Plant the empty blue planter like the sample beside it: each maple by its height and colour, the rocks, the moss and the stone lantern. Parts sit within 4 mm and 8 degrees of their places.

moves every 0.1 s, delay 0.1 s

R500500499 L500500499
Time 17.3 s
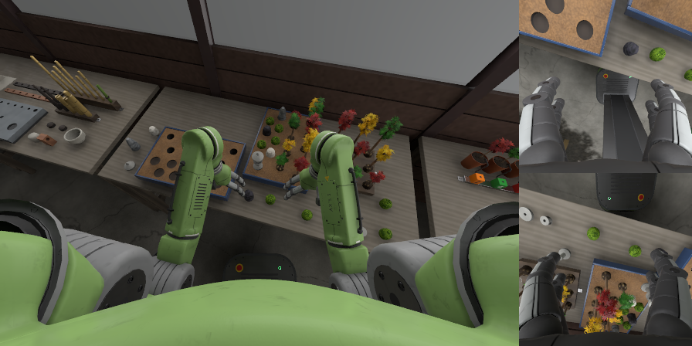C562 R542655314500600500400500501126t518426647i518574647m482574647r482426647e550615241 L467655317500600500600500500126t518574647i518426647m482426647r482574647e451616246

R500497499 L500497499
R500489499e500490500 L500490499e500490500
R500481499e500482500 L500481499e500482500
R500475499e500477500 L500475499e500477500
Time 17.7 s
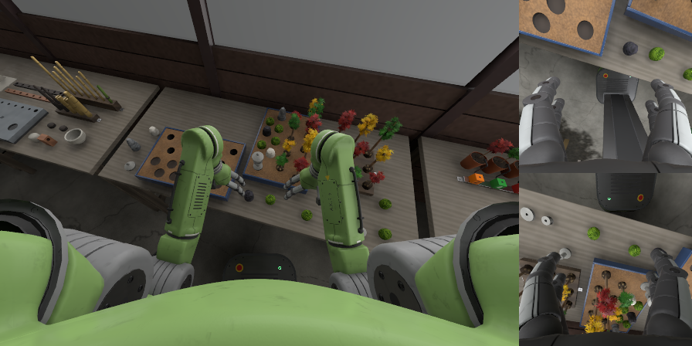C562 R542654314500600500400500501126t518426647i518574647m482574647r482426647e550614241 L467654317500600500600500500126t518574647i518426647m482426647r482574647e451615246

R500475499e500476500 L500475499e500476500
R500478500e500478500 L500478499e500478500
R500486499e500484500 L500486499e500484500
L500494500
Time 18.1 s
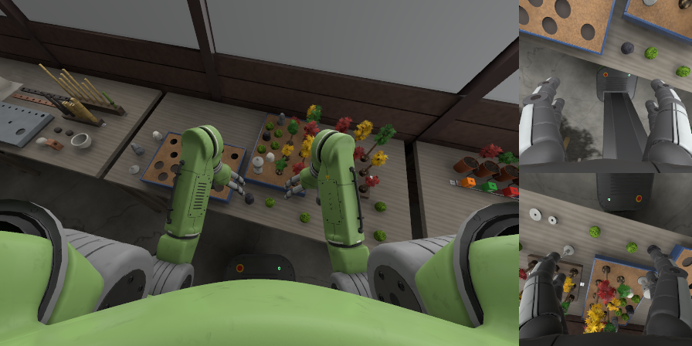C562 R542654314500600500400500501126t518426647i518574647m482574647r482426647e550615241 L467654317500600500600500500126t518574647i518426647m482426647r482574647e451616246

hold
Re500500500 Le499500499
hold
hold
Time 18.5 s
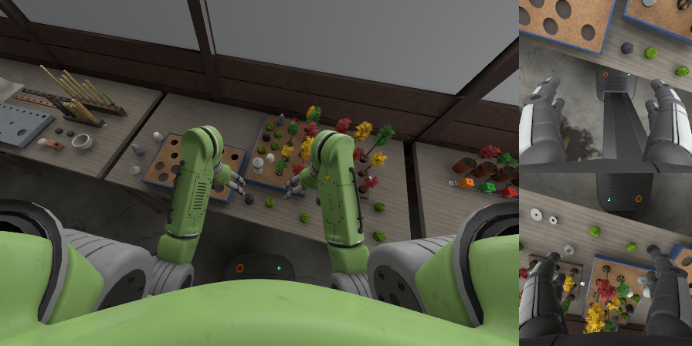C562 R542654314500600500400500501126t518426647i518574647m482574647r482426647e550614241 L467654317500600500600500500126t518574647i518426647m482426647r482574647e451615246

B500498501
B499489505
B499475511
B498461518
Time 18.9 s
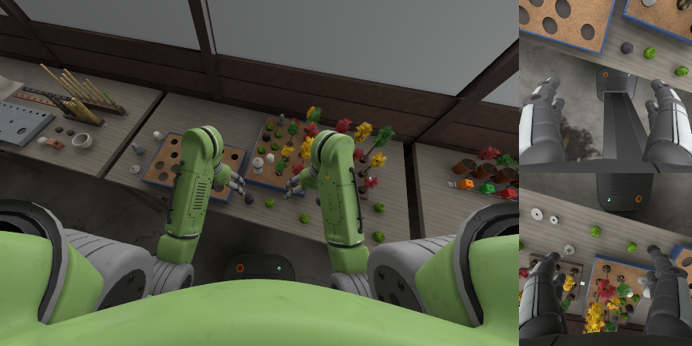C562 R542654313501600500400501501126t518426647i518574647m482574647r482426647e551614240 L468654317501600500600499500126t518574647i518426647m482426647r482574647e452615246

B498451522
B498447523
R504500499 B499449522
B499458519
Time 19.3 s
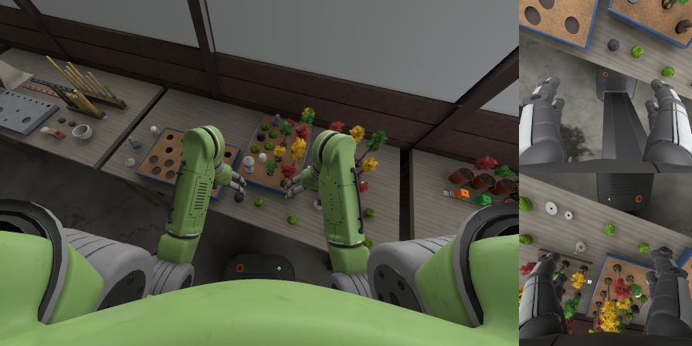C562 R541654314499600500400499501126t518426647i518574647m482574647r482426647e548614241 L467654317500600500600500499126t518574647i518426647m482426647r482574647e449615247

B499470514
B499485507
hold
hold
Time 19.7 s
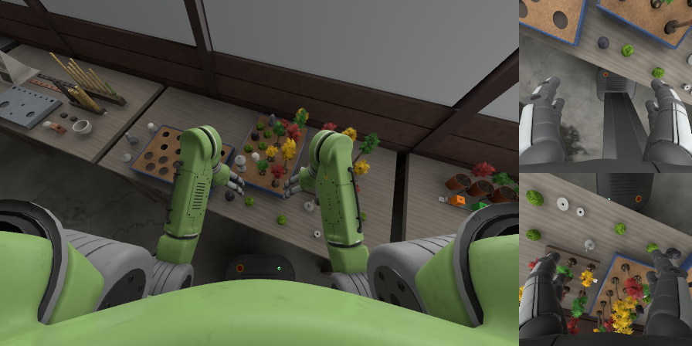C562 R540654314500600500400500500126t518426647i518574647m482574647r482426647e547614241 L465654317500600500600500500126t518574647i518426647m482426647r482574647e448615246

hold
hold
hold
L504499499
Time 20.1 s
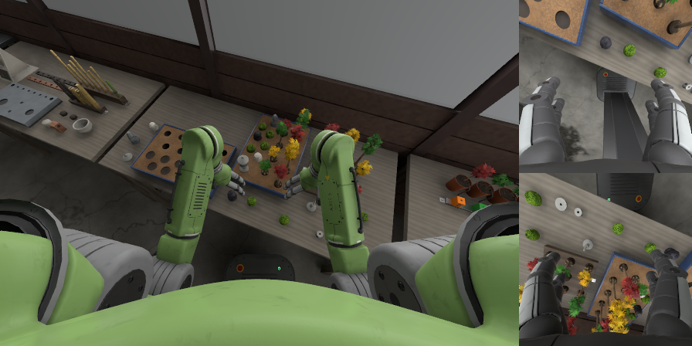C562 R542654314500600500400500501126t518426647i518574647m482574647r482426647e552614241 L468654317500600500600500499126t518574647i518426647m482426647r482574647e452615246

hold
hold
hold
R501498502500499500500t500501500i500499500m500499500r500501500 L501502499500499500500t500499500i500501500m500501500r500499500
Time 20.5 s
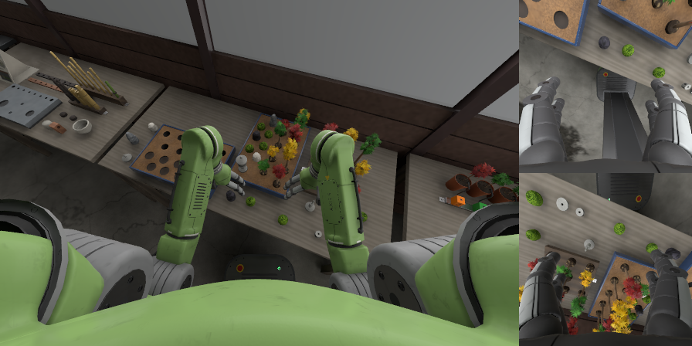C562 R541654314500600500400500501126t518426647i518574647m482574647r482426647e550614241 L467654317500600500600500500126t518574647i518426647m482426647r482574647e450615246

R506497507500498500500t500507500i500494500m500494500r500506500 L506506498500497500500t500493500i500507500m500507500r500493500
R514495516500495500500t500512500i500488500m500488500r500512500e498502517 L514512497500494500500t500488500i500512500m500512500r500488500e500503500
R522493525500493500500t500511500i500489500m500489500r500511500 L522518496500491500500t500489500i500511500m500511500r500489500
R528491533500491500500t500508499i500490499m500490499r500510499 L529525495500489500500t500491500i500511500m500511500r500489500
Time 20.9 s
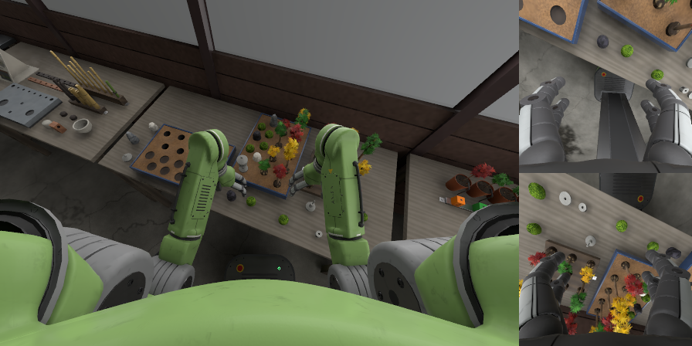C562 R546652319500600500400500495112t518436647i518564647m482564647r482436647e550614244 L471657317500600500600500506112t518564647i518436647m482436647r482564647e451616246

R531490538501489500500t500506500i500489500m500489500r500511500e503495539 L534530494500486500500t500494500i500511500m500511500r500489500e501512502
R533489540501488499500t500505500i500489500m500489500r500511500 L536532493501485499500t500496500i500511500m500511500r500489500
R534489540501488499500t500506500i500488500m500488500r500512500 L537532493501485499500t500495500i500511500m500511500r500489500
R533488540501488499500t500507500i500489500m500489500r500511500 L537531493501485499500t500493500i500511500m500511500r500489500
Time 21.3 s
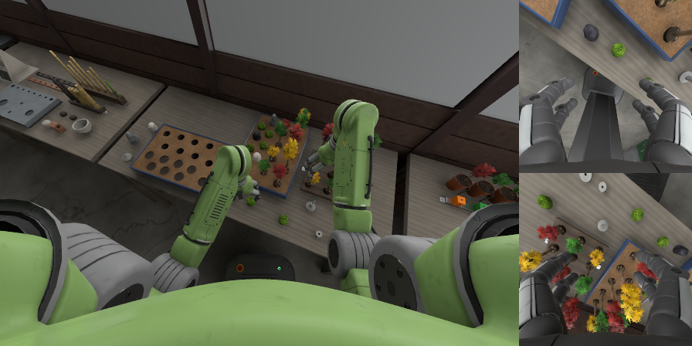C562 R558648334500600499402500480091t518444647i518551647m482551647r482449647e551611260 L485670314499600500597501525091t518556647i518449647m482449647r482551647e451621246

R533488540501488500500t500508500i500490500m500490500r500510500 L537531492500484499500t500492500i500511500m500511500r500489500
R534490540501488500500t500508500i500495500m500495500r500505500 L537531492500484499500t500491500i500511500m500511500r500489500
R534491540501488499500t500509500i500497500m500497500r500503500 L537531493500484499500t500491500i500505500m500505500r500495500
R533494540501488499500t500499500i500495499m500495499r500505499 L537532493500485499500t500491500i500505500m500505500r500495500
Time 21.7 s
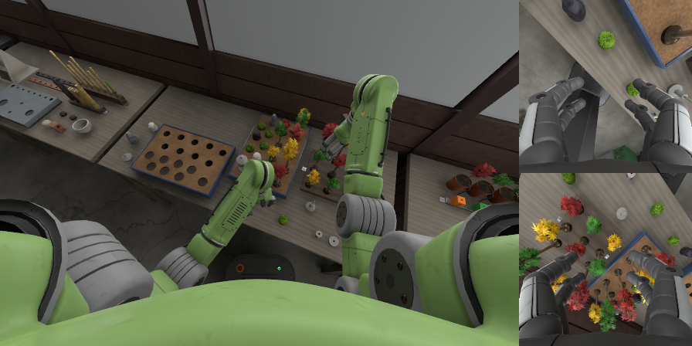C562 R572644351499600499407499463071t518454647i518541647m482541647r482459647e556605277 L500683311499600500589501546067t518546647i518462647m482462647r482538647e454629250

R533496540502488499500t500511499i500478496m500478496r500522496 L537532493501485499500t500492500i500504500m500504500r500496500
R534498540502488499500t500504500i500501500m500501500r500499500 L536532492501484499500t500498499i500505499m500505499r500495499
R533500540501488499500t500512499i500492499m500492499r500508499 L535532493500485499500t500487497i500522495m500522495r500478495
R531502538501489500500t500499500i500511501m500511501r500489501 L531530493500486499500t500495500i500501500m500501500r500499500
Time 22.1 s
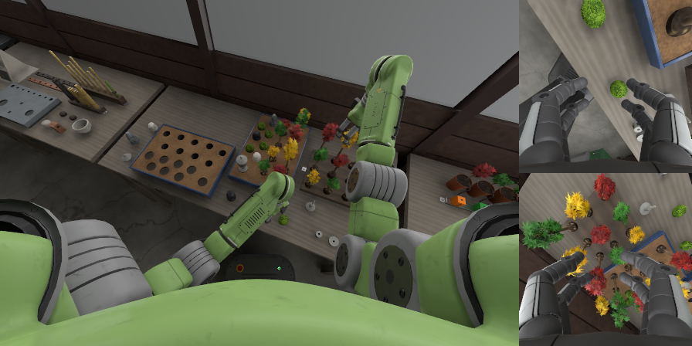C562 R588643370500600498416499446053t518463646i518532646m482532646r482468646e566597298 L518698308499600500575501566047t518535646i518471646m482471646r482529646e462635256

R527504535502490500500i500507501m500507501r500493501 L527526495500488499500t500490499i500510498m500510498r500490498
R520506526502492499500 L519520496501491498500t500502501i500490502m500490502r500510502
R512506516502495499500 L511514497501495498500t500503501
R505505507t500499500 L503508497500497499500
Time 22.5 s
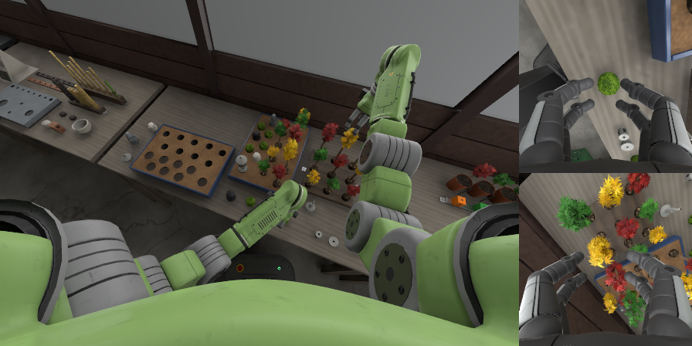C562 R597646380499600499422499437061t518461646i518538647m482538647r482461647e571592307 L526707306500600500566500575041t518530646i518473646m482473646r482527646e466636258

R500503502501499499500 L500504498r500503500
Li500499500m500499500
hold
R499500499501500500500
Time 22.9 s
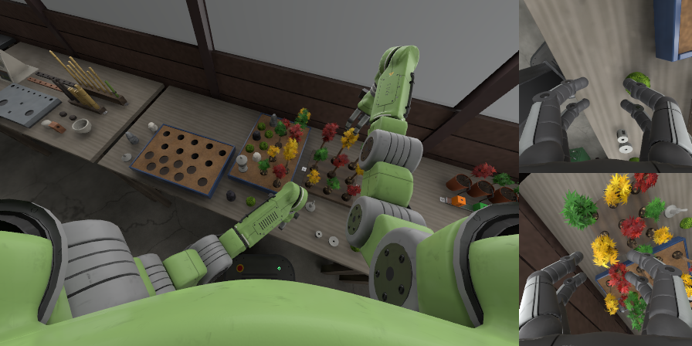C562 R598647382500600499423500436062t518461646i518539647m482539647r482461647e572591310 L527709306500600500564500577049t518533647i518467647m482467647r482533646e467636259

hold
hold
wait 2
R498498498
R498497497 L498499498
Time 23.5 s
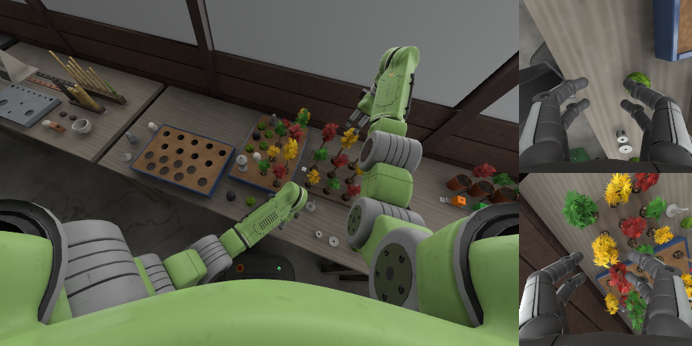C562 R598647382500600500423500436062t518461646i518539647m482539647r482461647e572592309 L527709306500600500564500576049t518533647i518467647m482467647r482533646e467636258

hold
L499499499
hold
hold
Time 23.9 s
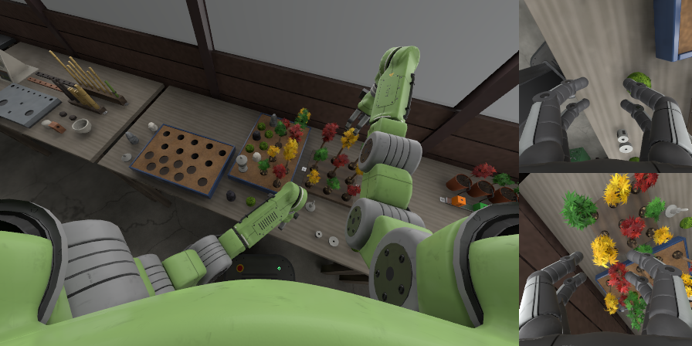C562 R598647382500600500423500436062t518461646i518539647m482539647r482461647e572592309 L527709306500600500564500576049t518533647i518467647m482467647r482533646e466636258

L499498498500499500500
R501497498 L498497498500497500500
R504495497 L497495497501494500500
R507493496 L495493495501491500500
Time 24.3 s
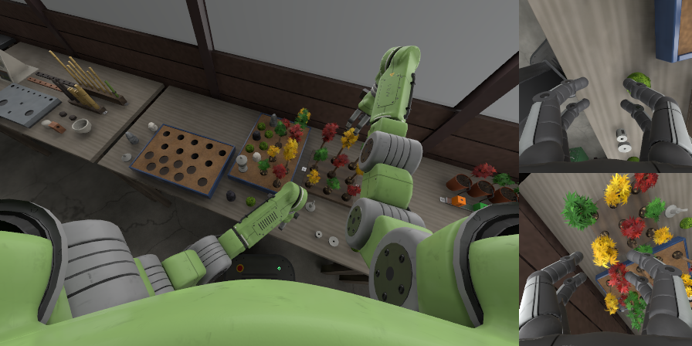C562 R598646382500600500423500436062t518461646i518539647m482539647r482461647e572592309 L526708306500600500562500578049t518533647i518467647m482467647r482533646e466636258

R511491495 L494490493500487500500
R514489494 L493489493500485500500
R516489494 L493487494500484500500
R516490494 L493488493500484500500
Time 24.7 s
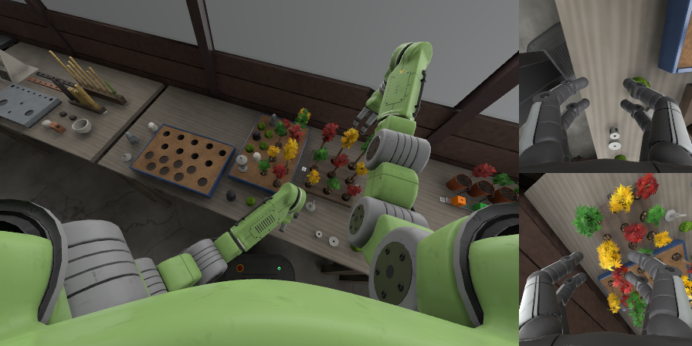C562 R604643380500600500423500436062t518461646i518539647m482539647r482461647e574590309 L524704304500600501546499589049t518533647i518467647m482467647r482533646e464636256

R514492495 L494489494500486500500
R510494495 L496491495500488500500
R506496496 L497494496499492500500
R503497498 L497497497500496500500
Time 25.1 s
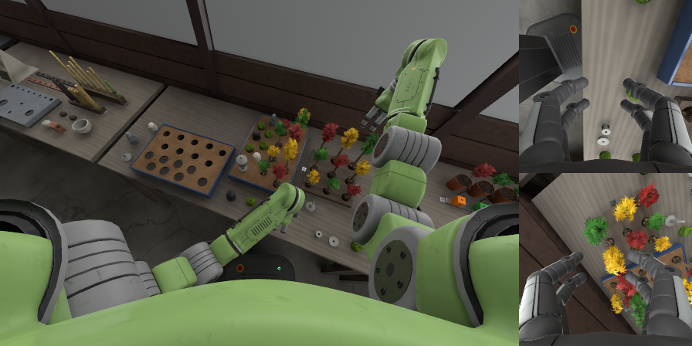C562 R610640379500600500423500436062t518461646i518539647m482539647r482461647e578587309 L522700302500600500528500596049t518533647i518467647m482467647r482533646e461636254

L498498499500498500500
hold
hold
hold
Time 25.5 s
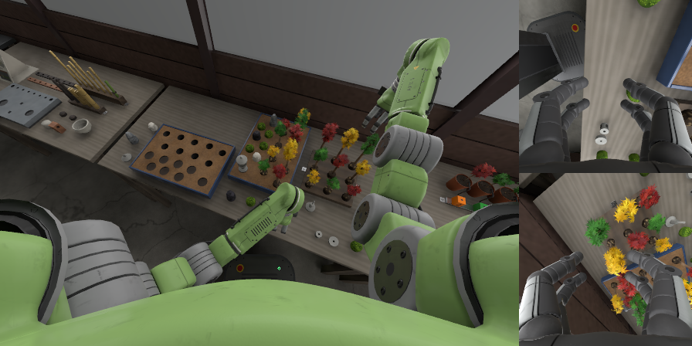C562 R610640379500600500423500436062t518461646i518539647m482539647r482461647e578587309 L522699302500600500526500597049t518533647i518467647m482467647r482533646e461636254

B498499505
B491495519
B482491537
R499497496 B475487551
B473487556
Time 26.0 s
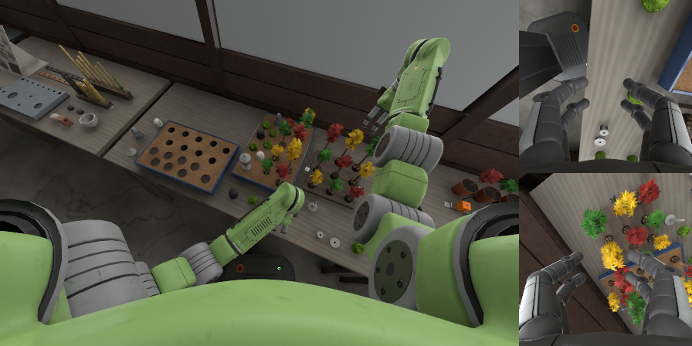C562 R610640378500600500423500436062t518461646i518539647m482539647r482461647e578587306 L522699300500600500526500597049t518533647i518467647m482467647r482533646e461636252

B476488550
B483492535
hold
hold
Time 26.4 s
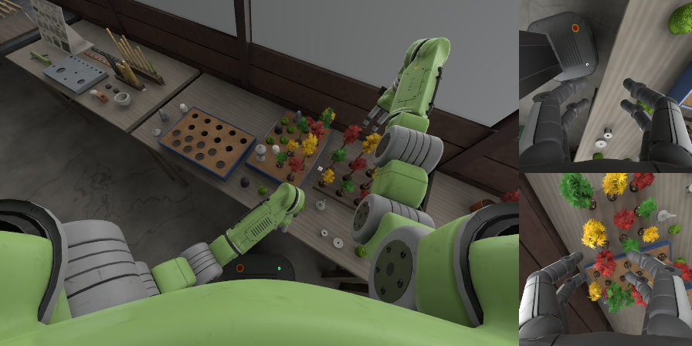C562 R610639380500600501423501436062t518461646i518539647m482539647r482461647e578587311 L522699303500600501526499597049t518533647i518467647m482467647r482533646e461637256

hold
hold
hold
hold
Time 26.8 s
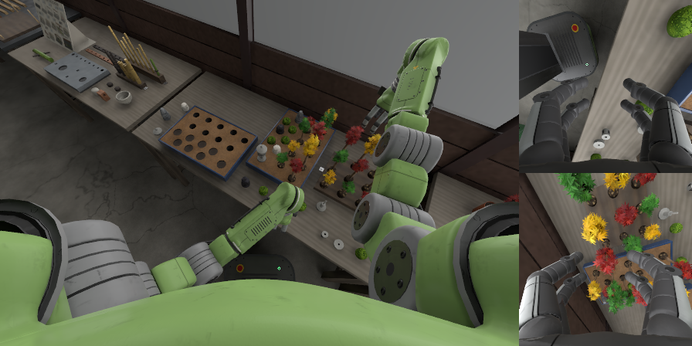C562 R610641378500600500423500436062t518461646i518539647m482539647r482461647e578587307 L522700301500600500526500597049t518533647i518467647m482467647r482533646e461636252

hold
hold
hold
hold
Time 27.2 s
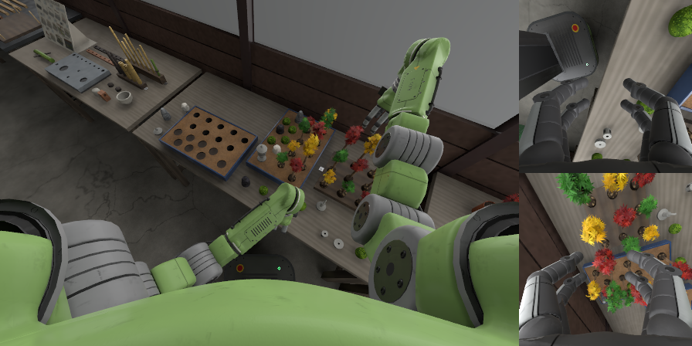C562 R610640379500600500423500436062t518461646i518539647m482539647r482461647e578587309 L522699302500600500526500597049t518533647i518467647m482467647r482533646e461636254

R499500500
R503500497 L498500498500499500500
R509501494 L497501496500496500500
R519506491 L496503495500493500500
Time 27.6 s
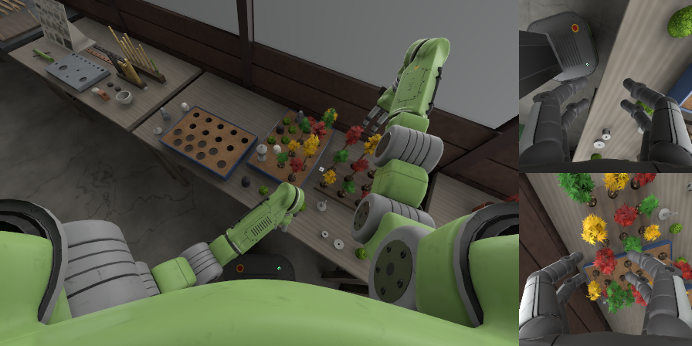C562 R611640378500600500423500436062t518461646i518539647m482539647r482461647e579587308 L522699301500600500525500597049t518533647i518467647m482467647r482533646e461636253

R526510490 L495506495500489500500
R524513491 L493508494500486500500
R516513494 L492509494500485500500
R507509496 L492508494500486500500
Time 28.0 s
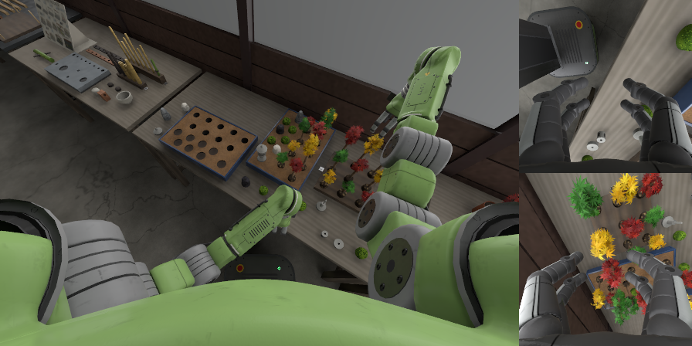C562 R620644376500600500423500436062t518461646i518539647m482539647r482461647e583588308 L520702300500600500511500599049t518533647i518467647m482467647r482533646e459637252

R501504498 L493507495500488500500
L495507496500489500500
L496508496500490500500
L497509497500492500500
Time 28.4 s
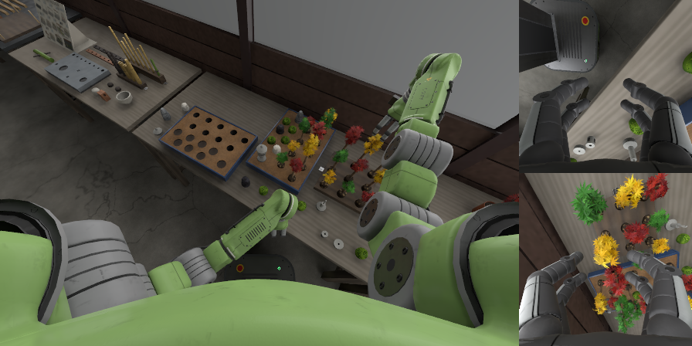C562 R622647375500600500423500436062t518461646i518539647m482539647r482461647e584589307 L517705298500600500493500600049t518533647i518467647m482467647r482533646e457638250

L498508498500494499500
L499506499500496499500
L499503499
hold
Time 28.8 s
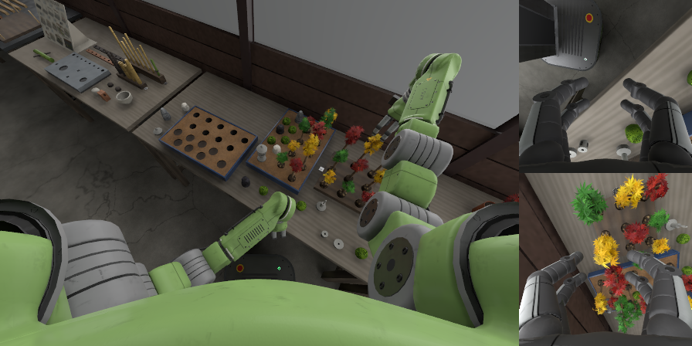C562 R622647375500600500423500436062t518461646i518539647m482539647r482461647e584589307 L517709297500600499483501599049t518533647i518467647m482467647r482533646e456639250

hold
R500497497 L499498499500498500500
R502495495 L499496499500496500500
R506490491 L499493499501492500500
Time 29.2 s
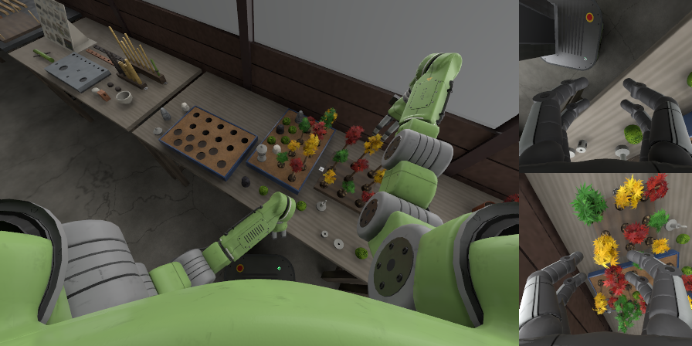C562 R623647374500600500423500436062t518461646i518539647m482539647r482461647e584589307 L517708297500600499480501598049t518533647i518467647m482467647r482533646e456639250

R510486487 L499490499501488500500
R513484485 L500488499500486500500
R513486485 L499489499500486501500
R509490489 L499492499500490501500
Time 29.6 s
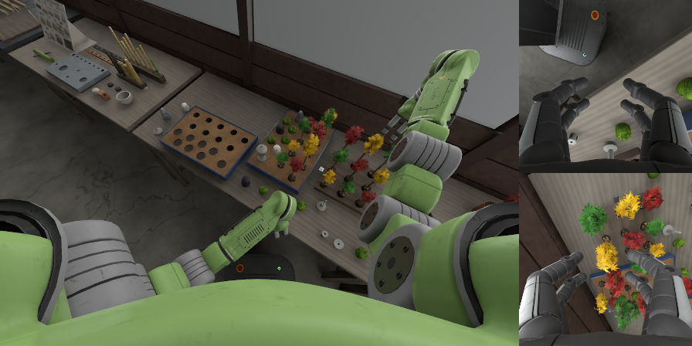C562 R627642370500600500423500436062t518461646i518539647m482539647r482461647e586588305 L517705297500600500465500594049t518533647i518467647m482467647r482533646e456639250

R505494493499500500500 L499495499500494500500
R501497496
L499499500500499500500
R499499499
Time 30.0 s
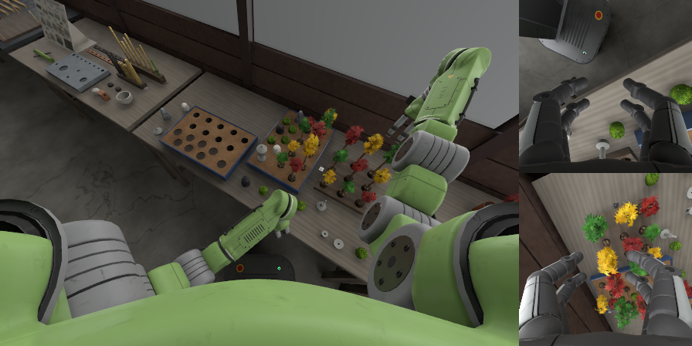C562 R630640368500600500423500436062t518461646i518539647m482539647r482461647e587586304 L517703297500600500457500590049t518533647i518467647m482467647r482533646e456639250

hold
hold
B499499501
B495494511
B489485528
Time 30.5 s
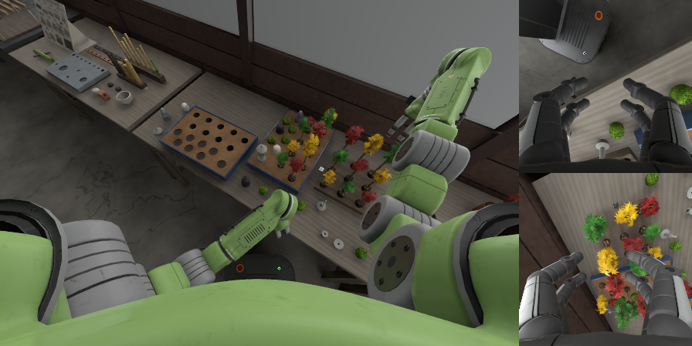C562 R630640368500600499423500436062t518461646i518539647m482539647r482461647e588586304 L517703297500600500457500590049t518533647i518467647m482467647r482533646e456639250

B482476546
B479470556
B479470556
B482476545
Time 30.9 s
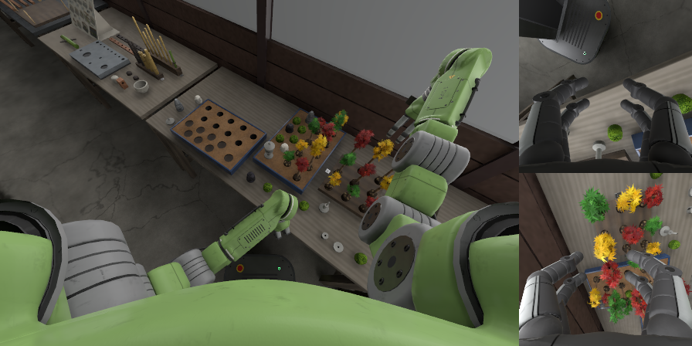C562 R630640367500600499423500436062t518461646i518539647m482539647r482461647e589586302 L518703297500600500457500590049t518533647i518467647m482467647r482533646e457639249

B489486527
hold
hold
hold
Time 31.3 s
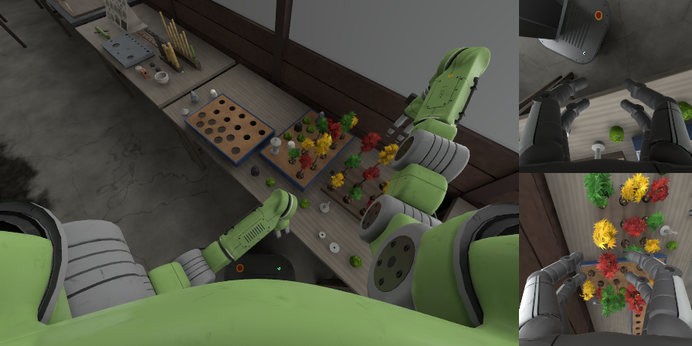C562 R629640369500600500423500436062t518461646i518539647m482539647r482461647e585586306 L515703299499600501457499590049t518533647i518467647m482467647r482533646e454639252

hold
hold
hold
hold
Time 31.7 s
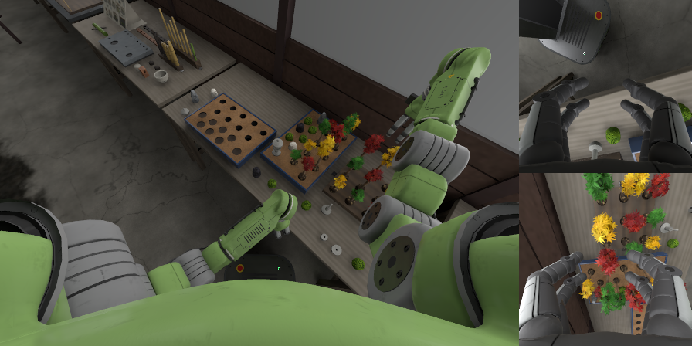C562 R630640367500600499423500436062t518461646i518539647m482539647r482461647e588586303 L517703297500600500457500590049t518533647i518467647m482467647r482533646e457639249

hold
hold
hold
R500500496 L497500501500498500500
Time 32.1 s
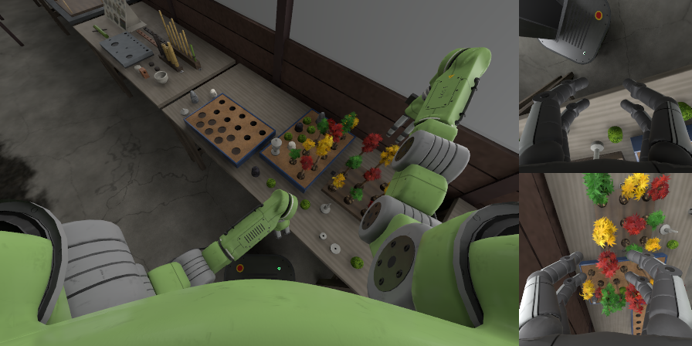C562 R629640368500600500423500436062t518461646i518539647m482539647r482461647e587586304 L517703298499600500457500590049t518533647i518467647m482467647r482533646e455639250

R505502491 L496500501500496500500
R511507485 L492500503500492500500
R515510481 L488501506500488500500
R512513483 L483503510500484500500
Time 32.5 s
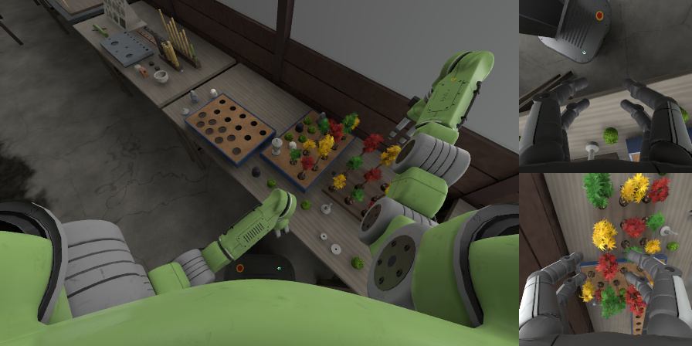C562 R632641365500600500423500436062t518461646i518539647m482539647r482461647e589588302 L515703298500600500452500588049t518533647i518467647m482467647r482533646e456639250

R506512489 L480503512500481500500
R501508495 L479504512501480500500
R499504498 L480504512501480500500
L482505511500482500500
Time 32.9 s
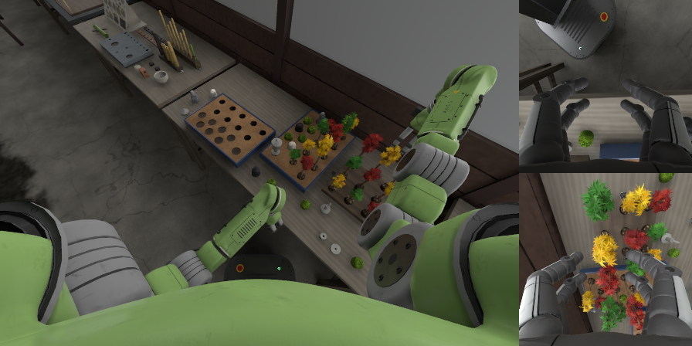C562 R636647361500600500423500436062t518461646i518539647m482539647r482461647e589591299 L508704304500600500431500573049t518533647i518467647m482467647r482533646e453639249

L484505510500484500500
L488507507500488500500
L492507504501491500500
L495505501501495500500
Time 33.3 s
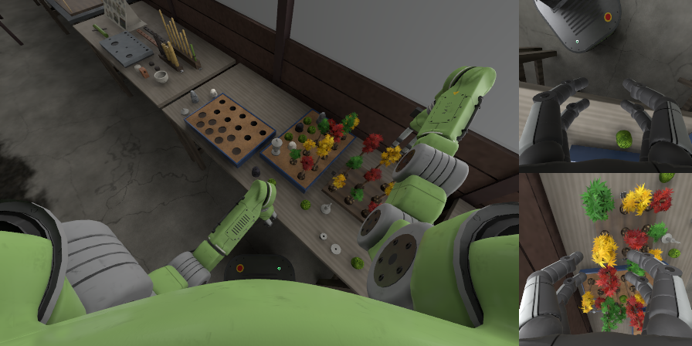C562 R636647360500600499423500436062t518461646i518539647m482539647r482461647e590592299 L502707308500600499416500555049t518533647i518467647m482467647r482533646e453640248

L497503500
L498502499500499500500
hold
hold
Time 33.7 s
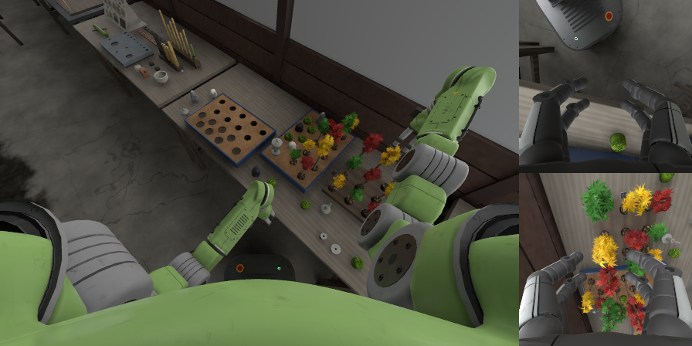C562 R636647360500600499423500436062t518461646i518539647m482539647r482461647e590592299 L500709308500600500414500551049t518533647i518467647m482467647r482533646e452640248

hold
R499495499501501500500 L504498501
R500493498 L510497502
R500496498 L520495505
R500502498 L531493508
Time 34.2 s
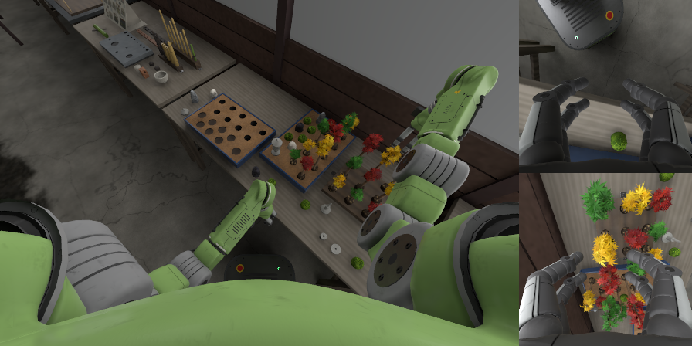C562 R636646360500600500423500436062t518461646i518539647m482539647r482461647e590591299 L502708309500600500414500550049t518533647i518467647m482467647r482533646e453640249

R500503499 L541491511
R500502499 L547490512
L550489513
L550491513
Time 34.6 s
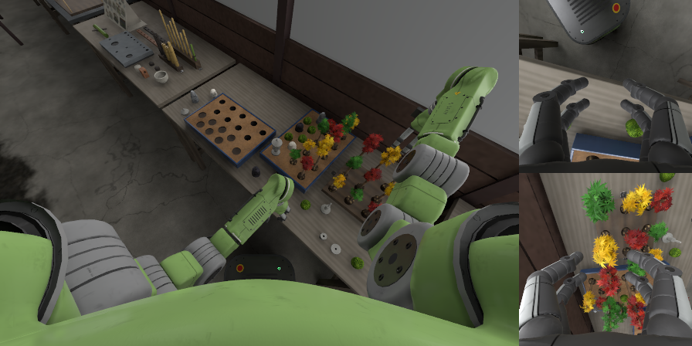C562 R636647360500600500423500436062t518461646i518539647m482539647r482461647e590592299 L518705313500600500414500550049t518533647i518467647m482467647r482533646e464638259

L551495513
L550500513
L547504513
L542507511
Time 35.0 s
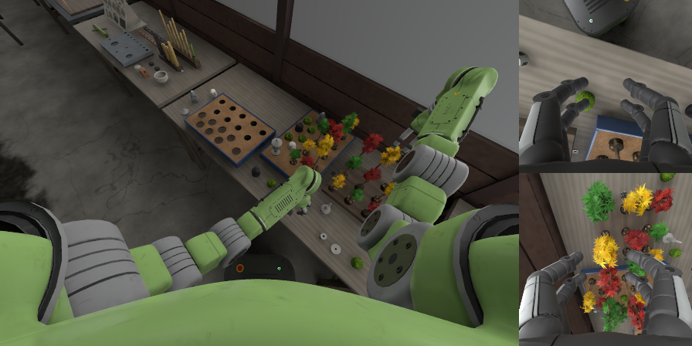C562 R636647360500600500423500436062t518461646i518539647m482539647r482461647e589592298 L540704319499600500414499550049t518533647i518467647m482467647r482533646e481632270

L530509508
L519509505
L508507502
L502504500
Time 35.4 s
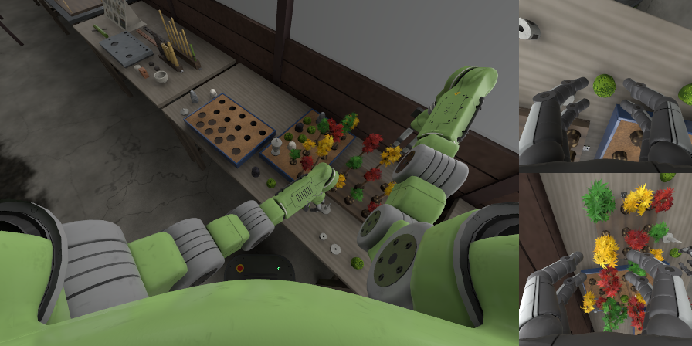C562 R636647360500600500423500436062t518461646i518539647m482539647r482461647e589592298 L553708323499600500414499550049t518533647i518467647m482467647r482533646e494623278

hold
hold
hold
hold
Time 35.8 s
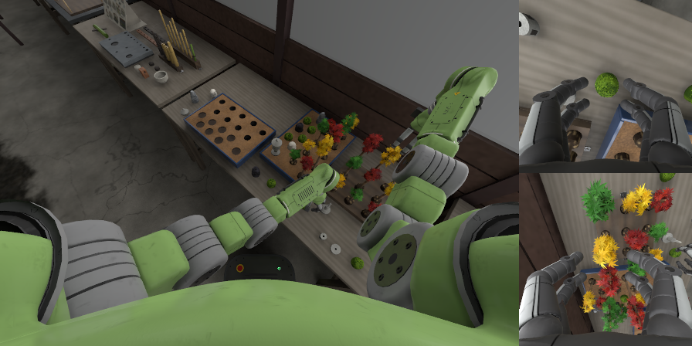C562 R636647360500600500423500436062t518461646i518539647m482539647r482461647e589592298 L555709323500600500414500550049t518533647i518467647m482467647r482533646e495623279

hold
R499503498500499499500 L498502500
R498508498 L497504501
R498517498500499500500 L497505502
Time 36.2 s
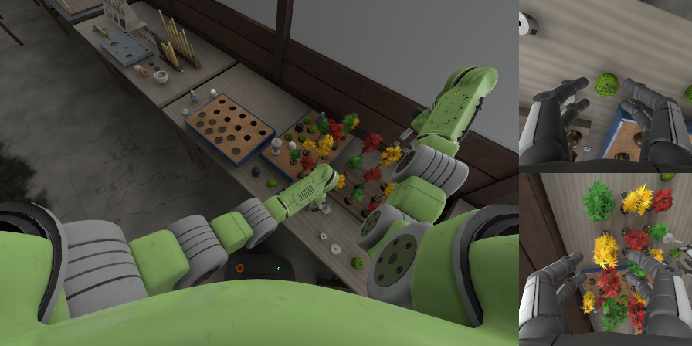C562 R636648360500600500423500436062t518461646i518539647m482539647r482461647e589592298 L554709324500600500414500550049t518533647i518467647m482467647r482533646e495623279

R498524498 L498505502
R499529499 L499510501
R499530499t500501500i500499500m500499500r500501500 L499516499t500497500i500503500m500503500r500498500
R499527499 L500514499t500497499i500504499m500504499r500496499
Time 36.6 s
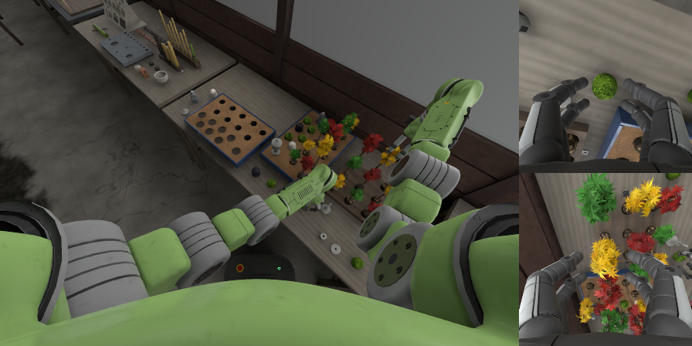C562 R636657360500600500424500435062t518461646i518539647m482539647r482461647e589597298 L554713325500600500414500550049t518533647i518467647m482467647r482533646e497621281

R499523498 L499510498t500493498i500509498m500509498r500491498
R499515498 L498505498t500499500i500501500m500501500r500500501
R499507498 L498502498t500497500i500504500m500504500r500497500
Lt500501501i500498501m500498501r500502501
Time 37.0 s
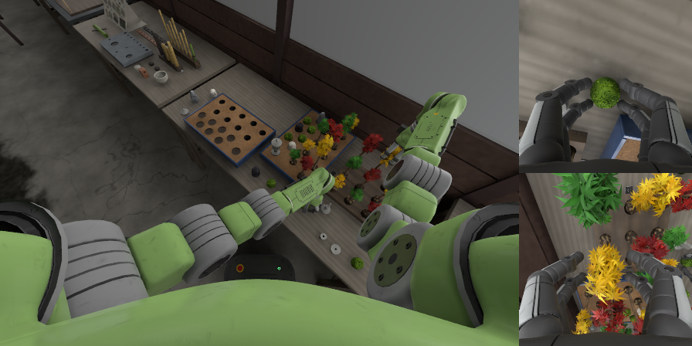C562 R636667360500600500424500435061t518461646i518538647m482538647r482462647e589601298 L554718324500600500414500550038t518528646i518473646m482473646r482527645e500617283

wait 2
Lt500501500
R498499499
hold
L498497498
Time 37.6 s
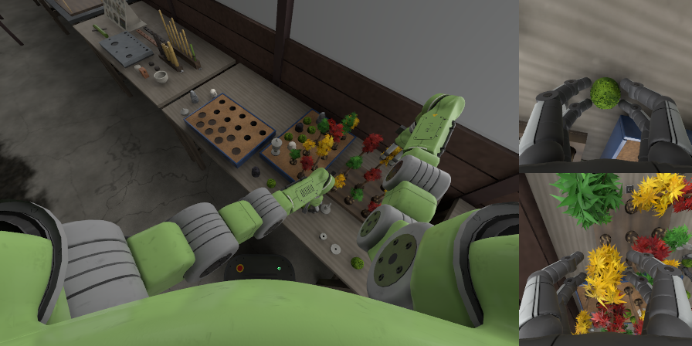C562 R636668360500600500424500435061t518461646i518538647m482538647r482462647e589602298 L554718324500600500414500550041t518529646i518471646m482471646r482529646e500617284

hold
hold
hold
Rt500503500i500497500m500497500r500503500 Lt500497500i500502500m500502500r500498500
Rt500508500i500492500m500492500r500508500 Lt500492500i500508500m500508500r500492500
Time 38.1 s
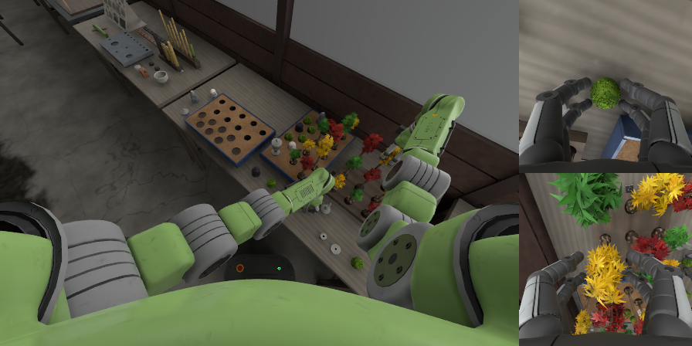C562 R636668360500600500424500435061t518461646i518538647m482538647r482462647e589602298 L554718324500600500414500550041t518529646i518471646m482471646r482529646e500618283

Rt500512500i500488500m500488500r500512500 Lt500488500i500512500m500512500r500488500
Rt500501500i500496499m500496499r500504499 Lt500489500i500512500m500512500r500488500
Rt500502499i500494498m500491498r500508498 Lt500499499i500502499m500502499r500498499
Rt500503499m500490498 Lt500496498i500506497m500507497r500494497
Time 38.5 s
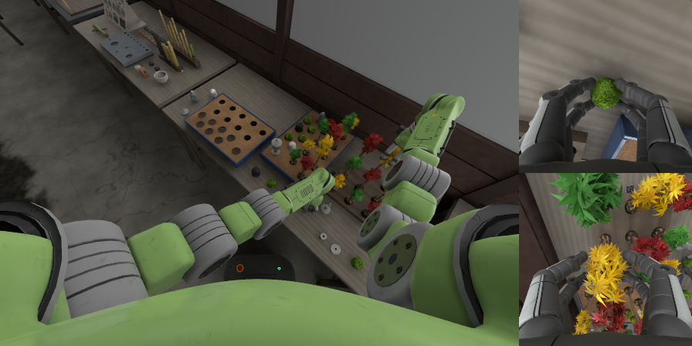C562 R636668360500600500424500435050t518467647i518533647m482535647r482466647e589602298 L554718324500600500414500550025t519520647i518479647m482478647r482521647e500617283

R499498499t500504499m500491498 Lt500495497i500509496m500509496r500492496
R499495499r500509498 L498496499i500508497
R499491498 L497491499
R499480498 L492483500m500507498
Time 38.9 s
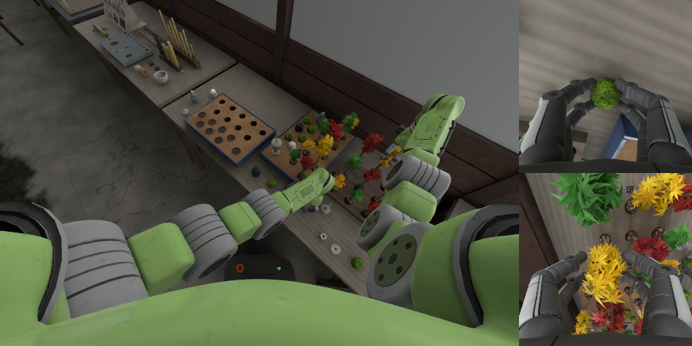C562 R636668360500600500424500435049t519466646i518532646m482534646r482465647e589601298 L554718324500600500414500550025t519521646i518480646m482479646r482521646e499618283

R498468498 L485475502
R498456498 L471472505
R497448498 L459473509500499500500
R498443499 L451477516
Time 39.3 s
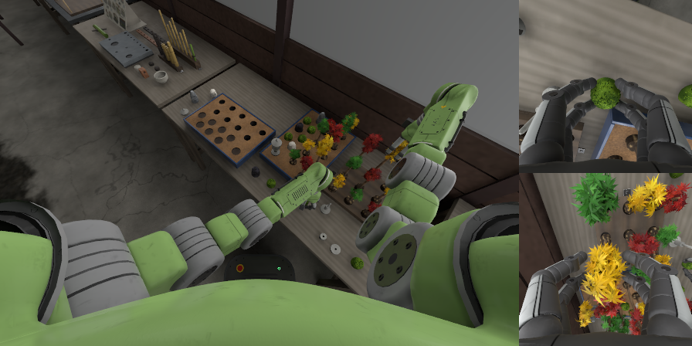C562 R636656360500600500424500435049t519467646i518532646m482534646r482466646e588597298 L548709326500600500414500550025t519521646i518480646m482479646r482521646e490626278

R498442499 L450481523
R499442499 L451485529
R500442499 L454488533
R499442499 L455490536
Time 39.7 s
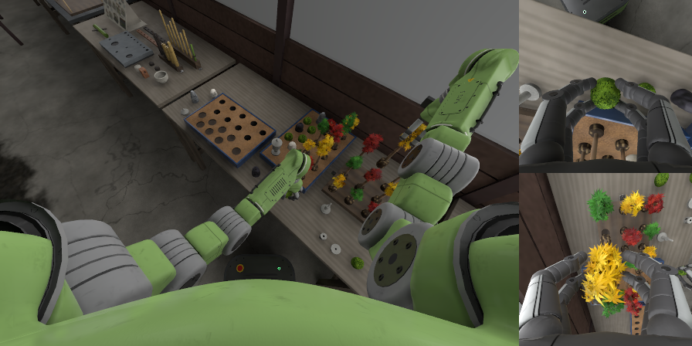C562 R636633360500600501424501436049t519467646i518532646m482534646r482466646e590585299 L529701335501600500413501550025t519521646i518480646m482479646r482521646e478631277

R497443500e504466508 L456491536
R492445503 L460491533
R485448509e498466512 L465491528e496495510
R475455516 L474494518e494497511
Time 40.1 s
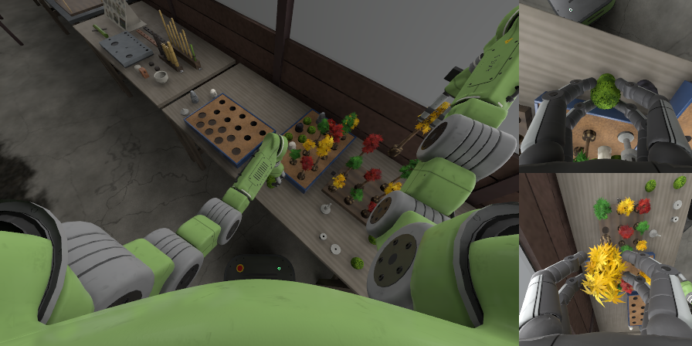C562 R635610361500600500424501436049t519467646i518532646m482534646r482466646e590570301 L511697350501600500413501550025t519521646i518480646m482479646r482521646e472629283

R467463522 L484496511e497497508
R462471526 Le500497505
R458478529m500492499
R456485531 L499499499
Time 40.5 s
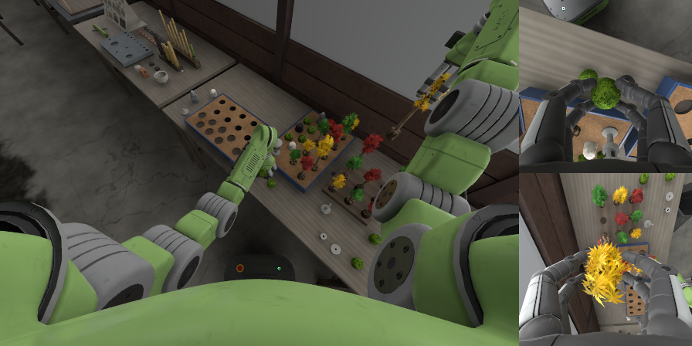C562 R623595370500600500424500435049t519467646i518532646m482534646r482466646e586558307 L504696355500600500413500550025t519521646i518480646m482479646r482521646e470628286

R454489531 L499499499
R454493531
R453495531
R452498529 L499499499
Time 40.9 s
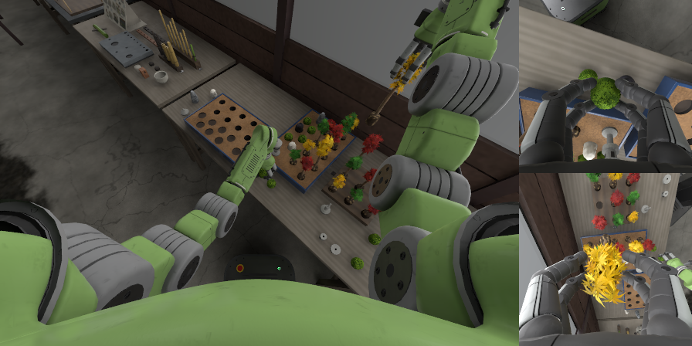C562 R605590383500600500424500435049t519467646i518532646m482534646r482466646e578553316 L504696355500600500413500550025t519521646i518480646m482479646r482521646e470628285

R451501527
R450506522t500504499e476499516 Le501500502
R451511516
R458517506
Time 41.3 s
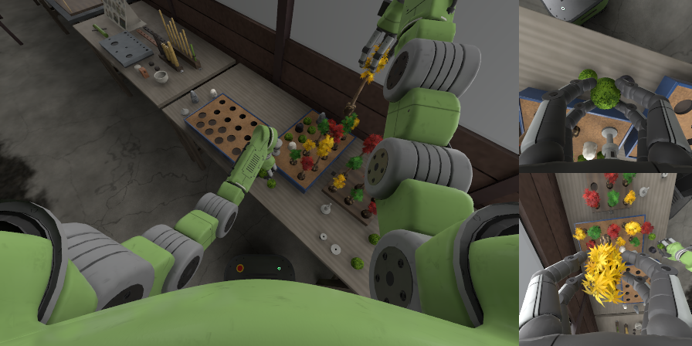C562 R586591395500600499424500435049t519467646i518532646m482534646r482466646e568552324 L504696355500600500413500550025t519521646i518480646m482479646r482521646e470629285

R464523497
R465530490e482531492
R463536486 Le501497502
R461539485
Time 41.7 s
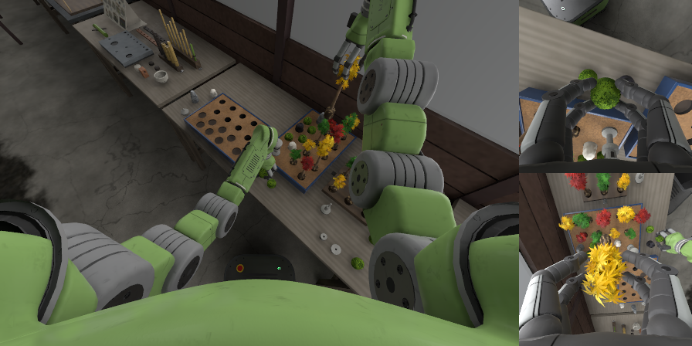C562 R570600397501600500424501435049t519467646i518532646m482534646r482466646e560561323 L504696355500600500413500550025t519521646i518480646m482479646r482521646e470629285

R462537485e481536489
R465535486e483529489
R469529488e485521490
R478520491e490513494
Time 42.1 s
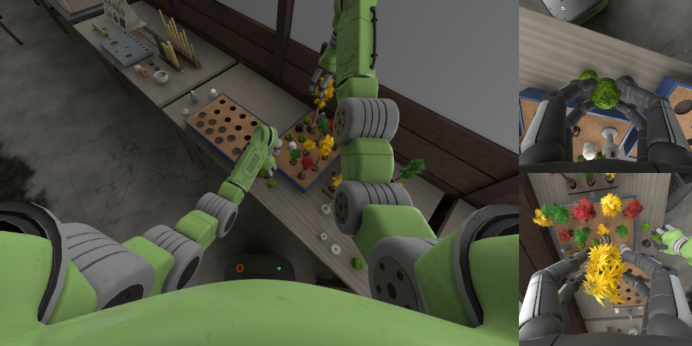C562 R555616392500600500424501436049t519467646i518532646m482534646r482466646e552576317 L504696355500600500413500550025t519521646i518480646m482479646r482521646e470628285

R487512494e494507498
R495505497e498502500
hold
R500499498
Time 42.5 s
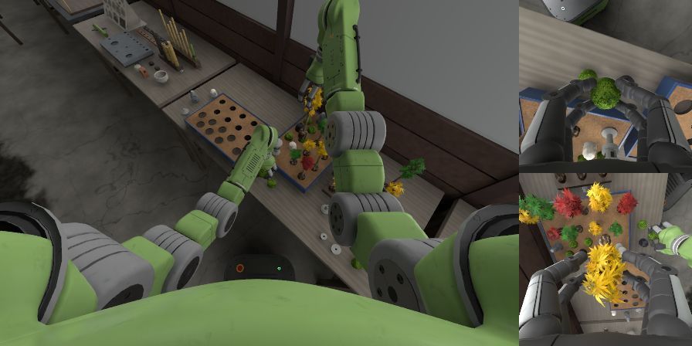C562 R548623390500600500424500435049t519467646i518532646m482534646r482466646e549581315 L504696355500600500413500550025t519521646i518480646m482479646r482521646e471628286

hold
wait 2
L500499499
L501500499
hold
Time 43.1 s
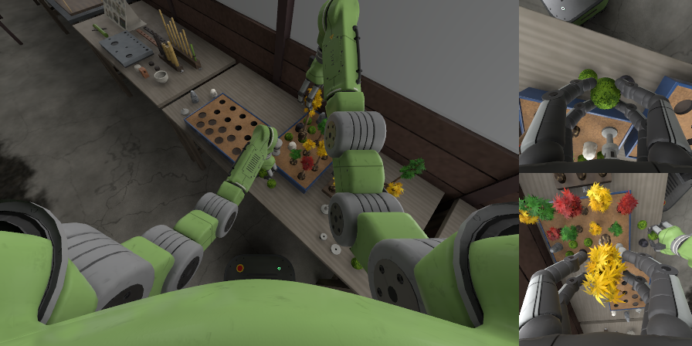C562 R548623390500600500424500435049t519467646i518532646m482534646r482466646e549581314 L505696355500600500413500550025t519521646i518480646m482479646r482521646e471628286

hold
Li501507498m501508497r501493498
hold
B501501500
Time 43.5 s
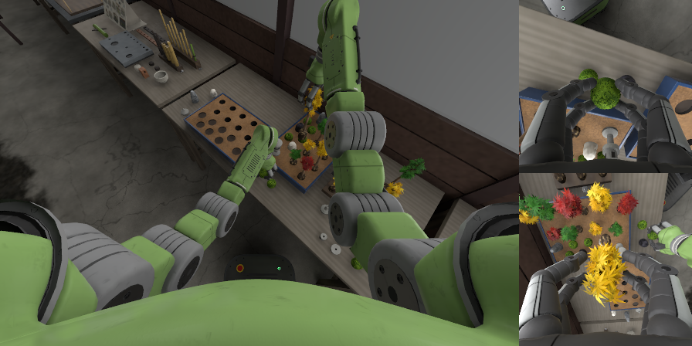C562 R548623390500600500424500435049t519467646i518532646m482534646r482466646e549581314 L505696355500600500413500550025t519521646i518480646m482479646r482521646e471628286

L499499499 B506504500
B512508500
B519512500
B526517500
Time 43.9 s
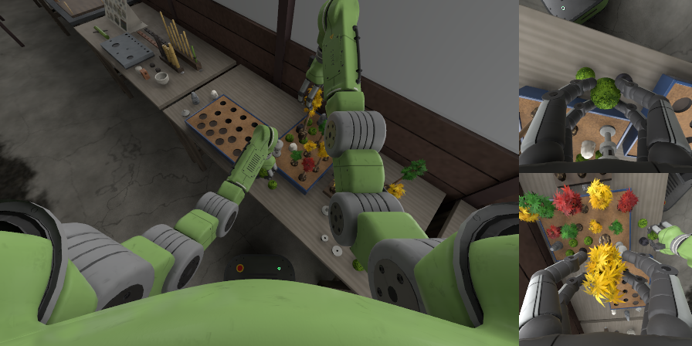C562 R548622390500600500424500435049t519467646i518532646m482534646r482466646e548581315 L504696356500600500413500550025t519521646i518480646m482479646r482521646e470628287

B532521499
B537524499
Lt499495498i501507498m501507498r501493498 B541527500
B546530500
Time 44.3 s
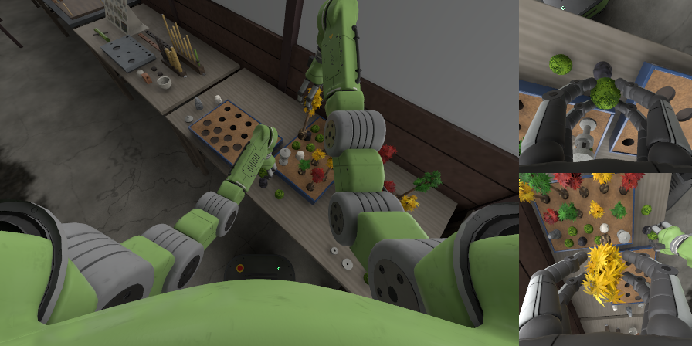C562 R548623390500600500424500435049t519467646i518532646m482534646r482466646e550580313 L504696356500600500413500550025t519521646i518480646m482479646r482521646e472628284

B549532499
B551533499
B552534500
B553535500
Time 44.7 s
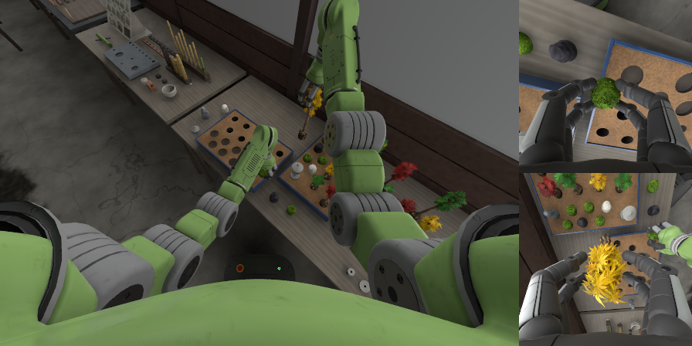C562 R548623390500600500424500435049t519467646i518532646m482534646r482466646e550581312 L505696356500600500413500550025t518521646i518480646m482479646r482521646e472628283

R499498498 B553535500
B552534499
B550533499
B547531500
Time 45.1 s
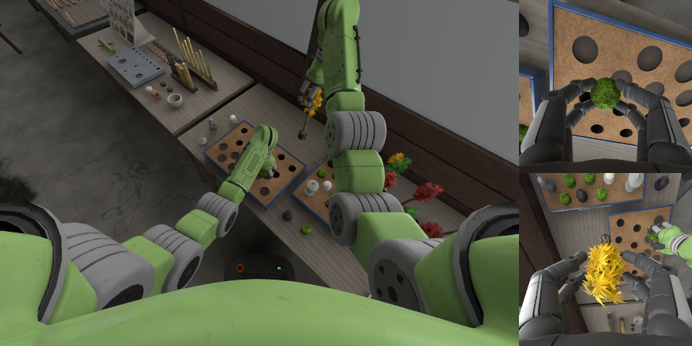C562 R548623389500600500424500435049t519467646i518532646m482534646r482466646e551580311 L505696355500600500413500550025t518521646i518480646m482479646r482521646e473628283

B543529500
B539525500
B534522499
B529518500
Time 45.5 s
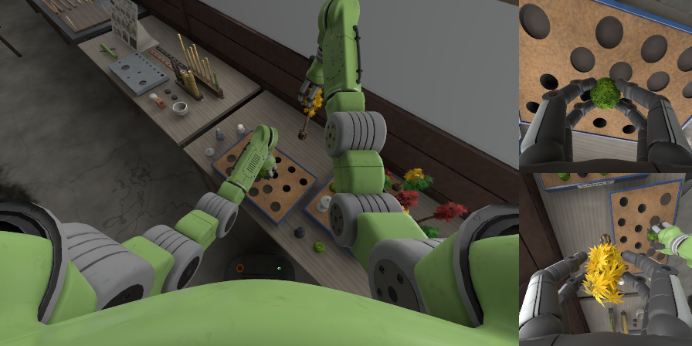C562 R549623389500600500424500435049t519467646i518532646m482534646r482466646e551580312 L505696355500600500413500550025t518521646i518480646m482479646r482521646e472628283

B523515500
B516511500
B509506500
Ri501496499
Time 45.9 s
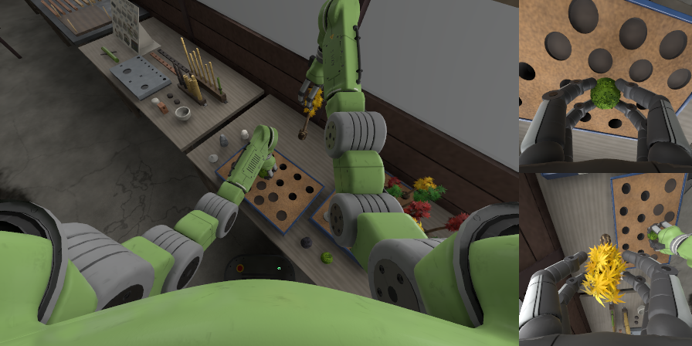C562 R549623389500600500424500435049t519467646i518532646m482534646r482466646e549580313 L505696354500600500413500550025t518521646i518480646m482479646r482521646e471628284

hold
hold
hold
hold
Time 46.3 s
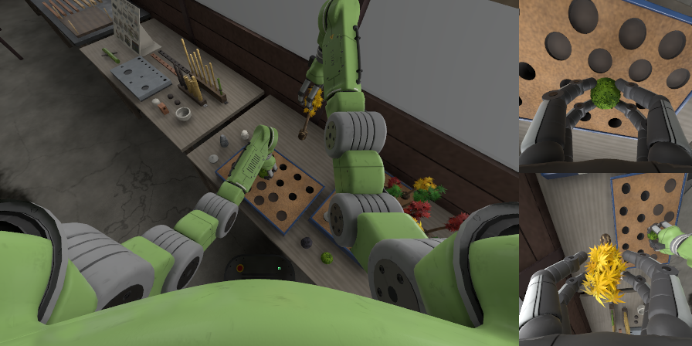C562 R548622389500600500424500435049t519467646i518532646m482534646r482466646e548581315 L505696355500600500413500550025t518521646i518480646m482479646r482521646e470628286

hold
hold
hold
hold
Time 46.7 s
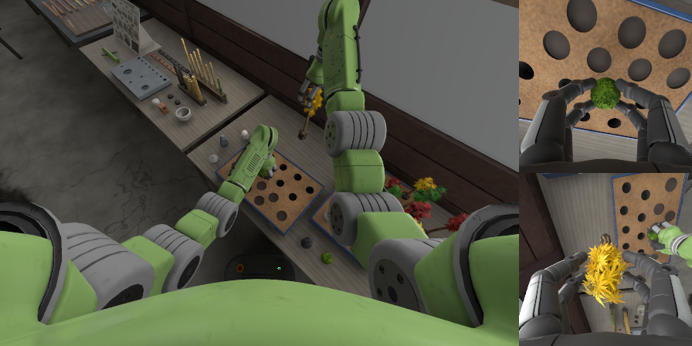C562 R548623389500600500424500435049t519467646i518532646m482534646r482466646e549580314 L505696355500600500413500550025t518521646i518480646m482479646r482521646e471628285

hold
R500501494 L498499499
R499506490 L494500500
R499513481 L489501501
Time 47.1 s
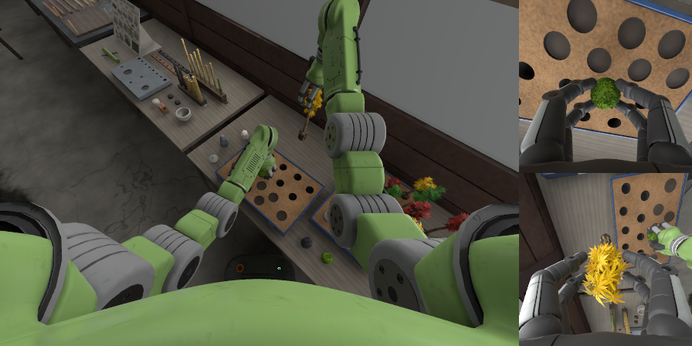C562 R548623389500600500424500435049t519467646i518532646m482534646r482466646e549581314 L504696356500600500413500550025t518521646i518480646m482479646r482521646e470628286

R498520471 L483501502
R498527462 L477502503
R498531457e500528462 L473503504e495502502
R498533455e500527459 L473505505
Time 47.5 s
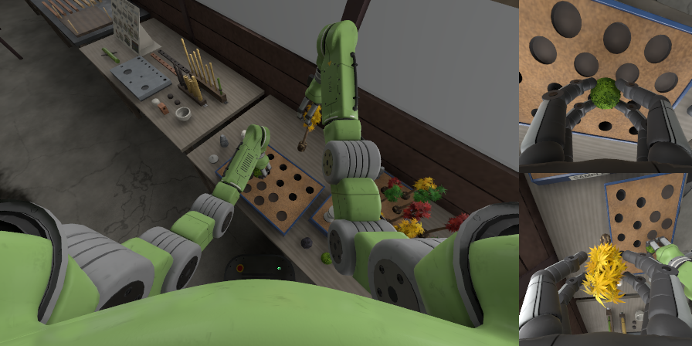C562 R548633376500600501424501435049t519467646i518532646m482534646r482466646e549591304 L497697357500600500413500550025t518521646i518480646m482479646r482521646e468629285

R497534457 L476507504
R497536462 L482510502
R497535469 L488512502
R499530481 L494510501
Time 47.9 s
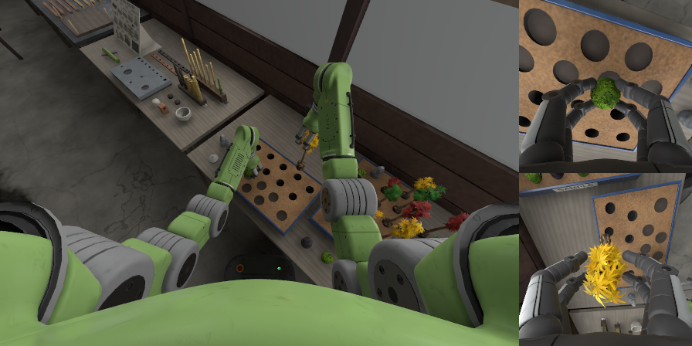C562 R547647361500600501424501435049t519467646i518532646m482534646r482466646e549603287 L488701359500600500413500550025t518521646i518480646m482479646r482521646e464630286

R499523491 L498507500
R500513497 L499504500
R500506498
L500500498
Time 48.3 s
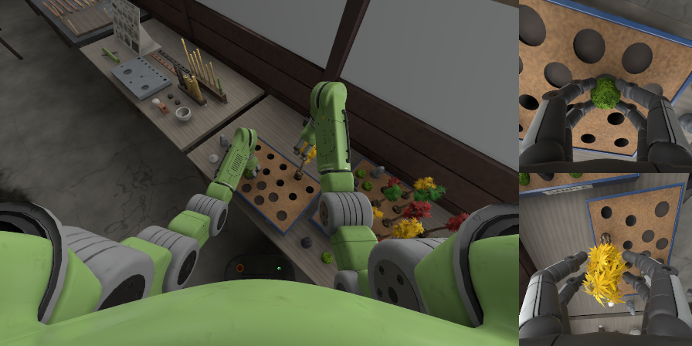C562 R547655357500600500424500435049t519467646i518532646m482534646r482466646e549610281 L487704360500600500413500550025t518521646i518480646m482479646r482521646e464630286

R499500498
hold
hold
L500499500500501500500
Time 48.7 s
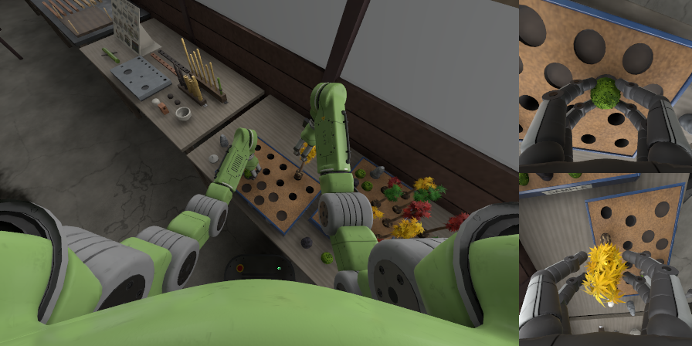C562 R547656357500600500424500435049t519467646i518532646m482534646r482466646e549610281 L487704359500600500413500550025t518521646i518480646m482479646r482521646e464631286

hold
R500499500
L499499498
R500499499
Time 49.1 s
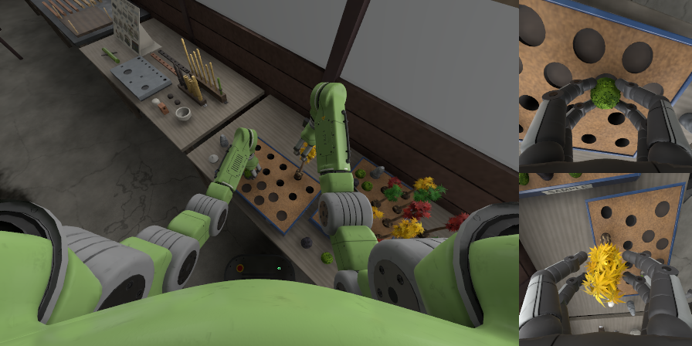C562 R547656357500600500424500435049t519467646i518532646m482534646r482466646e549610281 L487704359500600500414500550025t518521646i518480646m482479646r482521646e464630286

hold
hold
R499503499500501500500 L499503499
R499508499i501495500m501491498r501508499 L498506498
R499517499 L498510498
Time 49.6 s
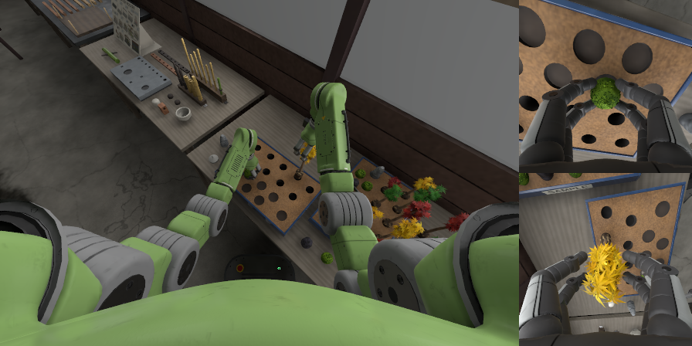C562 R547656357500600500423500436049t519467646i518532646m482534646r482466646e549611282 L487704359500600500414500550025t518521646i518480646m482479646r482521646e464630286

R499523499 L499511499501499500500
R499520499 L500508499
R500511499 L500503499500500500500
Ri501496499m501492498r501509498
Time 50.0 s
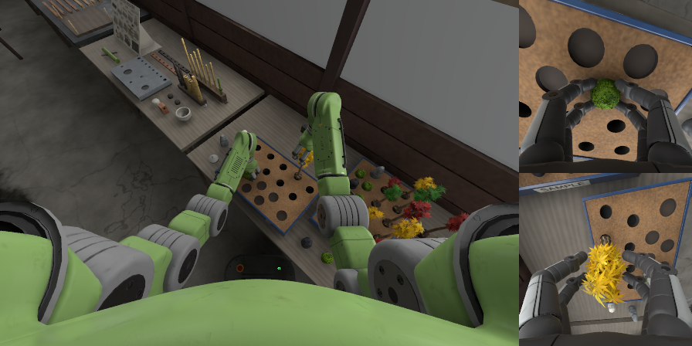C562 R547664357500600500423500436049t519467646i518532647m482534646r482466646e549615281 L487708359500600500413500549025t518521646i518480646m482479646r482521646e464631286

Ri501496499m501492498r501509498
Ri501496499m501492499r501508499
Ri501495499m501491499r501508499
Rt500503499i501496499m501493499r501506499 Lt500496499i500505498m500506498r500494498
Rt500501500i500499500m500498500r500502500 Lt500499500i500502500m500502500r500498500
Rt500499500i500501500m500501500r500499500 Lt500501500i500499500m500499500r500501500
Rt500499500i500502500m500501500r500499500 Lt500502500i500499500m500499500r500501500
Rt500498500i500502500m500502500r500498500 Lt500502500i500498500m500498500r500502500
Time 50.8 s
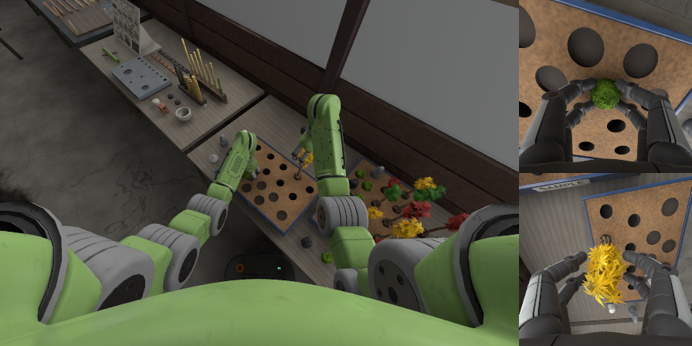C562 R547665357500600500423500436051t519466646i518533646m482535646r482465646e549615281 L487708360500600500413500550026t518522646i518479646m482479646r482522646e464631287

Rt500497500i500503500m500502500r500498500 Lt500502500i500497500m500497500r500503500
Rt500497500i500503500m500503500r500497500 Lt500506500i500492500m500493500r500507500
Rt500497500i500504500m500502500 Lt500508501i500490501m500491501r500508501
Lt500508501i500490501m500491501r500508501
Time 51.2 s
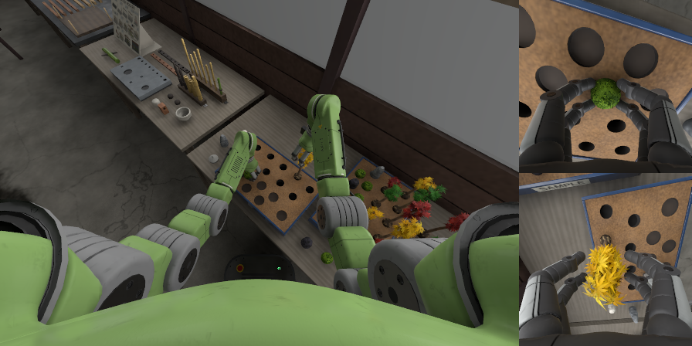C562 R547665357500600500423500436056t519463646i518536646m482538646r482463646e549615281 L487708359500600500413500550031t518525646i518477645m482476646r482525646e464631287

Lt500506500i500492501m500493501r500507501
Lt500504500i500494501m500495501
R499498499 L499499498t500499500m500496501
R500495499 L500496498t500497500
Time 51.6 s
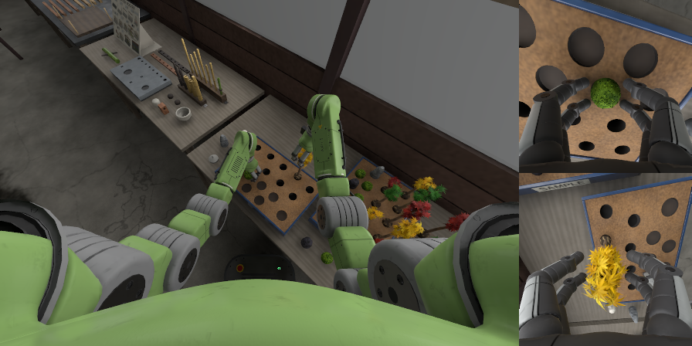C562 R547665357500600500423500436061t519462646i518538646m482539646r482461646e549615281 L487708360500600500413500550048t518533646i518468646m482469646r482532646e464631287

R500488499t500499501 L500487498r500499500
R500480499 L500477498t500502500m500499500r500501500
R499471498 L500473494i500501500m500501500r500499500
R500464498 L501475488t500502500
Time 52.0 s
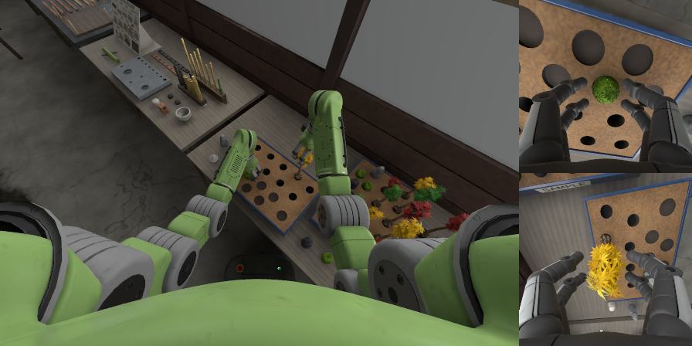C562 R547661357500600500423500436062t519461647i518538646m482539646r482461646e549613281 L487703359500600500413500550049t518531646i518466647m482466647r482533647e463631285

R500461498 L502483478
R501463500500499500500t500499500i500502501m500501501r500499501 L503491470
R505470504500498500500 L503500461
R511476509500497500500i500501500r500499500 L504505457
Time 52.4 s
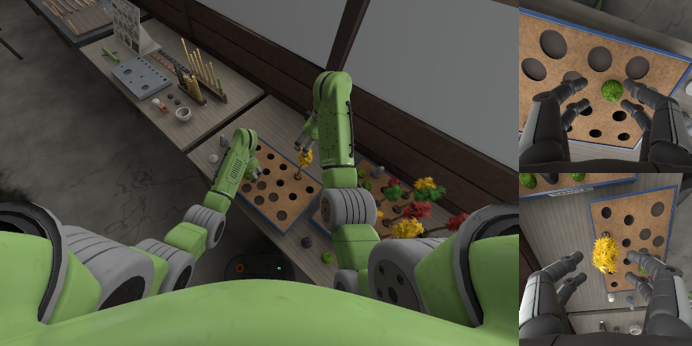C562 R547646357500600500423500436062t519461647i518539646m482539646r482461647e549605283 L488696351500600501413500550050t518533646i518466647m482467647r482533647e462633278

R515481513500497500500 L504508459
R516485514500497501500 L503507467
R512490511 L502506478
R508494506500499500500 L501504487
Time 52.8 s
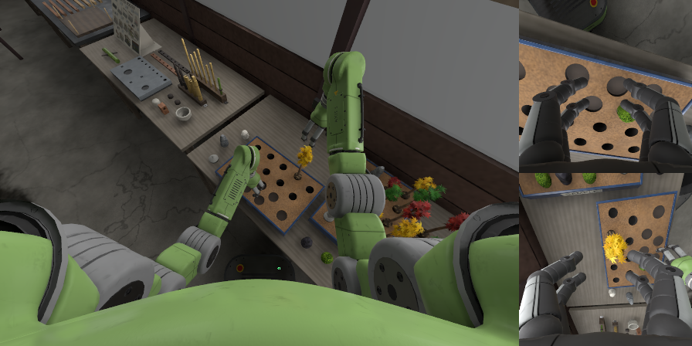C562 R553638363499600500426500432064t519460647i518540647m482540647r482460647e551598289 L489698335500600501413500550050t518533646i518466647m482467647r482533647e459638264

R503497502 L500502493
hold
hold
hold
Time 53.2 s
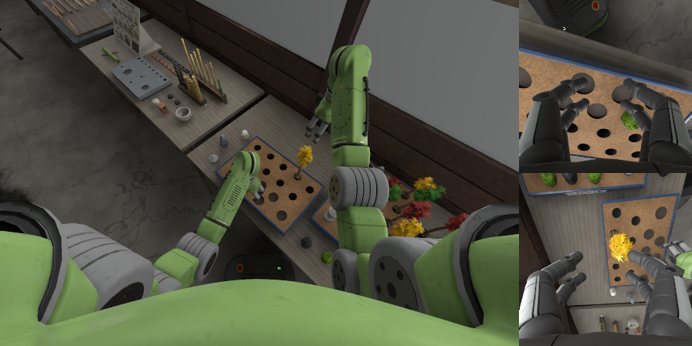C562 R555636364499600500427499432064t519460647i518540646m482540647r482460647e552596290 L490700332500600500413500550050t518533646i518466647m482467647r482533647e458638261

B498499497
B494495488
B487489474
B479484459
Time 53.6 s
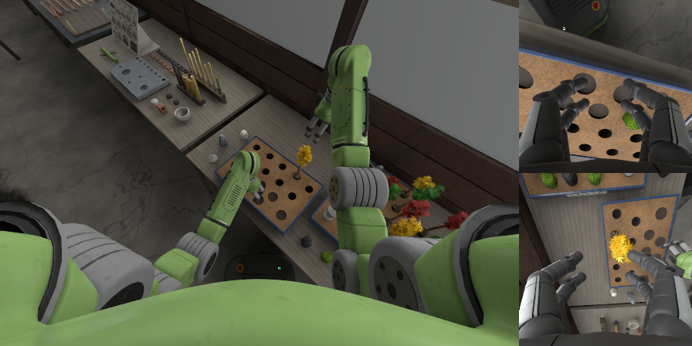C562 R555637364500600500427499432064t519460647i518540646m482540647r482460647e553596290 L490700331500600500413500550050t518533646i518466647m482467647r482533647e459638260

B471480447
B466476437
B462473430
B459471425
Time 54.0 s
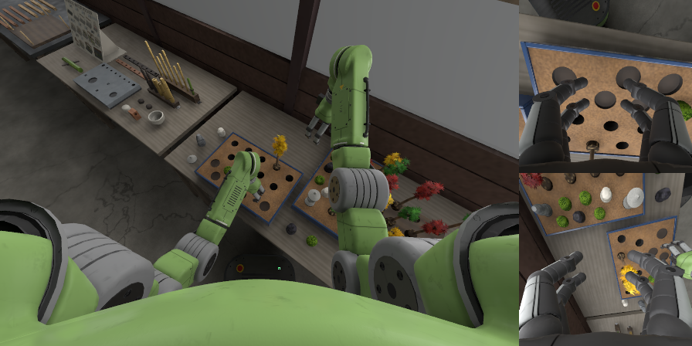C562 R555636363499600500427499432064t519460647i518540646m482540647r482460647e552596289 L490700331500600500413500550050t518533646i518466647m482467647r482533647e458638259

B458471423
B459472423
B460473426
B464475432
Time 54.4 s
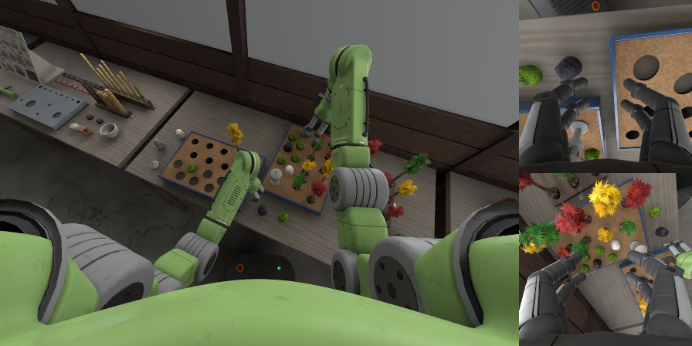C562 R554637364499600500427499432064t519460647i518540646m482540647r482460647e551596290 L489700332500600500413500550050t518533646i518466647m482467647r482533647e457638261

B469478441
B475482452
B481486465
B489491479
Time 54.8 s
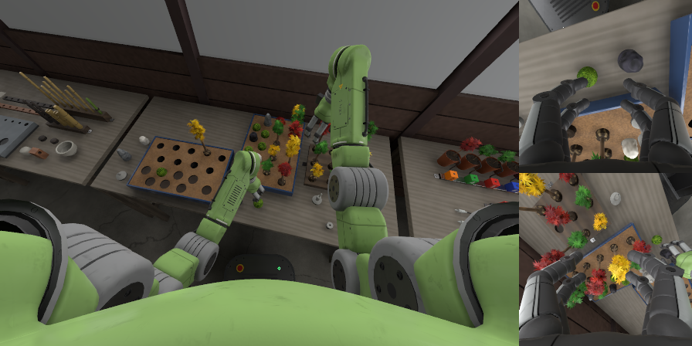C562 R554636365499600500427499432064t519460647i518540646m482540647r482460647e550596292 L489700333499600500413499550050t518533646i518466647m482467647r482533647e456638262

hold
L498500501
hold
hold
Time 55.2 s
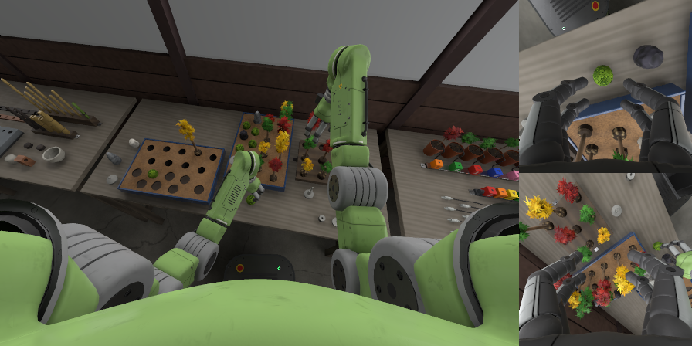C562 R554636365499600500427499432064t519460647i518540646m482540647r482460647e551596292 L489700333500600500413500550050t518533646i518466647m482467647r482533647e457638262

hold
hold
hold
hold
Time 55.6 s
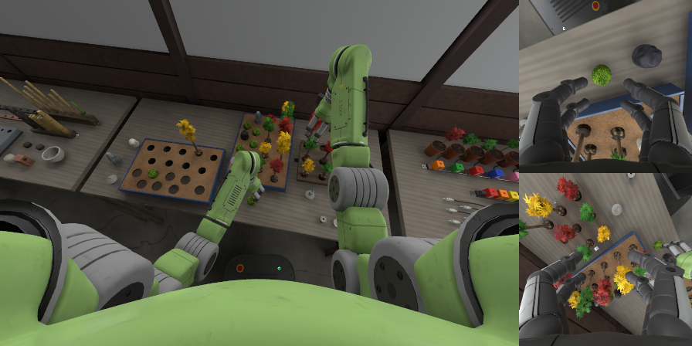C562 R555636364499600500427500432064t519460647i518540646m482540647r482460647e552596290 L490700332500600500413500550050t518533646i518466647m482467647r482533647e458638261

hold
hold
R502502501 L500503499
R506505502500499500500 L501506497
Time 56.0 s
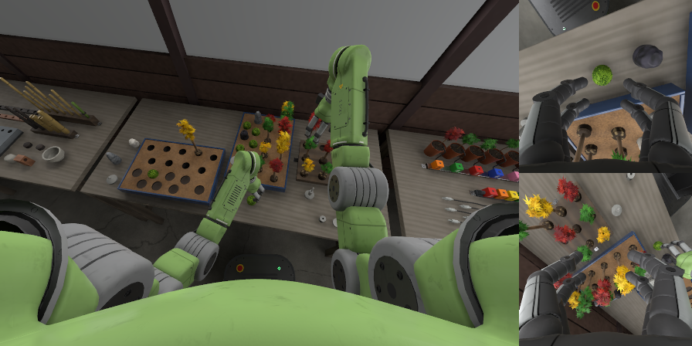C562 R555637364499600500427499432064t519460647i518540646m482540647r482460647e552596291 L490700332500600500413500550050t518533646i518466647m482467647r482533647e458638261

R513512507500498500500 L502513495
R520519512500498500500 L503518495
R527526517501497500500 L502518496
R532529520501496500500 L501513498
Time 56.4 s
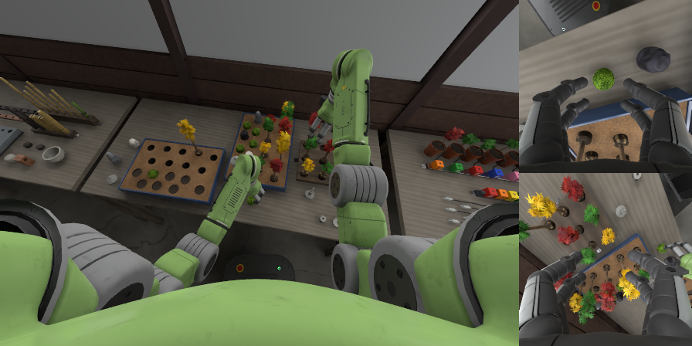C562 R560642368499600499428499430064t519460647i518540646m482540647r482460647e554599294 L490705331500600500413500550050t518533646i518466647m482467647r482533647e458639261

R534531521501496499500 L500508499
R534530521501496499500
R532528519501496499500 L500500499
R528525516501496499500
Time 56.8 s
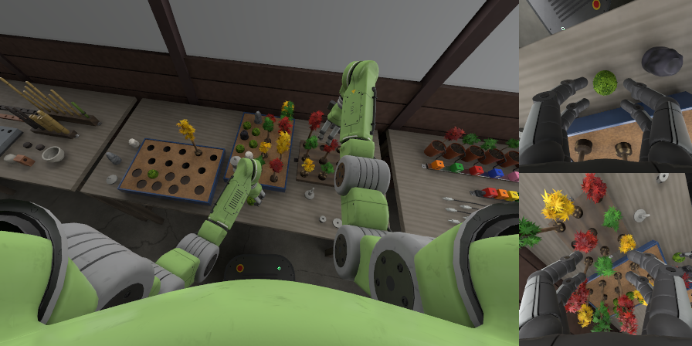C562 R573654376499600499432499426064t519460647i518540646m482540647r482460647e560602301 L491709330500600500413500550050t518533646i518466647m482467647r482533647e458640260

R519521511
R512516507502498500500
R505509503
R501503500
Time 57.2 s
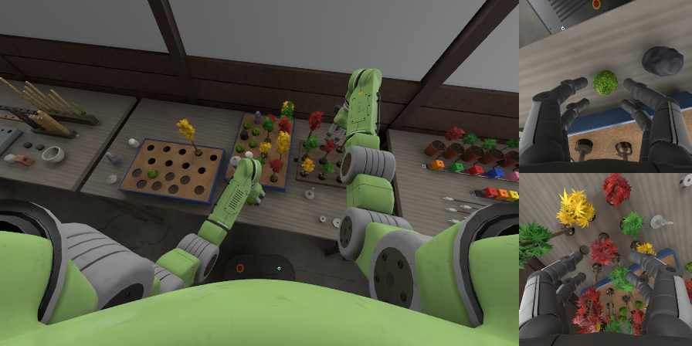C562 R582664382500600499436499424064t519460647i518540646m482540647r482460647e564602307 L491709330500600500413500550050t518533646i518466647m482467647r482533647e458640260

R499500498
hold
L499500499
hold
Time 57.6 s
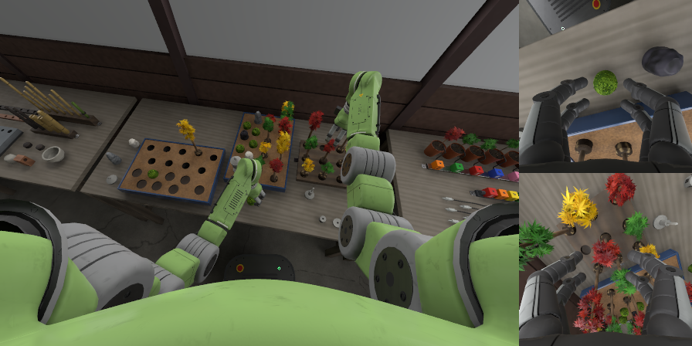C562 R583665382500600500436500423064t519460647i518540646m482540647r482460647e565603307 L491709330500600500413500550050t518533646i518466647m482467647r482533647e458640260

hold
hold
hold
R499499498
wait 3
R499503498 L499503499
R499508498499500499500 L499508498
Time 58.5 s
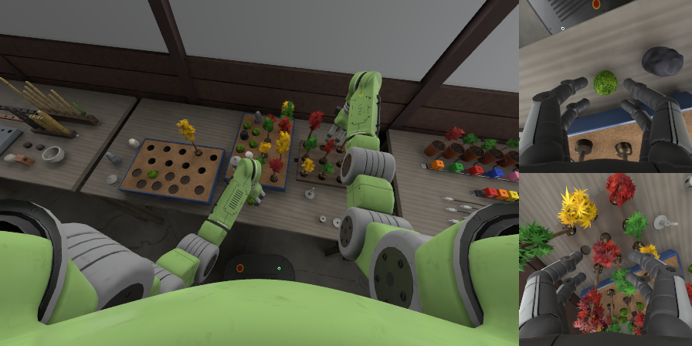C562 R583665382500600500436500423064t519460647i518540646m482540647r482460647e565603307 L491709330500600500413500550050t518533646i518466647m482467647r482533647e458640260

R499518498 L499513498
R500526499t500501500i500499500m500499500r500501500 L499517499t500497500i500503500m500504500r500497500
R499531499 L499516499t500498500i500504499m500504499
R500529500 L500512499t500494499i500509498m500509498r500491498
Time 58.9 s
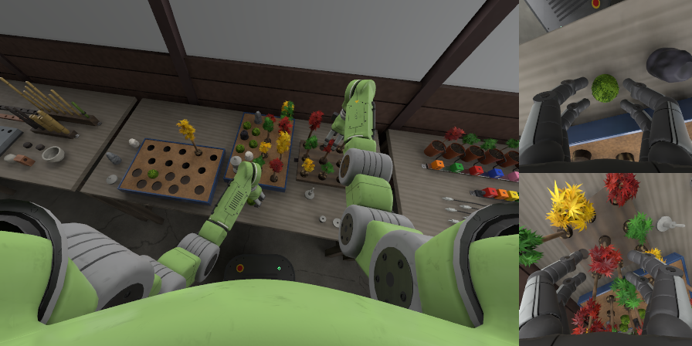C562 R583674382500600499436500423064t519460647i518540646m482539647r482460647e565605307 L490715330500600500413500550048t518532646i518468647m482469647r482531647e458640261

R499520499 L500507499t500499500i500501500m500502500r500499500
R499509498 Lt500496499i500505499m500506499r500495499
R499502498501500500500 Lt500500501i500499501m500498501r500502501
hold
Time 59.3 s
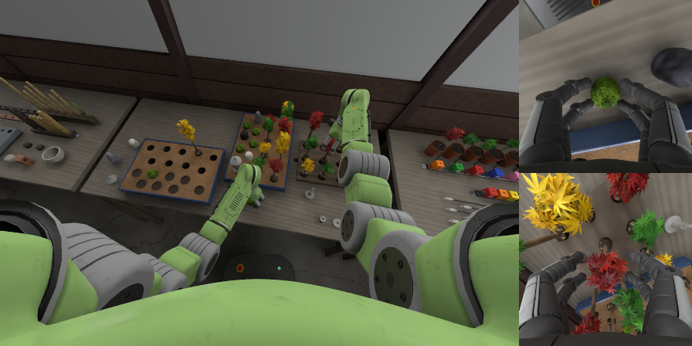C562 R583682382500600499436500423063t519461647i518539647m482539647r482461647e564607308 L490718330500600500413500550038t518528646i518473646m482474646r482526646e458640261

Li500498501
Lt500501500m500498500
Rt500503500i500497500m500497500r500503500 Lt500497500i500503500m500503500r500497500
Rt500509500i500492500m500492500r500508500 Lt500491500i500509500m500509500r500491500
Rt500512500i500488500m500488500r500512500 Lt500487500i500512500m500512500r500488500
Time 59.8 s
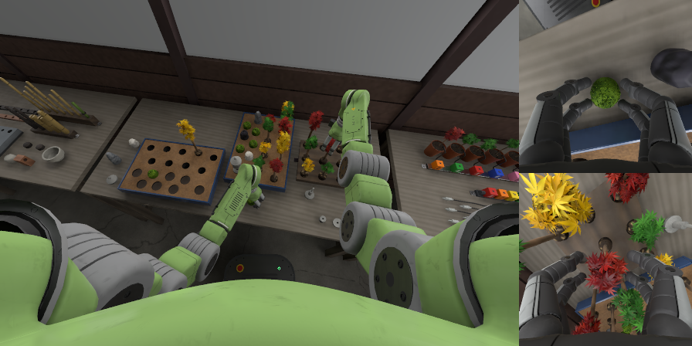C562 R583682382500600500436500423061t519461647i518539647m482538647r482461647e565608308 L490718330500600500413500550040t518528647i518472647m482472647r482528647e458641261

Rt500501500i500498500m500498500r500502500 Lt500494500i500506500m500506500r500494500
Rt500501499i500495499m500495499r500506499 Lt500497498i500506498m500505498r500495498
Rt500504498i500491497m500491497r500510497 Lt500494497i500511496m500510496r500491496
Ri500491498r500510498 Li500510496
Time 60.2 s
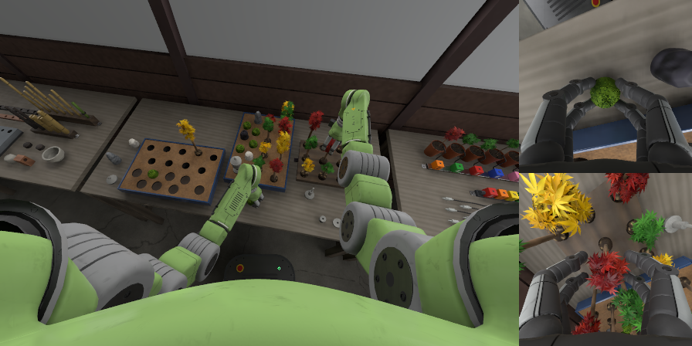C562 R583682382500600500436500423051t519467647i518534647m482534647r482464647e565608308 L490718330500600500413500550027t519521647i518478647m482478647r482522647e458641261

R499496499 Li500509497
R499491499m500494499 L499498499m500508497
R499480499 L499494499
R500468499 L499489500
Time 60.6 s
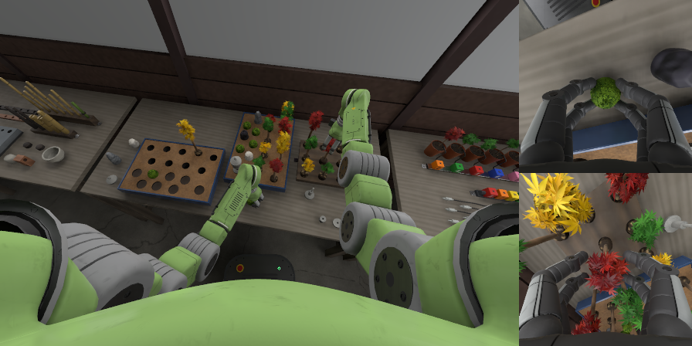C562 R583681382500600499436500423049t519468646i518533646m482532646r482465646e564608307 L490718330500600500413500550026t519521647i518479647m482479646r482521646e458640261

R499455499 L497484501500501500500
R498446499 L494480503
R497441501e500471505 L489476507500502500500e500499502
R497441502 L485474511500502500500e499496506
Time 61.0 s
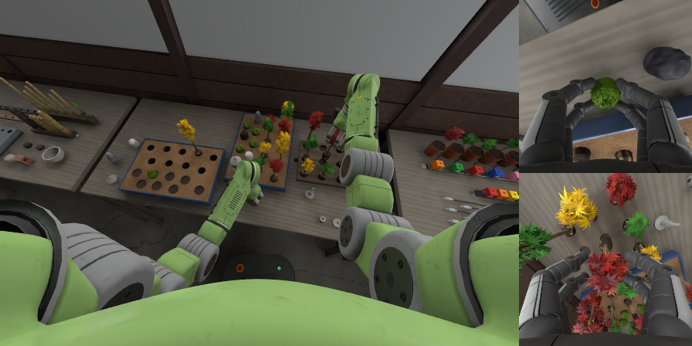C562 R583664382500600500436500423049t519468646i518533646m482532646r482465646e564603307 L489712331500600500414500551026t519521647i518479647m482479646r482521646e457640260

R497441503 L480476513500502500500
R496441503 L477481514500503500500
R496441503 L474485514500503500500
R497440503500500500500 L472487514500503500500
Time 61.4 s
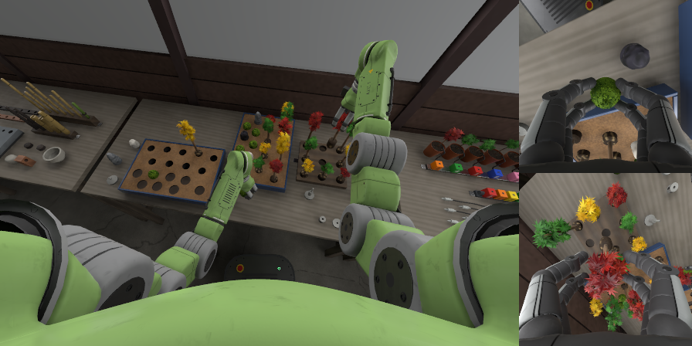C562 R582641384500600500436500423049t519468646i518533646m482532646r482465646e564590309 L482703336500600500416500554026t519521647i518479647m482479646r482521646e456639262

R497441502 L472489512500503500500
R497442501e501463510 L475491511e498499506
R497447501 L480492509500502501500
R498454501e501470509 L484493508e499500507
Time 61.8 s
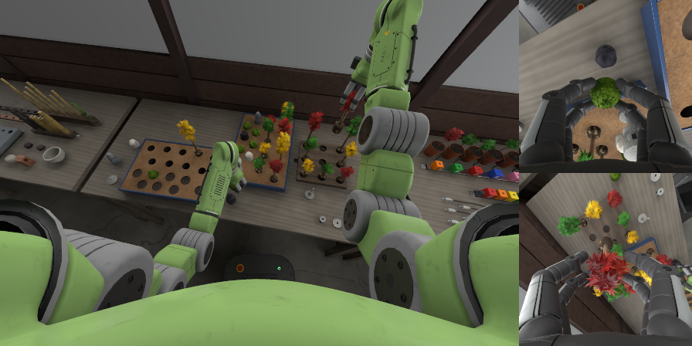C562 R581617385500600500436500423049t519468646i518533646m482532646r482465646e565574312 L471699341501600500418501557026t519521647i518479647m482479646r482521646e455638265

R499467500 L490495505500501500500
R499481499 L494498502
R499491499
L499499499500500501500
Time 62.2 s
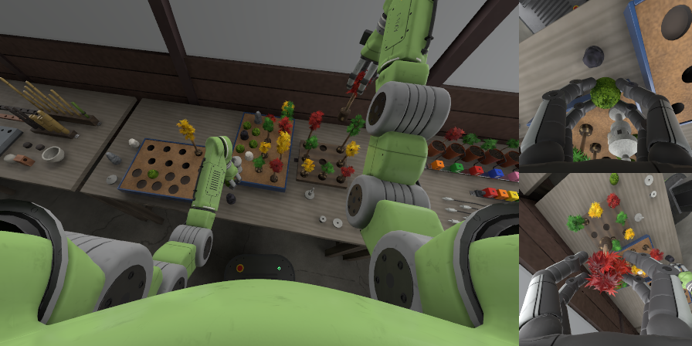C562 R581602386500600500436500423049t519468646i518533646m482532646r482465646e565563314 L466696344501600500419501558026t519521647i518479647m482479646r482521646e454637267

hold
hold
B500501501
B503507509
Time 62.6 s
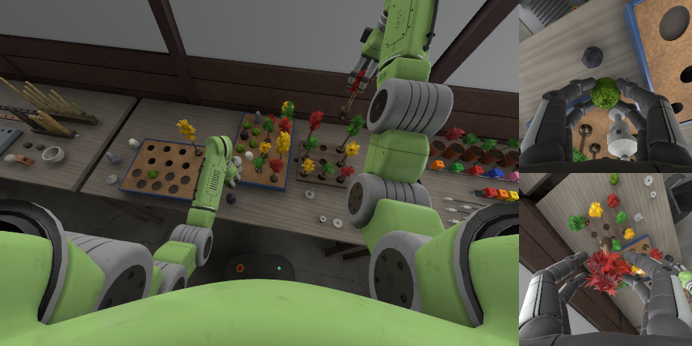C562 R581601386500600500436500423049t519468646i518533646m482532646r482465646e565563314 L466696344500600500419500558026t519521647i518479647m482479646r482521646e454637268

B508519523
L497500499500500499500 B513533539
L493502501 B516545553
B519554564
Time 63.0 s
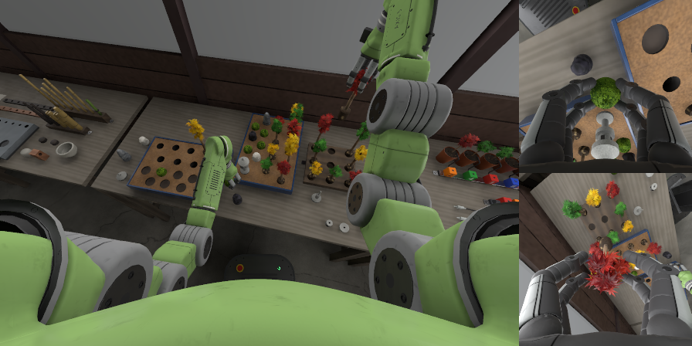C562 R579602387499600500436500423049t519468646i518533646m482532646r482465646e560563316 L464695345499600500419499558026t519521647i518479647m482479646r482521646e450638269

B521559570
B521559570
B519555566
B517547557
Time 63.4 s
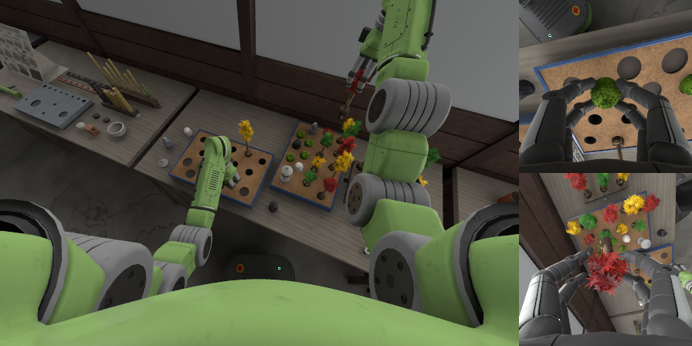C562 R580602386501600499436500423049t519468646i518533646m482532646r482465646e565563312 L466697343501600499419501558026t519521647i518479647m482479646r482521646e455637266

B513536545
B509524530
hold
hold
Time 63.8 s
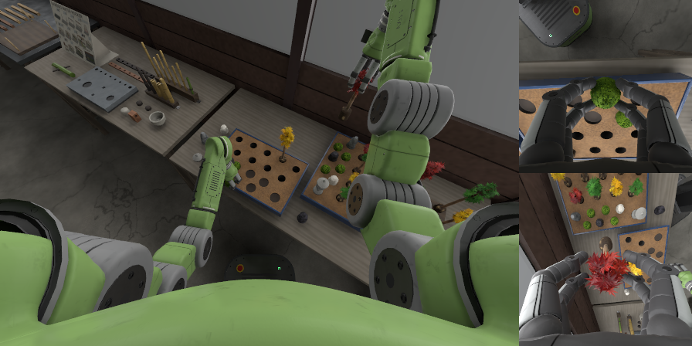C562 R582601385501600500436500423049t519468646i518533646m482532646r482465646e568563313 L468696343501600500419501558026t519521647i518479647m482479646r482521646e457638266

hold
hold
hold
hold
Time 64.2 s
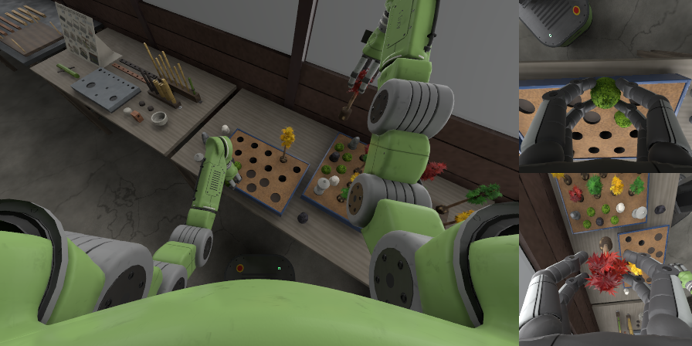C562 R581602386500600500436500423049t519468646i518533646m482532646r482465646e563563314 L466696344500600500419500558026t519521647i518479647m482479646r482521646e453638268

hold
hold
hold
hold
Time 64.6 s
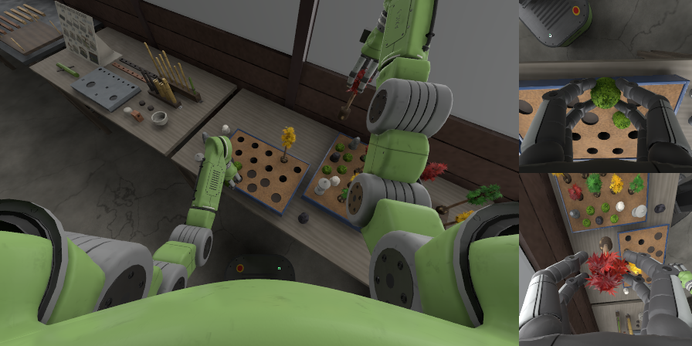C562 R581601386500600500436500423049t519468646i518533646m482532646r482465646e566563314 L467696344501600500419501558026t519521647i518479647m482479646r482521646e455637267

R500503496 L499499503
R496508495 L495499510500501500500
R489517492 L489500522500503500500t500493497m500507498
R484526490 L484501532500504500500
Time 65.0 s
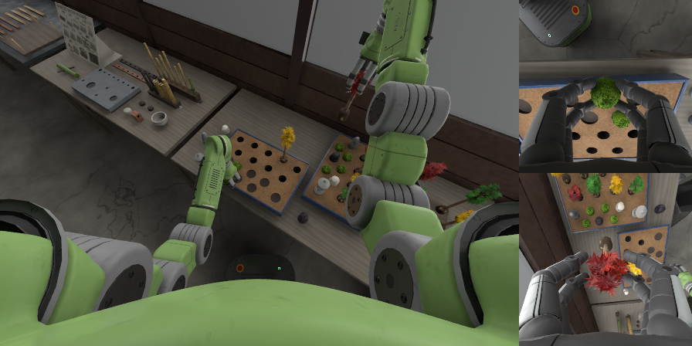C562 R580603386500600500436500423049t519468646i518533646m482532646r482465646e564565314 L465696346500600500419500559026t519521647i518479647m482479646r482521646e454637270

R480536486 L482505537501504500500
R479542484 L483510535501504500500
R479544482 L488514524
R479544482e489536482 L494514513501501501500e499495512
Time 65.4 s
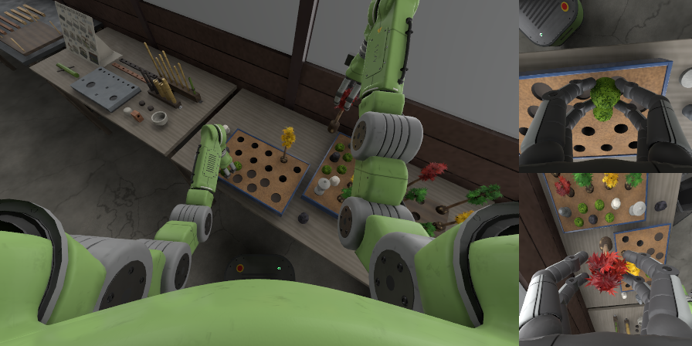C562 R573617381500600500436501423049t519468646i518533646m482532646r482465646e561579308 L459699360501600499423501563026t519521646i518478647m482479646r482521646e454633283

R478544482e489534482 L498511503e500498505
R477544482e489534483 L499505499e500498502
R476544484 L500501499e500498502
R475544486 Le500499502
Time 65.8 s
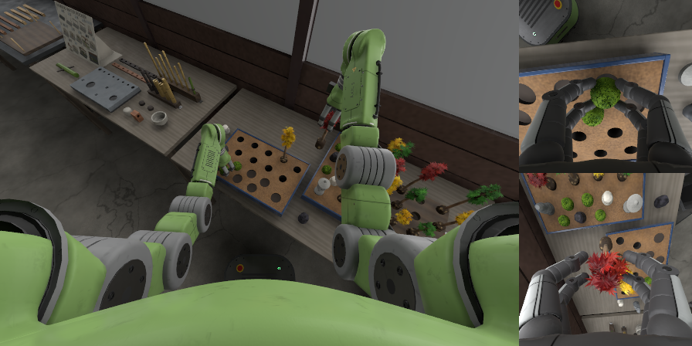C562 R564636374500600500436500423049t519468646i518533646m482532646r482465646e555594299 L457703364500600500423500564026t519521646i518478647m482479646r482521646e453631287

R473544488
R473543489500500501500
R477541490 Lt499494498i501510496m501508498
R482538492
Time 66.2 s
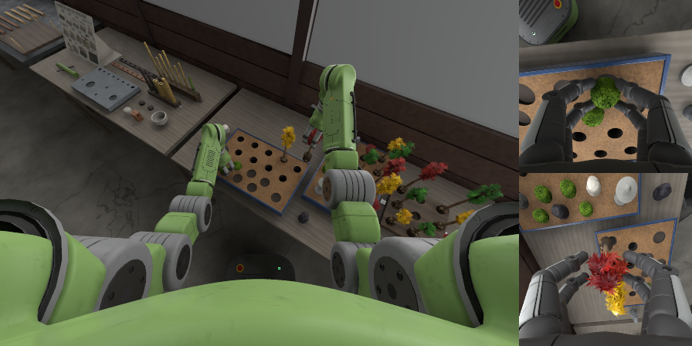C562 R553654369500600500436500423049t519468646i518533646m482532646r482465646e551607293 L457703364500600500423500564026t519521646i518478647m482479646r482521646e453631287

R489530495
R496521497
R499512499
R500505499
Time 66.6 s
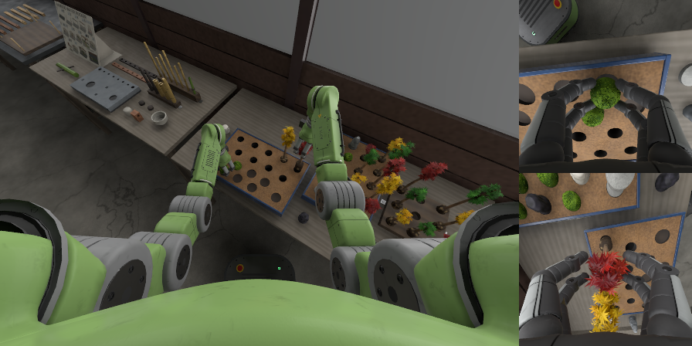C562 R548667367500600500436500423049t519468646i518533646m482532646r482465646e549615291 L457703364500600500423500564026t518521646i518479646m482479646r482521646e453631287

hold
hold
hold
R499503499e499497501 L498503499500501500500e499492504
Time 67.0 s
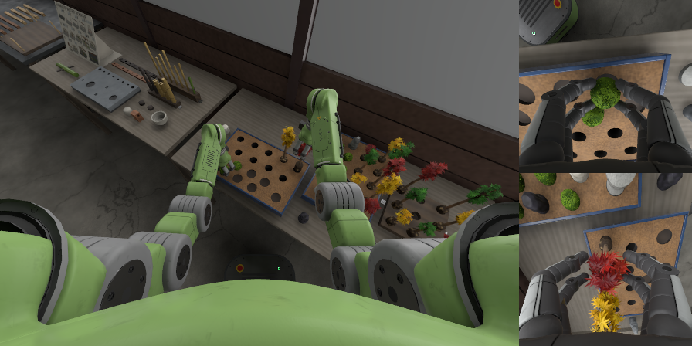C562 R548669367500600500436500423049t519468646i518533646m482532646r482465646e549615290 L457703364500600500423500564026t518521646i518479646m482479646r482521646e453631287

R499508500 L497506500500501499500e499492505
R499517500 L498509500
R500525499 L500512499
R500520499 L500508499
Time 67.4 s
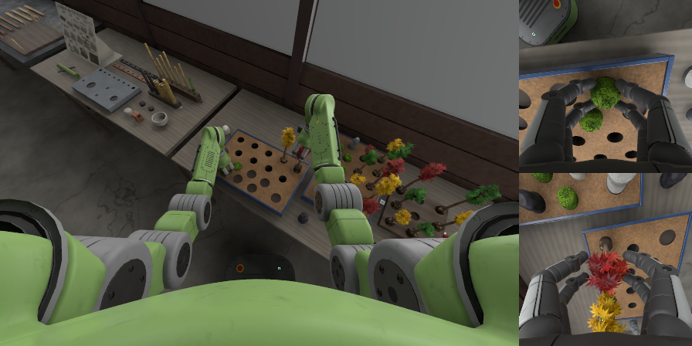C562 R548676368500600500436499423049t519468646i518533646m482532646r482465646e549617291 L457708364500600500424501565026t518521646i518479646m482479646r482521646e453630288

R500510499501500499500i501492499m501494500r501510498 L500503499
R500503499
hold
hold
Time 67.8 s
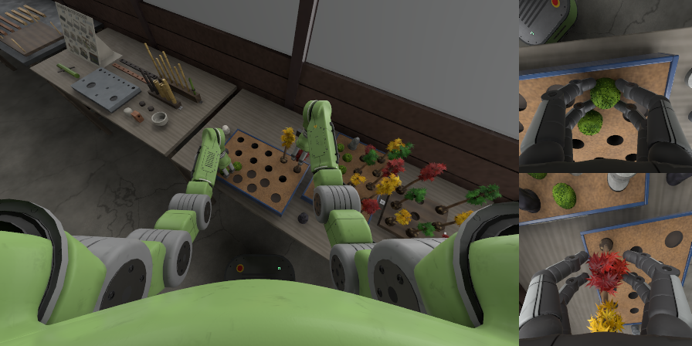C562 R548680368500600500436501423049t519468646i518533646m482533647r482466646e549619290 L457709364500600500424500565026t518521646i518479646m482479646r482521646e453630289

hold
Rt499502500i501494499m501495499r501507499 Lt500496499i500507498m500506498r500494498
Rt500501500i500498500m500498500r500502500 Lt500499500i500502500m500502500r500498500
Rt500499500i500501500m500501500r500499500 Lt500501500i500499500m500499500r500501500
Rt500499500i500501500r500499500 Lt500501500i500499500m500499500r500501500
Rt500498500i500502500m500502500r500498500 Lt500502500i500498500m500498500r500502500
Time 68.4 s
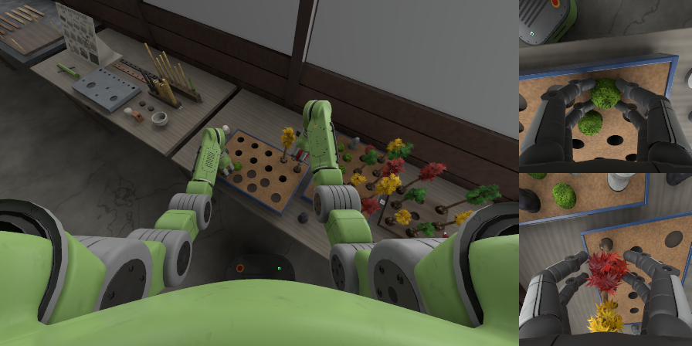C562 R548680368500600500436501423051t519467646i518534646m482533647r482464646e549619290 L457709365500600500424500565028t518522646i518478646m482478647r482522646e453630289

Rt500498500i500503500m500503500r500498500 Lt500502500i500497500m500497500r500502500
Rt500495500i500505500m500506500r500496500 Lt500506500i500494500m500492500r500507500
Ri500504500m500505500r500497500 L500501498t500508500i500492500m500491500r500508500
Ri500502500m500503500r500499500 Lt500508500i500492500m500491500r500508500
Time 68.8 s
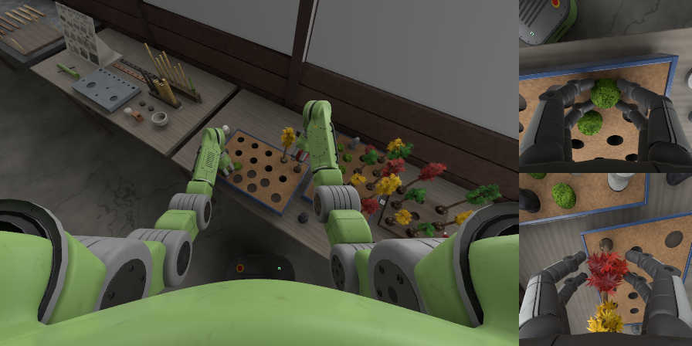C562 R548680368500600500436501423057t519464646i518537646m482537647r482462646e549620290 L457709364500600500424500565033t518525646i518475646m482476646r482524646e453630289

Rt500498500 Lt500506501i500493501m500493501r500507501
hold
R500497499 L500499498t501500500i500500501m500500501r500500501
R500493499 L500497498t500495499i500507499m500507499r500492499
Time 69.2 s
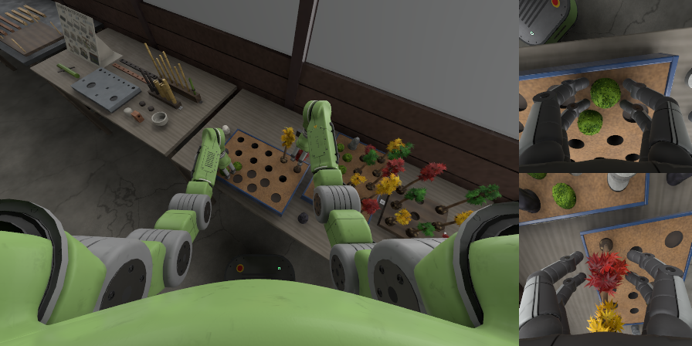C562 R548680368500600500436501423062t519461646i518539646m482539647r482461646e549620290 L457709365501600500424500565049t518533647i518468646m482468646r482532646e453630289

R500484499 L500490499t500492499i500512498m500512498r500488498
R500474499 L500481499t500493499
R500464499 L501475497500499500500t500499499i500502499m500502499r500498499
R501458498t500497500i500503500m500503500r500497500 L503475493500497500500t500505500i500493501m500493501r500507501
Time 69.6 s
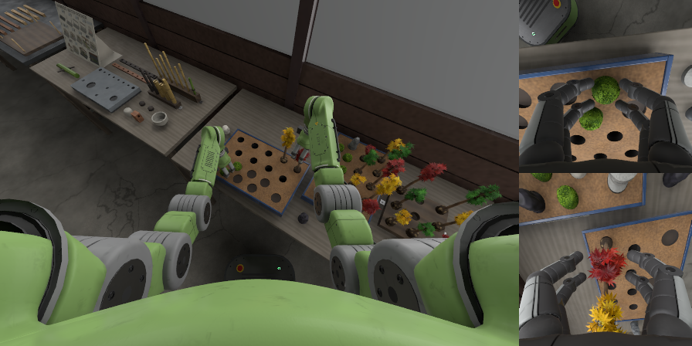C562 R548674368501600501436501423063t519461646i518539646m482539647r482461646e549618290 L457705364501600500424500565032t519526646i518477645m482477645r482522645e453630287

R510455497t500496500i500505500m500505500r500495500 L507479487500496500500t500508501i500489502m500489502r500512502
R520454496 L511485480500495500500i500490502m500490502
R531458494 L516492471499493501500
R537464493499500501500r500499500 L519498466499491501500
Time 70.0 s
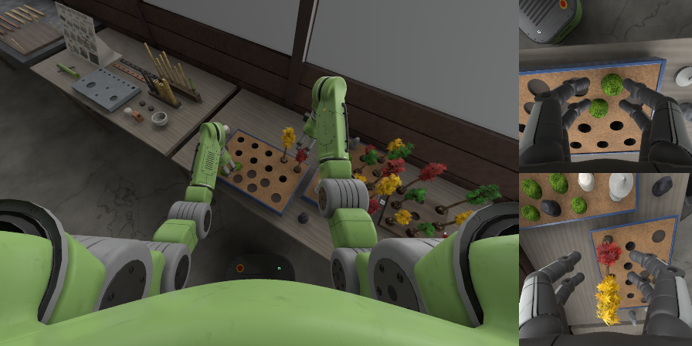C562 R552656367500600501436501423070t519457646i518543646m482543647r482457646e551610291 L460697359501600501420500561048t519532646i518468647m482468647r482531647e454632282

R537471493 L518501467499492500500i500499500
R531475495 L514501473500493500500r500501500
R521483496 L510501481
R512490498 L505501489500498500500
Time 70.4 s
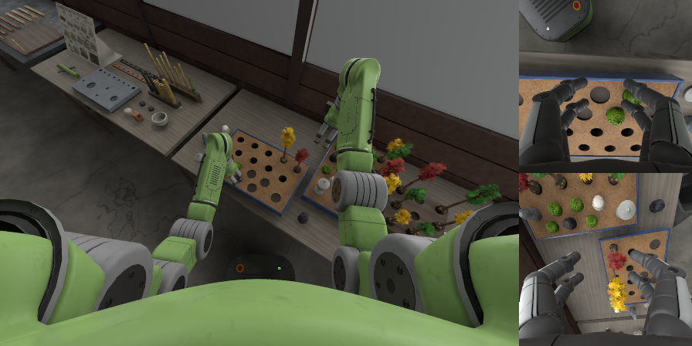C562 R566643365499600500436500423071t519457646i518544646m482544647r482456646e556602292 L466696347500600500414499551051t519533646i518466647m482466647r482533647e454635270

R504496499
R500498499 L500500498499499500500
L500500499
hold
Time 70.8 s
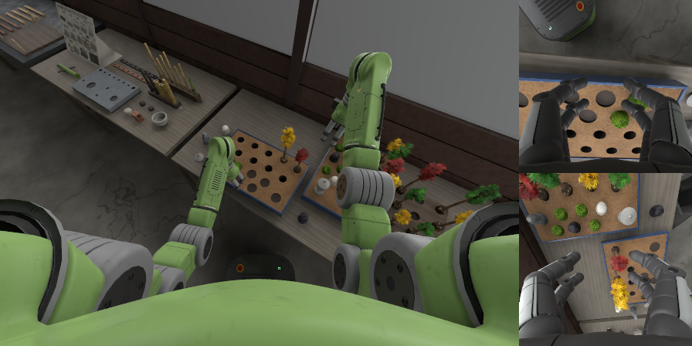C562 R569641365499600500436500423071t519457646i518544646m482544647r482456646e557600292 L468697344499600500413499549051t519533646i518466647m482466647r482534647e455636268

hold
B498495492
B493485478
B487474460
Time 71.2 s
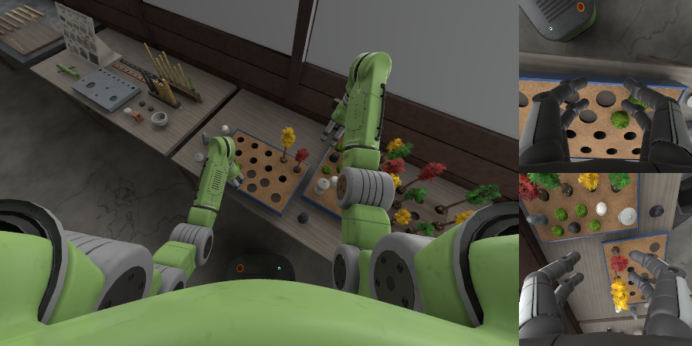C562 R570641365500600500436500423071t519457646i518544646m482544647r482456646e558600291 L468697344500600499413500549051t519533646i518466647m482466647r482534647e456636268

B482464446
B479457435
B477454430
B477455430
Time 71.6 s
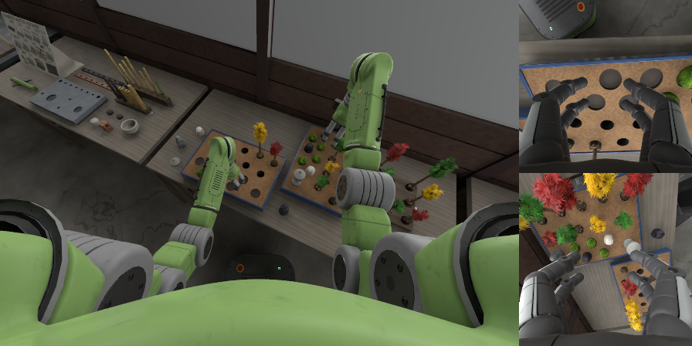C562 R571641364500600500436500424071t519457646i518544646m482544647r482456646e559600290 L469697343500600499413500549051t519533646i518466647m482466647r482534647e457636267

B478458436
B482465446
B487474459
B493486476
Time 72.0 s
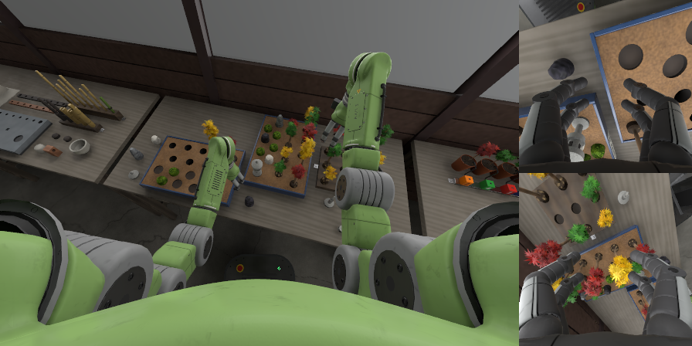C562 R568641365499600500436499423071t519457646i518544646m482544647r482456646e555600292 L467697344499600500413499549051t519533646i518466647m482466647r482534647e452636268

L496501501500500499500
hold
hold
hold
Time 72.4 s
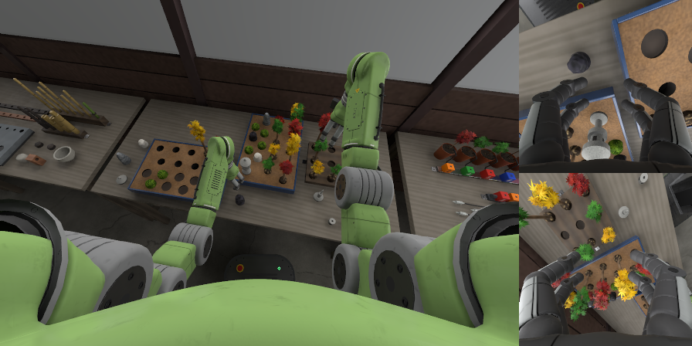C562 R568641365499600500436500423071t519457646i518544646m482544647r482456646e556600292 L467697345499600500413500549051t519533646i518466647m482466647r482534647e454636269

hold
hold
hold
hold
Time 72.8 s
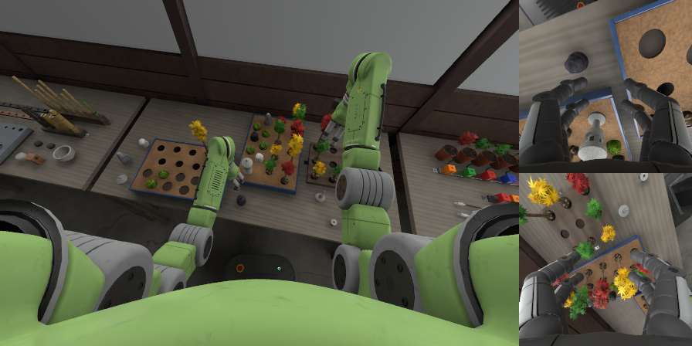C562 R569641365500600500436500423071t519457646i518544646m482544647r482456646e557600291 L468697344500600500413500549051t519533646i518466647m482466647r482534647e455636268

hold
hold
R501503498 L500500498
R505508496 L502500495500499500500
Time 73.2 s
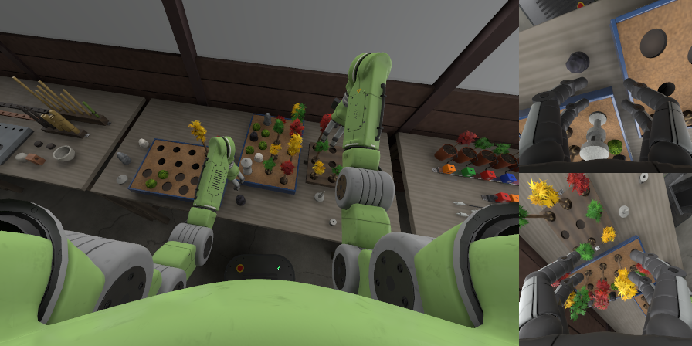C562 R569641365500600500436500423071t519457646i518544646m482544647r482456646e557600292 L468697344500600500413500549051t519533646i518466647m482466647r482534647e455636268

R511519494 L505501491500498500500
R516528493 L508503488500497500500
R521538491 L511505484500495500500
R523543491 L512506480500494500500
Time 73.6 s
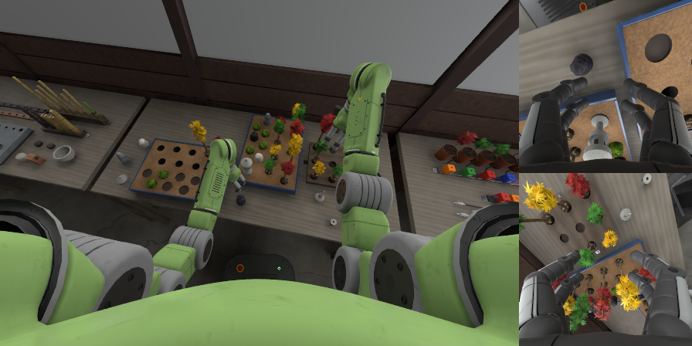C562 R573648363499600500436499423071t519457646i518544646m482544647r482456646e559605290 L470698341500600499412500547051t519533646i518466647m482466647r482534647e455637266

R525546490500501499500 L513508479501494499500
R525544489 L513509479501495499500
R524542489 L510509483500496500500
R522539491 L507509488500496500500
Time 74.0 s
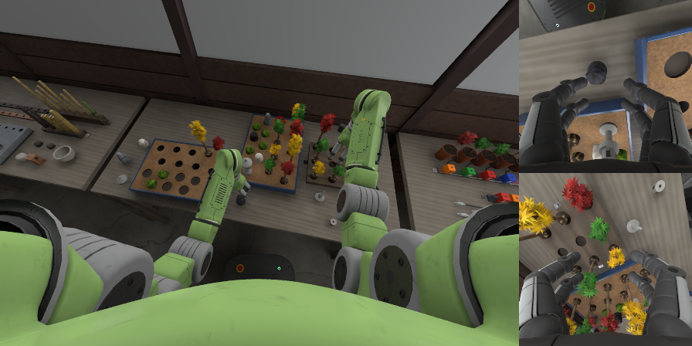C562 R584667360500600499435499424071t519457646i518544646m482544647r482456646e562615287 L475701333500600500408500539051t519533646i518466647m482466647r482534647e454639259

R515530494501501500500 L504508493
R508522496 L501506496
R504511498 L500503498
R501505498
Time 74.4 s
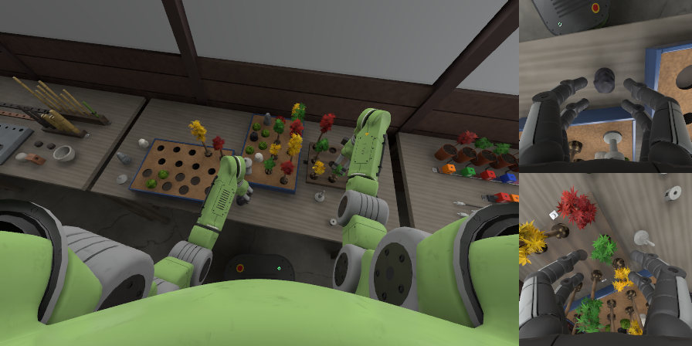C562 R590681357499600500434499425071t519457646i518544646m482544647r482456646e564620285 L477704330500600500407500536051t519533646i518466647m482466647r482534647e454639256

L499500499
hold
hold
hold
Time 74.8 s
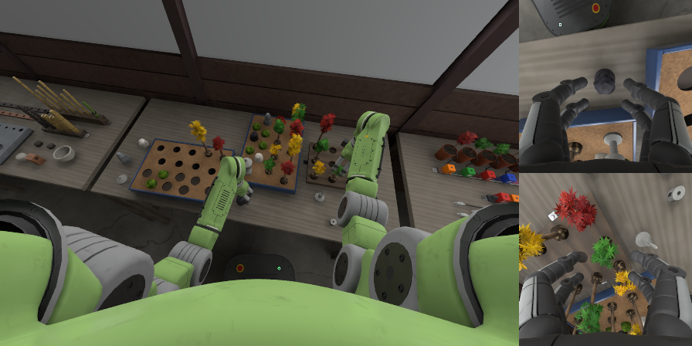C562 R591682357500600500434500425071t519457646i518544646m482544647r482456646e564621285 L477705330500600500407500536051t519533646i518466647m482466647r482534647e454640256

R499503499 L500503499500499500500
R499507499500499499500 L500508499
R500511499 L500512498
R500514499 L500514499
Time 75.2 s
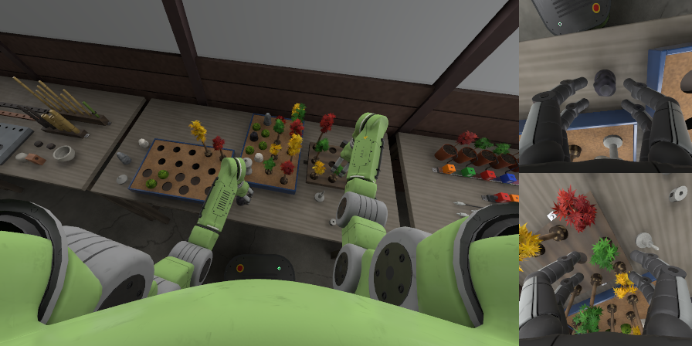C562 R591684357500600500435500424071t519457646i518544646m482544647r482456646e564621284 L477707330500600500406500535051t519533646i518466647m482466647r482534647e454640256

R500520499 L500516499
R499524499 L499517499
R499524499 L499517499
R499521499t500503500i500497500m500497500r500503500 L499514500t500498501i500503500m500503500r500497500
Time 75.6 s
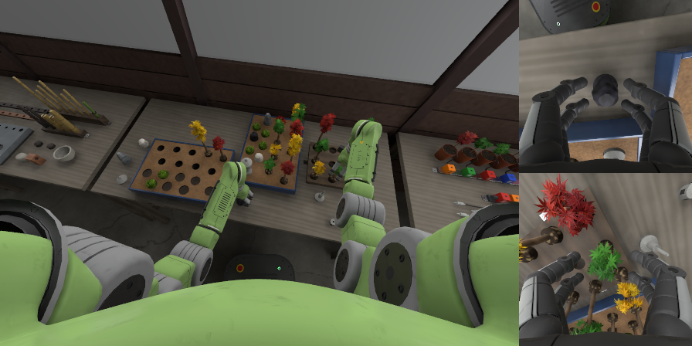C562 R591693357500600500435500424071t519457646i518544646m482544647r482456646e564624285 L477714330500600500406500535051t519533646i518466647m482466647r482534647e454641257

R500518499t500509500i500491500m500492500r500509500 L500511499t500497500i500505499m500506499r500495499
R500516499t500512500i500488500m500488500r500512500 L500507499t500498500i500502500m500503500r500498500
R499515498t500511500i500488500m500488500r500512500 L499503499i500501500
R499514498t500503500i500495500m500495500r500505500 L499501499m500499500
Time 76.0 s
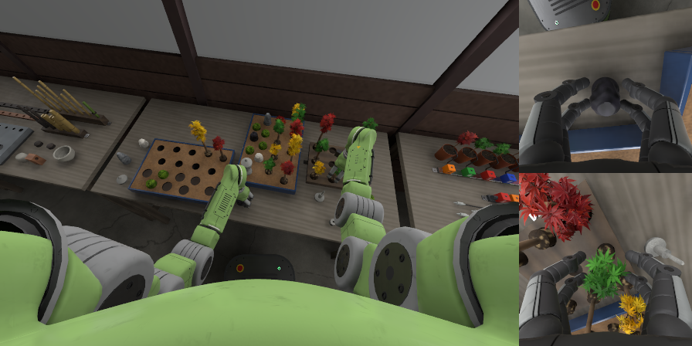C562 R591701357500600500435500424052t519467646i518535646m482535647r482465647e564625285 L478719330500600500406500535046t519531647i518469647m482470647r482531646e454641257

R500512499t500501500i500499500
R500511499i500499500m500498500r500501500
R499509500t500505500i500493499m500493499r500507499
R499507499t500501500i500498500m500498500r500502500
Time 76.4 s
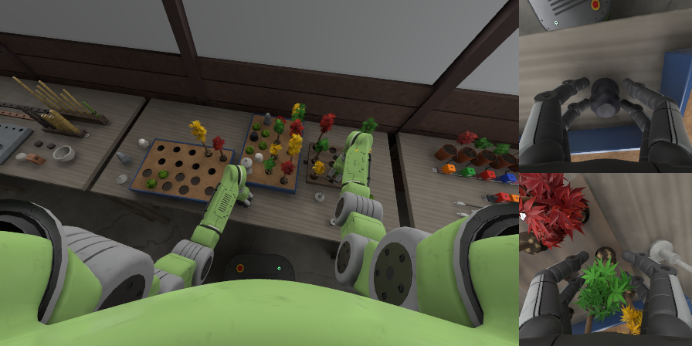C562 R591707357500600500435500424046t519469646i518531646m482531647r482469647e565626286 L477719330500600500406500535046t519531647i518469647m482469647r482531647e454641257

R499506499t500502500i500496500m500496500r500504500
R499505499t500499500i500502500m500501500r500498500
R500503499i500501500m500501500
R500501499r500498500
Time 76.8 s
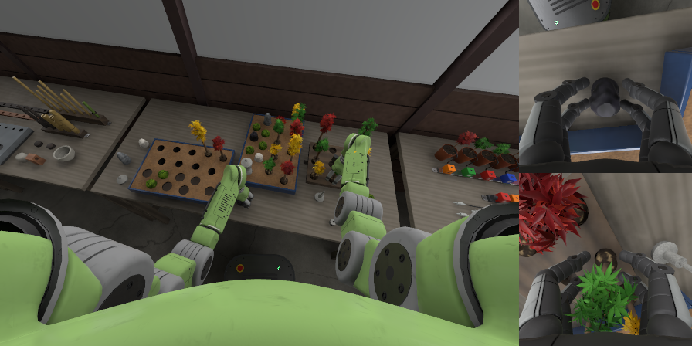C562 R591709357500600500435500424041t519471646i518528646m482528646r482472646e565627287 L477719330500600500406500535046t519531647i518469647m482469647r482531647e454641257

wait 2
R499499499
Rt500502500i500498500m500498500r500502500 Lt500497500i500503500m500503500r500497500
Rt500504500i500496500m500495500r500504500 Lt500492500i500508500m500509500r500492500
Rt500504500r500504500 Lt500488500i500512500m500512500r500488500
Rt500504500i500496500m500495500r500504500 Lt500488500i500512500m500512500r500488500
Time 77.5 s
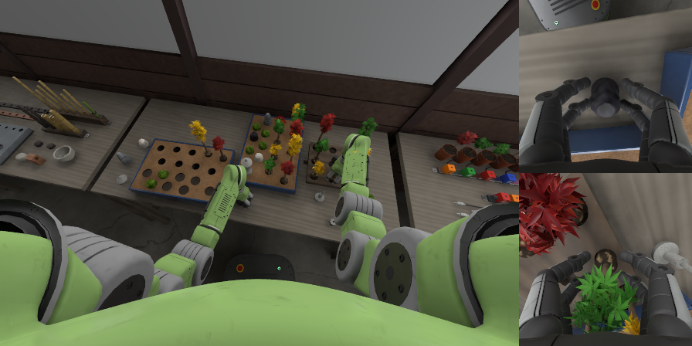C562 R591710357501600500435500424038t519473646i518527646m482527646r482473646e565627287 L477719330500600500406500535039t519528647i518472647m482472647r482528647e454641257

Rt500504500i500496500m500495500r500504500 Lt500499499i500502499m500502499r500498499
Rt500504500i500496500m500495500r500504500 Lt500498498i500504498m500506497r500496498
Rt500504500i500496500m500495500r500504500 Lt500497497i500506497m500508496r500494497
Rt500504500i500496500m500495500r500504500 Li500505498m500507498
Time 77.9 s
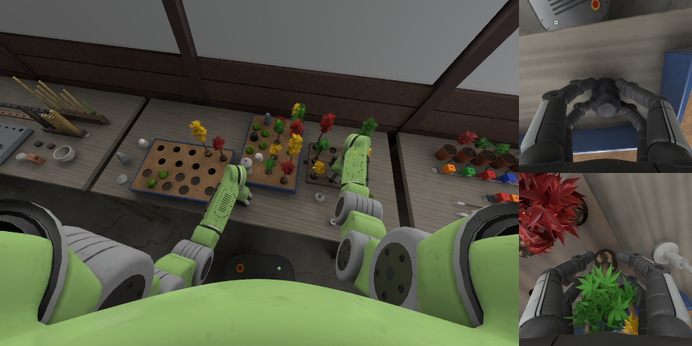C562 R591710357501600500435500424028t519478646i518522646m482521646r482477646e565627287 L477719330500600500406500535026t519521646i518479646m482478646r482522646e454641257

Rt500504500i500496500m500495500r500504500 Lt500496499
Rt500504500i500496500m500495500r500504500
Rt500504500i500496500m500495500r500504500
Rt500504500i500496500m500495500r500504500
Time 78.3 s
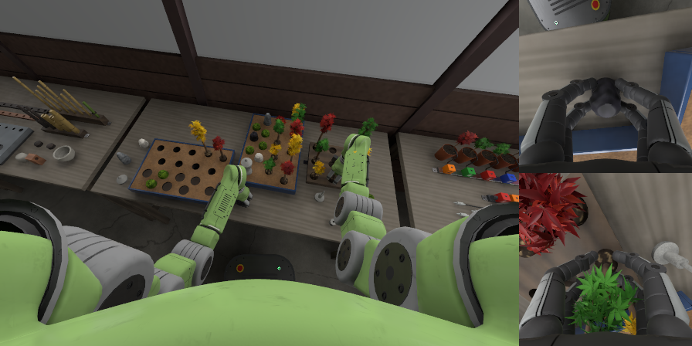C562 R591710357501600500435500424018t519483646i518517646m482515646r482482646e565627287 L477719330500600500406500535024t519521646i518480646m482479646r482521646e454641257

Rt500504500i500496500m500495500r500504500
Rt500504500i500496500m500495500r500504500 Lr500494498
Rt500502500i500496500m500499500r500504500 Li500505499m500507498
Rt499499500i500501500r500504500
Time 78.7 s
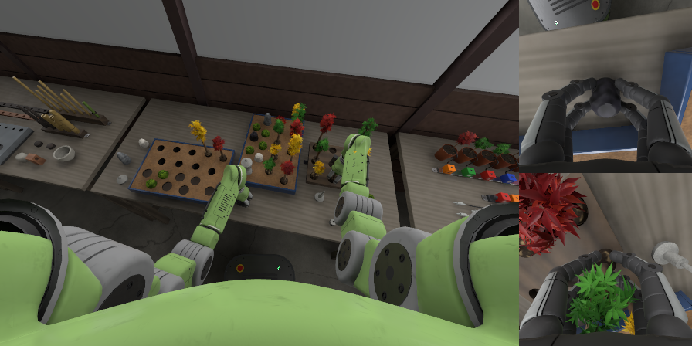C562 R591710357500600500435500424011t519487646i518514647m482511647r482487646e565627287 L477719330500600500406500535024t519520646i518480646m482479646r482521646e454641257

Rt499502499i500496498m500495498r500503499
Rt500506498i500491497m500490496r500508497
Rt500505498i500492497m500491496r500506497
R499497499 L500497499
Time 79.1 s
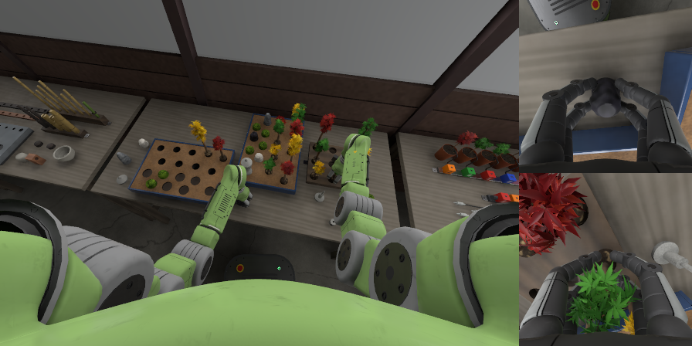C562 R591710357500600500435500424011t519487647i518514647m482511647r482488647e565627287 L477719330500600500406500535024t519520646i518480646m482479646r482521646e454641257

R500493499 L500494499
R500481499 L499486499
R499470498500501500500 L496477499
R496461494500503500500 L489467500
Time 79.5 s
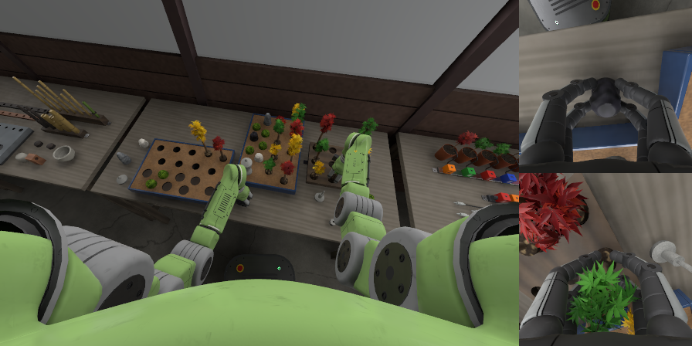C562 R591707357500600500435500424011t519487646i518514647m482510647r482488646e565626286 L478716330500600500406500535024t519520646i518480646m482479646r482521646e454641257

R492457489500505500500t500506498i500490497m500490496r500508497 L482462501
R484458480500509500500t500507497i500489496m500489495r500509496 L478464502
R476463473499511500500 L479471502499500500500
R467472468499513501500m500489495 L485480501
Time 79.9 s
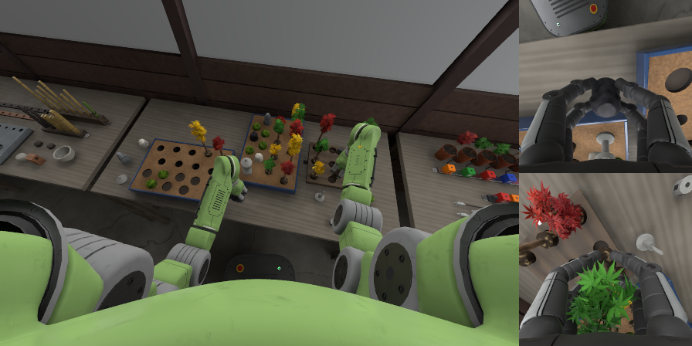C562 R588690353501600501430501429011t519487646i518514647m482510647r482488646e561626279 L471702331500600501406500535024t519520646i518480646m482480646r482521646e453639255

R460480468499515501500 L491488500
R454489469499516501500e482502467 L496494500
R451494471499515500500
R449497472499515501500
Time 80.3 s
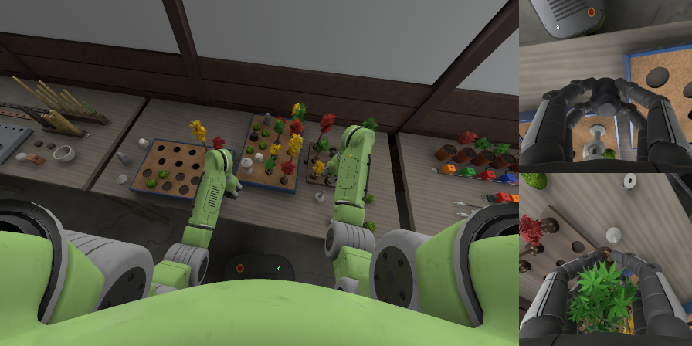C562 R573681341501600501417501445011t519487646i518514647m482509647r482488646e554628265 L467697331500600500406500535024t519520646i518480646m482480646r482521646e453638256

R449498473499516501500
R449497473499516501500
R450498473500515501500
R454498475500514501500
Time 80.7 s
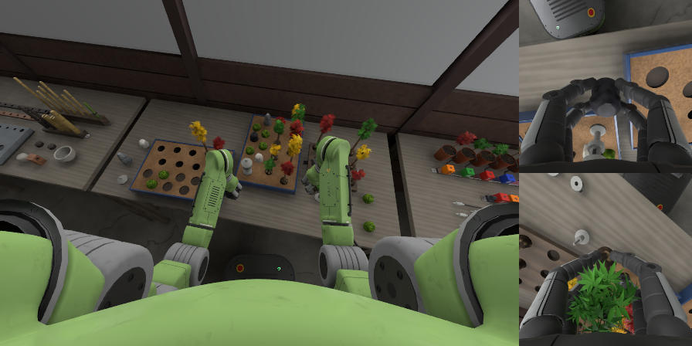C562 R549680328501600500406501467011t519487646i518514647m482509647r482488646e549630251 L467698331500600499406500535024t519520646i518480646m482480646r482521646e453638256

R461499479499512501500
R472499485499509501500
R483500490499506501500
R492499495
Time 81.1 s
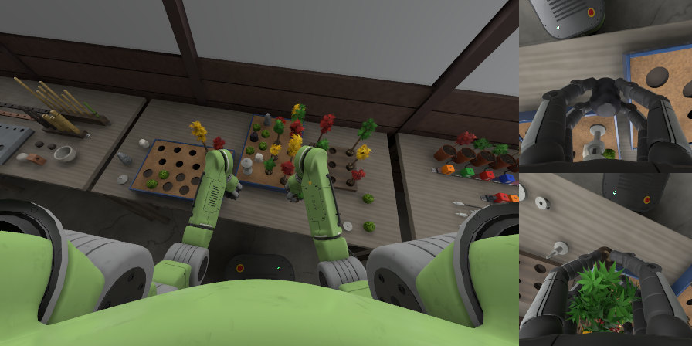C562 R536680322501600500402501481011t519487646i518514647m482509647r482488646e550631247 L468697332500600500406500535024t519520646i518480646m482480646r482521646e453638256

hold
hold
hold
R500500499
hold
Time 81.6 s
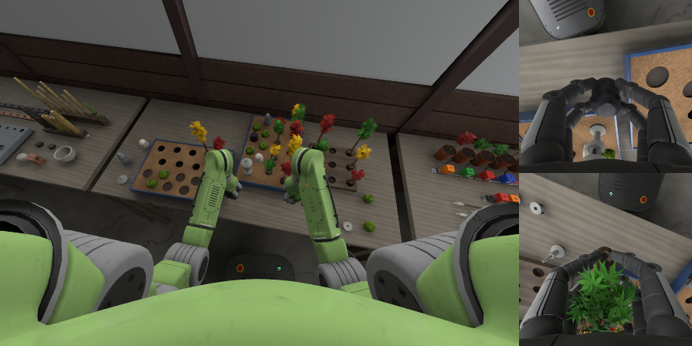C562 R534680320500600500401500483011t519487646i518514647m482509647r482488646e549632246 L467697331500600500406500535024t519520646i518480646m482480646r482521646e453638256

B503506503
B508517509
Lt499496499i501506498m501507498r501494498 B514530515
B520541521
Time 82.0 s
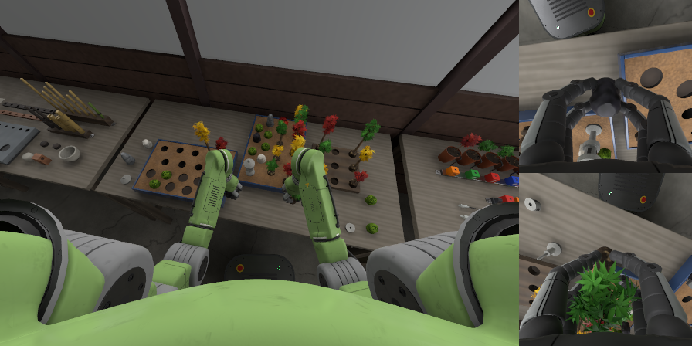C562 R533680321499600500401499483011t519487646i518514647m482509647r482488646e548632247 L466697332499600500406499535024t519520646i518480646m482480646r482521646e451638257

B524550525
B526557528
B527560530
B527559530
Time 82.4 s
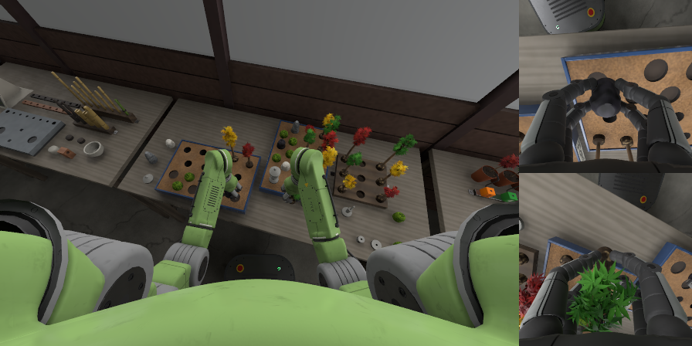C562 R534680320500600499401500483011t519487646i518514647m482509647r482488646e553632244 L467698331500600499406500535024t518521646i518480646m482480646r482521646e456638254

B526555529
B523549525
L502498498 B519541521
B514530515
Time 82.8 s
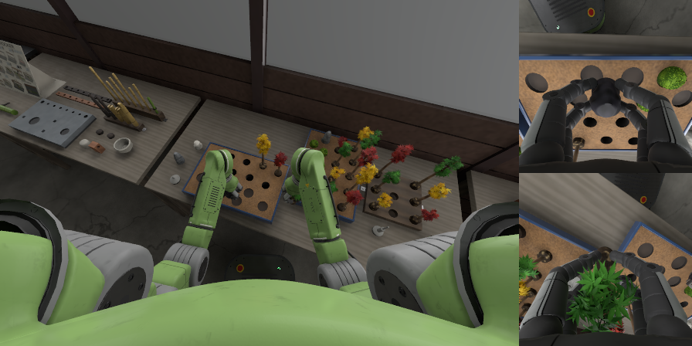C562 R535680320500600499401500483011t519487646i518514647m482509647r482488646e553631244 L468698331501600499406501535024t518521646i518480646m482480646r482521646e457638254

B508517509
hold
hold
hold
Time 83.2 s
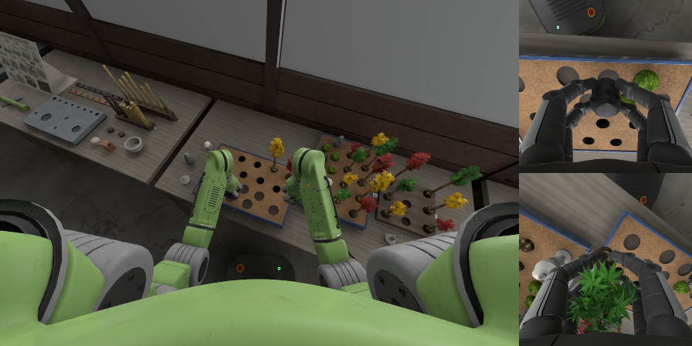C562 R536680320500600499401500483011t519487646i518514647m482509647r482488646e552631245 L469698331501600499406501535024t518521646i518480646m482480646r482521646e455638255

hold
hold
hold
hold
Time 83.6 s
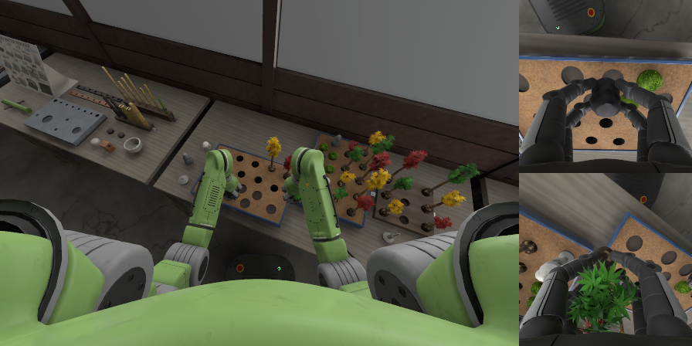C562 R534680321500600500401500483011t519487646i518514647m482509647r482488646e549632247 L467697332500600500406500535024t518521646i518480646m482480646r482521646e452638256

hold
hold
R502499498
hold
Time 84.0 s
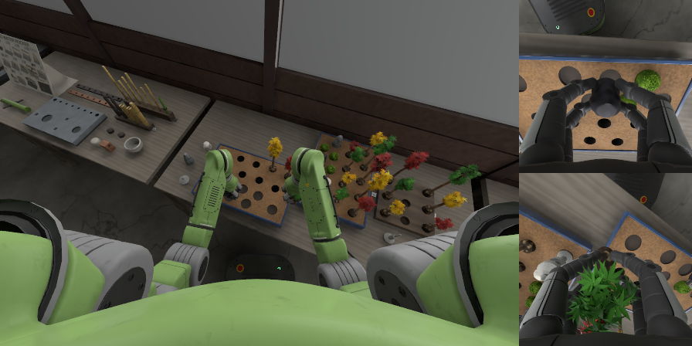C562 R534680320500600500401500483011t519487646i518514647m482509647r482488646e550632246 L467697331500600500406500535024t518521646i518480646m482480646r482521646e453638256

R498501502500501500500 L499500500
R494503506500503500500 L498501500
R488507513500506500500 L497504500
R483511520501509500500 L496507500
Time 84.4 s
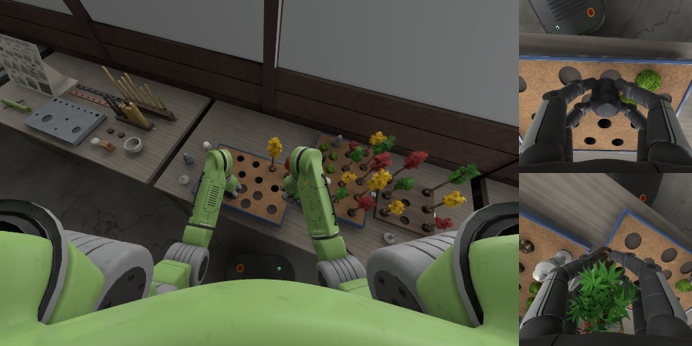C562 R532682323500600499401500488011t519487646i518514647m482509647r482488646e549632250 L467698332500600500406500535024t518521646i518480646m482480646r482521646e453639256

R477516527501513500500 L496510500
R473519533501515501500 L496512500
R476522534502515501500 L496512500
R482523532502514501500 L497510499501500500500
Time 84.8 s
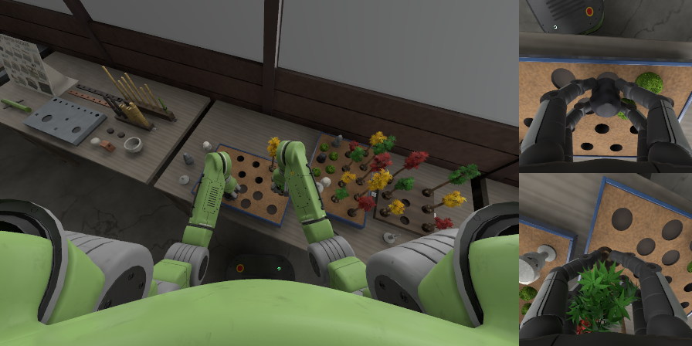C562 R523688335500600500400500504011t519487646i518514647m482509647r482488646e546634259 L465703332500600499406500535024t518521646i518480646m482480646r482521646e453639256

R489522523501511501500 L499506499
R495518513501507501500 L500503499
R499512504 L501501499
R501505500
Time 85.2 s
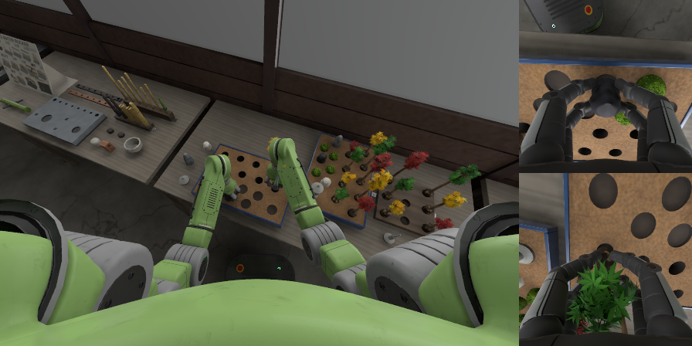C562 R519698343499600501402499518011t519487646i518514647m482509647r482488646e542635269 L465706332500600500406500535024t518521646i518480646m482480646r482521646e453640255

R501501499
L500499499
R500500499
hold
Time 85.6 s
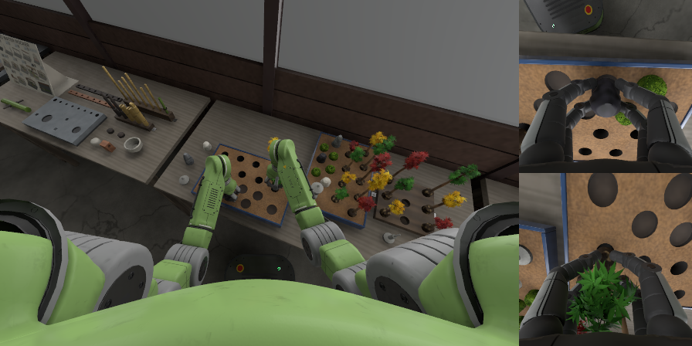C562 R519698343499600501402499518011t519487646i518514647m482509647r482488646e542636269 L465706332500600500406500535024t518521646i518480646m482480646r482521646e453640256

hold
hold
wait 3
R500503500500501500500 L499503499
R499508499 L499506500
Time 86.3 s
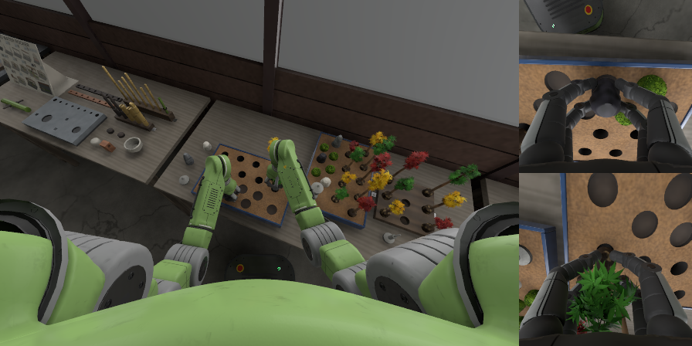C562 R519698343499600501402499518011t519487646i518514647m482509647r482488646e542636269 L465706332500600500406500535024t518521646i518480646m482479646r482521646e453640256

R499517499 L499509499
R500523499 L500510499
R500520499 L500509498
R500511499501500500500 L500504500500500501500
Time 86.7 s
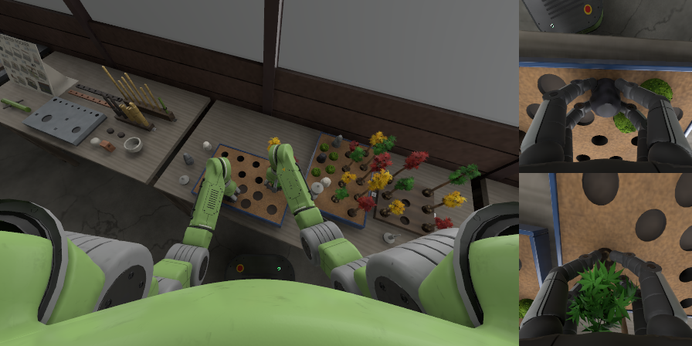C562 R519706343499600501402499519011t519487646i518514647m482509647r482488646e542637269 L465710332500600500406500535024t518521646i518480646m482480646r482521646e453640256

R500504499
hold
hold
hold
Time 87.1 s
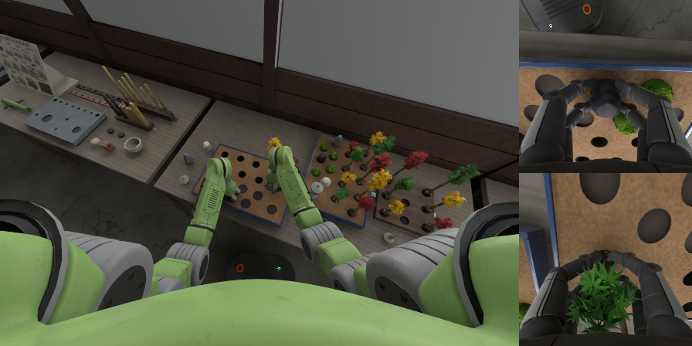C562 R519708344499600502402499519011t520487646i518514647m482509647r482488646e542637269 L465711333499600500406499535024t518521646i518481646m482480646r482521646e453640257

Rt499505498i500492496m500493496r500506497 Lt500498499i500502499m500503499r500497499
Rt499494500i500504499m500506500r500494500 Lt500501500i500500501m500500501r500500501
Rt499482501i500517500m500521501r500481501 Li500499500m500499500r500501500
Rt499478501i500522501m500526501r500477501 Lt500502500i500498500m500498500r500502500
Rt500483500 Lt500503500i500498499m500498499
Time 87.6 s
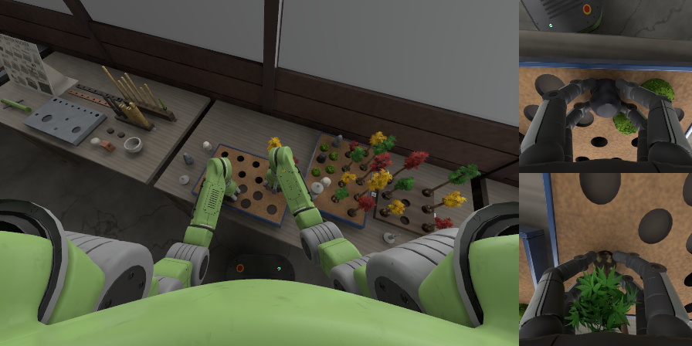C562 R519708343499600502402499519031t519476647i518523647m482521647r482477647e542637269 L465710332499600500406499535026t519521646i518479646m482479646r482522646e453640257

Rt500493500i500509500 Lt500504500i500497500m500497500r500503500
Rt500498500 Lt500511501i500490501m500490501r500510501
Lt500513502i500488501m500488501r500512501
Lt500514502i500486501m500486501r500513501
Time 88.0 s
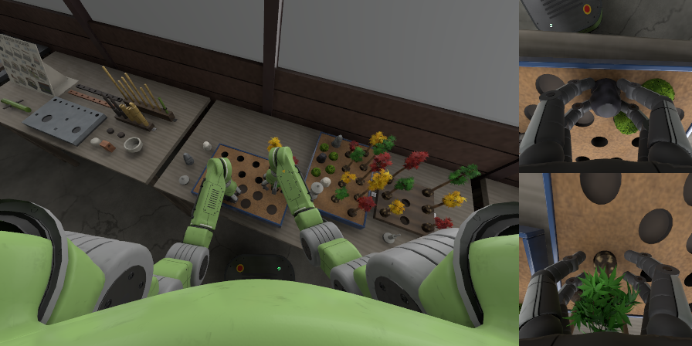C562 R519708343499600502402499519055t519464647i518535647m482535647r482465647e542637269 L464710333499600500406499535035t519527646i518476646m482475646r482525646e453640257

L501502498t500504500i500487501m500487501r500512500
Li500491501m500491501r500508500
Li500499501m500500501r500499501
Lt500495499i500508499m500508499r500490499
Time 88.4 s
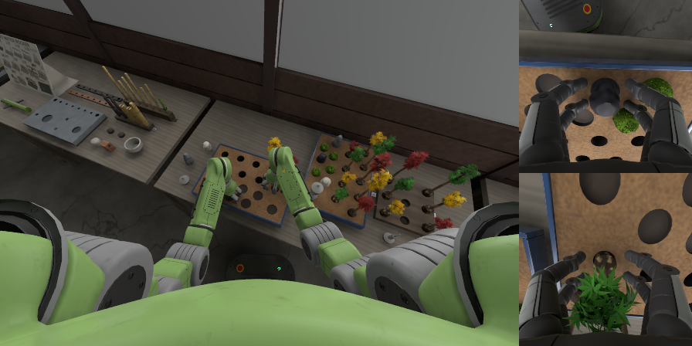C562 R519708343499600502402499519055t518464647i518536647m482535647r482465647e542637269 L465710333500600500406500535052t519535646i518466646m482466646r482538646e453640257

Lt500493499i500512499m500512499r500485499
Lr500487498
Lt500502501i500496501m500496501r500502501
R500498500t500495500i500505500m500506500r500495500 L499500499i500491502m500492502r500507502
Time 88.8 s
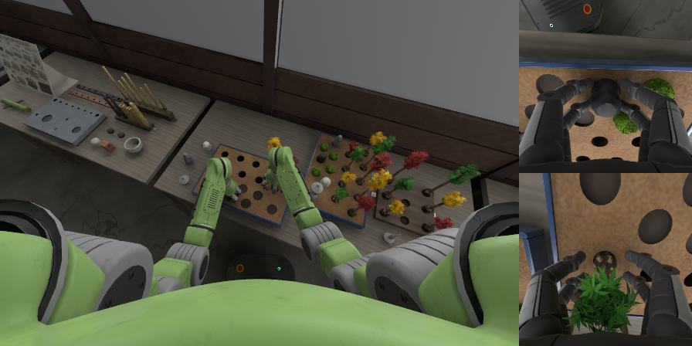C562 R519708343499600502402499519055t519464647i518536647m482535647r482465647e542637269 L465710332500600500406500535036t519528646i518476645m482475645r482525645e453640257

R500495499t500492500i500508500m500509500r500492500 L499498499i500489502m500490502
R500487499 L500492498i500492502m500492502r500505501
R500476499 L500483499i500495501r500503500
R500465499r500498500 L500470500i500501500m500500499r500501500
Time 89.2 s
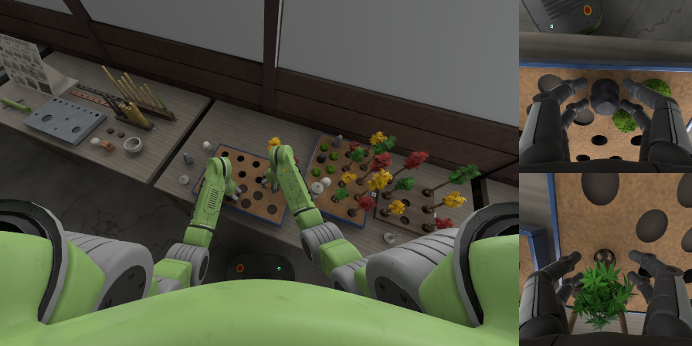C562 R519704343499600502402499519070t519457647i518543647m482543647r482458647e542637269 L465708332499600500406499535051t519532647i518465647m482465647r482532647e453640256

R500457499 L500460499500499500500i500503499m500503499
R500455499 L506454497500497500500t500506500i500497499m500497499r500505500
R500457499499501499500 L515453493499495500500t500508500i500494500m500494500r500507500
R502465495499503499500t500505500i500495500m500495500r500506500 L524454491499494500500i500494500
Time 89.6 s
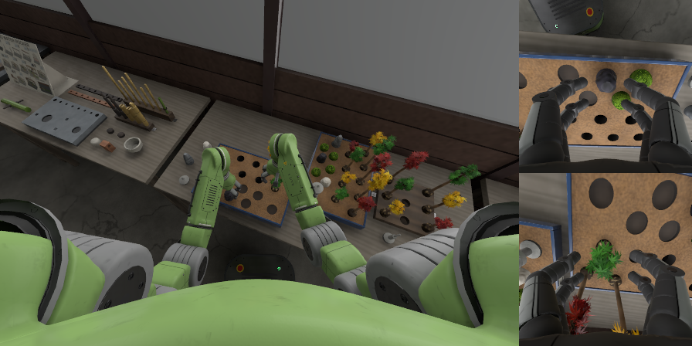C562 R519687343499600502402499519071t519457647i518543647m482544647r482457647e542634269 L466692332500600500405499532055t519536647i518465647m482465647r482535647e453638256

R504474487499506500500t500510500i500490500m500489500r500510500 L528456490499493500500
R508485474499509500500t500503499i500495499m500495499r500505499 L529457489500493499500
R512493462499513500500t500501500i500499500m500499500r500501500 L528457488500493499500
R515500456499515499500t500504500i500497500m500497500r500503500 L526460489499494499500
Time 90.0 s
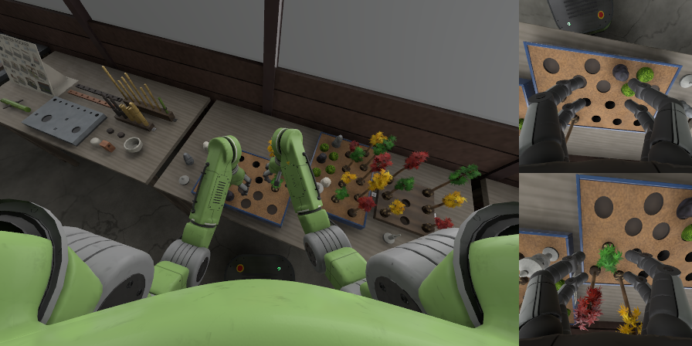C562 R521678336500600502404499529058t519463647i518537646m482537647r482464646e543632265 L477674327500600501403500523063t519540647i518460647m482461647r482539647e454634256

R516505458499515499500t500504500i500495500m500494500r500505500 L522466490499495500500
R513508466498512500500t500501500i500498500m500498500r500502500 L516474493499496500500
R508506478498508500500t500502500i500497500m500497500r500503500 L510483496
R504504489t500501500i500499500m500499500r500501500 L505491498
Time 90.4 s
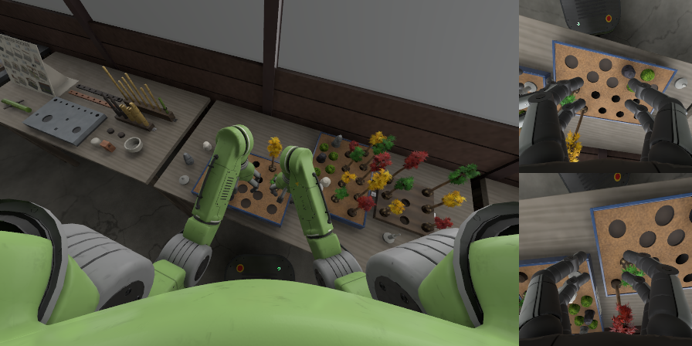C562 R527680321500600500411500547052t519466647i518534647m482534647r482466647e548635251 L485660325500600500401500516064t519540647i518460647m482461647r482540647e456626259

R501501496 L502497499500499500500
hold
hold
hold
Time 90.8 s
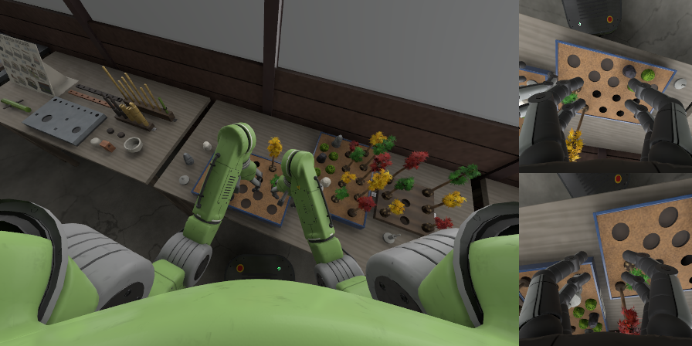C562 R527680319500600499412500548050t519467647i518533647m482533647r482467647e549635247 L486659324500600500401500516064t519540647i518460647m482461647r482540647e457624259

B497498496
R500500499 B487493483
B473487464
R503499495501501500500 B459481447
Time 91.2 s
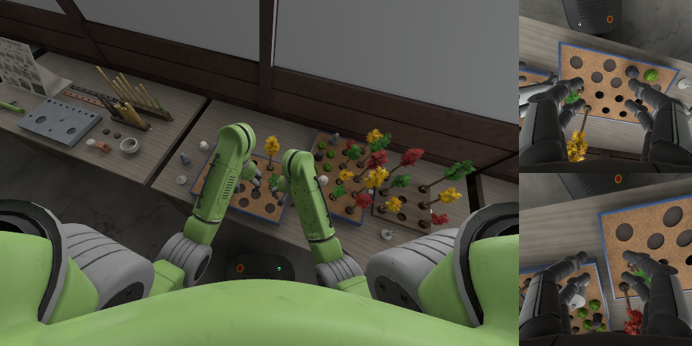C562 R528681318501600499412501548050t519467647i518533647m482533647r482467647e550635247 L487660323501600499401501516064t519540647i518460647m482461647r482540647e457624257

B451478438
B449476435
B452478438
B460482448
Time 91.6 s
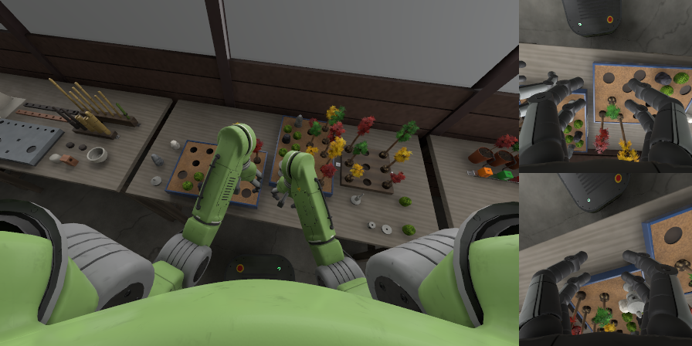C562 R527680319500600500413500549050t519467647i518533647m482533647r482467647e546635251 L485659324500600500401500516064t519540647i518460647m482461647r482540647e453624260

B473488464
B489494483
B502497491
B513494485
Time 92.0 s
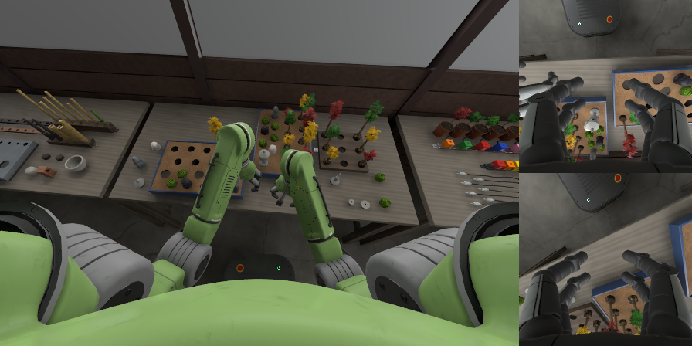C561 R526680321500600501413500549050t519467647i518533647m482533647r482467647e548635251 L485659326500600500401500515064t519540647i518460647m482461647r482540647e455625262

B521488471
B529481458
B536476447
B542471438
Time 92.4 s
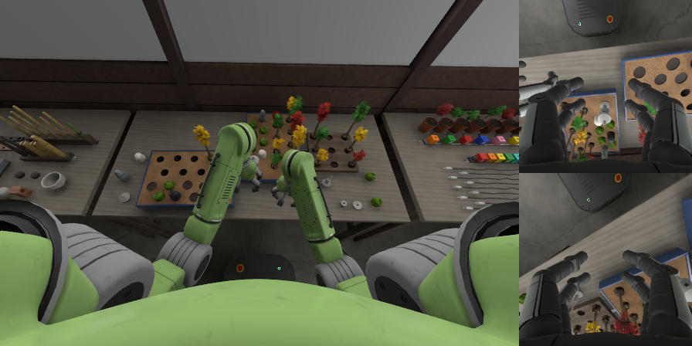C562 R529680319501600500413501549050t519467647i518533647m482533647r482467647e550635247 L487659325501600500401501516064t519540647i518460647m482461647r482540647e457625257

L502500501 B547468430
B551465425
B553464421
B554463420
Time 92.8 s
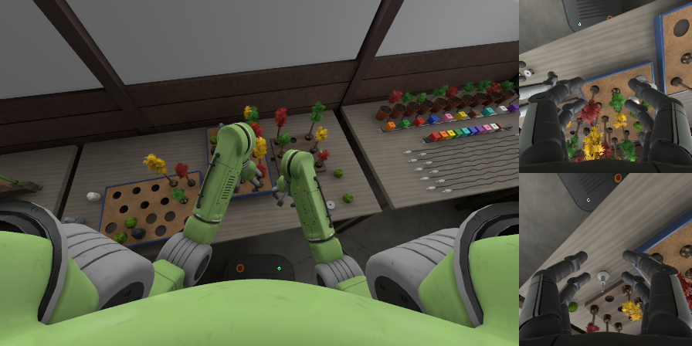C562 R528680319501600500413501549050t519467647i518533647m482533647r482467647e547635246 L486659324500600500401500516064t519540647i518460647m482461647r482540647e455625255

B553464421
B551465424
B547467429
B543471437
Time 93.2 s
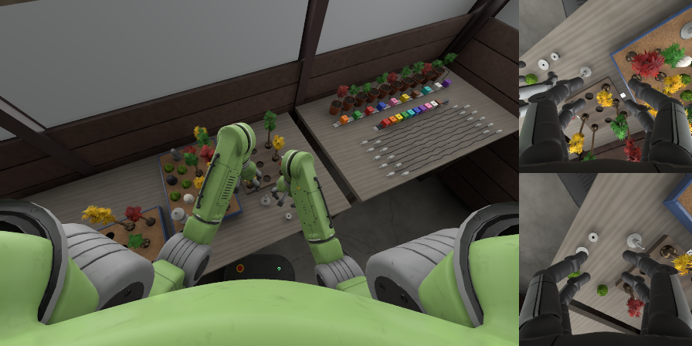C562 R527681318500600500413501549050t519467647i518533647m482533647r482467647e547635245 L486659324500600500401500516064t519540647i518460647m482461647r482540647e454624254

B537476446
B529481457
B521487469
B513493482
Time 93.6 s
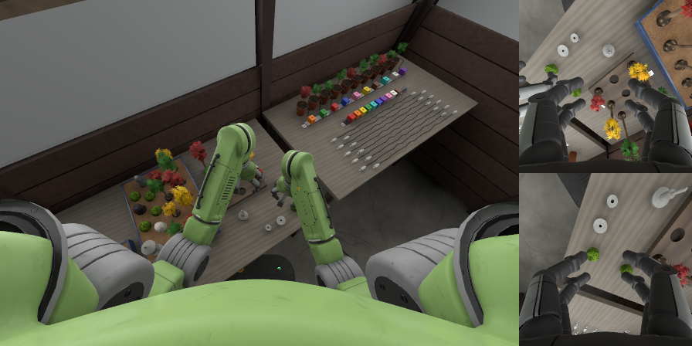C562 R527681318500600500413500549050t519467647i518533647m482533647r482467647e547635245 L485659323500600499401500516064t519540647i518460647m482461647r482540647e454624255

hold
hold
hold
hold
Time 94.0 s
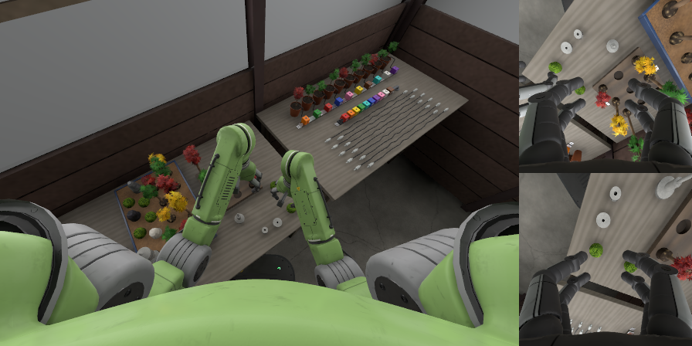C562 R527680319500600500413500549050t519467647i518533647m482533647r482467647e549635247 L486659324500600500401500516064t519540647i518460647m482461647r482540647e456624258

hold
hold
hold
hold
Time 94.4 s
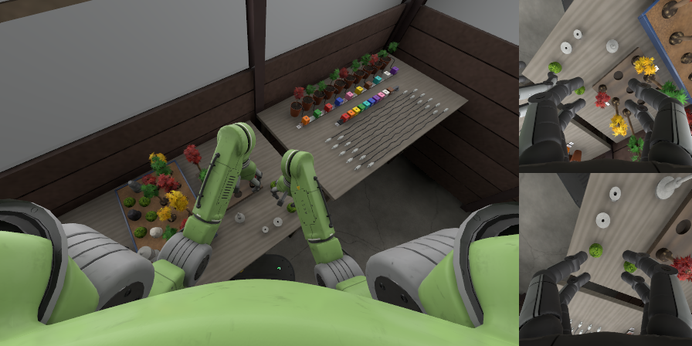C562 R527680319501600500413501549050t519467647i518533647m482533647r482467647e549635247 L486659324500600500401500516064t519540647i518460647m482461647r482540647e457624259

hold
hold
R499502502500501500500 L499500503500499500500
R499506507500502500500 L498501510500498500500
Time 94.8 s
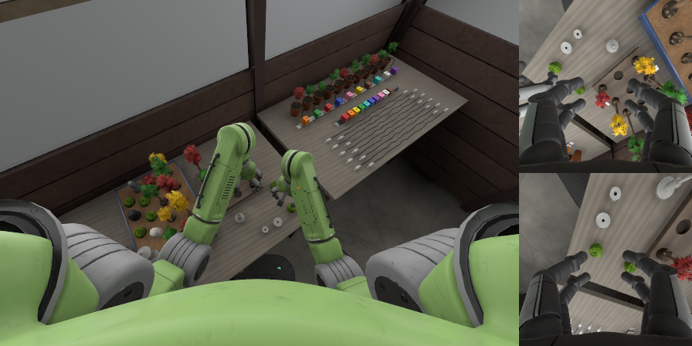C562 R527680319501600500413500549050t519467647i518533647m482533647r482467647e549635247 L486659324500600500401500515064t519540647i518460647m482461647r482540647e457624259

R498514516500505500500 L497502522500496500500e505495515
R497521523500508500500e497504509 L496502532500493500500e506493524
R495527531500510500500 L494503542500491500500e507491532
R494531536500511500500e495503518 L493504549501490500500e507489538
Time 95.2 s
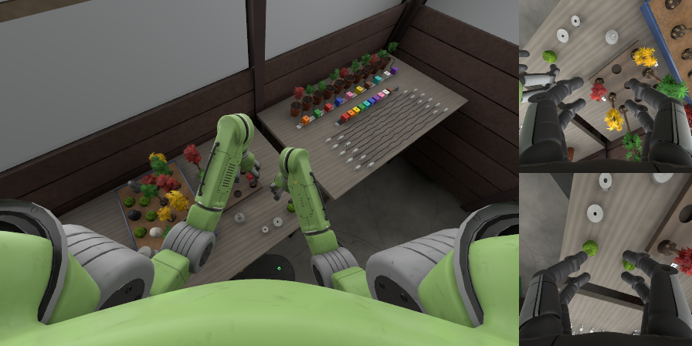C562 R526687327501600500417501556050t519467647i518533647m482533647r482467647e548636253 L484660335500600499400500508064t519540647i518460647m482461647r482540647e458623265

R492532538501512500500 L492505552501489500500
R489531538501513500500 L492504552502488500500
R488530535501512501500 L493505548501489500500
R489527529501510501500 L494506543501491500500
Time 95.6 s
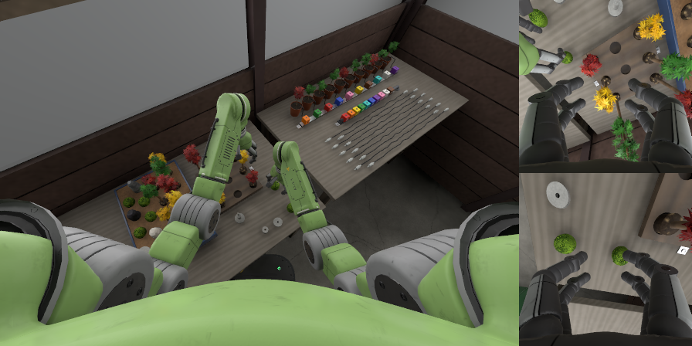C562 R522700342501600499428501570050t519467647i518533647m482533647r482467647e544636266 L481662356500600499400500492064t519540647i518460647m482461647r482540647e461618282

R492522520501508501500 L495507531502493500500
R495516511502505500500 L497507519502495499500
R498509503 L499505508
R499504500501501500500 L499503502501499500500
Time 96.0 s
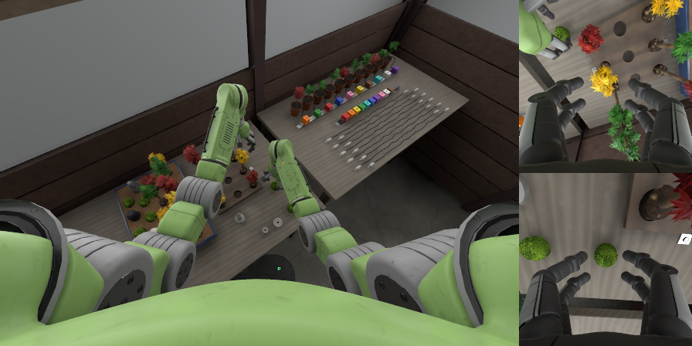C562 R520709349501600500435501576050t519467647i518533647m482533647r482467647e541635275 L480665368500600499401500483064t519540647i518460647m482461647r482540647e462617293

L500501499
hold
hold
hold
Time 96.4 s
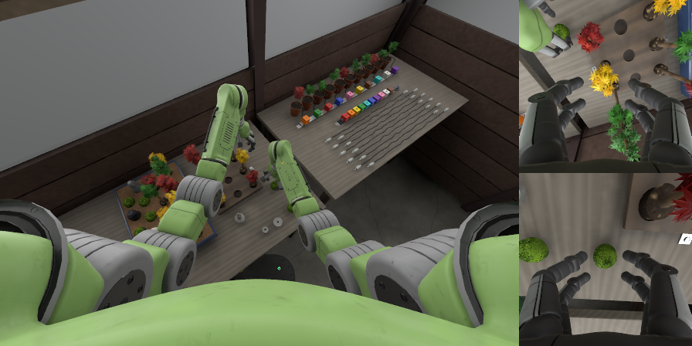C562 R519710350500600500436500577050t519467647i518533647m482533647r482467647e540635277 L480666369500600500402500483064t519540647i518460647m482461647r482540647e462617294

R500503499 L500503499
R501508498 L500508499
R501514498 L500518499
R500517499t500503500i500497500m500497500r500503500 L500527499t500499500i500501500m500501500r500499500
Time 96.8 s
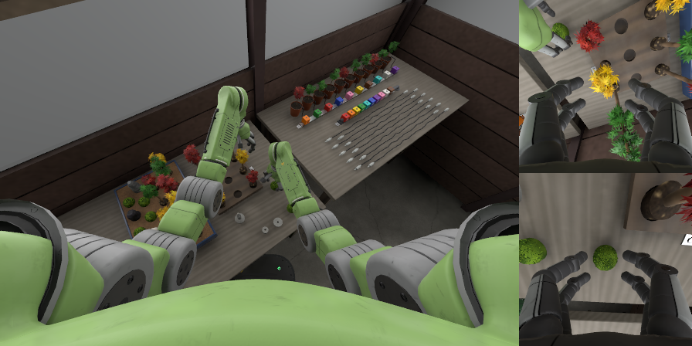C562 R520712350500600500436500577050t519467647i518533647m482533647r482467647e540635277 L480668369500600500402500483064t519540647i518460647m482461647r482540647e462618294

R500516499t500502500 L500532499
R500512499t500506498i500491498m500491498r500509498 L500530500
R500507499501500501500t500501500i500499500m500499500r500501500 L500521499
R500503499t500504499i500495499m500495499r500505499 L500510498
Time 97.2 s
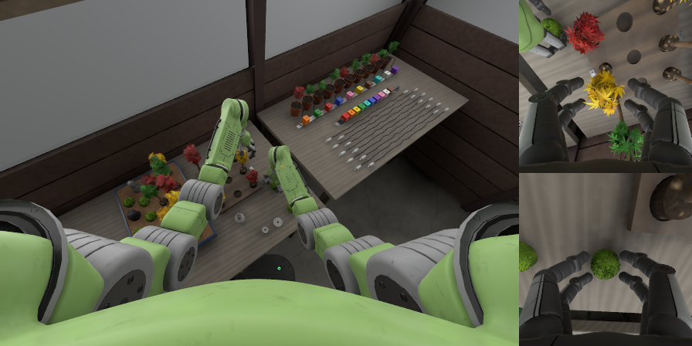C562 R520718350500600500436500577040t519471646i518527646m482527646r482473646e540635278 L480681369500600499402500483062t519539647i518461647m482461647r482539647e462621294

Rt500500501i500502501m500502501r500498501 L500502498
R500500499 L500500498
hold
hold
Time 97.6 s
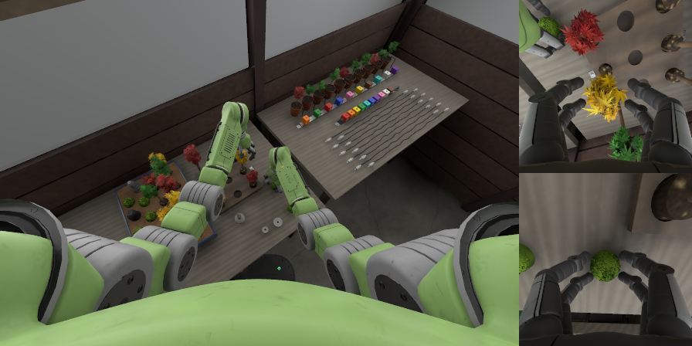C562 R520719350500600500436499577041t519471647i518528647m482528647r482472646e540636278 L480683369500600500402500483062t519539647i518461647m482461647r482539647e462623293

R500499499t500503500i500497500m500497500r500503500 Lt500497500i500503500m500503500r500497500
Rt500508500i500491500m500491500r500508500 Lt500492500i500508500m500508500r500492500
Rt500512500i500488500m500488500r500512500 L500499499t500488500i500512500m500512500r500488500
Rt500509500i500491500m500491500r500509500 Lt500498499i500504499m500504499r500496499
Rt500502499i500496498m500496498r500504498 Lt500496499i500508498m500508498r500493498
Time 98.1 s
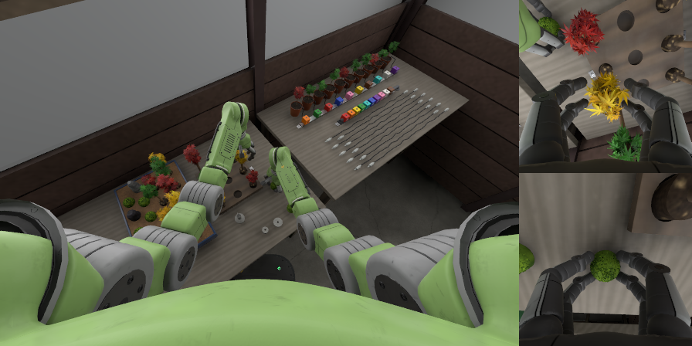C562 R520719350500600500436499577028t519478647i518522647m482522647r482478647e540636278 L480683369500600500402500483050t519533647i518466647m482466647r482533647e462623293

Rt500504497i500491496m500491496r500508496 Lt500494498i500511497m500511497r500491497
Li500509498m500510498
R500498499t500505498i500492497m500492497 L500496499
R500496499m500493498 L500492499r500491499
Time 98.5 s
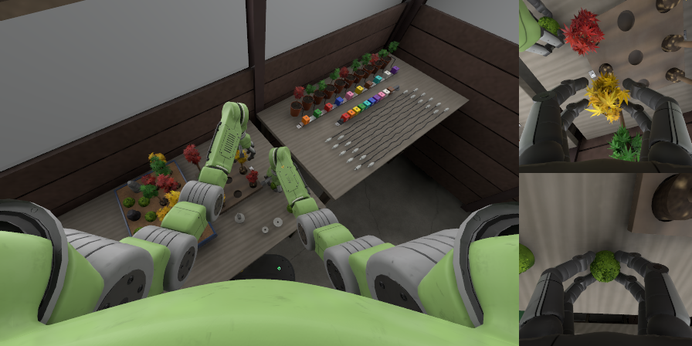C562 R520719350500600500436499577026t519479646i518521646m482520646r482479646e540636278 L480683369500600500402500483048t519532646i518468646m482467646r482532646e462623293

R500492499i500493498 L500483498
R500488498 L499473497t500496500
R501483495500499500500 L497464493500501500500
R503478491 L495459488
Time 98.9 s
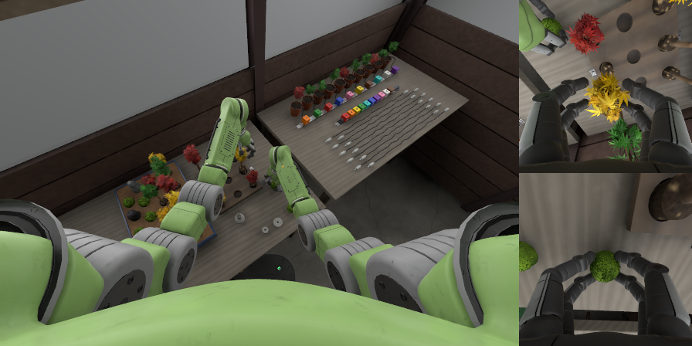C562 R520717350500600500436499577026t519479646i518521646m482520646r482479646e541636277 L480677368500600500402500483047t519531646i518468646m482467646r482532646e462621293

R506475484500498499500e502502494 L490459477500502500500e495488486
R508475477500497499500e507507477 L486460468499502500500
R508478470500497500500e508507472 L486464461499503501500e495493487
R507483465499497500500 L489469459
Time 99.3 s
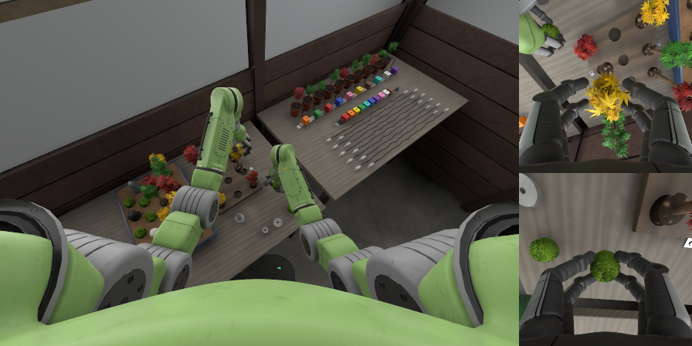C562 R522708344500600501433500575026t519479646i518521646m482520646r482479646e543638269 L476661360501600501401501485047t519532646i518468646m482467646r482532646e460618286

R506485465499497500500 L499477464500502500500
R506488465499497500500 L508485469499502500500
R506490467500497500500 L519491471499503500500
R505491469499497499500 L527494472
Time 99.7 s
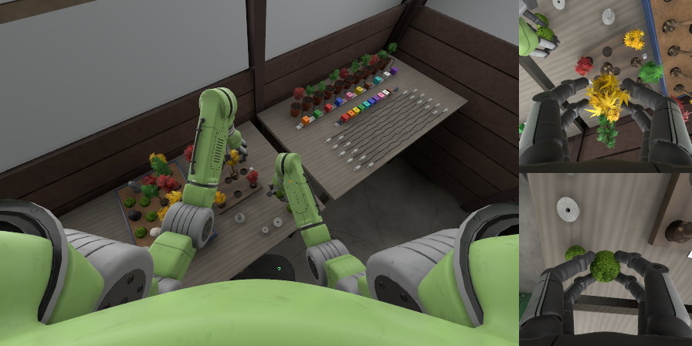C562 R525702331500600500430500572026t519479646i518521646m482520646r482479646e547641256 L475651346500600501401501488047t519532646i518468646m482467646r482532646e458617276

R504492474499498499500 L531496472499502500500
R503494480499498500500 L529497474499502500500
R502496487e502501493 L521498480499502500500e502485486
R501497492 L513498488
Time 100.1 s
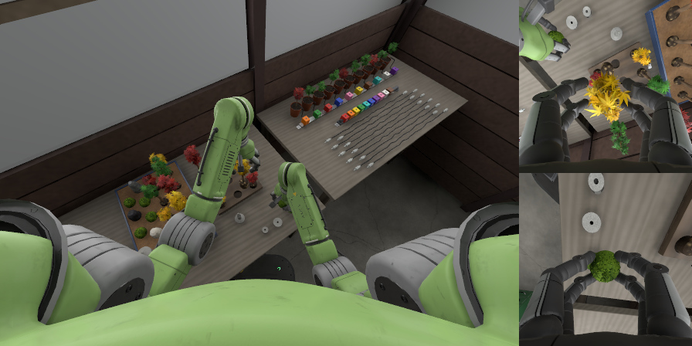C562 R526698320500600500428500569026t519479646i518521646m482520646r482479646e549641246 L486649335500600501400500491047t519532646i518468646m482467646r482532646e460615268

hold
L501499498
hold
hold
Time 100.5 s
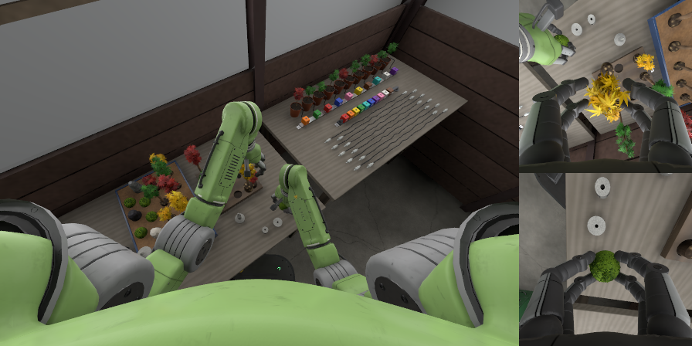C562 R527698318500600499428500569026t519479646i518521646m482520646r482479646e550641245 L490649332500600500400500492047t519532646i518468646m482467646r482532646e460612266

hold
B496502502
B488505505
B478509509
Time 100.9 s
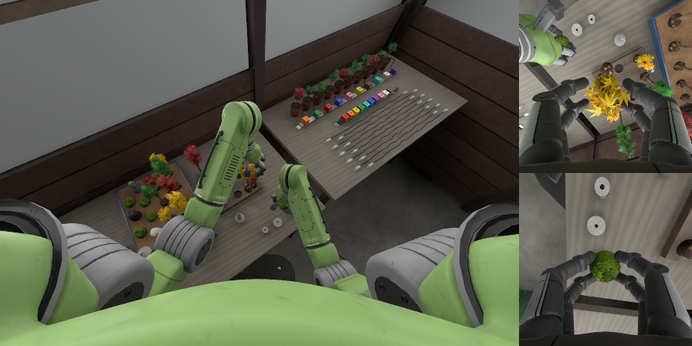C562 R526698318500600499428501569026t519479646i518521646m482520646r482479646e549641245 L490649332500600500400500492047t519532646i518468646m482467646r482532646e460612265

B470512512
B462515516
B454518519
B447521522
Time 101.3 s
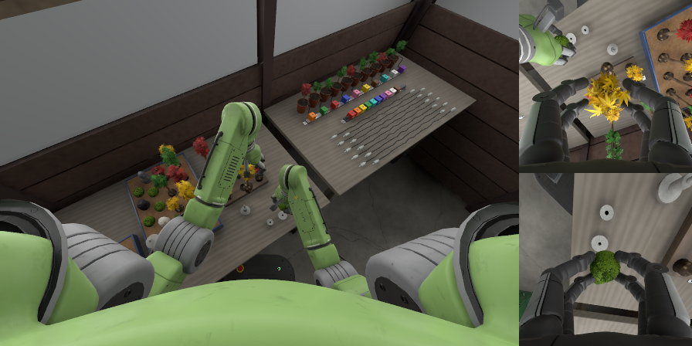C562 R526698317500600499428500569026t519479646i518521646m482520646r482479646e549641243 L489649331500600500400500492047t519532646i518468646m482467646r482532646e459612264

B442523524
B439524526
B436524527
B433525528
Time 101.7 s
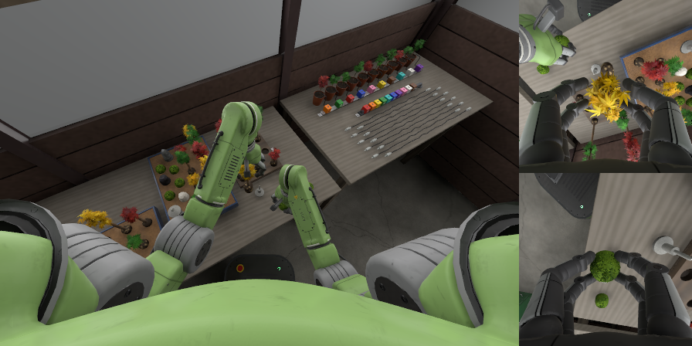C562 R527698317500600499428501569026t519479646i518521646m482520646r482479646e550641244 L490649332500600500400500492047t519532646i518468646m482467646r482532646e460612265

B432526528
R500499498501500500500 B433526528
B435525527
R500500500 B438524526
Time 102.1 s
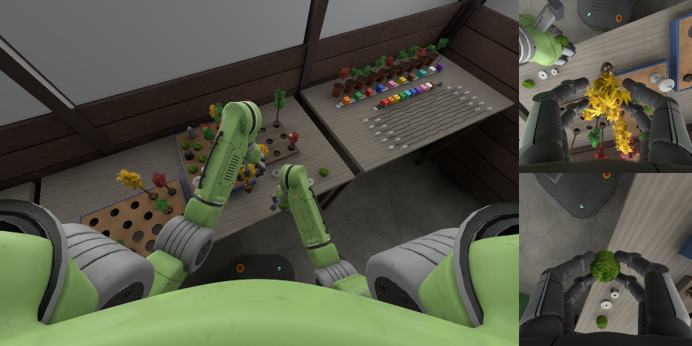C562 R527698318500600500428500569026t519479646i518521646m482520646r482479646e550641245 L490649332500600500400500492047t519532646i518468646m482467646r482532646e460612266

B443523524
B448520522
B455518519
B462515516
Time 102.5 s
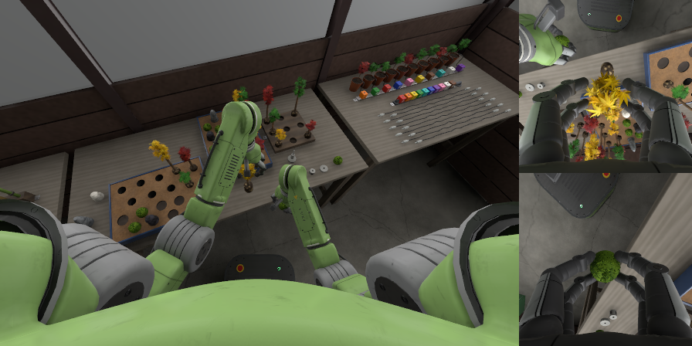C562 R527698319500600500428500569026t519479646i518521646m482520646r482479646e551641246 L490649333500600500400501492047t519532646i518468646m482467646r482532646e461612267

B471512512
B479508509
B487505505
B496503503
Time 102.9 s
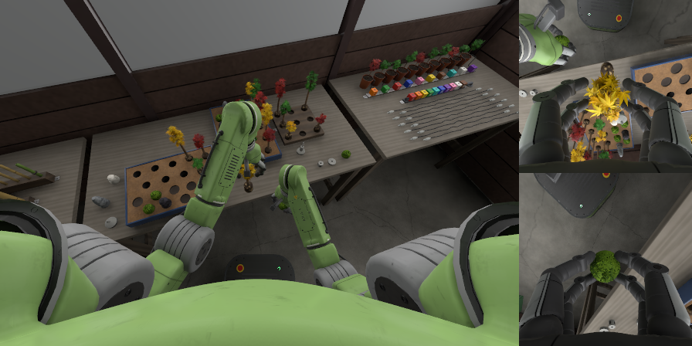C562 R527698319500600500428500569026t519479646i518521646m482520646r482479646e551641246 L490649333501600500400501492047t519532646i518468646m482467646r482532646e461612268

B502507503
B507516508
B509527513
B512536518
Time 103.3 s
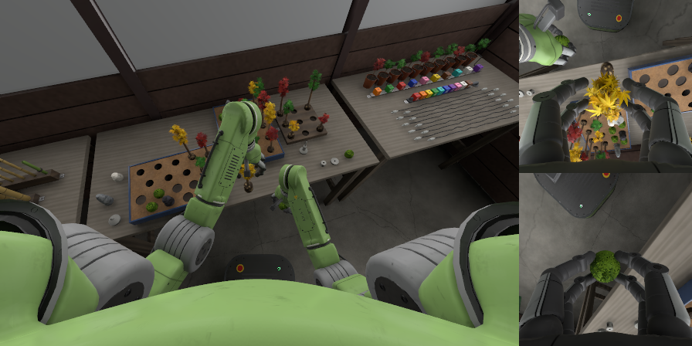C562 R525698318499600500428500569026t519479646i518521646m482520646r482479646e547641245 L489649332500600500400500492047t519532646i518468646m482467646r482532646e457612266

L492500499 B515545522
B517552525
B519558528
B520561530
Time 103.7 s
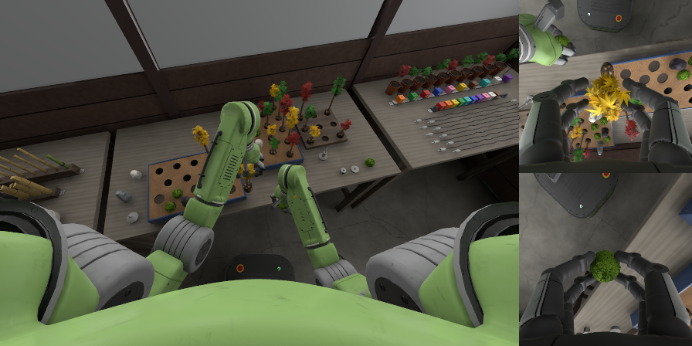C562 R526698318500600500428500569026t519479646i518521646m482520646r482479646e549641245 L489649332500600500400500492047t519532646i518468646m482467646r482532646e459612266

B521564532
B521565532
B522565532
B521562531
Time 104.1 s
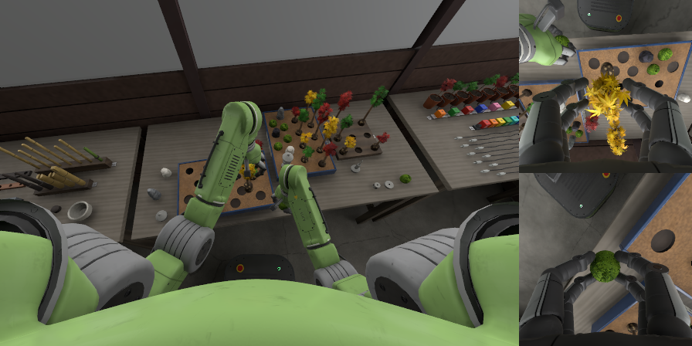C562 R526698318500600500428500569026t519479646i518521646m482520646r482479646e549641244 L490649332500600500400500492047t519532646i518468646m482467646r482532646e459612265

B520559530
B518555527
B516548523
B513540520
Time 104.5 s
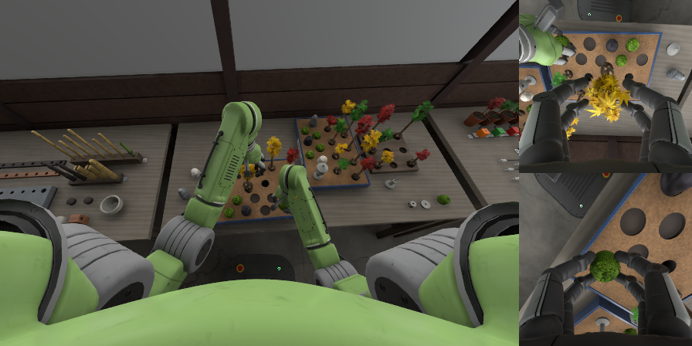C562 R527698317500600500428500569026t519479646i518521646m482520646r482479646e551641244 L490649332501600500400501492047t519532646i518468646m482467646r482532646e461612265

B510531516
B507521511
B504511505
hold
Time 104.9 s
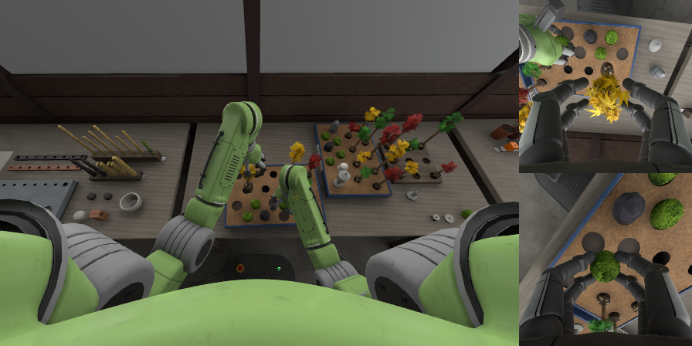C562 R528698317501600500428501569026t519479646i518521646m482520646r482479646e552641244 L491649332501600500400501492047t519532646i518468646m482468646r482532646e462612265

Rt499505498i501493498m501493498r501508498 Li501508499m501509498r501490498
Ri501493498m501493498r501508498
Ri501493498m501493498r501508498
Ri501493498m501493498r501508498
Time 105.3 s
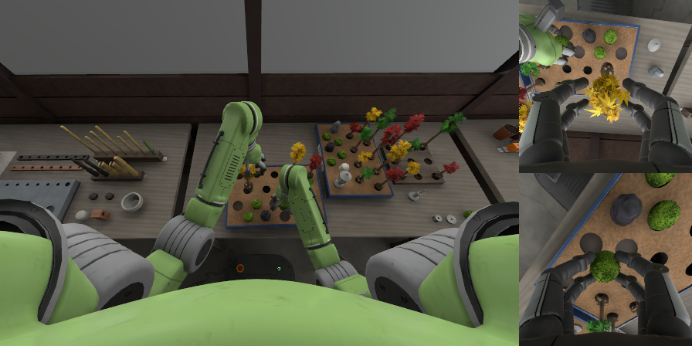C562 R526698318500600500428500569026t518479646i518521646m482520646r482479646e549641245 L490649332500600500400500492048t519532646i518468646m482467646r482532646e459612266

Ri501493498m501493498r501508498 Li501508499m501510498r501491498
Li501508499m501510498r501491498
Lt499495499i501508499m501510499r501491499
Li501508499m501510499r501491499
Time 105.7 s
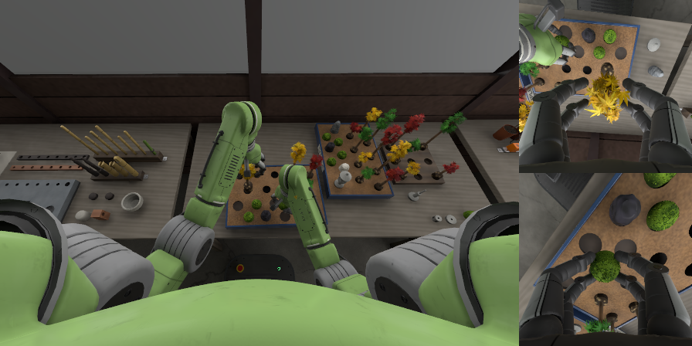C562 R527698318500600500428500569026t518479646i518521646m482520646r482479646e550641245 L490649332500600500400500492047t519531646i518468646m482468646r482532646e460612266

Li501508499m501510498r501491498
Re500506501 L500499499i501508499m501510498r501490498
R498500500 L498501502i501508499m501510498r501491498
R496501501 L495503507
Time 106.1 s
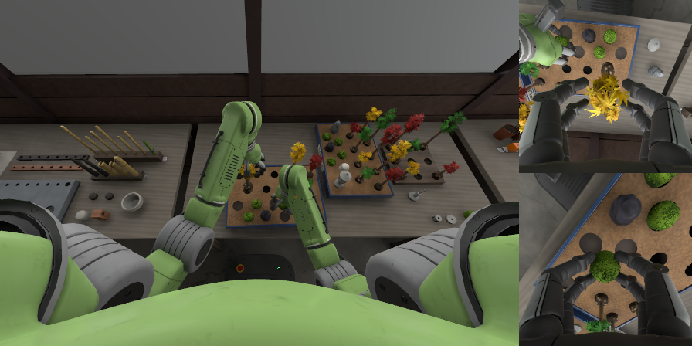C562 R526698318500600500428500569026t518479646i518521646m482520646r482479646e550641245 L490649332500600500400500492047t518531646i518468646m482467647r482532646e460612266

R494501504500499500500 L491505515501501500500
R491504506500498500500 L488509523501502499500e500501514
R487505509500498500500 L484513531501503499500
R485506510500498500500 L481516536501503499500
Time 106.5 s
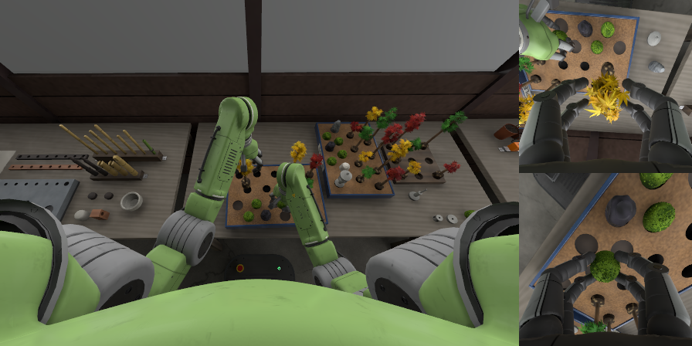C562 R524698320500600500427500568026t518479646i518521646m482520646r482479646e549642247 L487651338501600500400501494047t518531646i518468646m482467647r482532646e460612270

R487508509500498500500 L480521538501504500500
R490510506500498500500 L480524536502504500500
R493511503 L484527529502503499500
R496510501501499501500 L489528521
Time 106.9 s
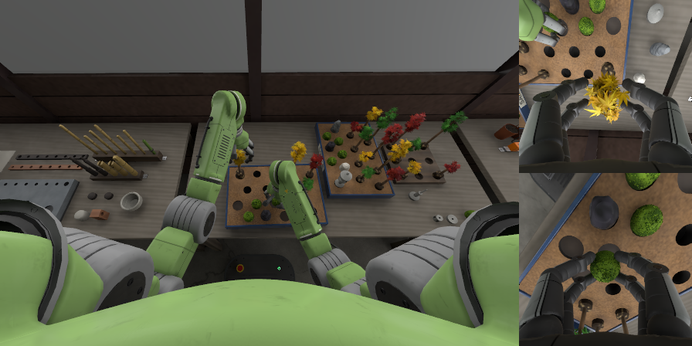C562 R519701323501600499425501566026t518479646i518521646m482520646r482479646e547642252 L479659354501600500400501499047t518531646i518468646m482467647r482532646e460614280

R499508499 L494524511502501500500
R500505499 L498517503
R500502499 L500510499
L500504499
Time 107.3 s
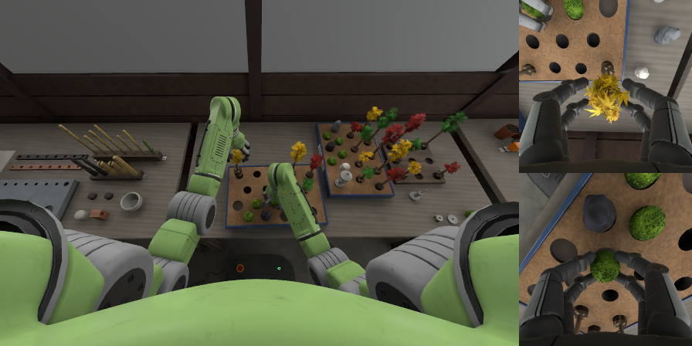C562 R518705324500600500424500565026t518479646i518521646m482520646r482479646e547642252 L476669360502600502400502501047t518531646i518468646m482467647r482532646e459618284

R500500499
hold
hold
hold
R500503500500499500500 L501503499
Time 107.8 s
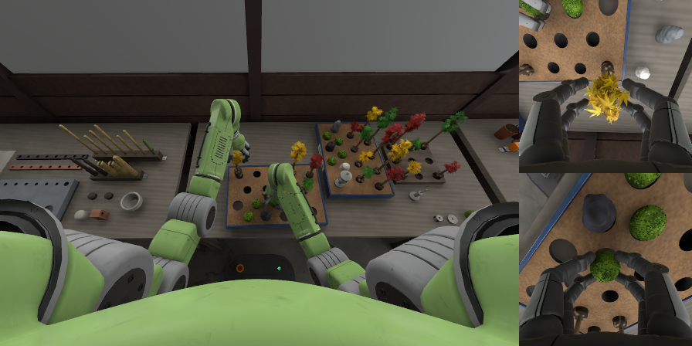C562 R518706324500600500424500565026t518479646i518521646m482520646r482479646e547642252 L476671360502600502400502501047t518531646i518468646m482467647r482532646e459619284

R500506500 L502508500
R500510500 L501518500
R500511499 L500525499
R500508499 L500522498500500499500
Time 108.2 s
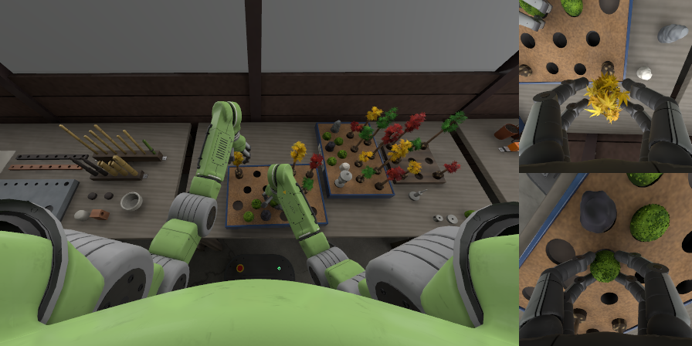C562 R518708324500600500424500564026t518479646i518521646m482520646r482479646e547642253 L476674361502600502400502501047t518531646i518468646m482467647r482532646e459620284

R500503499 L500511499
L500503499
L500501499
hold
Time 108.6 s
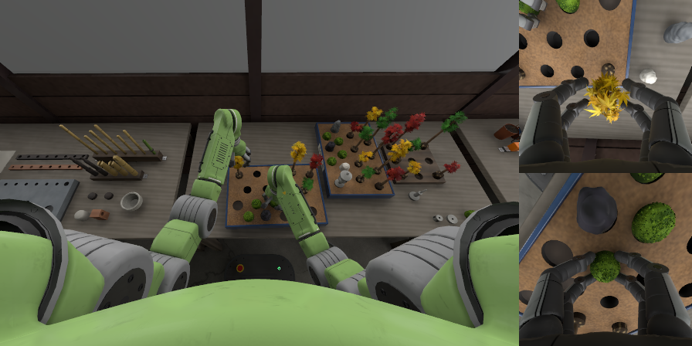C562 R518710325500600501424500564026t518479646i518521646m482520646r482479646e547643253 L476681360503600502400503501047t518531646i518468646m482467647r482532646e459623284

hold
Rt500502499i500497499m500496499r500504499 Lt500498500i500504500m500505499r500496500
Rt500501500i500499500m500499500r500501500 Lt500501500i500501500m500501500r500500501
Rt500499500i500501500m500501500r500499500 Li500499500m500499500r500501500
Rt500498500i500502500m500502500r500498500 Lt500502500i500498500m500498500r500501500
Rt500498500i500503500m500503500r500497500 Lt500502500i500498500m500498500r500502499
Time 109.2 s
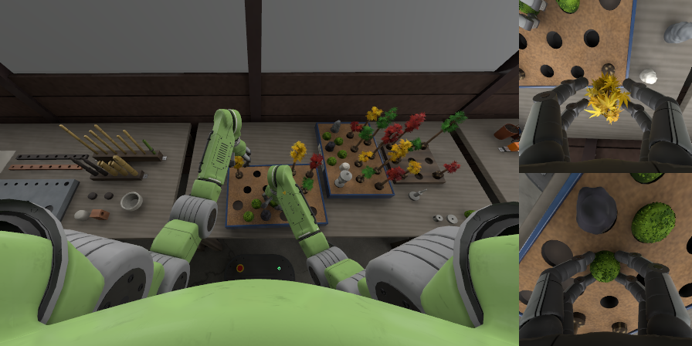C562 R518710325500600501424499564027t518478646i518521646m482521646r482478646e547643253 L476681360503600502400503501049t518532646i518467647m482466647r482534647e459623284

Rt500497500i500503500m500504500r500497500 Lt500503500i500497500m500497500r500503500
Rt500493501i500508501m500509501r500492501 Lt500506500i500495500m500495500r500505500
R500502498t500491501i500510501m500510501r500491501 Lm500496500
Rt500491501i500510501m500510501r500491501
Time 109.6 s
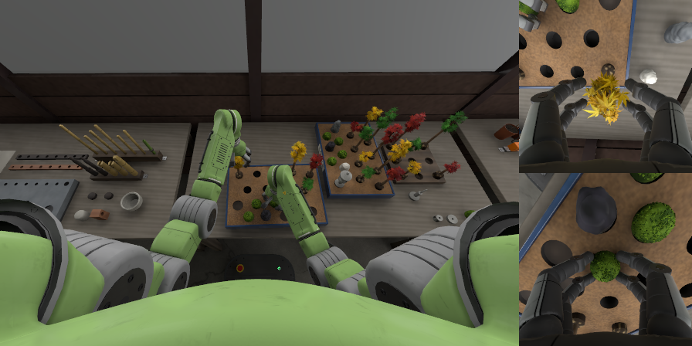C562 R518710325500600500424500564033t518475646i518524646m482524646r482476646e547643253 L476681360503600502400503501056t518536646i518463647m482463647r482537646e459623283

Rt500493501i500508501m500508501r500493501
R501501498r500494501 L500499500
R501499498t500501500i500499500m500499500r500501500 L500497500
R501492498t500507499i500491499m500491499r500508499 L500491499
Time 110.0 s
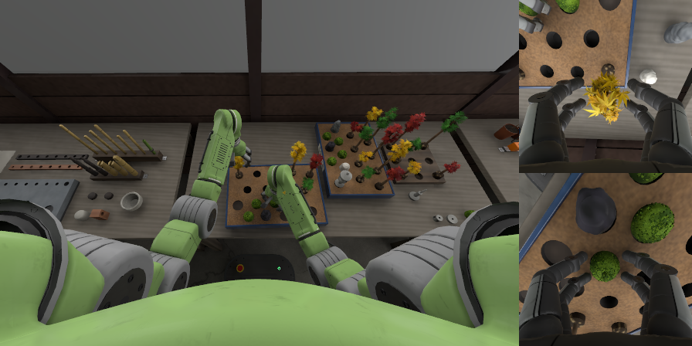C562 R518710325500600500424500564050t518466647i518533647m482533647r482468646e547643253 L476681360503600502400503501062t518539646i518461647m482461647r482539646e459623284

R500480499t500510498i500487498m500487498r500512498 L500483499
R504468501t500505499i500492499m500492499r500508499 L500475499
R512460502500499499500t500494500i500505500m500505500r500495500 L500469498
R521456505t500484501i500518501m500518501r500482501 L499467497t500495500i500505500m500505500r500495500
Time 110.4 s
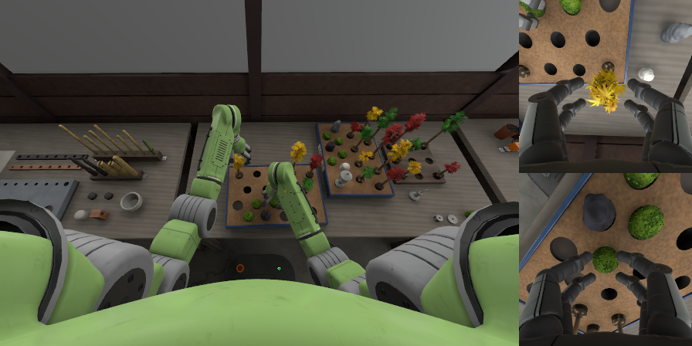C562 R518702324500600500424500564032t518474645i518523645m482523645r482477645e547642252 L476675360503600502400503501062t518539646i518461647m482461647r482539646e459621283

R528457508499498500500t500484501i500520501m500520501r500480501 L497471495
R534459510 L493477489499498501500t500499500i500502500m500502500r500498500
R537462511499498499500 L488483481499497501500t500495500i500508499m500508499r500492499
R539464511 L482489472499497501500t500498500i500503500m500503500r500497500
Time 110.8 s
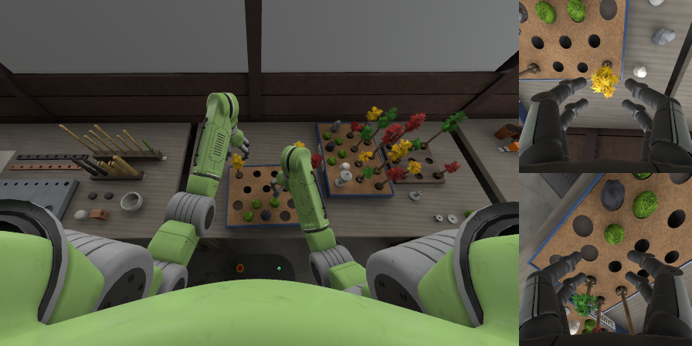C562 R529685328499600500422499563068t518458647i518541646m482541647r482459646e547639255 L475663358502600502400502500054t518535646i518465647m482465647r482535646e458617283

R539465510500498499500t500499500 L477495464499497501500t500494499i500508499m500508499r500493499
R540464510 L474500460499496501500t500501500i500497500m500498500r500503500
R540464510499498499500 L473505458499496501500
R540464510 L473508459498496501500r500504501
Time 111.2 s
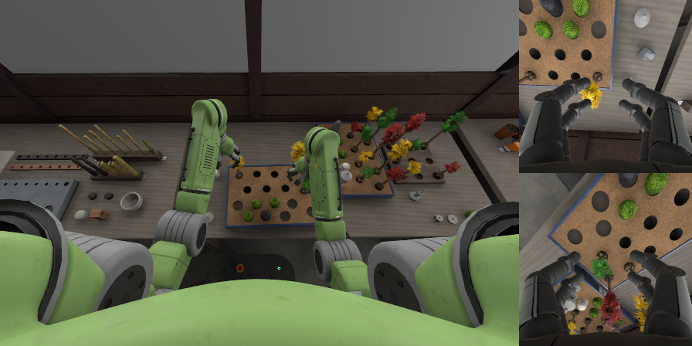C562 R545670332500600500421500561071t518456647i518543646m482543646r482457646e549632259 L466660345502600502400502495045t518531646i518470646m482470646r482530646e454618270

R540465509500498499500 L474511460498496501500
R537467508 L476511464498496501500
R532471506500499499500 L480510469499496501500
R525477504500499499500 L485507476
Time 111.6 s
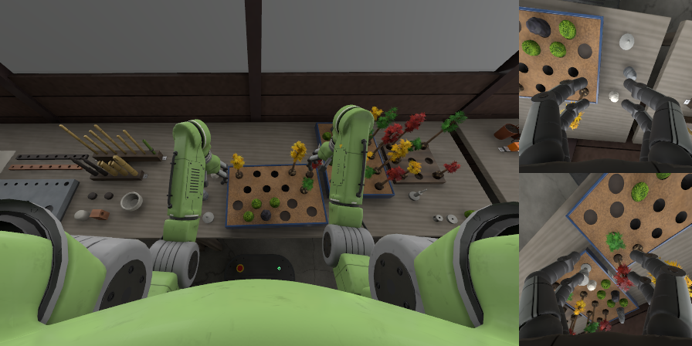C562 R561656337500600500419500559071t518456647i518543646m482543646r482457646e552621266 L455664329501600501401501489051t518534646i518466646m482467646r482534647e451621254

R516485502 L490504484499499501500
R508492501 L495502491
Re499483498
R500499500
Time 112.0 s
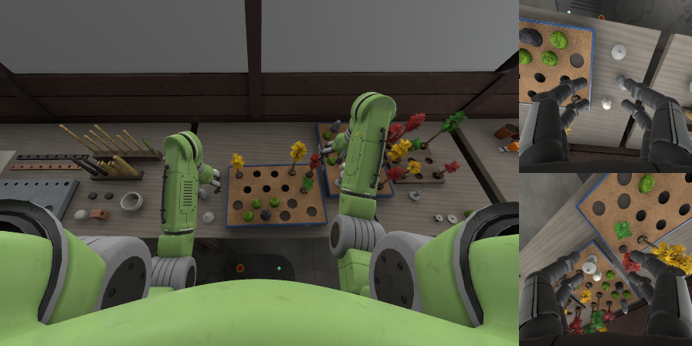C562 R569649339500600500419501558071t518456647i518543646m482543646r482457646e554614269 L451666323500600500401500487051t518534646i518466646m482467646r482534647e451622248

hold
hold
B501497500
B505489500
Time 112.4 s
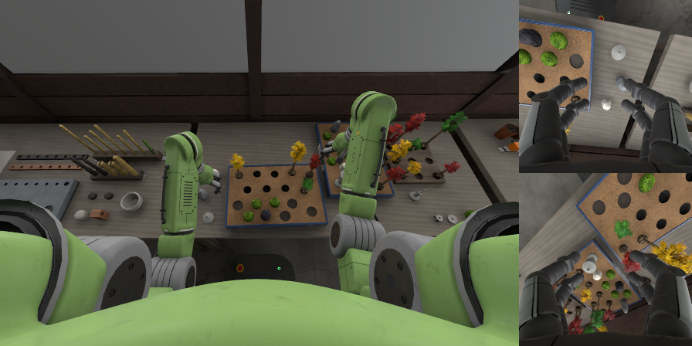C562 R569649339501600500419501558071t518456647i518543646m482543646r482457646e555614268 L451666322500600500401500487051t518534646i518466646m482467646r482534647e451622247

B510476500
B515463500
B518453500
B521446500
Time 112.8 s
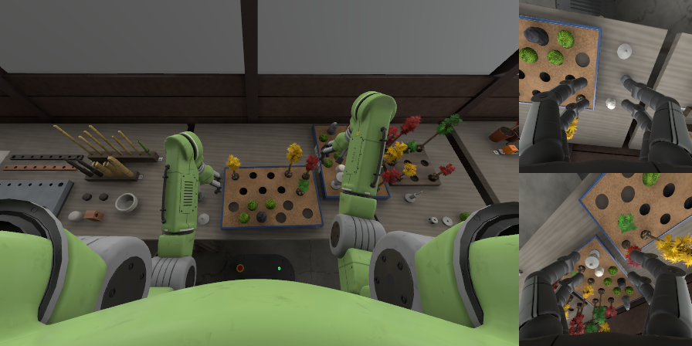C562 R571648339502600500419501558071t518456647i518543646m482543646r482457646e558614270 L453666323501600500401501487051t518534646i518466646m482467646r482534647e454622249

B523442500
L499500499 B523442500
B522446500
B520452500
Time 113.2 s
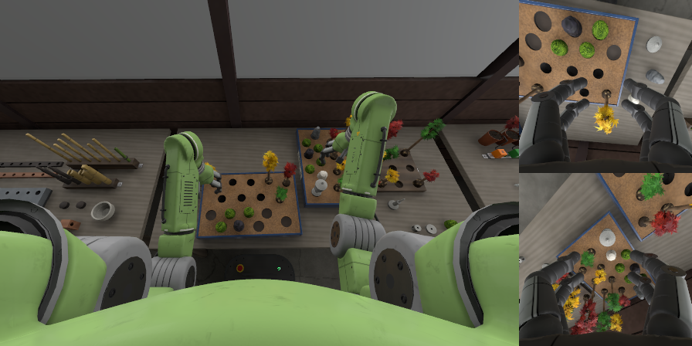C562 R569649339500600499419501558071t518456647i518543646m482543646r482457646e553614268 L450666322499600500401499487051t518534646i518466646m482467646r482534647e450622247

B516460500
B511470501
B506483500
hold
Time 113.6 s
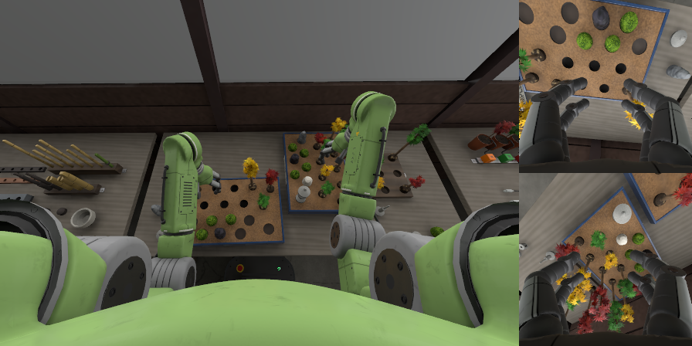C562 R568649338500600499419501558071t518456647i518543646m482543646r482457646e553614267 L450666322499600500401499487051t518534646i518466646m482467646r482534647e449622246

hold
hold
hold
hold
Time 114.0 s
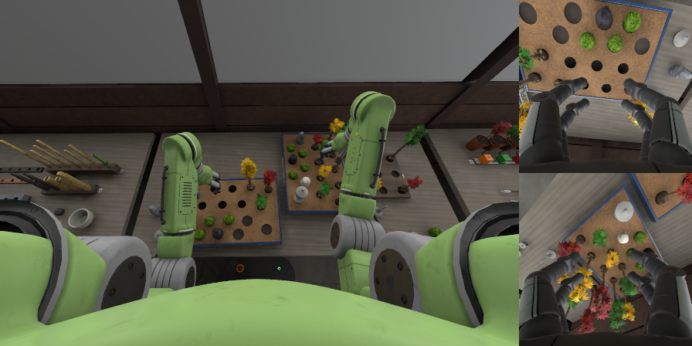C562 R569648338501600500419501558071t518456647i518543646m482543646r482457646e555614268 L450666322500600500401500487051t518534646i518466646m482467646r482534647e451622247

hold
hold
hold
hold
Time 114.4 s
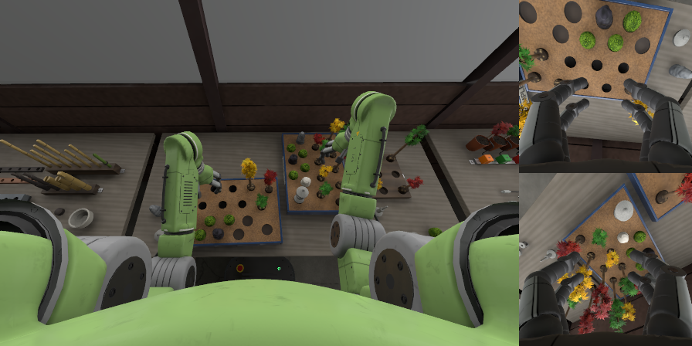C562 R569649339501600499419501558071t518456647i518543646m482543646r482457646e554614268 L451666322500600500401500487051t518534646i518466646m482467646r482534647e450622247

hold
R501498499 L497499504
R505498499 L497498512500499500500
R512497499 L495497525
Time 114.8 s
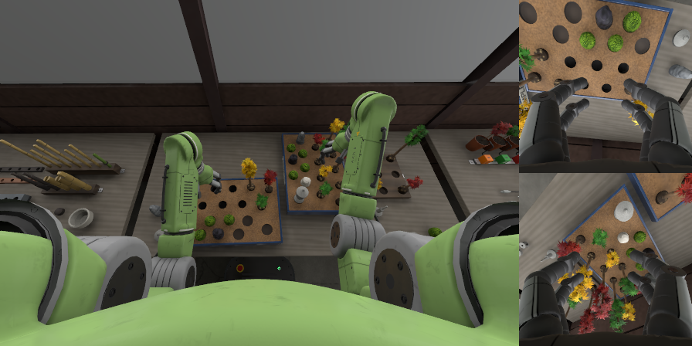C562 R570648339501600500419501558071t518456647i518543646m482543646r482457646e555614269 L451666323500600500401500487051t518534646i518466646m482467646r482534647e451622248

R519495499500499500500 L492495537500498500500
R527492499 L489494547500498500500
R532490498500499500500e510485504 L487494552501497500500
R536488498500499500500 L487493552501497500500
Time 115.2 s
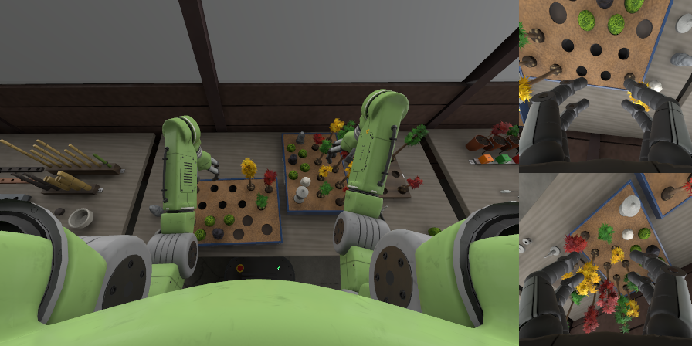C562 R577647338500600500418501557071t518456647i518543646m482543646r482457646e556612270 L447664337500600499401500484051t518534646i518466646m482467646r482534647e450620263

R537488497500498500500 L487493547501497500500
R539488497 L486494535
R539487497501498499500 L484495522502499500500
R538489497 L475496506502498500500
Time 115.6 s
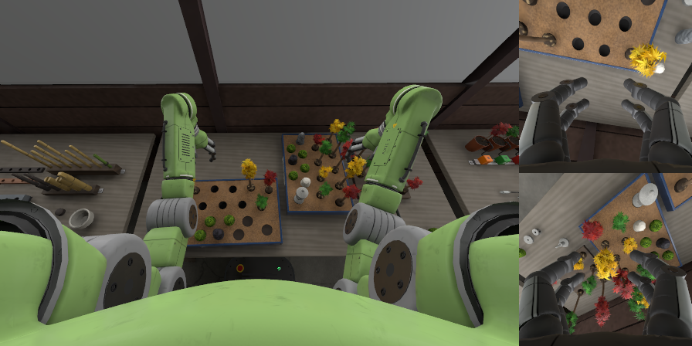C562 R592643338500600499417500556071t518456647i518543646m482543646r482457646e562606272 L442663356500600499402500481051t518534646i518466646m482467646r482534647e448616281

R537492498500499499500 L465496493
R536498499500499500500 L457497480501498500500
R535504501 L453497472500497501500
R533512503500499499500 L453498466500497501500
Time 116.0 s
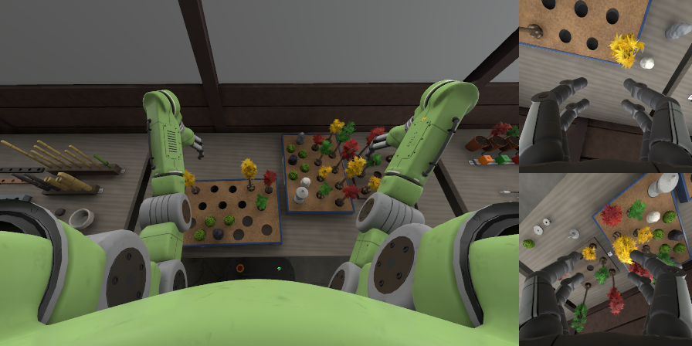C562 R608640338500600500416500554071t518456647i518543646m482543646r482457646e569603276 L429662355501600500402501478051t518534646i518466646m482467646r482534647e443616281

R532518505500498499500 L454498463500497500500
R528524506 L455501462499497500500
R523528505501499499500 L456503462499497500500
R517533504 L457508462499497501500
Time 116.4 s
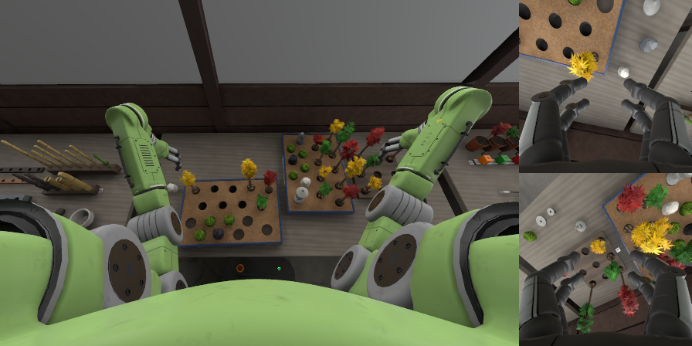C562 R622647340499600499415500552071t518456647i518543646m482543646r482457646e577606281 L409661341501600501403501474051t518534646i518466646m482467646r482534647e439617272

R512537503501499499500 L458514462500497501500
R508539502 L461524465500497500500
R505539501e501513499 L464532469499497500500
R503539500e499510498 L470541474
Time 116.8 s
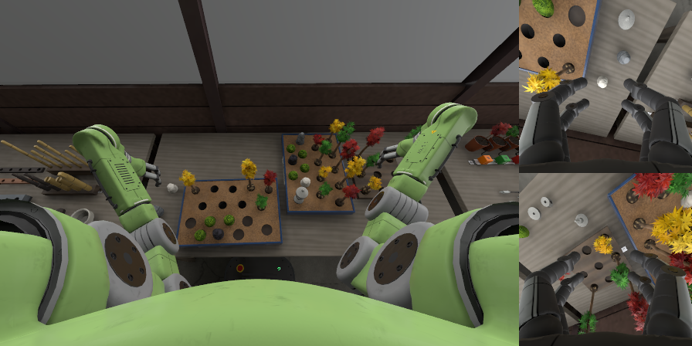C562 R628662342500600499414500551071t518456647i518543646m482543646r482457646e580613283 L392667326501600501405501470051t518534646i518466646m482467646r482534647e436620265

R501537500501499499500 L477547479500498501500e498514493
R499532500 L485551486
R499523500 L491549491
R499517499 L495541495500499501500
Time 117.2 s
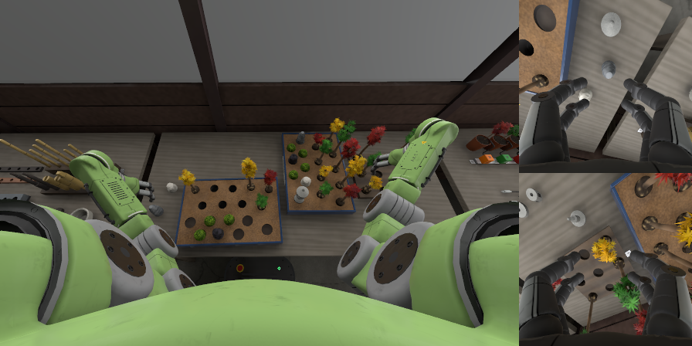C562 R629676342500600500414500550071t518456647i518543646m482543646r482457646e580616282 L382684317501600500406501467051t518534646i518466646m482467646r482534647e435624262

R500511498 L498529498
R499506498 L500517499
L500508500
R500500499 L500502499
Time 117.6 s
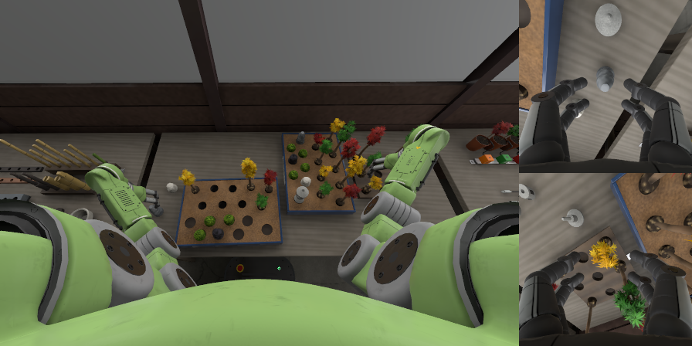C562 R629682342500600500414500550071t518456647i518543646m482543646r482457646e580618282 L381698316500600500406500466051t518534646i518466646m482467646r482534647e435628262

hold
R500500499
hold
hold
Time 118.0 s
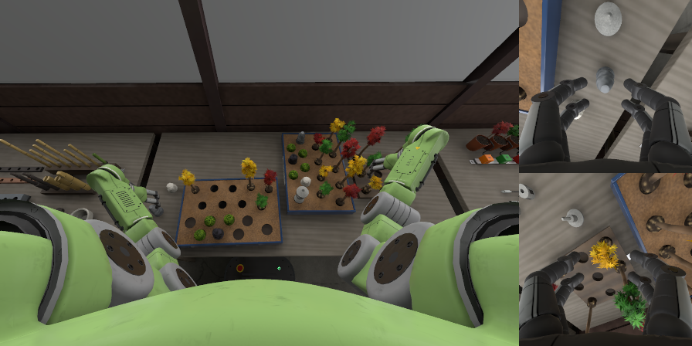C562 R629682342500600500414500550071t518456647i518543646m482543646r482457646e580618282 L381698316500600500406500466051t518534646i518466646m482467646r482534647e435629262

hold
L500500500
hold
hold
L500500499
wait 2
R500503500 L500503499
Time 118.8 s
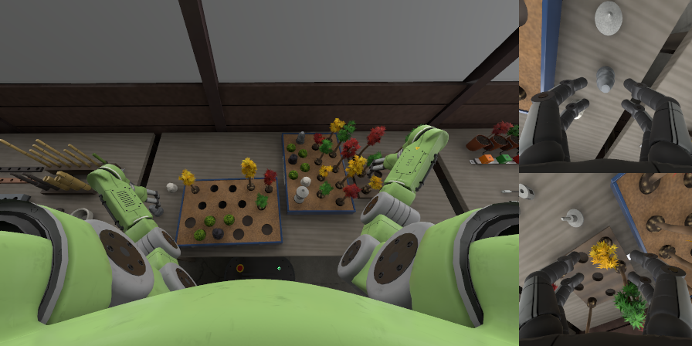C562 R629682342500600500414500550071t518456647i518543646m482543646r482457646e580618282 L381699317500600500406500466051t518534646i518466646m482467646r482534647e435629262

R500507500500501501500 L500508499
R500512500 L500515499
R500515499 L500520499
R500520499 L499522499
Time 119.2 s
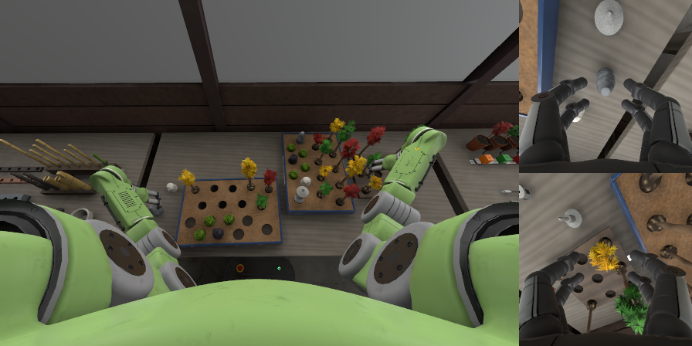C562 R629685342500600500414500551071t518456647i518543646m482543646r482457646e580619283 L381702317500600500406500466051t518534646i518466646m482467646r482534647e435630262

R500524499 L500523499
R500524499 L499523500
R499522499t500503500i500497500m500497500r500503500 L500523499t500498500i500502500m500502500r500497500
R500518499t500508500i500491500m500491500r500509500 L500519499i500503500m500503500r500496499
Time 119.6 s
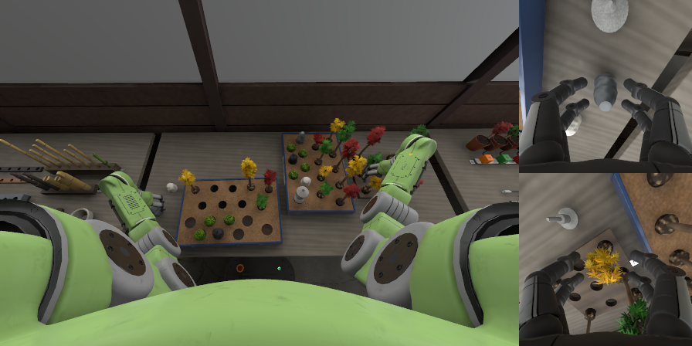C562 R629696342499600500414500551071t518456647i518543646m482543646r482457646e581622283 L381713317500600500406500467051t518534646i518466646m482467646r482534647e433632263

R499516499t500512500i500488500m500488500r500512500 L500515499t500494499i500509499m500509499r500491498
R500514499t500512500i500489500m500489500r500511500 L500509499t500499500i500501500m500501500r500499500
R499514499t500504500i500495500m500495500r500506500 L500504499i500500501
R500513498t500501500i500499500m500499500r500501500 Li500498501
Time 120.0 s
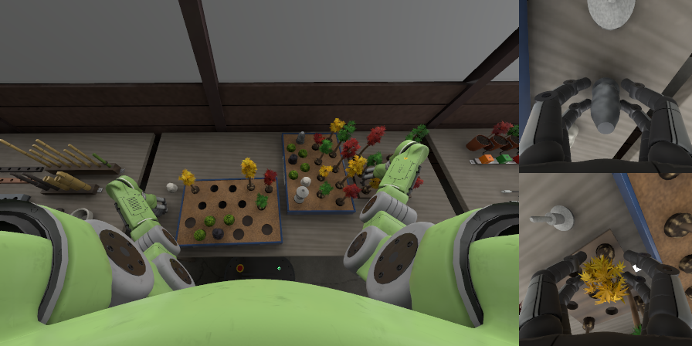C562 R629702342499600500414500551049t518468647i518533646m482533647r482467646e582622284 L381718316500600500406500467042t518529646i518471646m482472646r482528646e433633264

R500511499t500502500i500498500m500498500r500501500
R500509499t500506499i500493499m500493499r500506499
R499508499t500502500i500498500m500498500r500502500
R500506499
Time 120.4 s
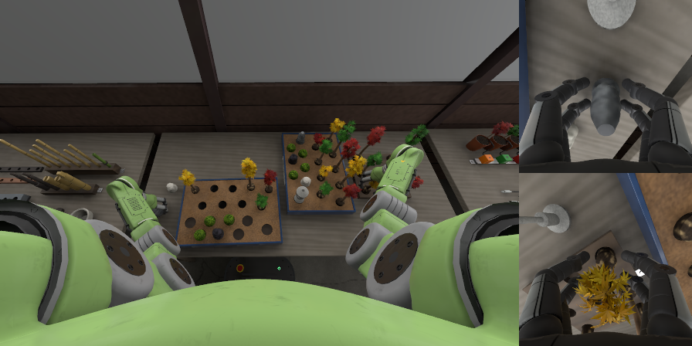C562 R629707342499600500414500551042t518471647i518529646m482529646r482471646e582623285 L381719317500600500406500466045t518531646i518469647m482469646r482531646e433633264

R500504499
R500503499
R499502499
hold
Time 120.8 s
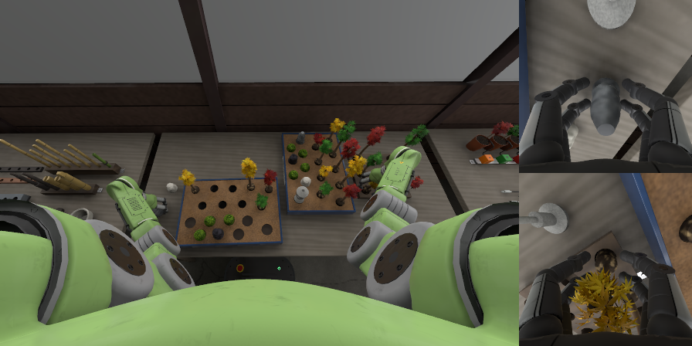C562 R629709342499600500414500551041t518471647i518529646m482529646r482472646e583623285 L381719317500600500406500466045t518531646i518469647m482469646r482531646e433633264

hold
hold
Rt500505500i500495500m500495500r500504500 Lt500495500i500506500m500505500r500495500
Lt500489500i500511500m500511500r500489500
Rt500505500i500495500m500495500r500504500 Lt500489500i500512500m500511500r500488500
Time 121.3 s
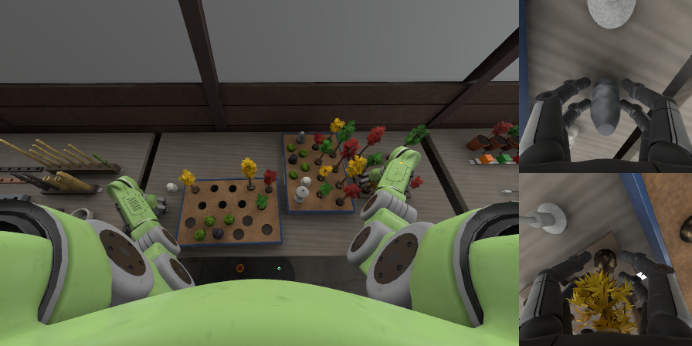C562 R629710342500600500414500551037t518474647i518527646m482527646r482473646e583623285 L381719317500600500406500466040t518528646i518472647m482472646r482528646e433633264

Rt500505500i500495500m500495500r500504500 Lt500489500i500511500m500511500r500488500
Rt500505500i500495500m500495500r500504500 Lt500499499i500503499m500502499r500498499
Rt500505500i500495500m500495500r500504500 Lt500497498i500507497m500508497r500494497
Rt500505500i500495500m500495500r500504500 Lt500496497i500508496m500509496r500492496
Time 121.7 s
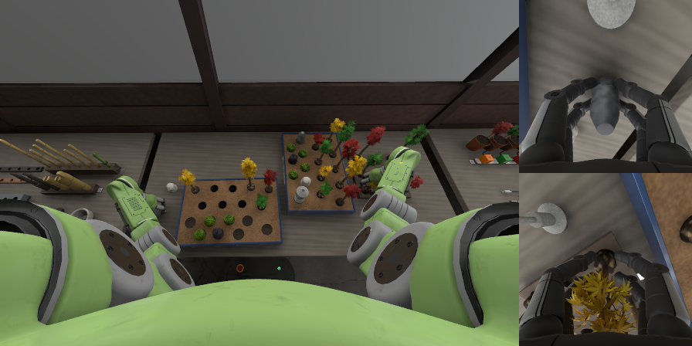C562 R629710342500600500414500551023t518481647i518520646m482520646r482479646e582623285 L381719317500600500406500466025t518521646i518480647m482478646r482522647e433633264

Rt500505500i500495500m500495500r500504500 Li500507497
Rt500505500i500495500m500501500r500499500 Li500506498m500507498
Rt500505500i500495500 Lt500496499
R500500499t500499500i500495500
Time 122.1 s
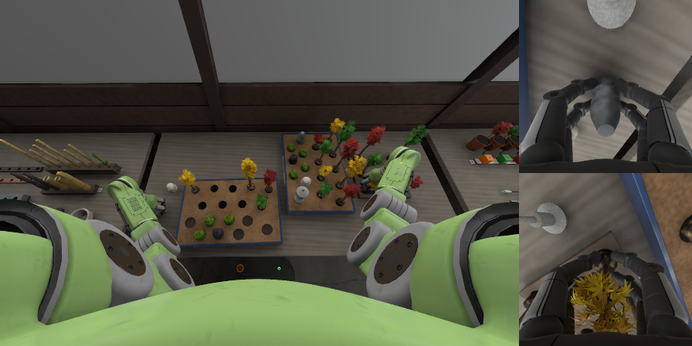C562 R629710342500600500414500551012t518487647i518515646m482518647r482480646e583623285 L381719317500600500406500466023t519521645i518481646m482479646r482521646e433633264

Ri500495500
Ri500495500
Ri500495500
Ri500495500
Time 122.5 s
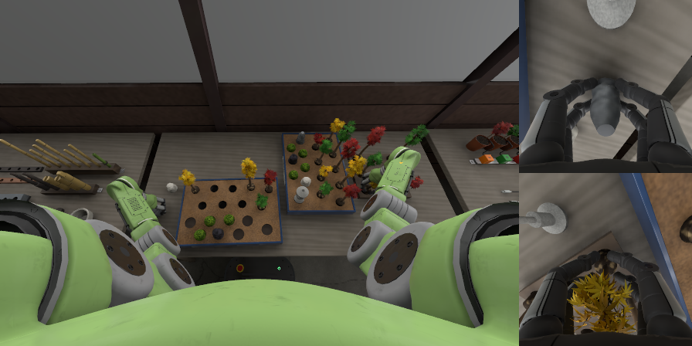C562 R629710342500600500414500551009t518485647i518510647m482519647r482479646e583623285 L381719317500600500406500466023t519520646i518481646m482479646r482521646e433633264

Rt500501500i500498499m500499500r500501500
Rt500505498i500494497m500493498r500506499
Ri500495497m500494498
R500498499 L500498499
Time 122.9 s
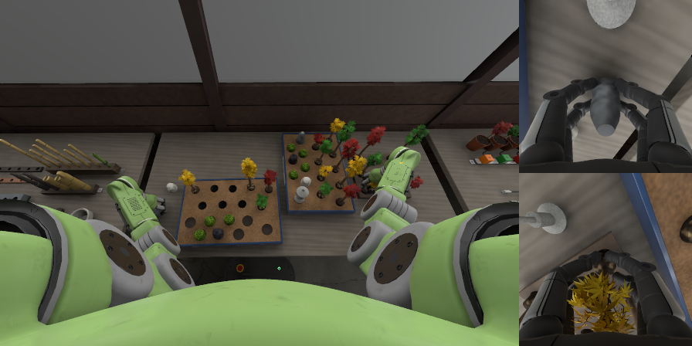C562 R629710342499600500414500551003t518488646i518507646m482516646r482481646e583623285 L381719317500600500406500466023t519520646i518481646m482479646r482521646e433633264

R500496499i500495498m500496499r500504499 L500496499
R500489499 L501490500500499500500
R500479499i500495498 L503481501500498500500
R500469498t500501499i500494497m500495498 L511474504500496500500
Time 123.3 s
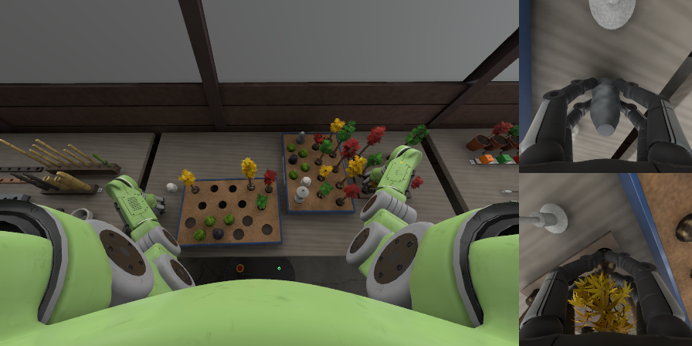C562 R629707342499600500414500551001t518490645i518506646m482515646r482482646e582623284 L381716317500600500406500466023t519520646i518481646m482479646r482521646e433633263

R498459495500501500500t500502500i500493497m500495498r500506498 L521468507500494500500
R495453491500503500500t500502500m500494498r500507498 L528468510500493500500
R492451486500504500500i500494497 L528473512500493500500
R489451483499504500500t500504499i500493497m500496499r500505499 L523482510500494499500
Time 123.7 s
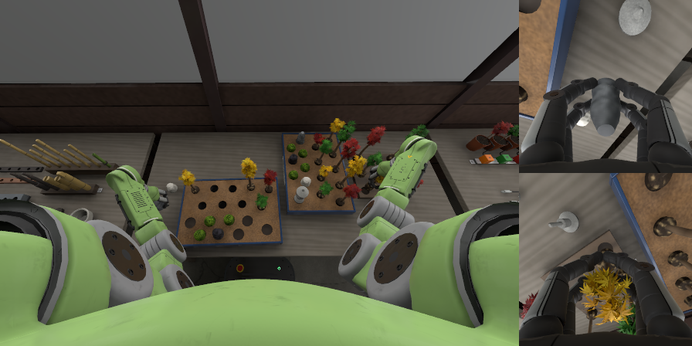C562 R628690340500600501415500553000t518490645i518503645m482511644r482486645e579623281 L390704320499600500409499458023t519520646i518481646m482479646r482521646e438632261

R487452481499505501500m500496499r500504499 L514489506500496499500
R485452481499505501500t500504499r500504499 L507494503
R484452480499505501500t500505498i500493497
R484452481499505500500i500492497m500497499r500504499
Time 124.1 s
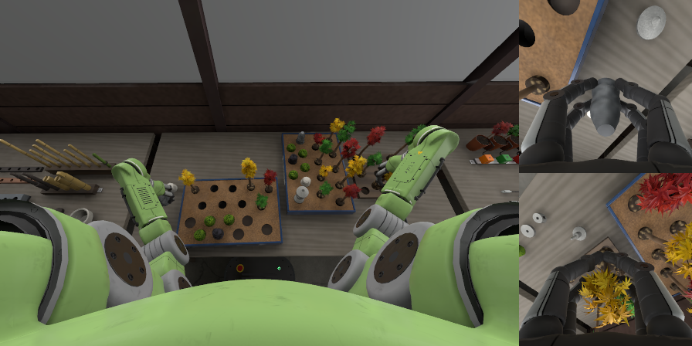C562 R622670332501600501419500559000t518491645i518503645m482509644r482488644e574620274 L396700323500600500412500453023t519520646i518481646m482479646r482521646e440631260

R484452482499505500500
R484455483499504501500
R486461485499504501500
R489471489499503501500
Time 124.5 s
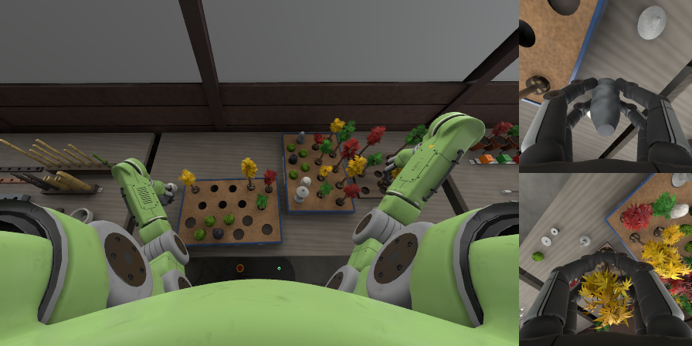C562 R616651326501600501423500564000t518491645i518503645m482508643r482489644e569613269 L396700323500600500412500453023t519520646i518481646m482479646r482521646e440631261

R493482493 Lt499497499i501506498m501508497r501492497
R497491496500501501500
R499496498
hold
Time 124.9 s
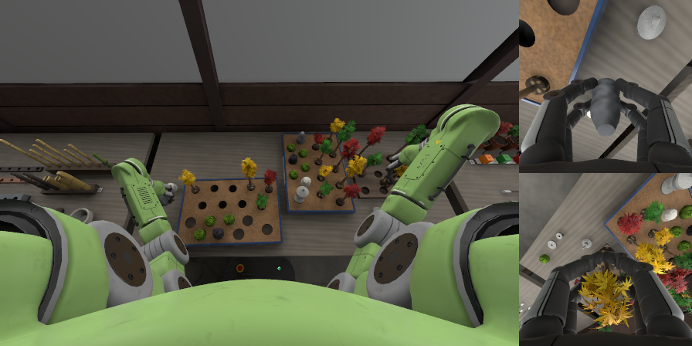C562 R614644323501600501425500566000t518491645i518503645m482508643r482489644e568608267 L396700323500600500411500453023t518521646i518481646m482479646r482521646e440631261

hold
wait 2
B498503504
B490512515
R499499498 B479525531
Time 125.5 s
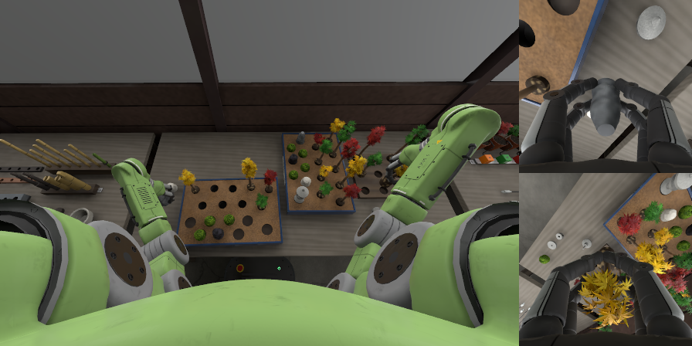C562 R613644323500600500425500566000t518491645i518503645m482508643r482489644e567607267 L396700323500600500411500453023t518521646i518481646m482479646r482521646e440631260

Rm500498500 B470535544
B466540550
B466538548
B473531539
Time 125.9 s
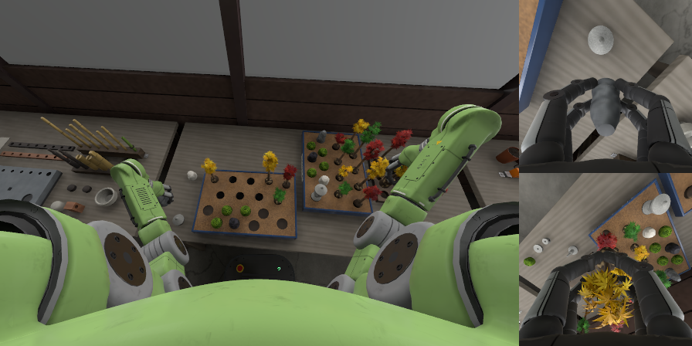C562 R612644322500600500425500566000t518491645i518503645m482508644r482489644e565607265 L394700322500600500412500453023t518521646i518481646m482479646r482521646e439631259

B483520525
hold
Li501505498m501507498r501492498
hold
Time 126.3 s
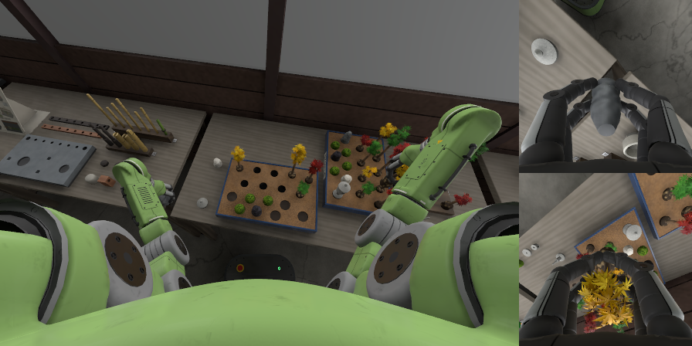C561 R616643324501600501425500566000t518491645i518503645m482508644r482489644e572608270 L399700325501600501411501454023t518521646i518481646m482479645r482521646e445631263

hold
hold
hold
hold
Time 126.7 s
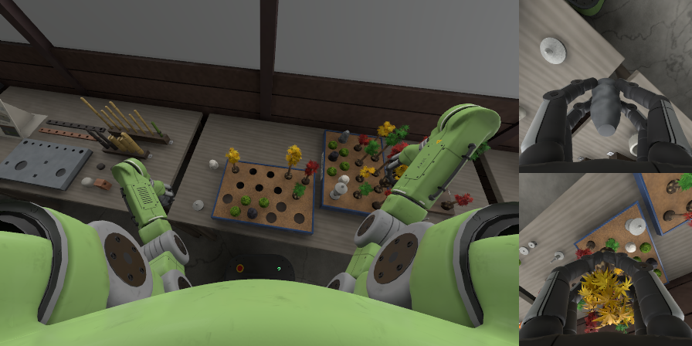C562 R613645323500600500425500566000t518491645i518503645m482508644r482489644e565607265 L395700322500600500411499453024t518521646i518481646m482479645r482521646e438631259

hold
hold
hold
R498501503500501500500 L503498501
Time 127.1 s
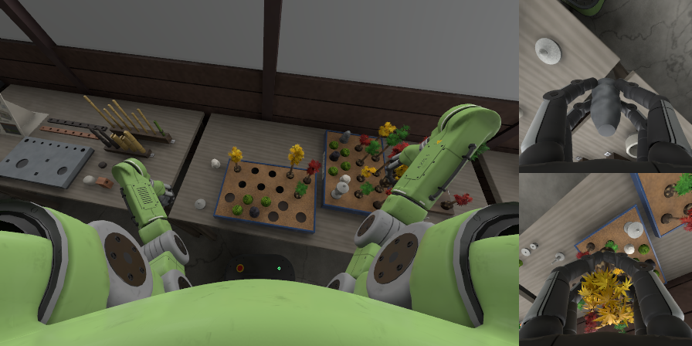C562 R614644324500600501425500566000t518491645i518503645m482508644r482489644e568607268 L396700324500600500411500453024t518521646i518481646m482479645r482522646e441631261

R490501505500502500500 L504498501500499500500
R479502511500503500500 L507499503500498500500
R471504518500505500500 L512499507500498500500
R465506524500506500500e491505509 L519499512500497500500
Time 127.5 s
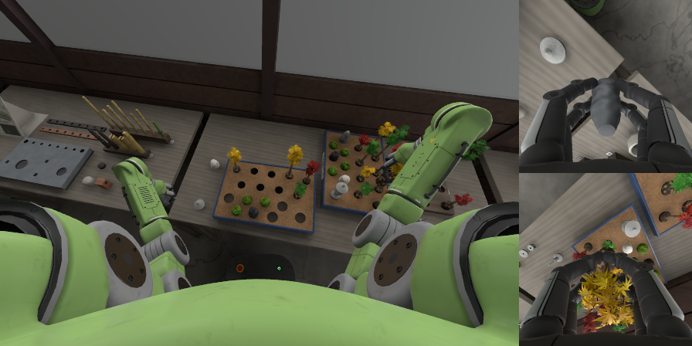C562 R609645326500600500427500568000t518491645i518503645m482508644r482489644e566608267 L398700324500600500412500452024t518521646i518481646m482479645r482521646e440631260

R462508527500507500500e490501508 L524499515501496500500
R462507524500507501500e489500507 L527499516501495499500
R462503518500506501500 L526499516500495499500
R457500511500507500500 L523498513500496500500
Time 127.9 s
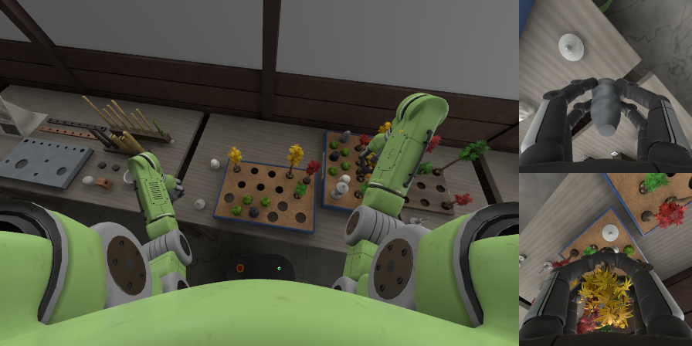C562 R594648337500600499433501575000t518491645i518503645m482508644r482489644e562609271 L407700330500600500415500448024t518521646i518481646m482479645r482521646e443631262

R450498507501508500500 L522498509500496500500
R445497503500508501500e484501496 L525498505501496500500
R444495500500508501500e484498496 L529497503501496499500
R445494499500508501500e485498497 L534496501500495499500
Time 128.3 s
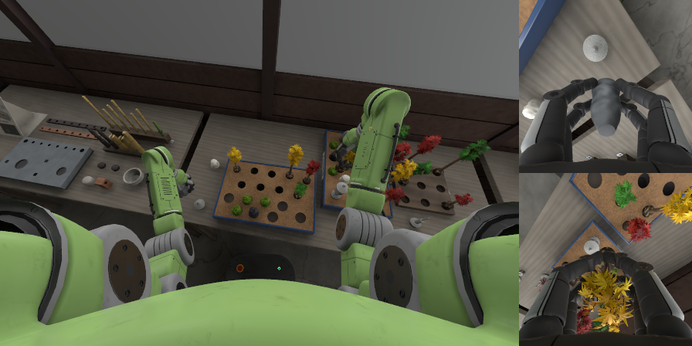C562 R574648340501600499442501581000t518491645i518503645m482508644r482489644e556611270 L417700335499600500418499442024t518521646i518481646m482479645r482521646e444632263

R445496499500508501500e486500499 L537496499500495500500
R446498499499508501500e486500501 L537495498501495500500i501505498m501507498r501491497
R446500498499508501500e487502501 L537496495500494499500
R447506498500508501500e487503501 L537495495500494499500
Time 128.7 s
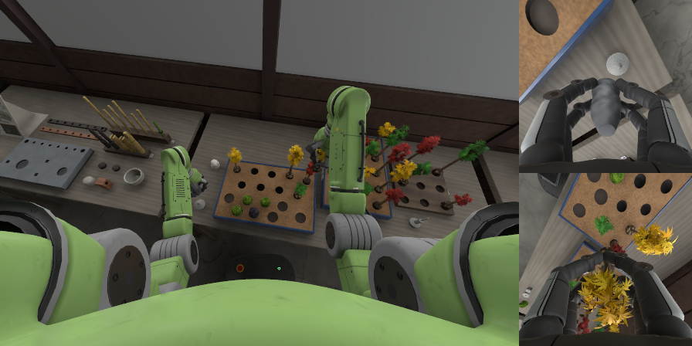C562 R551647341501600498452502588000t518491645i518503645m482508644r482489644e550611269 L432699335499600500422500437024t518521646i518481646m482479645r482521646e448633260

R449514498500507501500e487508502 L537496494500495500500e503501496
R458524498500507501500e489513502 L537497494500495500500e503499497
R468532498500506501500e495508500 L537498494500494499500e504501494
R480541499500504501500 L536500493501494499500i501505499m501507498r501492497
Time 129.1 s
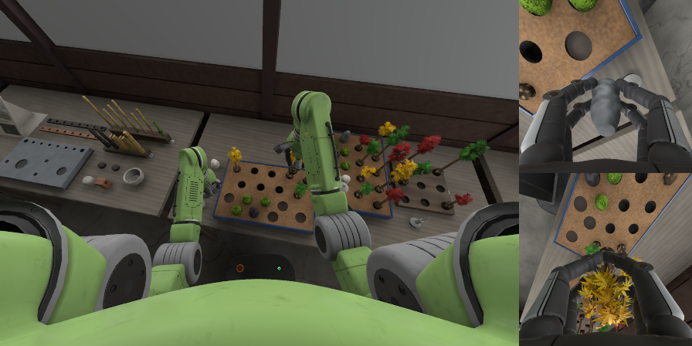C562 R531652340500600498461502592000t518491645i518503645m482508644r482489644e545613270 L447697333499600500428499431024t518521646i518481646m482479646r482521646e451632256

R489549499501503501500 L535501494501495499500
R496553499 L530505495500496500500
R500555499 L524507496500497500500
R501552499 L515510497500497499500
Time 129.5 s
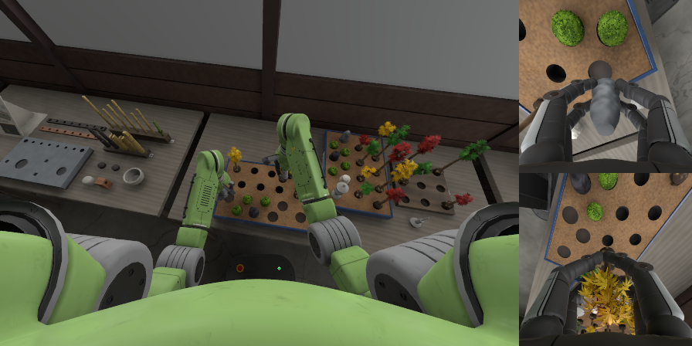C562 R524671340500600497466503594000t518491645i518503645m482508644r482489644e544621268 L461698331499600500433500425024t518521646i518481646m482479646r482521646e452633255

R501548499 L509512498
R501538499 L504510498
R502527499 L501507499
R502515499
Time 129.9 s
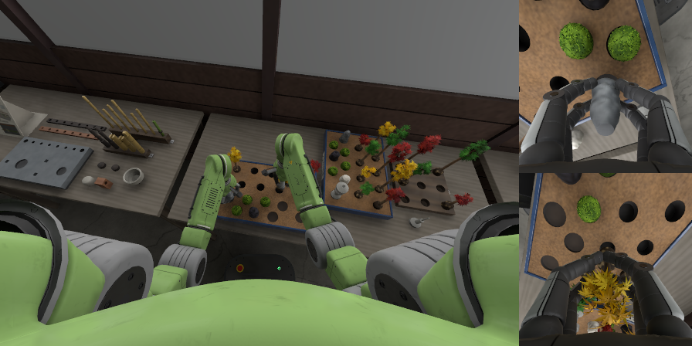C562 R524691340500600497466502594000t518491645i518503645m482508644r482489644e544629267 L466703331500600500435500424024t518521646i518481646m482479646r482521646e453635254

R501507500 L500501499
hold
R501500499
hold
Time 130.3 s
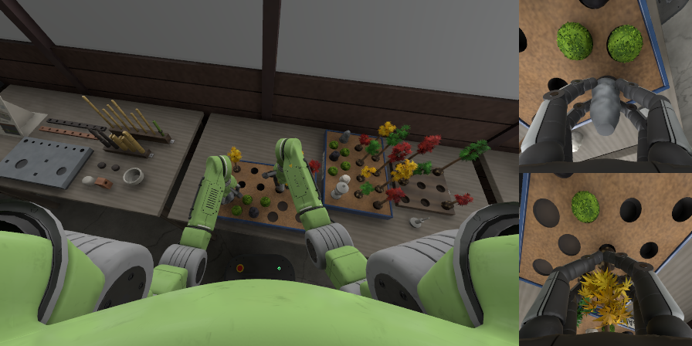C562 R524695340500600498466502594000t518491645i518503645m482508644r482489644e544631267 L466704331500600500435500424024t518521646i518481646m482479646r482521646e453635255

Re499507502
Re500508502 Le500499501
hold
hold
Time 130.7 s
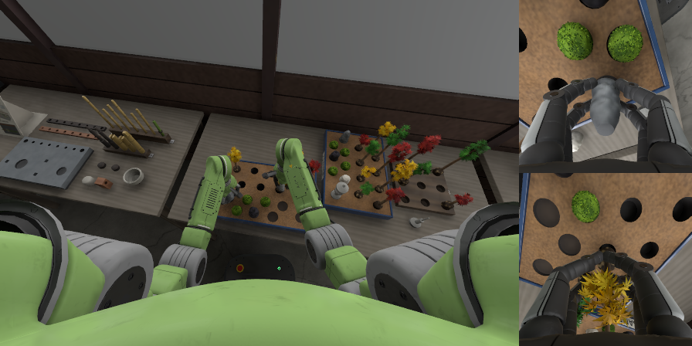C562 R524695340499600498466502594000t518491645i518503645m482508644r482489644e544632267 L466704331500600500435500424024t518521646i518481646m482479646r482521646e453635255

R499502499 L499502498
R498507498500501499500 L498506497500499500500
R499516498 L498509498
R500523499 L499509499
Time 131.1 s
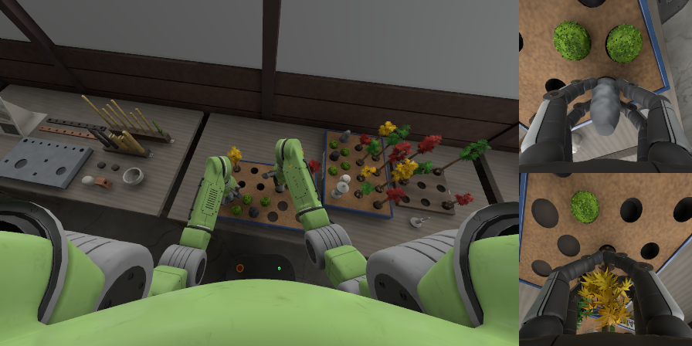C562 R524696340500600498466502594000t518491645i518503645m482507644r482489644e544633267 L465705330500600500436500423024t518521646i518481646m482479646r482521646e452635254

R500520499 L500507499
R500511499r500503499 L500503499i501505498m501508498r501492498
Rt500505498
hold
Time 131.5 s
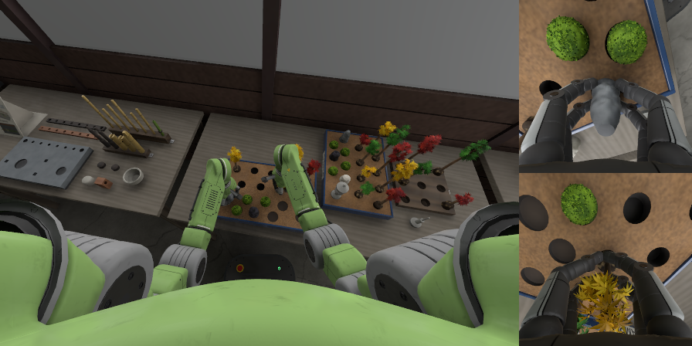C562 R524704340500600498467502594000t518491645i518503645m482507643r482490644e544634267 L465708330500600500436500423023t518521646i518481646m482479646r482521646e453635255

R500501499
Ri500492496
hold
hold
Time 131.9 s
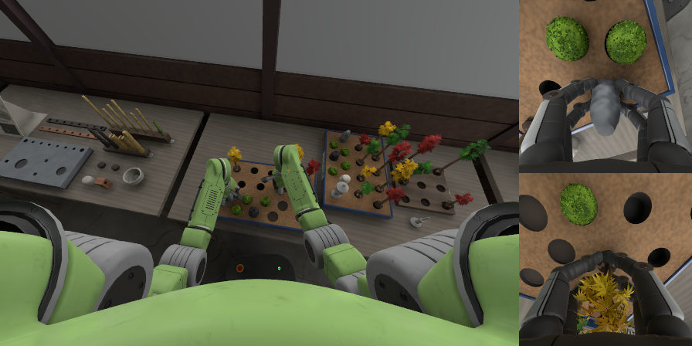C562 R524704340500600498467502594000t518491645i518503645m482507643r482491644e544634267 L465708330500600500436500423024t518521646i518481646m482479646r482521646e452635255

hold
Ri500492497 L500501499t500497499i501504499m501506498r501494498
Rt500498500i500502499m500506501r500495501 Lt500499500i500501500m500502500r500498500
Rt500483502i500520502m500519503r500483503 Lt500501500i500499500m500499500r500501500
Rt500475501i500531501m500527503r500476503 Lt500502500i500498500m500499500
R500499500t500478501i500529501m500522502r500480502 Lt500502500i500498500m500498500r500502500
Ri500517499r500488500 Lt500503500i500497500m500497500r500503500
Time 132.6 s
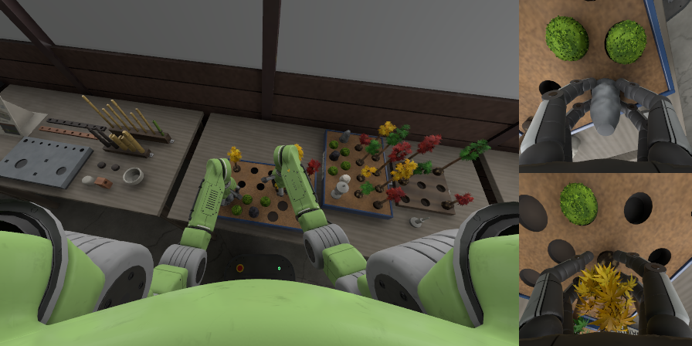C562 R524704340500600498467502594037t518471647i518524647m482527647r482473647e544634267 L465708330500600500436500423026t519522646i518480646m482478646r482522646e452635255

Ri500507500 Lt500507500i500492500m500493500r500507500
Rt500499500i500502500 Lt500510501i500488501m500489501r500511501
Lt500510501i500487501m500489501r500511501
Lt500508501i500489501m500490501r500510501
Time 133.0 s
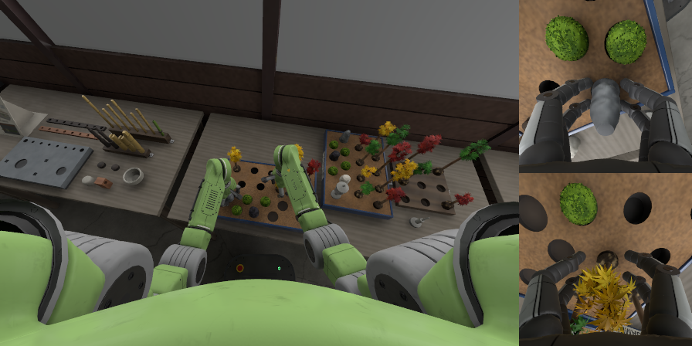C562 R524704340500600498467502594055t518464647i518535647m482535647r482465647e544634267 L465708330500600500436500423042t519530646i518472646m482471646r482529646e452635255

R500499499t500498500i500503500m500503500r500497500 Lt500506500i500492501m500493501r500507501
R500497499t500492500i500508500m500509500r500492500 L500500499t500501500i500497501m500498501r500503501
R500493499i500508500r500492500 L500496499t500495500i500505500m500505500r500495500
R500483500 L500487499t500490499i500512498m500512498r500488498
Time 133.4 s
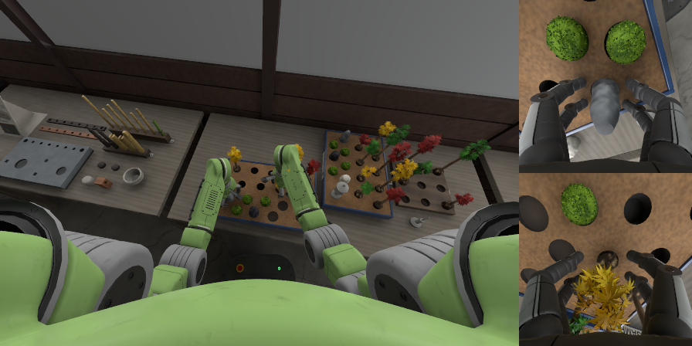C562 R524703340500600498467502594065t518459647i518540647m482540647r482460647e544634267 L465708330500600500436500423055t519536646i518464647m482465647r482535647e452635255

R500472500 L500476499i500512498m500512498r500488498
R501461499 L501464499t500501500i500498500m500498500r500502500
R500455498 L501455499t500505501r500507502
R500453499499499500500 L504450496500501501500t500510501i500488502m500487502r500513502
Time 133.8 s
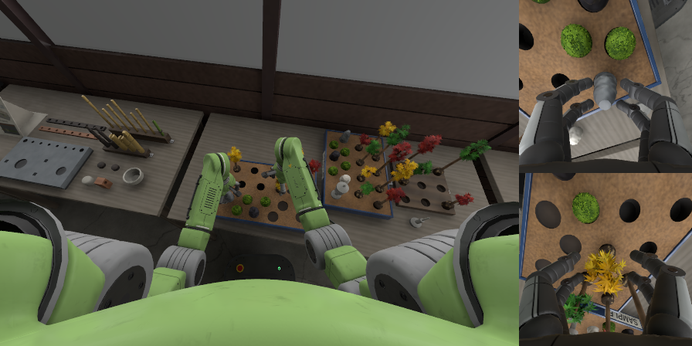C562 R524691340500600498467502594071t518456647i518544647m482544647r482456646e544632266 L465697330500600500436500423041t519530646i518472646m482472646r482528645e452634253

R500455498499497500500t500503500i500497500m500497500r500503500 L508451492499502501500t500513501i500486501m500486501r500514501
R503457490500492500500t500508500i500492500m500492500r500509500 L515453488499502500500t500510500m500489500r500511500
R506460479500488500500t500502500i500497500m500497500r500503500 L521456483499502500500
R510464470500484500500t500505499i500491499m500491499r500509499 L524458478499502500500
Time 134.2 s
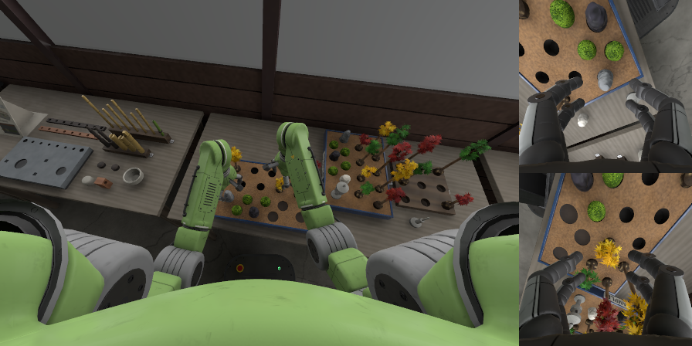C562 R525673337500600499459501591062t518461647i518539647m482539647r482461647e544627266 L469677326500600500434500425068t519543647i518458647m482458647r482542647e453628252

R514469465500482500500t500504500i500496500m500496500r500504500 L525460477499503500500t500501500
R515475466500483500500t500505500i500495500m500495500r500504500 L523466479
R514480472500485500500i500497500m500496500r500503500e505490484 L520472483500502500500e500481496
R510487481500489500500t500506499i500490499m500490499r500510499 L514481489e500483497
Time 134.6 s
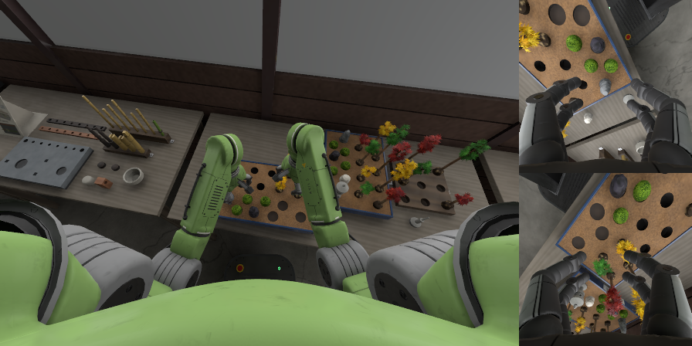C562 R530660325499600500439500579052t518466647i518534646m482534647r482466646e547621255 L479662319500600500432500427071t519544647i518457647m482457646r482543647e452622250

R505493489500494500500t500501500i500499500m500499500r500501500e502499492 L508489494499501500500e500488499
R502498495i500502500m500503500e501501497 Le500495500
R501499498499499499500i500504501r500496501 L500499499
hold
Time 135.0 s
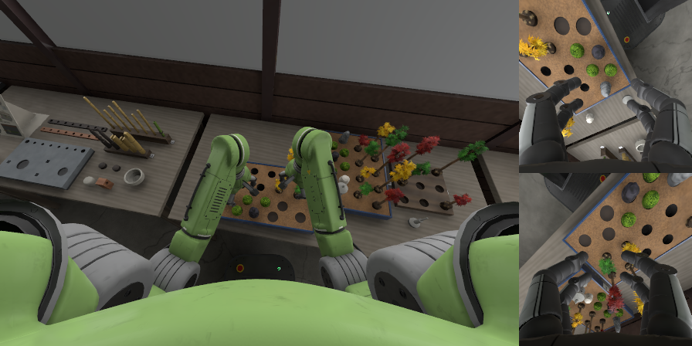C562 R532659321499600500433500574048t518468647i518531646m482532646r482469646e549622250 L482660316499600500431499428071t519544647i518457647m482457646r482543647e452619249

Rm500501500
hold
hold
R499500499
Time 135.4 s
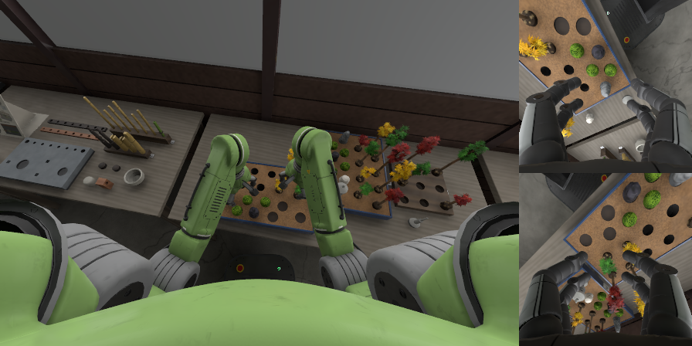C562 R532659321500600499433500574050t518467647i518533647m482533646r482467647e549622250 L482659316499600499431499428071t519544647i518457647m482457646r482543647e452619249

hold
hold
R500500498
L500499498
hold
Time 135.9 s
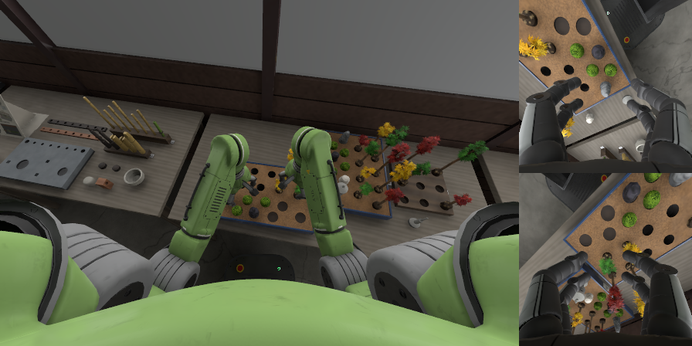C562 R532659320500600499433500574050t518467647i518533647m482533646r482467647e549622250 L482659316499600499431499428071t519544647i518457647m482457646r482543647e452619249

B500499498
B503494491
B507486481
B511478471
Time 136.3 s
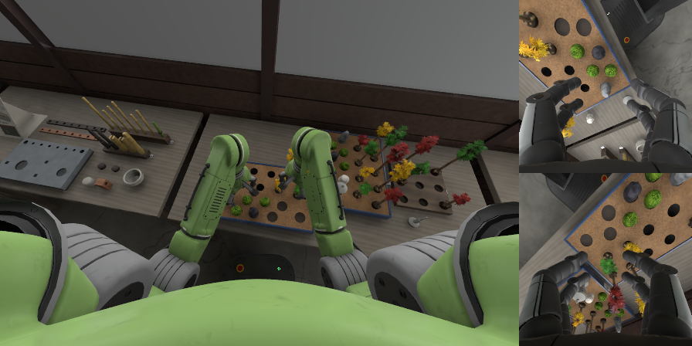C562 R532659320500600499433501574050t518467647i518533647m482533646r482467647e550622250 L482659316500600500431499428071t519544647i518457647m482457646r482543647e453619249

B513470462
R506501502500500501500 L505500502 B516463452
B519457444
B521452437
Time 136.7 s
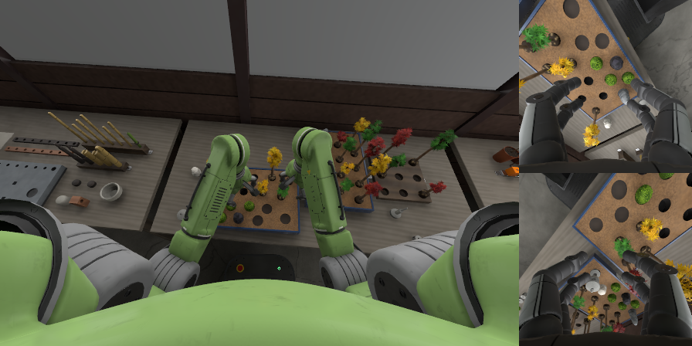C562 R533659320500600500433501574050t518467647i518533647m482533646r482467647e550622250 L483659316500600499431499428071t519544647i518457647m482457646r482543647e454619249

R500500499 B523447430
B524442425
B525439421
B525437418
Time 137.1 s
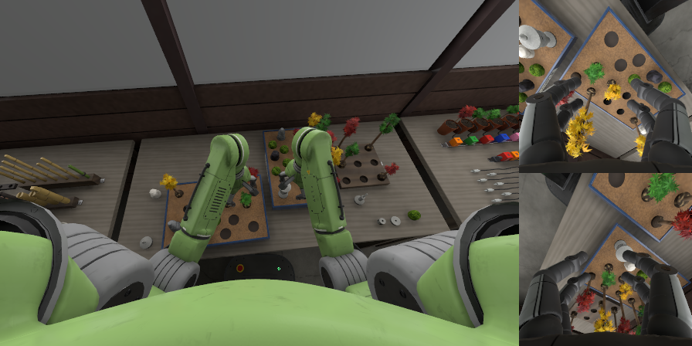C562 R532659320500600500433500574050t518467647i518533647m482533646r482467647e550622250 L482659316500600499431499428071t519544647i518457647m482457646r482543647e453618248

B526436416
B526435415
B526436416
B525438419
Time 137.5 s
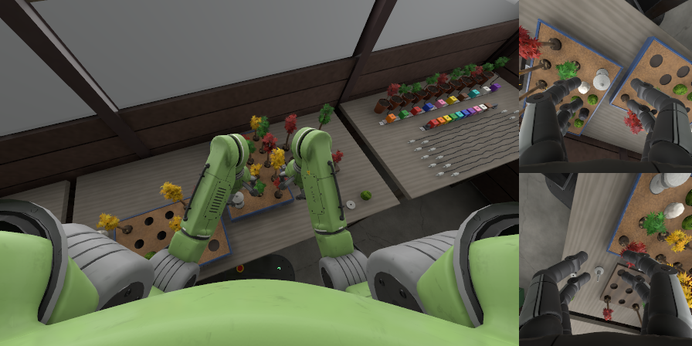C562 R532659320500600499433500574050t518467647i518533647m482533646r482467647e549622249 L482659315500600499431499428071t519544647i518457647m482457646r482543647e452618248

B525440423
B524444427
B522449433
B519454439
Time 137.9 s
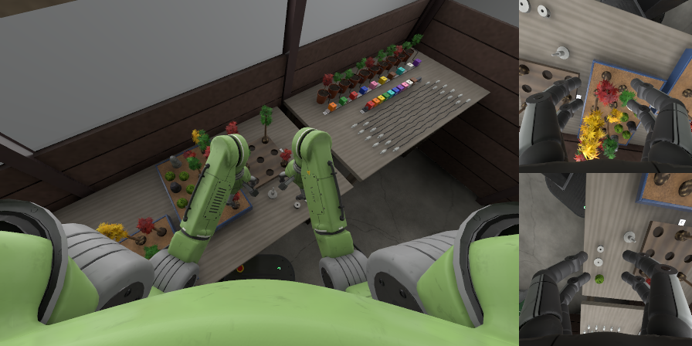C562 R532659320500600499433500574050t518467647i518533647m482533646r482467647e548622249 L482659315499600499431499428071t519544647i518457647m482457646r482543647e451618248

B517460447
B515467455
B512474465
B509481475
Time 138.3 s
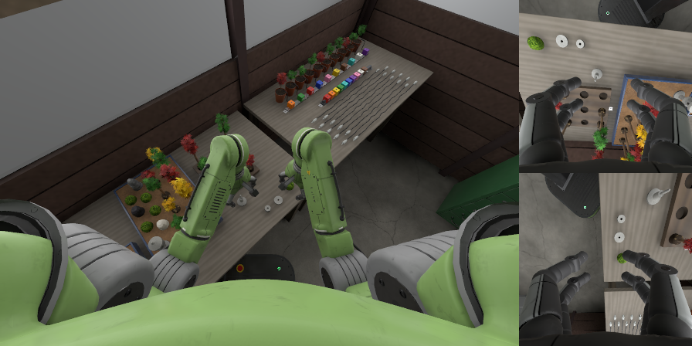C562 R531659320499600500433500574050t518467647i518533647m482533646r482467647e547622249 L481659315499600499431499428071t519544647i518457647m482456646r482543647e451618248

B506489485
hold
hold
hold
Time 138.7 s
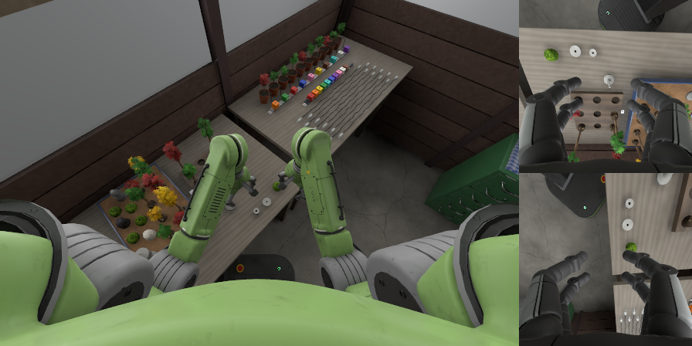C562 R531659320499600500433500574050t518467647i518533647m482533646r482467647e547622249 L481659315499600499431499428071t519544647i518457647m482456646r482543647e450618248

hold
hold
hold
hold
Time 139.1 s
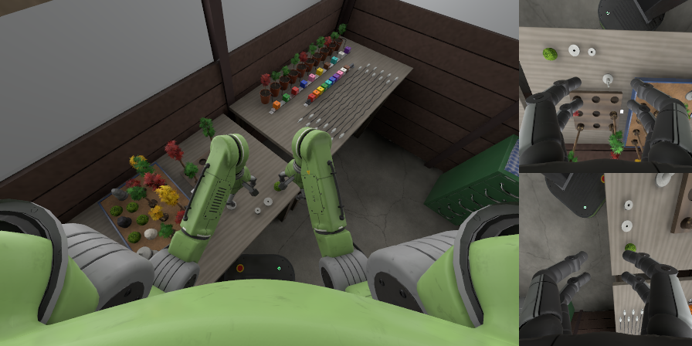C562 R532659321500600500433500574050t518467647i518533647m482533646r482467647e549622250 L482659316500600499431499428071t519544647i518457647m482456646r482543647e453618249

hold
hold
hold
R499503501500499500500 L498501503
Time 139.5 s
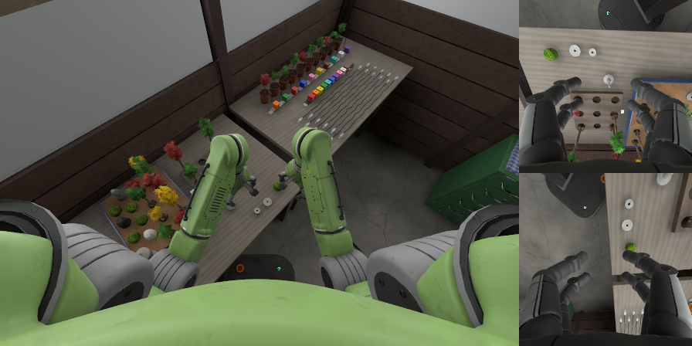C562 R532659320500600500433500574050t518467647i518533647m482533646r482467647e548622250 L482659316499600499431499428071t519544647i518457647m482456646r482543647e452618249

R498509504500497500500 L498504509
R497519511500495500500e498506507 L497509520500501500500
R495529517500492500500 L495513530500502500500
R494538522501489500500 L493517540500503500500
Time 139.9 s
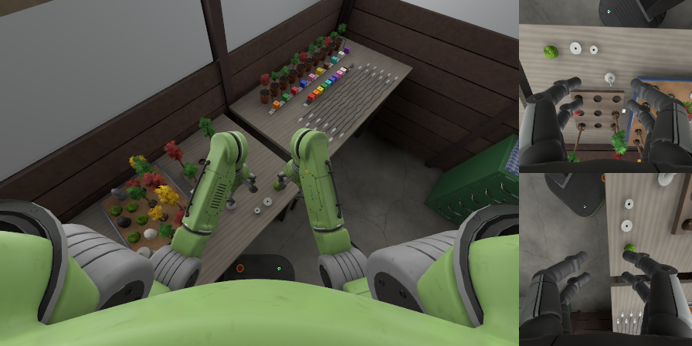C562 R531663323500600499430500571050t518467647i518533647m482533646r482467647e548624252 L481661320499600499431499428071t519544647i518457647m482456646r482543647e453619252

R492543526501488500500 L492520546501503500500
R492546527501487500500 L491520548501503500500
R492546527501487500500 L491519549501502499500
R491545527501486501500 L491517549502503499500
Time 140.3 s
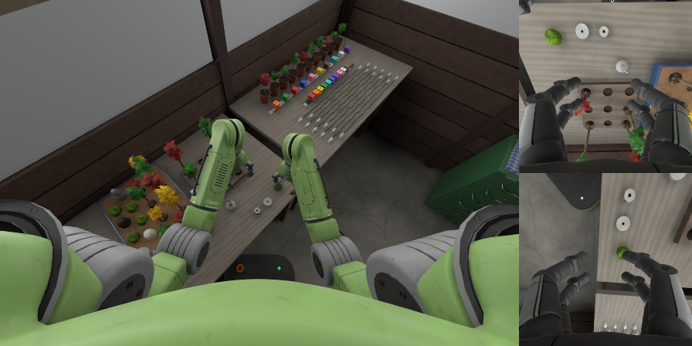C562 R528680333500600499419501559050t518467647i518533647m482533646r482467647e546630259 L478669338499600499428499431071t519544647i518457647m482456646r482543647e457622266

R491544527501486501500 L491517548502503500500
R492542525502487500500e496503514 L491517545502503500500e503493539
R493539522502489500500 L492517541
R495531516501491500500 L495515530501501500500
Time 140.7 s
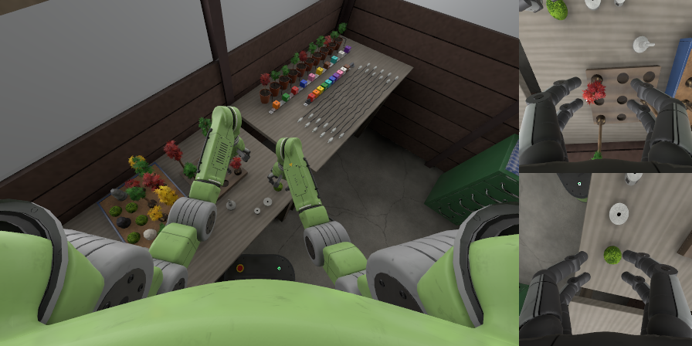C562 R525699344500600499409501542050t518467647i518533647m482533646r482467647e544633269 L474677358500600499425499434071t519544647i518457647m482456646r482543647e459621283

R497522510501494500500 L497512519501501500500
R499513504 L499508508
R499505500501499501500 L499504501
hold
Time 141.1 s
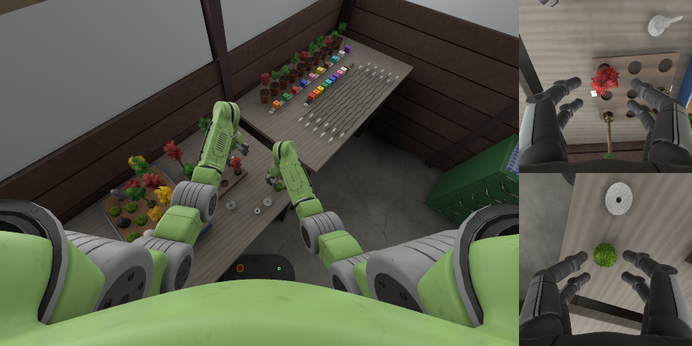C562 R523710349501600499406501534050t518467647i518533647m482533646r482467647e542633275 L472682367500600499424499435071t519544647i518457647m482456646r482543647e459619291

hold
hold
R500500500
hold
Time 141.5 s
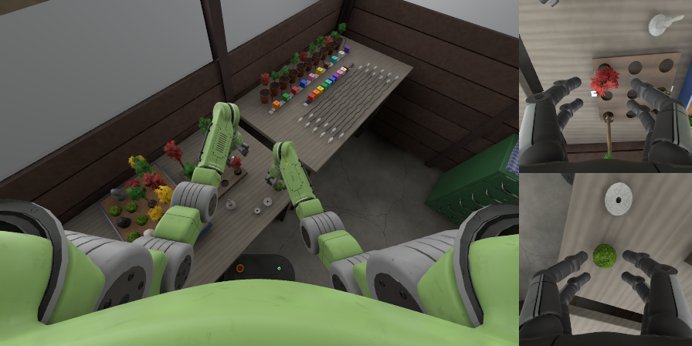C562 R523710349500600500406500534050t518467647i518533647m482533646r482467647e542633275 L472682368500600500424500435071t519544647i518457647m482456646r482543647e459619292

hold
R501499499 L501499499
hold
hold
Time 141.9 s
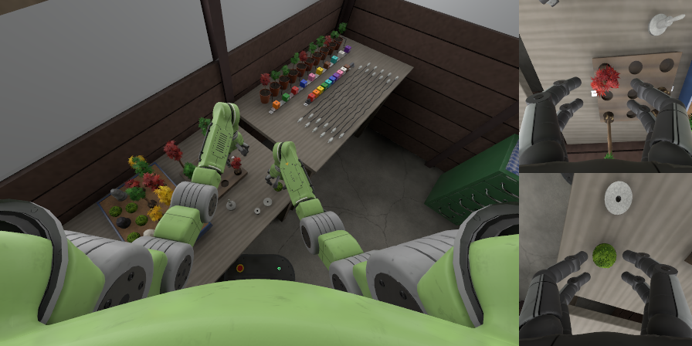C562 R523710349500600500406500534050t518467647i518533647m482533646r482467647e542633275 L472683368500600500424500435071t519544647i518457647m482456646r482543647e459619291

hold
R501503499 L500503499
R501507498 L500507499500501500500
R501510498 L501512499
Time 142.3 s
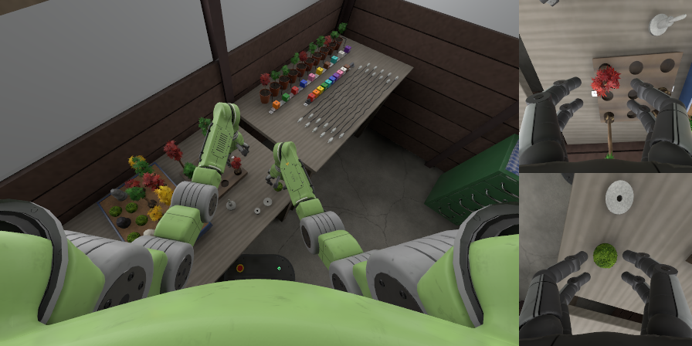C562 R524711349500600500406500534050t518467647i518533647m482533646r482467647e542633275 L473683368500600500424500435071t519544647i518457647m482456646r482543647e459619292

R501511499 L501515499
R501512499 L500520499
R500511500 L500524499
R500510499 L500524498
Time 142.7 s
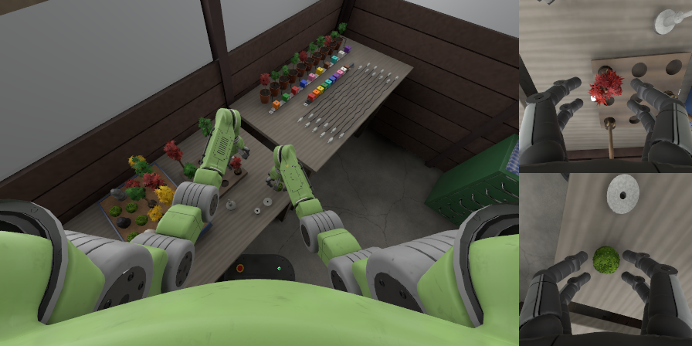C562 R524716349500600500406500534050t518467647i518533647m482533646r482467647e542634276 L473691368500600500424500435071t519544647i518457647m482456646r482543647e459621292

R500507499t500503500i500497500m500498500r500503500 L500521499t500497500i500503500m500503500r500497500
R500504499i500496499m500497500r500504499 L500518499t500492500i500508500m500509500r500492500
R500502499t500506499i500491498m500491499r500509498 L500517498t500488500i500512500m500512500r500488500
R500501499t500501500i500499500m500500501r500501500 L500514499t500488500i500512500m500511500r500488500
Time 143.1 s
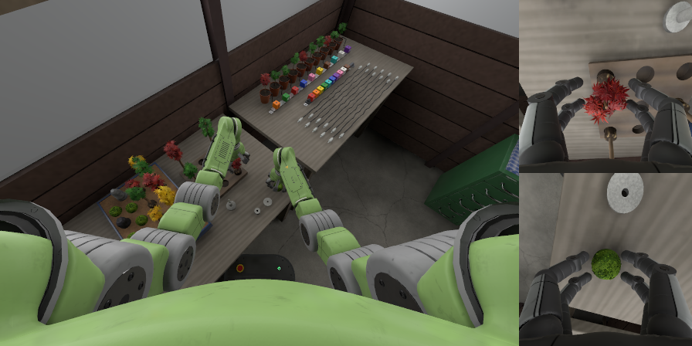C562 R524719349500600500406500534044t518470647i518530646m482531646r482470646e542634277 L473700368500600499424500435061t519538647i518461647m482462646r482539647e460623293

Rt500504499i500495499m500496499r500505499 L500514499t500496499i500506499m500506499r500494499
Rt500499500i500502501m500501500r500498501 L500512499t500498500i500502500m500501500r500498500
Rr500498501 L500511498t500498500i500502500m500501500r500498500
L500509499t500494499i500507499m500506499r500493499
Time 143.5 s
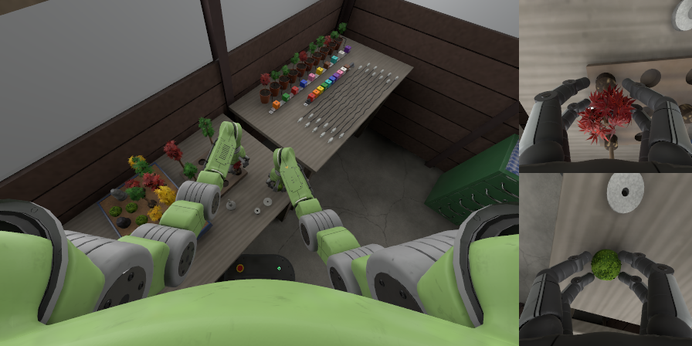C562 R524719349500600500406500534039t518472646i518527646m482528646r482473646e542634277 L473706368500600500424500435045t519531647i518470647m482469646r482531646e460624294

L500508499t500499500i500502500m500501500r500498500
Ri500501500 L500507499i500499500m500500501r500501500
L500505499m500499501
L500502499
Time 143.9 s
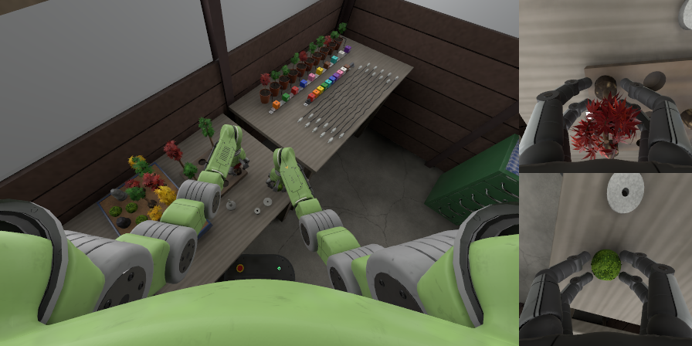C562 R524719349500600500406500534042t518471646i518529647m482528646r482472647e542634277 L473710368500600500424500436040t519529647i518472646m482471647r482528646e460624295

L500501499
hold
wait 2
Rt500505501i500494500m500495501r500506500 Lt500495500i500505500m500505500r500496500
Rt500510501i500489500m500490501r500512500
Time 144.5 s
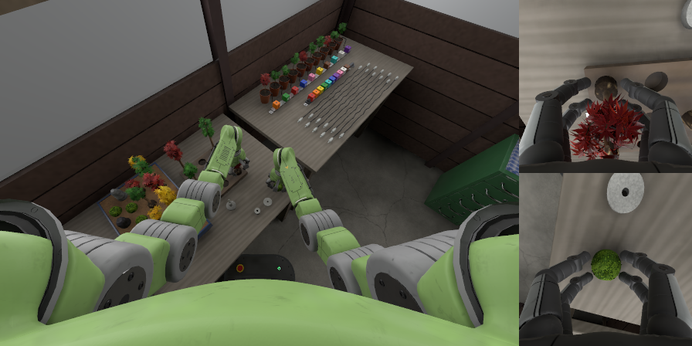C562 R524719349500600500406500534042t518471646i518529647m482528646r482472647e542634277 L473710368500600500424500435042t519529647i518471646m482471647r482529646e460624295

Rt500512500i500488500m500488500r500512500 Lt500495500m500505500r500496500
Rt500503499i500497499m500497499r500503499 Lt500495500i500504500m500505500r500496500
Rt500504497i500493497m500494497r500506497 Lt500495500i500504500m500505500r500496500
Rt500506497i500491496m500492496r500508496 Lt500495500i500504500m500505500r500496500
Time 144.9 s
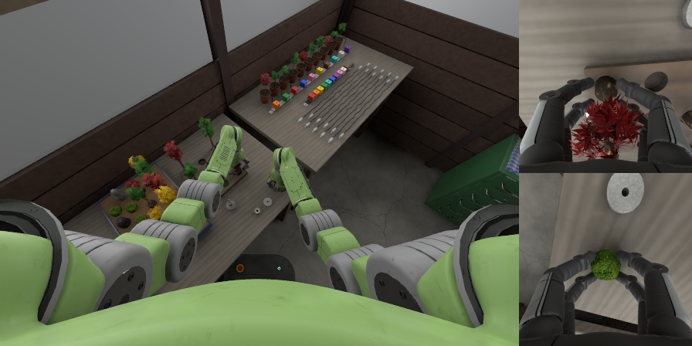C562 R524719349500600500406500534029t519478648i518523647m482522647r482479648e542634277 L473710368500600500424500436030t519522647i518476646m482477647r482524646e460624295

Lt500495500i500504500m500505500r500496500
Rm500493498 Lt500495500i500504500m500505500r500496500
Lt499500500i500499500m500505500r500496500
Lt500502500m500505500r500496500
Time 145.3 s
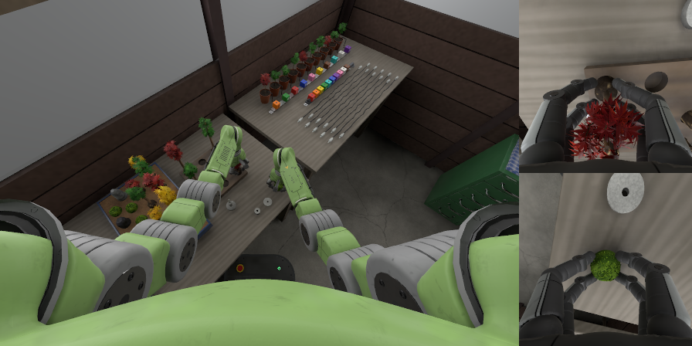C562 R524719349500600500406500534028t519478646i518522646m482521646r482479646e542634277 L473710368500600500424500436019t519516647i518481646m482483647r482520646e460624295

Lm500505500r500496500
Li500499500m500506500r500496500
Lm500506500r500501500
Lt500497499i500504499m500505498r500497499
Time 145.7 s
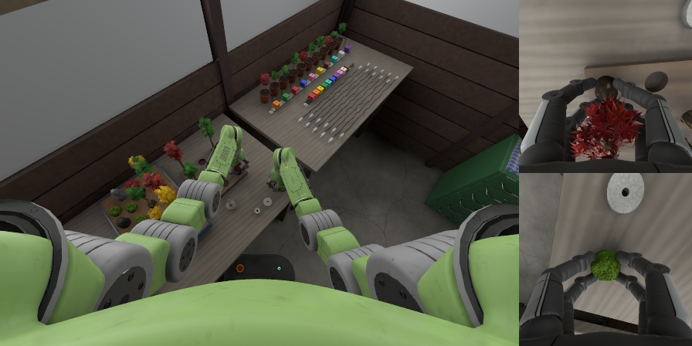C562 R524719349500600500406500534028t519478646i518522646m482521646r482479646e542634277 L473710368500600500424500436023t518518647i518479646m482487647r482516646e460624295

Lt500493498i500510497m500508496r500492497
Lt500494498i500507498m500505497r500493498
L500498499t500497499i500503499m500503498r500496499
R500498499 L500495499t500497499i500501500m500504498r500496499
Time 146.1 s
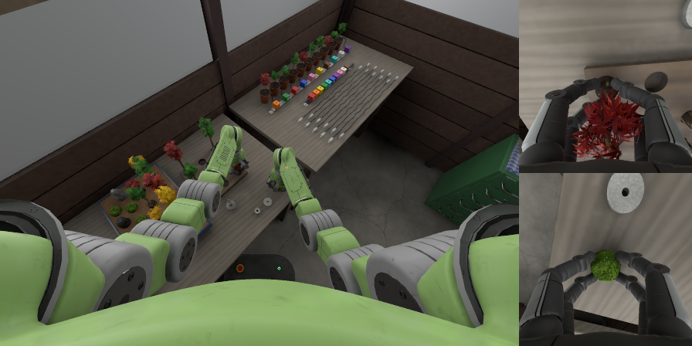C562 R524719349500600500406500534028t519478646i518522646m482521646r482479646e542634277 L473710368500600500424500436013t519515646i518486644m482492646r482512645e460624295

R500493498 L500488499
R500488498500499500500 L500478499
R499481494500498500500 L501470494501501500500
R499476487500497499500 L503467486500503500500
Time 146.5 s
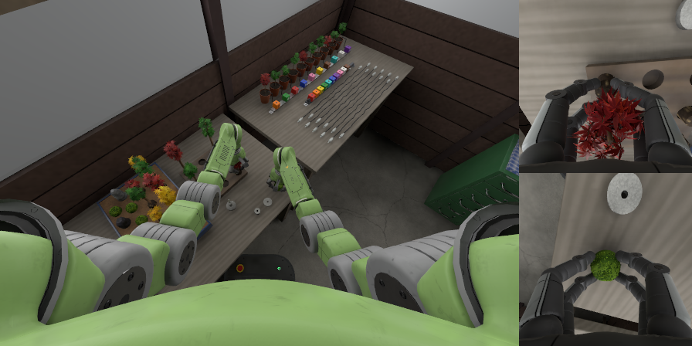C562 R524716348500600500406500533028t519478646i518522646m482521646r482479646e542634274 L473704368500600500423500436013t519514646i518485645m482492646r482511645e459624292

R498473478500496499500i500491497r500508498 L507467475500505500500t499497499i500503499m500506498r500496498
R498473471500495500500i500490497m500492498 L511469463500507500500t499496499i500504499m500507497r500495498
R497477465500494500500 L513473453500508500500i500505499r500494498
R497481462500493500500e503502482 L514476449499509500500e497502459
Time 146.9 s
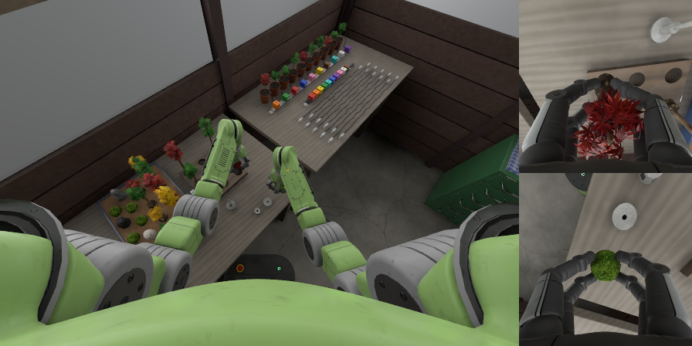C562 R523706341500600500404500528027t519478646i518522646m482521646r482479646e544635266 L475693359500600501420501441013t519514646i518485645m482492646r482511645e459626282

R497485461499493500500 L514480449499509500500
R497488461500493500500 L515483449499510500500
R498491464500494500500 L514486451499509500500
R498492472499495500500 L512488455499508500500
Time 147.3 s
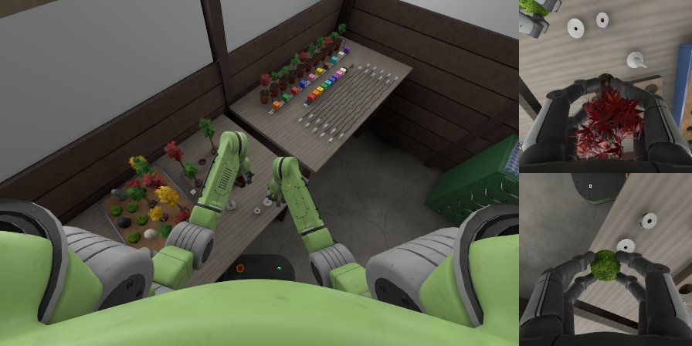C562 R522701326500600501402500518027t519478646i518522646m482521646r482479646e547636253 L481685339501600501413501452012t519514646i518485645m482492646r482511646e457629265

R499494480499497500500 L509491464499506500500
R499497487499498500500 L506495477499504501500
R499498493 L503498488499502500500
L501499495499501500500
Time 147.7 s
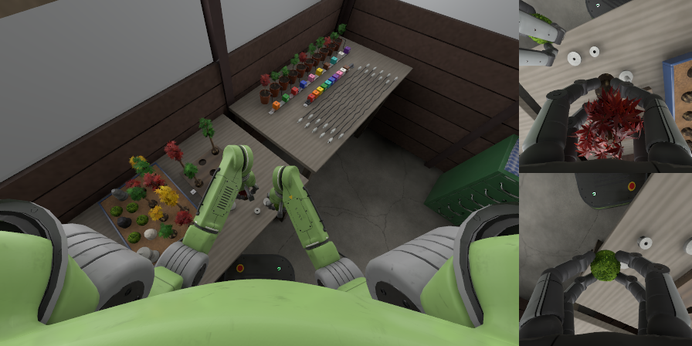C562 R521698317500600500401500513027t519478646i518522646m482521646r482479646e550636246 L485681325500600501409501459012t519514646i518485645m482492646r482511646e454628254

hold
hold
hold
B497501502
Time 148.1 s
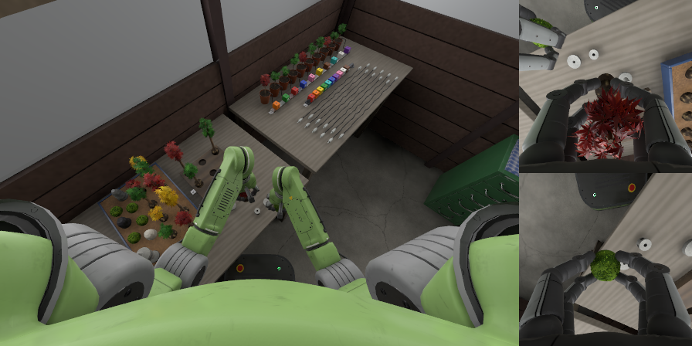C562 R521698316500600500401500513027t519478646i518522646m482521646r482479646e550636245 L485681323500600500408500460012t519514646i518485645m482492646r482511646e454628253

B490505510
B479511521
B467517531
B456522540
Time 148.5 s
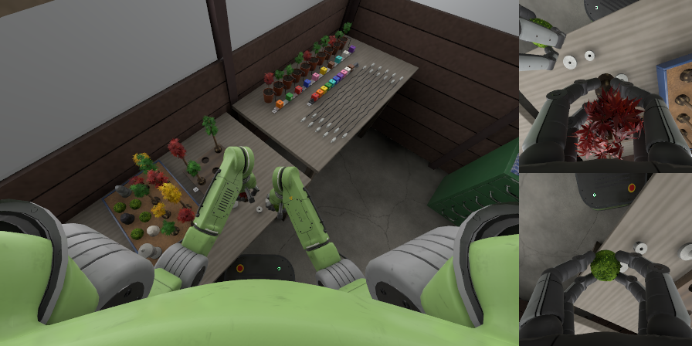C562 R520698315500600499401500513027t519478646i518522646m482521646r482479646e548636242 L485681322500600500408500460012t519514646i518485645m482492646r482511646e452628250

B448526548
B443528553
B440529556
B440529556
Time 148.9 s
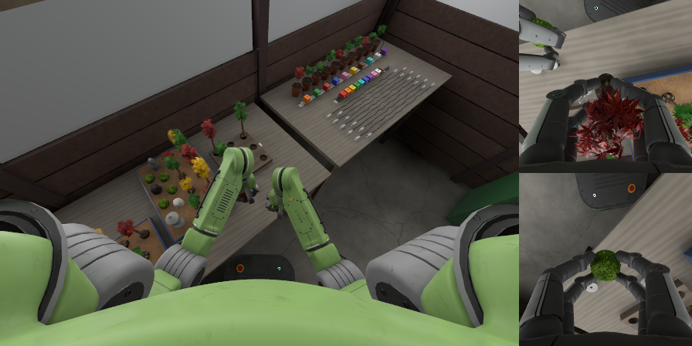C562 R521698315500600500401500513027t519478646i518522646m482521646r482479646e551636244 L485680322500600500408500460012t519514646i518485645m482492646r482511646e454628252

B442527554
B447525550
B454522544
B463519536
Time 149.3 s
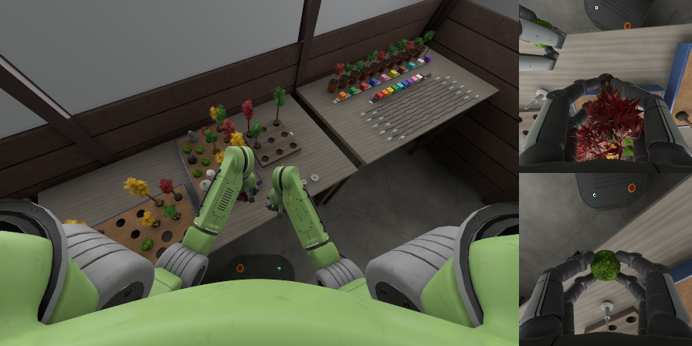C562 R522698317501600500401501513027t519478646i518522646m482521646r482479646e551636246 L486680323501600500408501460012t519514646i518485645m482492646r482511646e455628254

B473514526
B485508515
B495505507
B499510508
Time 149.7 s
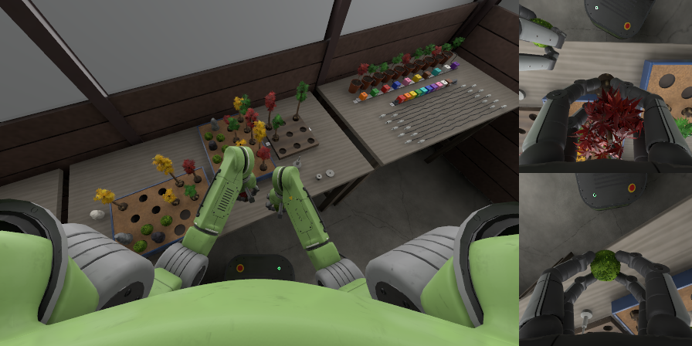C562 R522697318501600500401501513027t519478646i518522646m482521646r482479646e551636247 L486680324501600501408501460012t519514646i518485645m482492646r482511646e456628256

B498520518
B495533530
R493498497 B492544540
B490553547
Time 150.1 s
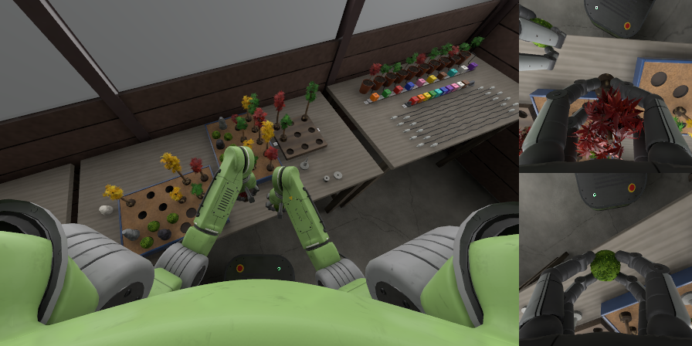C562 R519698316499600499401499513027t519478646i518522646m482521646r482479646e546636243 L483681322499600500408499460012t519514646i518485645m482492646r482511646e450628251

B488558552
B488560555
B488560555
B489558553
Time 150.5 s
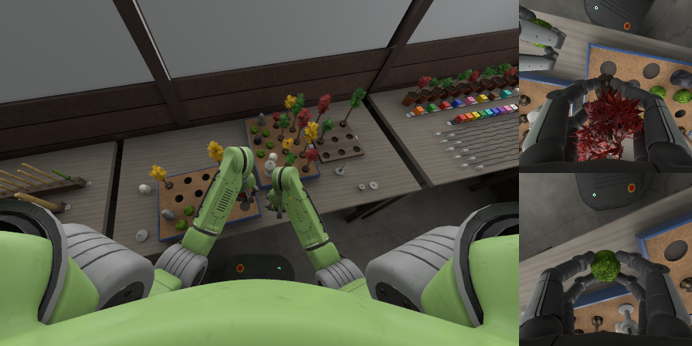C562 R522698316501600500401501513027t519478646i518522646m482521646r482479646e551636245 L486681323501600500408501460012t519514646i518485645m482492646r482511646e455628253

B490553549
B491546543
B493537534
B495527524
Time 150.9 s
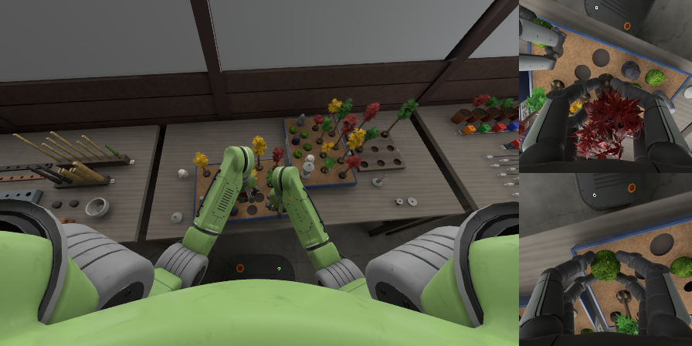C562 R522698316501600500401501513027t519478646i518522646m482521646r482479646e551636245 L486681323501600500408501460012t519514646i518485645m482492646r482511646e455628253

B498514514
L505500500
hold
hold
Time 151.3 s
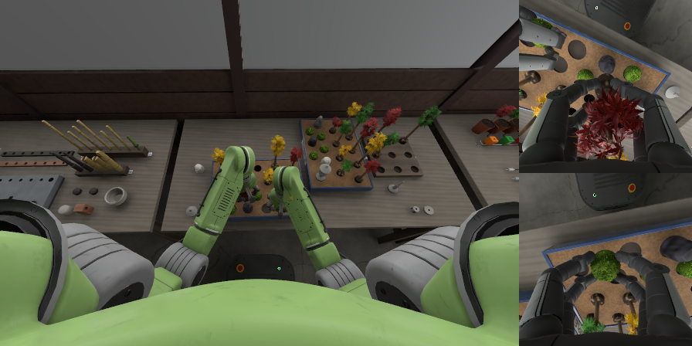C562 R523698317501600500401501513027t519478646i518522646m482521646r482479646e553636246 L487681323501600500408501460012t519514646i518485645m482492646r482511646e457628254

hold
Rm501493498r501509497
hold
hold
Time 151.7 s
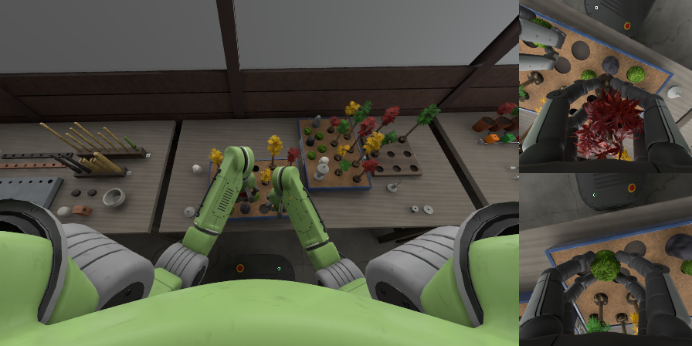C562 R521698316500600500401500513027t519478646i518522646m482521646r482479646e549636245 L485681323500600500408500460012t519514646i518485645m482492646r482511646e453628253

hold
hold
hold
R499500499 L498500502500501500500
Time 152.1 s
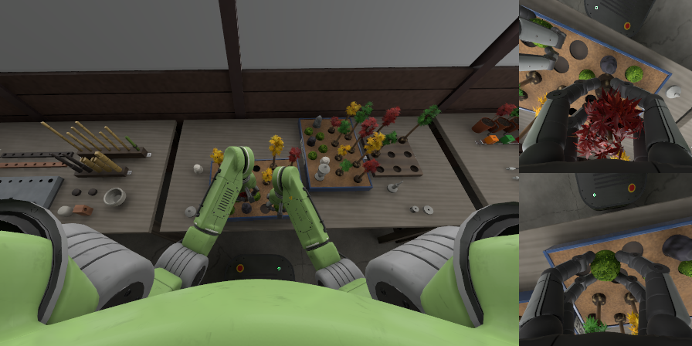C562 R521698316500600500401500513027t519478646i518522646m482521646r482479646e550636245 L486681323500600500408500460012t519514646i518485645m482492646r482511646e454628253

R495500499500499500500 L494501505
R489500500500497500500 L487504512500503500500
R484501501500496500500 L481506520501505500500
R479503501500495500500 L475508528501507500500
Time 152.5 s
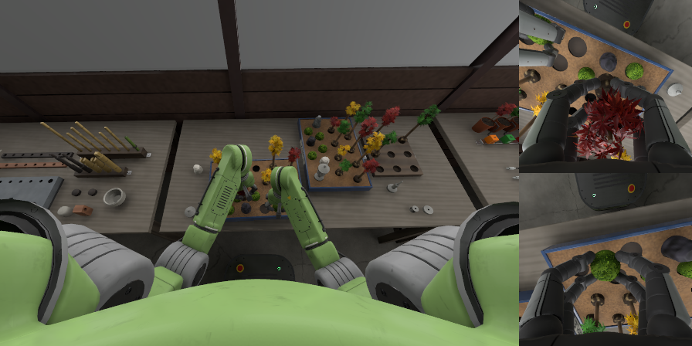C562 R519698317500600500401500511027t519478646i518522646m482521646r482479646e549636246 L483682326500600500407500462012t519514646i518485645m482492646r482511646e454628255

R477505501500494500500 L471511533501508500500
R479506502501494501500 L470514535501509501500
R483508502501495501500 L471517534501509501500
R488511500500497500500 L476521528501507501500
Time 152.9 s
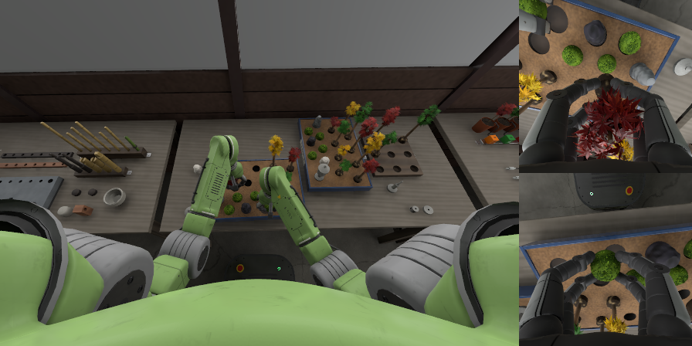C562 R510700317500600500400500503027t519478646i518522646m482521646r482479646e547636250 L472687339500600500404501473012t519514646i518485645m482492646r482511646e455629263

R493512500500498500500 L482523521501506500500
R497510499500498501500 L490520512501504500500
R500507499 L495516505
L499510501
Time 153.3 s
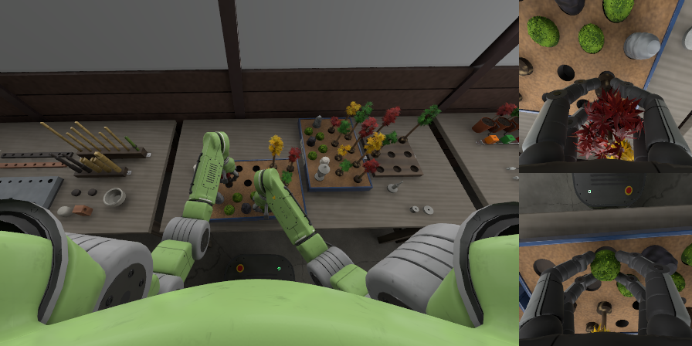C562 R507705318500600500400500499027t519478646i518522646m482521646r482479646e546637251 L464696348500600500402500481012t519514646i518485645m482492646r482511646e454629271

R501501498 L501504499
R500500499
hold
hold
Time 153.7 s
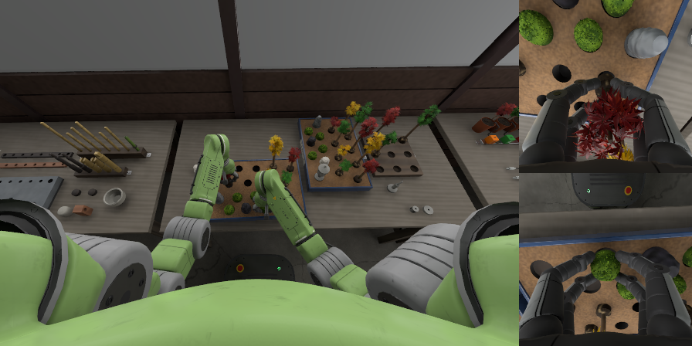C562 R507706318500600500400500499027t519478646i518522646m482521646r482479646e546638251 L463699349500600501402500481012t519514646i518485645m482492646r482511646e454630272

hold
R500503499 L500503500500501500500
R500506499500500499500 L500508500
R500509499 L500517499
R499510500 L500524499
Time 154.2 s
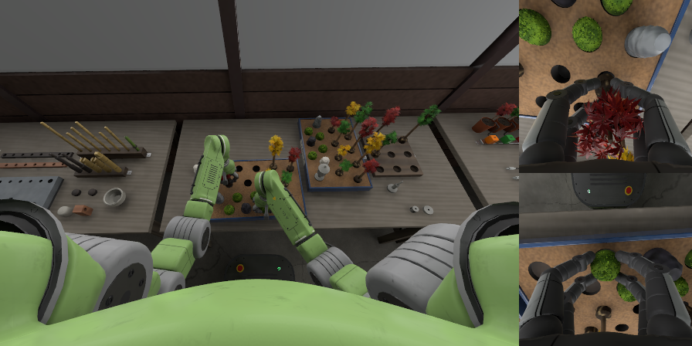C562 R507708318500600500400500499027t519478646i518522646m482521646r482479646e546638252 L463700349500600501402500482012t519514646i518485645m482492646r482511646e454630272

R500508499 L500520499
R500504499 L500511499501500500500
L500504499
hold
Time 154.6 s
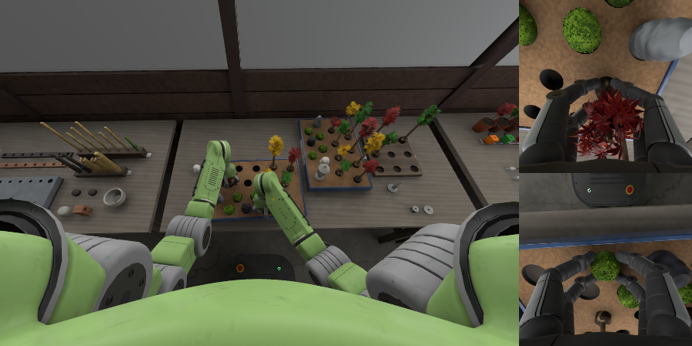C562 R507711318501600500400501499027t519479646i518522646m482521646r482479646e546638252 L463708349500600501402500482013t519514646i518485645m482492646r482511646e454632273

hold
hold
Rt500504499i501492498m501495499r501507498 Lt500496498i500504498r500495497
Rt500501500i500497500m500498500r500502500 Lt500502499i500499499m500499499r500502499
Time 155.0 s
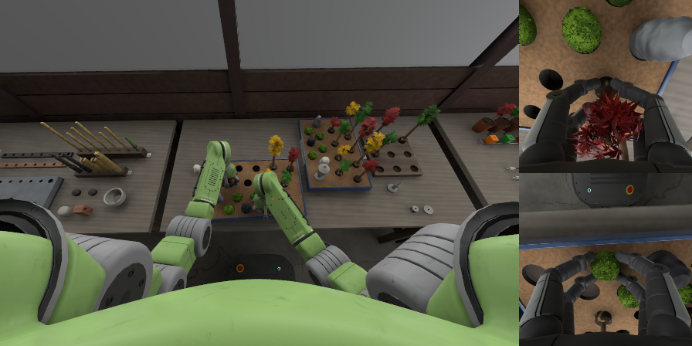C562 R507711318501600500400501499027t519479646i518522646m482521646r482480646e545638253 L463708350500600502402500482013t519514646i518485645m482492646r482511646e454632273

Rt500499500i500501500m500501500r500499500 Lt500513501i500488501m500484501r500515501
Rt500498500i500501500r500499500 Lt499520502i500481502m500474502r500523502
R501501499t500498500i500502500m500502500r500498500 Lt500518501i500482501m500475501r500521501
Rt500497500i500503500m500502500r500498500 Lt500510500m500485500
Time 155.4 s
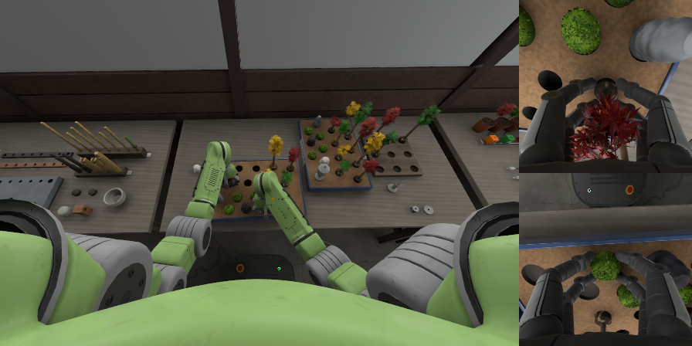C562 R507711318501600500400501499029t519478646i518523646m482522646r482478646e545638253 L463709349500600501402500482034t519526647i518475646m482479647r482523646e454632273

Rt500493500i500507500m500506500r500493500 Li500495500r500505500
Rt500491501i500509501m500508500r500492500 Lm500498500
Rt500492501i500510501m500509500r500491500
Ri500509501m500509501r500491501
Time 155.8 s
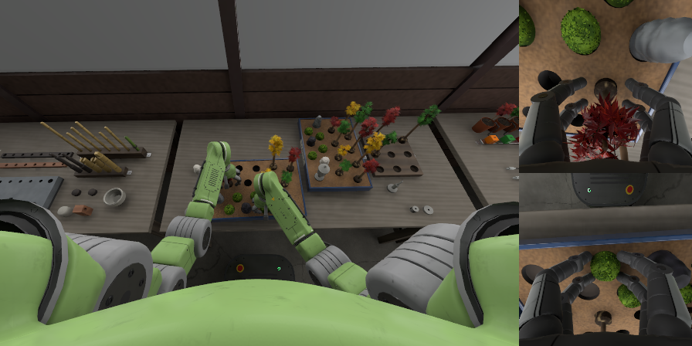C562 R507711318500600500400500499038t519472646i518526646m482525646r482475646e546638252 L463709349500600501402500482055t519536647i518465646m482465647r482535646e454632273

Rt499500500i500508501m500507501r500493501 Lt500502500i500497500m500497500r500503500
R500499498i500503501m500503501r500497501 L500498500t500508500i500492500m500492500r500509500
R500495498t500503500i500495500m500496500r500505500 L500494500i500492500m500492500
R501485499t500507499i500488498m500488498r500512498 L500486499
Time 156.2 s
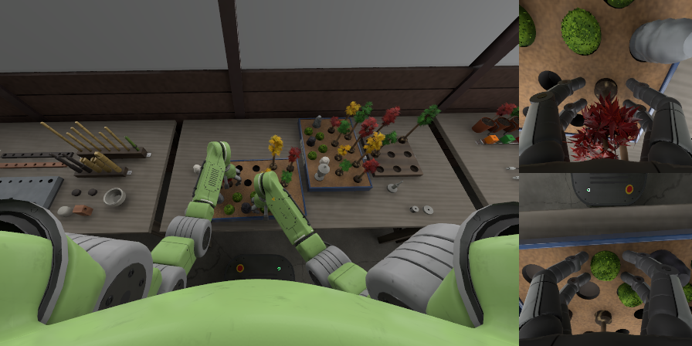C562 R507710318500600500400500499049t518469646i518533646m482532646r482467647e546638252 L463708349500600501402500482061t519539647i518462647m482462647r482538647e454632273

R502475500t500505499i500490498m500491498r500509498 L500478498
R508471500t500501501i500500501m500500501r500500501 L500469499
R517471501t500501500i500500501m500500501r500500501 L500462499
R530475504500499500500t500505499i500495499m500494499r500506499 L501460499
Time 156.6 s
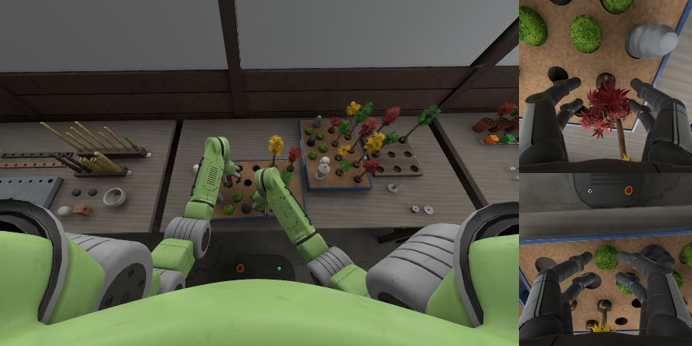C562 R508702318500600500400500499034t518474646i518524645m482524645r482476645e546637251 L463700349500600502402500482071t519544647i518457647m482456647r482544647e454631271

R541480507500498500500t500501500i500501500m500501500r500499500 L501462499
R549487509 L501465500
R553492510500498499500t500497501m500504501r500496501 L498467499t500497500i500503500m500503500r500497500
R554497510e501499499 L486469496t500495500i500505500m500505500r500495500e496485500
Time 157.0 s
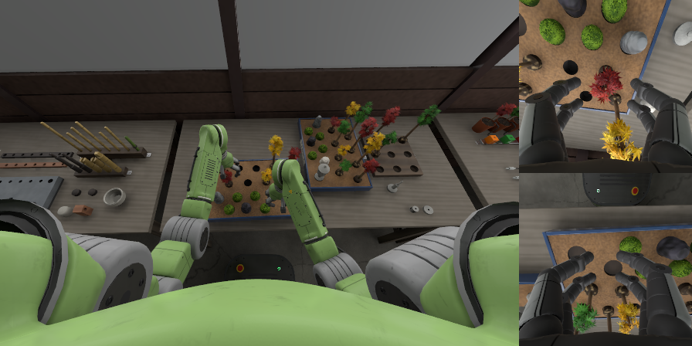C562 R523693321499600500400499497033t518475646i518525646m482524646r482476646e549635248 L463684349500600502402501482071t519544647i518456647m482456647r482544647e454627272

R553500509500498499500 L471472493499500500500i500505500r500495500
R553502509 L460476491t500495500i500505500m500505500r500495500
R553504509501498499500 L456480489t500495500i500505500m500505500r500495500
R554504509501498499500 L455484489t500499500i500501500m500501500r500499500
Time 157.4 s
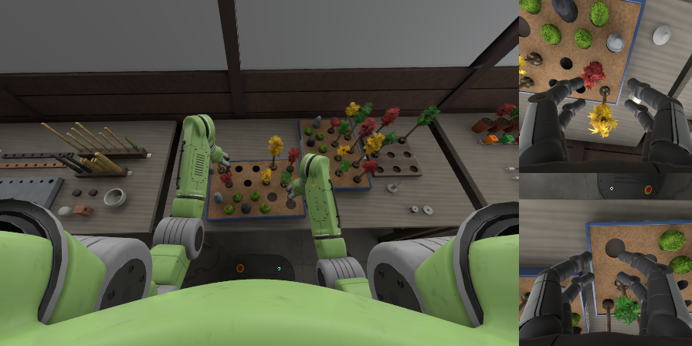C562 R545694325499600500400499495036t518474647i518526646m482526646r482474646e549635248 L453674347500600502402501482061t519538647i518461647m482461647r482539647e451623270

R554504509500498499500 L453488489t500496499i500506499m500506499r500494499
R555504509 L453491489499500501500t500498500i500502500m500502500r500498500
R554504508500498499500 L452492489t500497500i500504500m500504500r500496500
R554505507 L453492489t499500500i500500501m500500501r500500501
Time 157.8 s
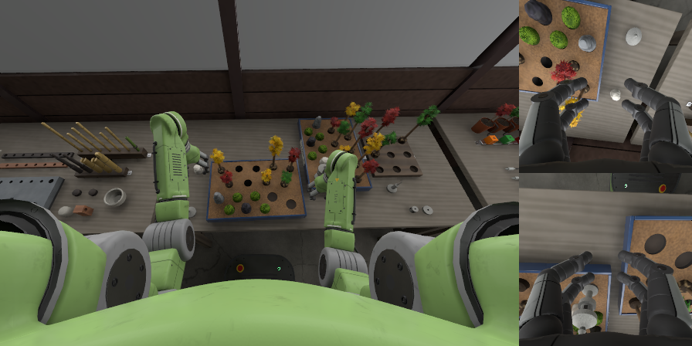C562 R568695329499600500400499492036t518474647i518526646m482526646r482474646e552635254 L434668343501600501402501482051t519534646i518466646m482466646r482534646e447620268

R553504505501498499500 L452492489t500501500
R547503502 L452492489499500501500t500501500i500499500m500499500r500501500
R538502498500499499500 L453493488
R530502492500499499500 L453492488
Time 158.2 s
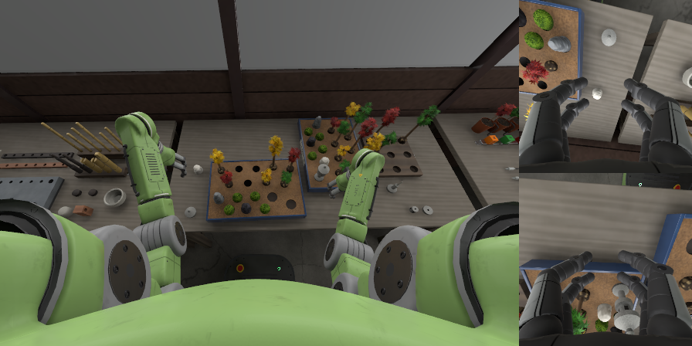C562 R589697331499600501401499490036t518474647i518526646m482526646r482474646e557634261 L414665339500600501402501482051t518534647i518466647m482466647r482534647e442618268

R525501486 L454492489
R524500480500499499500 L460493490
R526499478 L467494491
R521500482500499499500 L478495494
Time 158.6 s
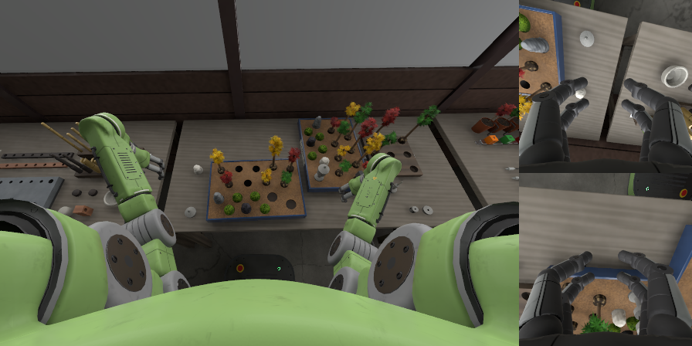C562 R600698326499600500401499488036t518474647i518526646m482526646r482474646e560634261 L396662334500600500402500482052t518534647i518466647m482466647r482534647e435615270

R513500488 L487497496
R506500494
hold
L500499499500501500500
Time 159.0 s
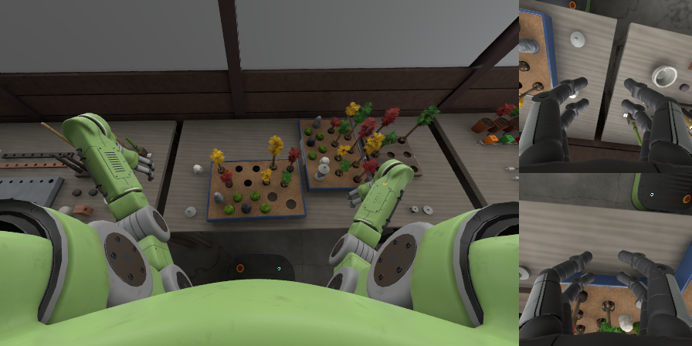C562 R607698321500600501401500487036t518474647i518526646m482526646r482474646e560634259 L389661333500600500402500482052t518534647i518466647m482466647r482534647e433614271

Re500501501 Le500495500
L500499499500500500500
hold
hold
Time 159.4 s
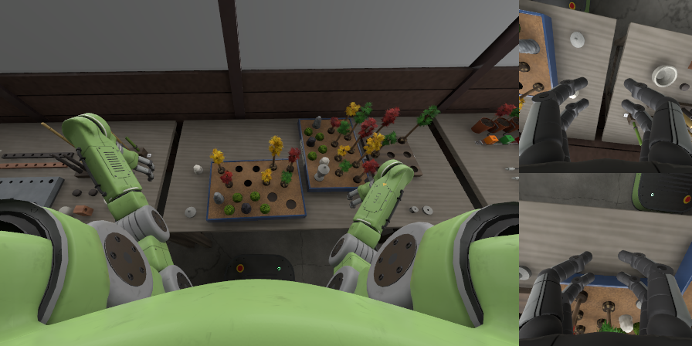C562 R607698321500600500401500487036t518474647i518526646m482526646r482474646e560634259 L389661333500600500401500483052t518534647i518466647m482466647r482534647e433612271

hold
L500500499 B505495496
B514485489
B524473481
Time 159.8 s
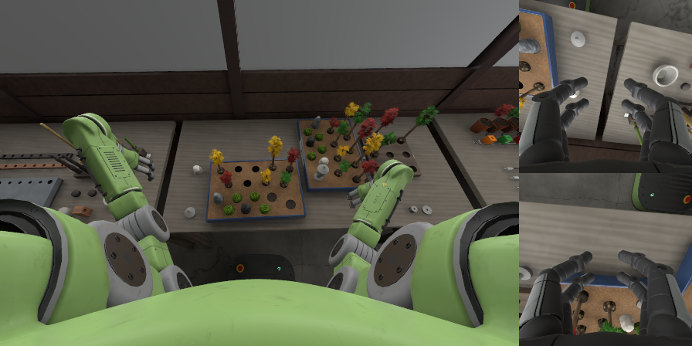C562 R607697322500600501401500487036t518474647i518526646m482526646r482474646e561634260 L389661333500600500401500483052t518534647i518466647m482466647r482534647e433613271

B532463475
B537456471
B540453468
B540453468
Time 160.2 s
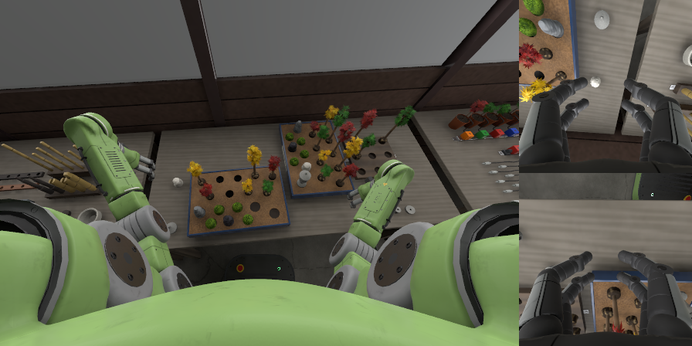C562 R608698321500600500401500488036t518474647i518526646m482526646r482474646e559634258 L390661333500600500401500483052t518534647i518466647m482466647r482534647e431613268

B538457470
B532463474
B524472480
R497497497 B515483488
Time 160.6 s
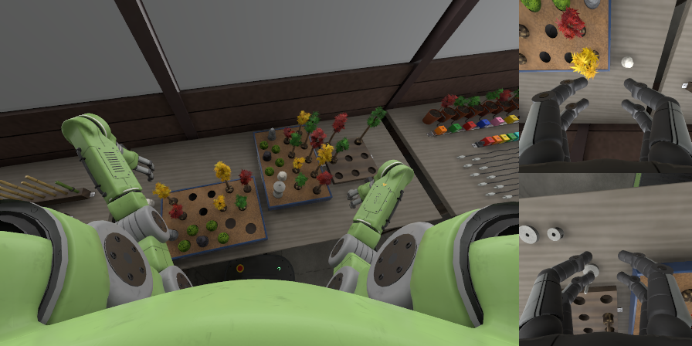C562 R606699320500600500401500487036t518474647i518526646m482526646r482474646e557634257 L388661332500600499401499483052t518534647i518466647m482466647r482534647e429612267

hold
hold
hold
hold
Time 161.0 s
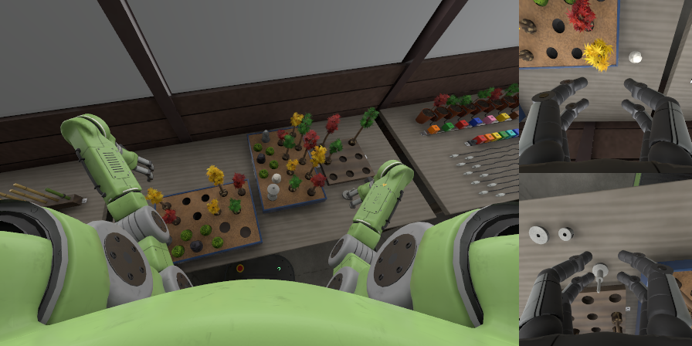C562 R606698320500600500401500487036t518474647i518526646m482526646r482474646e559634258 L388661332500600500401500483052t518534647i518466647m482466647r482534647e432613270

hold
hold
hold
hold
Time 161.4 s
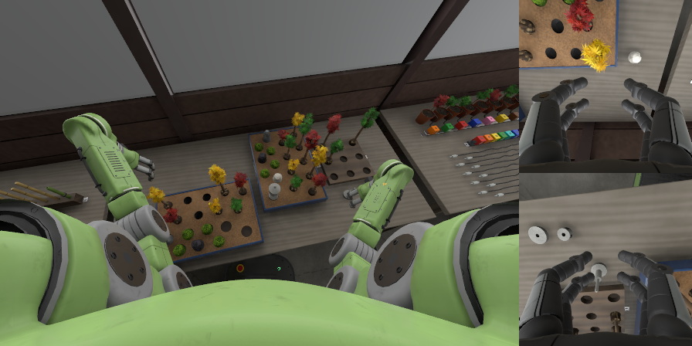C562 R607698321500600500401500487036t518474647i518526646m482526646r482474646e560634259 L389661333500600500401500483052t518534647i518466647m482466647r482534647e433613271

hold
hold
R499497503e502506504 L495502499
R501496510 L491506501
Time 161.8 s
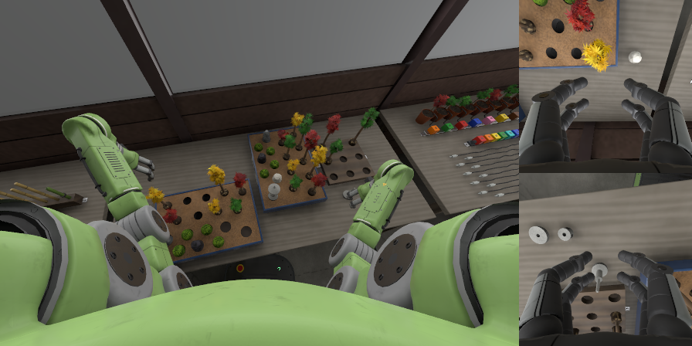C562 R607698321500600500401500488036t518474647i518526646m482526646r482474646e560634259 L389661333500600500401500483052t518534647i518466647m482466647r482534647e433612271

R503494521500499500500 L484512504
R504492530500498500500 L476516507
R503493537500498500500 L470521507
R503495539500498500500 L469522506
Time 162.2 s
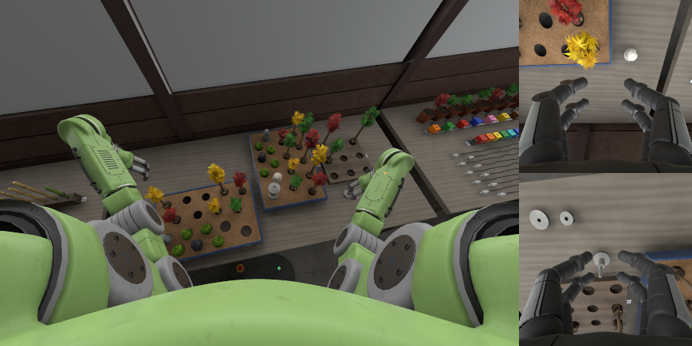C562 R608694331500600500401500486036t518474647i518526646m482526646r482474646e564633266 L381665335500600499401500483052t518534647i518466647m482466647r482534647e428613275

R502500531 L472524501
R501505520500499500500 L476528494
R501505508 L479534486
R501503502 L482540479
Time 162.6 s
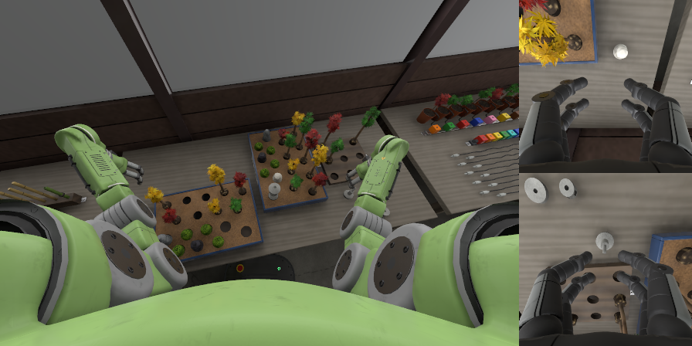C562 R609695343500600499401500484036t518474647i518526646m482526646r482474646e569629277 L369678334501600499401501483052t518534647i518466647m482466647r482534647e421616277

L484544475
L486545475
L489543478501501501500
L491540482
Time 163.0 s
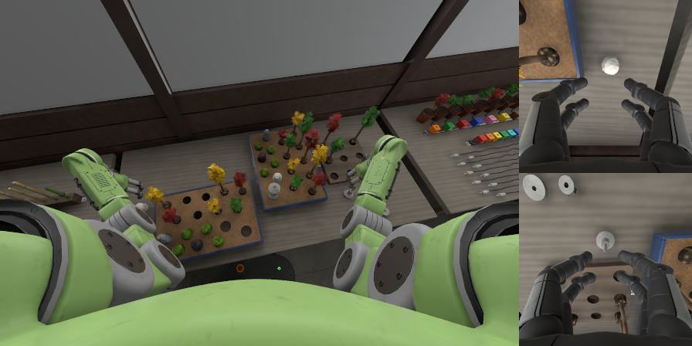C562 R609695343500600500401500484036t518474647i518526646m482526646r482474646e569629277 L363695326501600500401501483052t518534647i518466647m482466647r482534647e419621275

L494531487
L497521492
L499512496
L500505498
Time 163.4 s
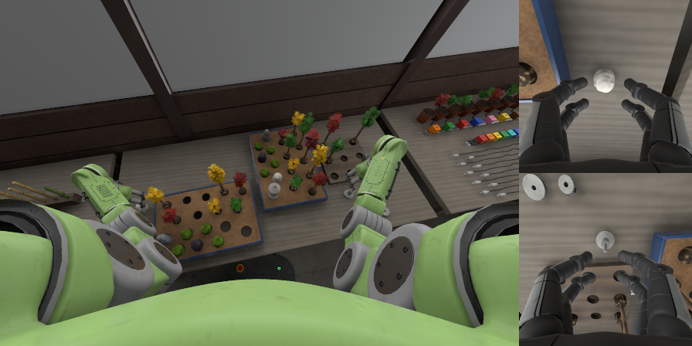C562 R609695343500600500401500484036t518474647i518526646m482526646r482474646e569629277 L361707321500600500401500484052t518534647i518466647m482466647r482534647e418625273

L501501499
hold
hold
hold
R500504499 L501502499
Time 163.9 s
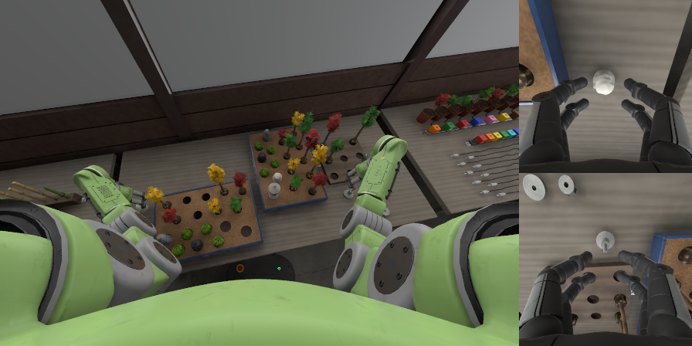C562 R609695343500600500401500484036t518474647i518526646m482526646r482474646e569629277 L361708321500600500401500484052t518534647i518466647m482466647r482534647e418625273

R501509498501499500500 L502504499
R500516498 L503505499500500499500
R500522499 L502506499
R500527499 L501513499
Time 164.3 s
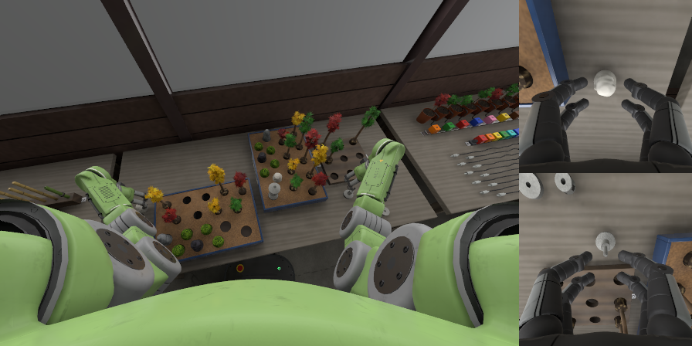C562 R609702343500600500401500483036t518474647i518526646m482526646r482474646e569631277 L361710321501600500401501484052t518534647i518466647m482466647r482534647e418625273

R501527500t500503500i500498500m500498500r500502500 L501519500t500497500i500503500m500503500r500497500
R500525499t500502500 L501520500i500504499m500505499r500496499
R500521499t500505498i500493498m500493498r500508498 L500516500t500493499i500510498m500510498r500490498
R500513499t500502500i500497500m500498500r500503500 L500510499t500499500i500501500m500502500r500499500
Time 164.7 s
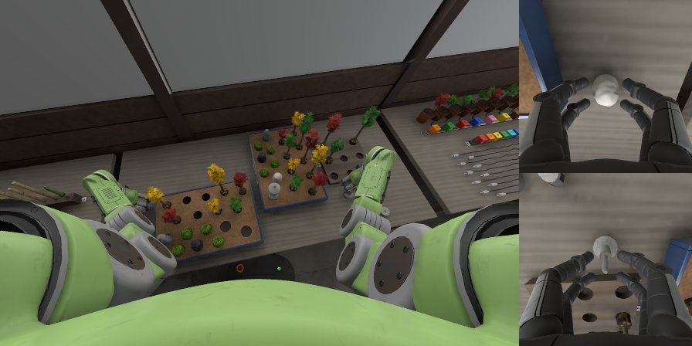C562 R609711343500600500401500483033t518476647i518524646m482524646r482476646e570631278 L362717321501600500401501484046t518531647i518469646m482469646r482531646e416626275

R500506499t500503500i500497500m500497500r500503500 L501505498m500498501
R501501499t500500501i500501501m500501501r500499501
Rt500501500i500498500m500497500r500503500
Rt500499501i500501501m500501501r500499501
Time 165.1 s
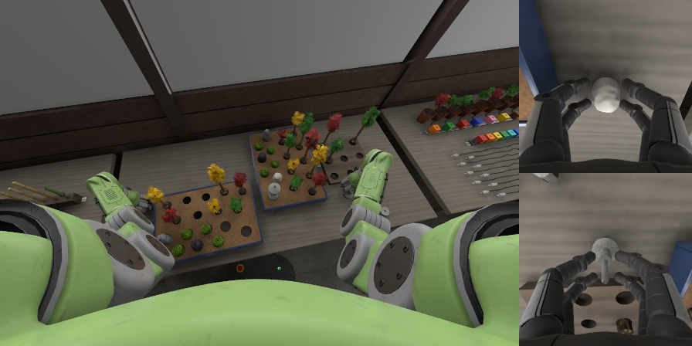C562 R609714343500600500401500483027t518479646i518522646m482521646r482479646e570632279 L362719321501600500401501484045t518531647i518470646m482470647r482531646e416626275

Rt500499500
hold
Rr500499500
Rt500505500i500495500m500495500r500506500 Lt500495500i500505500m500506500r500495500
L500499499t500489500i500511500m500512500r500489500
Rt500505500i500495500m500494500r500506500 Lt500488500i500511500m500512500r500488500
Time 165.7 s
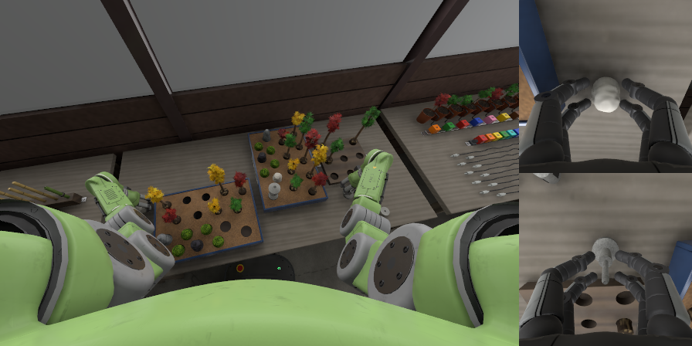C562 R609714343500600501401500483026t518479646i518521647m482521647r482480647e570632279 L362719321501600500401501484043t518530647i518470646m482470647r482530646e416626275

Rt500505500i500495500m500494500r500506500 Lt500489500i500512500m500511500r500488500
Rt500505500i500495500m500494500r500506500 Lt500501500i500499500m500501500r500495500
Rt500505500i500494500m500494500r500506500 Lt500497498i500504498m500506497r500497498
Rt500499500i500499500m500494500r500506500 Lt500493497i500510497m500512496r500493497
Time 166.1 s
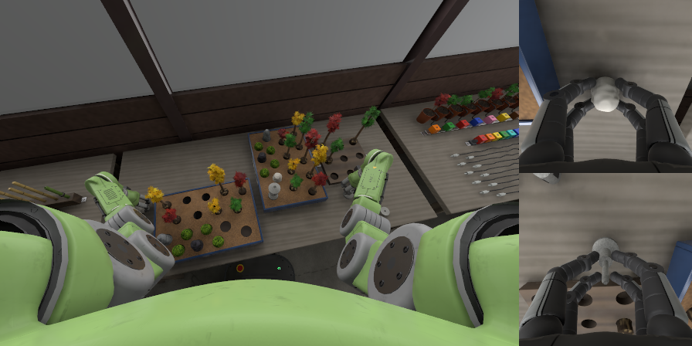C562 R609714343500600501401500483015t518485647i518516647m482514647r482487647e570632279 L361719321501600500401501484027t519521648i518478647m482478648r482520647e415626275

Ri500500499m500494499r500506499 Lt500490497i500512496m500514495r500490496
Rm500494500r500505500 Lt500492497i500509497m500511496r500492497
Rt500506498i500492497m500496498r500504498 Lr500491497
Rt500510497i500487496m500492496r500508496 Lt499493498
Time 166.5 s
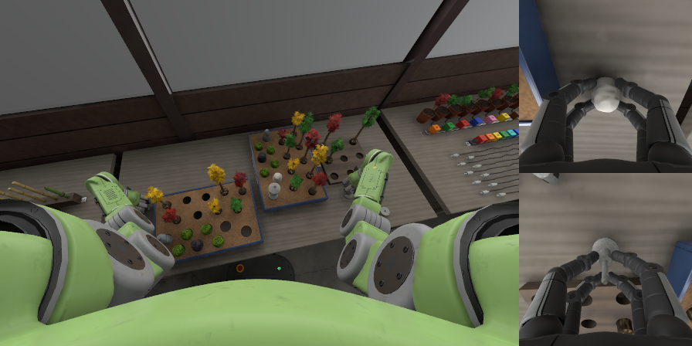C562 R609714343500600500401500483017t518484647i518516647m482507647r482493647e570632279 L362719321501600500401501484024t519520646i518480646m482480647r482520646e416626275

Rt500512496i500483494m500488493r500513493 Li500509497m500511497
R500498499r500512494 Lt499493498r500491497
R500497499 L500498499
R500492498 L500495499i500510497m500512496r500490497
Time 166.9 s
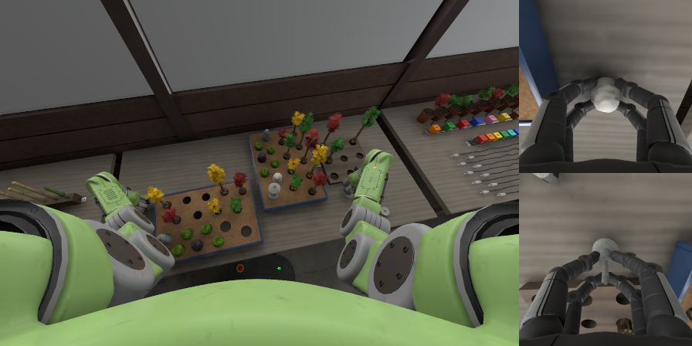C562 R609714343500600500401500483013t518486647i518514647m482506646r482495646e570632278 L362719321501600500401501484024t519520646i518480646m482480647r482520646e416626275

R499485496 L500491499t500492497
R495480490 L501486499
R489477482 L501481499500501500500r500489497
R486478476499500500500 L500479499500503501500t499491497i500511496m500513495r500488496
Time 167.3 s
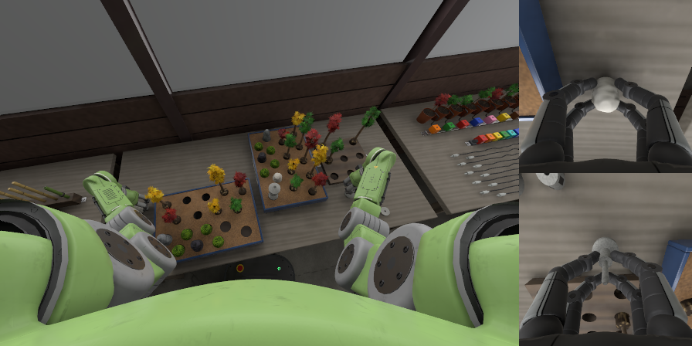C562 R608709341500600501401500483012t518486647i518514647m482506646r482495646e569632275 L362716321501600500401501484023t519520646i518480646m482480647r482520646e417626274

R486482475 L500480499500504501500i500512496m500514495
R488488479 L501485499500504500500
R492493486 L500490500500503500500
R497496493 L500495499
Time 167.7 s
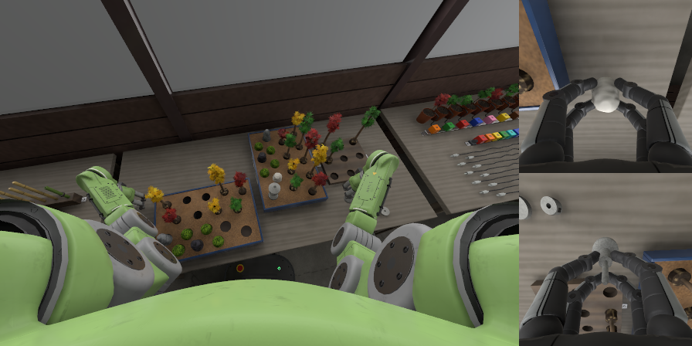C562 R602701332501600500401501483012t518486647i518514647m482506646r482495646e563635266 L362709321500600500401500488023t519520646i518480646m482480646r482520646e419626273

L500497500500501500500
hold
hold
R500499499
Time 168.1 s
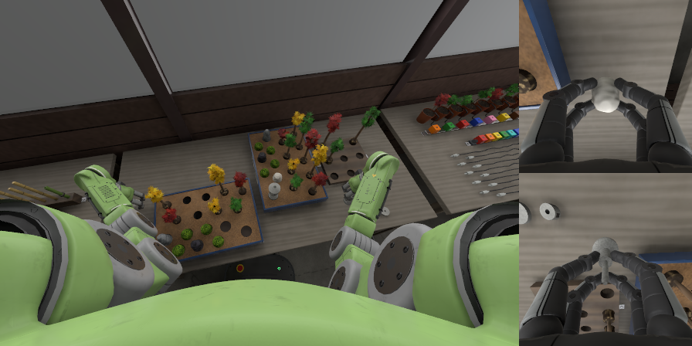C562 R601701330500600500401500483012t518486647i518514647m482506646r482495646e562635264 L362708321500600500400500490023t519520646i518480646m482480646r482520646e419625273

B496499504
B484498515
B468495530
B455492543
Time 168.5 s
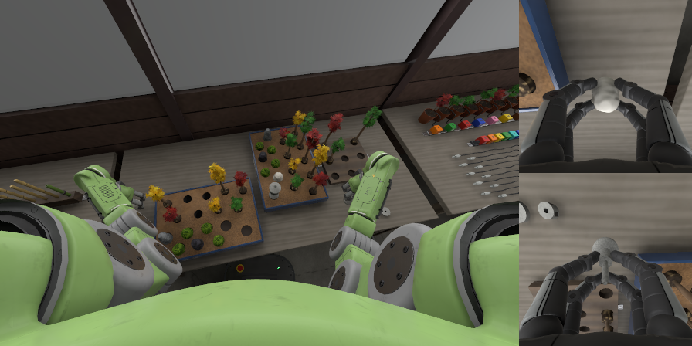C562 R601701329500600499401500483012t518486647i518514647m482506646r482495646e562634262 L362708320500600500400500490023t519520646i518480646m482480646r482520646e419625271

L501496492 B448491549
B449492548
B457493539
B472495526
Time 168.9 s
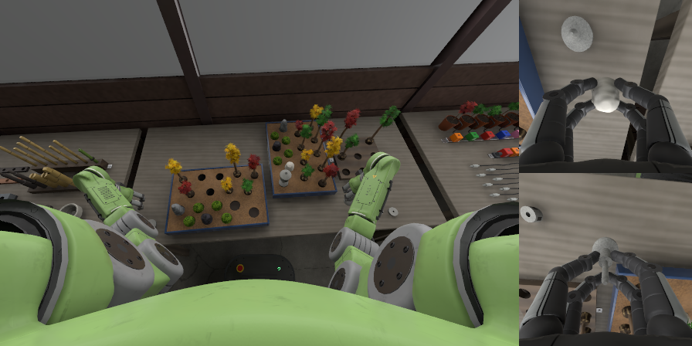C562 R602700330500600500401500483012t518486647i518514647m482506646r482495646e562635265 L362707321500600501400500490023t519520646i518480646m482480646r482520646e420626273

hold
hold
hold
hold
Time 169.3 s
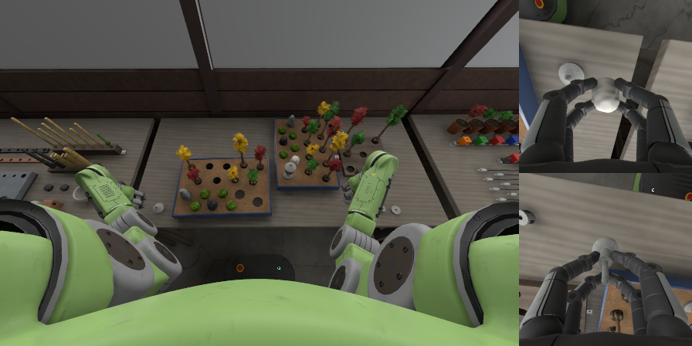C562 R601700333500600500401500483012t518486647i518514647m482506646r482495646e561635268 L361707323500600501400500490023t519520646i518480646m482480646r482520646e418626276

hold
Li501512496m501513496r501487495
hold
hold
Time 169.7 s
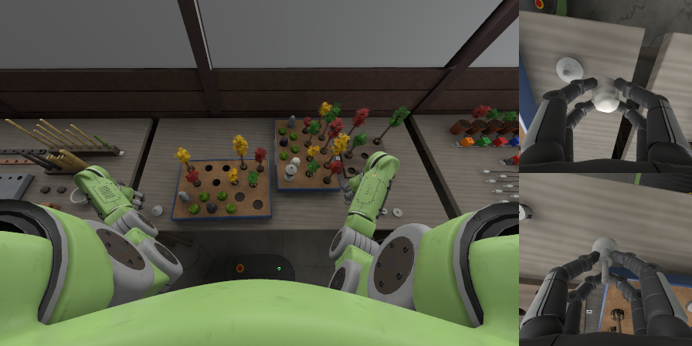C562 R601700330500600500401500483012t518486647i518514647m482506646r482495646e562635263 L362708320500600500400500490023t519520646i518480646m482480646r482519646e419626272

hold
hold
R495500500
R488499497
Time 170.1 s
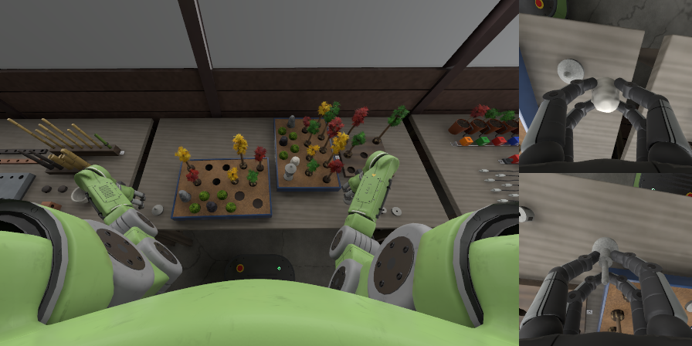C562 R601701331500600500401500483012t518486647i518514647m482506646r482495646e562635265 L362708321500600500400500490023t519520646i518480646m482480646r482519646e419625273

R476498496
R464498496
R452499497 Li501512496m501513496r501488496
R446499498
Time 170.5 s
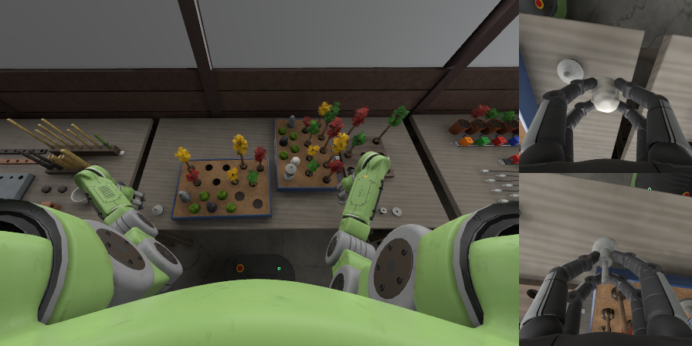C562 R592700330501600500401501483012t518486647i518514647m482506646r482495646e558636261 L362708321500600500400500490023t519520646i518480646m482480646r482519646e419626273

R444499498
R444498498
R444496497 Li501512496m501513496r501488496
R445495497 Li501512496m501513496r501488496
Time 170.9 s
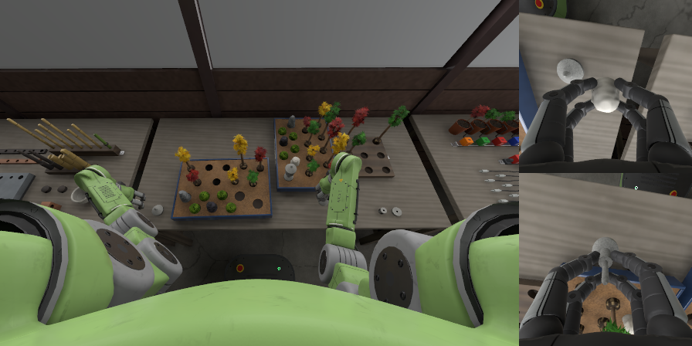C562 R569700329501600500401501483012t518486647i518514647m482506646r482495646e552637254 L362708321500600500400500490023t519520646i518480646m482480646r482519646e419626273

R444493498 Li501512496m501513496r501488496
R444492498 Li501512496m501513496r501488496
R445491499 Li501512496m501513496r501488496
R445491499 Li501512496m501513496r501488496
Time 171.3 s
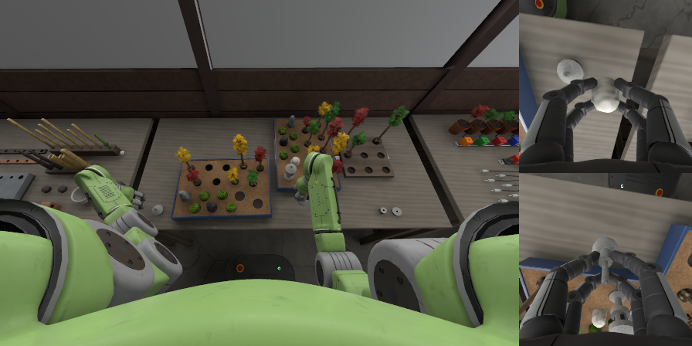C562 R546697329501600500401501483012t518486647i518514647m482506646r482495646e550637252 L362708321500600500400500490023t519520646i518480646m482480646r482519646e419626273

R444490499 Li501512496m501513496r501488496
R444491498 Li501512496m501513496r501488496
R444493499 Li501512496m501513496r501488496
R445497498 Li501512496m501513496r501488496
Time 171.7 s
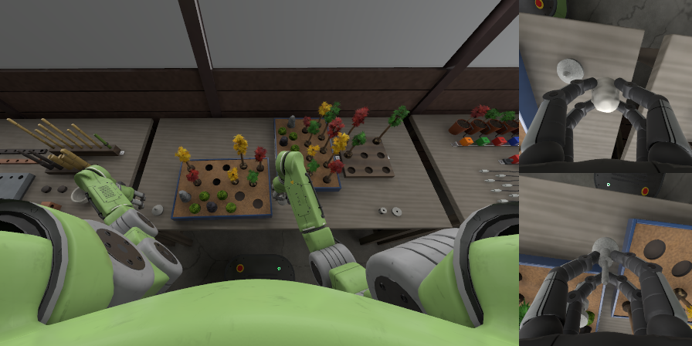C562 R522694328501600500401501483012t518486647i518514647m482506646r482495646e547637255 L362708321500600500400500490023t519520646i518480646m482480646r482519646e419626273

R451504498 Li501512496m501513496r501488496
R459509499 Li502512496m502513496r502488496
R473514499 Li502512496m502513496r502488496
R486516500 Li502512496m502513496r502488496
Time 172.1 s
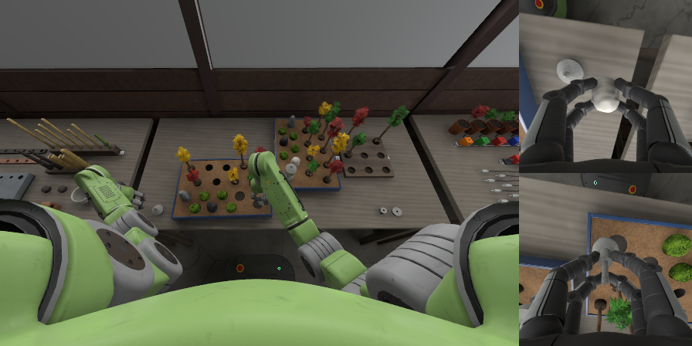C562 R502695328501600500401501483012t518486647i518514647m482506646r482495646e541637261 L362708321500600500400500490023t519520646i518480646m482480646r482519646e420626273

R495512499 Li502512496m502513496r502488496
R500506500 Li502512496m502513496r502488496
Li502512496m502513496r502488496
Li502512496m502513496r502488496
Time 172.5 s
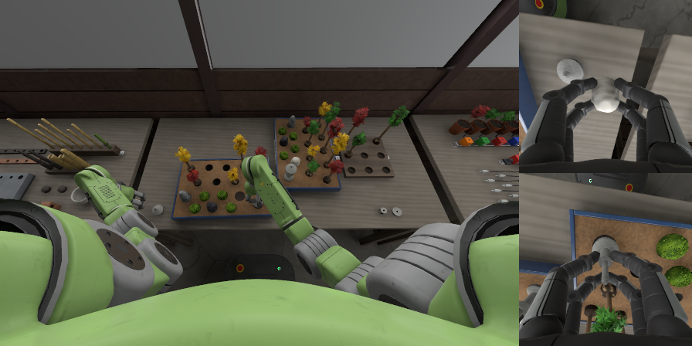C562 R498701328501600500401501483012t518486647i518514647m482506646r482495646e539637263 L362708321500600500400500490023t519520646i518480646m482480647r482519646e420626273

Li502512496m502513496r502488496
Li502512496m502513496r502487496
Li502512496m502513496r502487496
Li502512496m502513496r502487496
R501499498 Li502512496m502513496r502487496
R502499498 Li502512496m502513496r502487495
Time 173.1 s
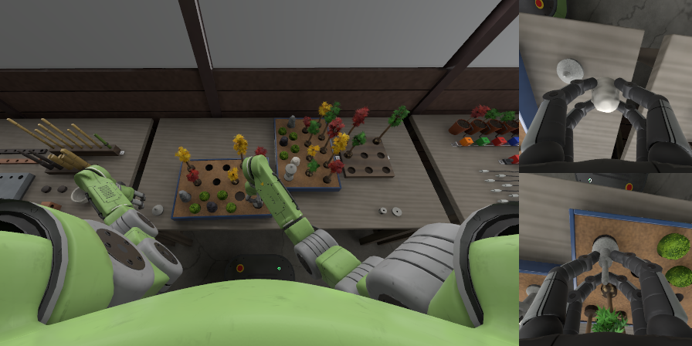C562 R498701328500600500401500483012t518486647i518514647m482506646r482495646e539637263 L362708321500600500400500490023t519520646i518480646m482480647r482519646e419626273

Li502512496m502513496r502487495
Li502512496m502513496r502487495
Li502512496m502513496r502488496
Li502512496m502513496r502488496
R501501499 Li502512496m502513496r502488496
R501504499 Li502512496m502513496r502487496
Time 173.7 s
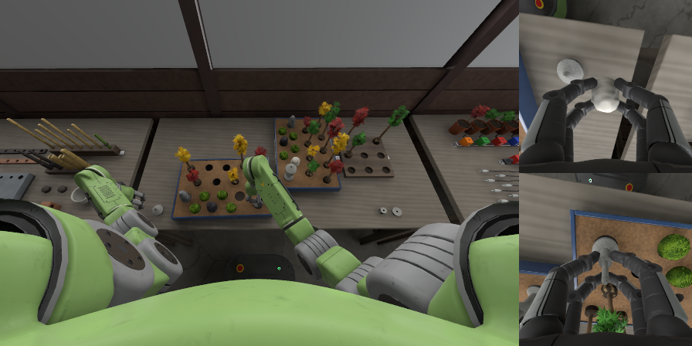C562 R498701328500600500401500483012t518486647i518514647m482506646r482495646e540637262 L362708321500600500400500490023t519520646i518480646m482480647r482519646e419626273

R501507499500500501500 Li502512496m502513496r502487495
R501510499 Li502512496m502513496r502487495
R501509498 Li502512496m502513496r502487495
R501505499 Li502512496m502513496r502487496
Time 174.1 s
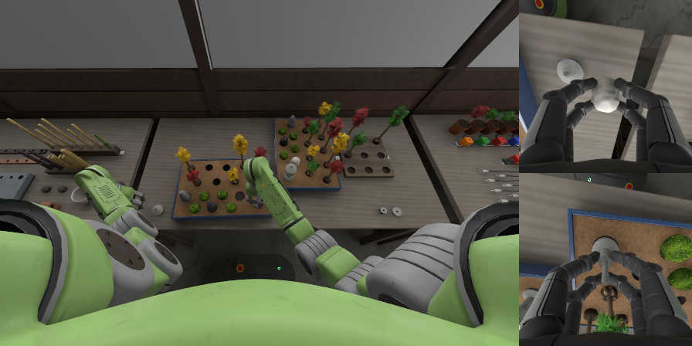C562 R498704328500600500401500483012t518486647i518514647m482506646r482495646e540638262 L362708321500600500400500490023t519520646i518480646m482480647r482519646e419626273

R501501499 Lt499492498i502512496m502514496r502487496
Li502512496m502514496r502487496
Li502512496m502513496r502487495
Li502512496m502513495r502487495
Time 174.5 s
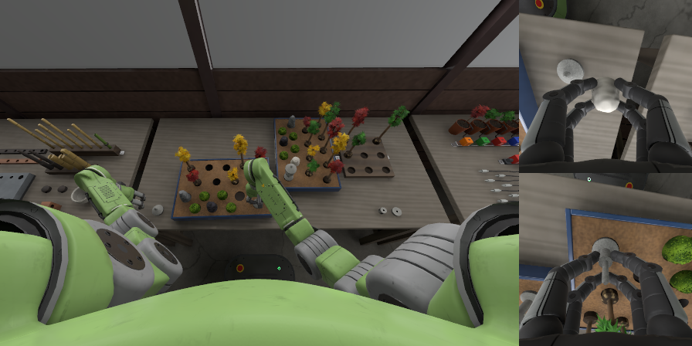C562 R498705328500600500401500483012t518486647i518514647m482506646r482495646e540638263 L362708321500600500400500490023t519520647i518480646m482480647r482519646e419626273

Li502512496m502513495r502487495
Rt500505498i500492497m500495497r500506497 Li502512496m502513495r502487495
Rt500499500i500499500m500499500r500501500 Li502512496m502513496r502487495
Ri500501500m500501500r500499500 Li502512496m502513496r502487495
Rt500499500i500502500m500501500r500498500 Li502512496m502513496r502487495
Rt500498500i500502500m500502500r500498500 Li502512496m502513496r502487495
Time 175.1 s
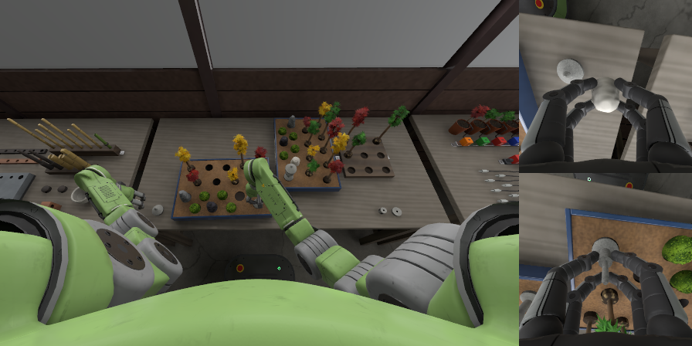C562 R498705328500600500401500483015t518484647i518516647m482507646r482494646e540638263 L362708321500600500400500490023t519520647i518480646m482480647r482519646e419626273

R501500499t500497500i500502500m500502500r500497500 Li502512496m502513496r502487495
Rt500492500i500507500m500512500r500487500 Li502512496m502513496r502487495
Rt500495499i500506499m500512500r500487500 Li502512496m502513496r502487495
Ri500503499m500510500 Li502512496m502513496r502487495
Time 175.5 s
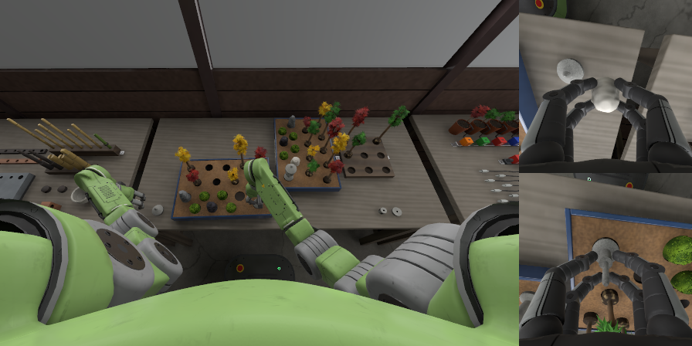C562 R498705328500600500401500483026t518479647i518520647m482514646r482486646e540638262 L362708321500600500400500490023t519520647i518480646m482480647r482519646e419626273

Li502512496m502513496r502487495
R501499499r500498500 L503497500i502512496m502513496r502487495
L507495501i502512496m502513496r502487495
R501496499r500499500 L515490504500501500500i502512496m502513496r502487495
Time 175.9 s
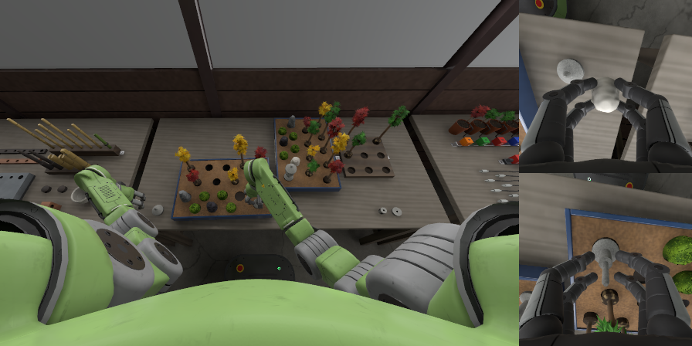C562 R498705328500600500401500483029t518478646i518522646m482521646r482479646e540638262 L362708321500600500400500490023t519520647i518480646m482480647r482519646e420626273

R501493499 L525484507500502500500i502512496m502513496r502487495
R501489499 L534478510500503500500i502512496m502513496r502487495
R501485499 L541474512500503500500i502512496m503513496r502487495
R501480499 L545472514500503500500t499491497i503512496m503513496r502487495
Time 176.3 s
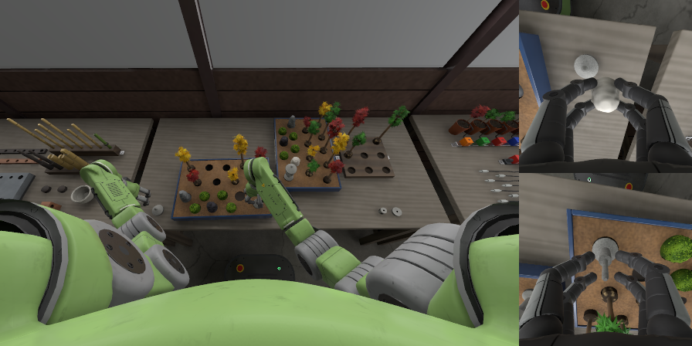C562 R498703327500600500401500483028t518478646i518522646m482521646r482478646e540638262 L371702324500600500400500493023t519520647i518480646m482480647r482519646e426627271

R501476499 L546471514500503500500i503512496m503513496r503487495
R501474499 L546471514500503499500i503512496m503513496r503487495
R501475499 L546471515500503499500i503512496m503513496r503487495
R502477499500501500500t500494500i500507500m500507500r500493500 L546472515500503499500i503512496m503513496r503487495
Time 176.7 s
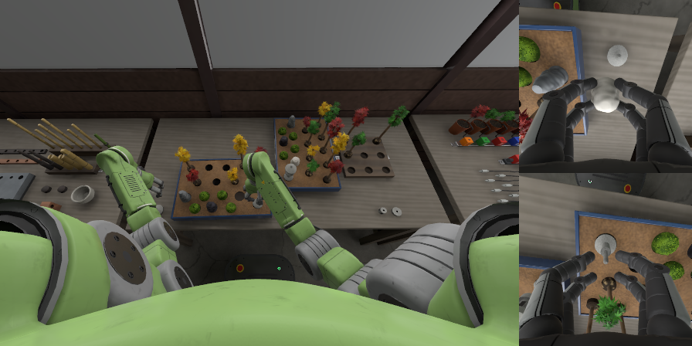C562 R498694327499600500401499483028t518478646i518522646m482521646r482478646e539636262 L389690330499600500400499497023t519520647i518480646m482480647r482519646e435626268

R505480499t500491500i500509500m500510500r500491500 L547473514500504499500i503512496m503513496r503487495
R510484498500501500500 L549476511500504499500i503512496m503513496r503487495
R514487497500502500500 L551480507500503499500i503512496m503513496r503487495
R519490496 L553485504499503500500i503512496m503513496r503487495
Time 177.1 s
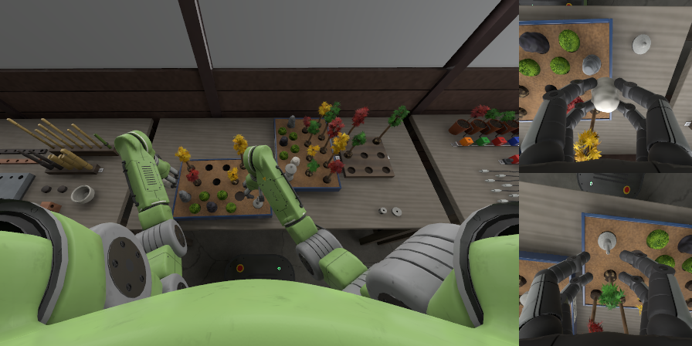C562 R500685327499600500401499484044t518470646i518530646m482530646r482471646e540635262 L409680336499600501400499502023t519520647i518480646m482480647r482519646e442624266

R524492496500503500500 L555489501499504500500i503512496m503513496r503487495
R528496495500504499500 L556493498500504499500i503512496m503513496r503487495
R531500495500504499500 L555496496500504499500i503512496m503513496r503487495e512500489
R533504495500503500500 L555499494500503499500i503512496m503513496r503487495e510500490
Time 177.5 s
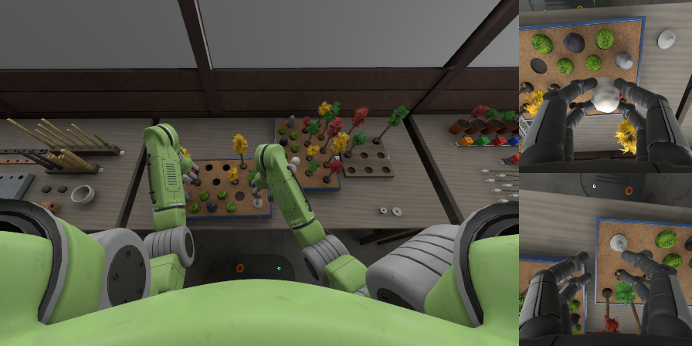C562 R509682326499600500401499489046t518469646i518531646m482531646r482469646e543634258 L431675337499600500400499507023t519520647i518480646m482480647r482519646e447624263

R533506495500503500500 L555501493500503499500i503512496m503513496r503487495e509502491
R532509495500504499500 L555504493500504499500i503512496m503513496r503487495e508504493
R531509496500504499500 L554507493500504499500i503512496m503513496r503487495e508503496
R531511496500503499500e503501494 L551513493500504499500i503512496m503513496r503487495e507506498
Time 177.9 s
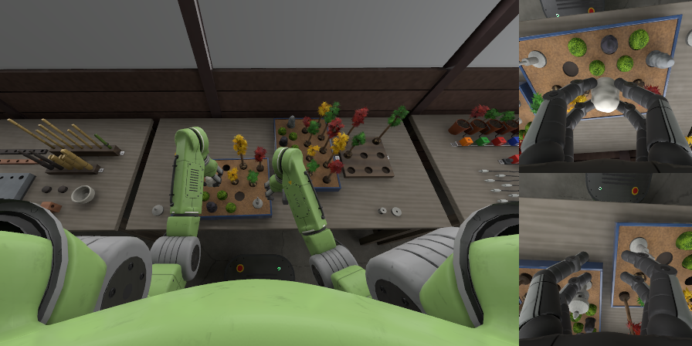C562 R524685324500600500400500494046t518469646i518531646m482531646r482469646e548636251 L456676335499600500401499513023t519520647i518480646m482480647r482519646e452625259

R531510496500503500500e505498489 L547519493500503499500i503512496m503513496r503487495
R531511495500504500500e504500489 L539526495500503499500i503512496m503513496r503487495
R530510496501504499500 L527532496i503512496m503513496r503487495
R528510496500503499500 L515538497i503512496m503513496r503487495
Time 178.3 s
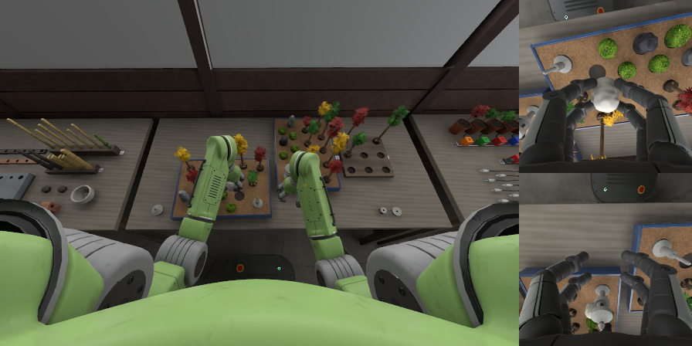C562 R535689323499600500400499499046t518469646i518531646m482531646r482469646e549635248 L473683333499600500401499517023t519520647i518480646m482480647r482519646e454628259

R525508497500503499500 L506541499501501499500i503512496m503513496r503487495
R521507497 L501539500i503512496m503513496r503487495
R516505497500502500500 L499531500i503512496m503513496r503487495
R511503497 L498520500i503512496m503513496r503487495
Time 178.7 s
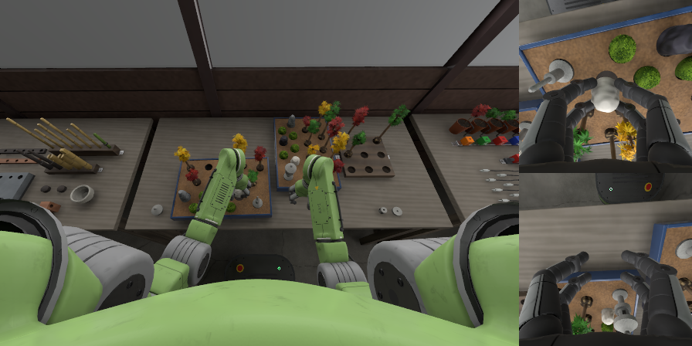C562 R546692322500600500400500503046t518469646i518531646m482531646r482469646e550635245 L477699332500600500402500518023t519520647i518480646m482480647r482519646e455632259

R507502498501501499500 L499510499i503512496m503513496r503487495
R504501499 L499503499i503512496m503513495r503487495
Li503512496m503513495r503487495
R500499499500500500500 Li503512496m503513496r503487495
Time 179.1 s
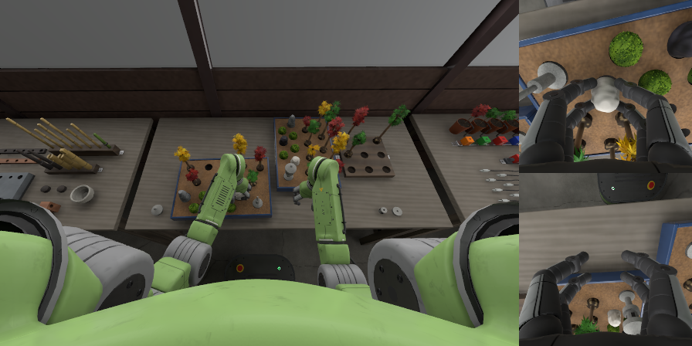C562 R549693322500600500400500504046t518469646i518531646m482531646r482469646e550636244 L477704332500600500402500518023t519520647i518480646m482480647r482519646e455634259

Li503512496m503513496r503487495
Li503512496m503513496r503487495
Li503512496m503513496r503487495
Li503512496m503513496r503487495
R499500499 Li503512496m503513496r503487495
Li503512496m503513496r503487495
R499499499 Li503512496m503513496r503487495
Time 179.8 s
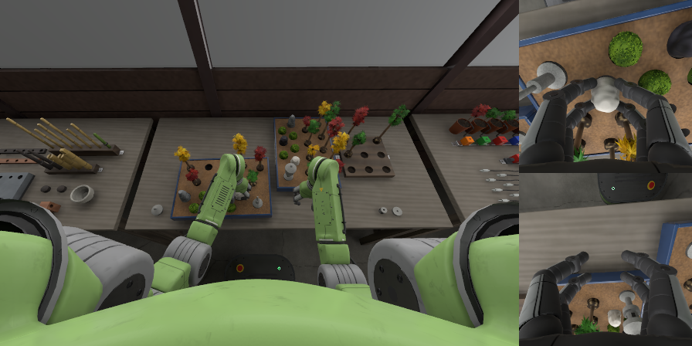C562 R549693322500600500400500504046t518469646i518531646m482531646r482469646e550636244 L477704332500600500402500518023t519520647i518480646m482480647r482519646e455634259

Li503512496m503513496r503487495
Li503512496m503513496r503487495
L500500499i503512496m503513496r503487495
L500503500i503512496m503513496r503487495
L499506501i503512496m503513496r503487495
L499509500i503512496m503513496r503487495
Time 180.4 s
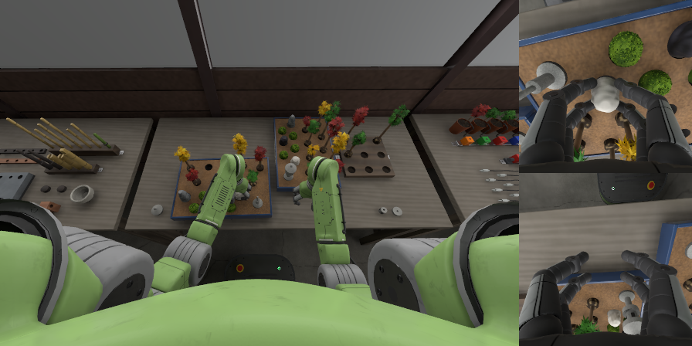C562 R549693322500600500400500504046t518469646i518531646m482531646r482469646e550636244 L477705333500600500402500518023t519520647i518480646m482480647r482519646e455634259

L499510499i503512496m503513496r503487495
L500507499i503512496m503513496r503487495
L500503499i503512496m503513496r503487495
L500502499i503512496m503513496r503487495
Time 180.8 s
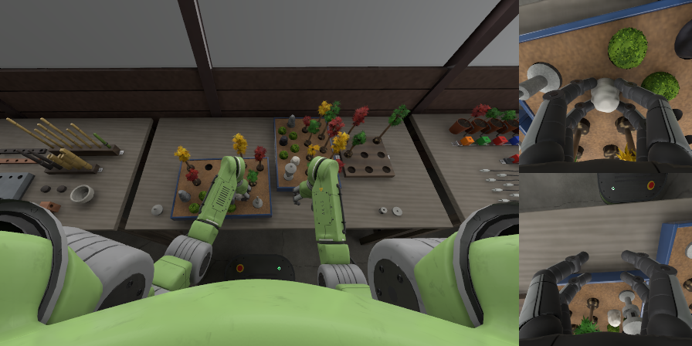C562 R549693322500600500400500504046t518469646i518531646m482531646r482469646e550636244 L477709333500600500402500518023t519519646i518480646m482480647r482519646e455635260

Li503512496m503513496r503487495
Li503512496m503513496r503487495
Li503512496m503513496r503487495
Lt499494498i502509497m502510497r502490496
Lt500498499i501503499m501503499r501497499
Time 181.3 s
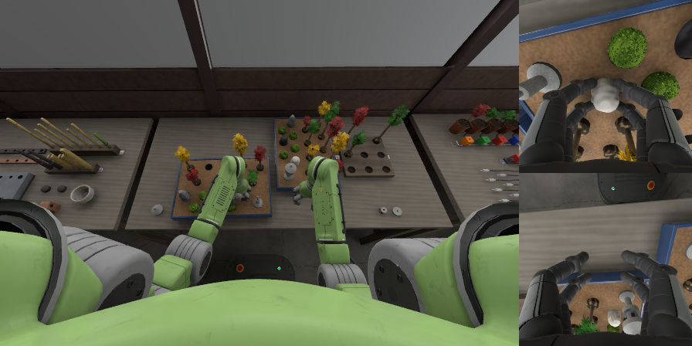C562 R549693322500600500400500504046t518469646i518531646m482531646r482469646e550636245 L477709333500600500402500518023t519520646i518480646m482480647r482519646e455635260

Lt500501500i500499500m500499500r500501500
Lt500501500r500501500
Lt500502500i500498500m500498500r500501500
Lt500502500i500497500m500497500r500502500
Lt500506500i500493500m500492500r500506500
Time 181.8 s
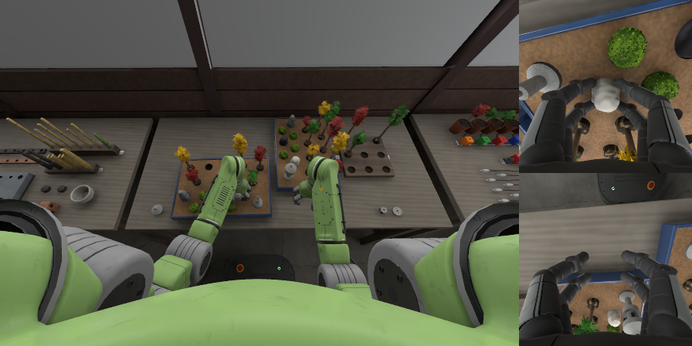C562 R549693322500600500400500504046t518469646i518531646m482531646r482469646e550636245 L477709333500600500402500518027t519522646i518479646m482479646r482521646e455635260

Lt499512500i500487500m500486500r500512500
Lt499513500i500486500m500486500r500513500
Lt499510501i500488501m500488501r500512501
Lt500503501i500492501m500492501
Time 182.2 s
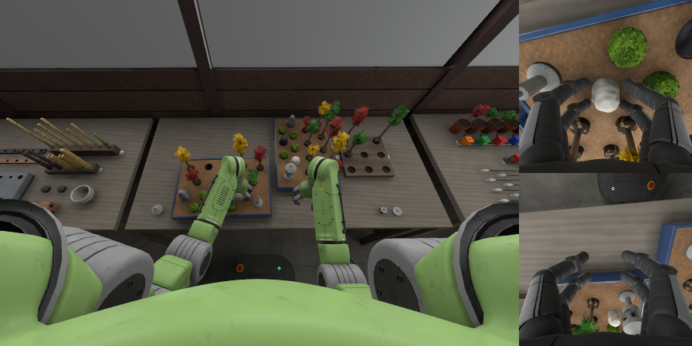C562 R549693322500600500400500504046t518469646i518531646m482531646r482469646e550636245 L477709333500600501402500518051t518534646i518467646m482468646r482532646e455635260

L499500498t500499500i500501500m500500501r500499500
L499496498t500494499i500509499m500509499r500491499
L500486498t500490498i500516498m500516497r500485497
L500474499t500491498i500514498m500514497r500486497
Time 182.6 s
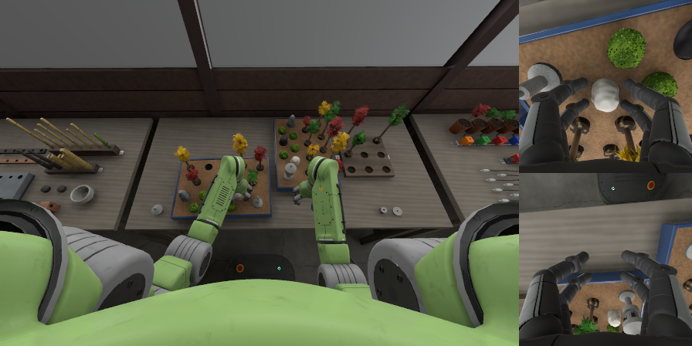C562 R549693322500600500400500504046t518469646i518531646m482531646r482469646e550636245 L477708333500600500402500518046t518532646i518469646m482469646r482530646e455635260

L500463499t500498499i500504499m500504499r500496499e500489500
Re500497500 L500454499t500508501i500491502m500490502r500510502e500485501
L500449500499499500500t500513502i500483503m500483503r500518503
L499449502t500511502i500485502m500485502r500516502
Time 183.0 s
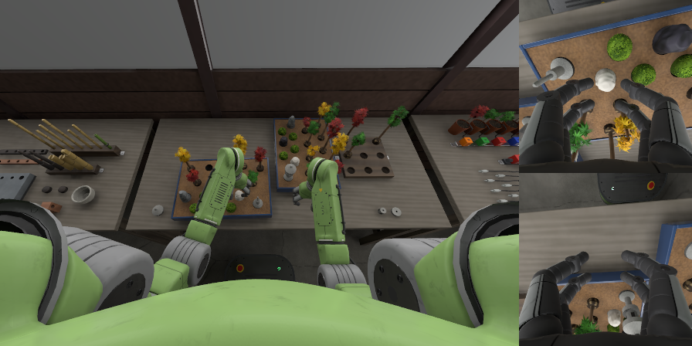C562 R549695322500600500400500504046t518469646i518531646m482531646r482469646e550637244 L477693333500600501402500518043t518531646i518472646m482472646r482527645e455632259

L497449508499498501500
L495450515500497501500t500502500
L493452522500496500500
L492454526499495500500
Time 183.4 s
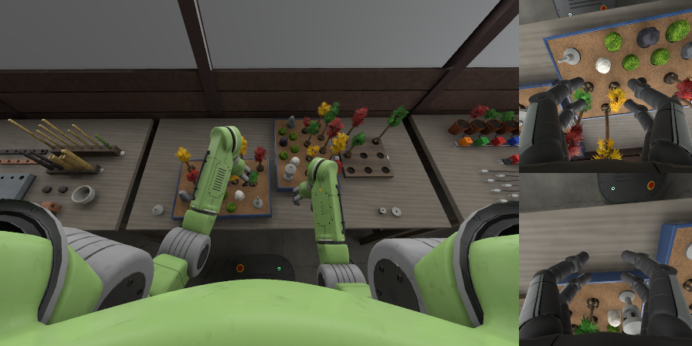C562 R549695322500600500400500504046t518469646i518531646m482531646r482469646e550637245 L475670339500600501401500514062t518539647i518461647m482461647r482539647e456624266

L491456529499495500500
L491457530500495500500
L490459532500495500500
L490461532500495500500
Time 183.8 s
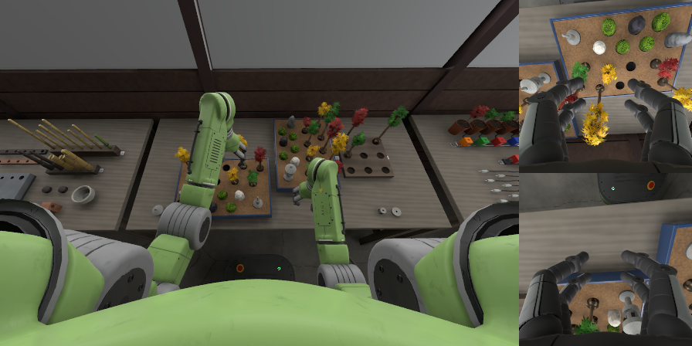C562 R549695322500600500400500504046t518469646i518531646m482531646r482469646e550637244 L472654350500600500400500507063t518539647i518461647m482461647r482539647e457615276

L491465529500496500500
L492471524500497500500
L494480517501498501500
L497488509501498501500
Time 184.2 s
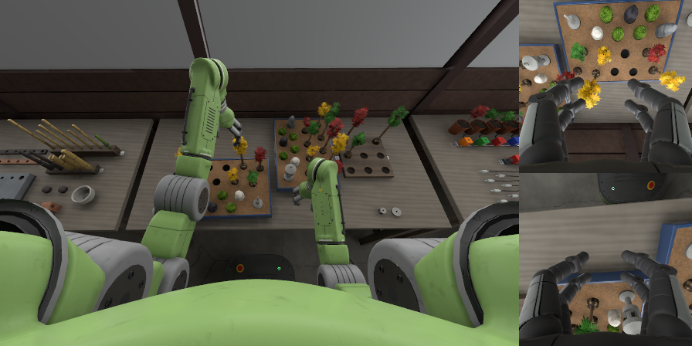C562 R549695321500600500400500504046t518469646i518531646m482531646r482469646e550637244 L468641362500600499400500502063t518539647i518461647m482461647r482539647e457603288

L499495503
hold
hold
hold
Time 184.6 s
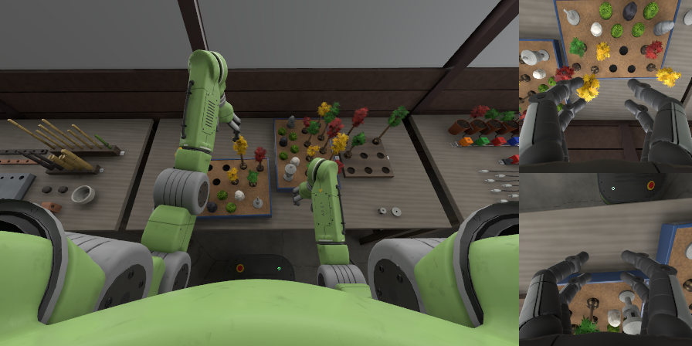C562 R549695321500600500400500504046t518469646i518531646m482531646r482469646e550637244 L468639364500600500400500500063t518539647i518461647m482461647r482539647e457601291

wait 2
B503497494
B509491484
B516484471
B523478460
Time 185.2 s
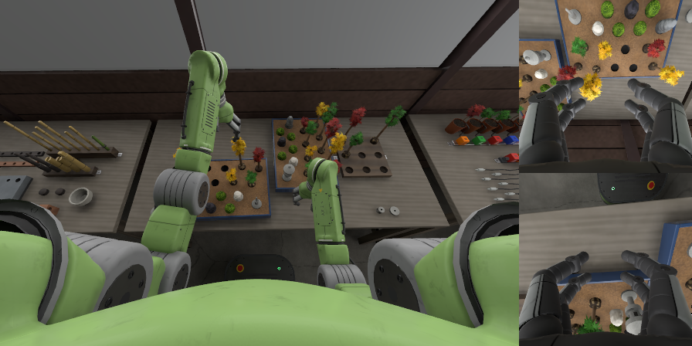C562 R550694322500600501400500504046t518469646i518531646m482531646r482469646e551637245 L468639364500600500400500501063t518539647i518461647m482461647r482539647e459601293

B529472450
B534466441
L502500501 B538462433
R501500499 B541458426
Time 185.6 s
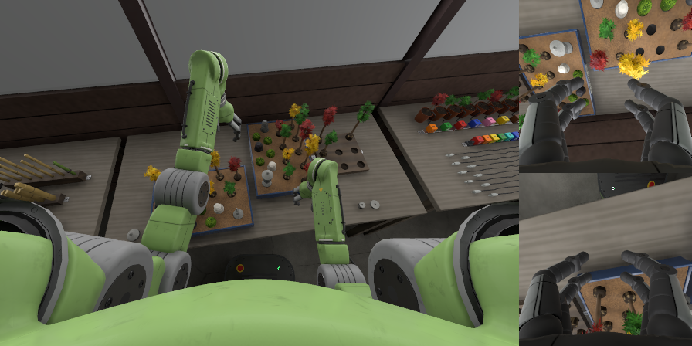C562 R550695322500600500400500504046t518469646i518531646m482531646r482469646e551637245 L468639364500600500400500501063t518539647i518461647m482461647r482539647e459601292

B543456421
B544454419
B545453418
B545453419
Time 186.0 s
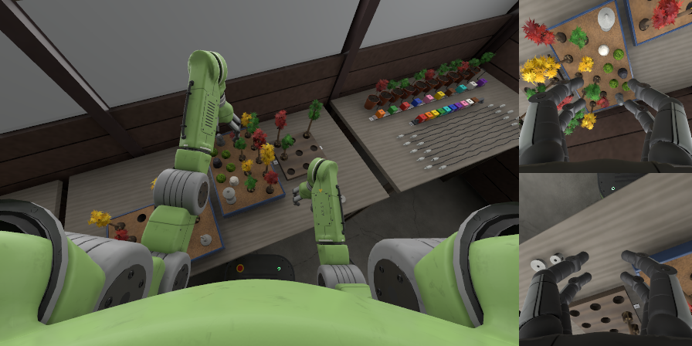C562 R549695321500600500400500504046t518469646i518531646m482531646r482469646e550637244 L468639363500600500400500501063t518539647i518461647m482461647r482539647e458601291

B543455422
B541458426
B537462432
B533467441
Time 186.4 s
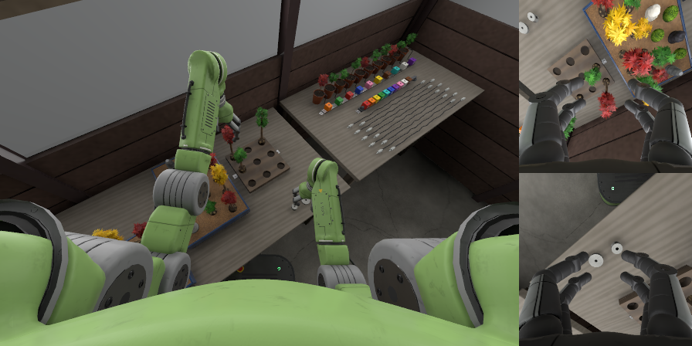C562 R549695321500600500400500504046t518469646i518531646m482531646r482469646e549637242 L467639363499600499400499501063t518539647i518461647m482461647r482539647e457601290

B528472450
B523478460
B516485471
B510492484
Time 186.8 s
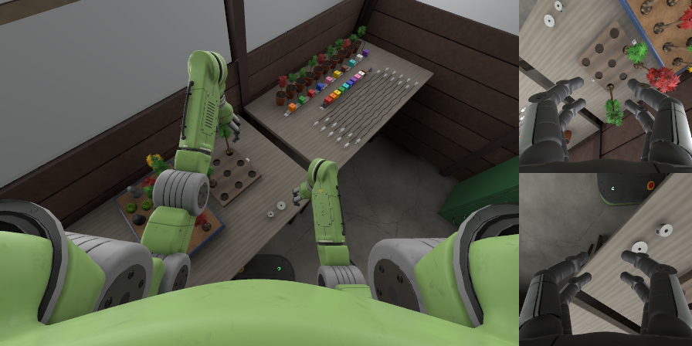C562 R548695321500600500400500504046t518469646i518531646m482531646r482469646e548637243 L467639363499600499400499501063t518539647i518461647m482461647r482539647e456601290

hold
hold
hold
hold
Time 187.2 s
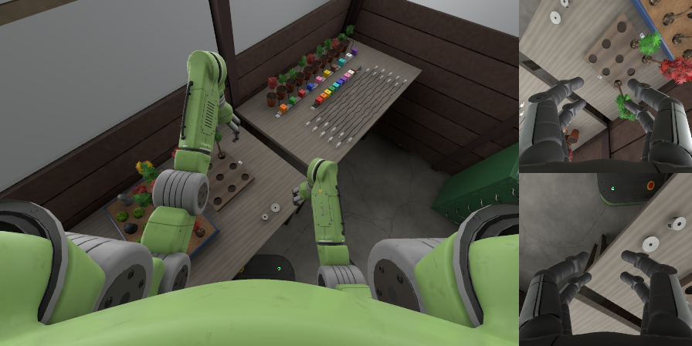C562 R548695321500600500400500504046t518469646i518531646m482531646r482469646e549637243 L467639363499600500400499500063t518539647i518461647m482461647r482539647e457601290

hold
hold
R497503500 L499501504500499500500
R491506499500501500500 L495501508
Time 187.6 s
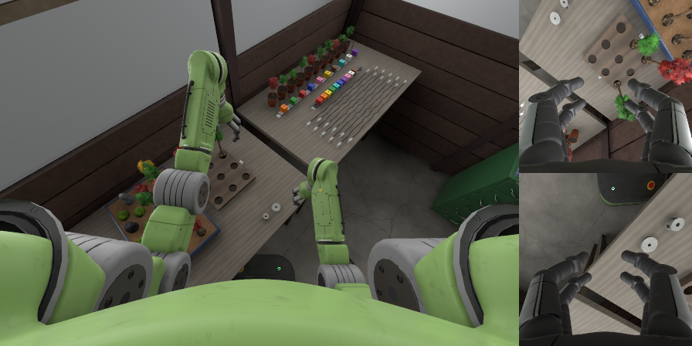C562 R549695322500600500400500504046t518469646i518531646m482531646r482469646e550637244 L468639364500600500400500500063t518539647i518461647m482461647r482539647e458601291

R481512499500503500500 L489503518500497500500e497494515
R471518500500504500500 L483506528500495500500
R463524501500505500500 L478508538501493500500
R458527503500505500500 L475509544501493500500
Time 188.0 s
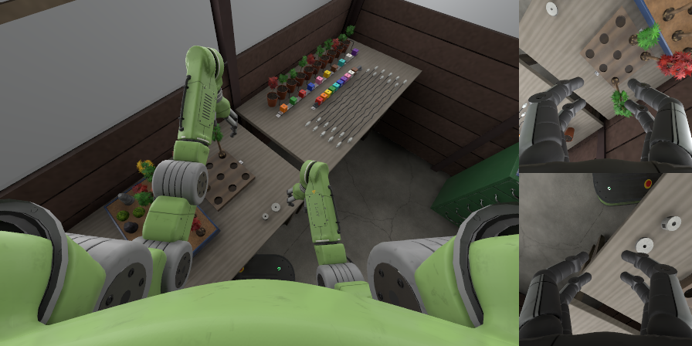C562 R542699322500600500400500508046t518469646i518531646m482531646r482469646e550638245 L464640371500600499400499496063t518539647i518461647m482461647r482539647e456599298

R457527503500505501500 L476511543501493500500
R460524501500505501500 L478511539501493500500
R471520500501504501500 L483511528502495500500
R483516499501503501500 L489509517502497500500
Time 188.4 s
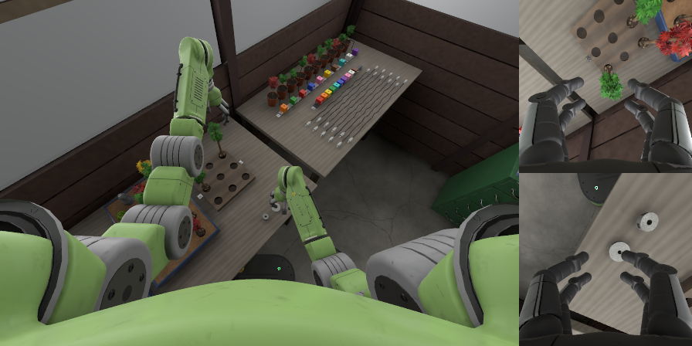C562 R525710322501600499401501515046t518469646i518531646m482531646r482469646e548640249 L454645388500600498401499486063t518539647i518461647m482461647r482539647e453595312

R493510498 L495507506502498500500
R498504499 L499503501
R500501499
hold
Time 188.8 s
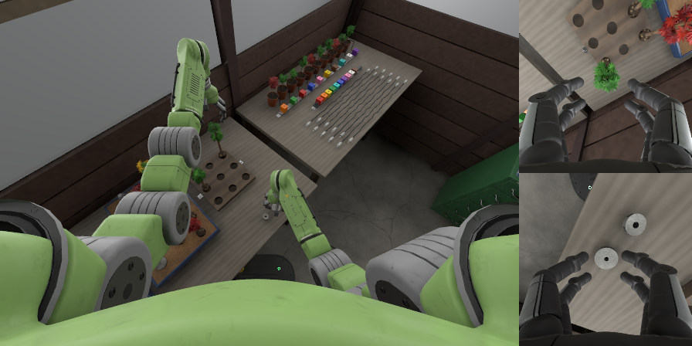C562 R520715323500600500402500518046t518469646i518531646m482531646r482469646e548641251 L451649393500600499401500483063t518539647i518461647m482461647r482539647e451594316

hold
hold
R499503498 L499503498
R498507497 L498508497
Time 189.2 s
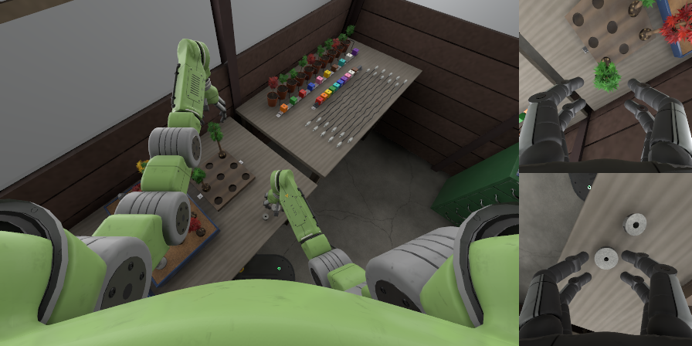C562 R520715323500600500402500518046t518469646i518531646m482531646r482469646e547641251 L451649393500600500401500483063t518539647i518461647m482461647r482539647e451595316

R499510497 L498517496500500499500
R500510499 L499524497
R500508500 L500529498
R500506499t500502500i500498500m500498500r500503500 L501529500t500499500i500501500m500501500r500499500
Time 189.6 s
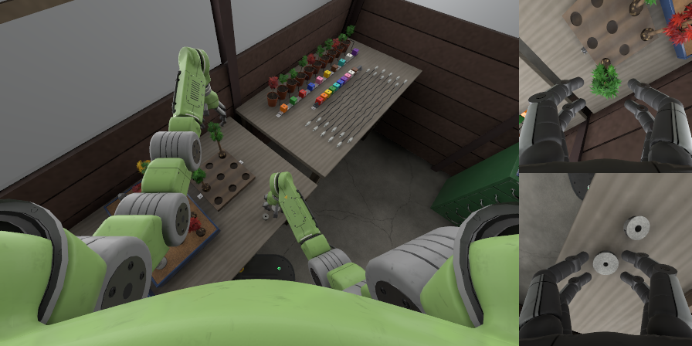C562 R520719322500600500402500518046t518469646i518531646m482531646r482469646e547641252 L451655393501600500401500483063t518539647i518461647m482461647r482539647e451598316

R500504498t500501500 L501528499
R500502499t500505500i500492499m500493499r500508499 L501524498
Rt500503500i500497500m500497500r500502500 L500515498
R501500499i500496500m500496500r500504500 L500507498
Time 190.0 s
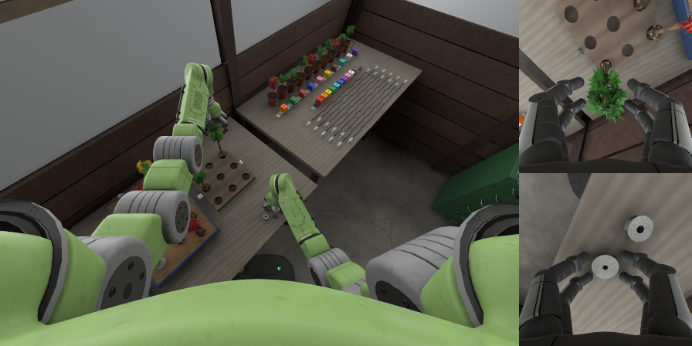C562 R520721322500600500402500518041t518471646i518528646m482529646r482473646e547641251 L451667393501600499401500483061t518539647i518461647m482461647r482539647e451602315

Rt500506499i500492498m500491498r500509498
Rt500500501i500501501m500501501r500498501
Rt500499501m500503501r500496501
Ri500505501
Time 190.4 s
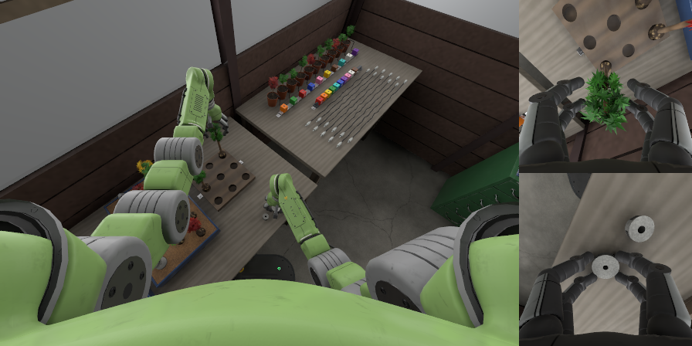C562 R520721322500600500402500518030t518476646i518522645m482522645r482479646e547641252 L451669393501600500401501483061t518539647i518461647m482461647r482539647e451603316

Rr500496500
Ri500503500r500497500
Ri500501500
L500499498
hold
Rm500501500
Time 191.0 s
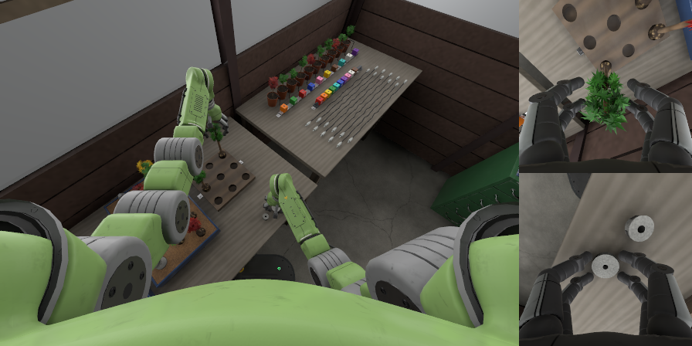C562 R520721322500600500402500518037t518474647i518527646m482526646r482473646e547641252 L451669393501600500401501483061t518539647i518461647m482461647r482539647e451603315

Rt500499499
Rr500500501
Rt500506500i500495500m500495500r500505500 Lt500494500i500506500m500506500r500494500
Rt500511500i500489500m500489500r500511500 Lt500489500i500511500m500511500r500489500
Rt500511500i500488500m500488500r500512500 Lt500492500i500508500m500508500r500492500
Rt501500500i500499500m500499500r500502500 Lt500497499i500505499m500505499r500495499
Rt500502498i500496498m500495498r500502498 Lt500494498i500510497m500511497r500492498
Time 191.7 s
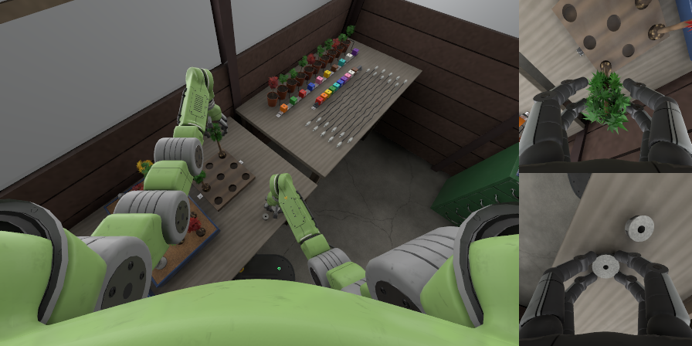C562 R520721322500600500402500518024t518480647i518520647m482521647r482480647e547641252 L451669393501600500401501483049t518533647i518467647m482466647r482532647e451603315

Rt500505497i500493496m500492496r500506496
Ri500493497r500507497 L501497499i500508498m500509498
R500499500m500493498 L501495498i500507499
R500495500i500495499 L500489498
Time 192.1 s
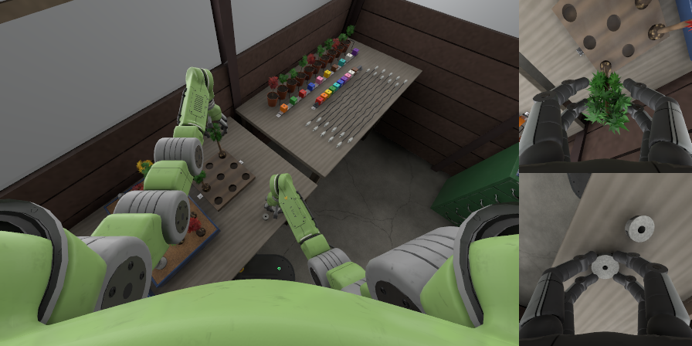C562 R520721322500600500402500518022t519481646i518519645m482519645r482480645e547641251 L451669393501600500401501483048t518533646i518468646m482468646r482533646e451603315

R500491499 L500480498
R503486499500499500500m500494498 L499467499
R506482498 L497457498500501500500
R512478499500498500500 L490452496500502501500
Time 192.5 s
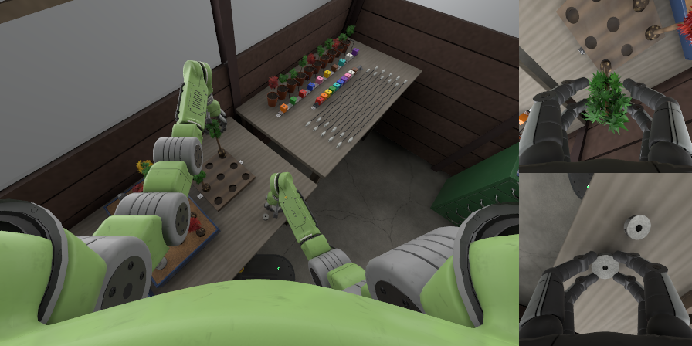C562 R520718322500600500401500517022t519481645i518519646m482519646r482481645e548641251 L451662393501600500401501483048t518533646i518468646m482468646r482532646e451601315

R520477498500497500500 L482451494500503501500
R525477498500496500500 L476453493499504500500
R528478497500495500500 L472455493499504500500
R530480498500495499500 L470454493500504500500
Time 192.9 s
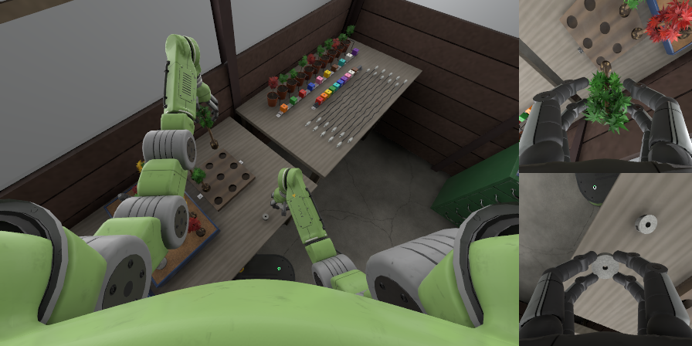C562 R528709322499600500401499513022t519481645i518519646m482519646r482481645e549640247 L444642391500600500401500487048t518533646i518468646m482468646r482532646e448594315

R531482498500495499500 L471455493500504500500
R531485498500495499500 L473454493499504500500
R529487498500496500500 L474454493499504501500
R525489498500497500500 L475456494500504501500
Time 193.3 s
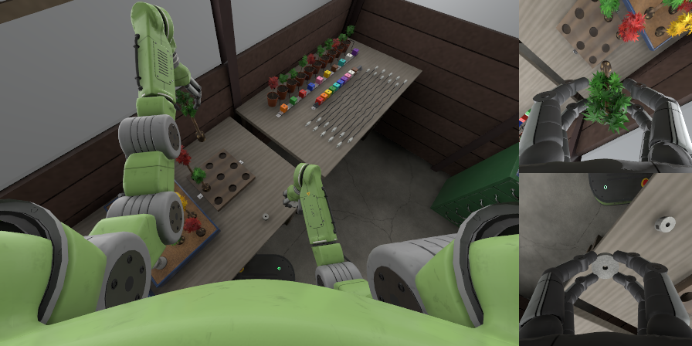C562 R540701321500600500400499506022t519481645i518519646m482519646r482481645e550639244 L432624389500600500400500493048t518533646i518468646m482468646r482532646e442582315

R521491499500497499500 L478462494500504500500
R515494499 L484471495
R509496499500498499500 L490482496499502500500
R504498499 L495490497
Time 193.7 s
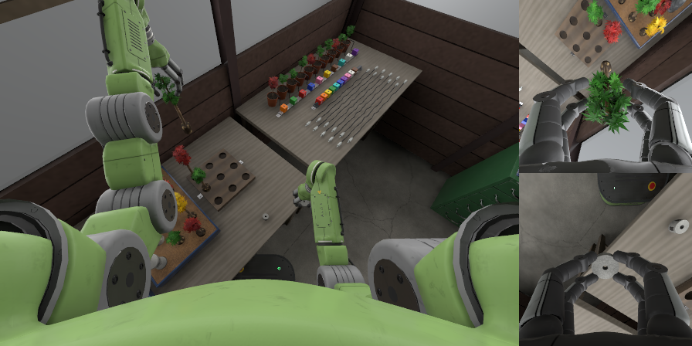C562 R549698321500600500400500502022t519481645i518519646m482519646r482481645e550638244 L423608387500600500400500498048t518533646i518468646m482468646r482532646e437569315

R502499499 L499496498500500501500
Ri501494498m501494498r501505499
L501499499
hold
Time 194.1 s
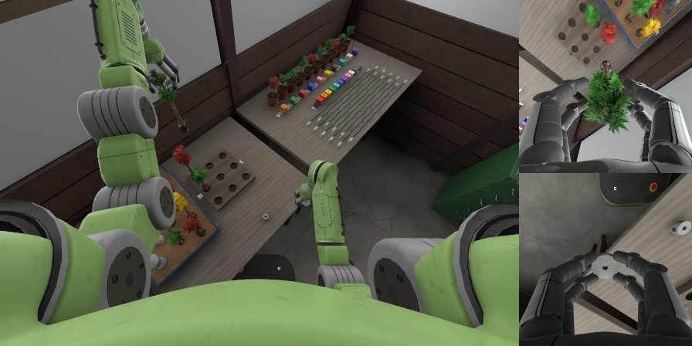C562 R550697321500600500400500500022t519481645i518519646m482519646r482480645e550637243 L422606387500600500400500499048t518533646i518468646m482468646r482532646e437567314

hold
B498502502
B494506509
L500499497 B487513519
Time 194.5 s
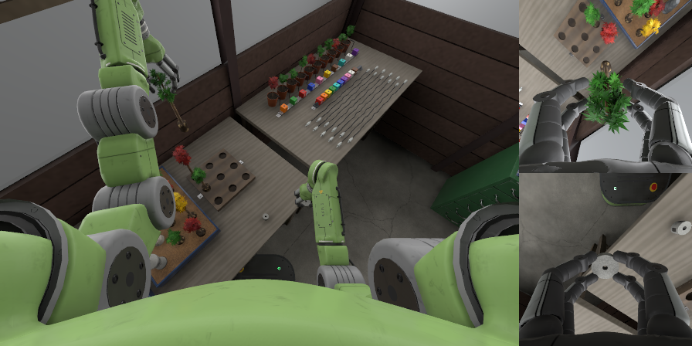C562 R550697321500600500400500500022t519481645i518519646m482519646r482480646e550637243 L422606387499600500400499499048t518533646i518468646m482468646r482532646e437567314

B480520529
B473526538
B467531547
Ri501495498m501494498r501506498 B462536555
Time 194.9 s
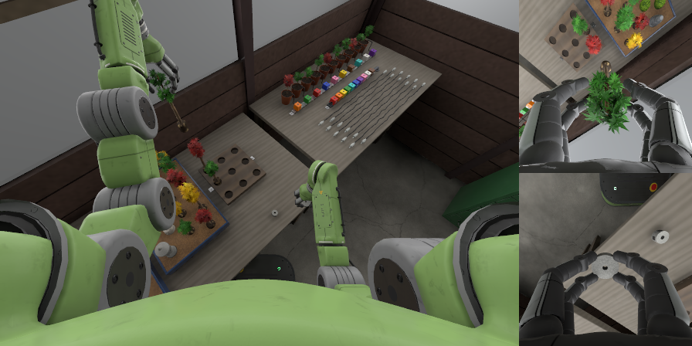C562 R549698320500600500400500500022t519481645i518519646m482519646r482480646e548637241 L421606386499600500400499499048t518533646i518468646m482468646r482532646e435567312

Rt499505499i501495498m501494498r501506498 B457541562
Ri501495498m501494498r501506498 B453544567
Ri501495499m501494498r501505499 B450546571
Ri501495499m501494498r501505499 B448547574
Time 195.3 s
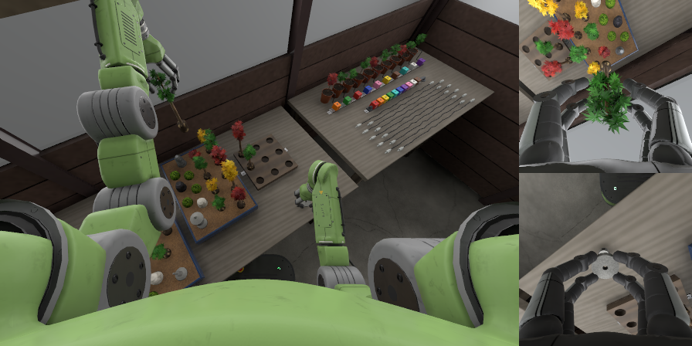C562 R550697320500600500400500500022t518481646i518519645m482519646r482481645e547637241 L422606386499600500400499498048t518533646i518468646m482468646r482532646e432567309

Ri501494499m501493498r501505499 B446548576
Ri501494498m501493498r501505498 B446548576
Ri501494498m501493498r501505498 B448547574
Ri501495498m501493498r501505498 B450546571
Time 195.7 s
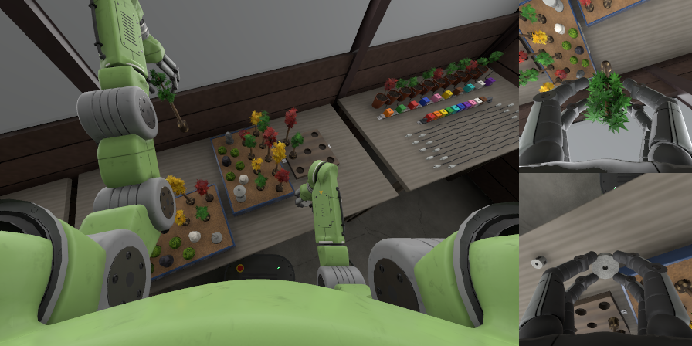C562 R550697320500600500400500500022t518481646i518519646m482519646r482481646e551637242 L422606386500600500400500499048t518533646i518468646m482468646r482532646e438567313

Ri501495498m501493498r501505499 B453543566
Ri501495498m501493498r501505499 B457540561
Ri501495498m501493498r501505499 B463535554
Ri501495498m501493498r501505498 B468530546
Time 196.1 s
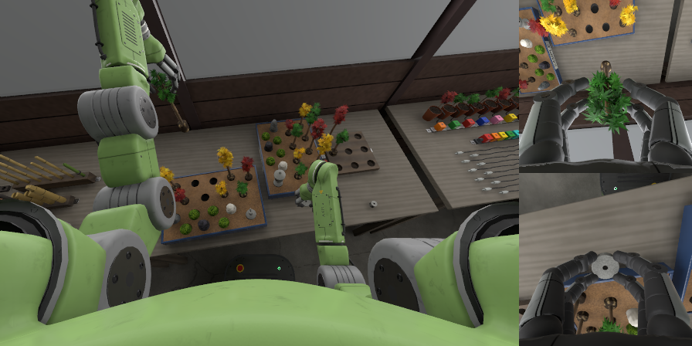C562 R551697321501600500400501500022t518481646i518519646m482519646r482480646e551638244 L422606387500600500400500498048t518533646i518468646m482468646r482532646e438567315

Ri501495498m501493498r501505498 B474525537
Ri501495498m501493498r501505498 B481519528
Ri501495498m501493498r501505499 B488512518
Ri501495499m501493498r502505499 B495505509
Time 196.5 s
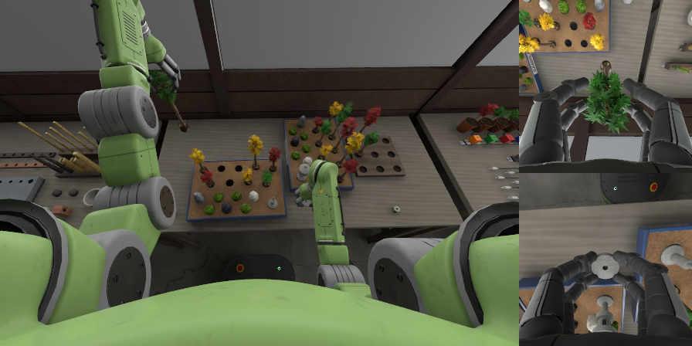C562 R551697322501600500400501500022t518481646i518519645m482519646r482481645e551638245 L423606388500600500400500499048t518533646i518468646m482468646r482532646e438567316

Ri502495499m502493498r502505499
Ri502495499m502493498r502505499
Ri502494498m502493498r502505498
Ri502494498m502493498r502505498
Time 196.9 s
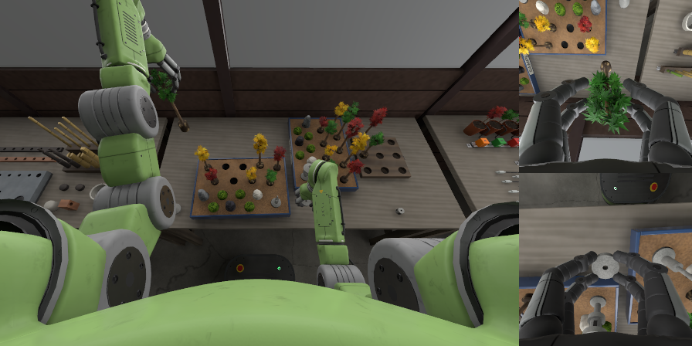C562 R550698321500600500400500500022t518481646i518519646m482519646r482480646e550638244 L422606387499600500400499499048t518533646i518468646m482468646r482532646e437567315

R498498497500500500500i502495498m502493498r502505498
Ri502495498m502493498r502505499
Ri502495498m502493498r502505499
Ri502495499m502493498r502505499
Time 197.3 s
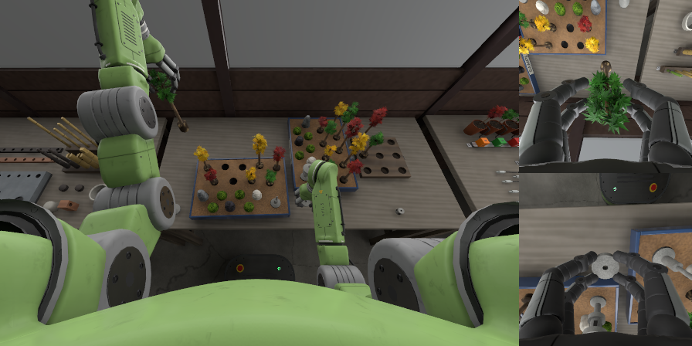C562 R550697321500600500400500500022t518481646i518519645m482519646r482481646e550637244 L422606387499600500400499499048t518533646i518468646m482468646r482532646e437567314

Ri502495499m502493498r502505499
Ri502495499m502493498r502505499
R500499499i502495498m502493498r502505498 L502500498
R498497498i502495498m502493498r502505498 L505503497
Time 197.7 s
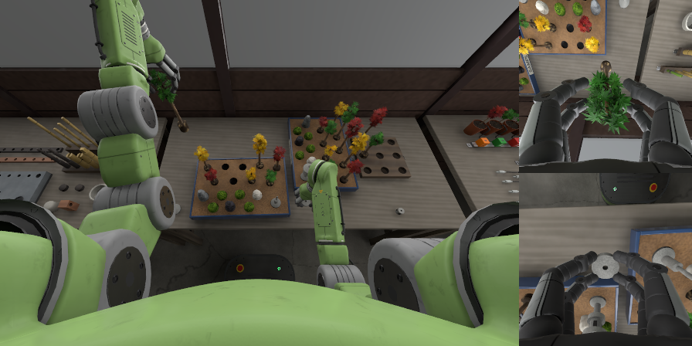C562 R550698321500600500400500500022t518481646i518519646m482519646r482480646e550637243 L422606387499600500400499499048t518533646i518468646m482468646r482532646e437567314

R494494499500499500500i502495498m502493498r502505498 L511509498500501500500
R489491500500498500500i502495499m502493498r502505499 L520517500500503500500
R484487501500497500500i502495499m502493498r502505499 L529525501500504500500
R478483501500497500500i502495499m502493498r502505499 L536531502500504500500
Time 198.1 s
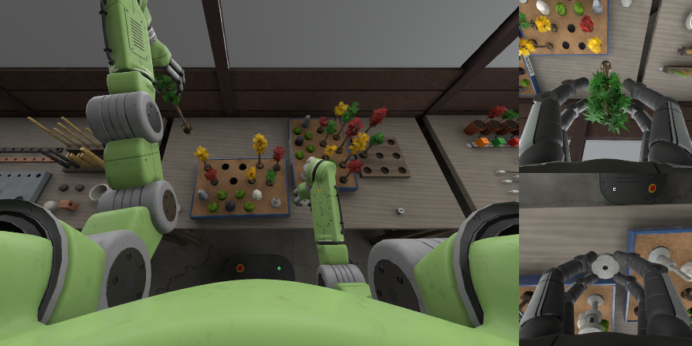C562 R548695321500600500400500499022t518481646i518519645m482519646r482481646e550637244 L426610387500600500400500500048t518533646i518468646m482468646r482532646e439570315

R474480502500496501500i502495498m502493498r502505498 L539534501500505500500
R470479502500495501500i502495498m502493498r502505498 L539534499500505500500i501507499m501508499r501491498
R468480502500495500500i502495498m502493498r502505498 L535534494500505500500
R466483502500495500500i502495499m502493498r502505499 L532536486501505499500
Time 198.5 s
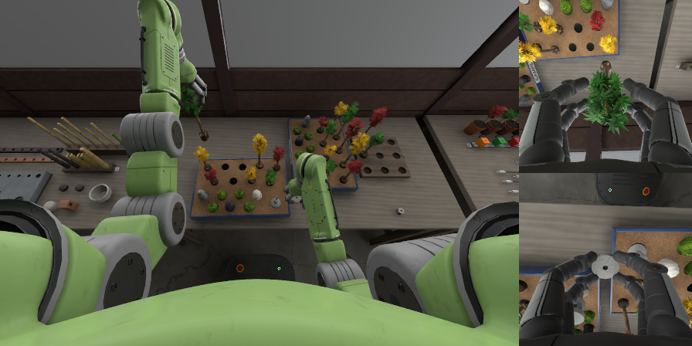C562 R537688322500600500400500493022t518481646i518519645m482519646r482481646e549636246 L441624388499600499400499507048t518533646i518468646m482468646r482532646e446582314

R468488502500495501500i502495499m502493498r502505499 L527538477501505499500
R472493501500496501500i502495499m502493498r502505499 L523538470500504500500i501508499m501509499r501492499
R478498500500497501500i502495498m502493498r502505498 L519537469500504500500i501508499m501509498r501492499
R484504500500498500500i502495498m502493498r502505498 L514538472500504500500
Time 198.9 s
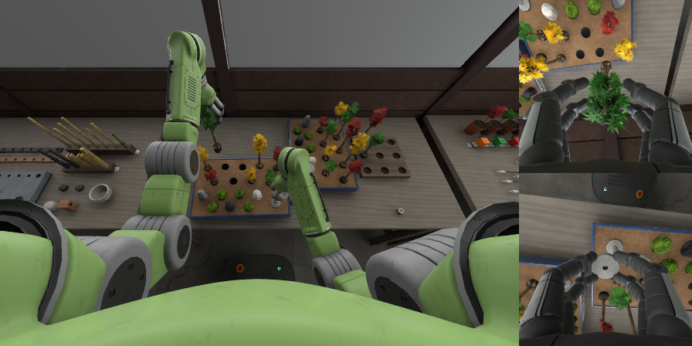C562 R524683323500600500401500487022t518481646i518519646m482519646r482481646e548635251 L453640380499600500401499514048t518532646i518468647m482467647r482532646e452597305

R490508500500498500500i502495498m502493498r502505498 L510535480499503499500
R495508500i502495499m502493498r502505499 L505528490499502499500
R499506500i502495499m502493498r502505499 L502518497
R500504500i502495499m502493498r502505499 L500510499
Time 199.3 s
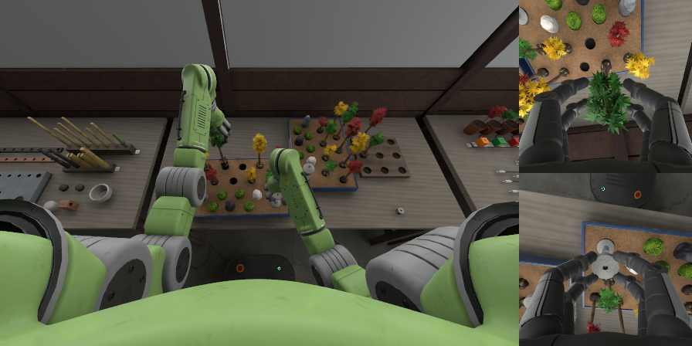C562 R519685324500600500401500484022t518481646i518519646m482519646r482481646e547635253 L457654372500600500402500518048t518532646i518468647m482467646r482532646e454609297

Ri502495498m502493498r502505498 L500503499
Ri502495498m502493498r502505498
R501499498i502495498m502493498r502505498
Ri502495499m502493498r502505499
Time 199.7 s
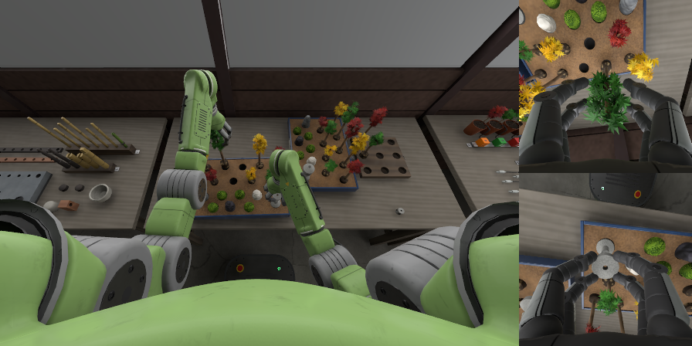C562 R519686324500600500401500484022t518481646i518519646m482519646r482481646e547636253 L458657372500600500402500518048t518532646i518468647m482467646r482532646e454610296

Ri502495499m502493498r502505499
R500501500i502495499m502493498r502505499 L500501499
R500504500i502495498m502493498r502505499 L499504498500500501500i501508498m501509498r501492498
R501510499i502495498m502493498r502505499 L499509498i501508498m501509498r501492498
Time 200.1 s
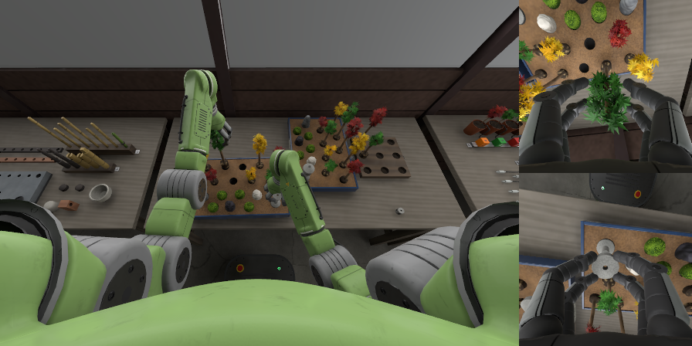C562 R519687324500600500401500484022t518481646i518519646m482519646r482481646e547636253 L458657372500600500402500518048t518532646i518468647m482467646r482532646e454610297

R501518499i502495498m502493498r502505498 L500516498i501507498m501509498r501492498
R500524499i502495498m502493498r502505498 L500518499501500500500i501507499m501509499r501492499
R500524499i502495499m502493498r502505499 L500517499i501507499m501509499r501492499
R500518499i502495499m502493498r502505499 L500512499i501507499m501509499r501492499
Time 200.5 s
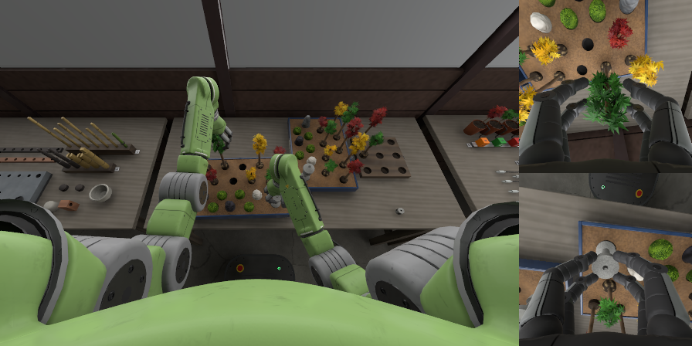C562 R519694324500600500401500484022t518481646i518519645m482519646r482481646e547637252 L457663372500600500402500518048t518532646i518468646m482467646r482532646e454613296

R500510499i502495499m502493498r502505499 L500506499i501508499m501509498r501492498
R500504499i502495498m502493498r502505498 L500501499i501508499m501509498r501492498
Ri502495498m502493498r502505498 Li501508499m501509498r501492498
Ri502495499m502493498r502505499 Li501507499m501509498r501492498
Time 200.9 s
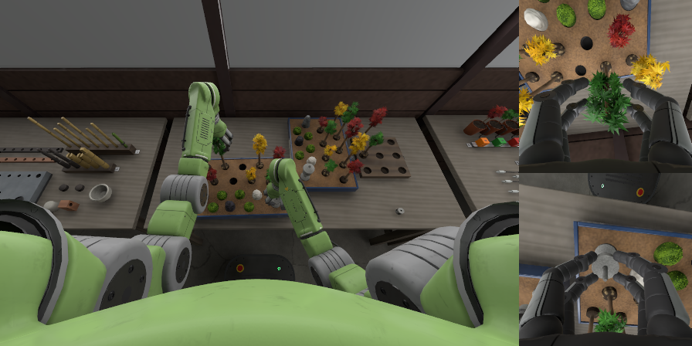C562 R519699324500600500401500484022t518481646i518519646m482519646r482481646e547639252 L457667372500600500402499518048t518532646i518468646m482467646r482532646e454615295

Ri502495499m502493498r502505499 Li501507499m501509499r501492499
Ri502495499m502493498r502505499 Li501507499m501509499r501492499
Rt500503499i501497499m501496499r501503499 Lt500497499i501504499m501505499r501495499
Rt500501500i500499500m500499500r500501500 Lt500499500i500501500m500501500r500499500
Rt500499500i500501500m500501500r500499500 Lt500501500i500499500m500499500r500501500
Rt500498500i500502500m500502500r500498500 Lt500502500i500498500m500499500r500502500
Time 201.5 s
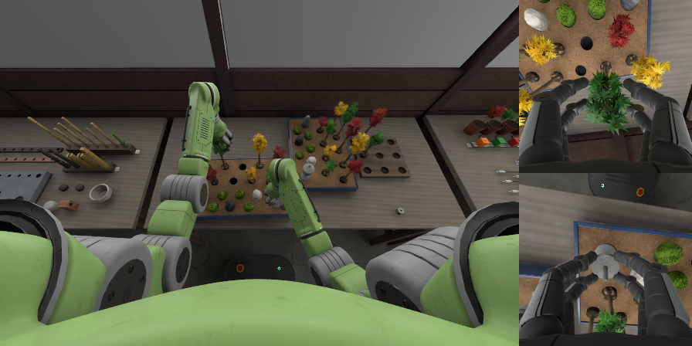C562 R519699324500600500401500484023t519481646i518519646m482520646r482480646e547639252 L457667372500600501402499518050t518533646i518467646m482467647r482533646e454615296

Rt500497500i500502500m500502500r500497500 Lt500502500i500498500m500498500r500502500
Rt500497500i500503500m500502500r500497500 Lt500503500i500497500m500497500r500502500
Rt500495500i500505500m500505500r500495500 Lt500504500i500495500m500496500r500504500
hold
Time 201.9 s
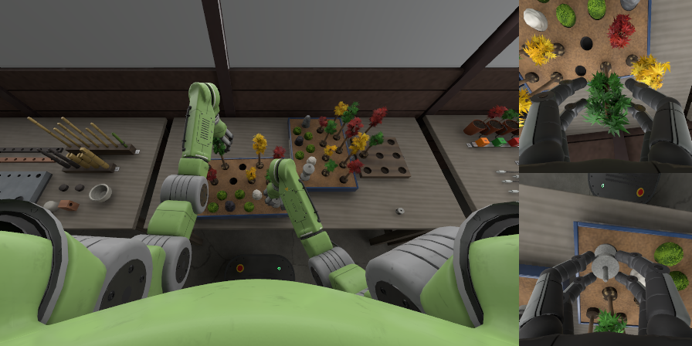C562 R519699324500600500401500484029t519477646i518522646m482522646r482477646e547639252 L457667372499600500402499518055t518536646i518465646m482464647r482535646e454615295

Ri500503500
Ri500502500
Lm500499500
R500498499 L500496499
R500494499t500495500i500505500m500505500r500495500 L500489499
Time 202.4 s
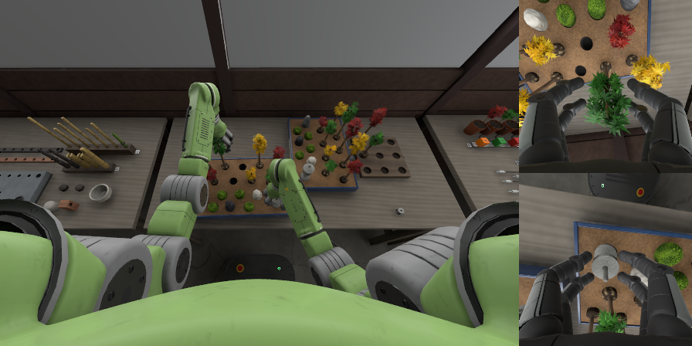C562 R519699324500600500401500484037t519474646i518526646m482526646r482474646e547639252 L457667372499600500402499518061t518539646i518461646m482462647r482538646e454615295

R500487499 L500478499
R500479499e499499502 L500468499e500481504
R500470499 L500458499
R500467499 L500454499500498500500t500501500i500499500m500499500r500502500
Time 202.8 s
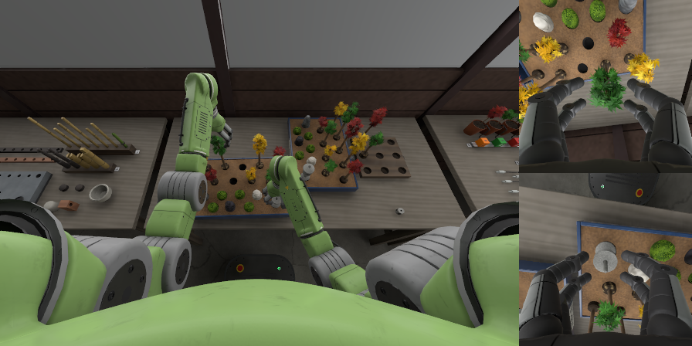C562 R519691324500600500401500484046t519469646i518531646m482531646r482469646e547638252 L457655372499600501402499518061t518539646i518461646m482461647r482538646e454609296

R501470499 L501455499499493500500
R501476500499499500500 L501463499499491500500
R500484500 L501475499499492500500m500499500
R500492499 L500487499
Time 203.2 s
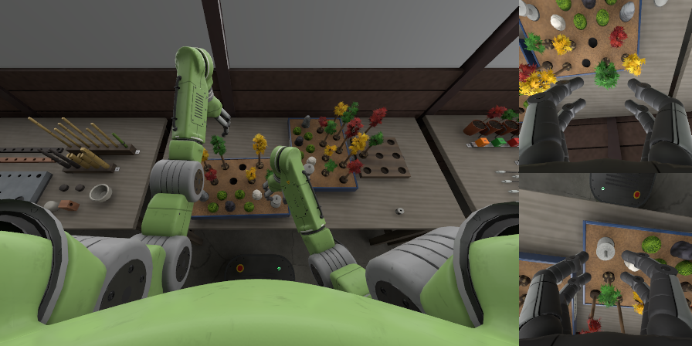C562 R519682324500600500401500483047t519469646i518531646m482531646r482469646e546636254 L457640372500600500400500509063t518539646i518460646m482461646r482540646e454601298

R500497499500500500500 L500495499500498500500
L500499499
hold
hold
B501498498
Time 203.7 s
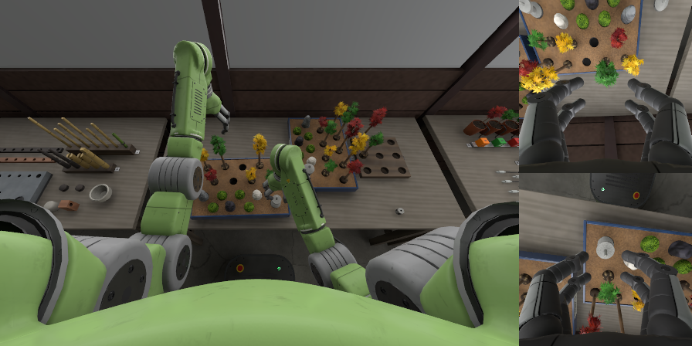C562 R519680324500600500401500483047t519469646i518531646m482531646r482469646e546635254 L457638372500600500400500506063t518539646i518460646m482460646r482540646e454599299

B504492491
B510483480
B516472467
B520462456
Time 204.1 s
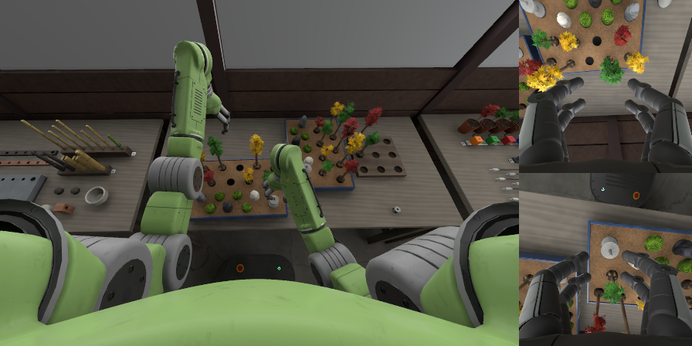C562 R520680325500600500401500483047t519469646i518531646m482531646r482469646e549635255 L458638373500600500400500506063t518539646i518460646m482460646r482540646e456599300

L507500502 B524454447
B527448440
L502498498500500500500 B530442434
B530439430
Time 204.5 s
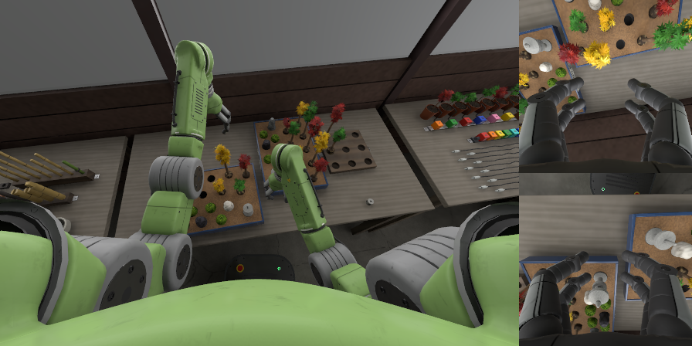C562 R520681324500600500401500483047t519469646i518531646m482531646r482469646e547635254 L458639372500600500400500507063t518539646i518460646m482460646r482540646e455599299

B531438429
B530438429
B530441432
L501499498 B528445437
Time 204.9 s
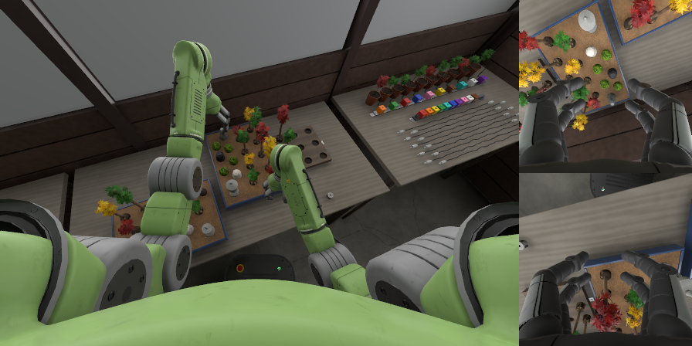C562 R519680324500600500401500483047t519469646i518531646m482531646r482469646e547635253 L457639372500600500400500506063t518539646i518460646m482460646r482540646e454599298

B525451444
B522458452
B517468461
B513477472
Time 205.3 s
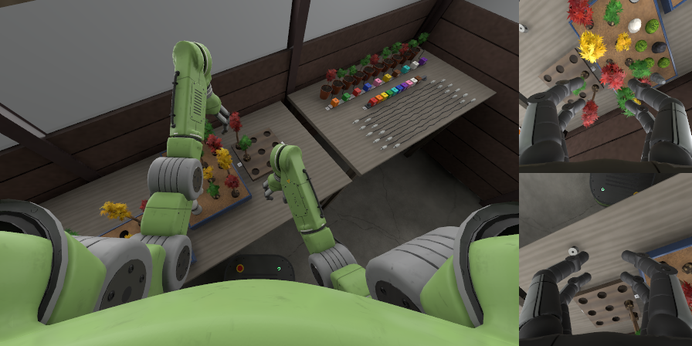C562 R518681323499600499401499483047t519469646i518531646m482531646r482469646e545635252 L457639371499600499400499506063t518539646i518460646m482460646r482540646e452599297

B507487485
hold
hold
hold
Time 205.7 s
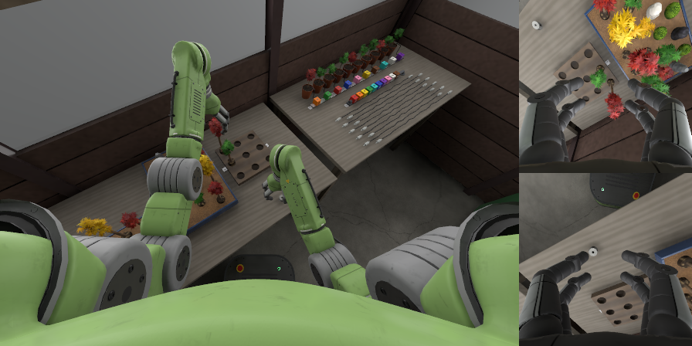C562 R518680323499600500401499483047t519469646i518531646m482531646r482469646e544635253 L456638371499600500400500506063t518539646i518460646m482460646r482540646e452599297

hold
hold
hold
hold
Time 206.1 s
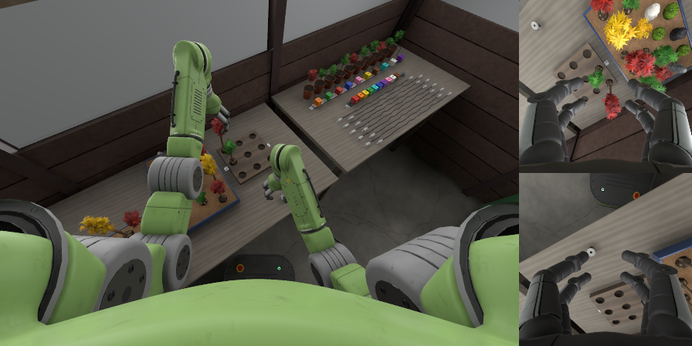C562 R520680324500600500401500483047t519469646i518531646m482531646r482469646e547635254 L458638372500600500400500506063t518539646i518460646m482460646r482540646e455599299

hold
hold
hold
R501503501 L500503500500499500500
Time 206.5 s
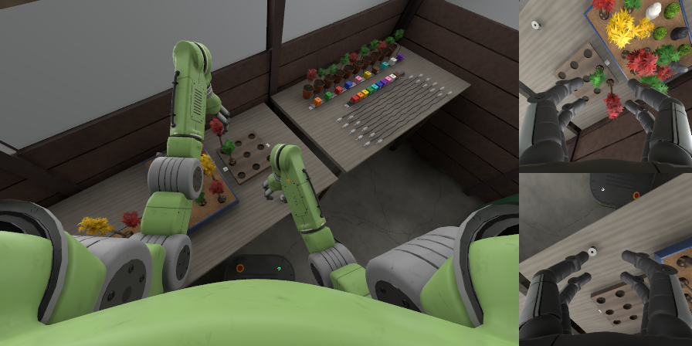C562 R519680324500600500401500483047t519469646i518531646m482531646r482469646e546635254 L457639372500600500400500506063t518539646i518460646m482460646r482540646e453599298

R503510504 L503508502500498500500
R506520509e499503504 L506516506500496500500e502506504
R509530513e500501502 L509524509500494500500e503510506
R512539517e500499503 L511534513501491500500e505516509
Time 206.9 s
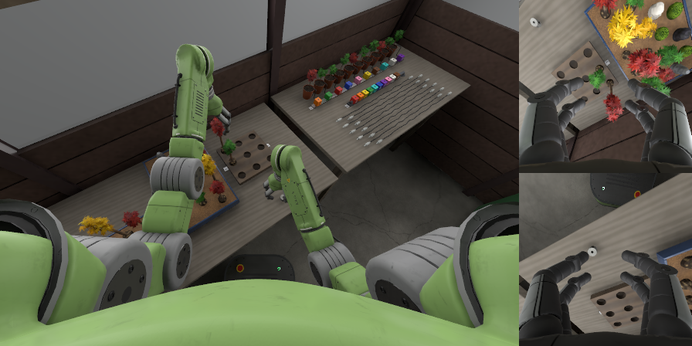C562 R520685326500600500401500483047t519469646i518531646m482531646r482469646e546636255 L458642374500600499400500503063t518539646i518460646m482460646r482540646e454601300

R513544520 L512540514501489500500
R513544520 L511539513501490500500
R512541519 L509535512501491500500
R509532513 L506527508501494500500
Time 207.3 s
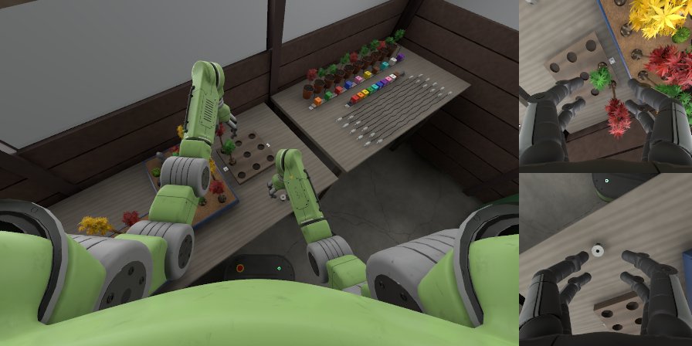C562 R525702334500600499401500483047t519469646i518531646m482531646r482469646e546636260 L463657379500600499401500490063t518539646i518460646m482460646r482540646e456607304

R506523507 L504518503501496500500
R502513502 L502509499
R501506499 L500503498
hold
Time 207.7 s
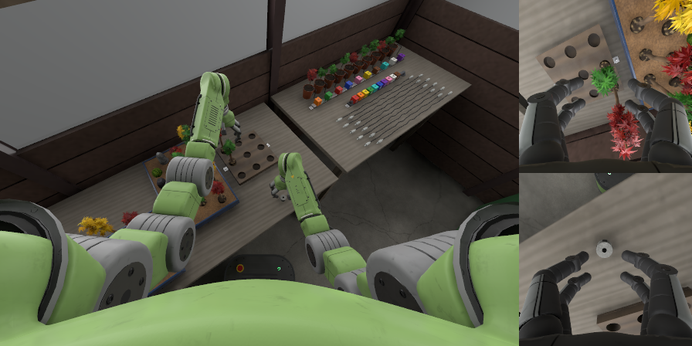C562 R528713338500600499401499483047t519469646i518531646m482531646r482469646e545638264 L465666381500600499401500483063t518539646i518460646m482460646r482540646e457610305

hold
hold
hold
hold
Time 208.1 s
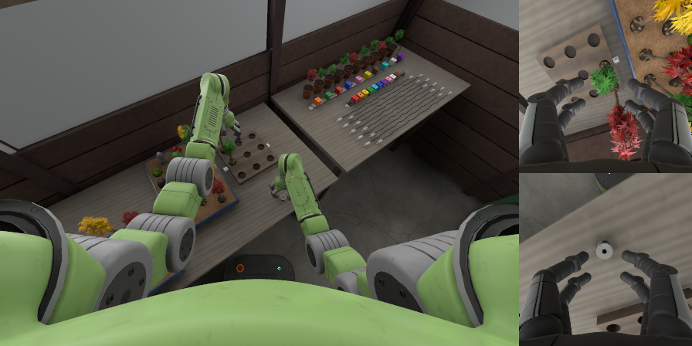C562 R528713338500600500401500483047t519469646i518531646m482531646r482469646e545638264 L465666382500600500401500483063t518539646i518460646m482460646r482540646e457610305

hold
R500499499 L501499499
hold
hold
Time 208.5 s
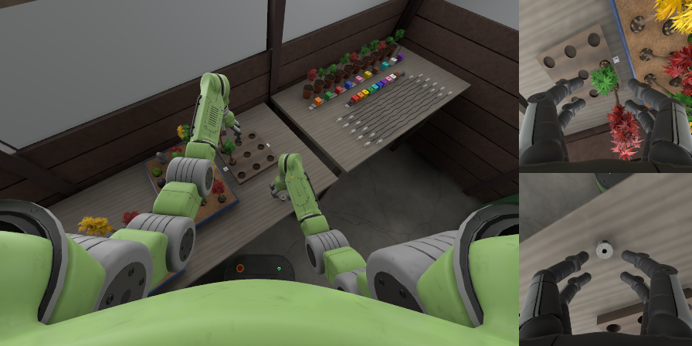C562 R528713338500600500401500483047t519469646i518531646m482531646r482469646e545638264 L465666382500600500401500483063t518539646i518460646m482460646r482540646e457610305

hold
R501503500501500499500 L500503499
R501507500 L501509499501499499500
R501512499 L501519499
R500514499t500502500i500498500m500498500r500502500 L500527499t500499500i500501500m500501500r500499500
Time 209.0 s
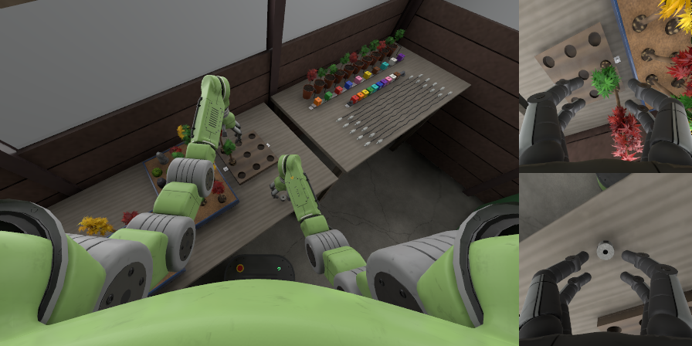C562 R528715339501600500401501483047t519469646i518531646m482531646r482469646e545638264 L465669382501600500402501483063t518539646i518460646m482460646r482540646e457611305

R500513499i500497500m500497500r500503500 L500531499500500500500
R500510499t500505499i500492499m500492499r500508499 L500530499
R500505499t500499500i500500501m500500501r500500501 L500520499
R500502498t500503500i500496500m500496500r500504500 L500510498
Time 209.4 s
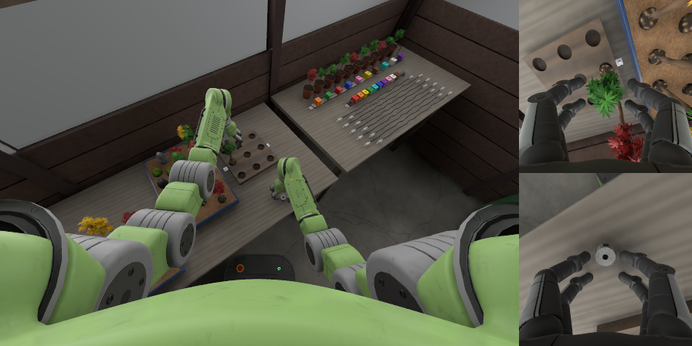C562 R528720338501600500401501483039t519472646i518527646m482527646r482473646e545638265 L465682382500600500402500483061t518539646i518461646m482461646r482539646e457614305

R500500499t500500501i500501501m500501501r500499501
Ri500501500r500499500 L500500498
hold
Rm500501500
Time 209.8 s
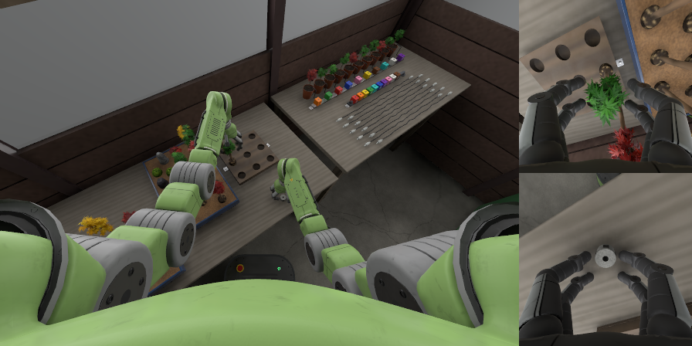C562 R528721338501600500401501483039t519472647i518527647m482527647r482473647e545639265 L465683382501600500402501483061t518539646i518461646m482461646r482539646e457615305

Rt500503500i500497500m500497500r500503500 Lt500497500i500503500m500503500r500497500
Rt500508500i500491500m500491500r500509500 Lt500492500i500508500m500508500r500492500
Rt500512500i500488500m500488500r500512500 Lt500488500i500512500m500512500r500488500
Rt500502499i500497499m500496499r500503499 Lt500499500i500502500m500503500r500498500
Rt500505498i500492497m500492497r500507497 Lt500497499i500507499m500508498r500494499
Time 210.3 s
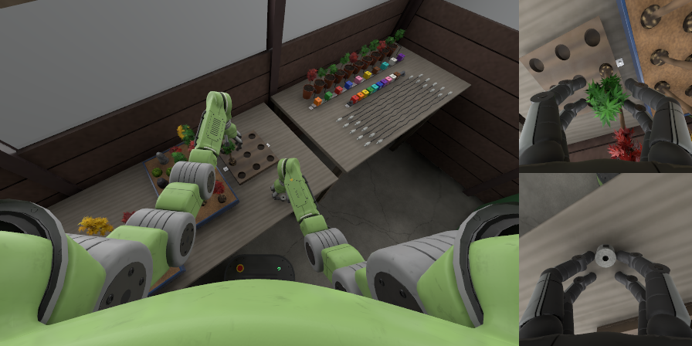C562 R528721338501600500401501483026t519479647i518521647m482520647r482479647e545639265 L465683382501600500402501482054t519535647i518465647m482463647r482535646e457615305

Rt500507497i500490496m500492496r500508497 Lt500495498i500510498m500511497r500491498
R500499499 Li500509498m500510498
R500498499i500491498m500496499 L500497499i500508499m500509499
R500497499m500498500 L500493499i500507499
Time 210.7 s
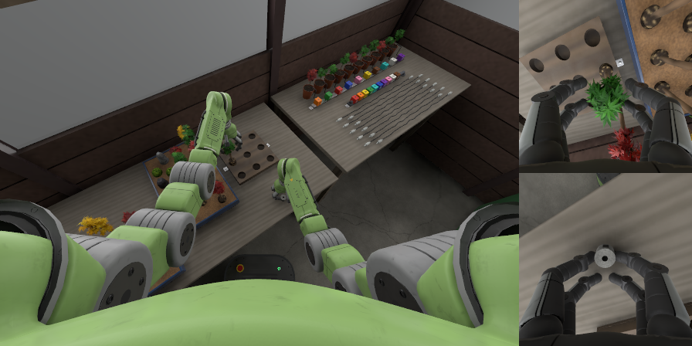C562 R528721338501600500401501483023t519480646i518520646m482511643r482488644e545639265 L465683382500600500402501483053t519535646i518466646m482465646r482536646e457615305

R500494499 L500484499
R500489499 L501476498
R500483499 L504470494
R501477499 L508467489
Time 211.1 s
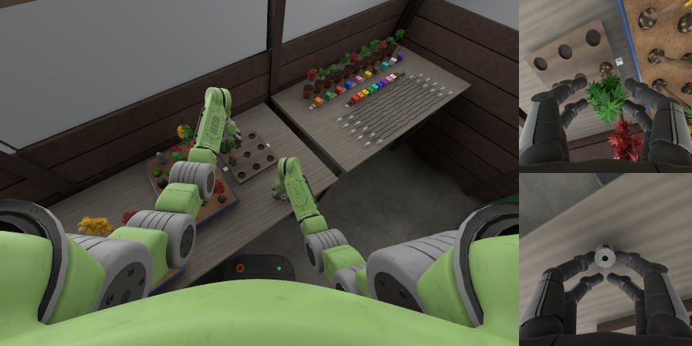C562 R528718338500600500401501483023t519480646i518520646m482510643r482489644e545638264 L465678382501600501402501483053t519535646i518466646m482465646r482535646e457614304

R501472498500501500500 L514466480
R502467499500503500500 L521466472
R503464498499504500500 L527470466
R503463498499504500500 L529473463
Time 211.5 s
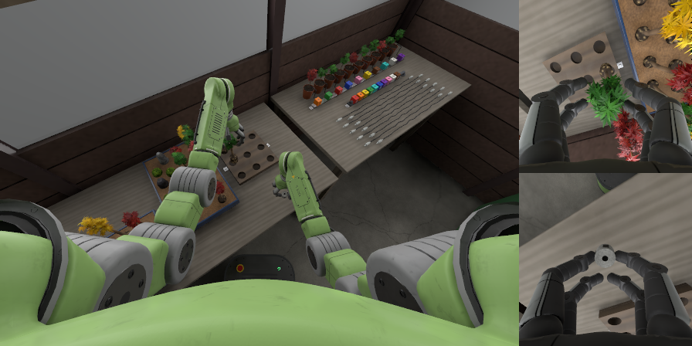C562 R529707338500600501401501485023t519480646i518520646m482510643r482489644e546637262 L471664375501600501402501482053t519535646i518466646m482465646r482535646e459614298

R503463499499504500500 L529475462
R504464499500504500500 L529476462
R503466499500504500500e500497502 L530478461e508488476
R503471498499503500500e500501503 L530480461498501501500e507482475
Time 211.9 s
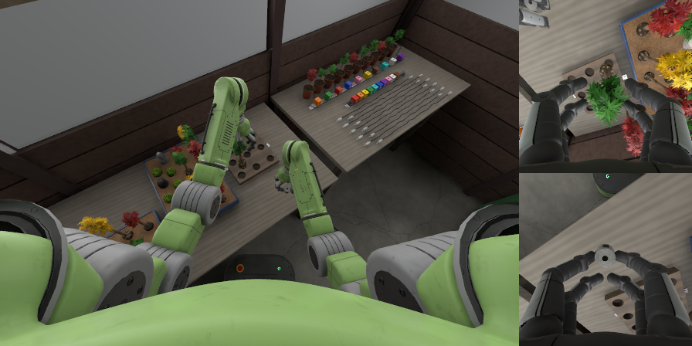C562 R530692338500600501400500491023t519480646i518520646m482510643r482489644e546635262 L482654360500600501402501482053t519535646i518466646m482465646r482535646e462614288

R502475499499502500500 L527482465
R502481499499502500500 L522486471
R501488499 L515490480
R500493499 L509494487
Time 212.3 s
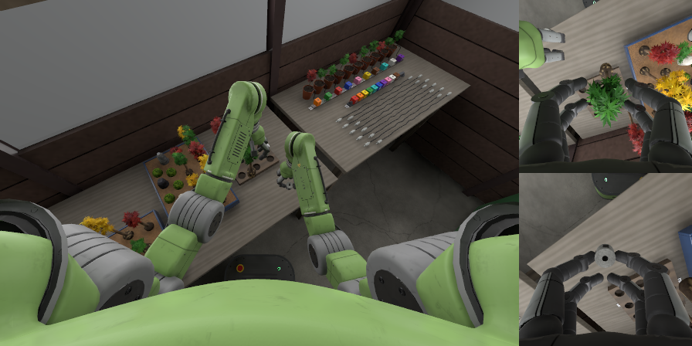C562 R531682338500600500400500495023t519480646i518520646m482510643r482489644e546635264 L493647347499600500401500483053t519535646i518466646m482465646r482535646e465609279

hold
hold
hold
R500499499
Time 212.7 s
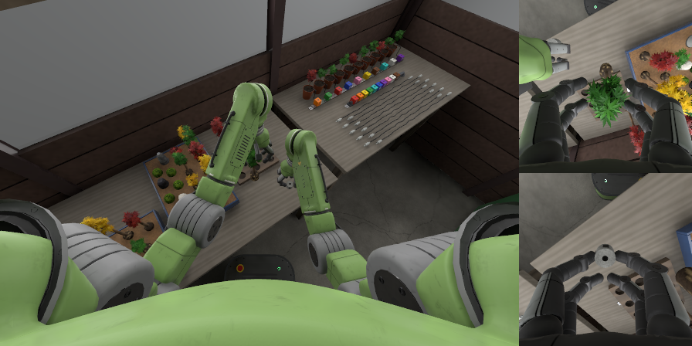C562 R531681338500600500400500495023t519480646i518520646m482510643r482489644e546634264 L496646343500600500401500483053t519535646i518466646m482465646r482535646e465608277

B499500500
B492500505
L500499498 B480499514
B465498525
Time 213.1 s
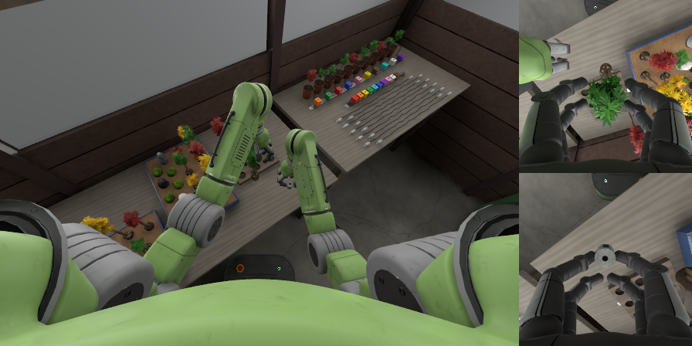C562 R531681337500600499400500495023t519480646i518520646m482510643r482489644e545634261 L496646343500600499401499483053t519535646i518466646m482465646r482535646e465608273

B452497533
B442497538
B438496541
B438496542
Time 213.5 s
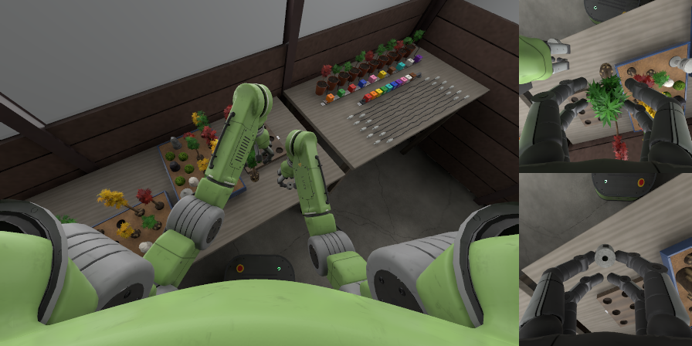C562 R531681336500600499400500495023t519480646i518520646m482510643r482489644e546634261 L496646341500600499401500483053t519535646i518466646m482465646r482535646e465608274

B443496539
L502502505500500500500 B451497534
L501501505 B463498526
B478499516
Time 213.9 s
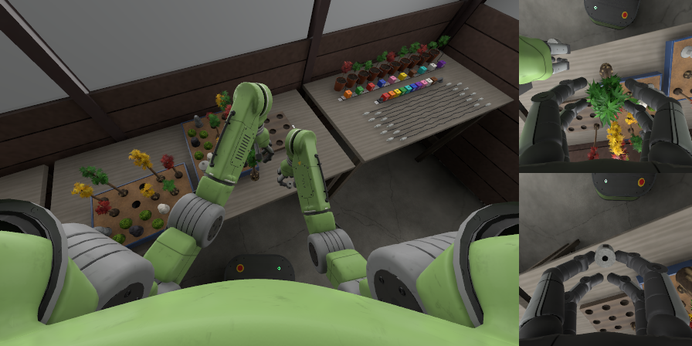C562 R531680339500600500400500495023t519480646i518520646m482510643r482489644e546634267 L496645344500600500401500483053t519535646i518466646m482465646r482535646e466609280

L500501503 B492501507
B501506510
B504514522
B505524537
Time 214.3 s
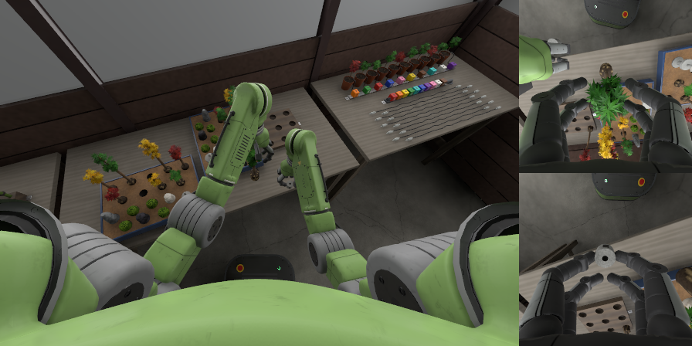C562 R531680339500600500400500495023t519480646i518520646m482510643r482489644e545634266 L495645344500600501401500483053t519535646i518466646m482465646r482535646e464609279

B505532550
B505540561
B505545570
Lt499495500i501508499m501509499r501491499 B506548575
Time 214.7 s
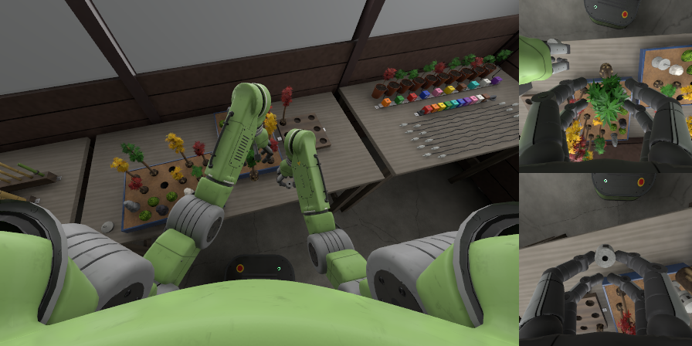C562 R530681337499600500400499495023t519480646i518520646m482510643r482489644e544634263 L494646343499600500401499483053t519535646i518466646m482465646r482535646e463609276

Li501508499m501509499r501490499 B507549577
Li501508499m501509499r501490499 B507549576
Li501507499m501509499r501490499 B506547573
Li501507499m501509499r501491499 B506542566
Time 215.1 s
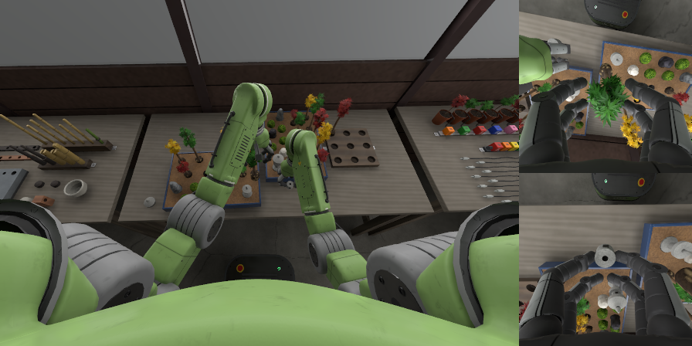C562 R531681338500600500400500495023t519480646i518520646m482510643r482489644e546634263 L496646343500600500401500483053t519535647i518466646m482465647r482535646e466608276

Li501507499m501509499r501491498 B505536557
Li501507499m501509499r501490498 B505529546
Li501507499m501509498r501490498 B503521533
Li501508499m501509499r501491499 B502511517
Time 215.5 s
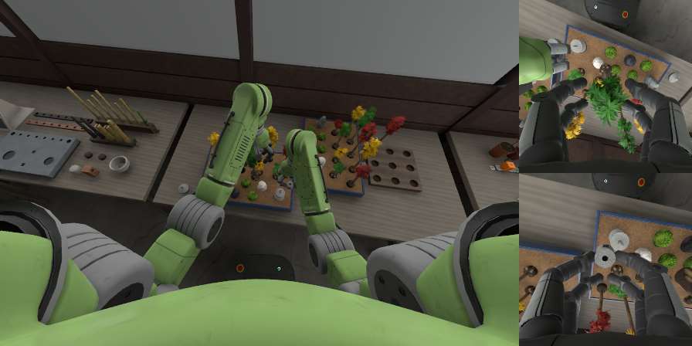C562 R532680337500600500400500495023t519480646i518520646m482510643r482489644e548634263 L496646343500600500401500483053t518535647i518466646m482464647r482535646e467608276

Li501508499m501509499r501491499
Li501507499m501509499r501491499
Li501507499m501509499r501490498
Li501507499m501509499r501490498
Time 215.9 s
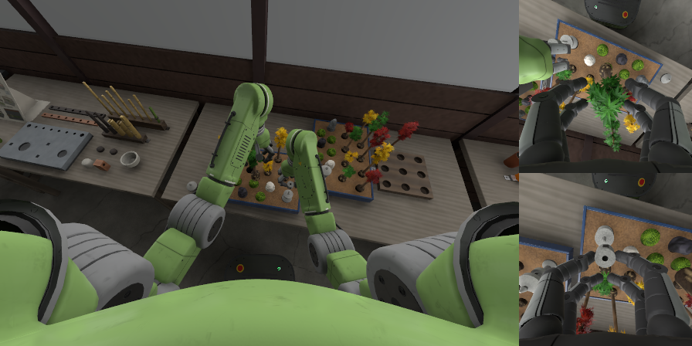C562 R532681338500600500400500495023t519480646i518520646m482510643r482489644e547634264 L496646343500600500401500483053t518535647i518466646m482465647r482535647e466608277

Li501507499m501509498r501490498
Li501508499m501509499r501491499
Li501508499m501509499r501491499
Li501508499m501509499r501491499
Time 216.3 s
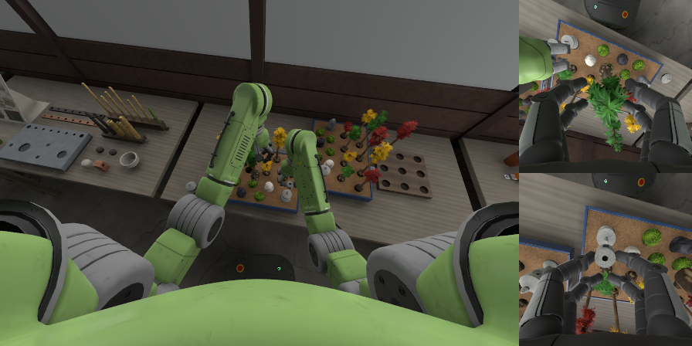C562 R531681338500600500400500495023t519480646i518520646m482510643r482489644e546634264 L496646343500600500401500483053t518535647i518466646m482465647r482535646e465608277

Li501507499m501509498r501491498
Li501507499m501509498r501490498
Ri500490497 L500499499i501507499m501509499r501491498
L498502503i501507499m501509499r501491499
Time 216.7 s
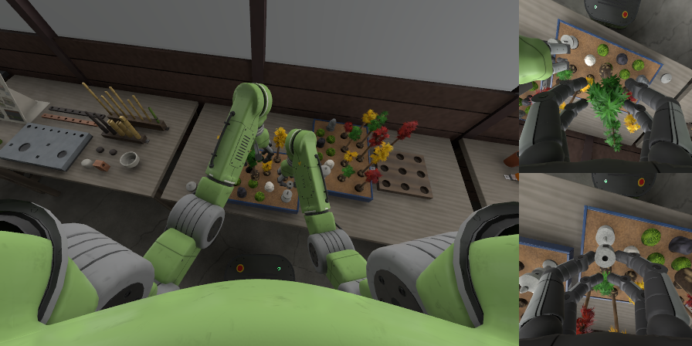C562 R531681338500600500400500495023t519480646i518520646m482510643r482489644e546634264 L496646343500600500401500483053t518535647i518466646m482465646r482535646e465609277

R499500498500501500500 L495506508i501507499m501509499r501491499
R500502497500503500500 L491513517i501507499m501509499r501491499e499503511
R500504496500505500500e500501499 L488519526i501507499m501509499r501491498e499504517
R501506495500505500500e501503496 L487526534i501507499m501509499r501491498e500502512
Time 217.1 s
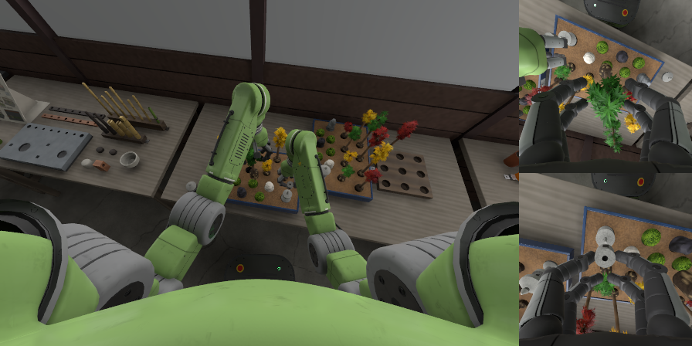C562 R531681337500600500400500497023t519480646i518520646m482510643r482489644e546634264 L494648347500600500401500483053t518535647i518466646m482465647r482535646e465609280

R501507495500505500500 L487531539501501500500i501507499m501509499r501491499
R501508495501505500500 L489534538i501507499m501509499r501491499
R500508497501505500500 L492533533i501507499m501509499r501491499
R500507497500504500500 L495529520i501507499m501509499r501491499
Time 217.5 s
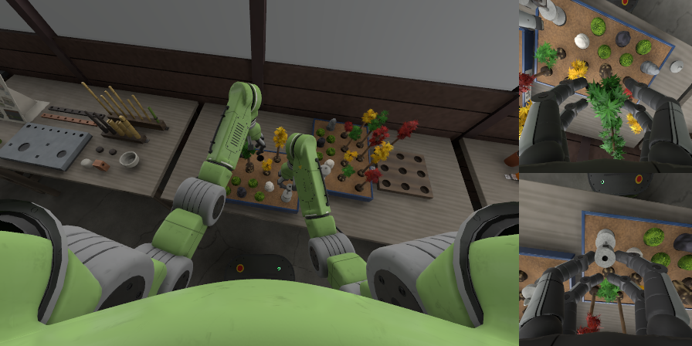C562 R532683336500600500400500504023t519480646i518520646m482510643r482489644e546635261 L489661362500600499401499484053t518535647i518466646m482465647r482535646e465610290

R500504498 L497523509i501507499m501509499r501491499
R500502498500501500500 L498514502i501507499m501509499r501491499
L499506499i501507499m501509498r501491498
Li501507499m501509498r501491498
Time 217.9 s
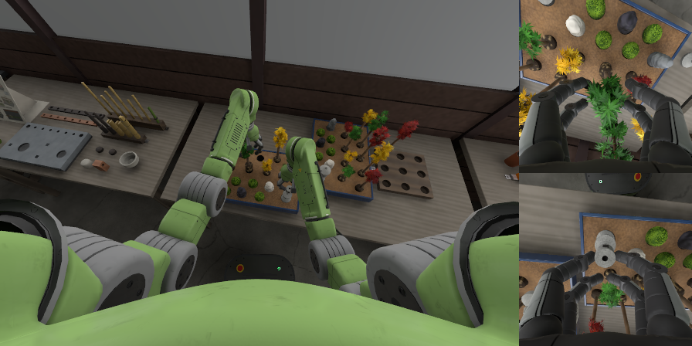C562 R532686335500600500400500508023t519480646i518520646m482510643r482489644e547636260 L488671368500600500401500484053t518535647i518466646m482465647r482535646e466613294

Li501507499m501509499r501491498e499511500
Re500499502 Li501507499m501508499r501491499e500510501
Li501507499m501508499r501491499
Li501507499m501509499r501491499
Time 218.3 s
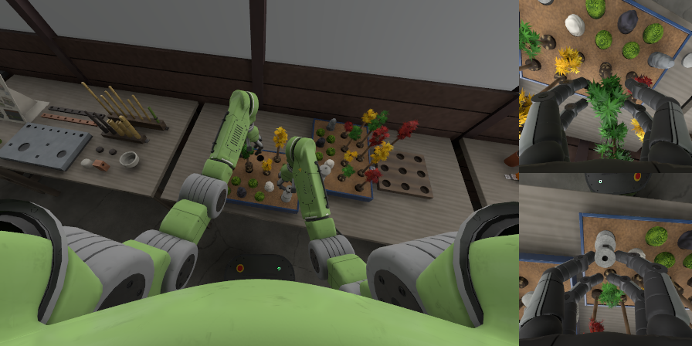C562 R532686335500600500400500508023t519480646i518520646m482510643r482489644e547636261 L488671368500600500401500484053t518535647i518466646m482464647r482535646e466615294

R499500499 L500500499i501507499m501509499r501491499
R499503499 L499503499i501507499m501509499r501491499
R499507500 L498507499500500499500i501507499m501509499r501491499
R500517500 L498517499i501507499m501509499r501491498
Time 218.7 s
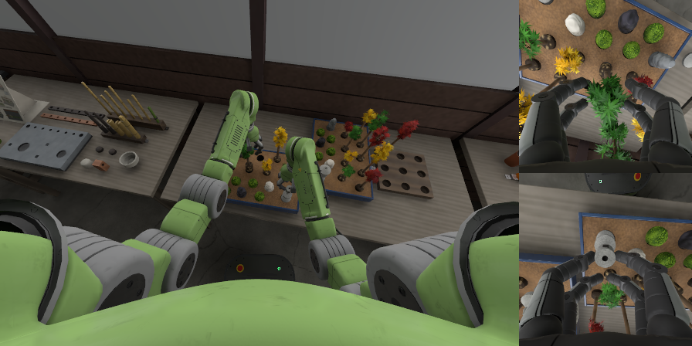C562 R532686335500600500400500508023t519480646i518520646m482510643r482489644e546636260 L488672368500600500401500484053t518535647i518466646m482465647r482535646e466615294

R500526500 L499525499i501507499m501509499r501491498
R500522499 L500521499i501507499m501509499r501491498
R500512499 L500511499i501507499m501509499r501491499
R500504498 L501503499i501507499m501509499r501491499
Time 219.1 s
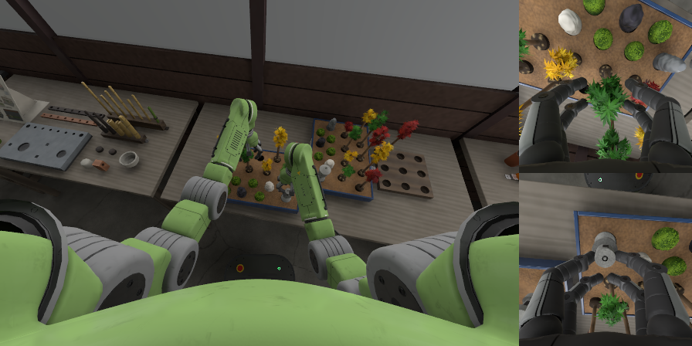C562 R532695336500600500400500508023t519480646i518520646m482510643r482489644e547638260 L487680368500600500401500484053t518535647i518466646m482464647r482535646e465618294

R500501498501501500500 Li501507499m501509499r501491499
Li501507499m501509499r501491499
Li501507499m501509499r501491499
Li501507499m501509499r501491499
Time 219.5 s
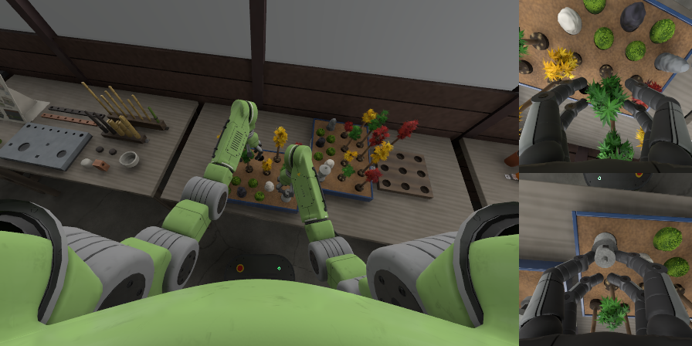C562 R532696336500600500400500509023t519480646i518520646m482510643r482489644e547638260 L488680369500600501401501484053t518535647i518465646m482465647r482535646e465619295

Li501507499m501509499r501491499
Li501507499m501509499r501491499
Rt500505499i500492497 L499502498i501506499m501507499r501493499
Rt500502500i500497499 Lt500498500i500502500m500503500r500497500
Rt500499500i500501500 Lt500501500i500499500m500499500r500501500
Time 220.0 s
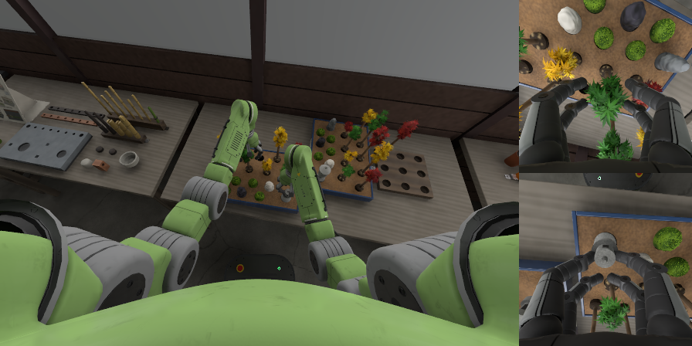C562 R532696336500600500400500509023t519480646i518519646m482510643r482489644e547638260 L487680369500600501401501484054t519535647i518465646m482464647r482535646e465618295

Ri500501500m500502500r500498500 Li500499500m500499500r500501500
Rt500498499i500502500m500503500r500497500 Lt500502500i500499500m500498500r500502500
Rt500498500i500502500m500503500r500496500 Lt500503500i500498500m500498500r500502500
Rt500495500i500505500m500507501r500493501 Lt500503500i500498500m500497500r500503500
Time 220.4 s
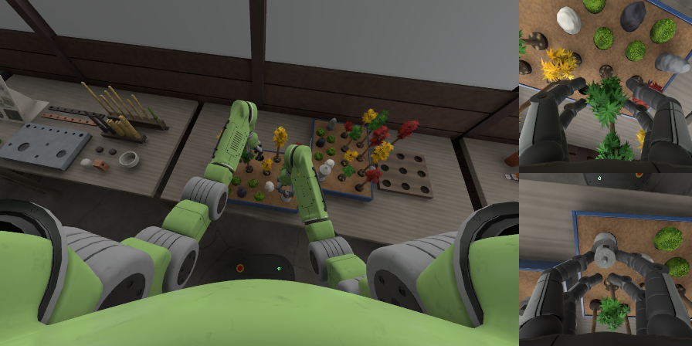C562 R532696335500600500400500509027t519478646i518522646m482511643r482487644e547638259 L487681368501600500401501484057t519537647i518463646m482463647r482537646e465619294

Rm500512502r500490502 Li500498500m500498500r500502500
Ri500504500m500512502r500490502 Li500498500
Rm500509502r500492502
hold
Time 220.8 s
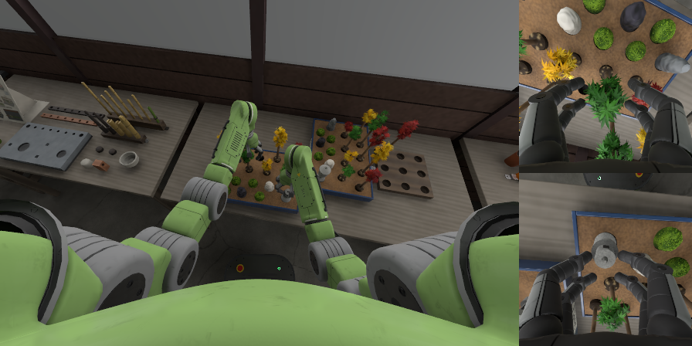C562 R532696335500600500400500509037t519474646i518526646m482523645r482477645e547638260 L487681368501600500401501484062t519540647i518461646m482461647r482539646e465619294

R500498499 L500497499
R500495499 L500493499
R500487499m500501500r500499500 L500483499
R501479500500499500500t500497500i500503500m500504500r500497500 L500473499
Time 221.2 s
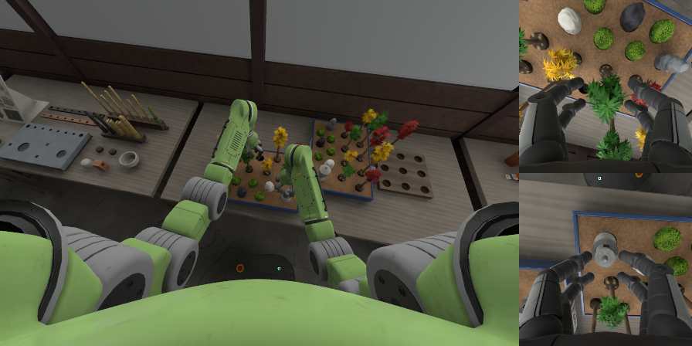C562 R532695335500600500400500509037t519474646i518527646m482526646r482474646e547638259 L487679368501600500401501484062t519540647i518461646m482461647r482539646e465618294

R507470503t500491500i500508500m500509500r500491500 L499466499
R515465506500498500500t500488500i500512500m500512500r500488500 L498465498t500498500i500502501m500502500r500498501
R524464510499497500500r500490500 L491469498t500497499i500504500m500505499r500496500
R531466514499496499500m500506500 L481476497t500498500i500502500m500502500r500499500
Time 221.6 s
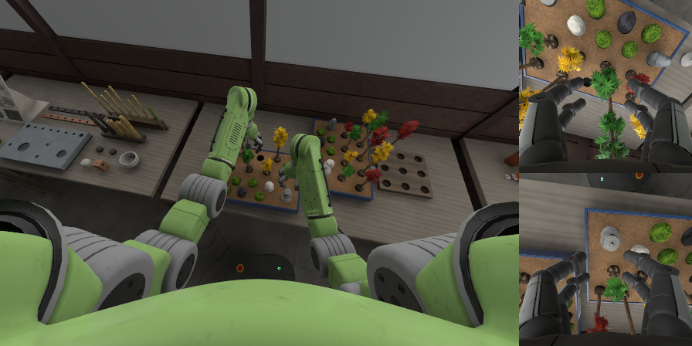C562 R536682337499600501400499507056t519464646i518536646m482535646r482464646e547636261 L487666368501600501401501484061t519539647i518462647m482461647r482538647e465615294

R535468516500496499500 L467485495t500497500i500504500m500504500r500496500
R536470516500496499500 L455492494t500500501i500499500m500499500r500500501
R537471516500496500500 L447498493i500499500m500499500
R537472516500495500500 L444502493499500501500t500501500r500501500
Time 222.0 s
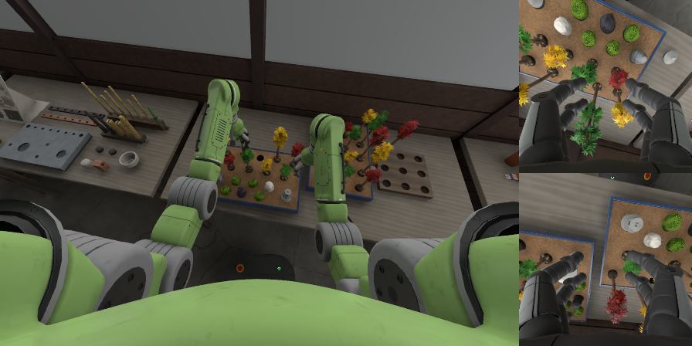C562 R550669344500600500400500501062t519461646i518539646m482539646r482461646e549629269 L472660367501600501401501484056t519537647i518464647m482464647r482536647e460613292

R538473516500495499500 L444505493
R538473516500496499500e513474522 L445506493e489503498
R539473516500496499500e508484513 L446507494e481500495
R538474516500496499500 L446508494
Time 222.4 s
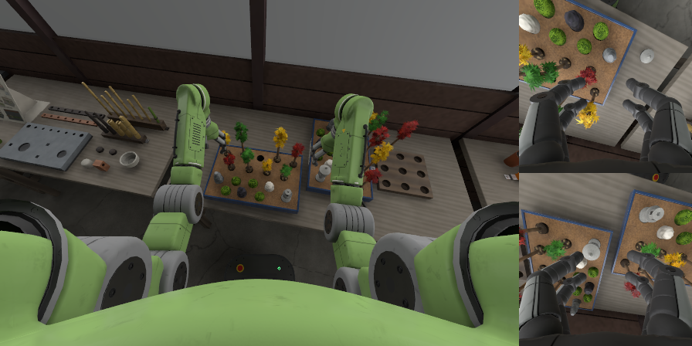C562 R567659351500600500400500495062t519461646i518539646m482539646r482461646e554621277 L449664364500600500401500484058t519537647i518463647m482463647r482536647e451616289

R534479514499496500500 L451509494
R528481512500497500500 L457506495
R519486507 L470504496
R511491503501499499500 L482503497500499501500
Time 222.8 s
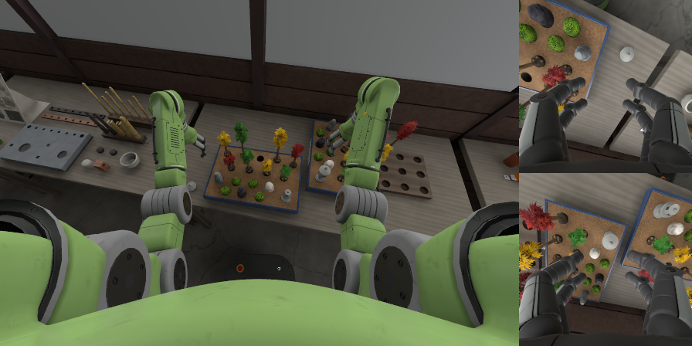C562 R580651357500600500401500490062t519461646i518539646m482539646r482461646e561614286 L429667362501600500401501484058t519537647i518463647m482463647r482537647e444616287

R505495500 L492501498
R502498499 L497499498
R500499499500500500500
hold
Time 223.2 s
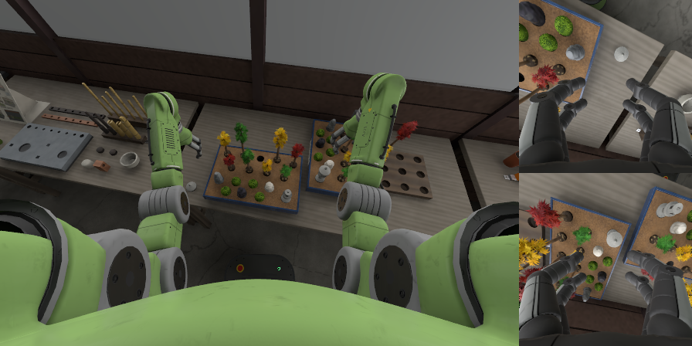C562 R582650358500600500401500489062t519461646i518539646m482539646r482461646e562612287 L426668362500600500401500483058t519537647i518463647m482463647r482537647e442616287

hold
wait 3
R499500498
hold
hold
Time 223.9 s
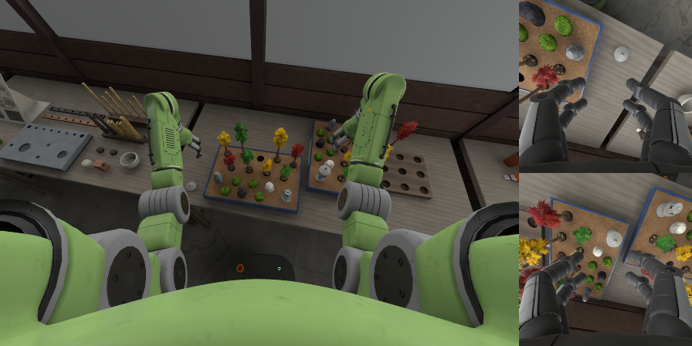C562 R582650358500600500401500489062t519461646i518539646m482539646r482461646e562612287 L426668362500600500401500483058t519537647i518463647m482463647r482537647e442616287

R500499499
hold
B501498502
B504489506
B509477514
B515464521
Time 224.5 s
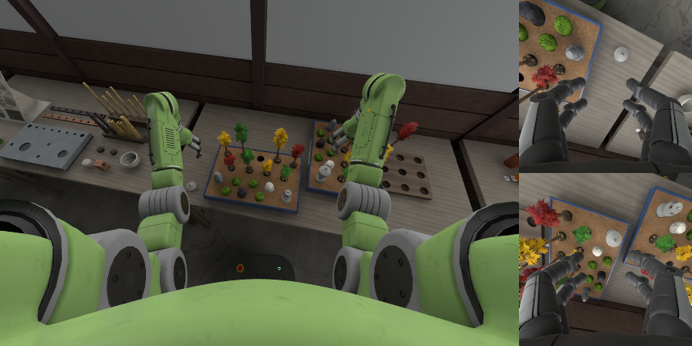C562 R582650358500600500401500489062t519461646i518539646m482539646r482461646e563612288 L427668362500600500401500483058t519537647i518463647m482463647r482537647e443616288

B519454527
B522446531
B523443533
B523444533
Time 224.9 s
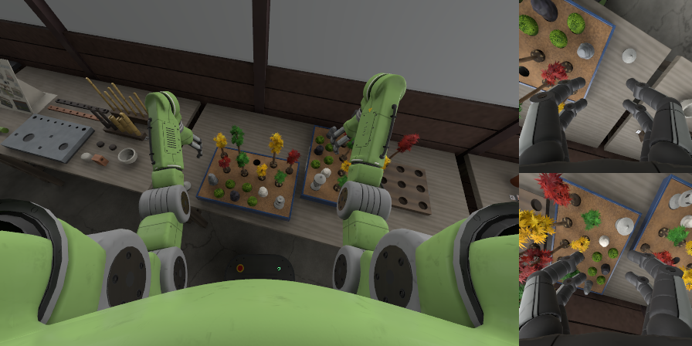C562 R583650359500600500401500489062t519461646i518539646m482539646r482461646e563612288 L427668363500600500401500483058t519537647i518463647m482463647r482537647e443616288

B522449530
B519456527
B514466521
B509477514
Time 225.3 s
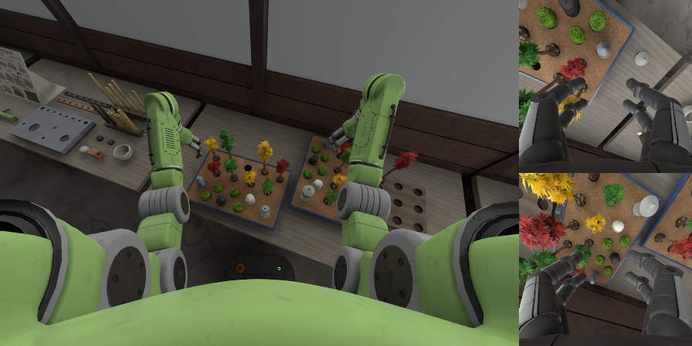C562 R581650358500600500401500489062t519461646i518539646m482539646r482461646e560612287 L425668362499600500401499483058t519537647i518463647m482463647r482537647e440616287

hold
hold
hold
hold
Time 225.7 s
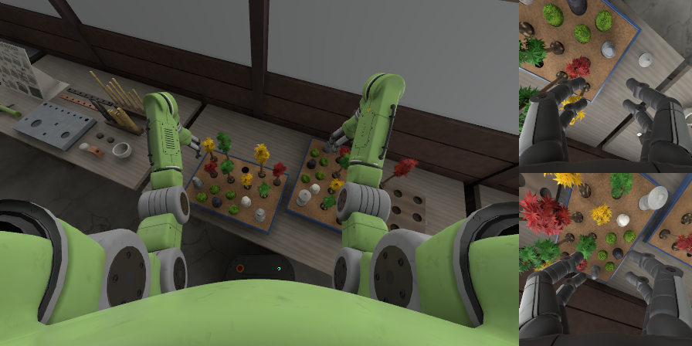C562 R580650357500600500401500489062t519461646i518539646m482539646r482461646e560612286 L425668361499600500401499483058t519537647i518463647m482463647r482537647e440616286

hold
hold
hold
hold
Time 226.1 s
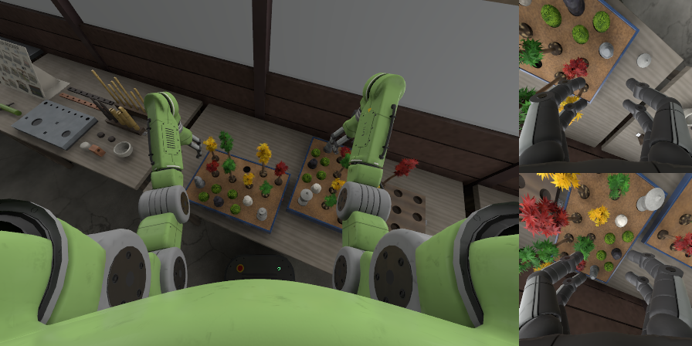C562 R582650358500600500401500489062t519461646i518539646m482539646r482461646e563612288 L427668362500600500401500483058t519537647i518463647m482463647r482537647e443616288

hold
L498499498
hold
R502498499 L498501498e499505502
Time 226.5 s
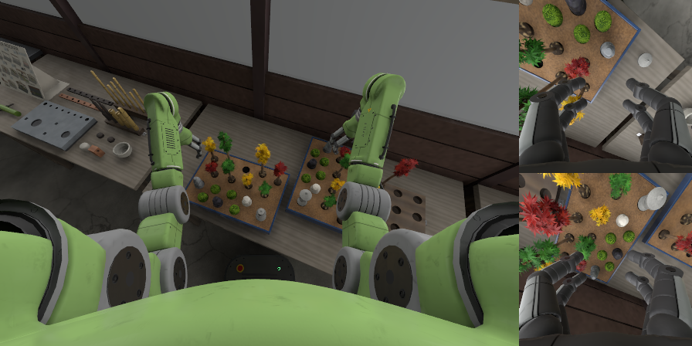C562 R582650358500600500401500489062t519461646i518539646m482539646r482461646e561612287 L426668362500600500401500483058t519537647i518463647m482463647r482537647e442616287

R507498499500499500500 L498503498
R516495498500498500500 L494509497
R527491496500497500500 L488515495
R538487494500497500500 L480523492
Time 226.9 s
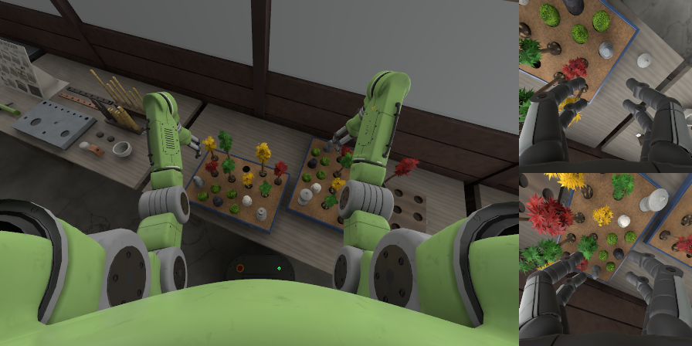C562 R585648358500600500401500488062t519461646i518539646m482539646r482461646e563611288 L425669362500600500401500483058t519537647i518463647m482463647r482537647e442617287

R545484493500496500500 L475529491
R549486492500495500500 L471533490
R550490492500495499500 L470535489
R551495491500495499500 L469534489
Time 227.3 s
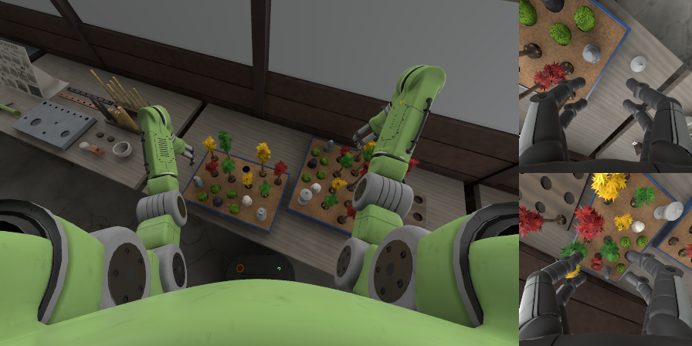C562 R603643356499600500402499482062t519461646i518539646m482539646r482461646e571605290 L415680359500600499401500483058t519537647i518463647m482463647r482537647e438622285

R552499490500495499500 L469533489
R553501489501495500500 L469533489
R553503489501495499500 L469533489
R551506489501495499500 L471531490501500500500
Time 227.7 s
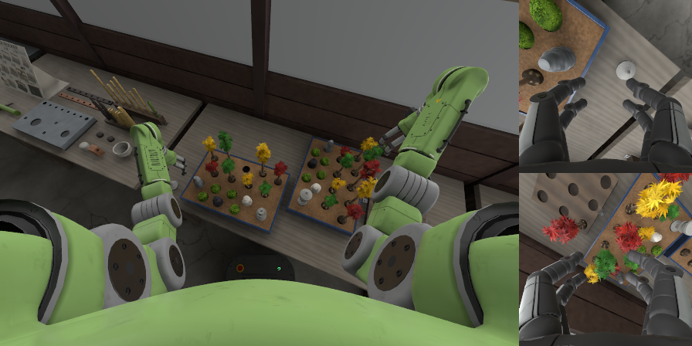C562 R624642352499600500403499475062t519461646i518539646m482539646r482461646e582601291 L402695354500600499401500483058t519537647i518463647m482463647r482537647e433625284

R548508489500495499500 L475529491
R539509491500496499500 L482523493
R527510494 L489517495
R514510496501499499500 L494510498
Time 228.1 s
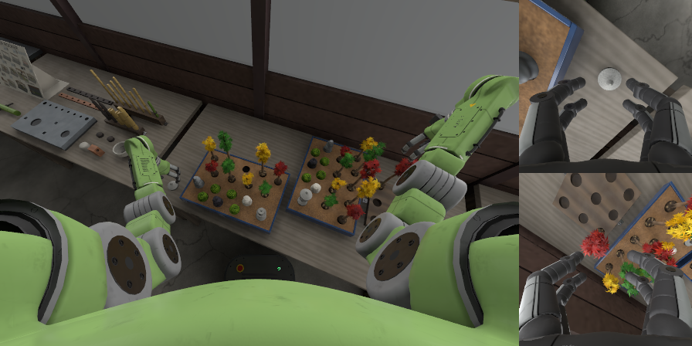C562 R644645348499600499405499468062t519461646i518539646m482539646r482461646e593598293 L392707351501600500401501483058t519537647i518463647m482463647r482537647e428626286

R505506497 L497506499
R501502499
R499500499
L499499499
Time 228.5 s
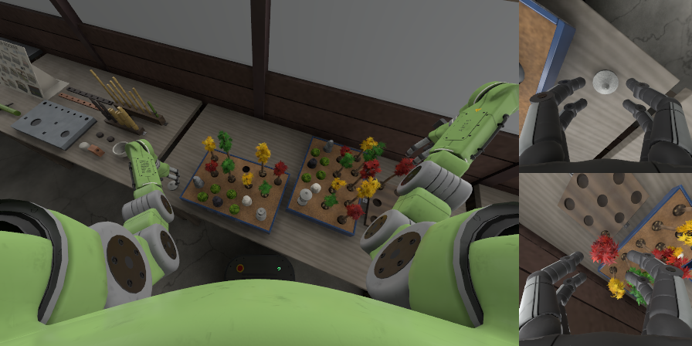C562 R648649347500600500406500467062t519461646i518539646m482539646r482461646e595599292 L390710351500600500401500483058t519537647i518463647m482463647r482537647e427626286

hold
hold
R500503500 L500503499500501500500
R500508500 L499508500
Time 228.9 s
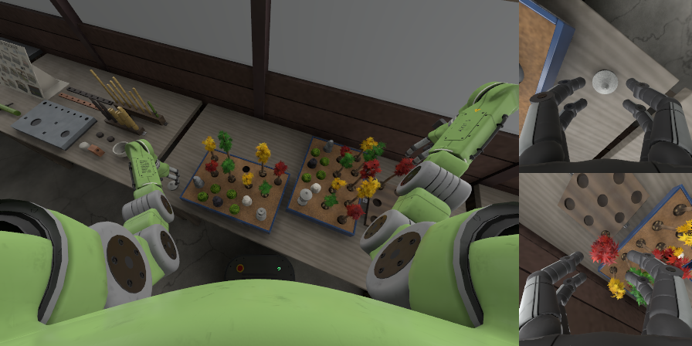C562 R648649348500600500406500467062t519461646i518539646m482539646r482461646e595599292 L390710351500600500401500483058t519537647i518463647m482463647r482537647e427626286

R500517500 L499513500
R499524499 L500516499
R499529499 L500518499
R499530498t500501500i500499500m500499500r500501500 L500517499t500497500i500503500m500503500r500497500
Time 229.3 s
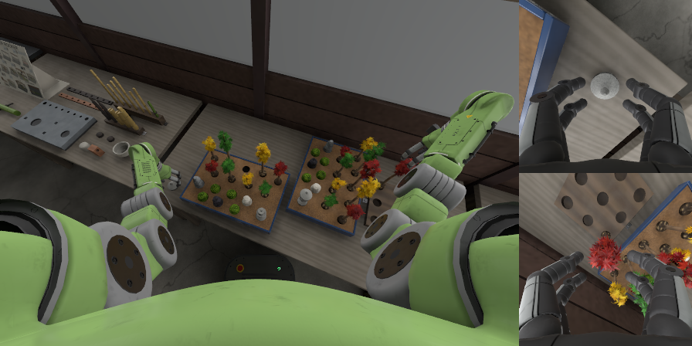C562 R648657348500600500406500467062t519461646i518539646m482539646r482461646e595602292 L390716351500600500401500484058t519537647i518463647m482463647r482537647e426626288

R499528498 L500513499i500504500m500504500r500496500
R499524498 L500509499t500493499i500509499m500509499r500490499
R500516499 L499505499501500501500t500499500i500501500m500501500r500499500
R500508499 Lt500499500i500499500m500499500r500501500
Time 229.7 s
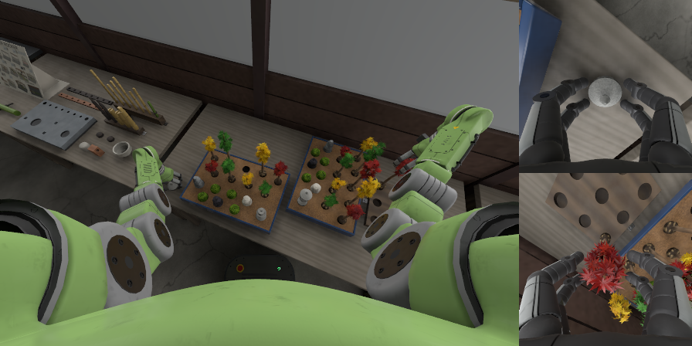C562 R648668348500600500406500467061t519462646i518539646m482539646r482461646e595607292 L390722351500600500401500484047t519532646i518469646m482469646r482531646e424625291

Lt500501500
R499499499
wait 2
Li500497501m500499501
hold
Lr500501500
R499499499
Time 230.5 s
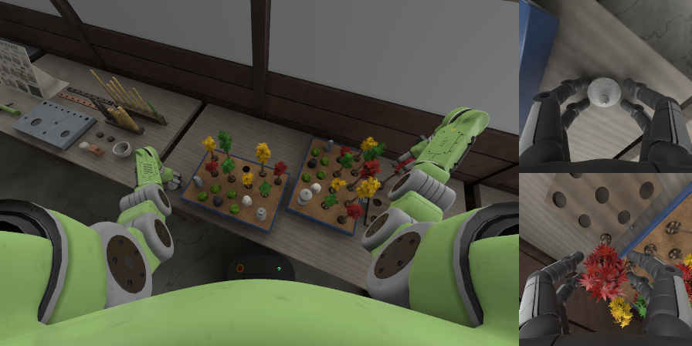C562 R648670348500600500406500467061t519462646i518539646m482539646r482461646e595608292 L390722351500600501401500484049t519533646i518467647m482467647r482533646e424625291

Li500497501m500498500
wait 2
Rt500505500i500494500m500494500r500506500 Lt500495500i500505500m500506500r500495500
Rt500511500i500489500m500489500r500511500 Lt500489500i500511500m500512500r500489500
Rt500505500i500496500m500499500r500501500 Lt500488500i500512500m500512500r500488500
Rt500501500i500497499m500493499r500506499 Lt500496500i500505500m500504500r500496500
Rt500503499i500492498m500487498r500511498 Lt500496498i500508497m500509497r500493497
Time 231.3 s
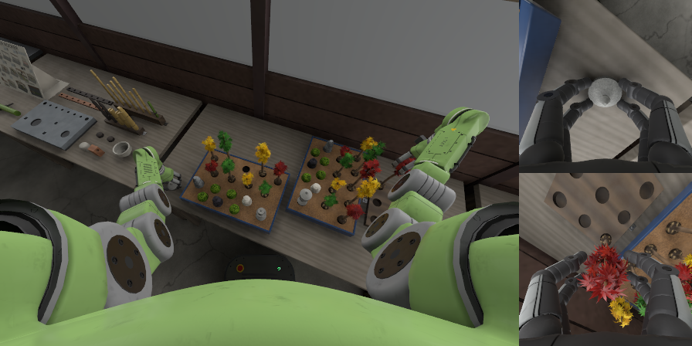C562 R648670348500600500406500467052t519466647i518534647m482538647r482463647e594608292 L390721351500600500401500484036t519525647i518473647m482473647r482525647e424625291

Lt500490496i500517494m500518494r500485494
Ri500493499m500489498 Lt500485494i500522492m500523491r500479492
Ri500494499r500510498 Lm500521492
R499498499 L499499498m500521493
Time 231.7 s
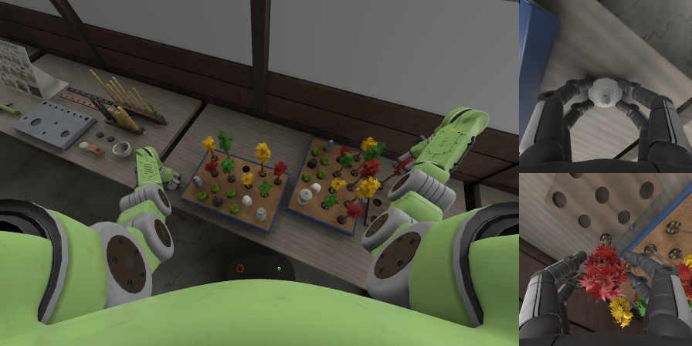C562 R648670348500600500406500467051t519466646i518533646m482537646r482463647e595608292 L390722351500600500401500484033t519524646i518475646m482475646r482524646e424625290

R499497499 L500496498
R499492499m500490499r500511499 L500487499
R499485498 L501475499
R500477498 L506464497
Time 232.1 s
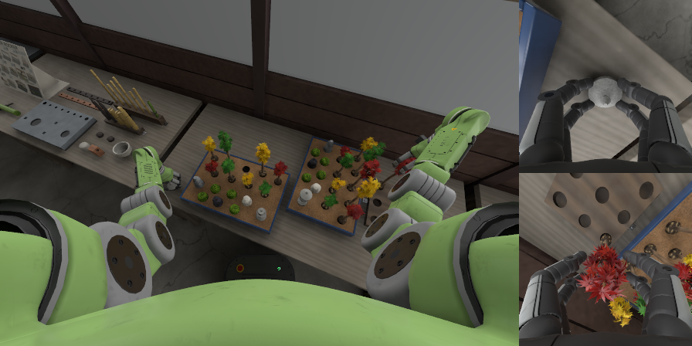C562 R648669348500600500406500467051t519466646i518533646m482537646r482462646e595607291 L390720351499600500401500484033t519524646i518475646m482475646r482524646e426626289

R500469498 L513455493
R499462500 L522452490
R498458502 L531455487
R497456505 L538462485499500499500
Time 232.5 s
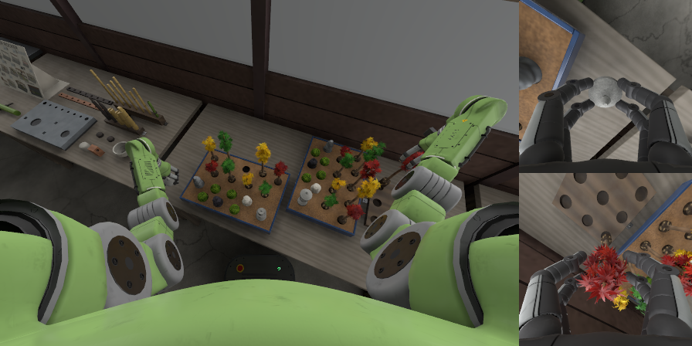C562 R648657348501600500406501467051t519466646i518533646m482537646r482463647e595603292 L395703349499600501401499484033t519524646i518475646m482475646r482524646e432628281

R496456507 L543468483
R494457511 L547474481
R492458514 L549480480
R490460517 L550485479
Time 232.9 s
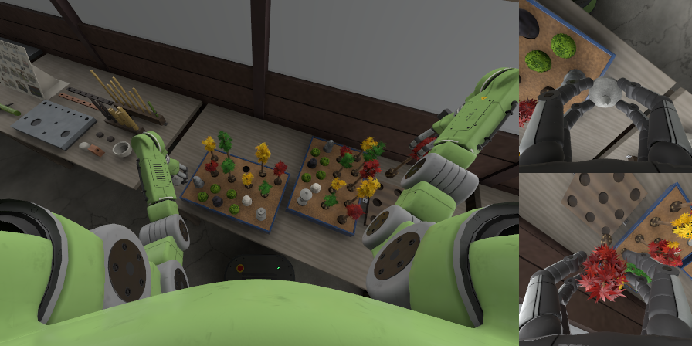C562 R647637352500600500406501467051t519466646i518533646m482537646r482463647e596590297 L415688341499600501401499484033t519524646i518475646m482475646r482524646e443630267

R488461521 L551488479
R487465525 L552490479
R485468528 L552491479
R484471529500499500500 L552492479
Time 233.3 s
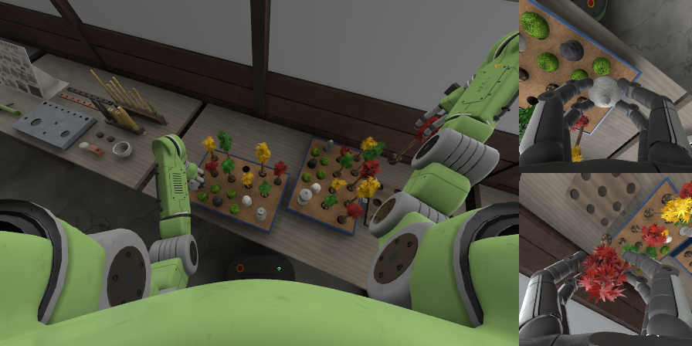C562 R643624361500600500406500467051t519466646i518533646m482537646r482462647e595581302 L434683334499600501401499484033t519524646i518475646m482475646r482524646e448630258

R483472530 L553492479
R481473529500500500500 L553493479e504497484
R479473527 L553495479
R477474522 L553496479
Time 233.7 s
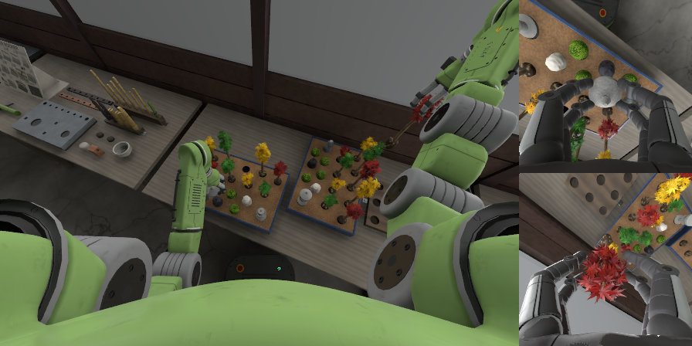C562 R636613373500600499406500467051t519466646i518533646m482537646r482462647e594568311 L455680326499600500401499484033t519524646i518475646m482475646r482524646e451631249

R477479515 L553499478
R477483507 L553500479
R476486499 L554502480
R473488494 L552506481
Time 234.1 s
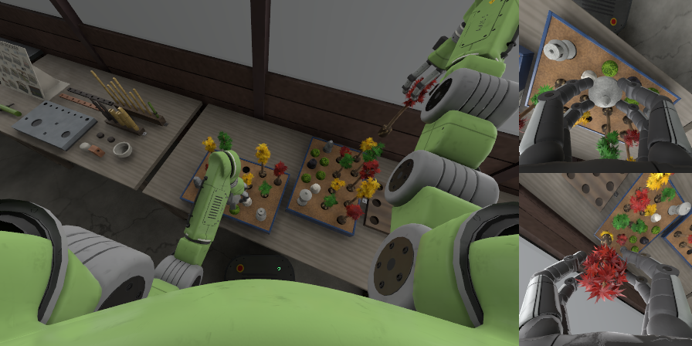C562 R627605381500600500406500467051t519466646i518533646m482537646r482463647e590561316 L478680318499600500401499484033t519524646i518475646m482475646r482524646e451632246

R467486492 L550510481
R466486491t499504499i501495500m501490499r501512498 L540513484499500498500
R469487492 L527515490
R477490494 L514514494
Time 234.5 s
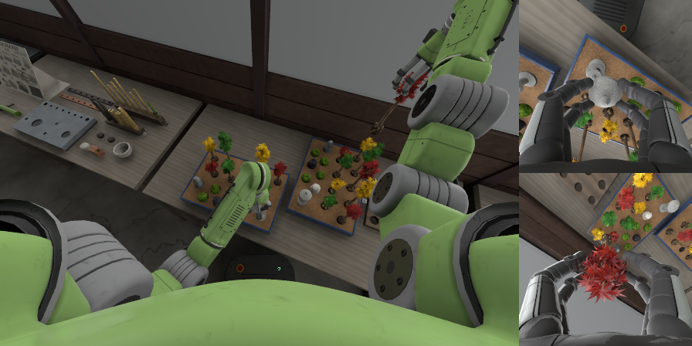C562 R615600379500600500406500467051t519466646i518533646m482537646r482463647e582561313 L497683311499600500401499484033t519524646i518475646m482475646r482524646e453634249

R485493496i501494499m501489498r501511498 L506509497
R492497497 L501505498i501520494m501520493r501480493
L500501499
hold
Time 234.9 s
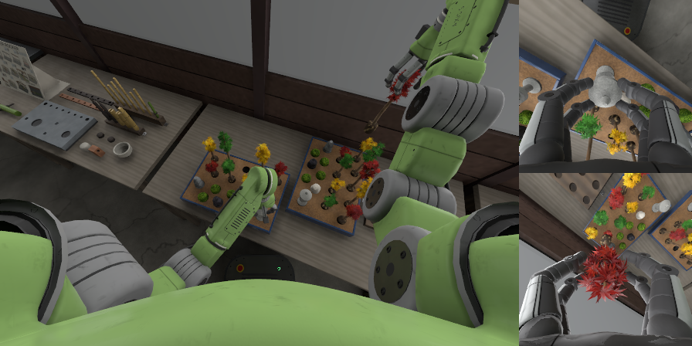C562 R609597378500600500406500467051t519466646i518533646m482537646r482463646e579560311 L502688309500600499401500484033t519524646i518475646m482475646r482524646e454636250

R499498498
hold
hold
hold
R497498498 L498500499
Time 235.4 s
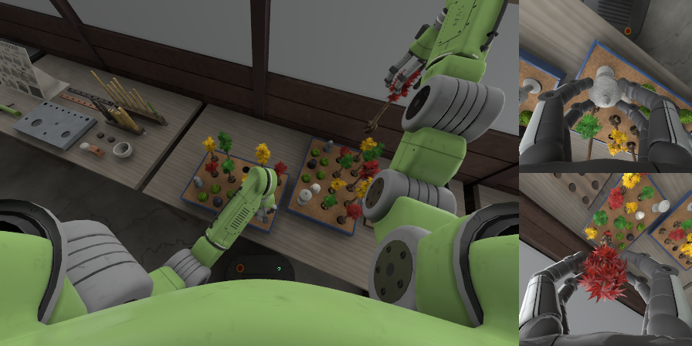C562 R609597378500600500406500467051t519466646i518533646m482537646r482463646e579560311 L502688309500600500401500484033t519524646i518475646m482475646r482524646e454636249

Lt499486495i501520493m501520493r501480493
Li501520493m501520493r501480493
Li501520493m501520493r501480493
Li501520493m501520493r501480493
L499500499i501520493m501520493r501480493e501507502
L499503499i501519494m501520493r501480493e501507502
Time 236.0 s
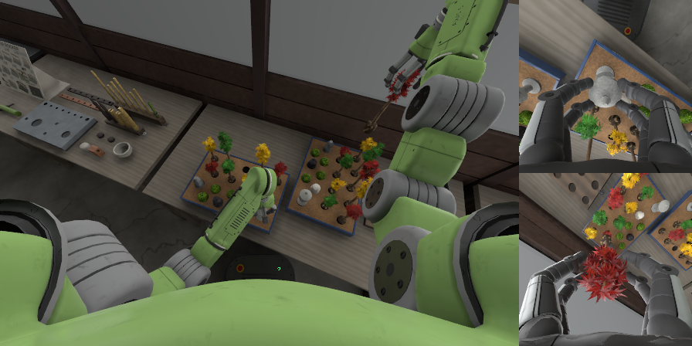C562 R608597378500600500406500467051t519466646i518533646m482537646r482463646e579560311 L501688309500600499401500484033t519524646i518475646m482475646r482524646e453636249

L500506499501499501500i501519494m501520493r501480493
L500508500i501520494m501520493r501480493
L499510499500500500500i501520493m501520493r501480493
L499508499i501520493m501520493r501480493
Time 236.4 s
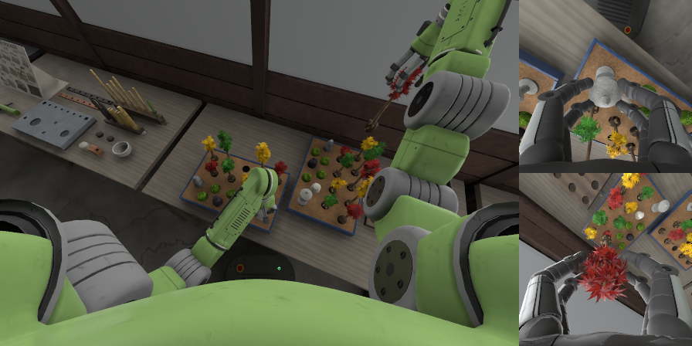C562 R608595378500600500406500467051t519466646i518533646m482537646r482463646e579558311 L502689309499600500401499483033t519524646i518475646m482475646r482524646e454636249

Li501520493m501520493r501480493
L499501499i501519494m501520493r501480493
Li501519494m501520493r501480493
Li501519494m501520493r501480493
Li501520494m501520493r501481494
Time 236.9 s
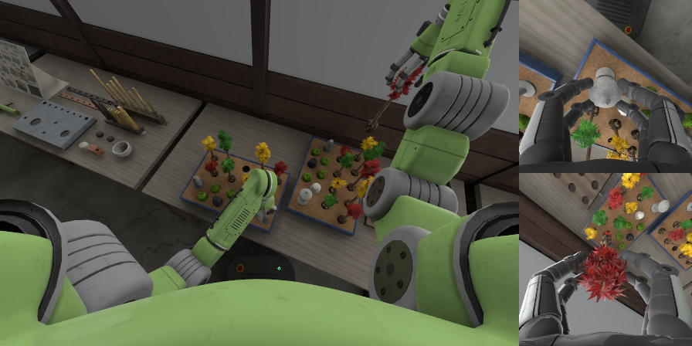C562 R608595378500600500406500467051t519466646i518533646m482537646r482463646e579558311 L502691310500600500401500484033t519524646i518475646m482475646r482524645e454637249

Li501520494m501520493r501481494
Li501519494m501520493r501481494
Lt499490497i501515496m501515496r501485496
Lt500496499i500505499m500505499r500495499
Lt500501500i500499500m500499500r500501500
Lt500501500i500499500m500499500r500501500
Lt500502500i500499500m500499500r500501500
Lt500502500i500498500m500498500r500502500
Lt500505500i500495500m500495500r500505500
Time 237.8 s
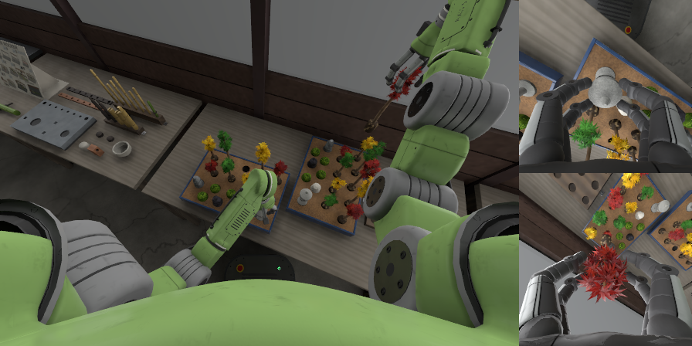C562 R608595378500600500406500467051t519466646i518533646m482537646r482463646e579558311 L502691310500600500401500484037t519526646i518473646m482473646r482526646e454637249

Lt500507500i500494500m500494500r500507500
Lt499505500r500505500
Li500498501
Lt500500501r500501501
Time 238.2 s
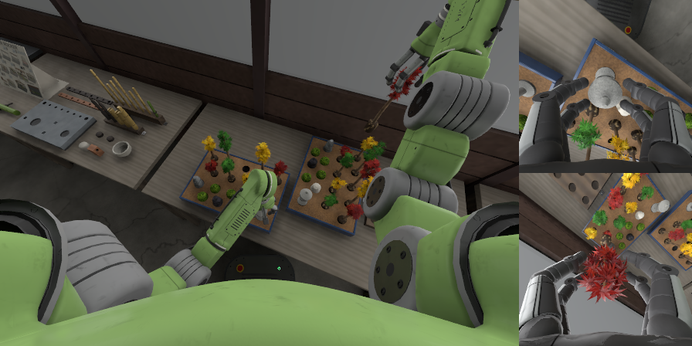C562 R608595378500600500406500467051t519466646i518533646m482537646r482463646e579558311 L501691309500600500401500484050t518533646i518467646m482467646r482533646e454637249

L499497499
L499493499
L499483499
L499474499
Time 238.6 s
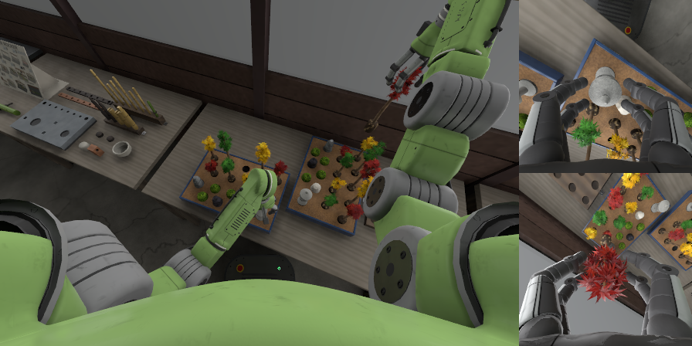C562 R608595378500600500406500467051t519466646i518533646m482537646r482463646e579558311 L501689309500600500401500484050t519533647i518467647m482467646r482533647e454637249

L499466499
L499464499
L499472499
L500483499
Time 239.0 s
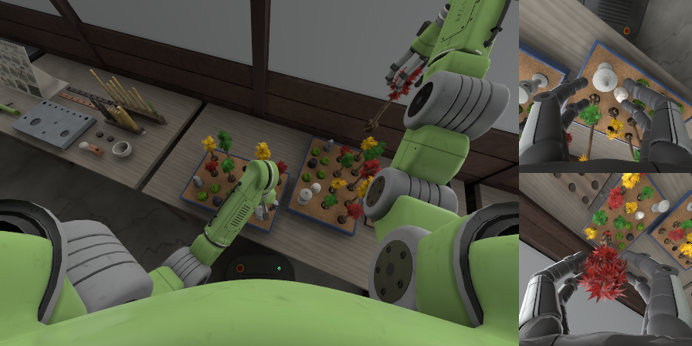C562 R608595378500600500406500467051t519466646i518533646m482537646r482463646e579558311 L501676309500600500401500484050t519533647i518467647m482467646r482533647e454633250

L499492499
hold
hold
hold
B498502504
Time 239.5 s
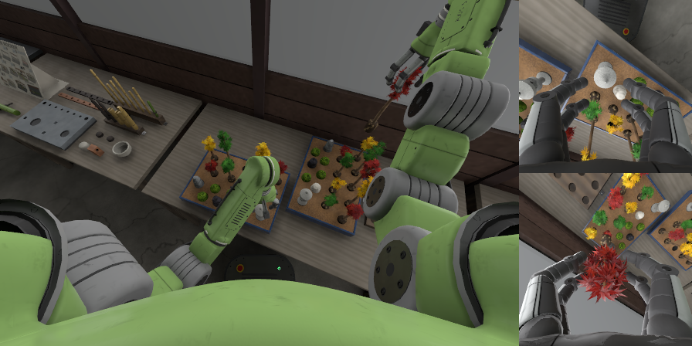C562 R608595378500600500406500467051t519466646i518533646m482537646r482463646e579558311 L501673309500600500401500484050t519533647i518467647m482467646r482533647e455631251

B492509516
B483518532
B473526549
B466532561
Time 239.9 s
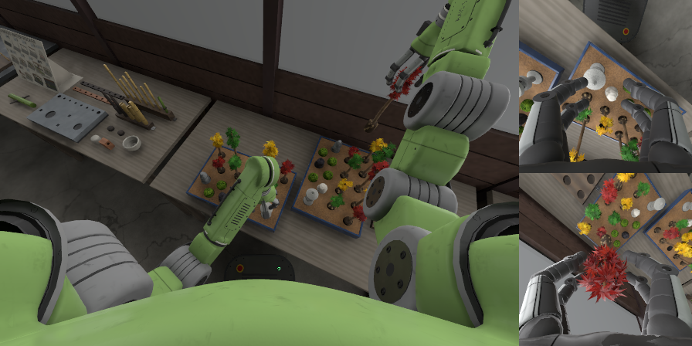C562 R607597377499600499406499467051t519466646i518533646m482537646r482463646e578558309 L500673308499600500401499484050t519533647i518467647m482467646r482533647e453631251

B462536569
B460538571
B462536569
B466532561
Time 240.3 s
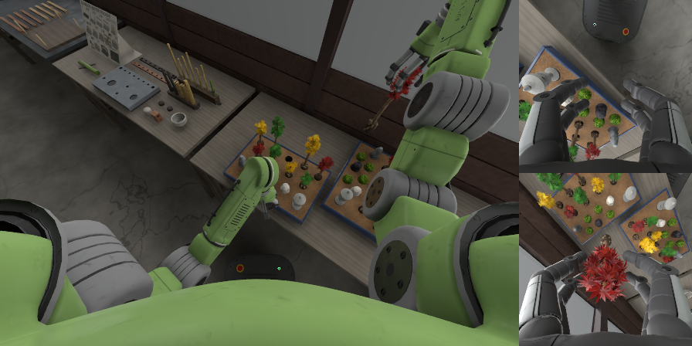C562 R608595377500600500406500467051t519466646i518533646m482537646r482463646e584558310 L502673309500600500401500484050t519533647i518467647m482467646r482533647e459631253

B473525550
B482518534
B492508517
hold
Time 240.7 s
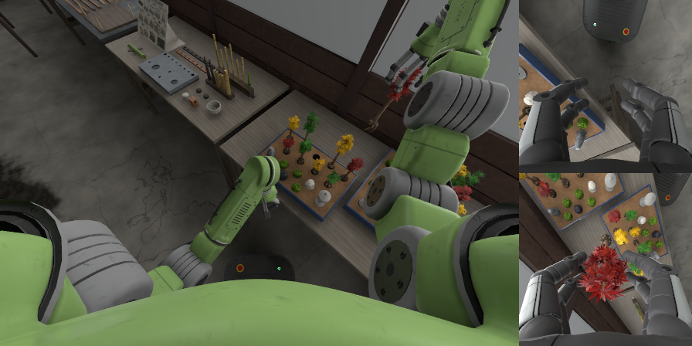C562 R609595378501600500406500467051t519466646i518533646m482537646r482463646e582558313 L502673310500600500401500484050t519533647i518467647m482467646r482533647e458631254

hold
hold
hold
hold
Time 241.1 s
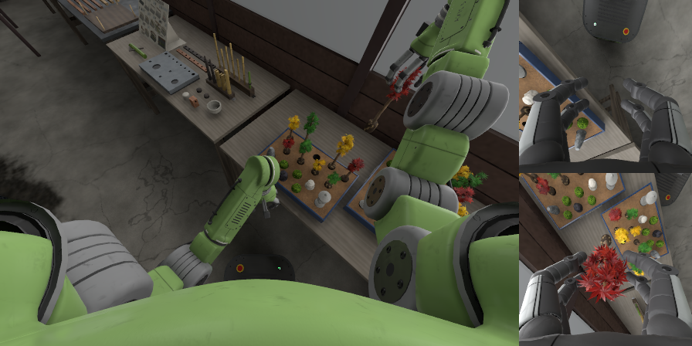C562 R608596378500600499406499467051t519466646i518533646m482537646r482463646e577558310 L501673309500600500401500484050t519533647i518467647m482467646r482533647e454631250

hold
hold
hold
hold
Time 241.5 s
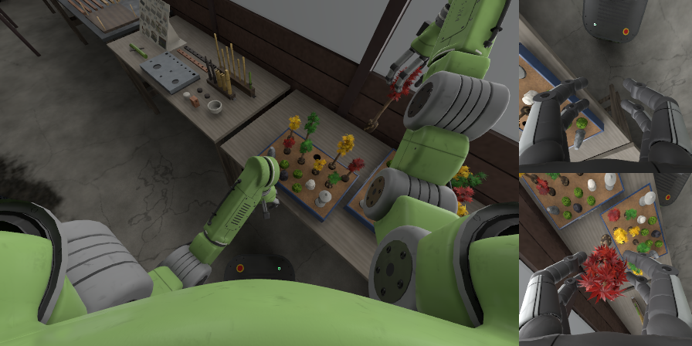C562 R608595378500600500406500467051t519466646i518533646m482537646r482463646e579558311 L502673310500600500401500484050t519533647i518467647m482467646r482533647e456631252

hold
R498502502
R494506505
R489513512
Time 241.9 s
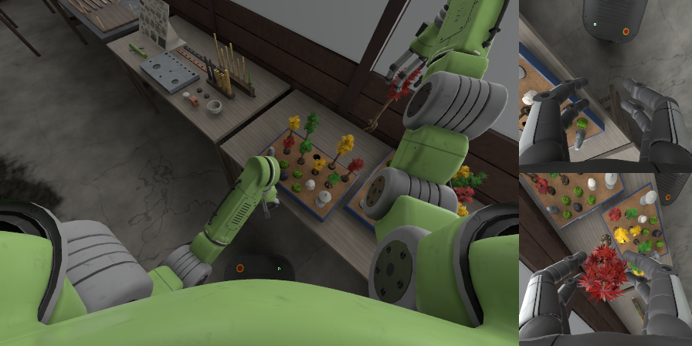C562 R608596378500600500406500467051t519466646i518533646m482537646r482463646e578559311 L501673309500600500401500484050t519533647i518467647m482467646r482533647e455631251

R485521520
R483528527
R482533530
R482532525
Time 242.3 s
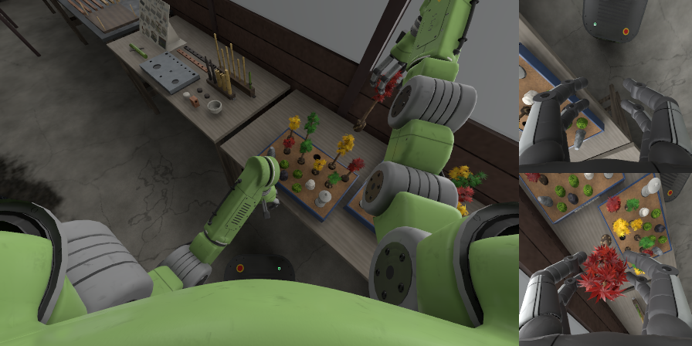C562 R603606388500600499406500467051t519466646i518533646m482537646r482463646e577565318 L502673310500600500401500484050t519533647i518467647m482467646r482533647e455631251

R480529517
R475531506
R469536497
R466540488
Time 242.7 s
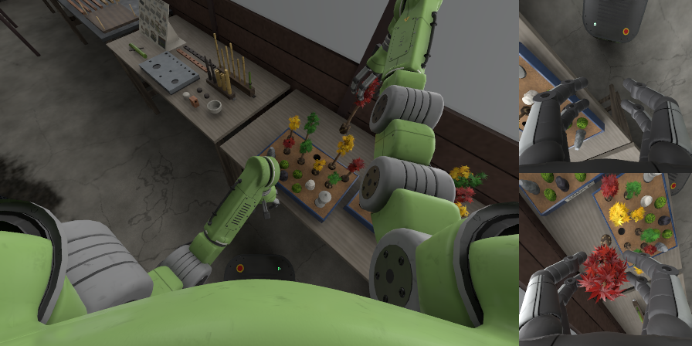C562 R594620394500600499406500467051t519466646i518533646m482537646r482463646e573573322 L501673309500600500401500484050t519533647i518467647m482467646r482533647e455631251

R465540484
R467542483
R472543485
R479545489
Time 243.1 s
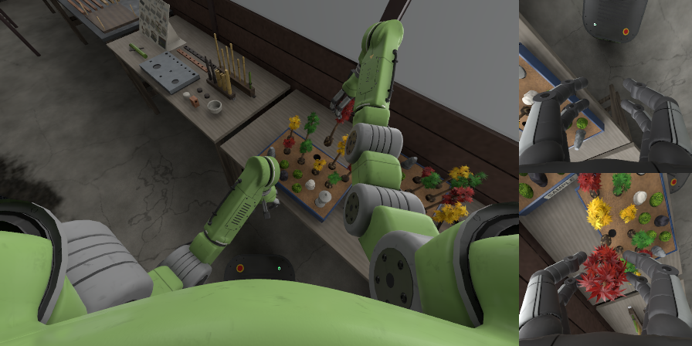C562 R581638389500600500406500467051t519466646i518533646m482537646r482463646e566593317 L502673309500600500401500484050t519533647i518467647m482467646r482533647e455631251

R487543492
R493535495
R497524497
R499512499
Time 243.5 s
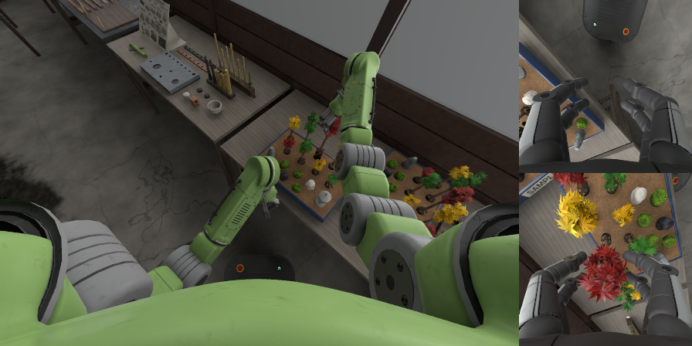C562 R576655386500600499406500467051t519466646i518533646m482537646r482463646e562606312 L502673309500600500401500484050t519533647i518467647m482467646r482533647e455631251

R499506499
hold
hold
hold
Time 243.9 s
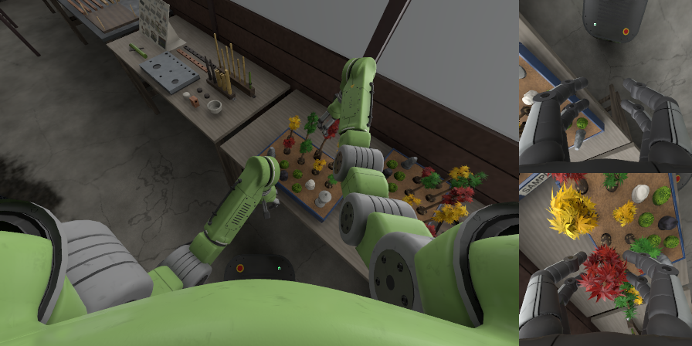C562 R576657387500600500406500467051t519466646i518533646m482537646r482463646e562607312 L502673309500600500401500484050t519533647i518467647m482467646r482533647e455631251

R499502498
R499507498
R499516498
R499522498
R499518498
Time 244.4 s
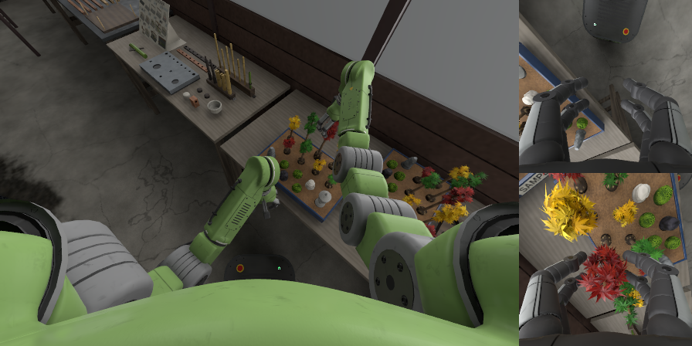C562 R576661387500600500406500467051t519466646i518533646m482537646r482463646e562608311 L502673309500600500401500484050t519533647i518467647m482467646r482533647e455631251

R499510499
hold
R499500498
hold
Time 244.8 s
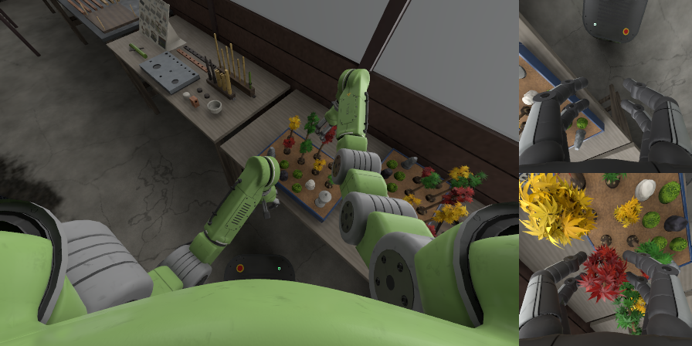C562 R576666387500600500406500467051t519466646i518533646m482537646r482463646e561610311 L502673309500600500401500484050t519533647i518467647m482467646r482533647e455631251

hold
Rt500503500i500496500m500492499r500508499
Rt500501500i500499500m500497500r500503500
Rt500499500i500501500m500501500r500499500
Rt500499500i500501500m500501500r500499500
Rt500498500i500502500m500502500r500498500
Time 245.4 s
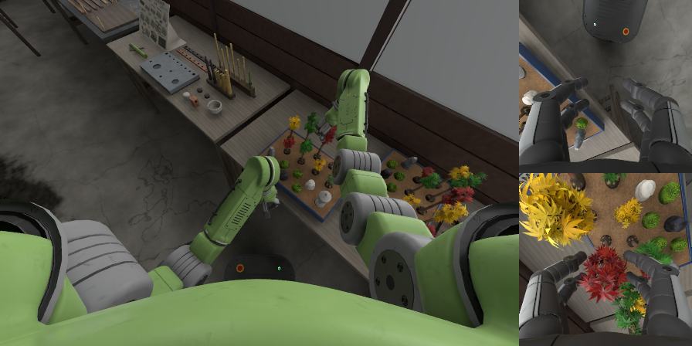C562 R576666386500600500406500467053t519465646i518534646m482538646r482461646e561610311 L502673309500600500401500484050t519533647i518467647m482467646r482533647e455631251

Rt500497500i500502500m500502500r500498500
Rt500498500i500502500
Rt500498500i500503500r500499500
Ri500503500m500499500r500501500
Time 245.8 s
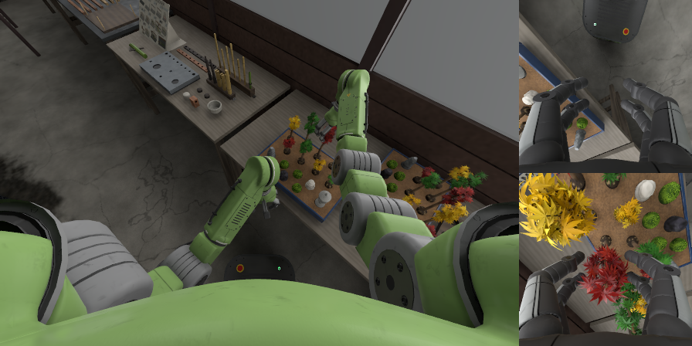C562 R576666386500600500406500467057t519463646i518536646m482540646r482460646e561610311 L502673309500600500401500484050t519533647i518467647m482467646r482533647e455631251

R500496499
R500493499t500499500
R499484499
R499473498
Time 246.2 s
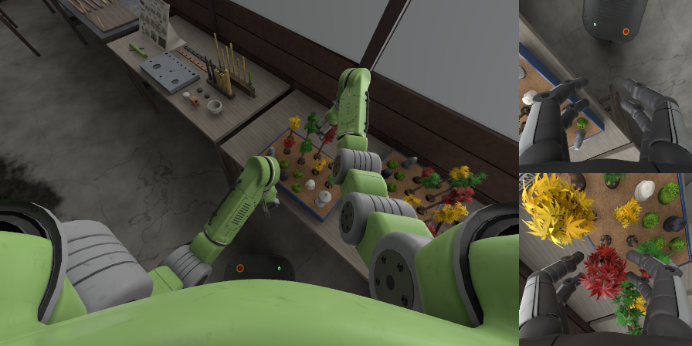C562 R576665386500600500406500467061t519462646i518538646m482540646r482460646e562610311 L502673309500600500401500484050t519533647i518467647m482467646r482533647e455631251

R499461499
R499452499
R499447498
R499447498
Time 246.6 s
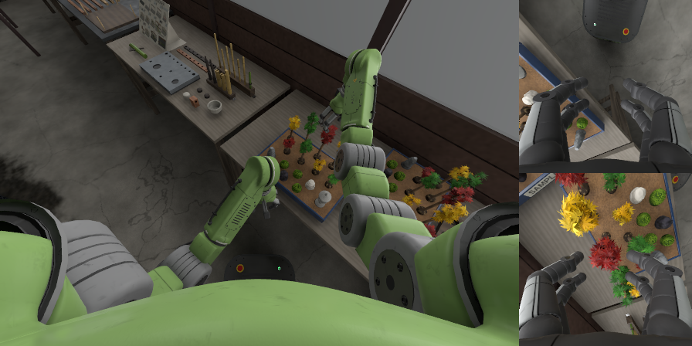C562 R576648386500600500406500467061t519461646i518538646m482539646r482460646e562605312 L502673309500600500401500484050t519533647i518467647m482467646r482533647e455631251

R499453499
R499460499
R499472498
R499482498
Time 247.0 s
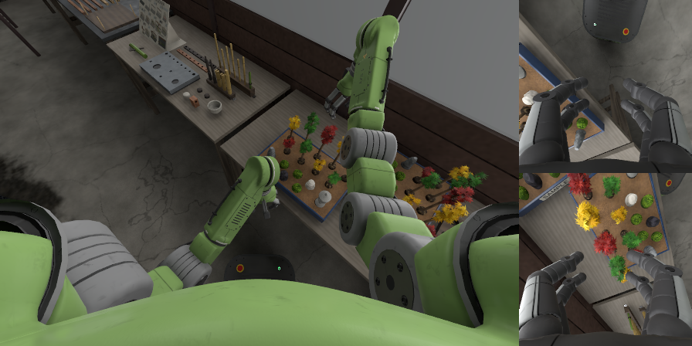C562 R576630386500600500406500467061t519461646i518538646m482539646r482461646e562594314 L502673309500600500401500484050t519533647i518467647m482467646r482533647e455631251

R499492498e499484498 Le501501501
Re499488498
hold
hold
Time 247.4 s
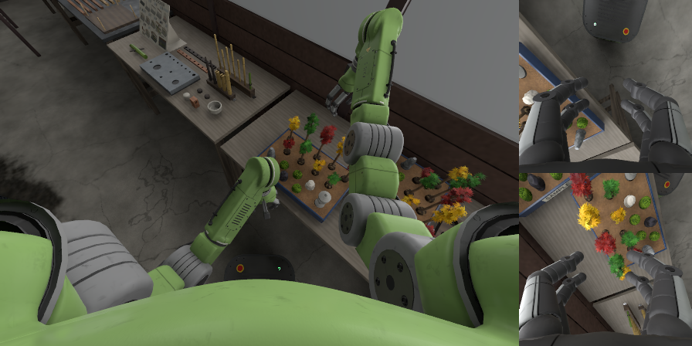C562 R576628386500600500406500467061t519461646i518538646m482539646r482461646e562589314 L502674309500600500401500484050t519533647i518467647m482467646r482533647e455632251

R499499499
hold
hold
hold
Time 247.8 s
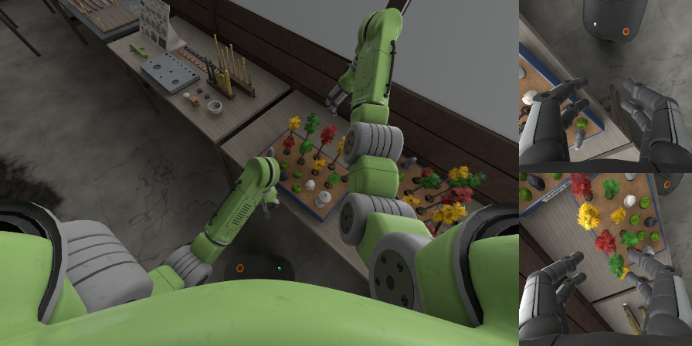C562 R575628386500600500406500467061t519461646i518538646m482539646r482461646e562589314 L502674309500600500401500484050t519533647i518467647m482467646r482533647e455632251

hold
hold
hold
hold
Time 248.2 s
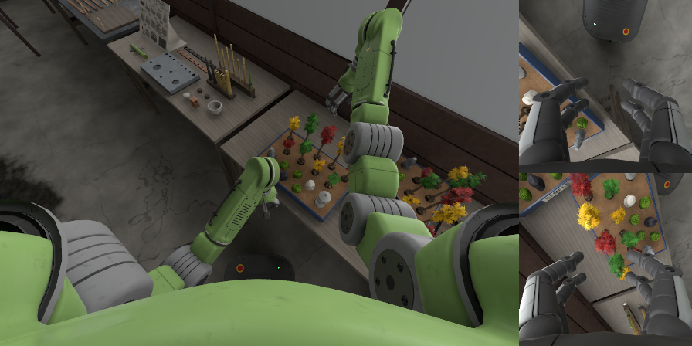C562 R575628386500600500406500467061t519461646i518538646m482539646r482461646e562589314 L502674309500600500401500484050t519533647i518467647m482467646r482533647e455632251

hold
hold
hold
hold
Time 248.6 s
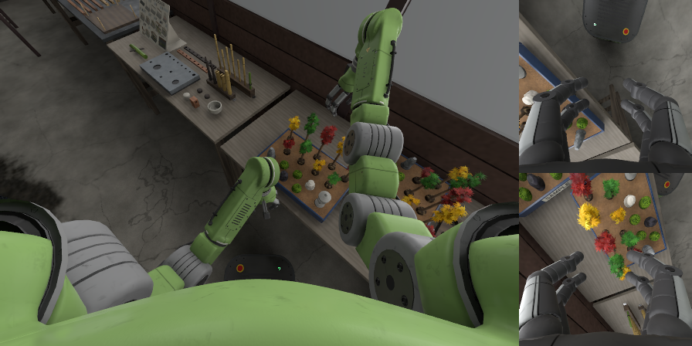C562 R575628386500600500406500467061t519461646i518538646m482539646r482461646e562589314 L502674309500600500401500484050t519533647i518467647m482467646r482533647e455632251

hold
hold
hold
hold
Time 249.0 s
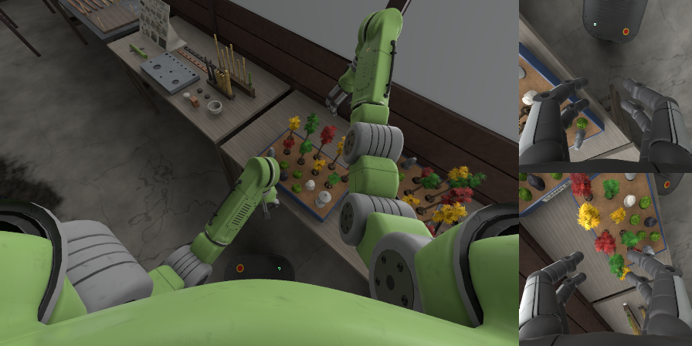C562 R575628386500600500406500467061t519461646i518538646m482539646r482461646e562589314 L502674309500600500401500484050t519533647i518467647m482467646r482533647e455632251

hold
hold
hold
hold
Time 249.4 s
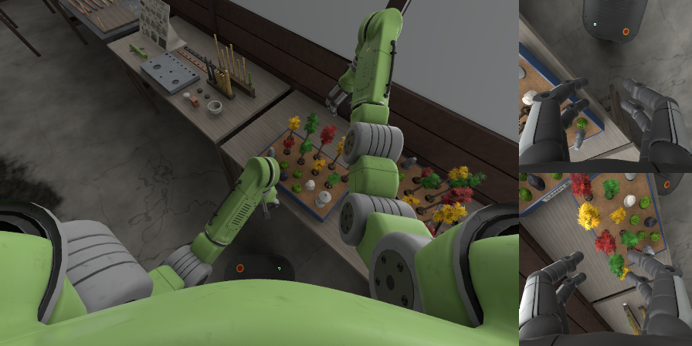C562 R575628386500600500406500467061t519461646i518538646m482539646r482461646e562589314 L502674309500600500401500484050t519533647i518467647m482467646r482533647e455632251

done
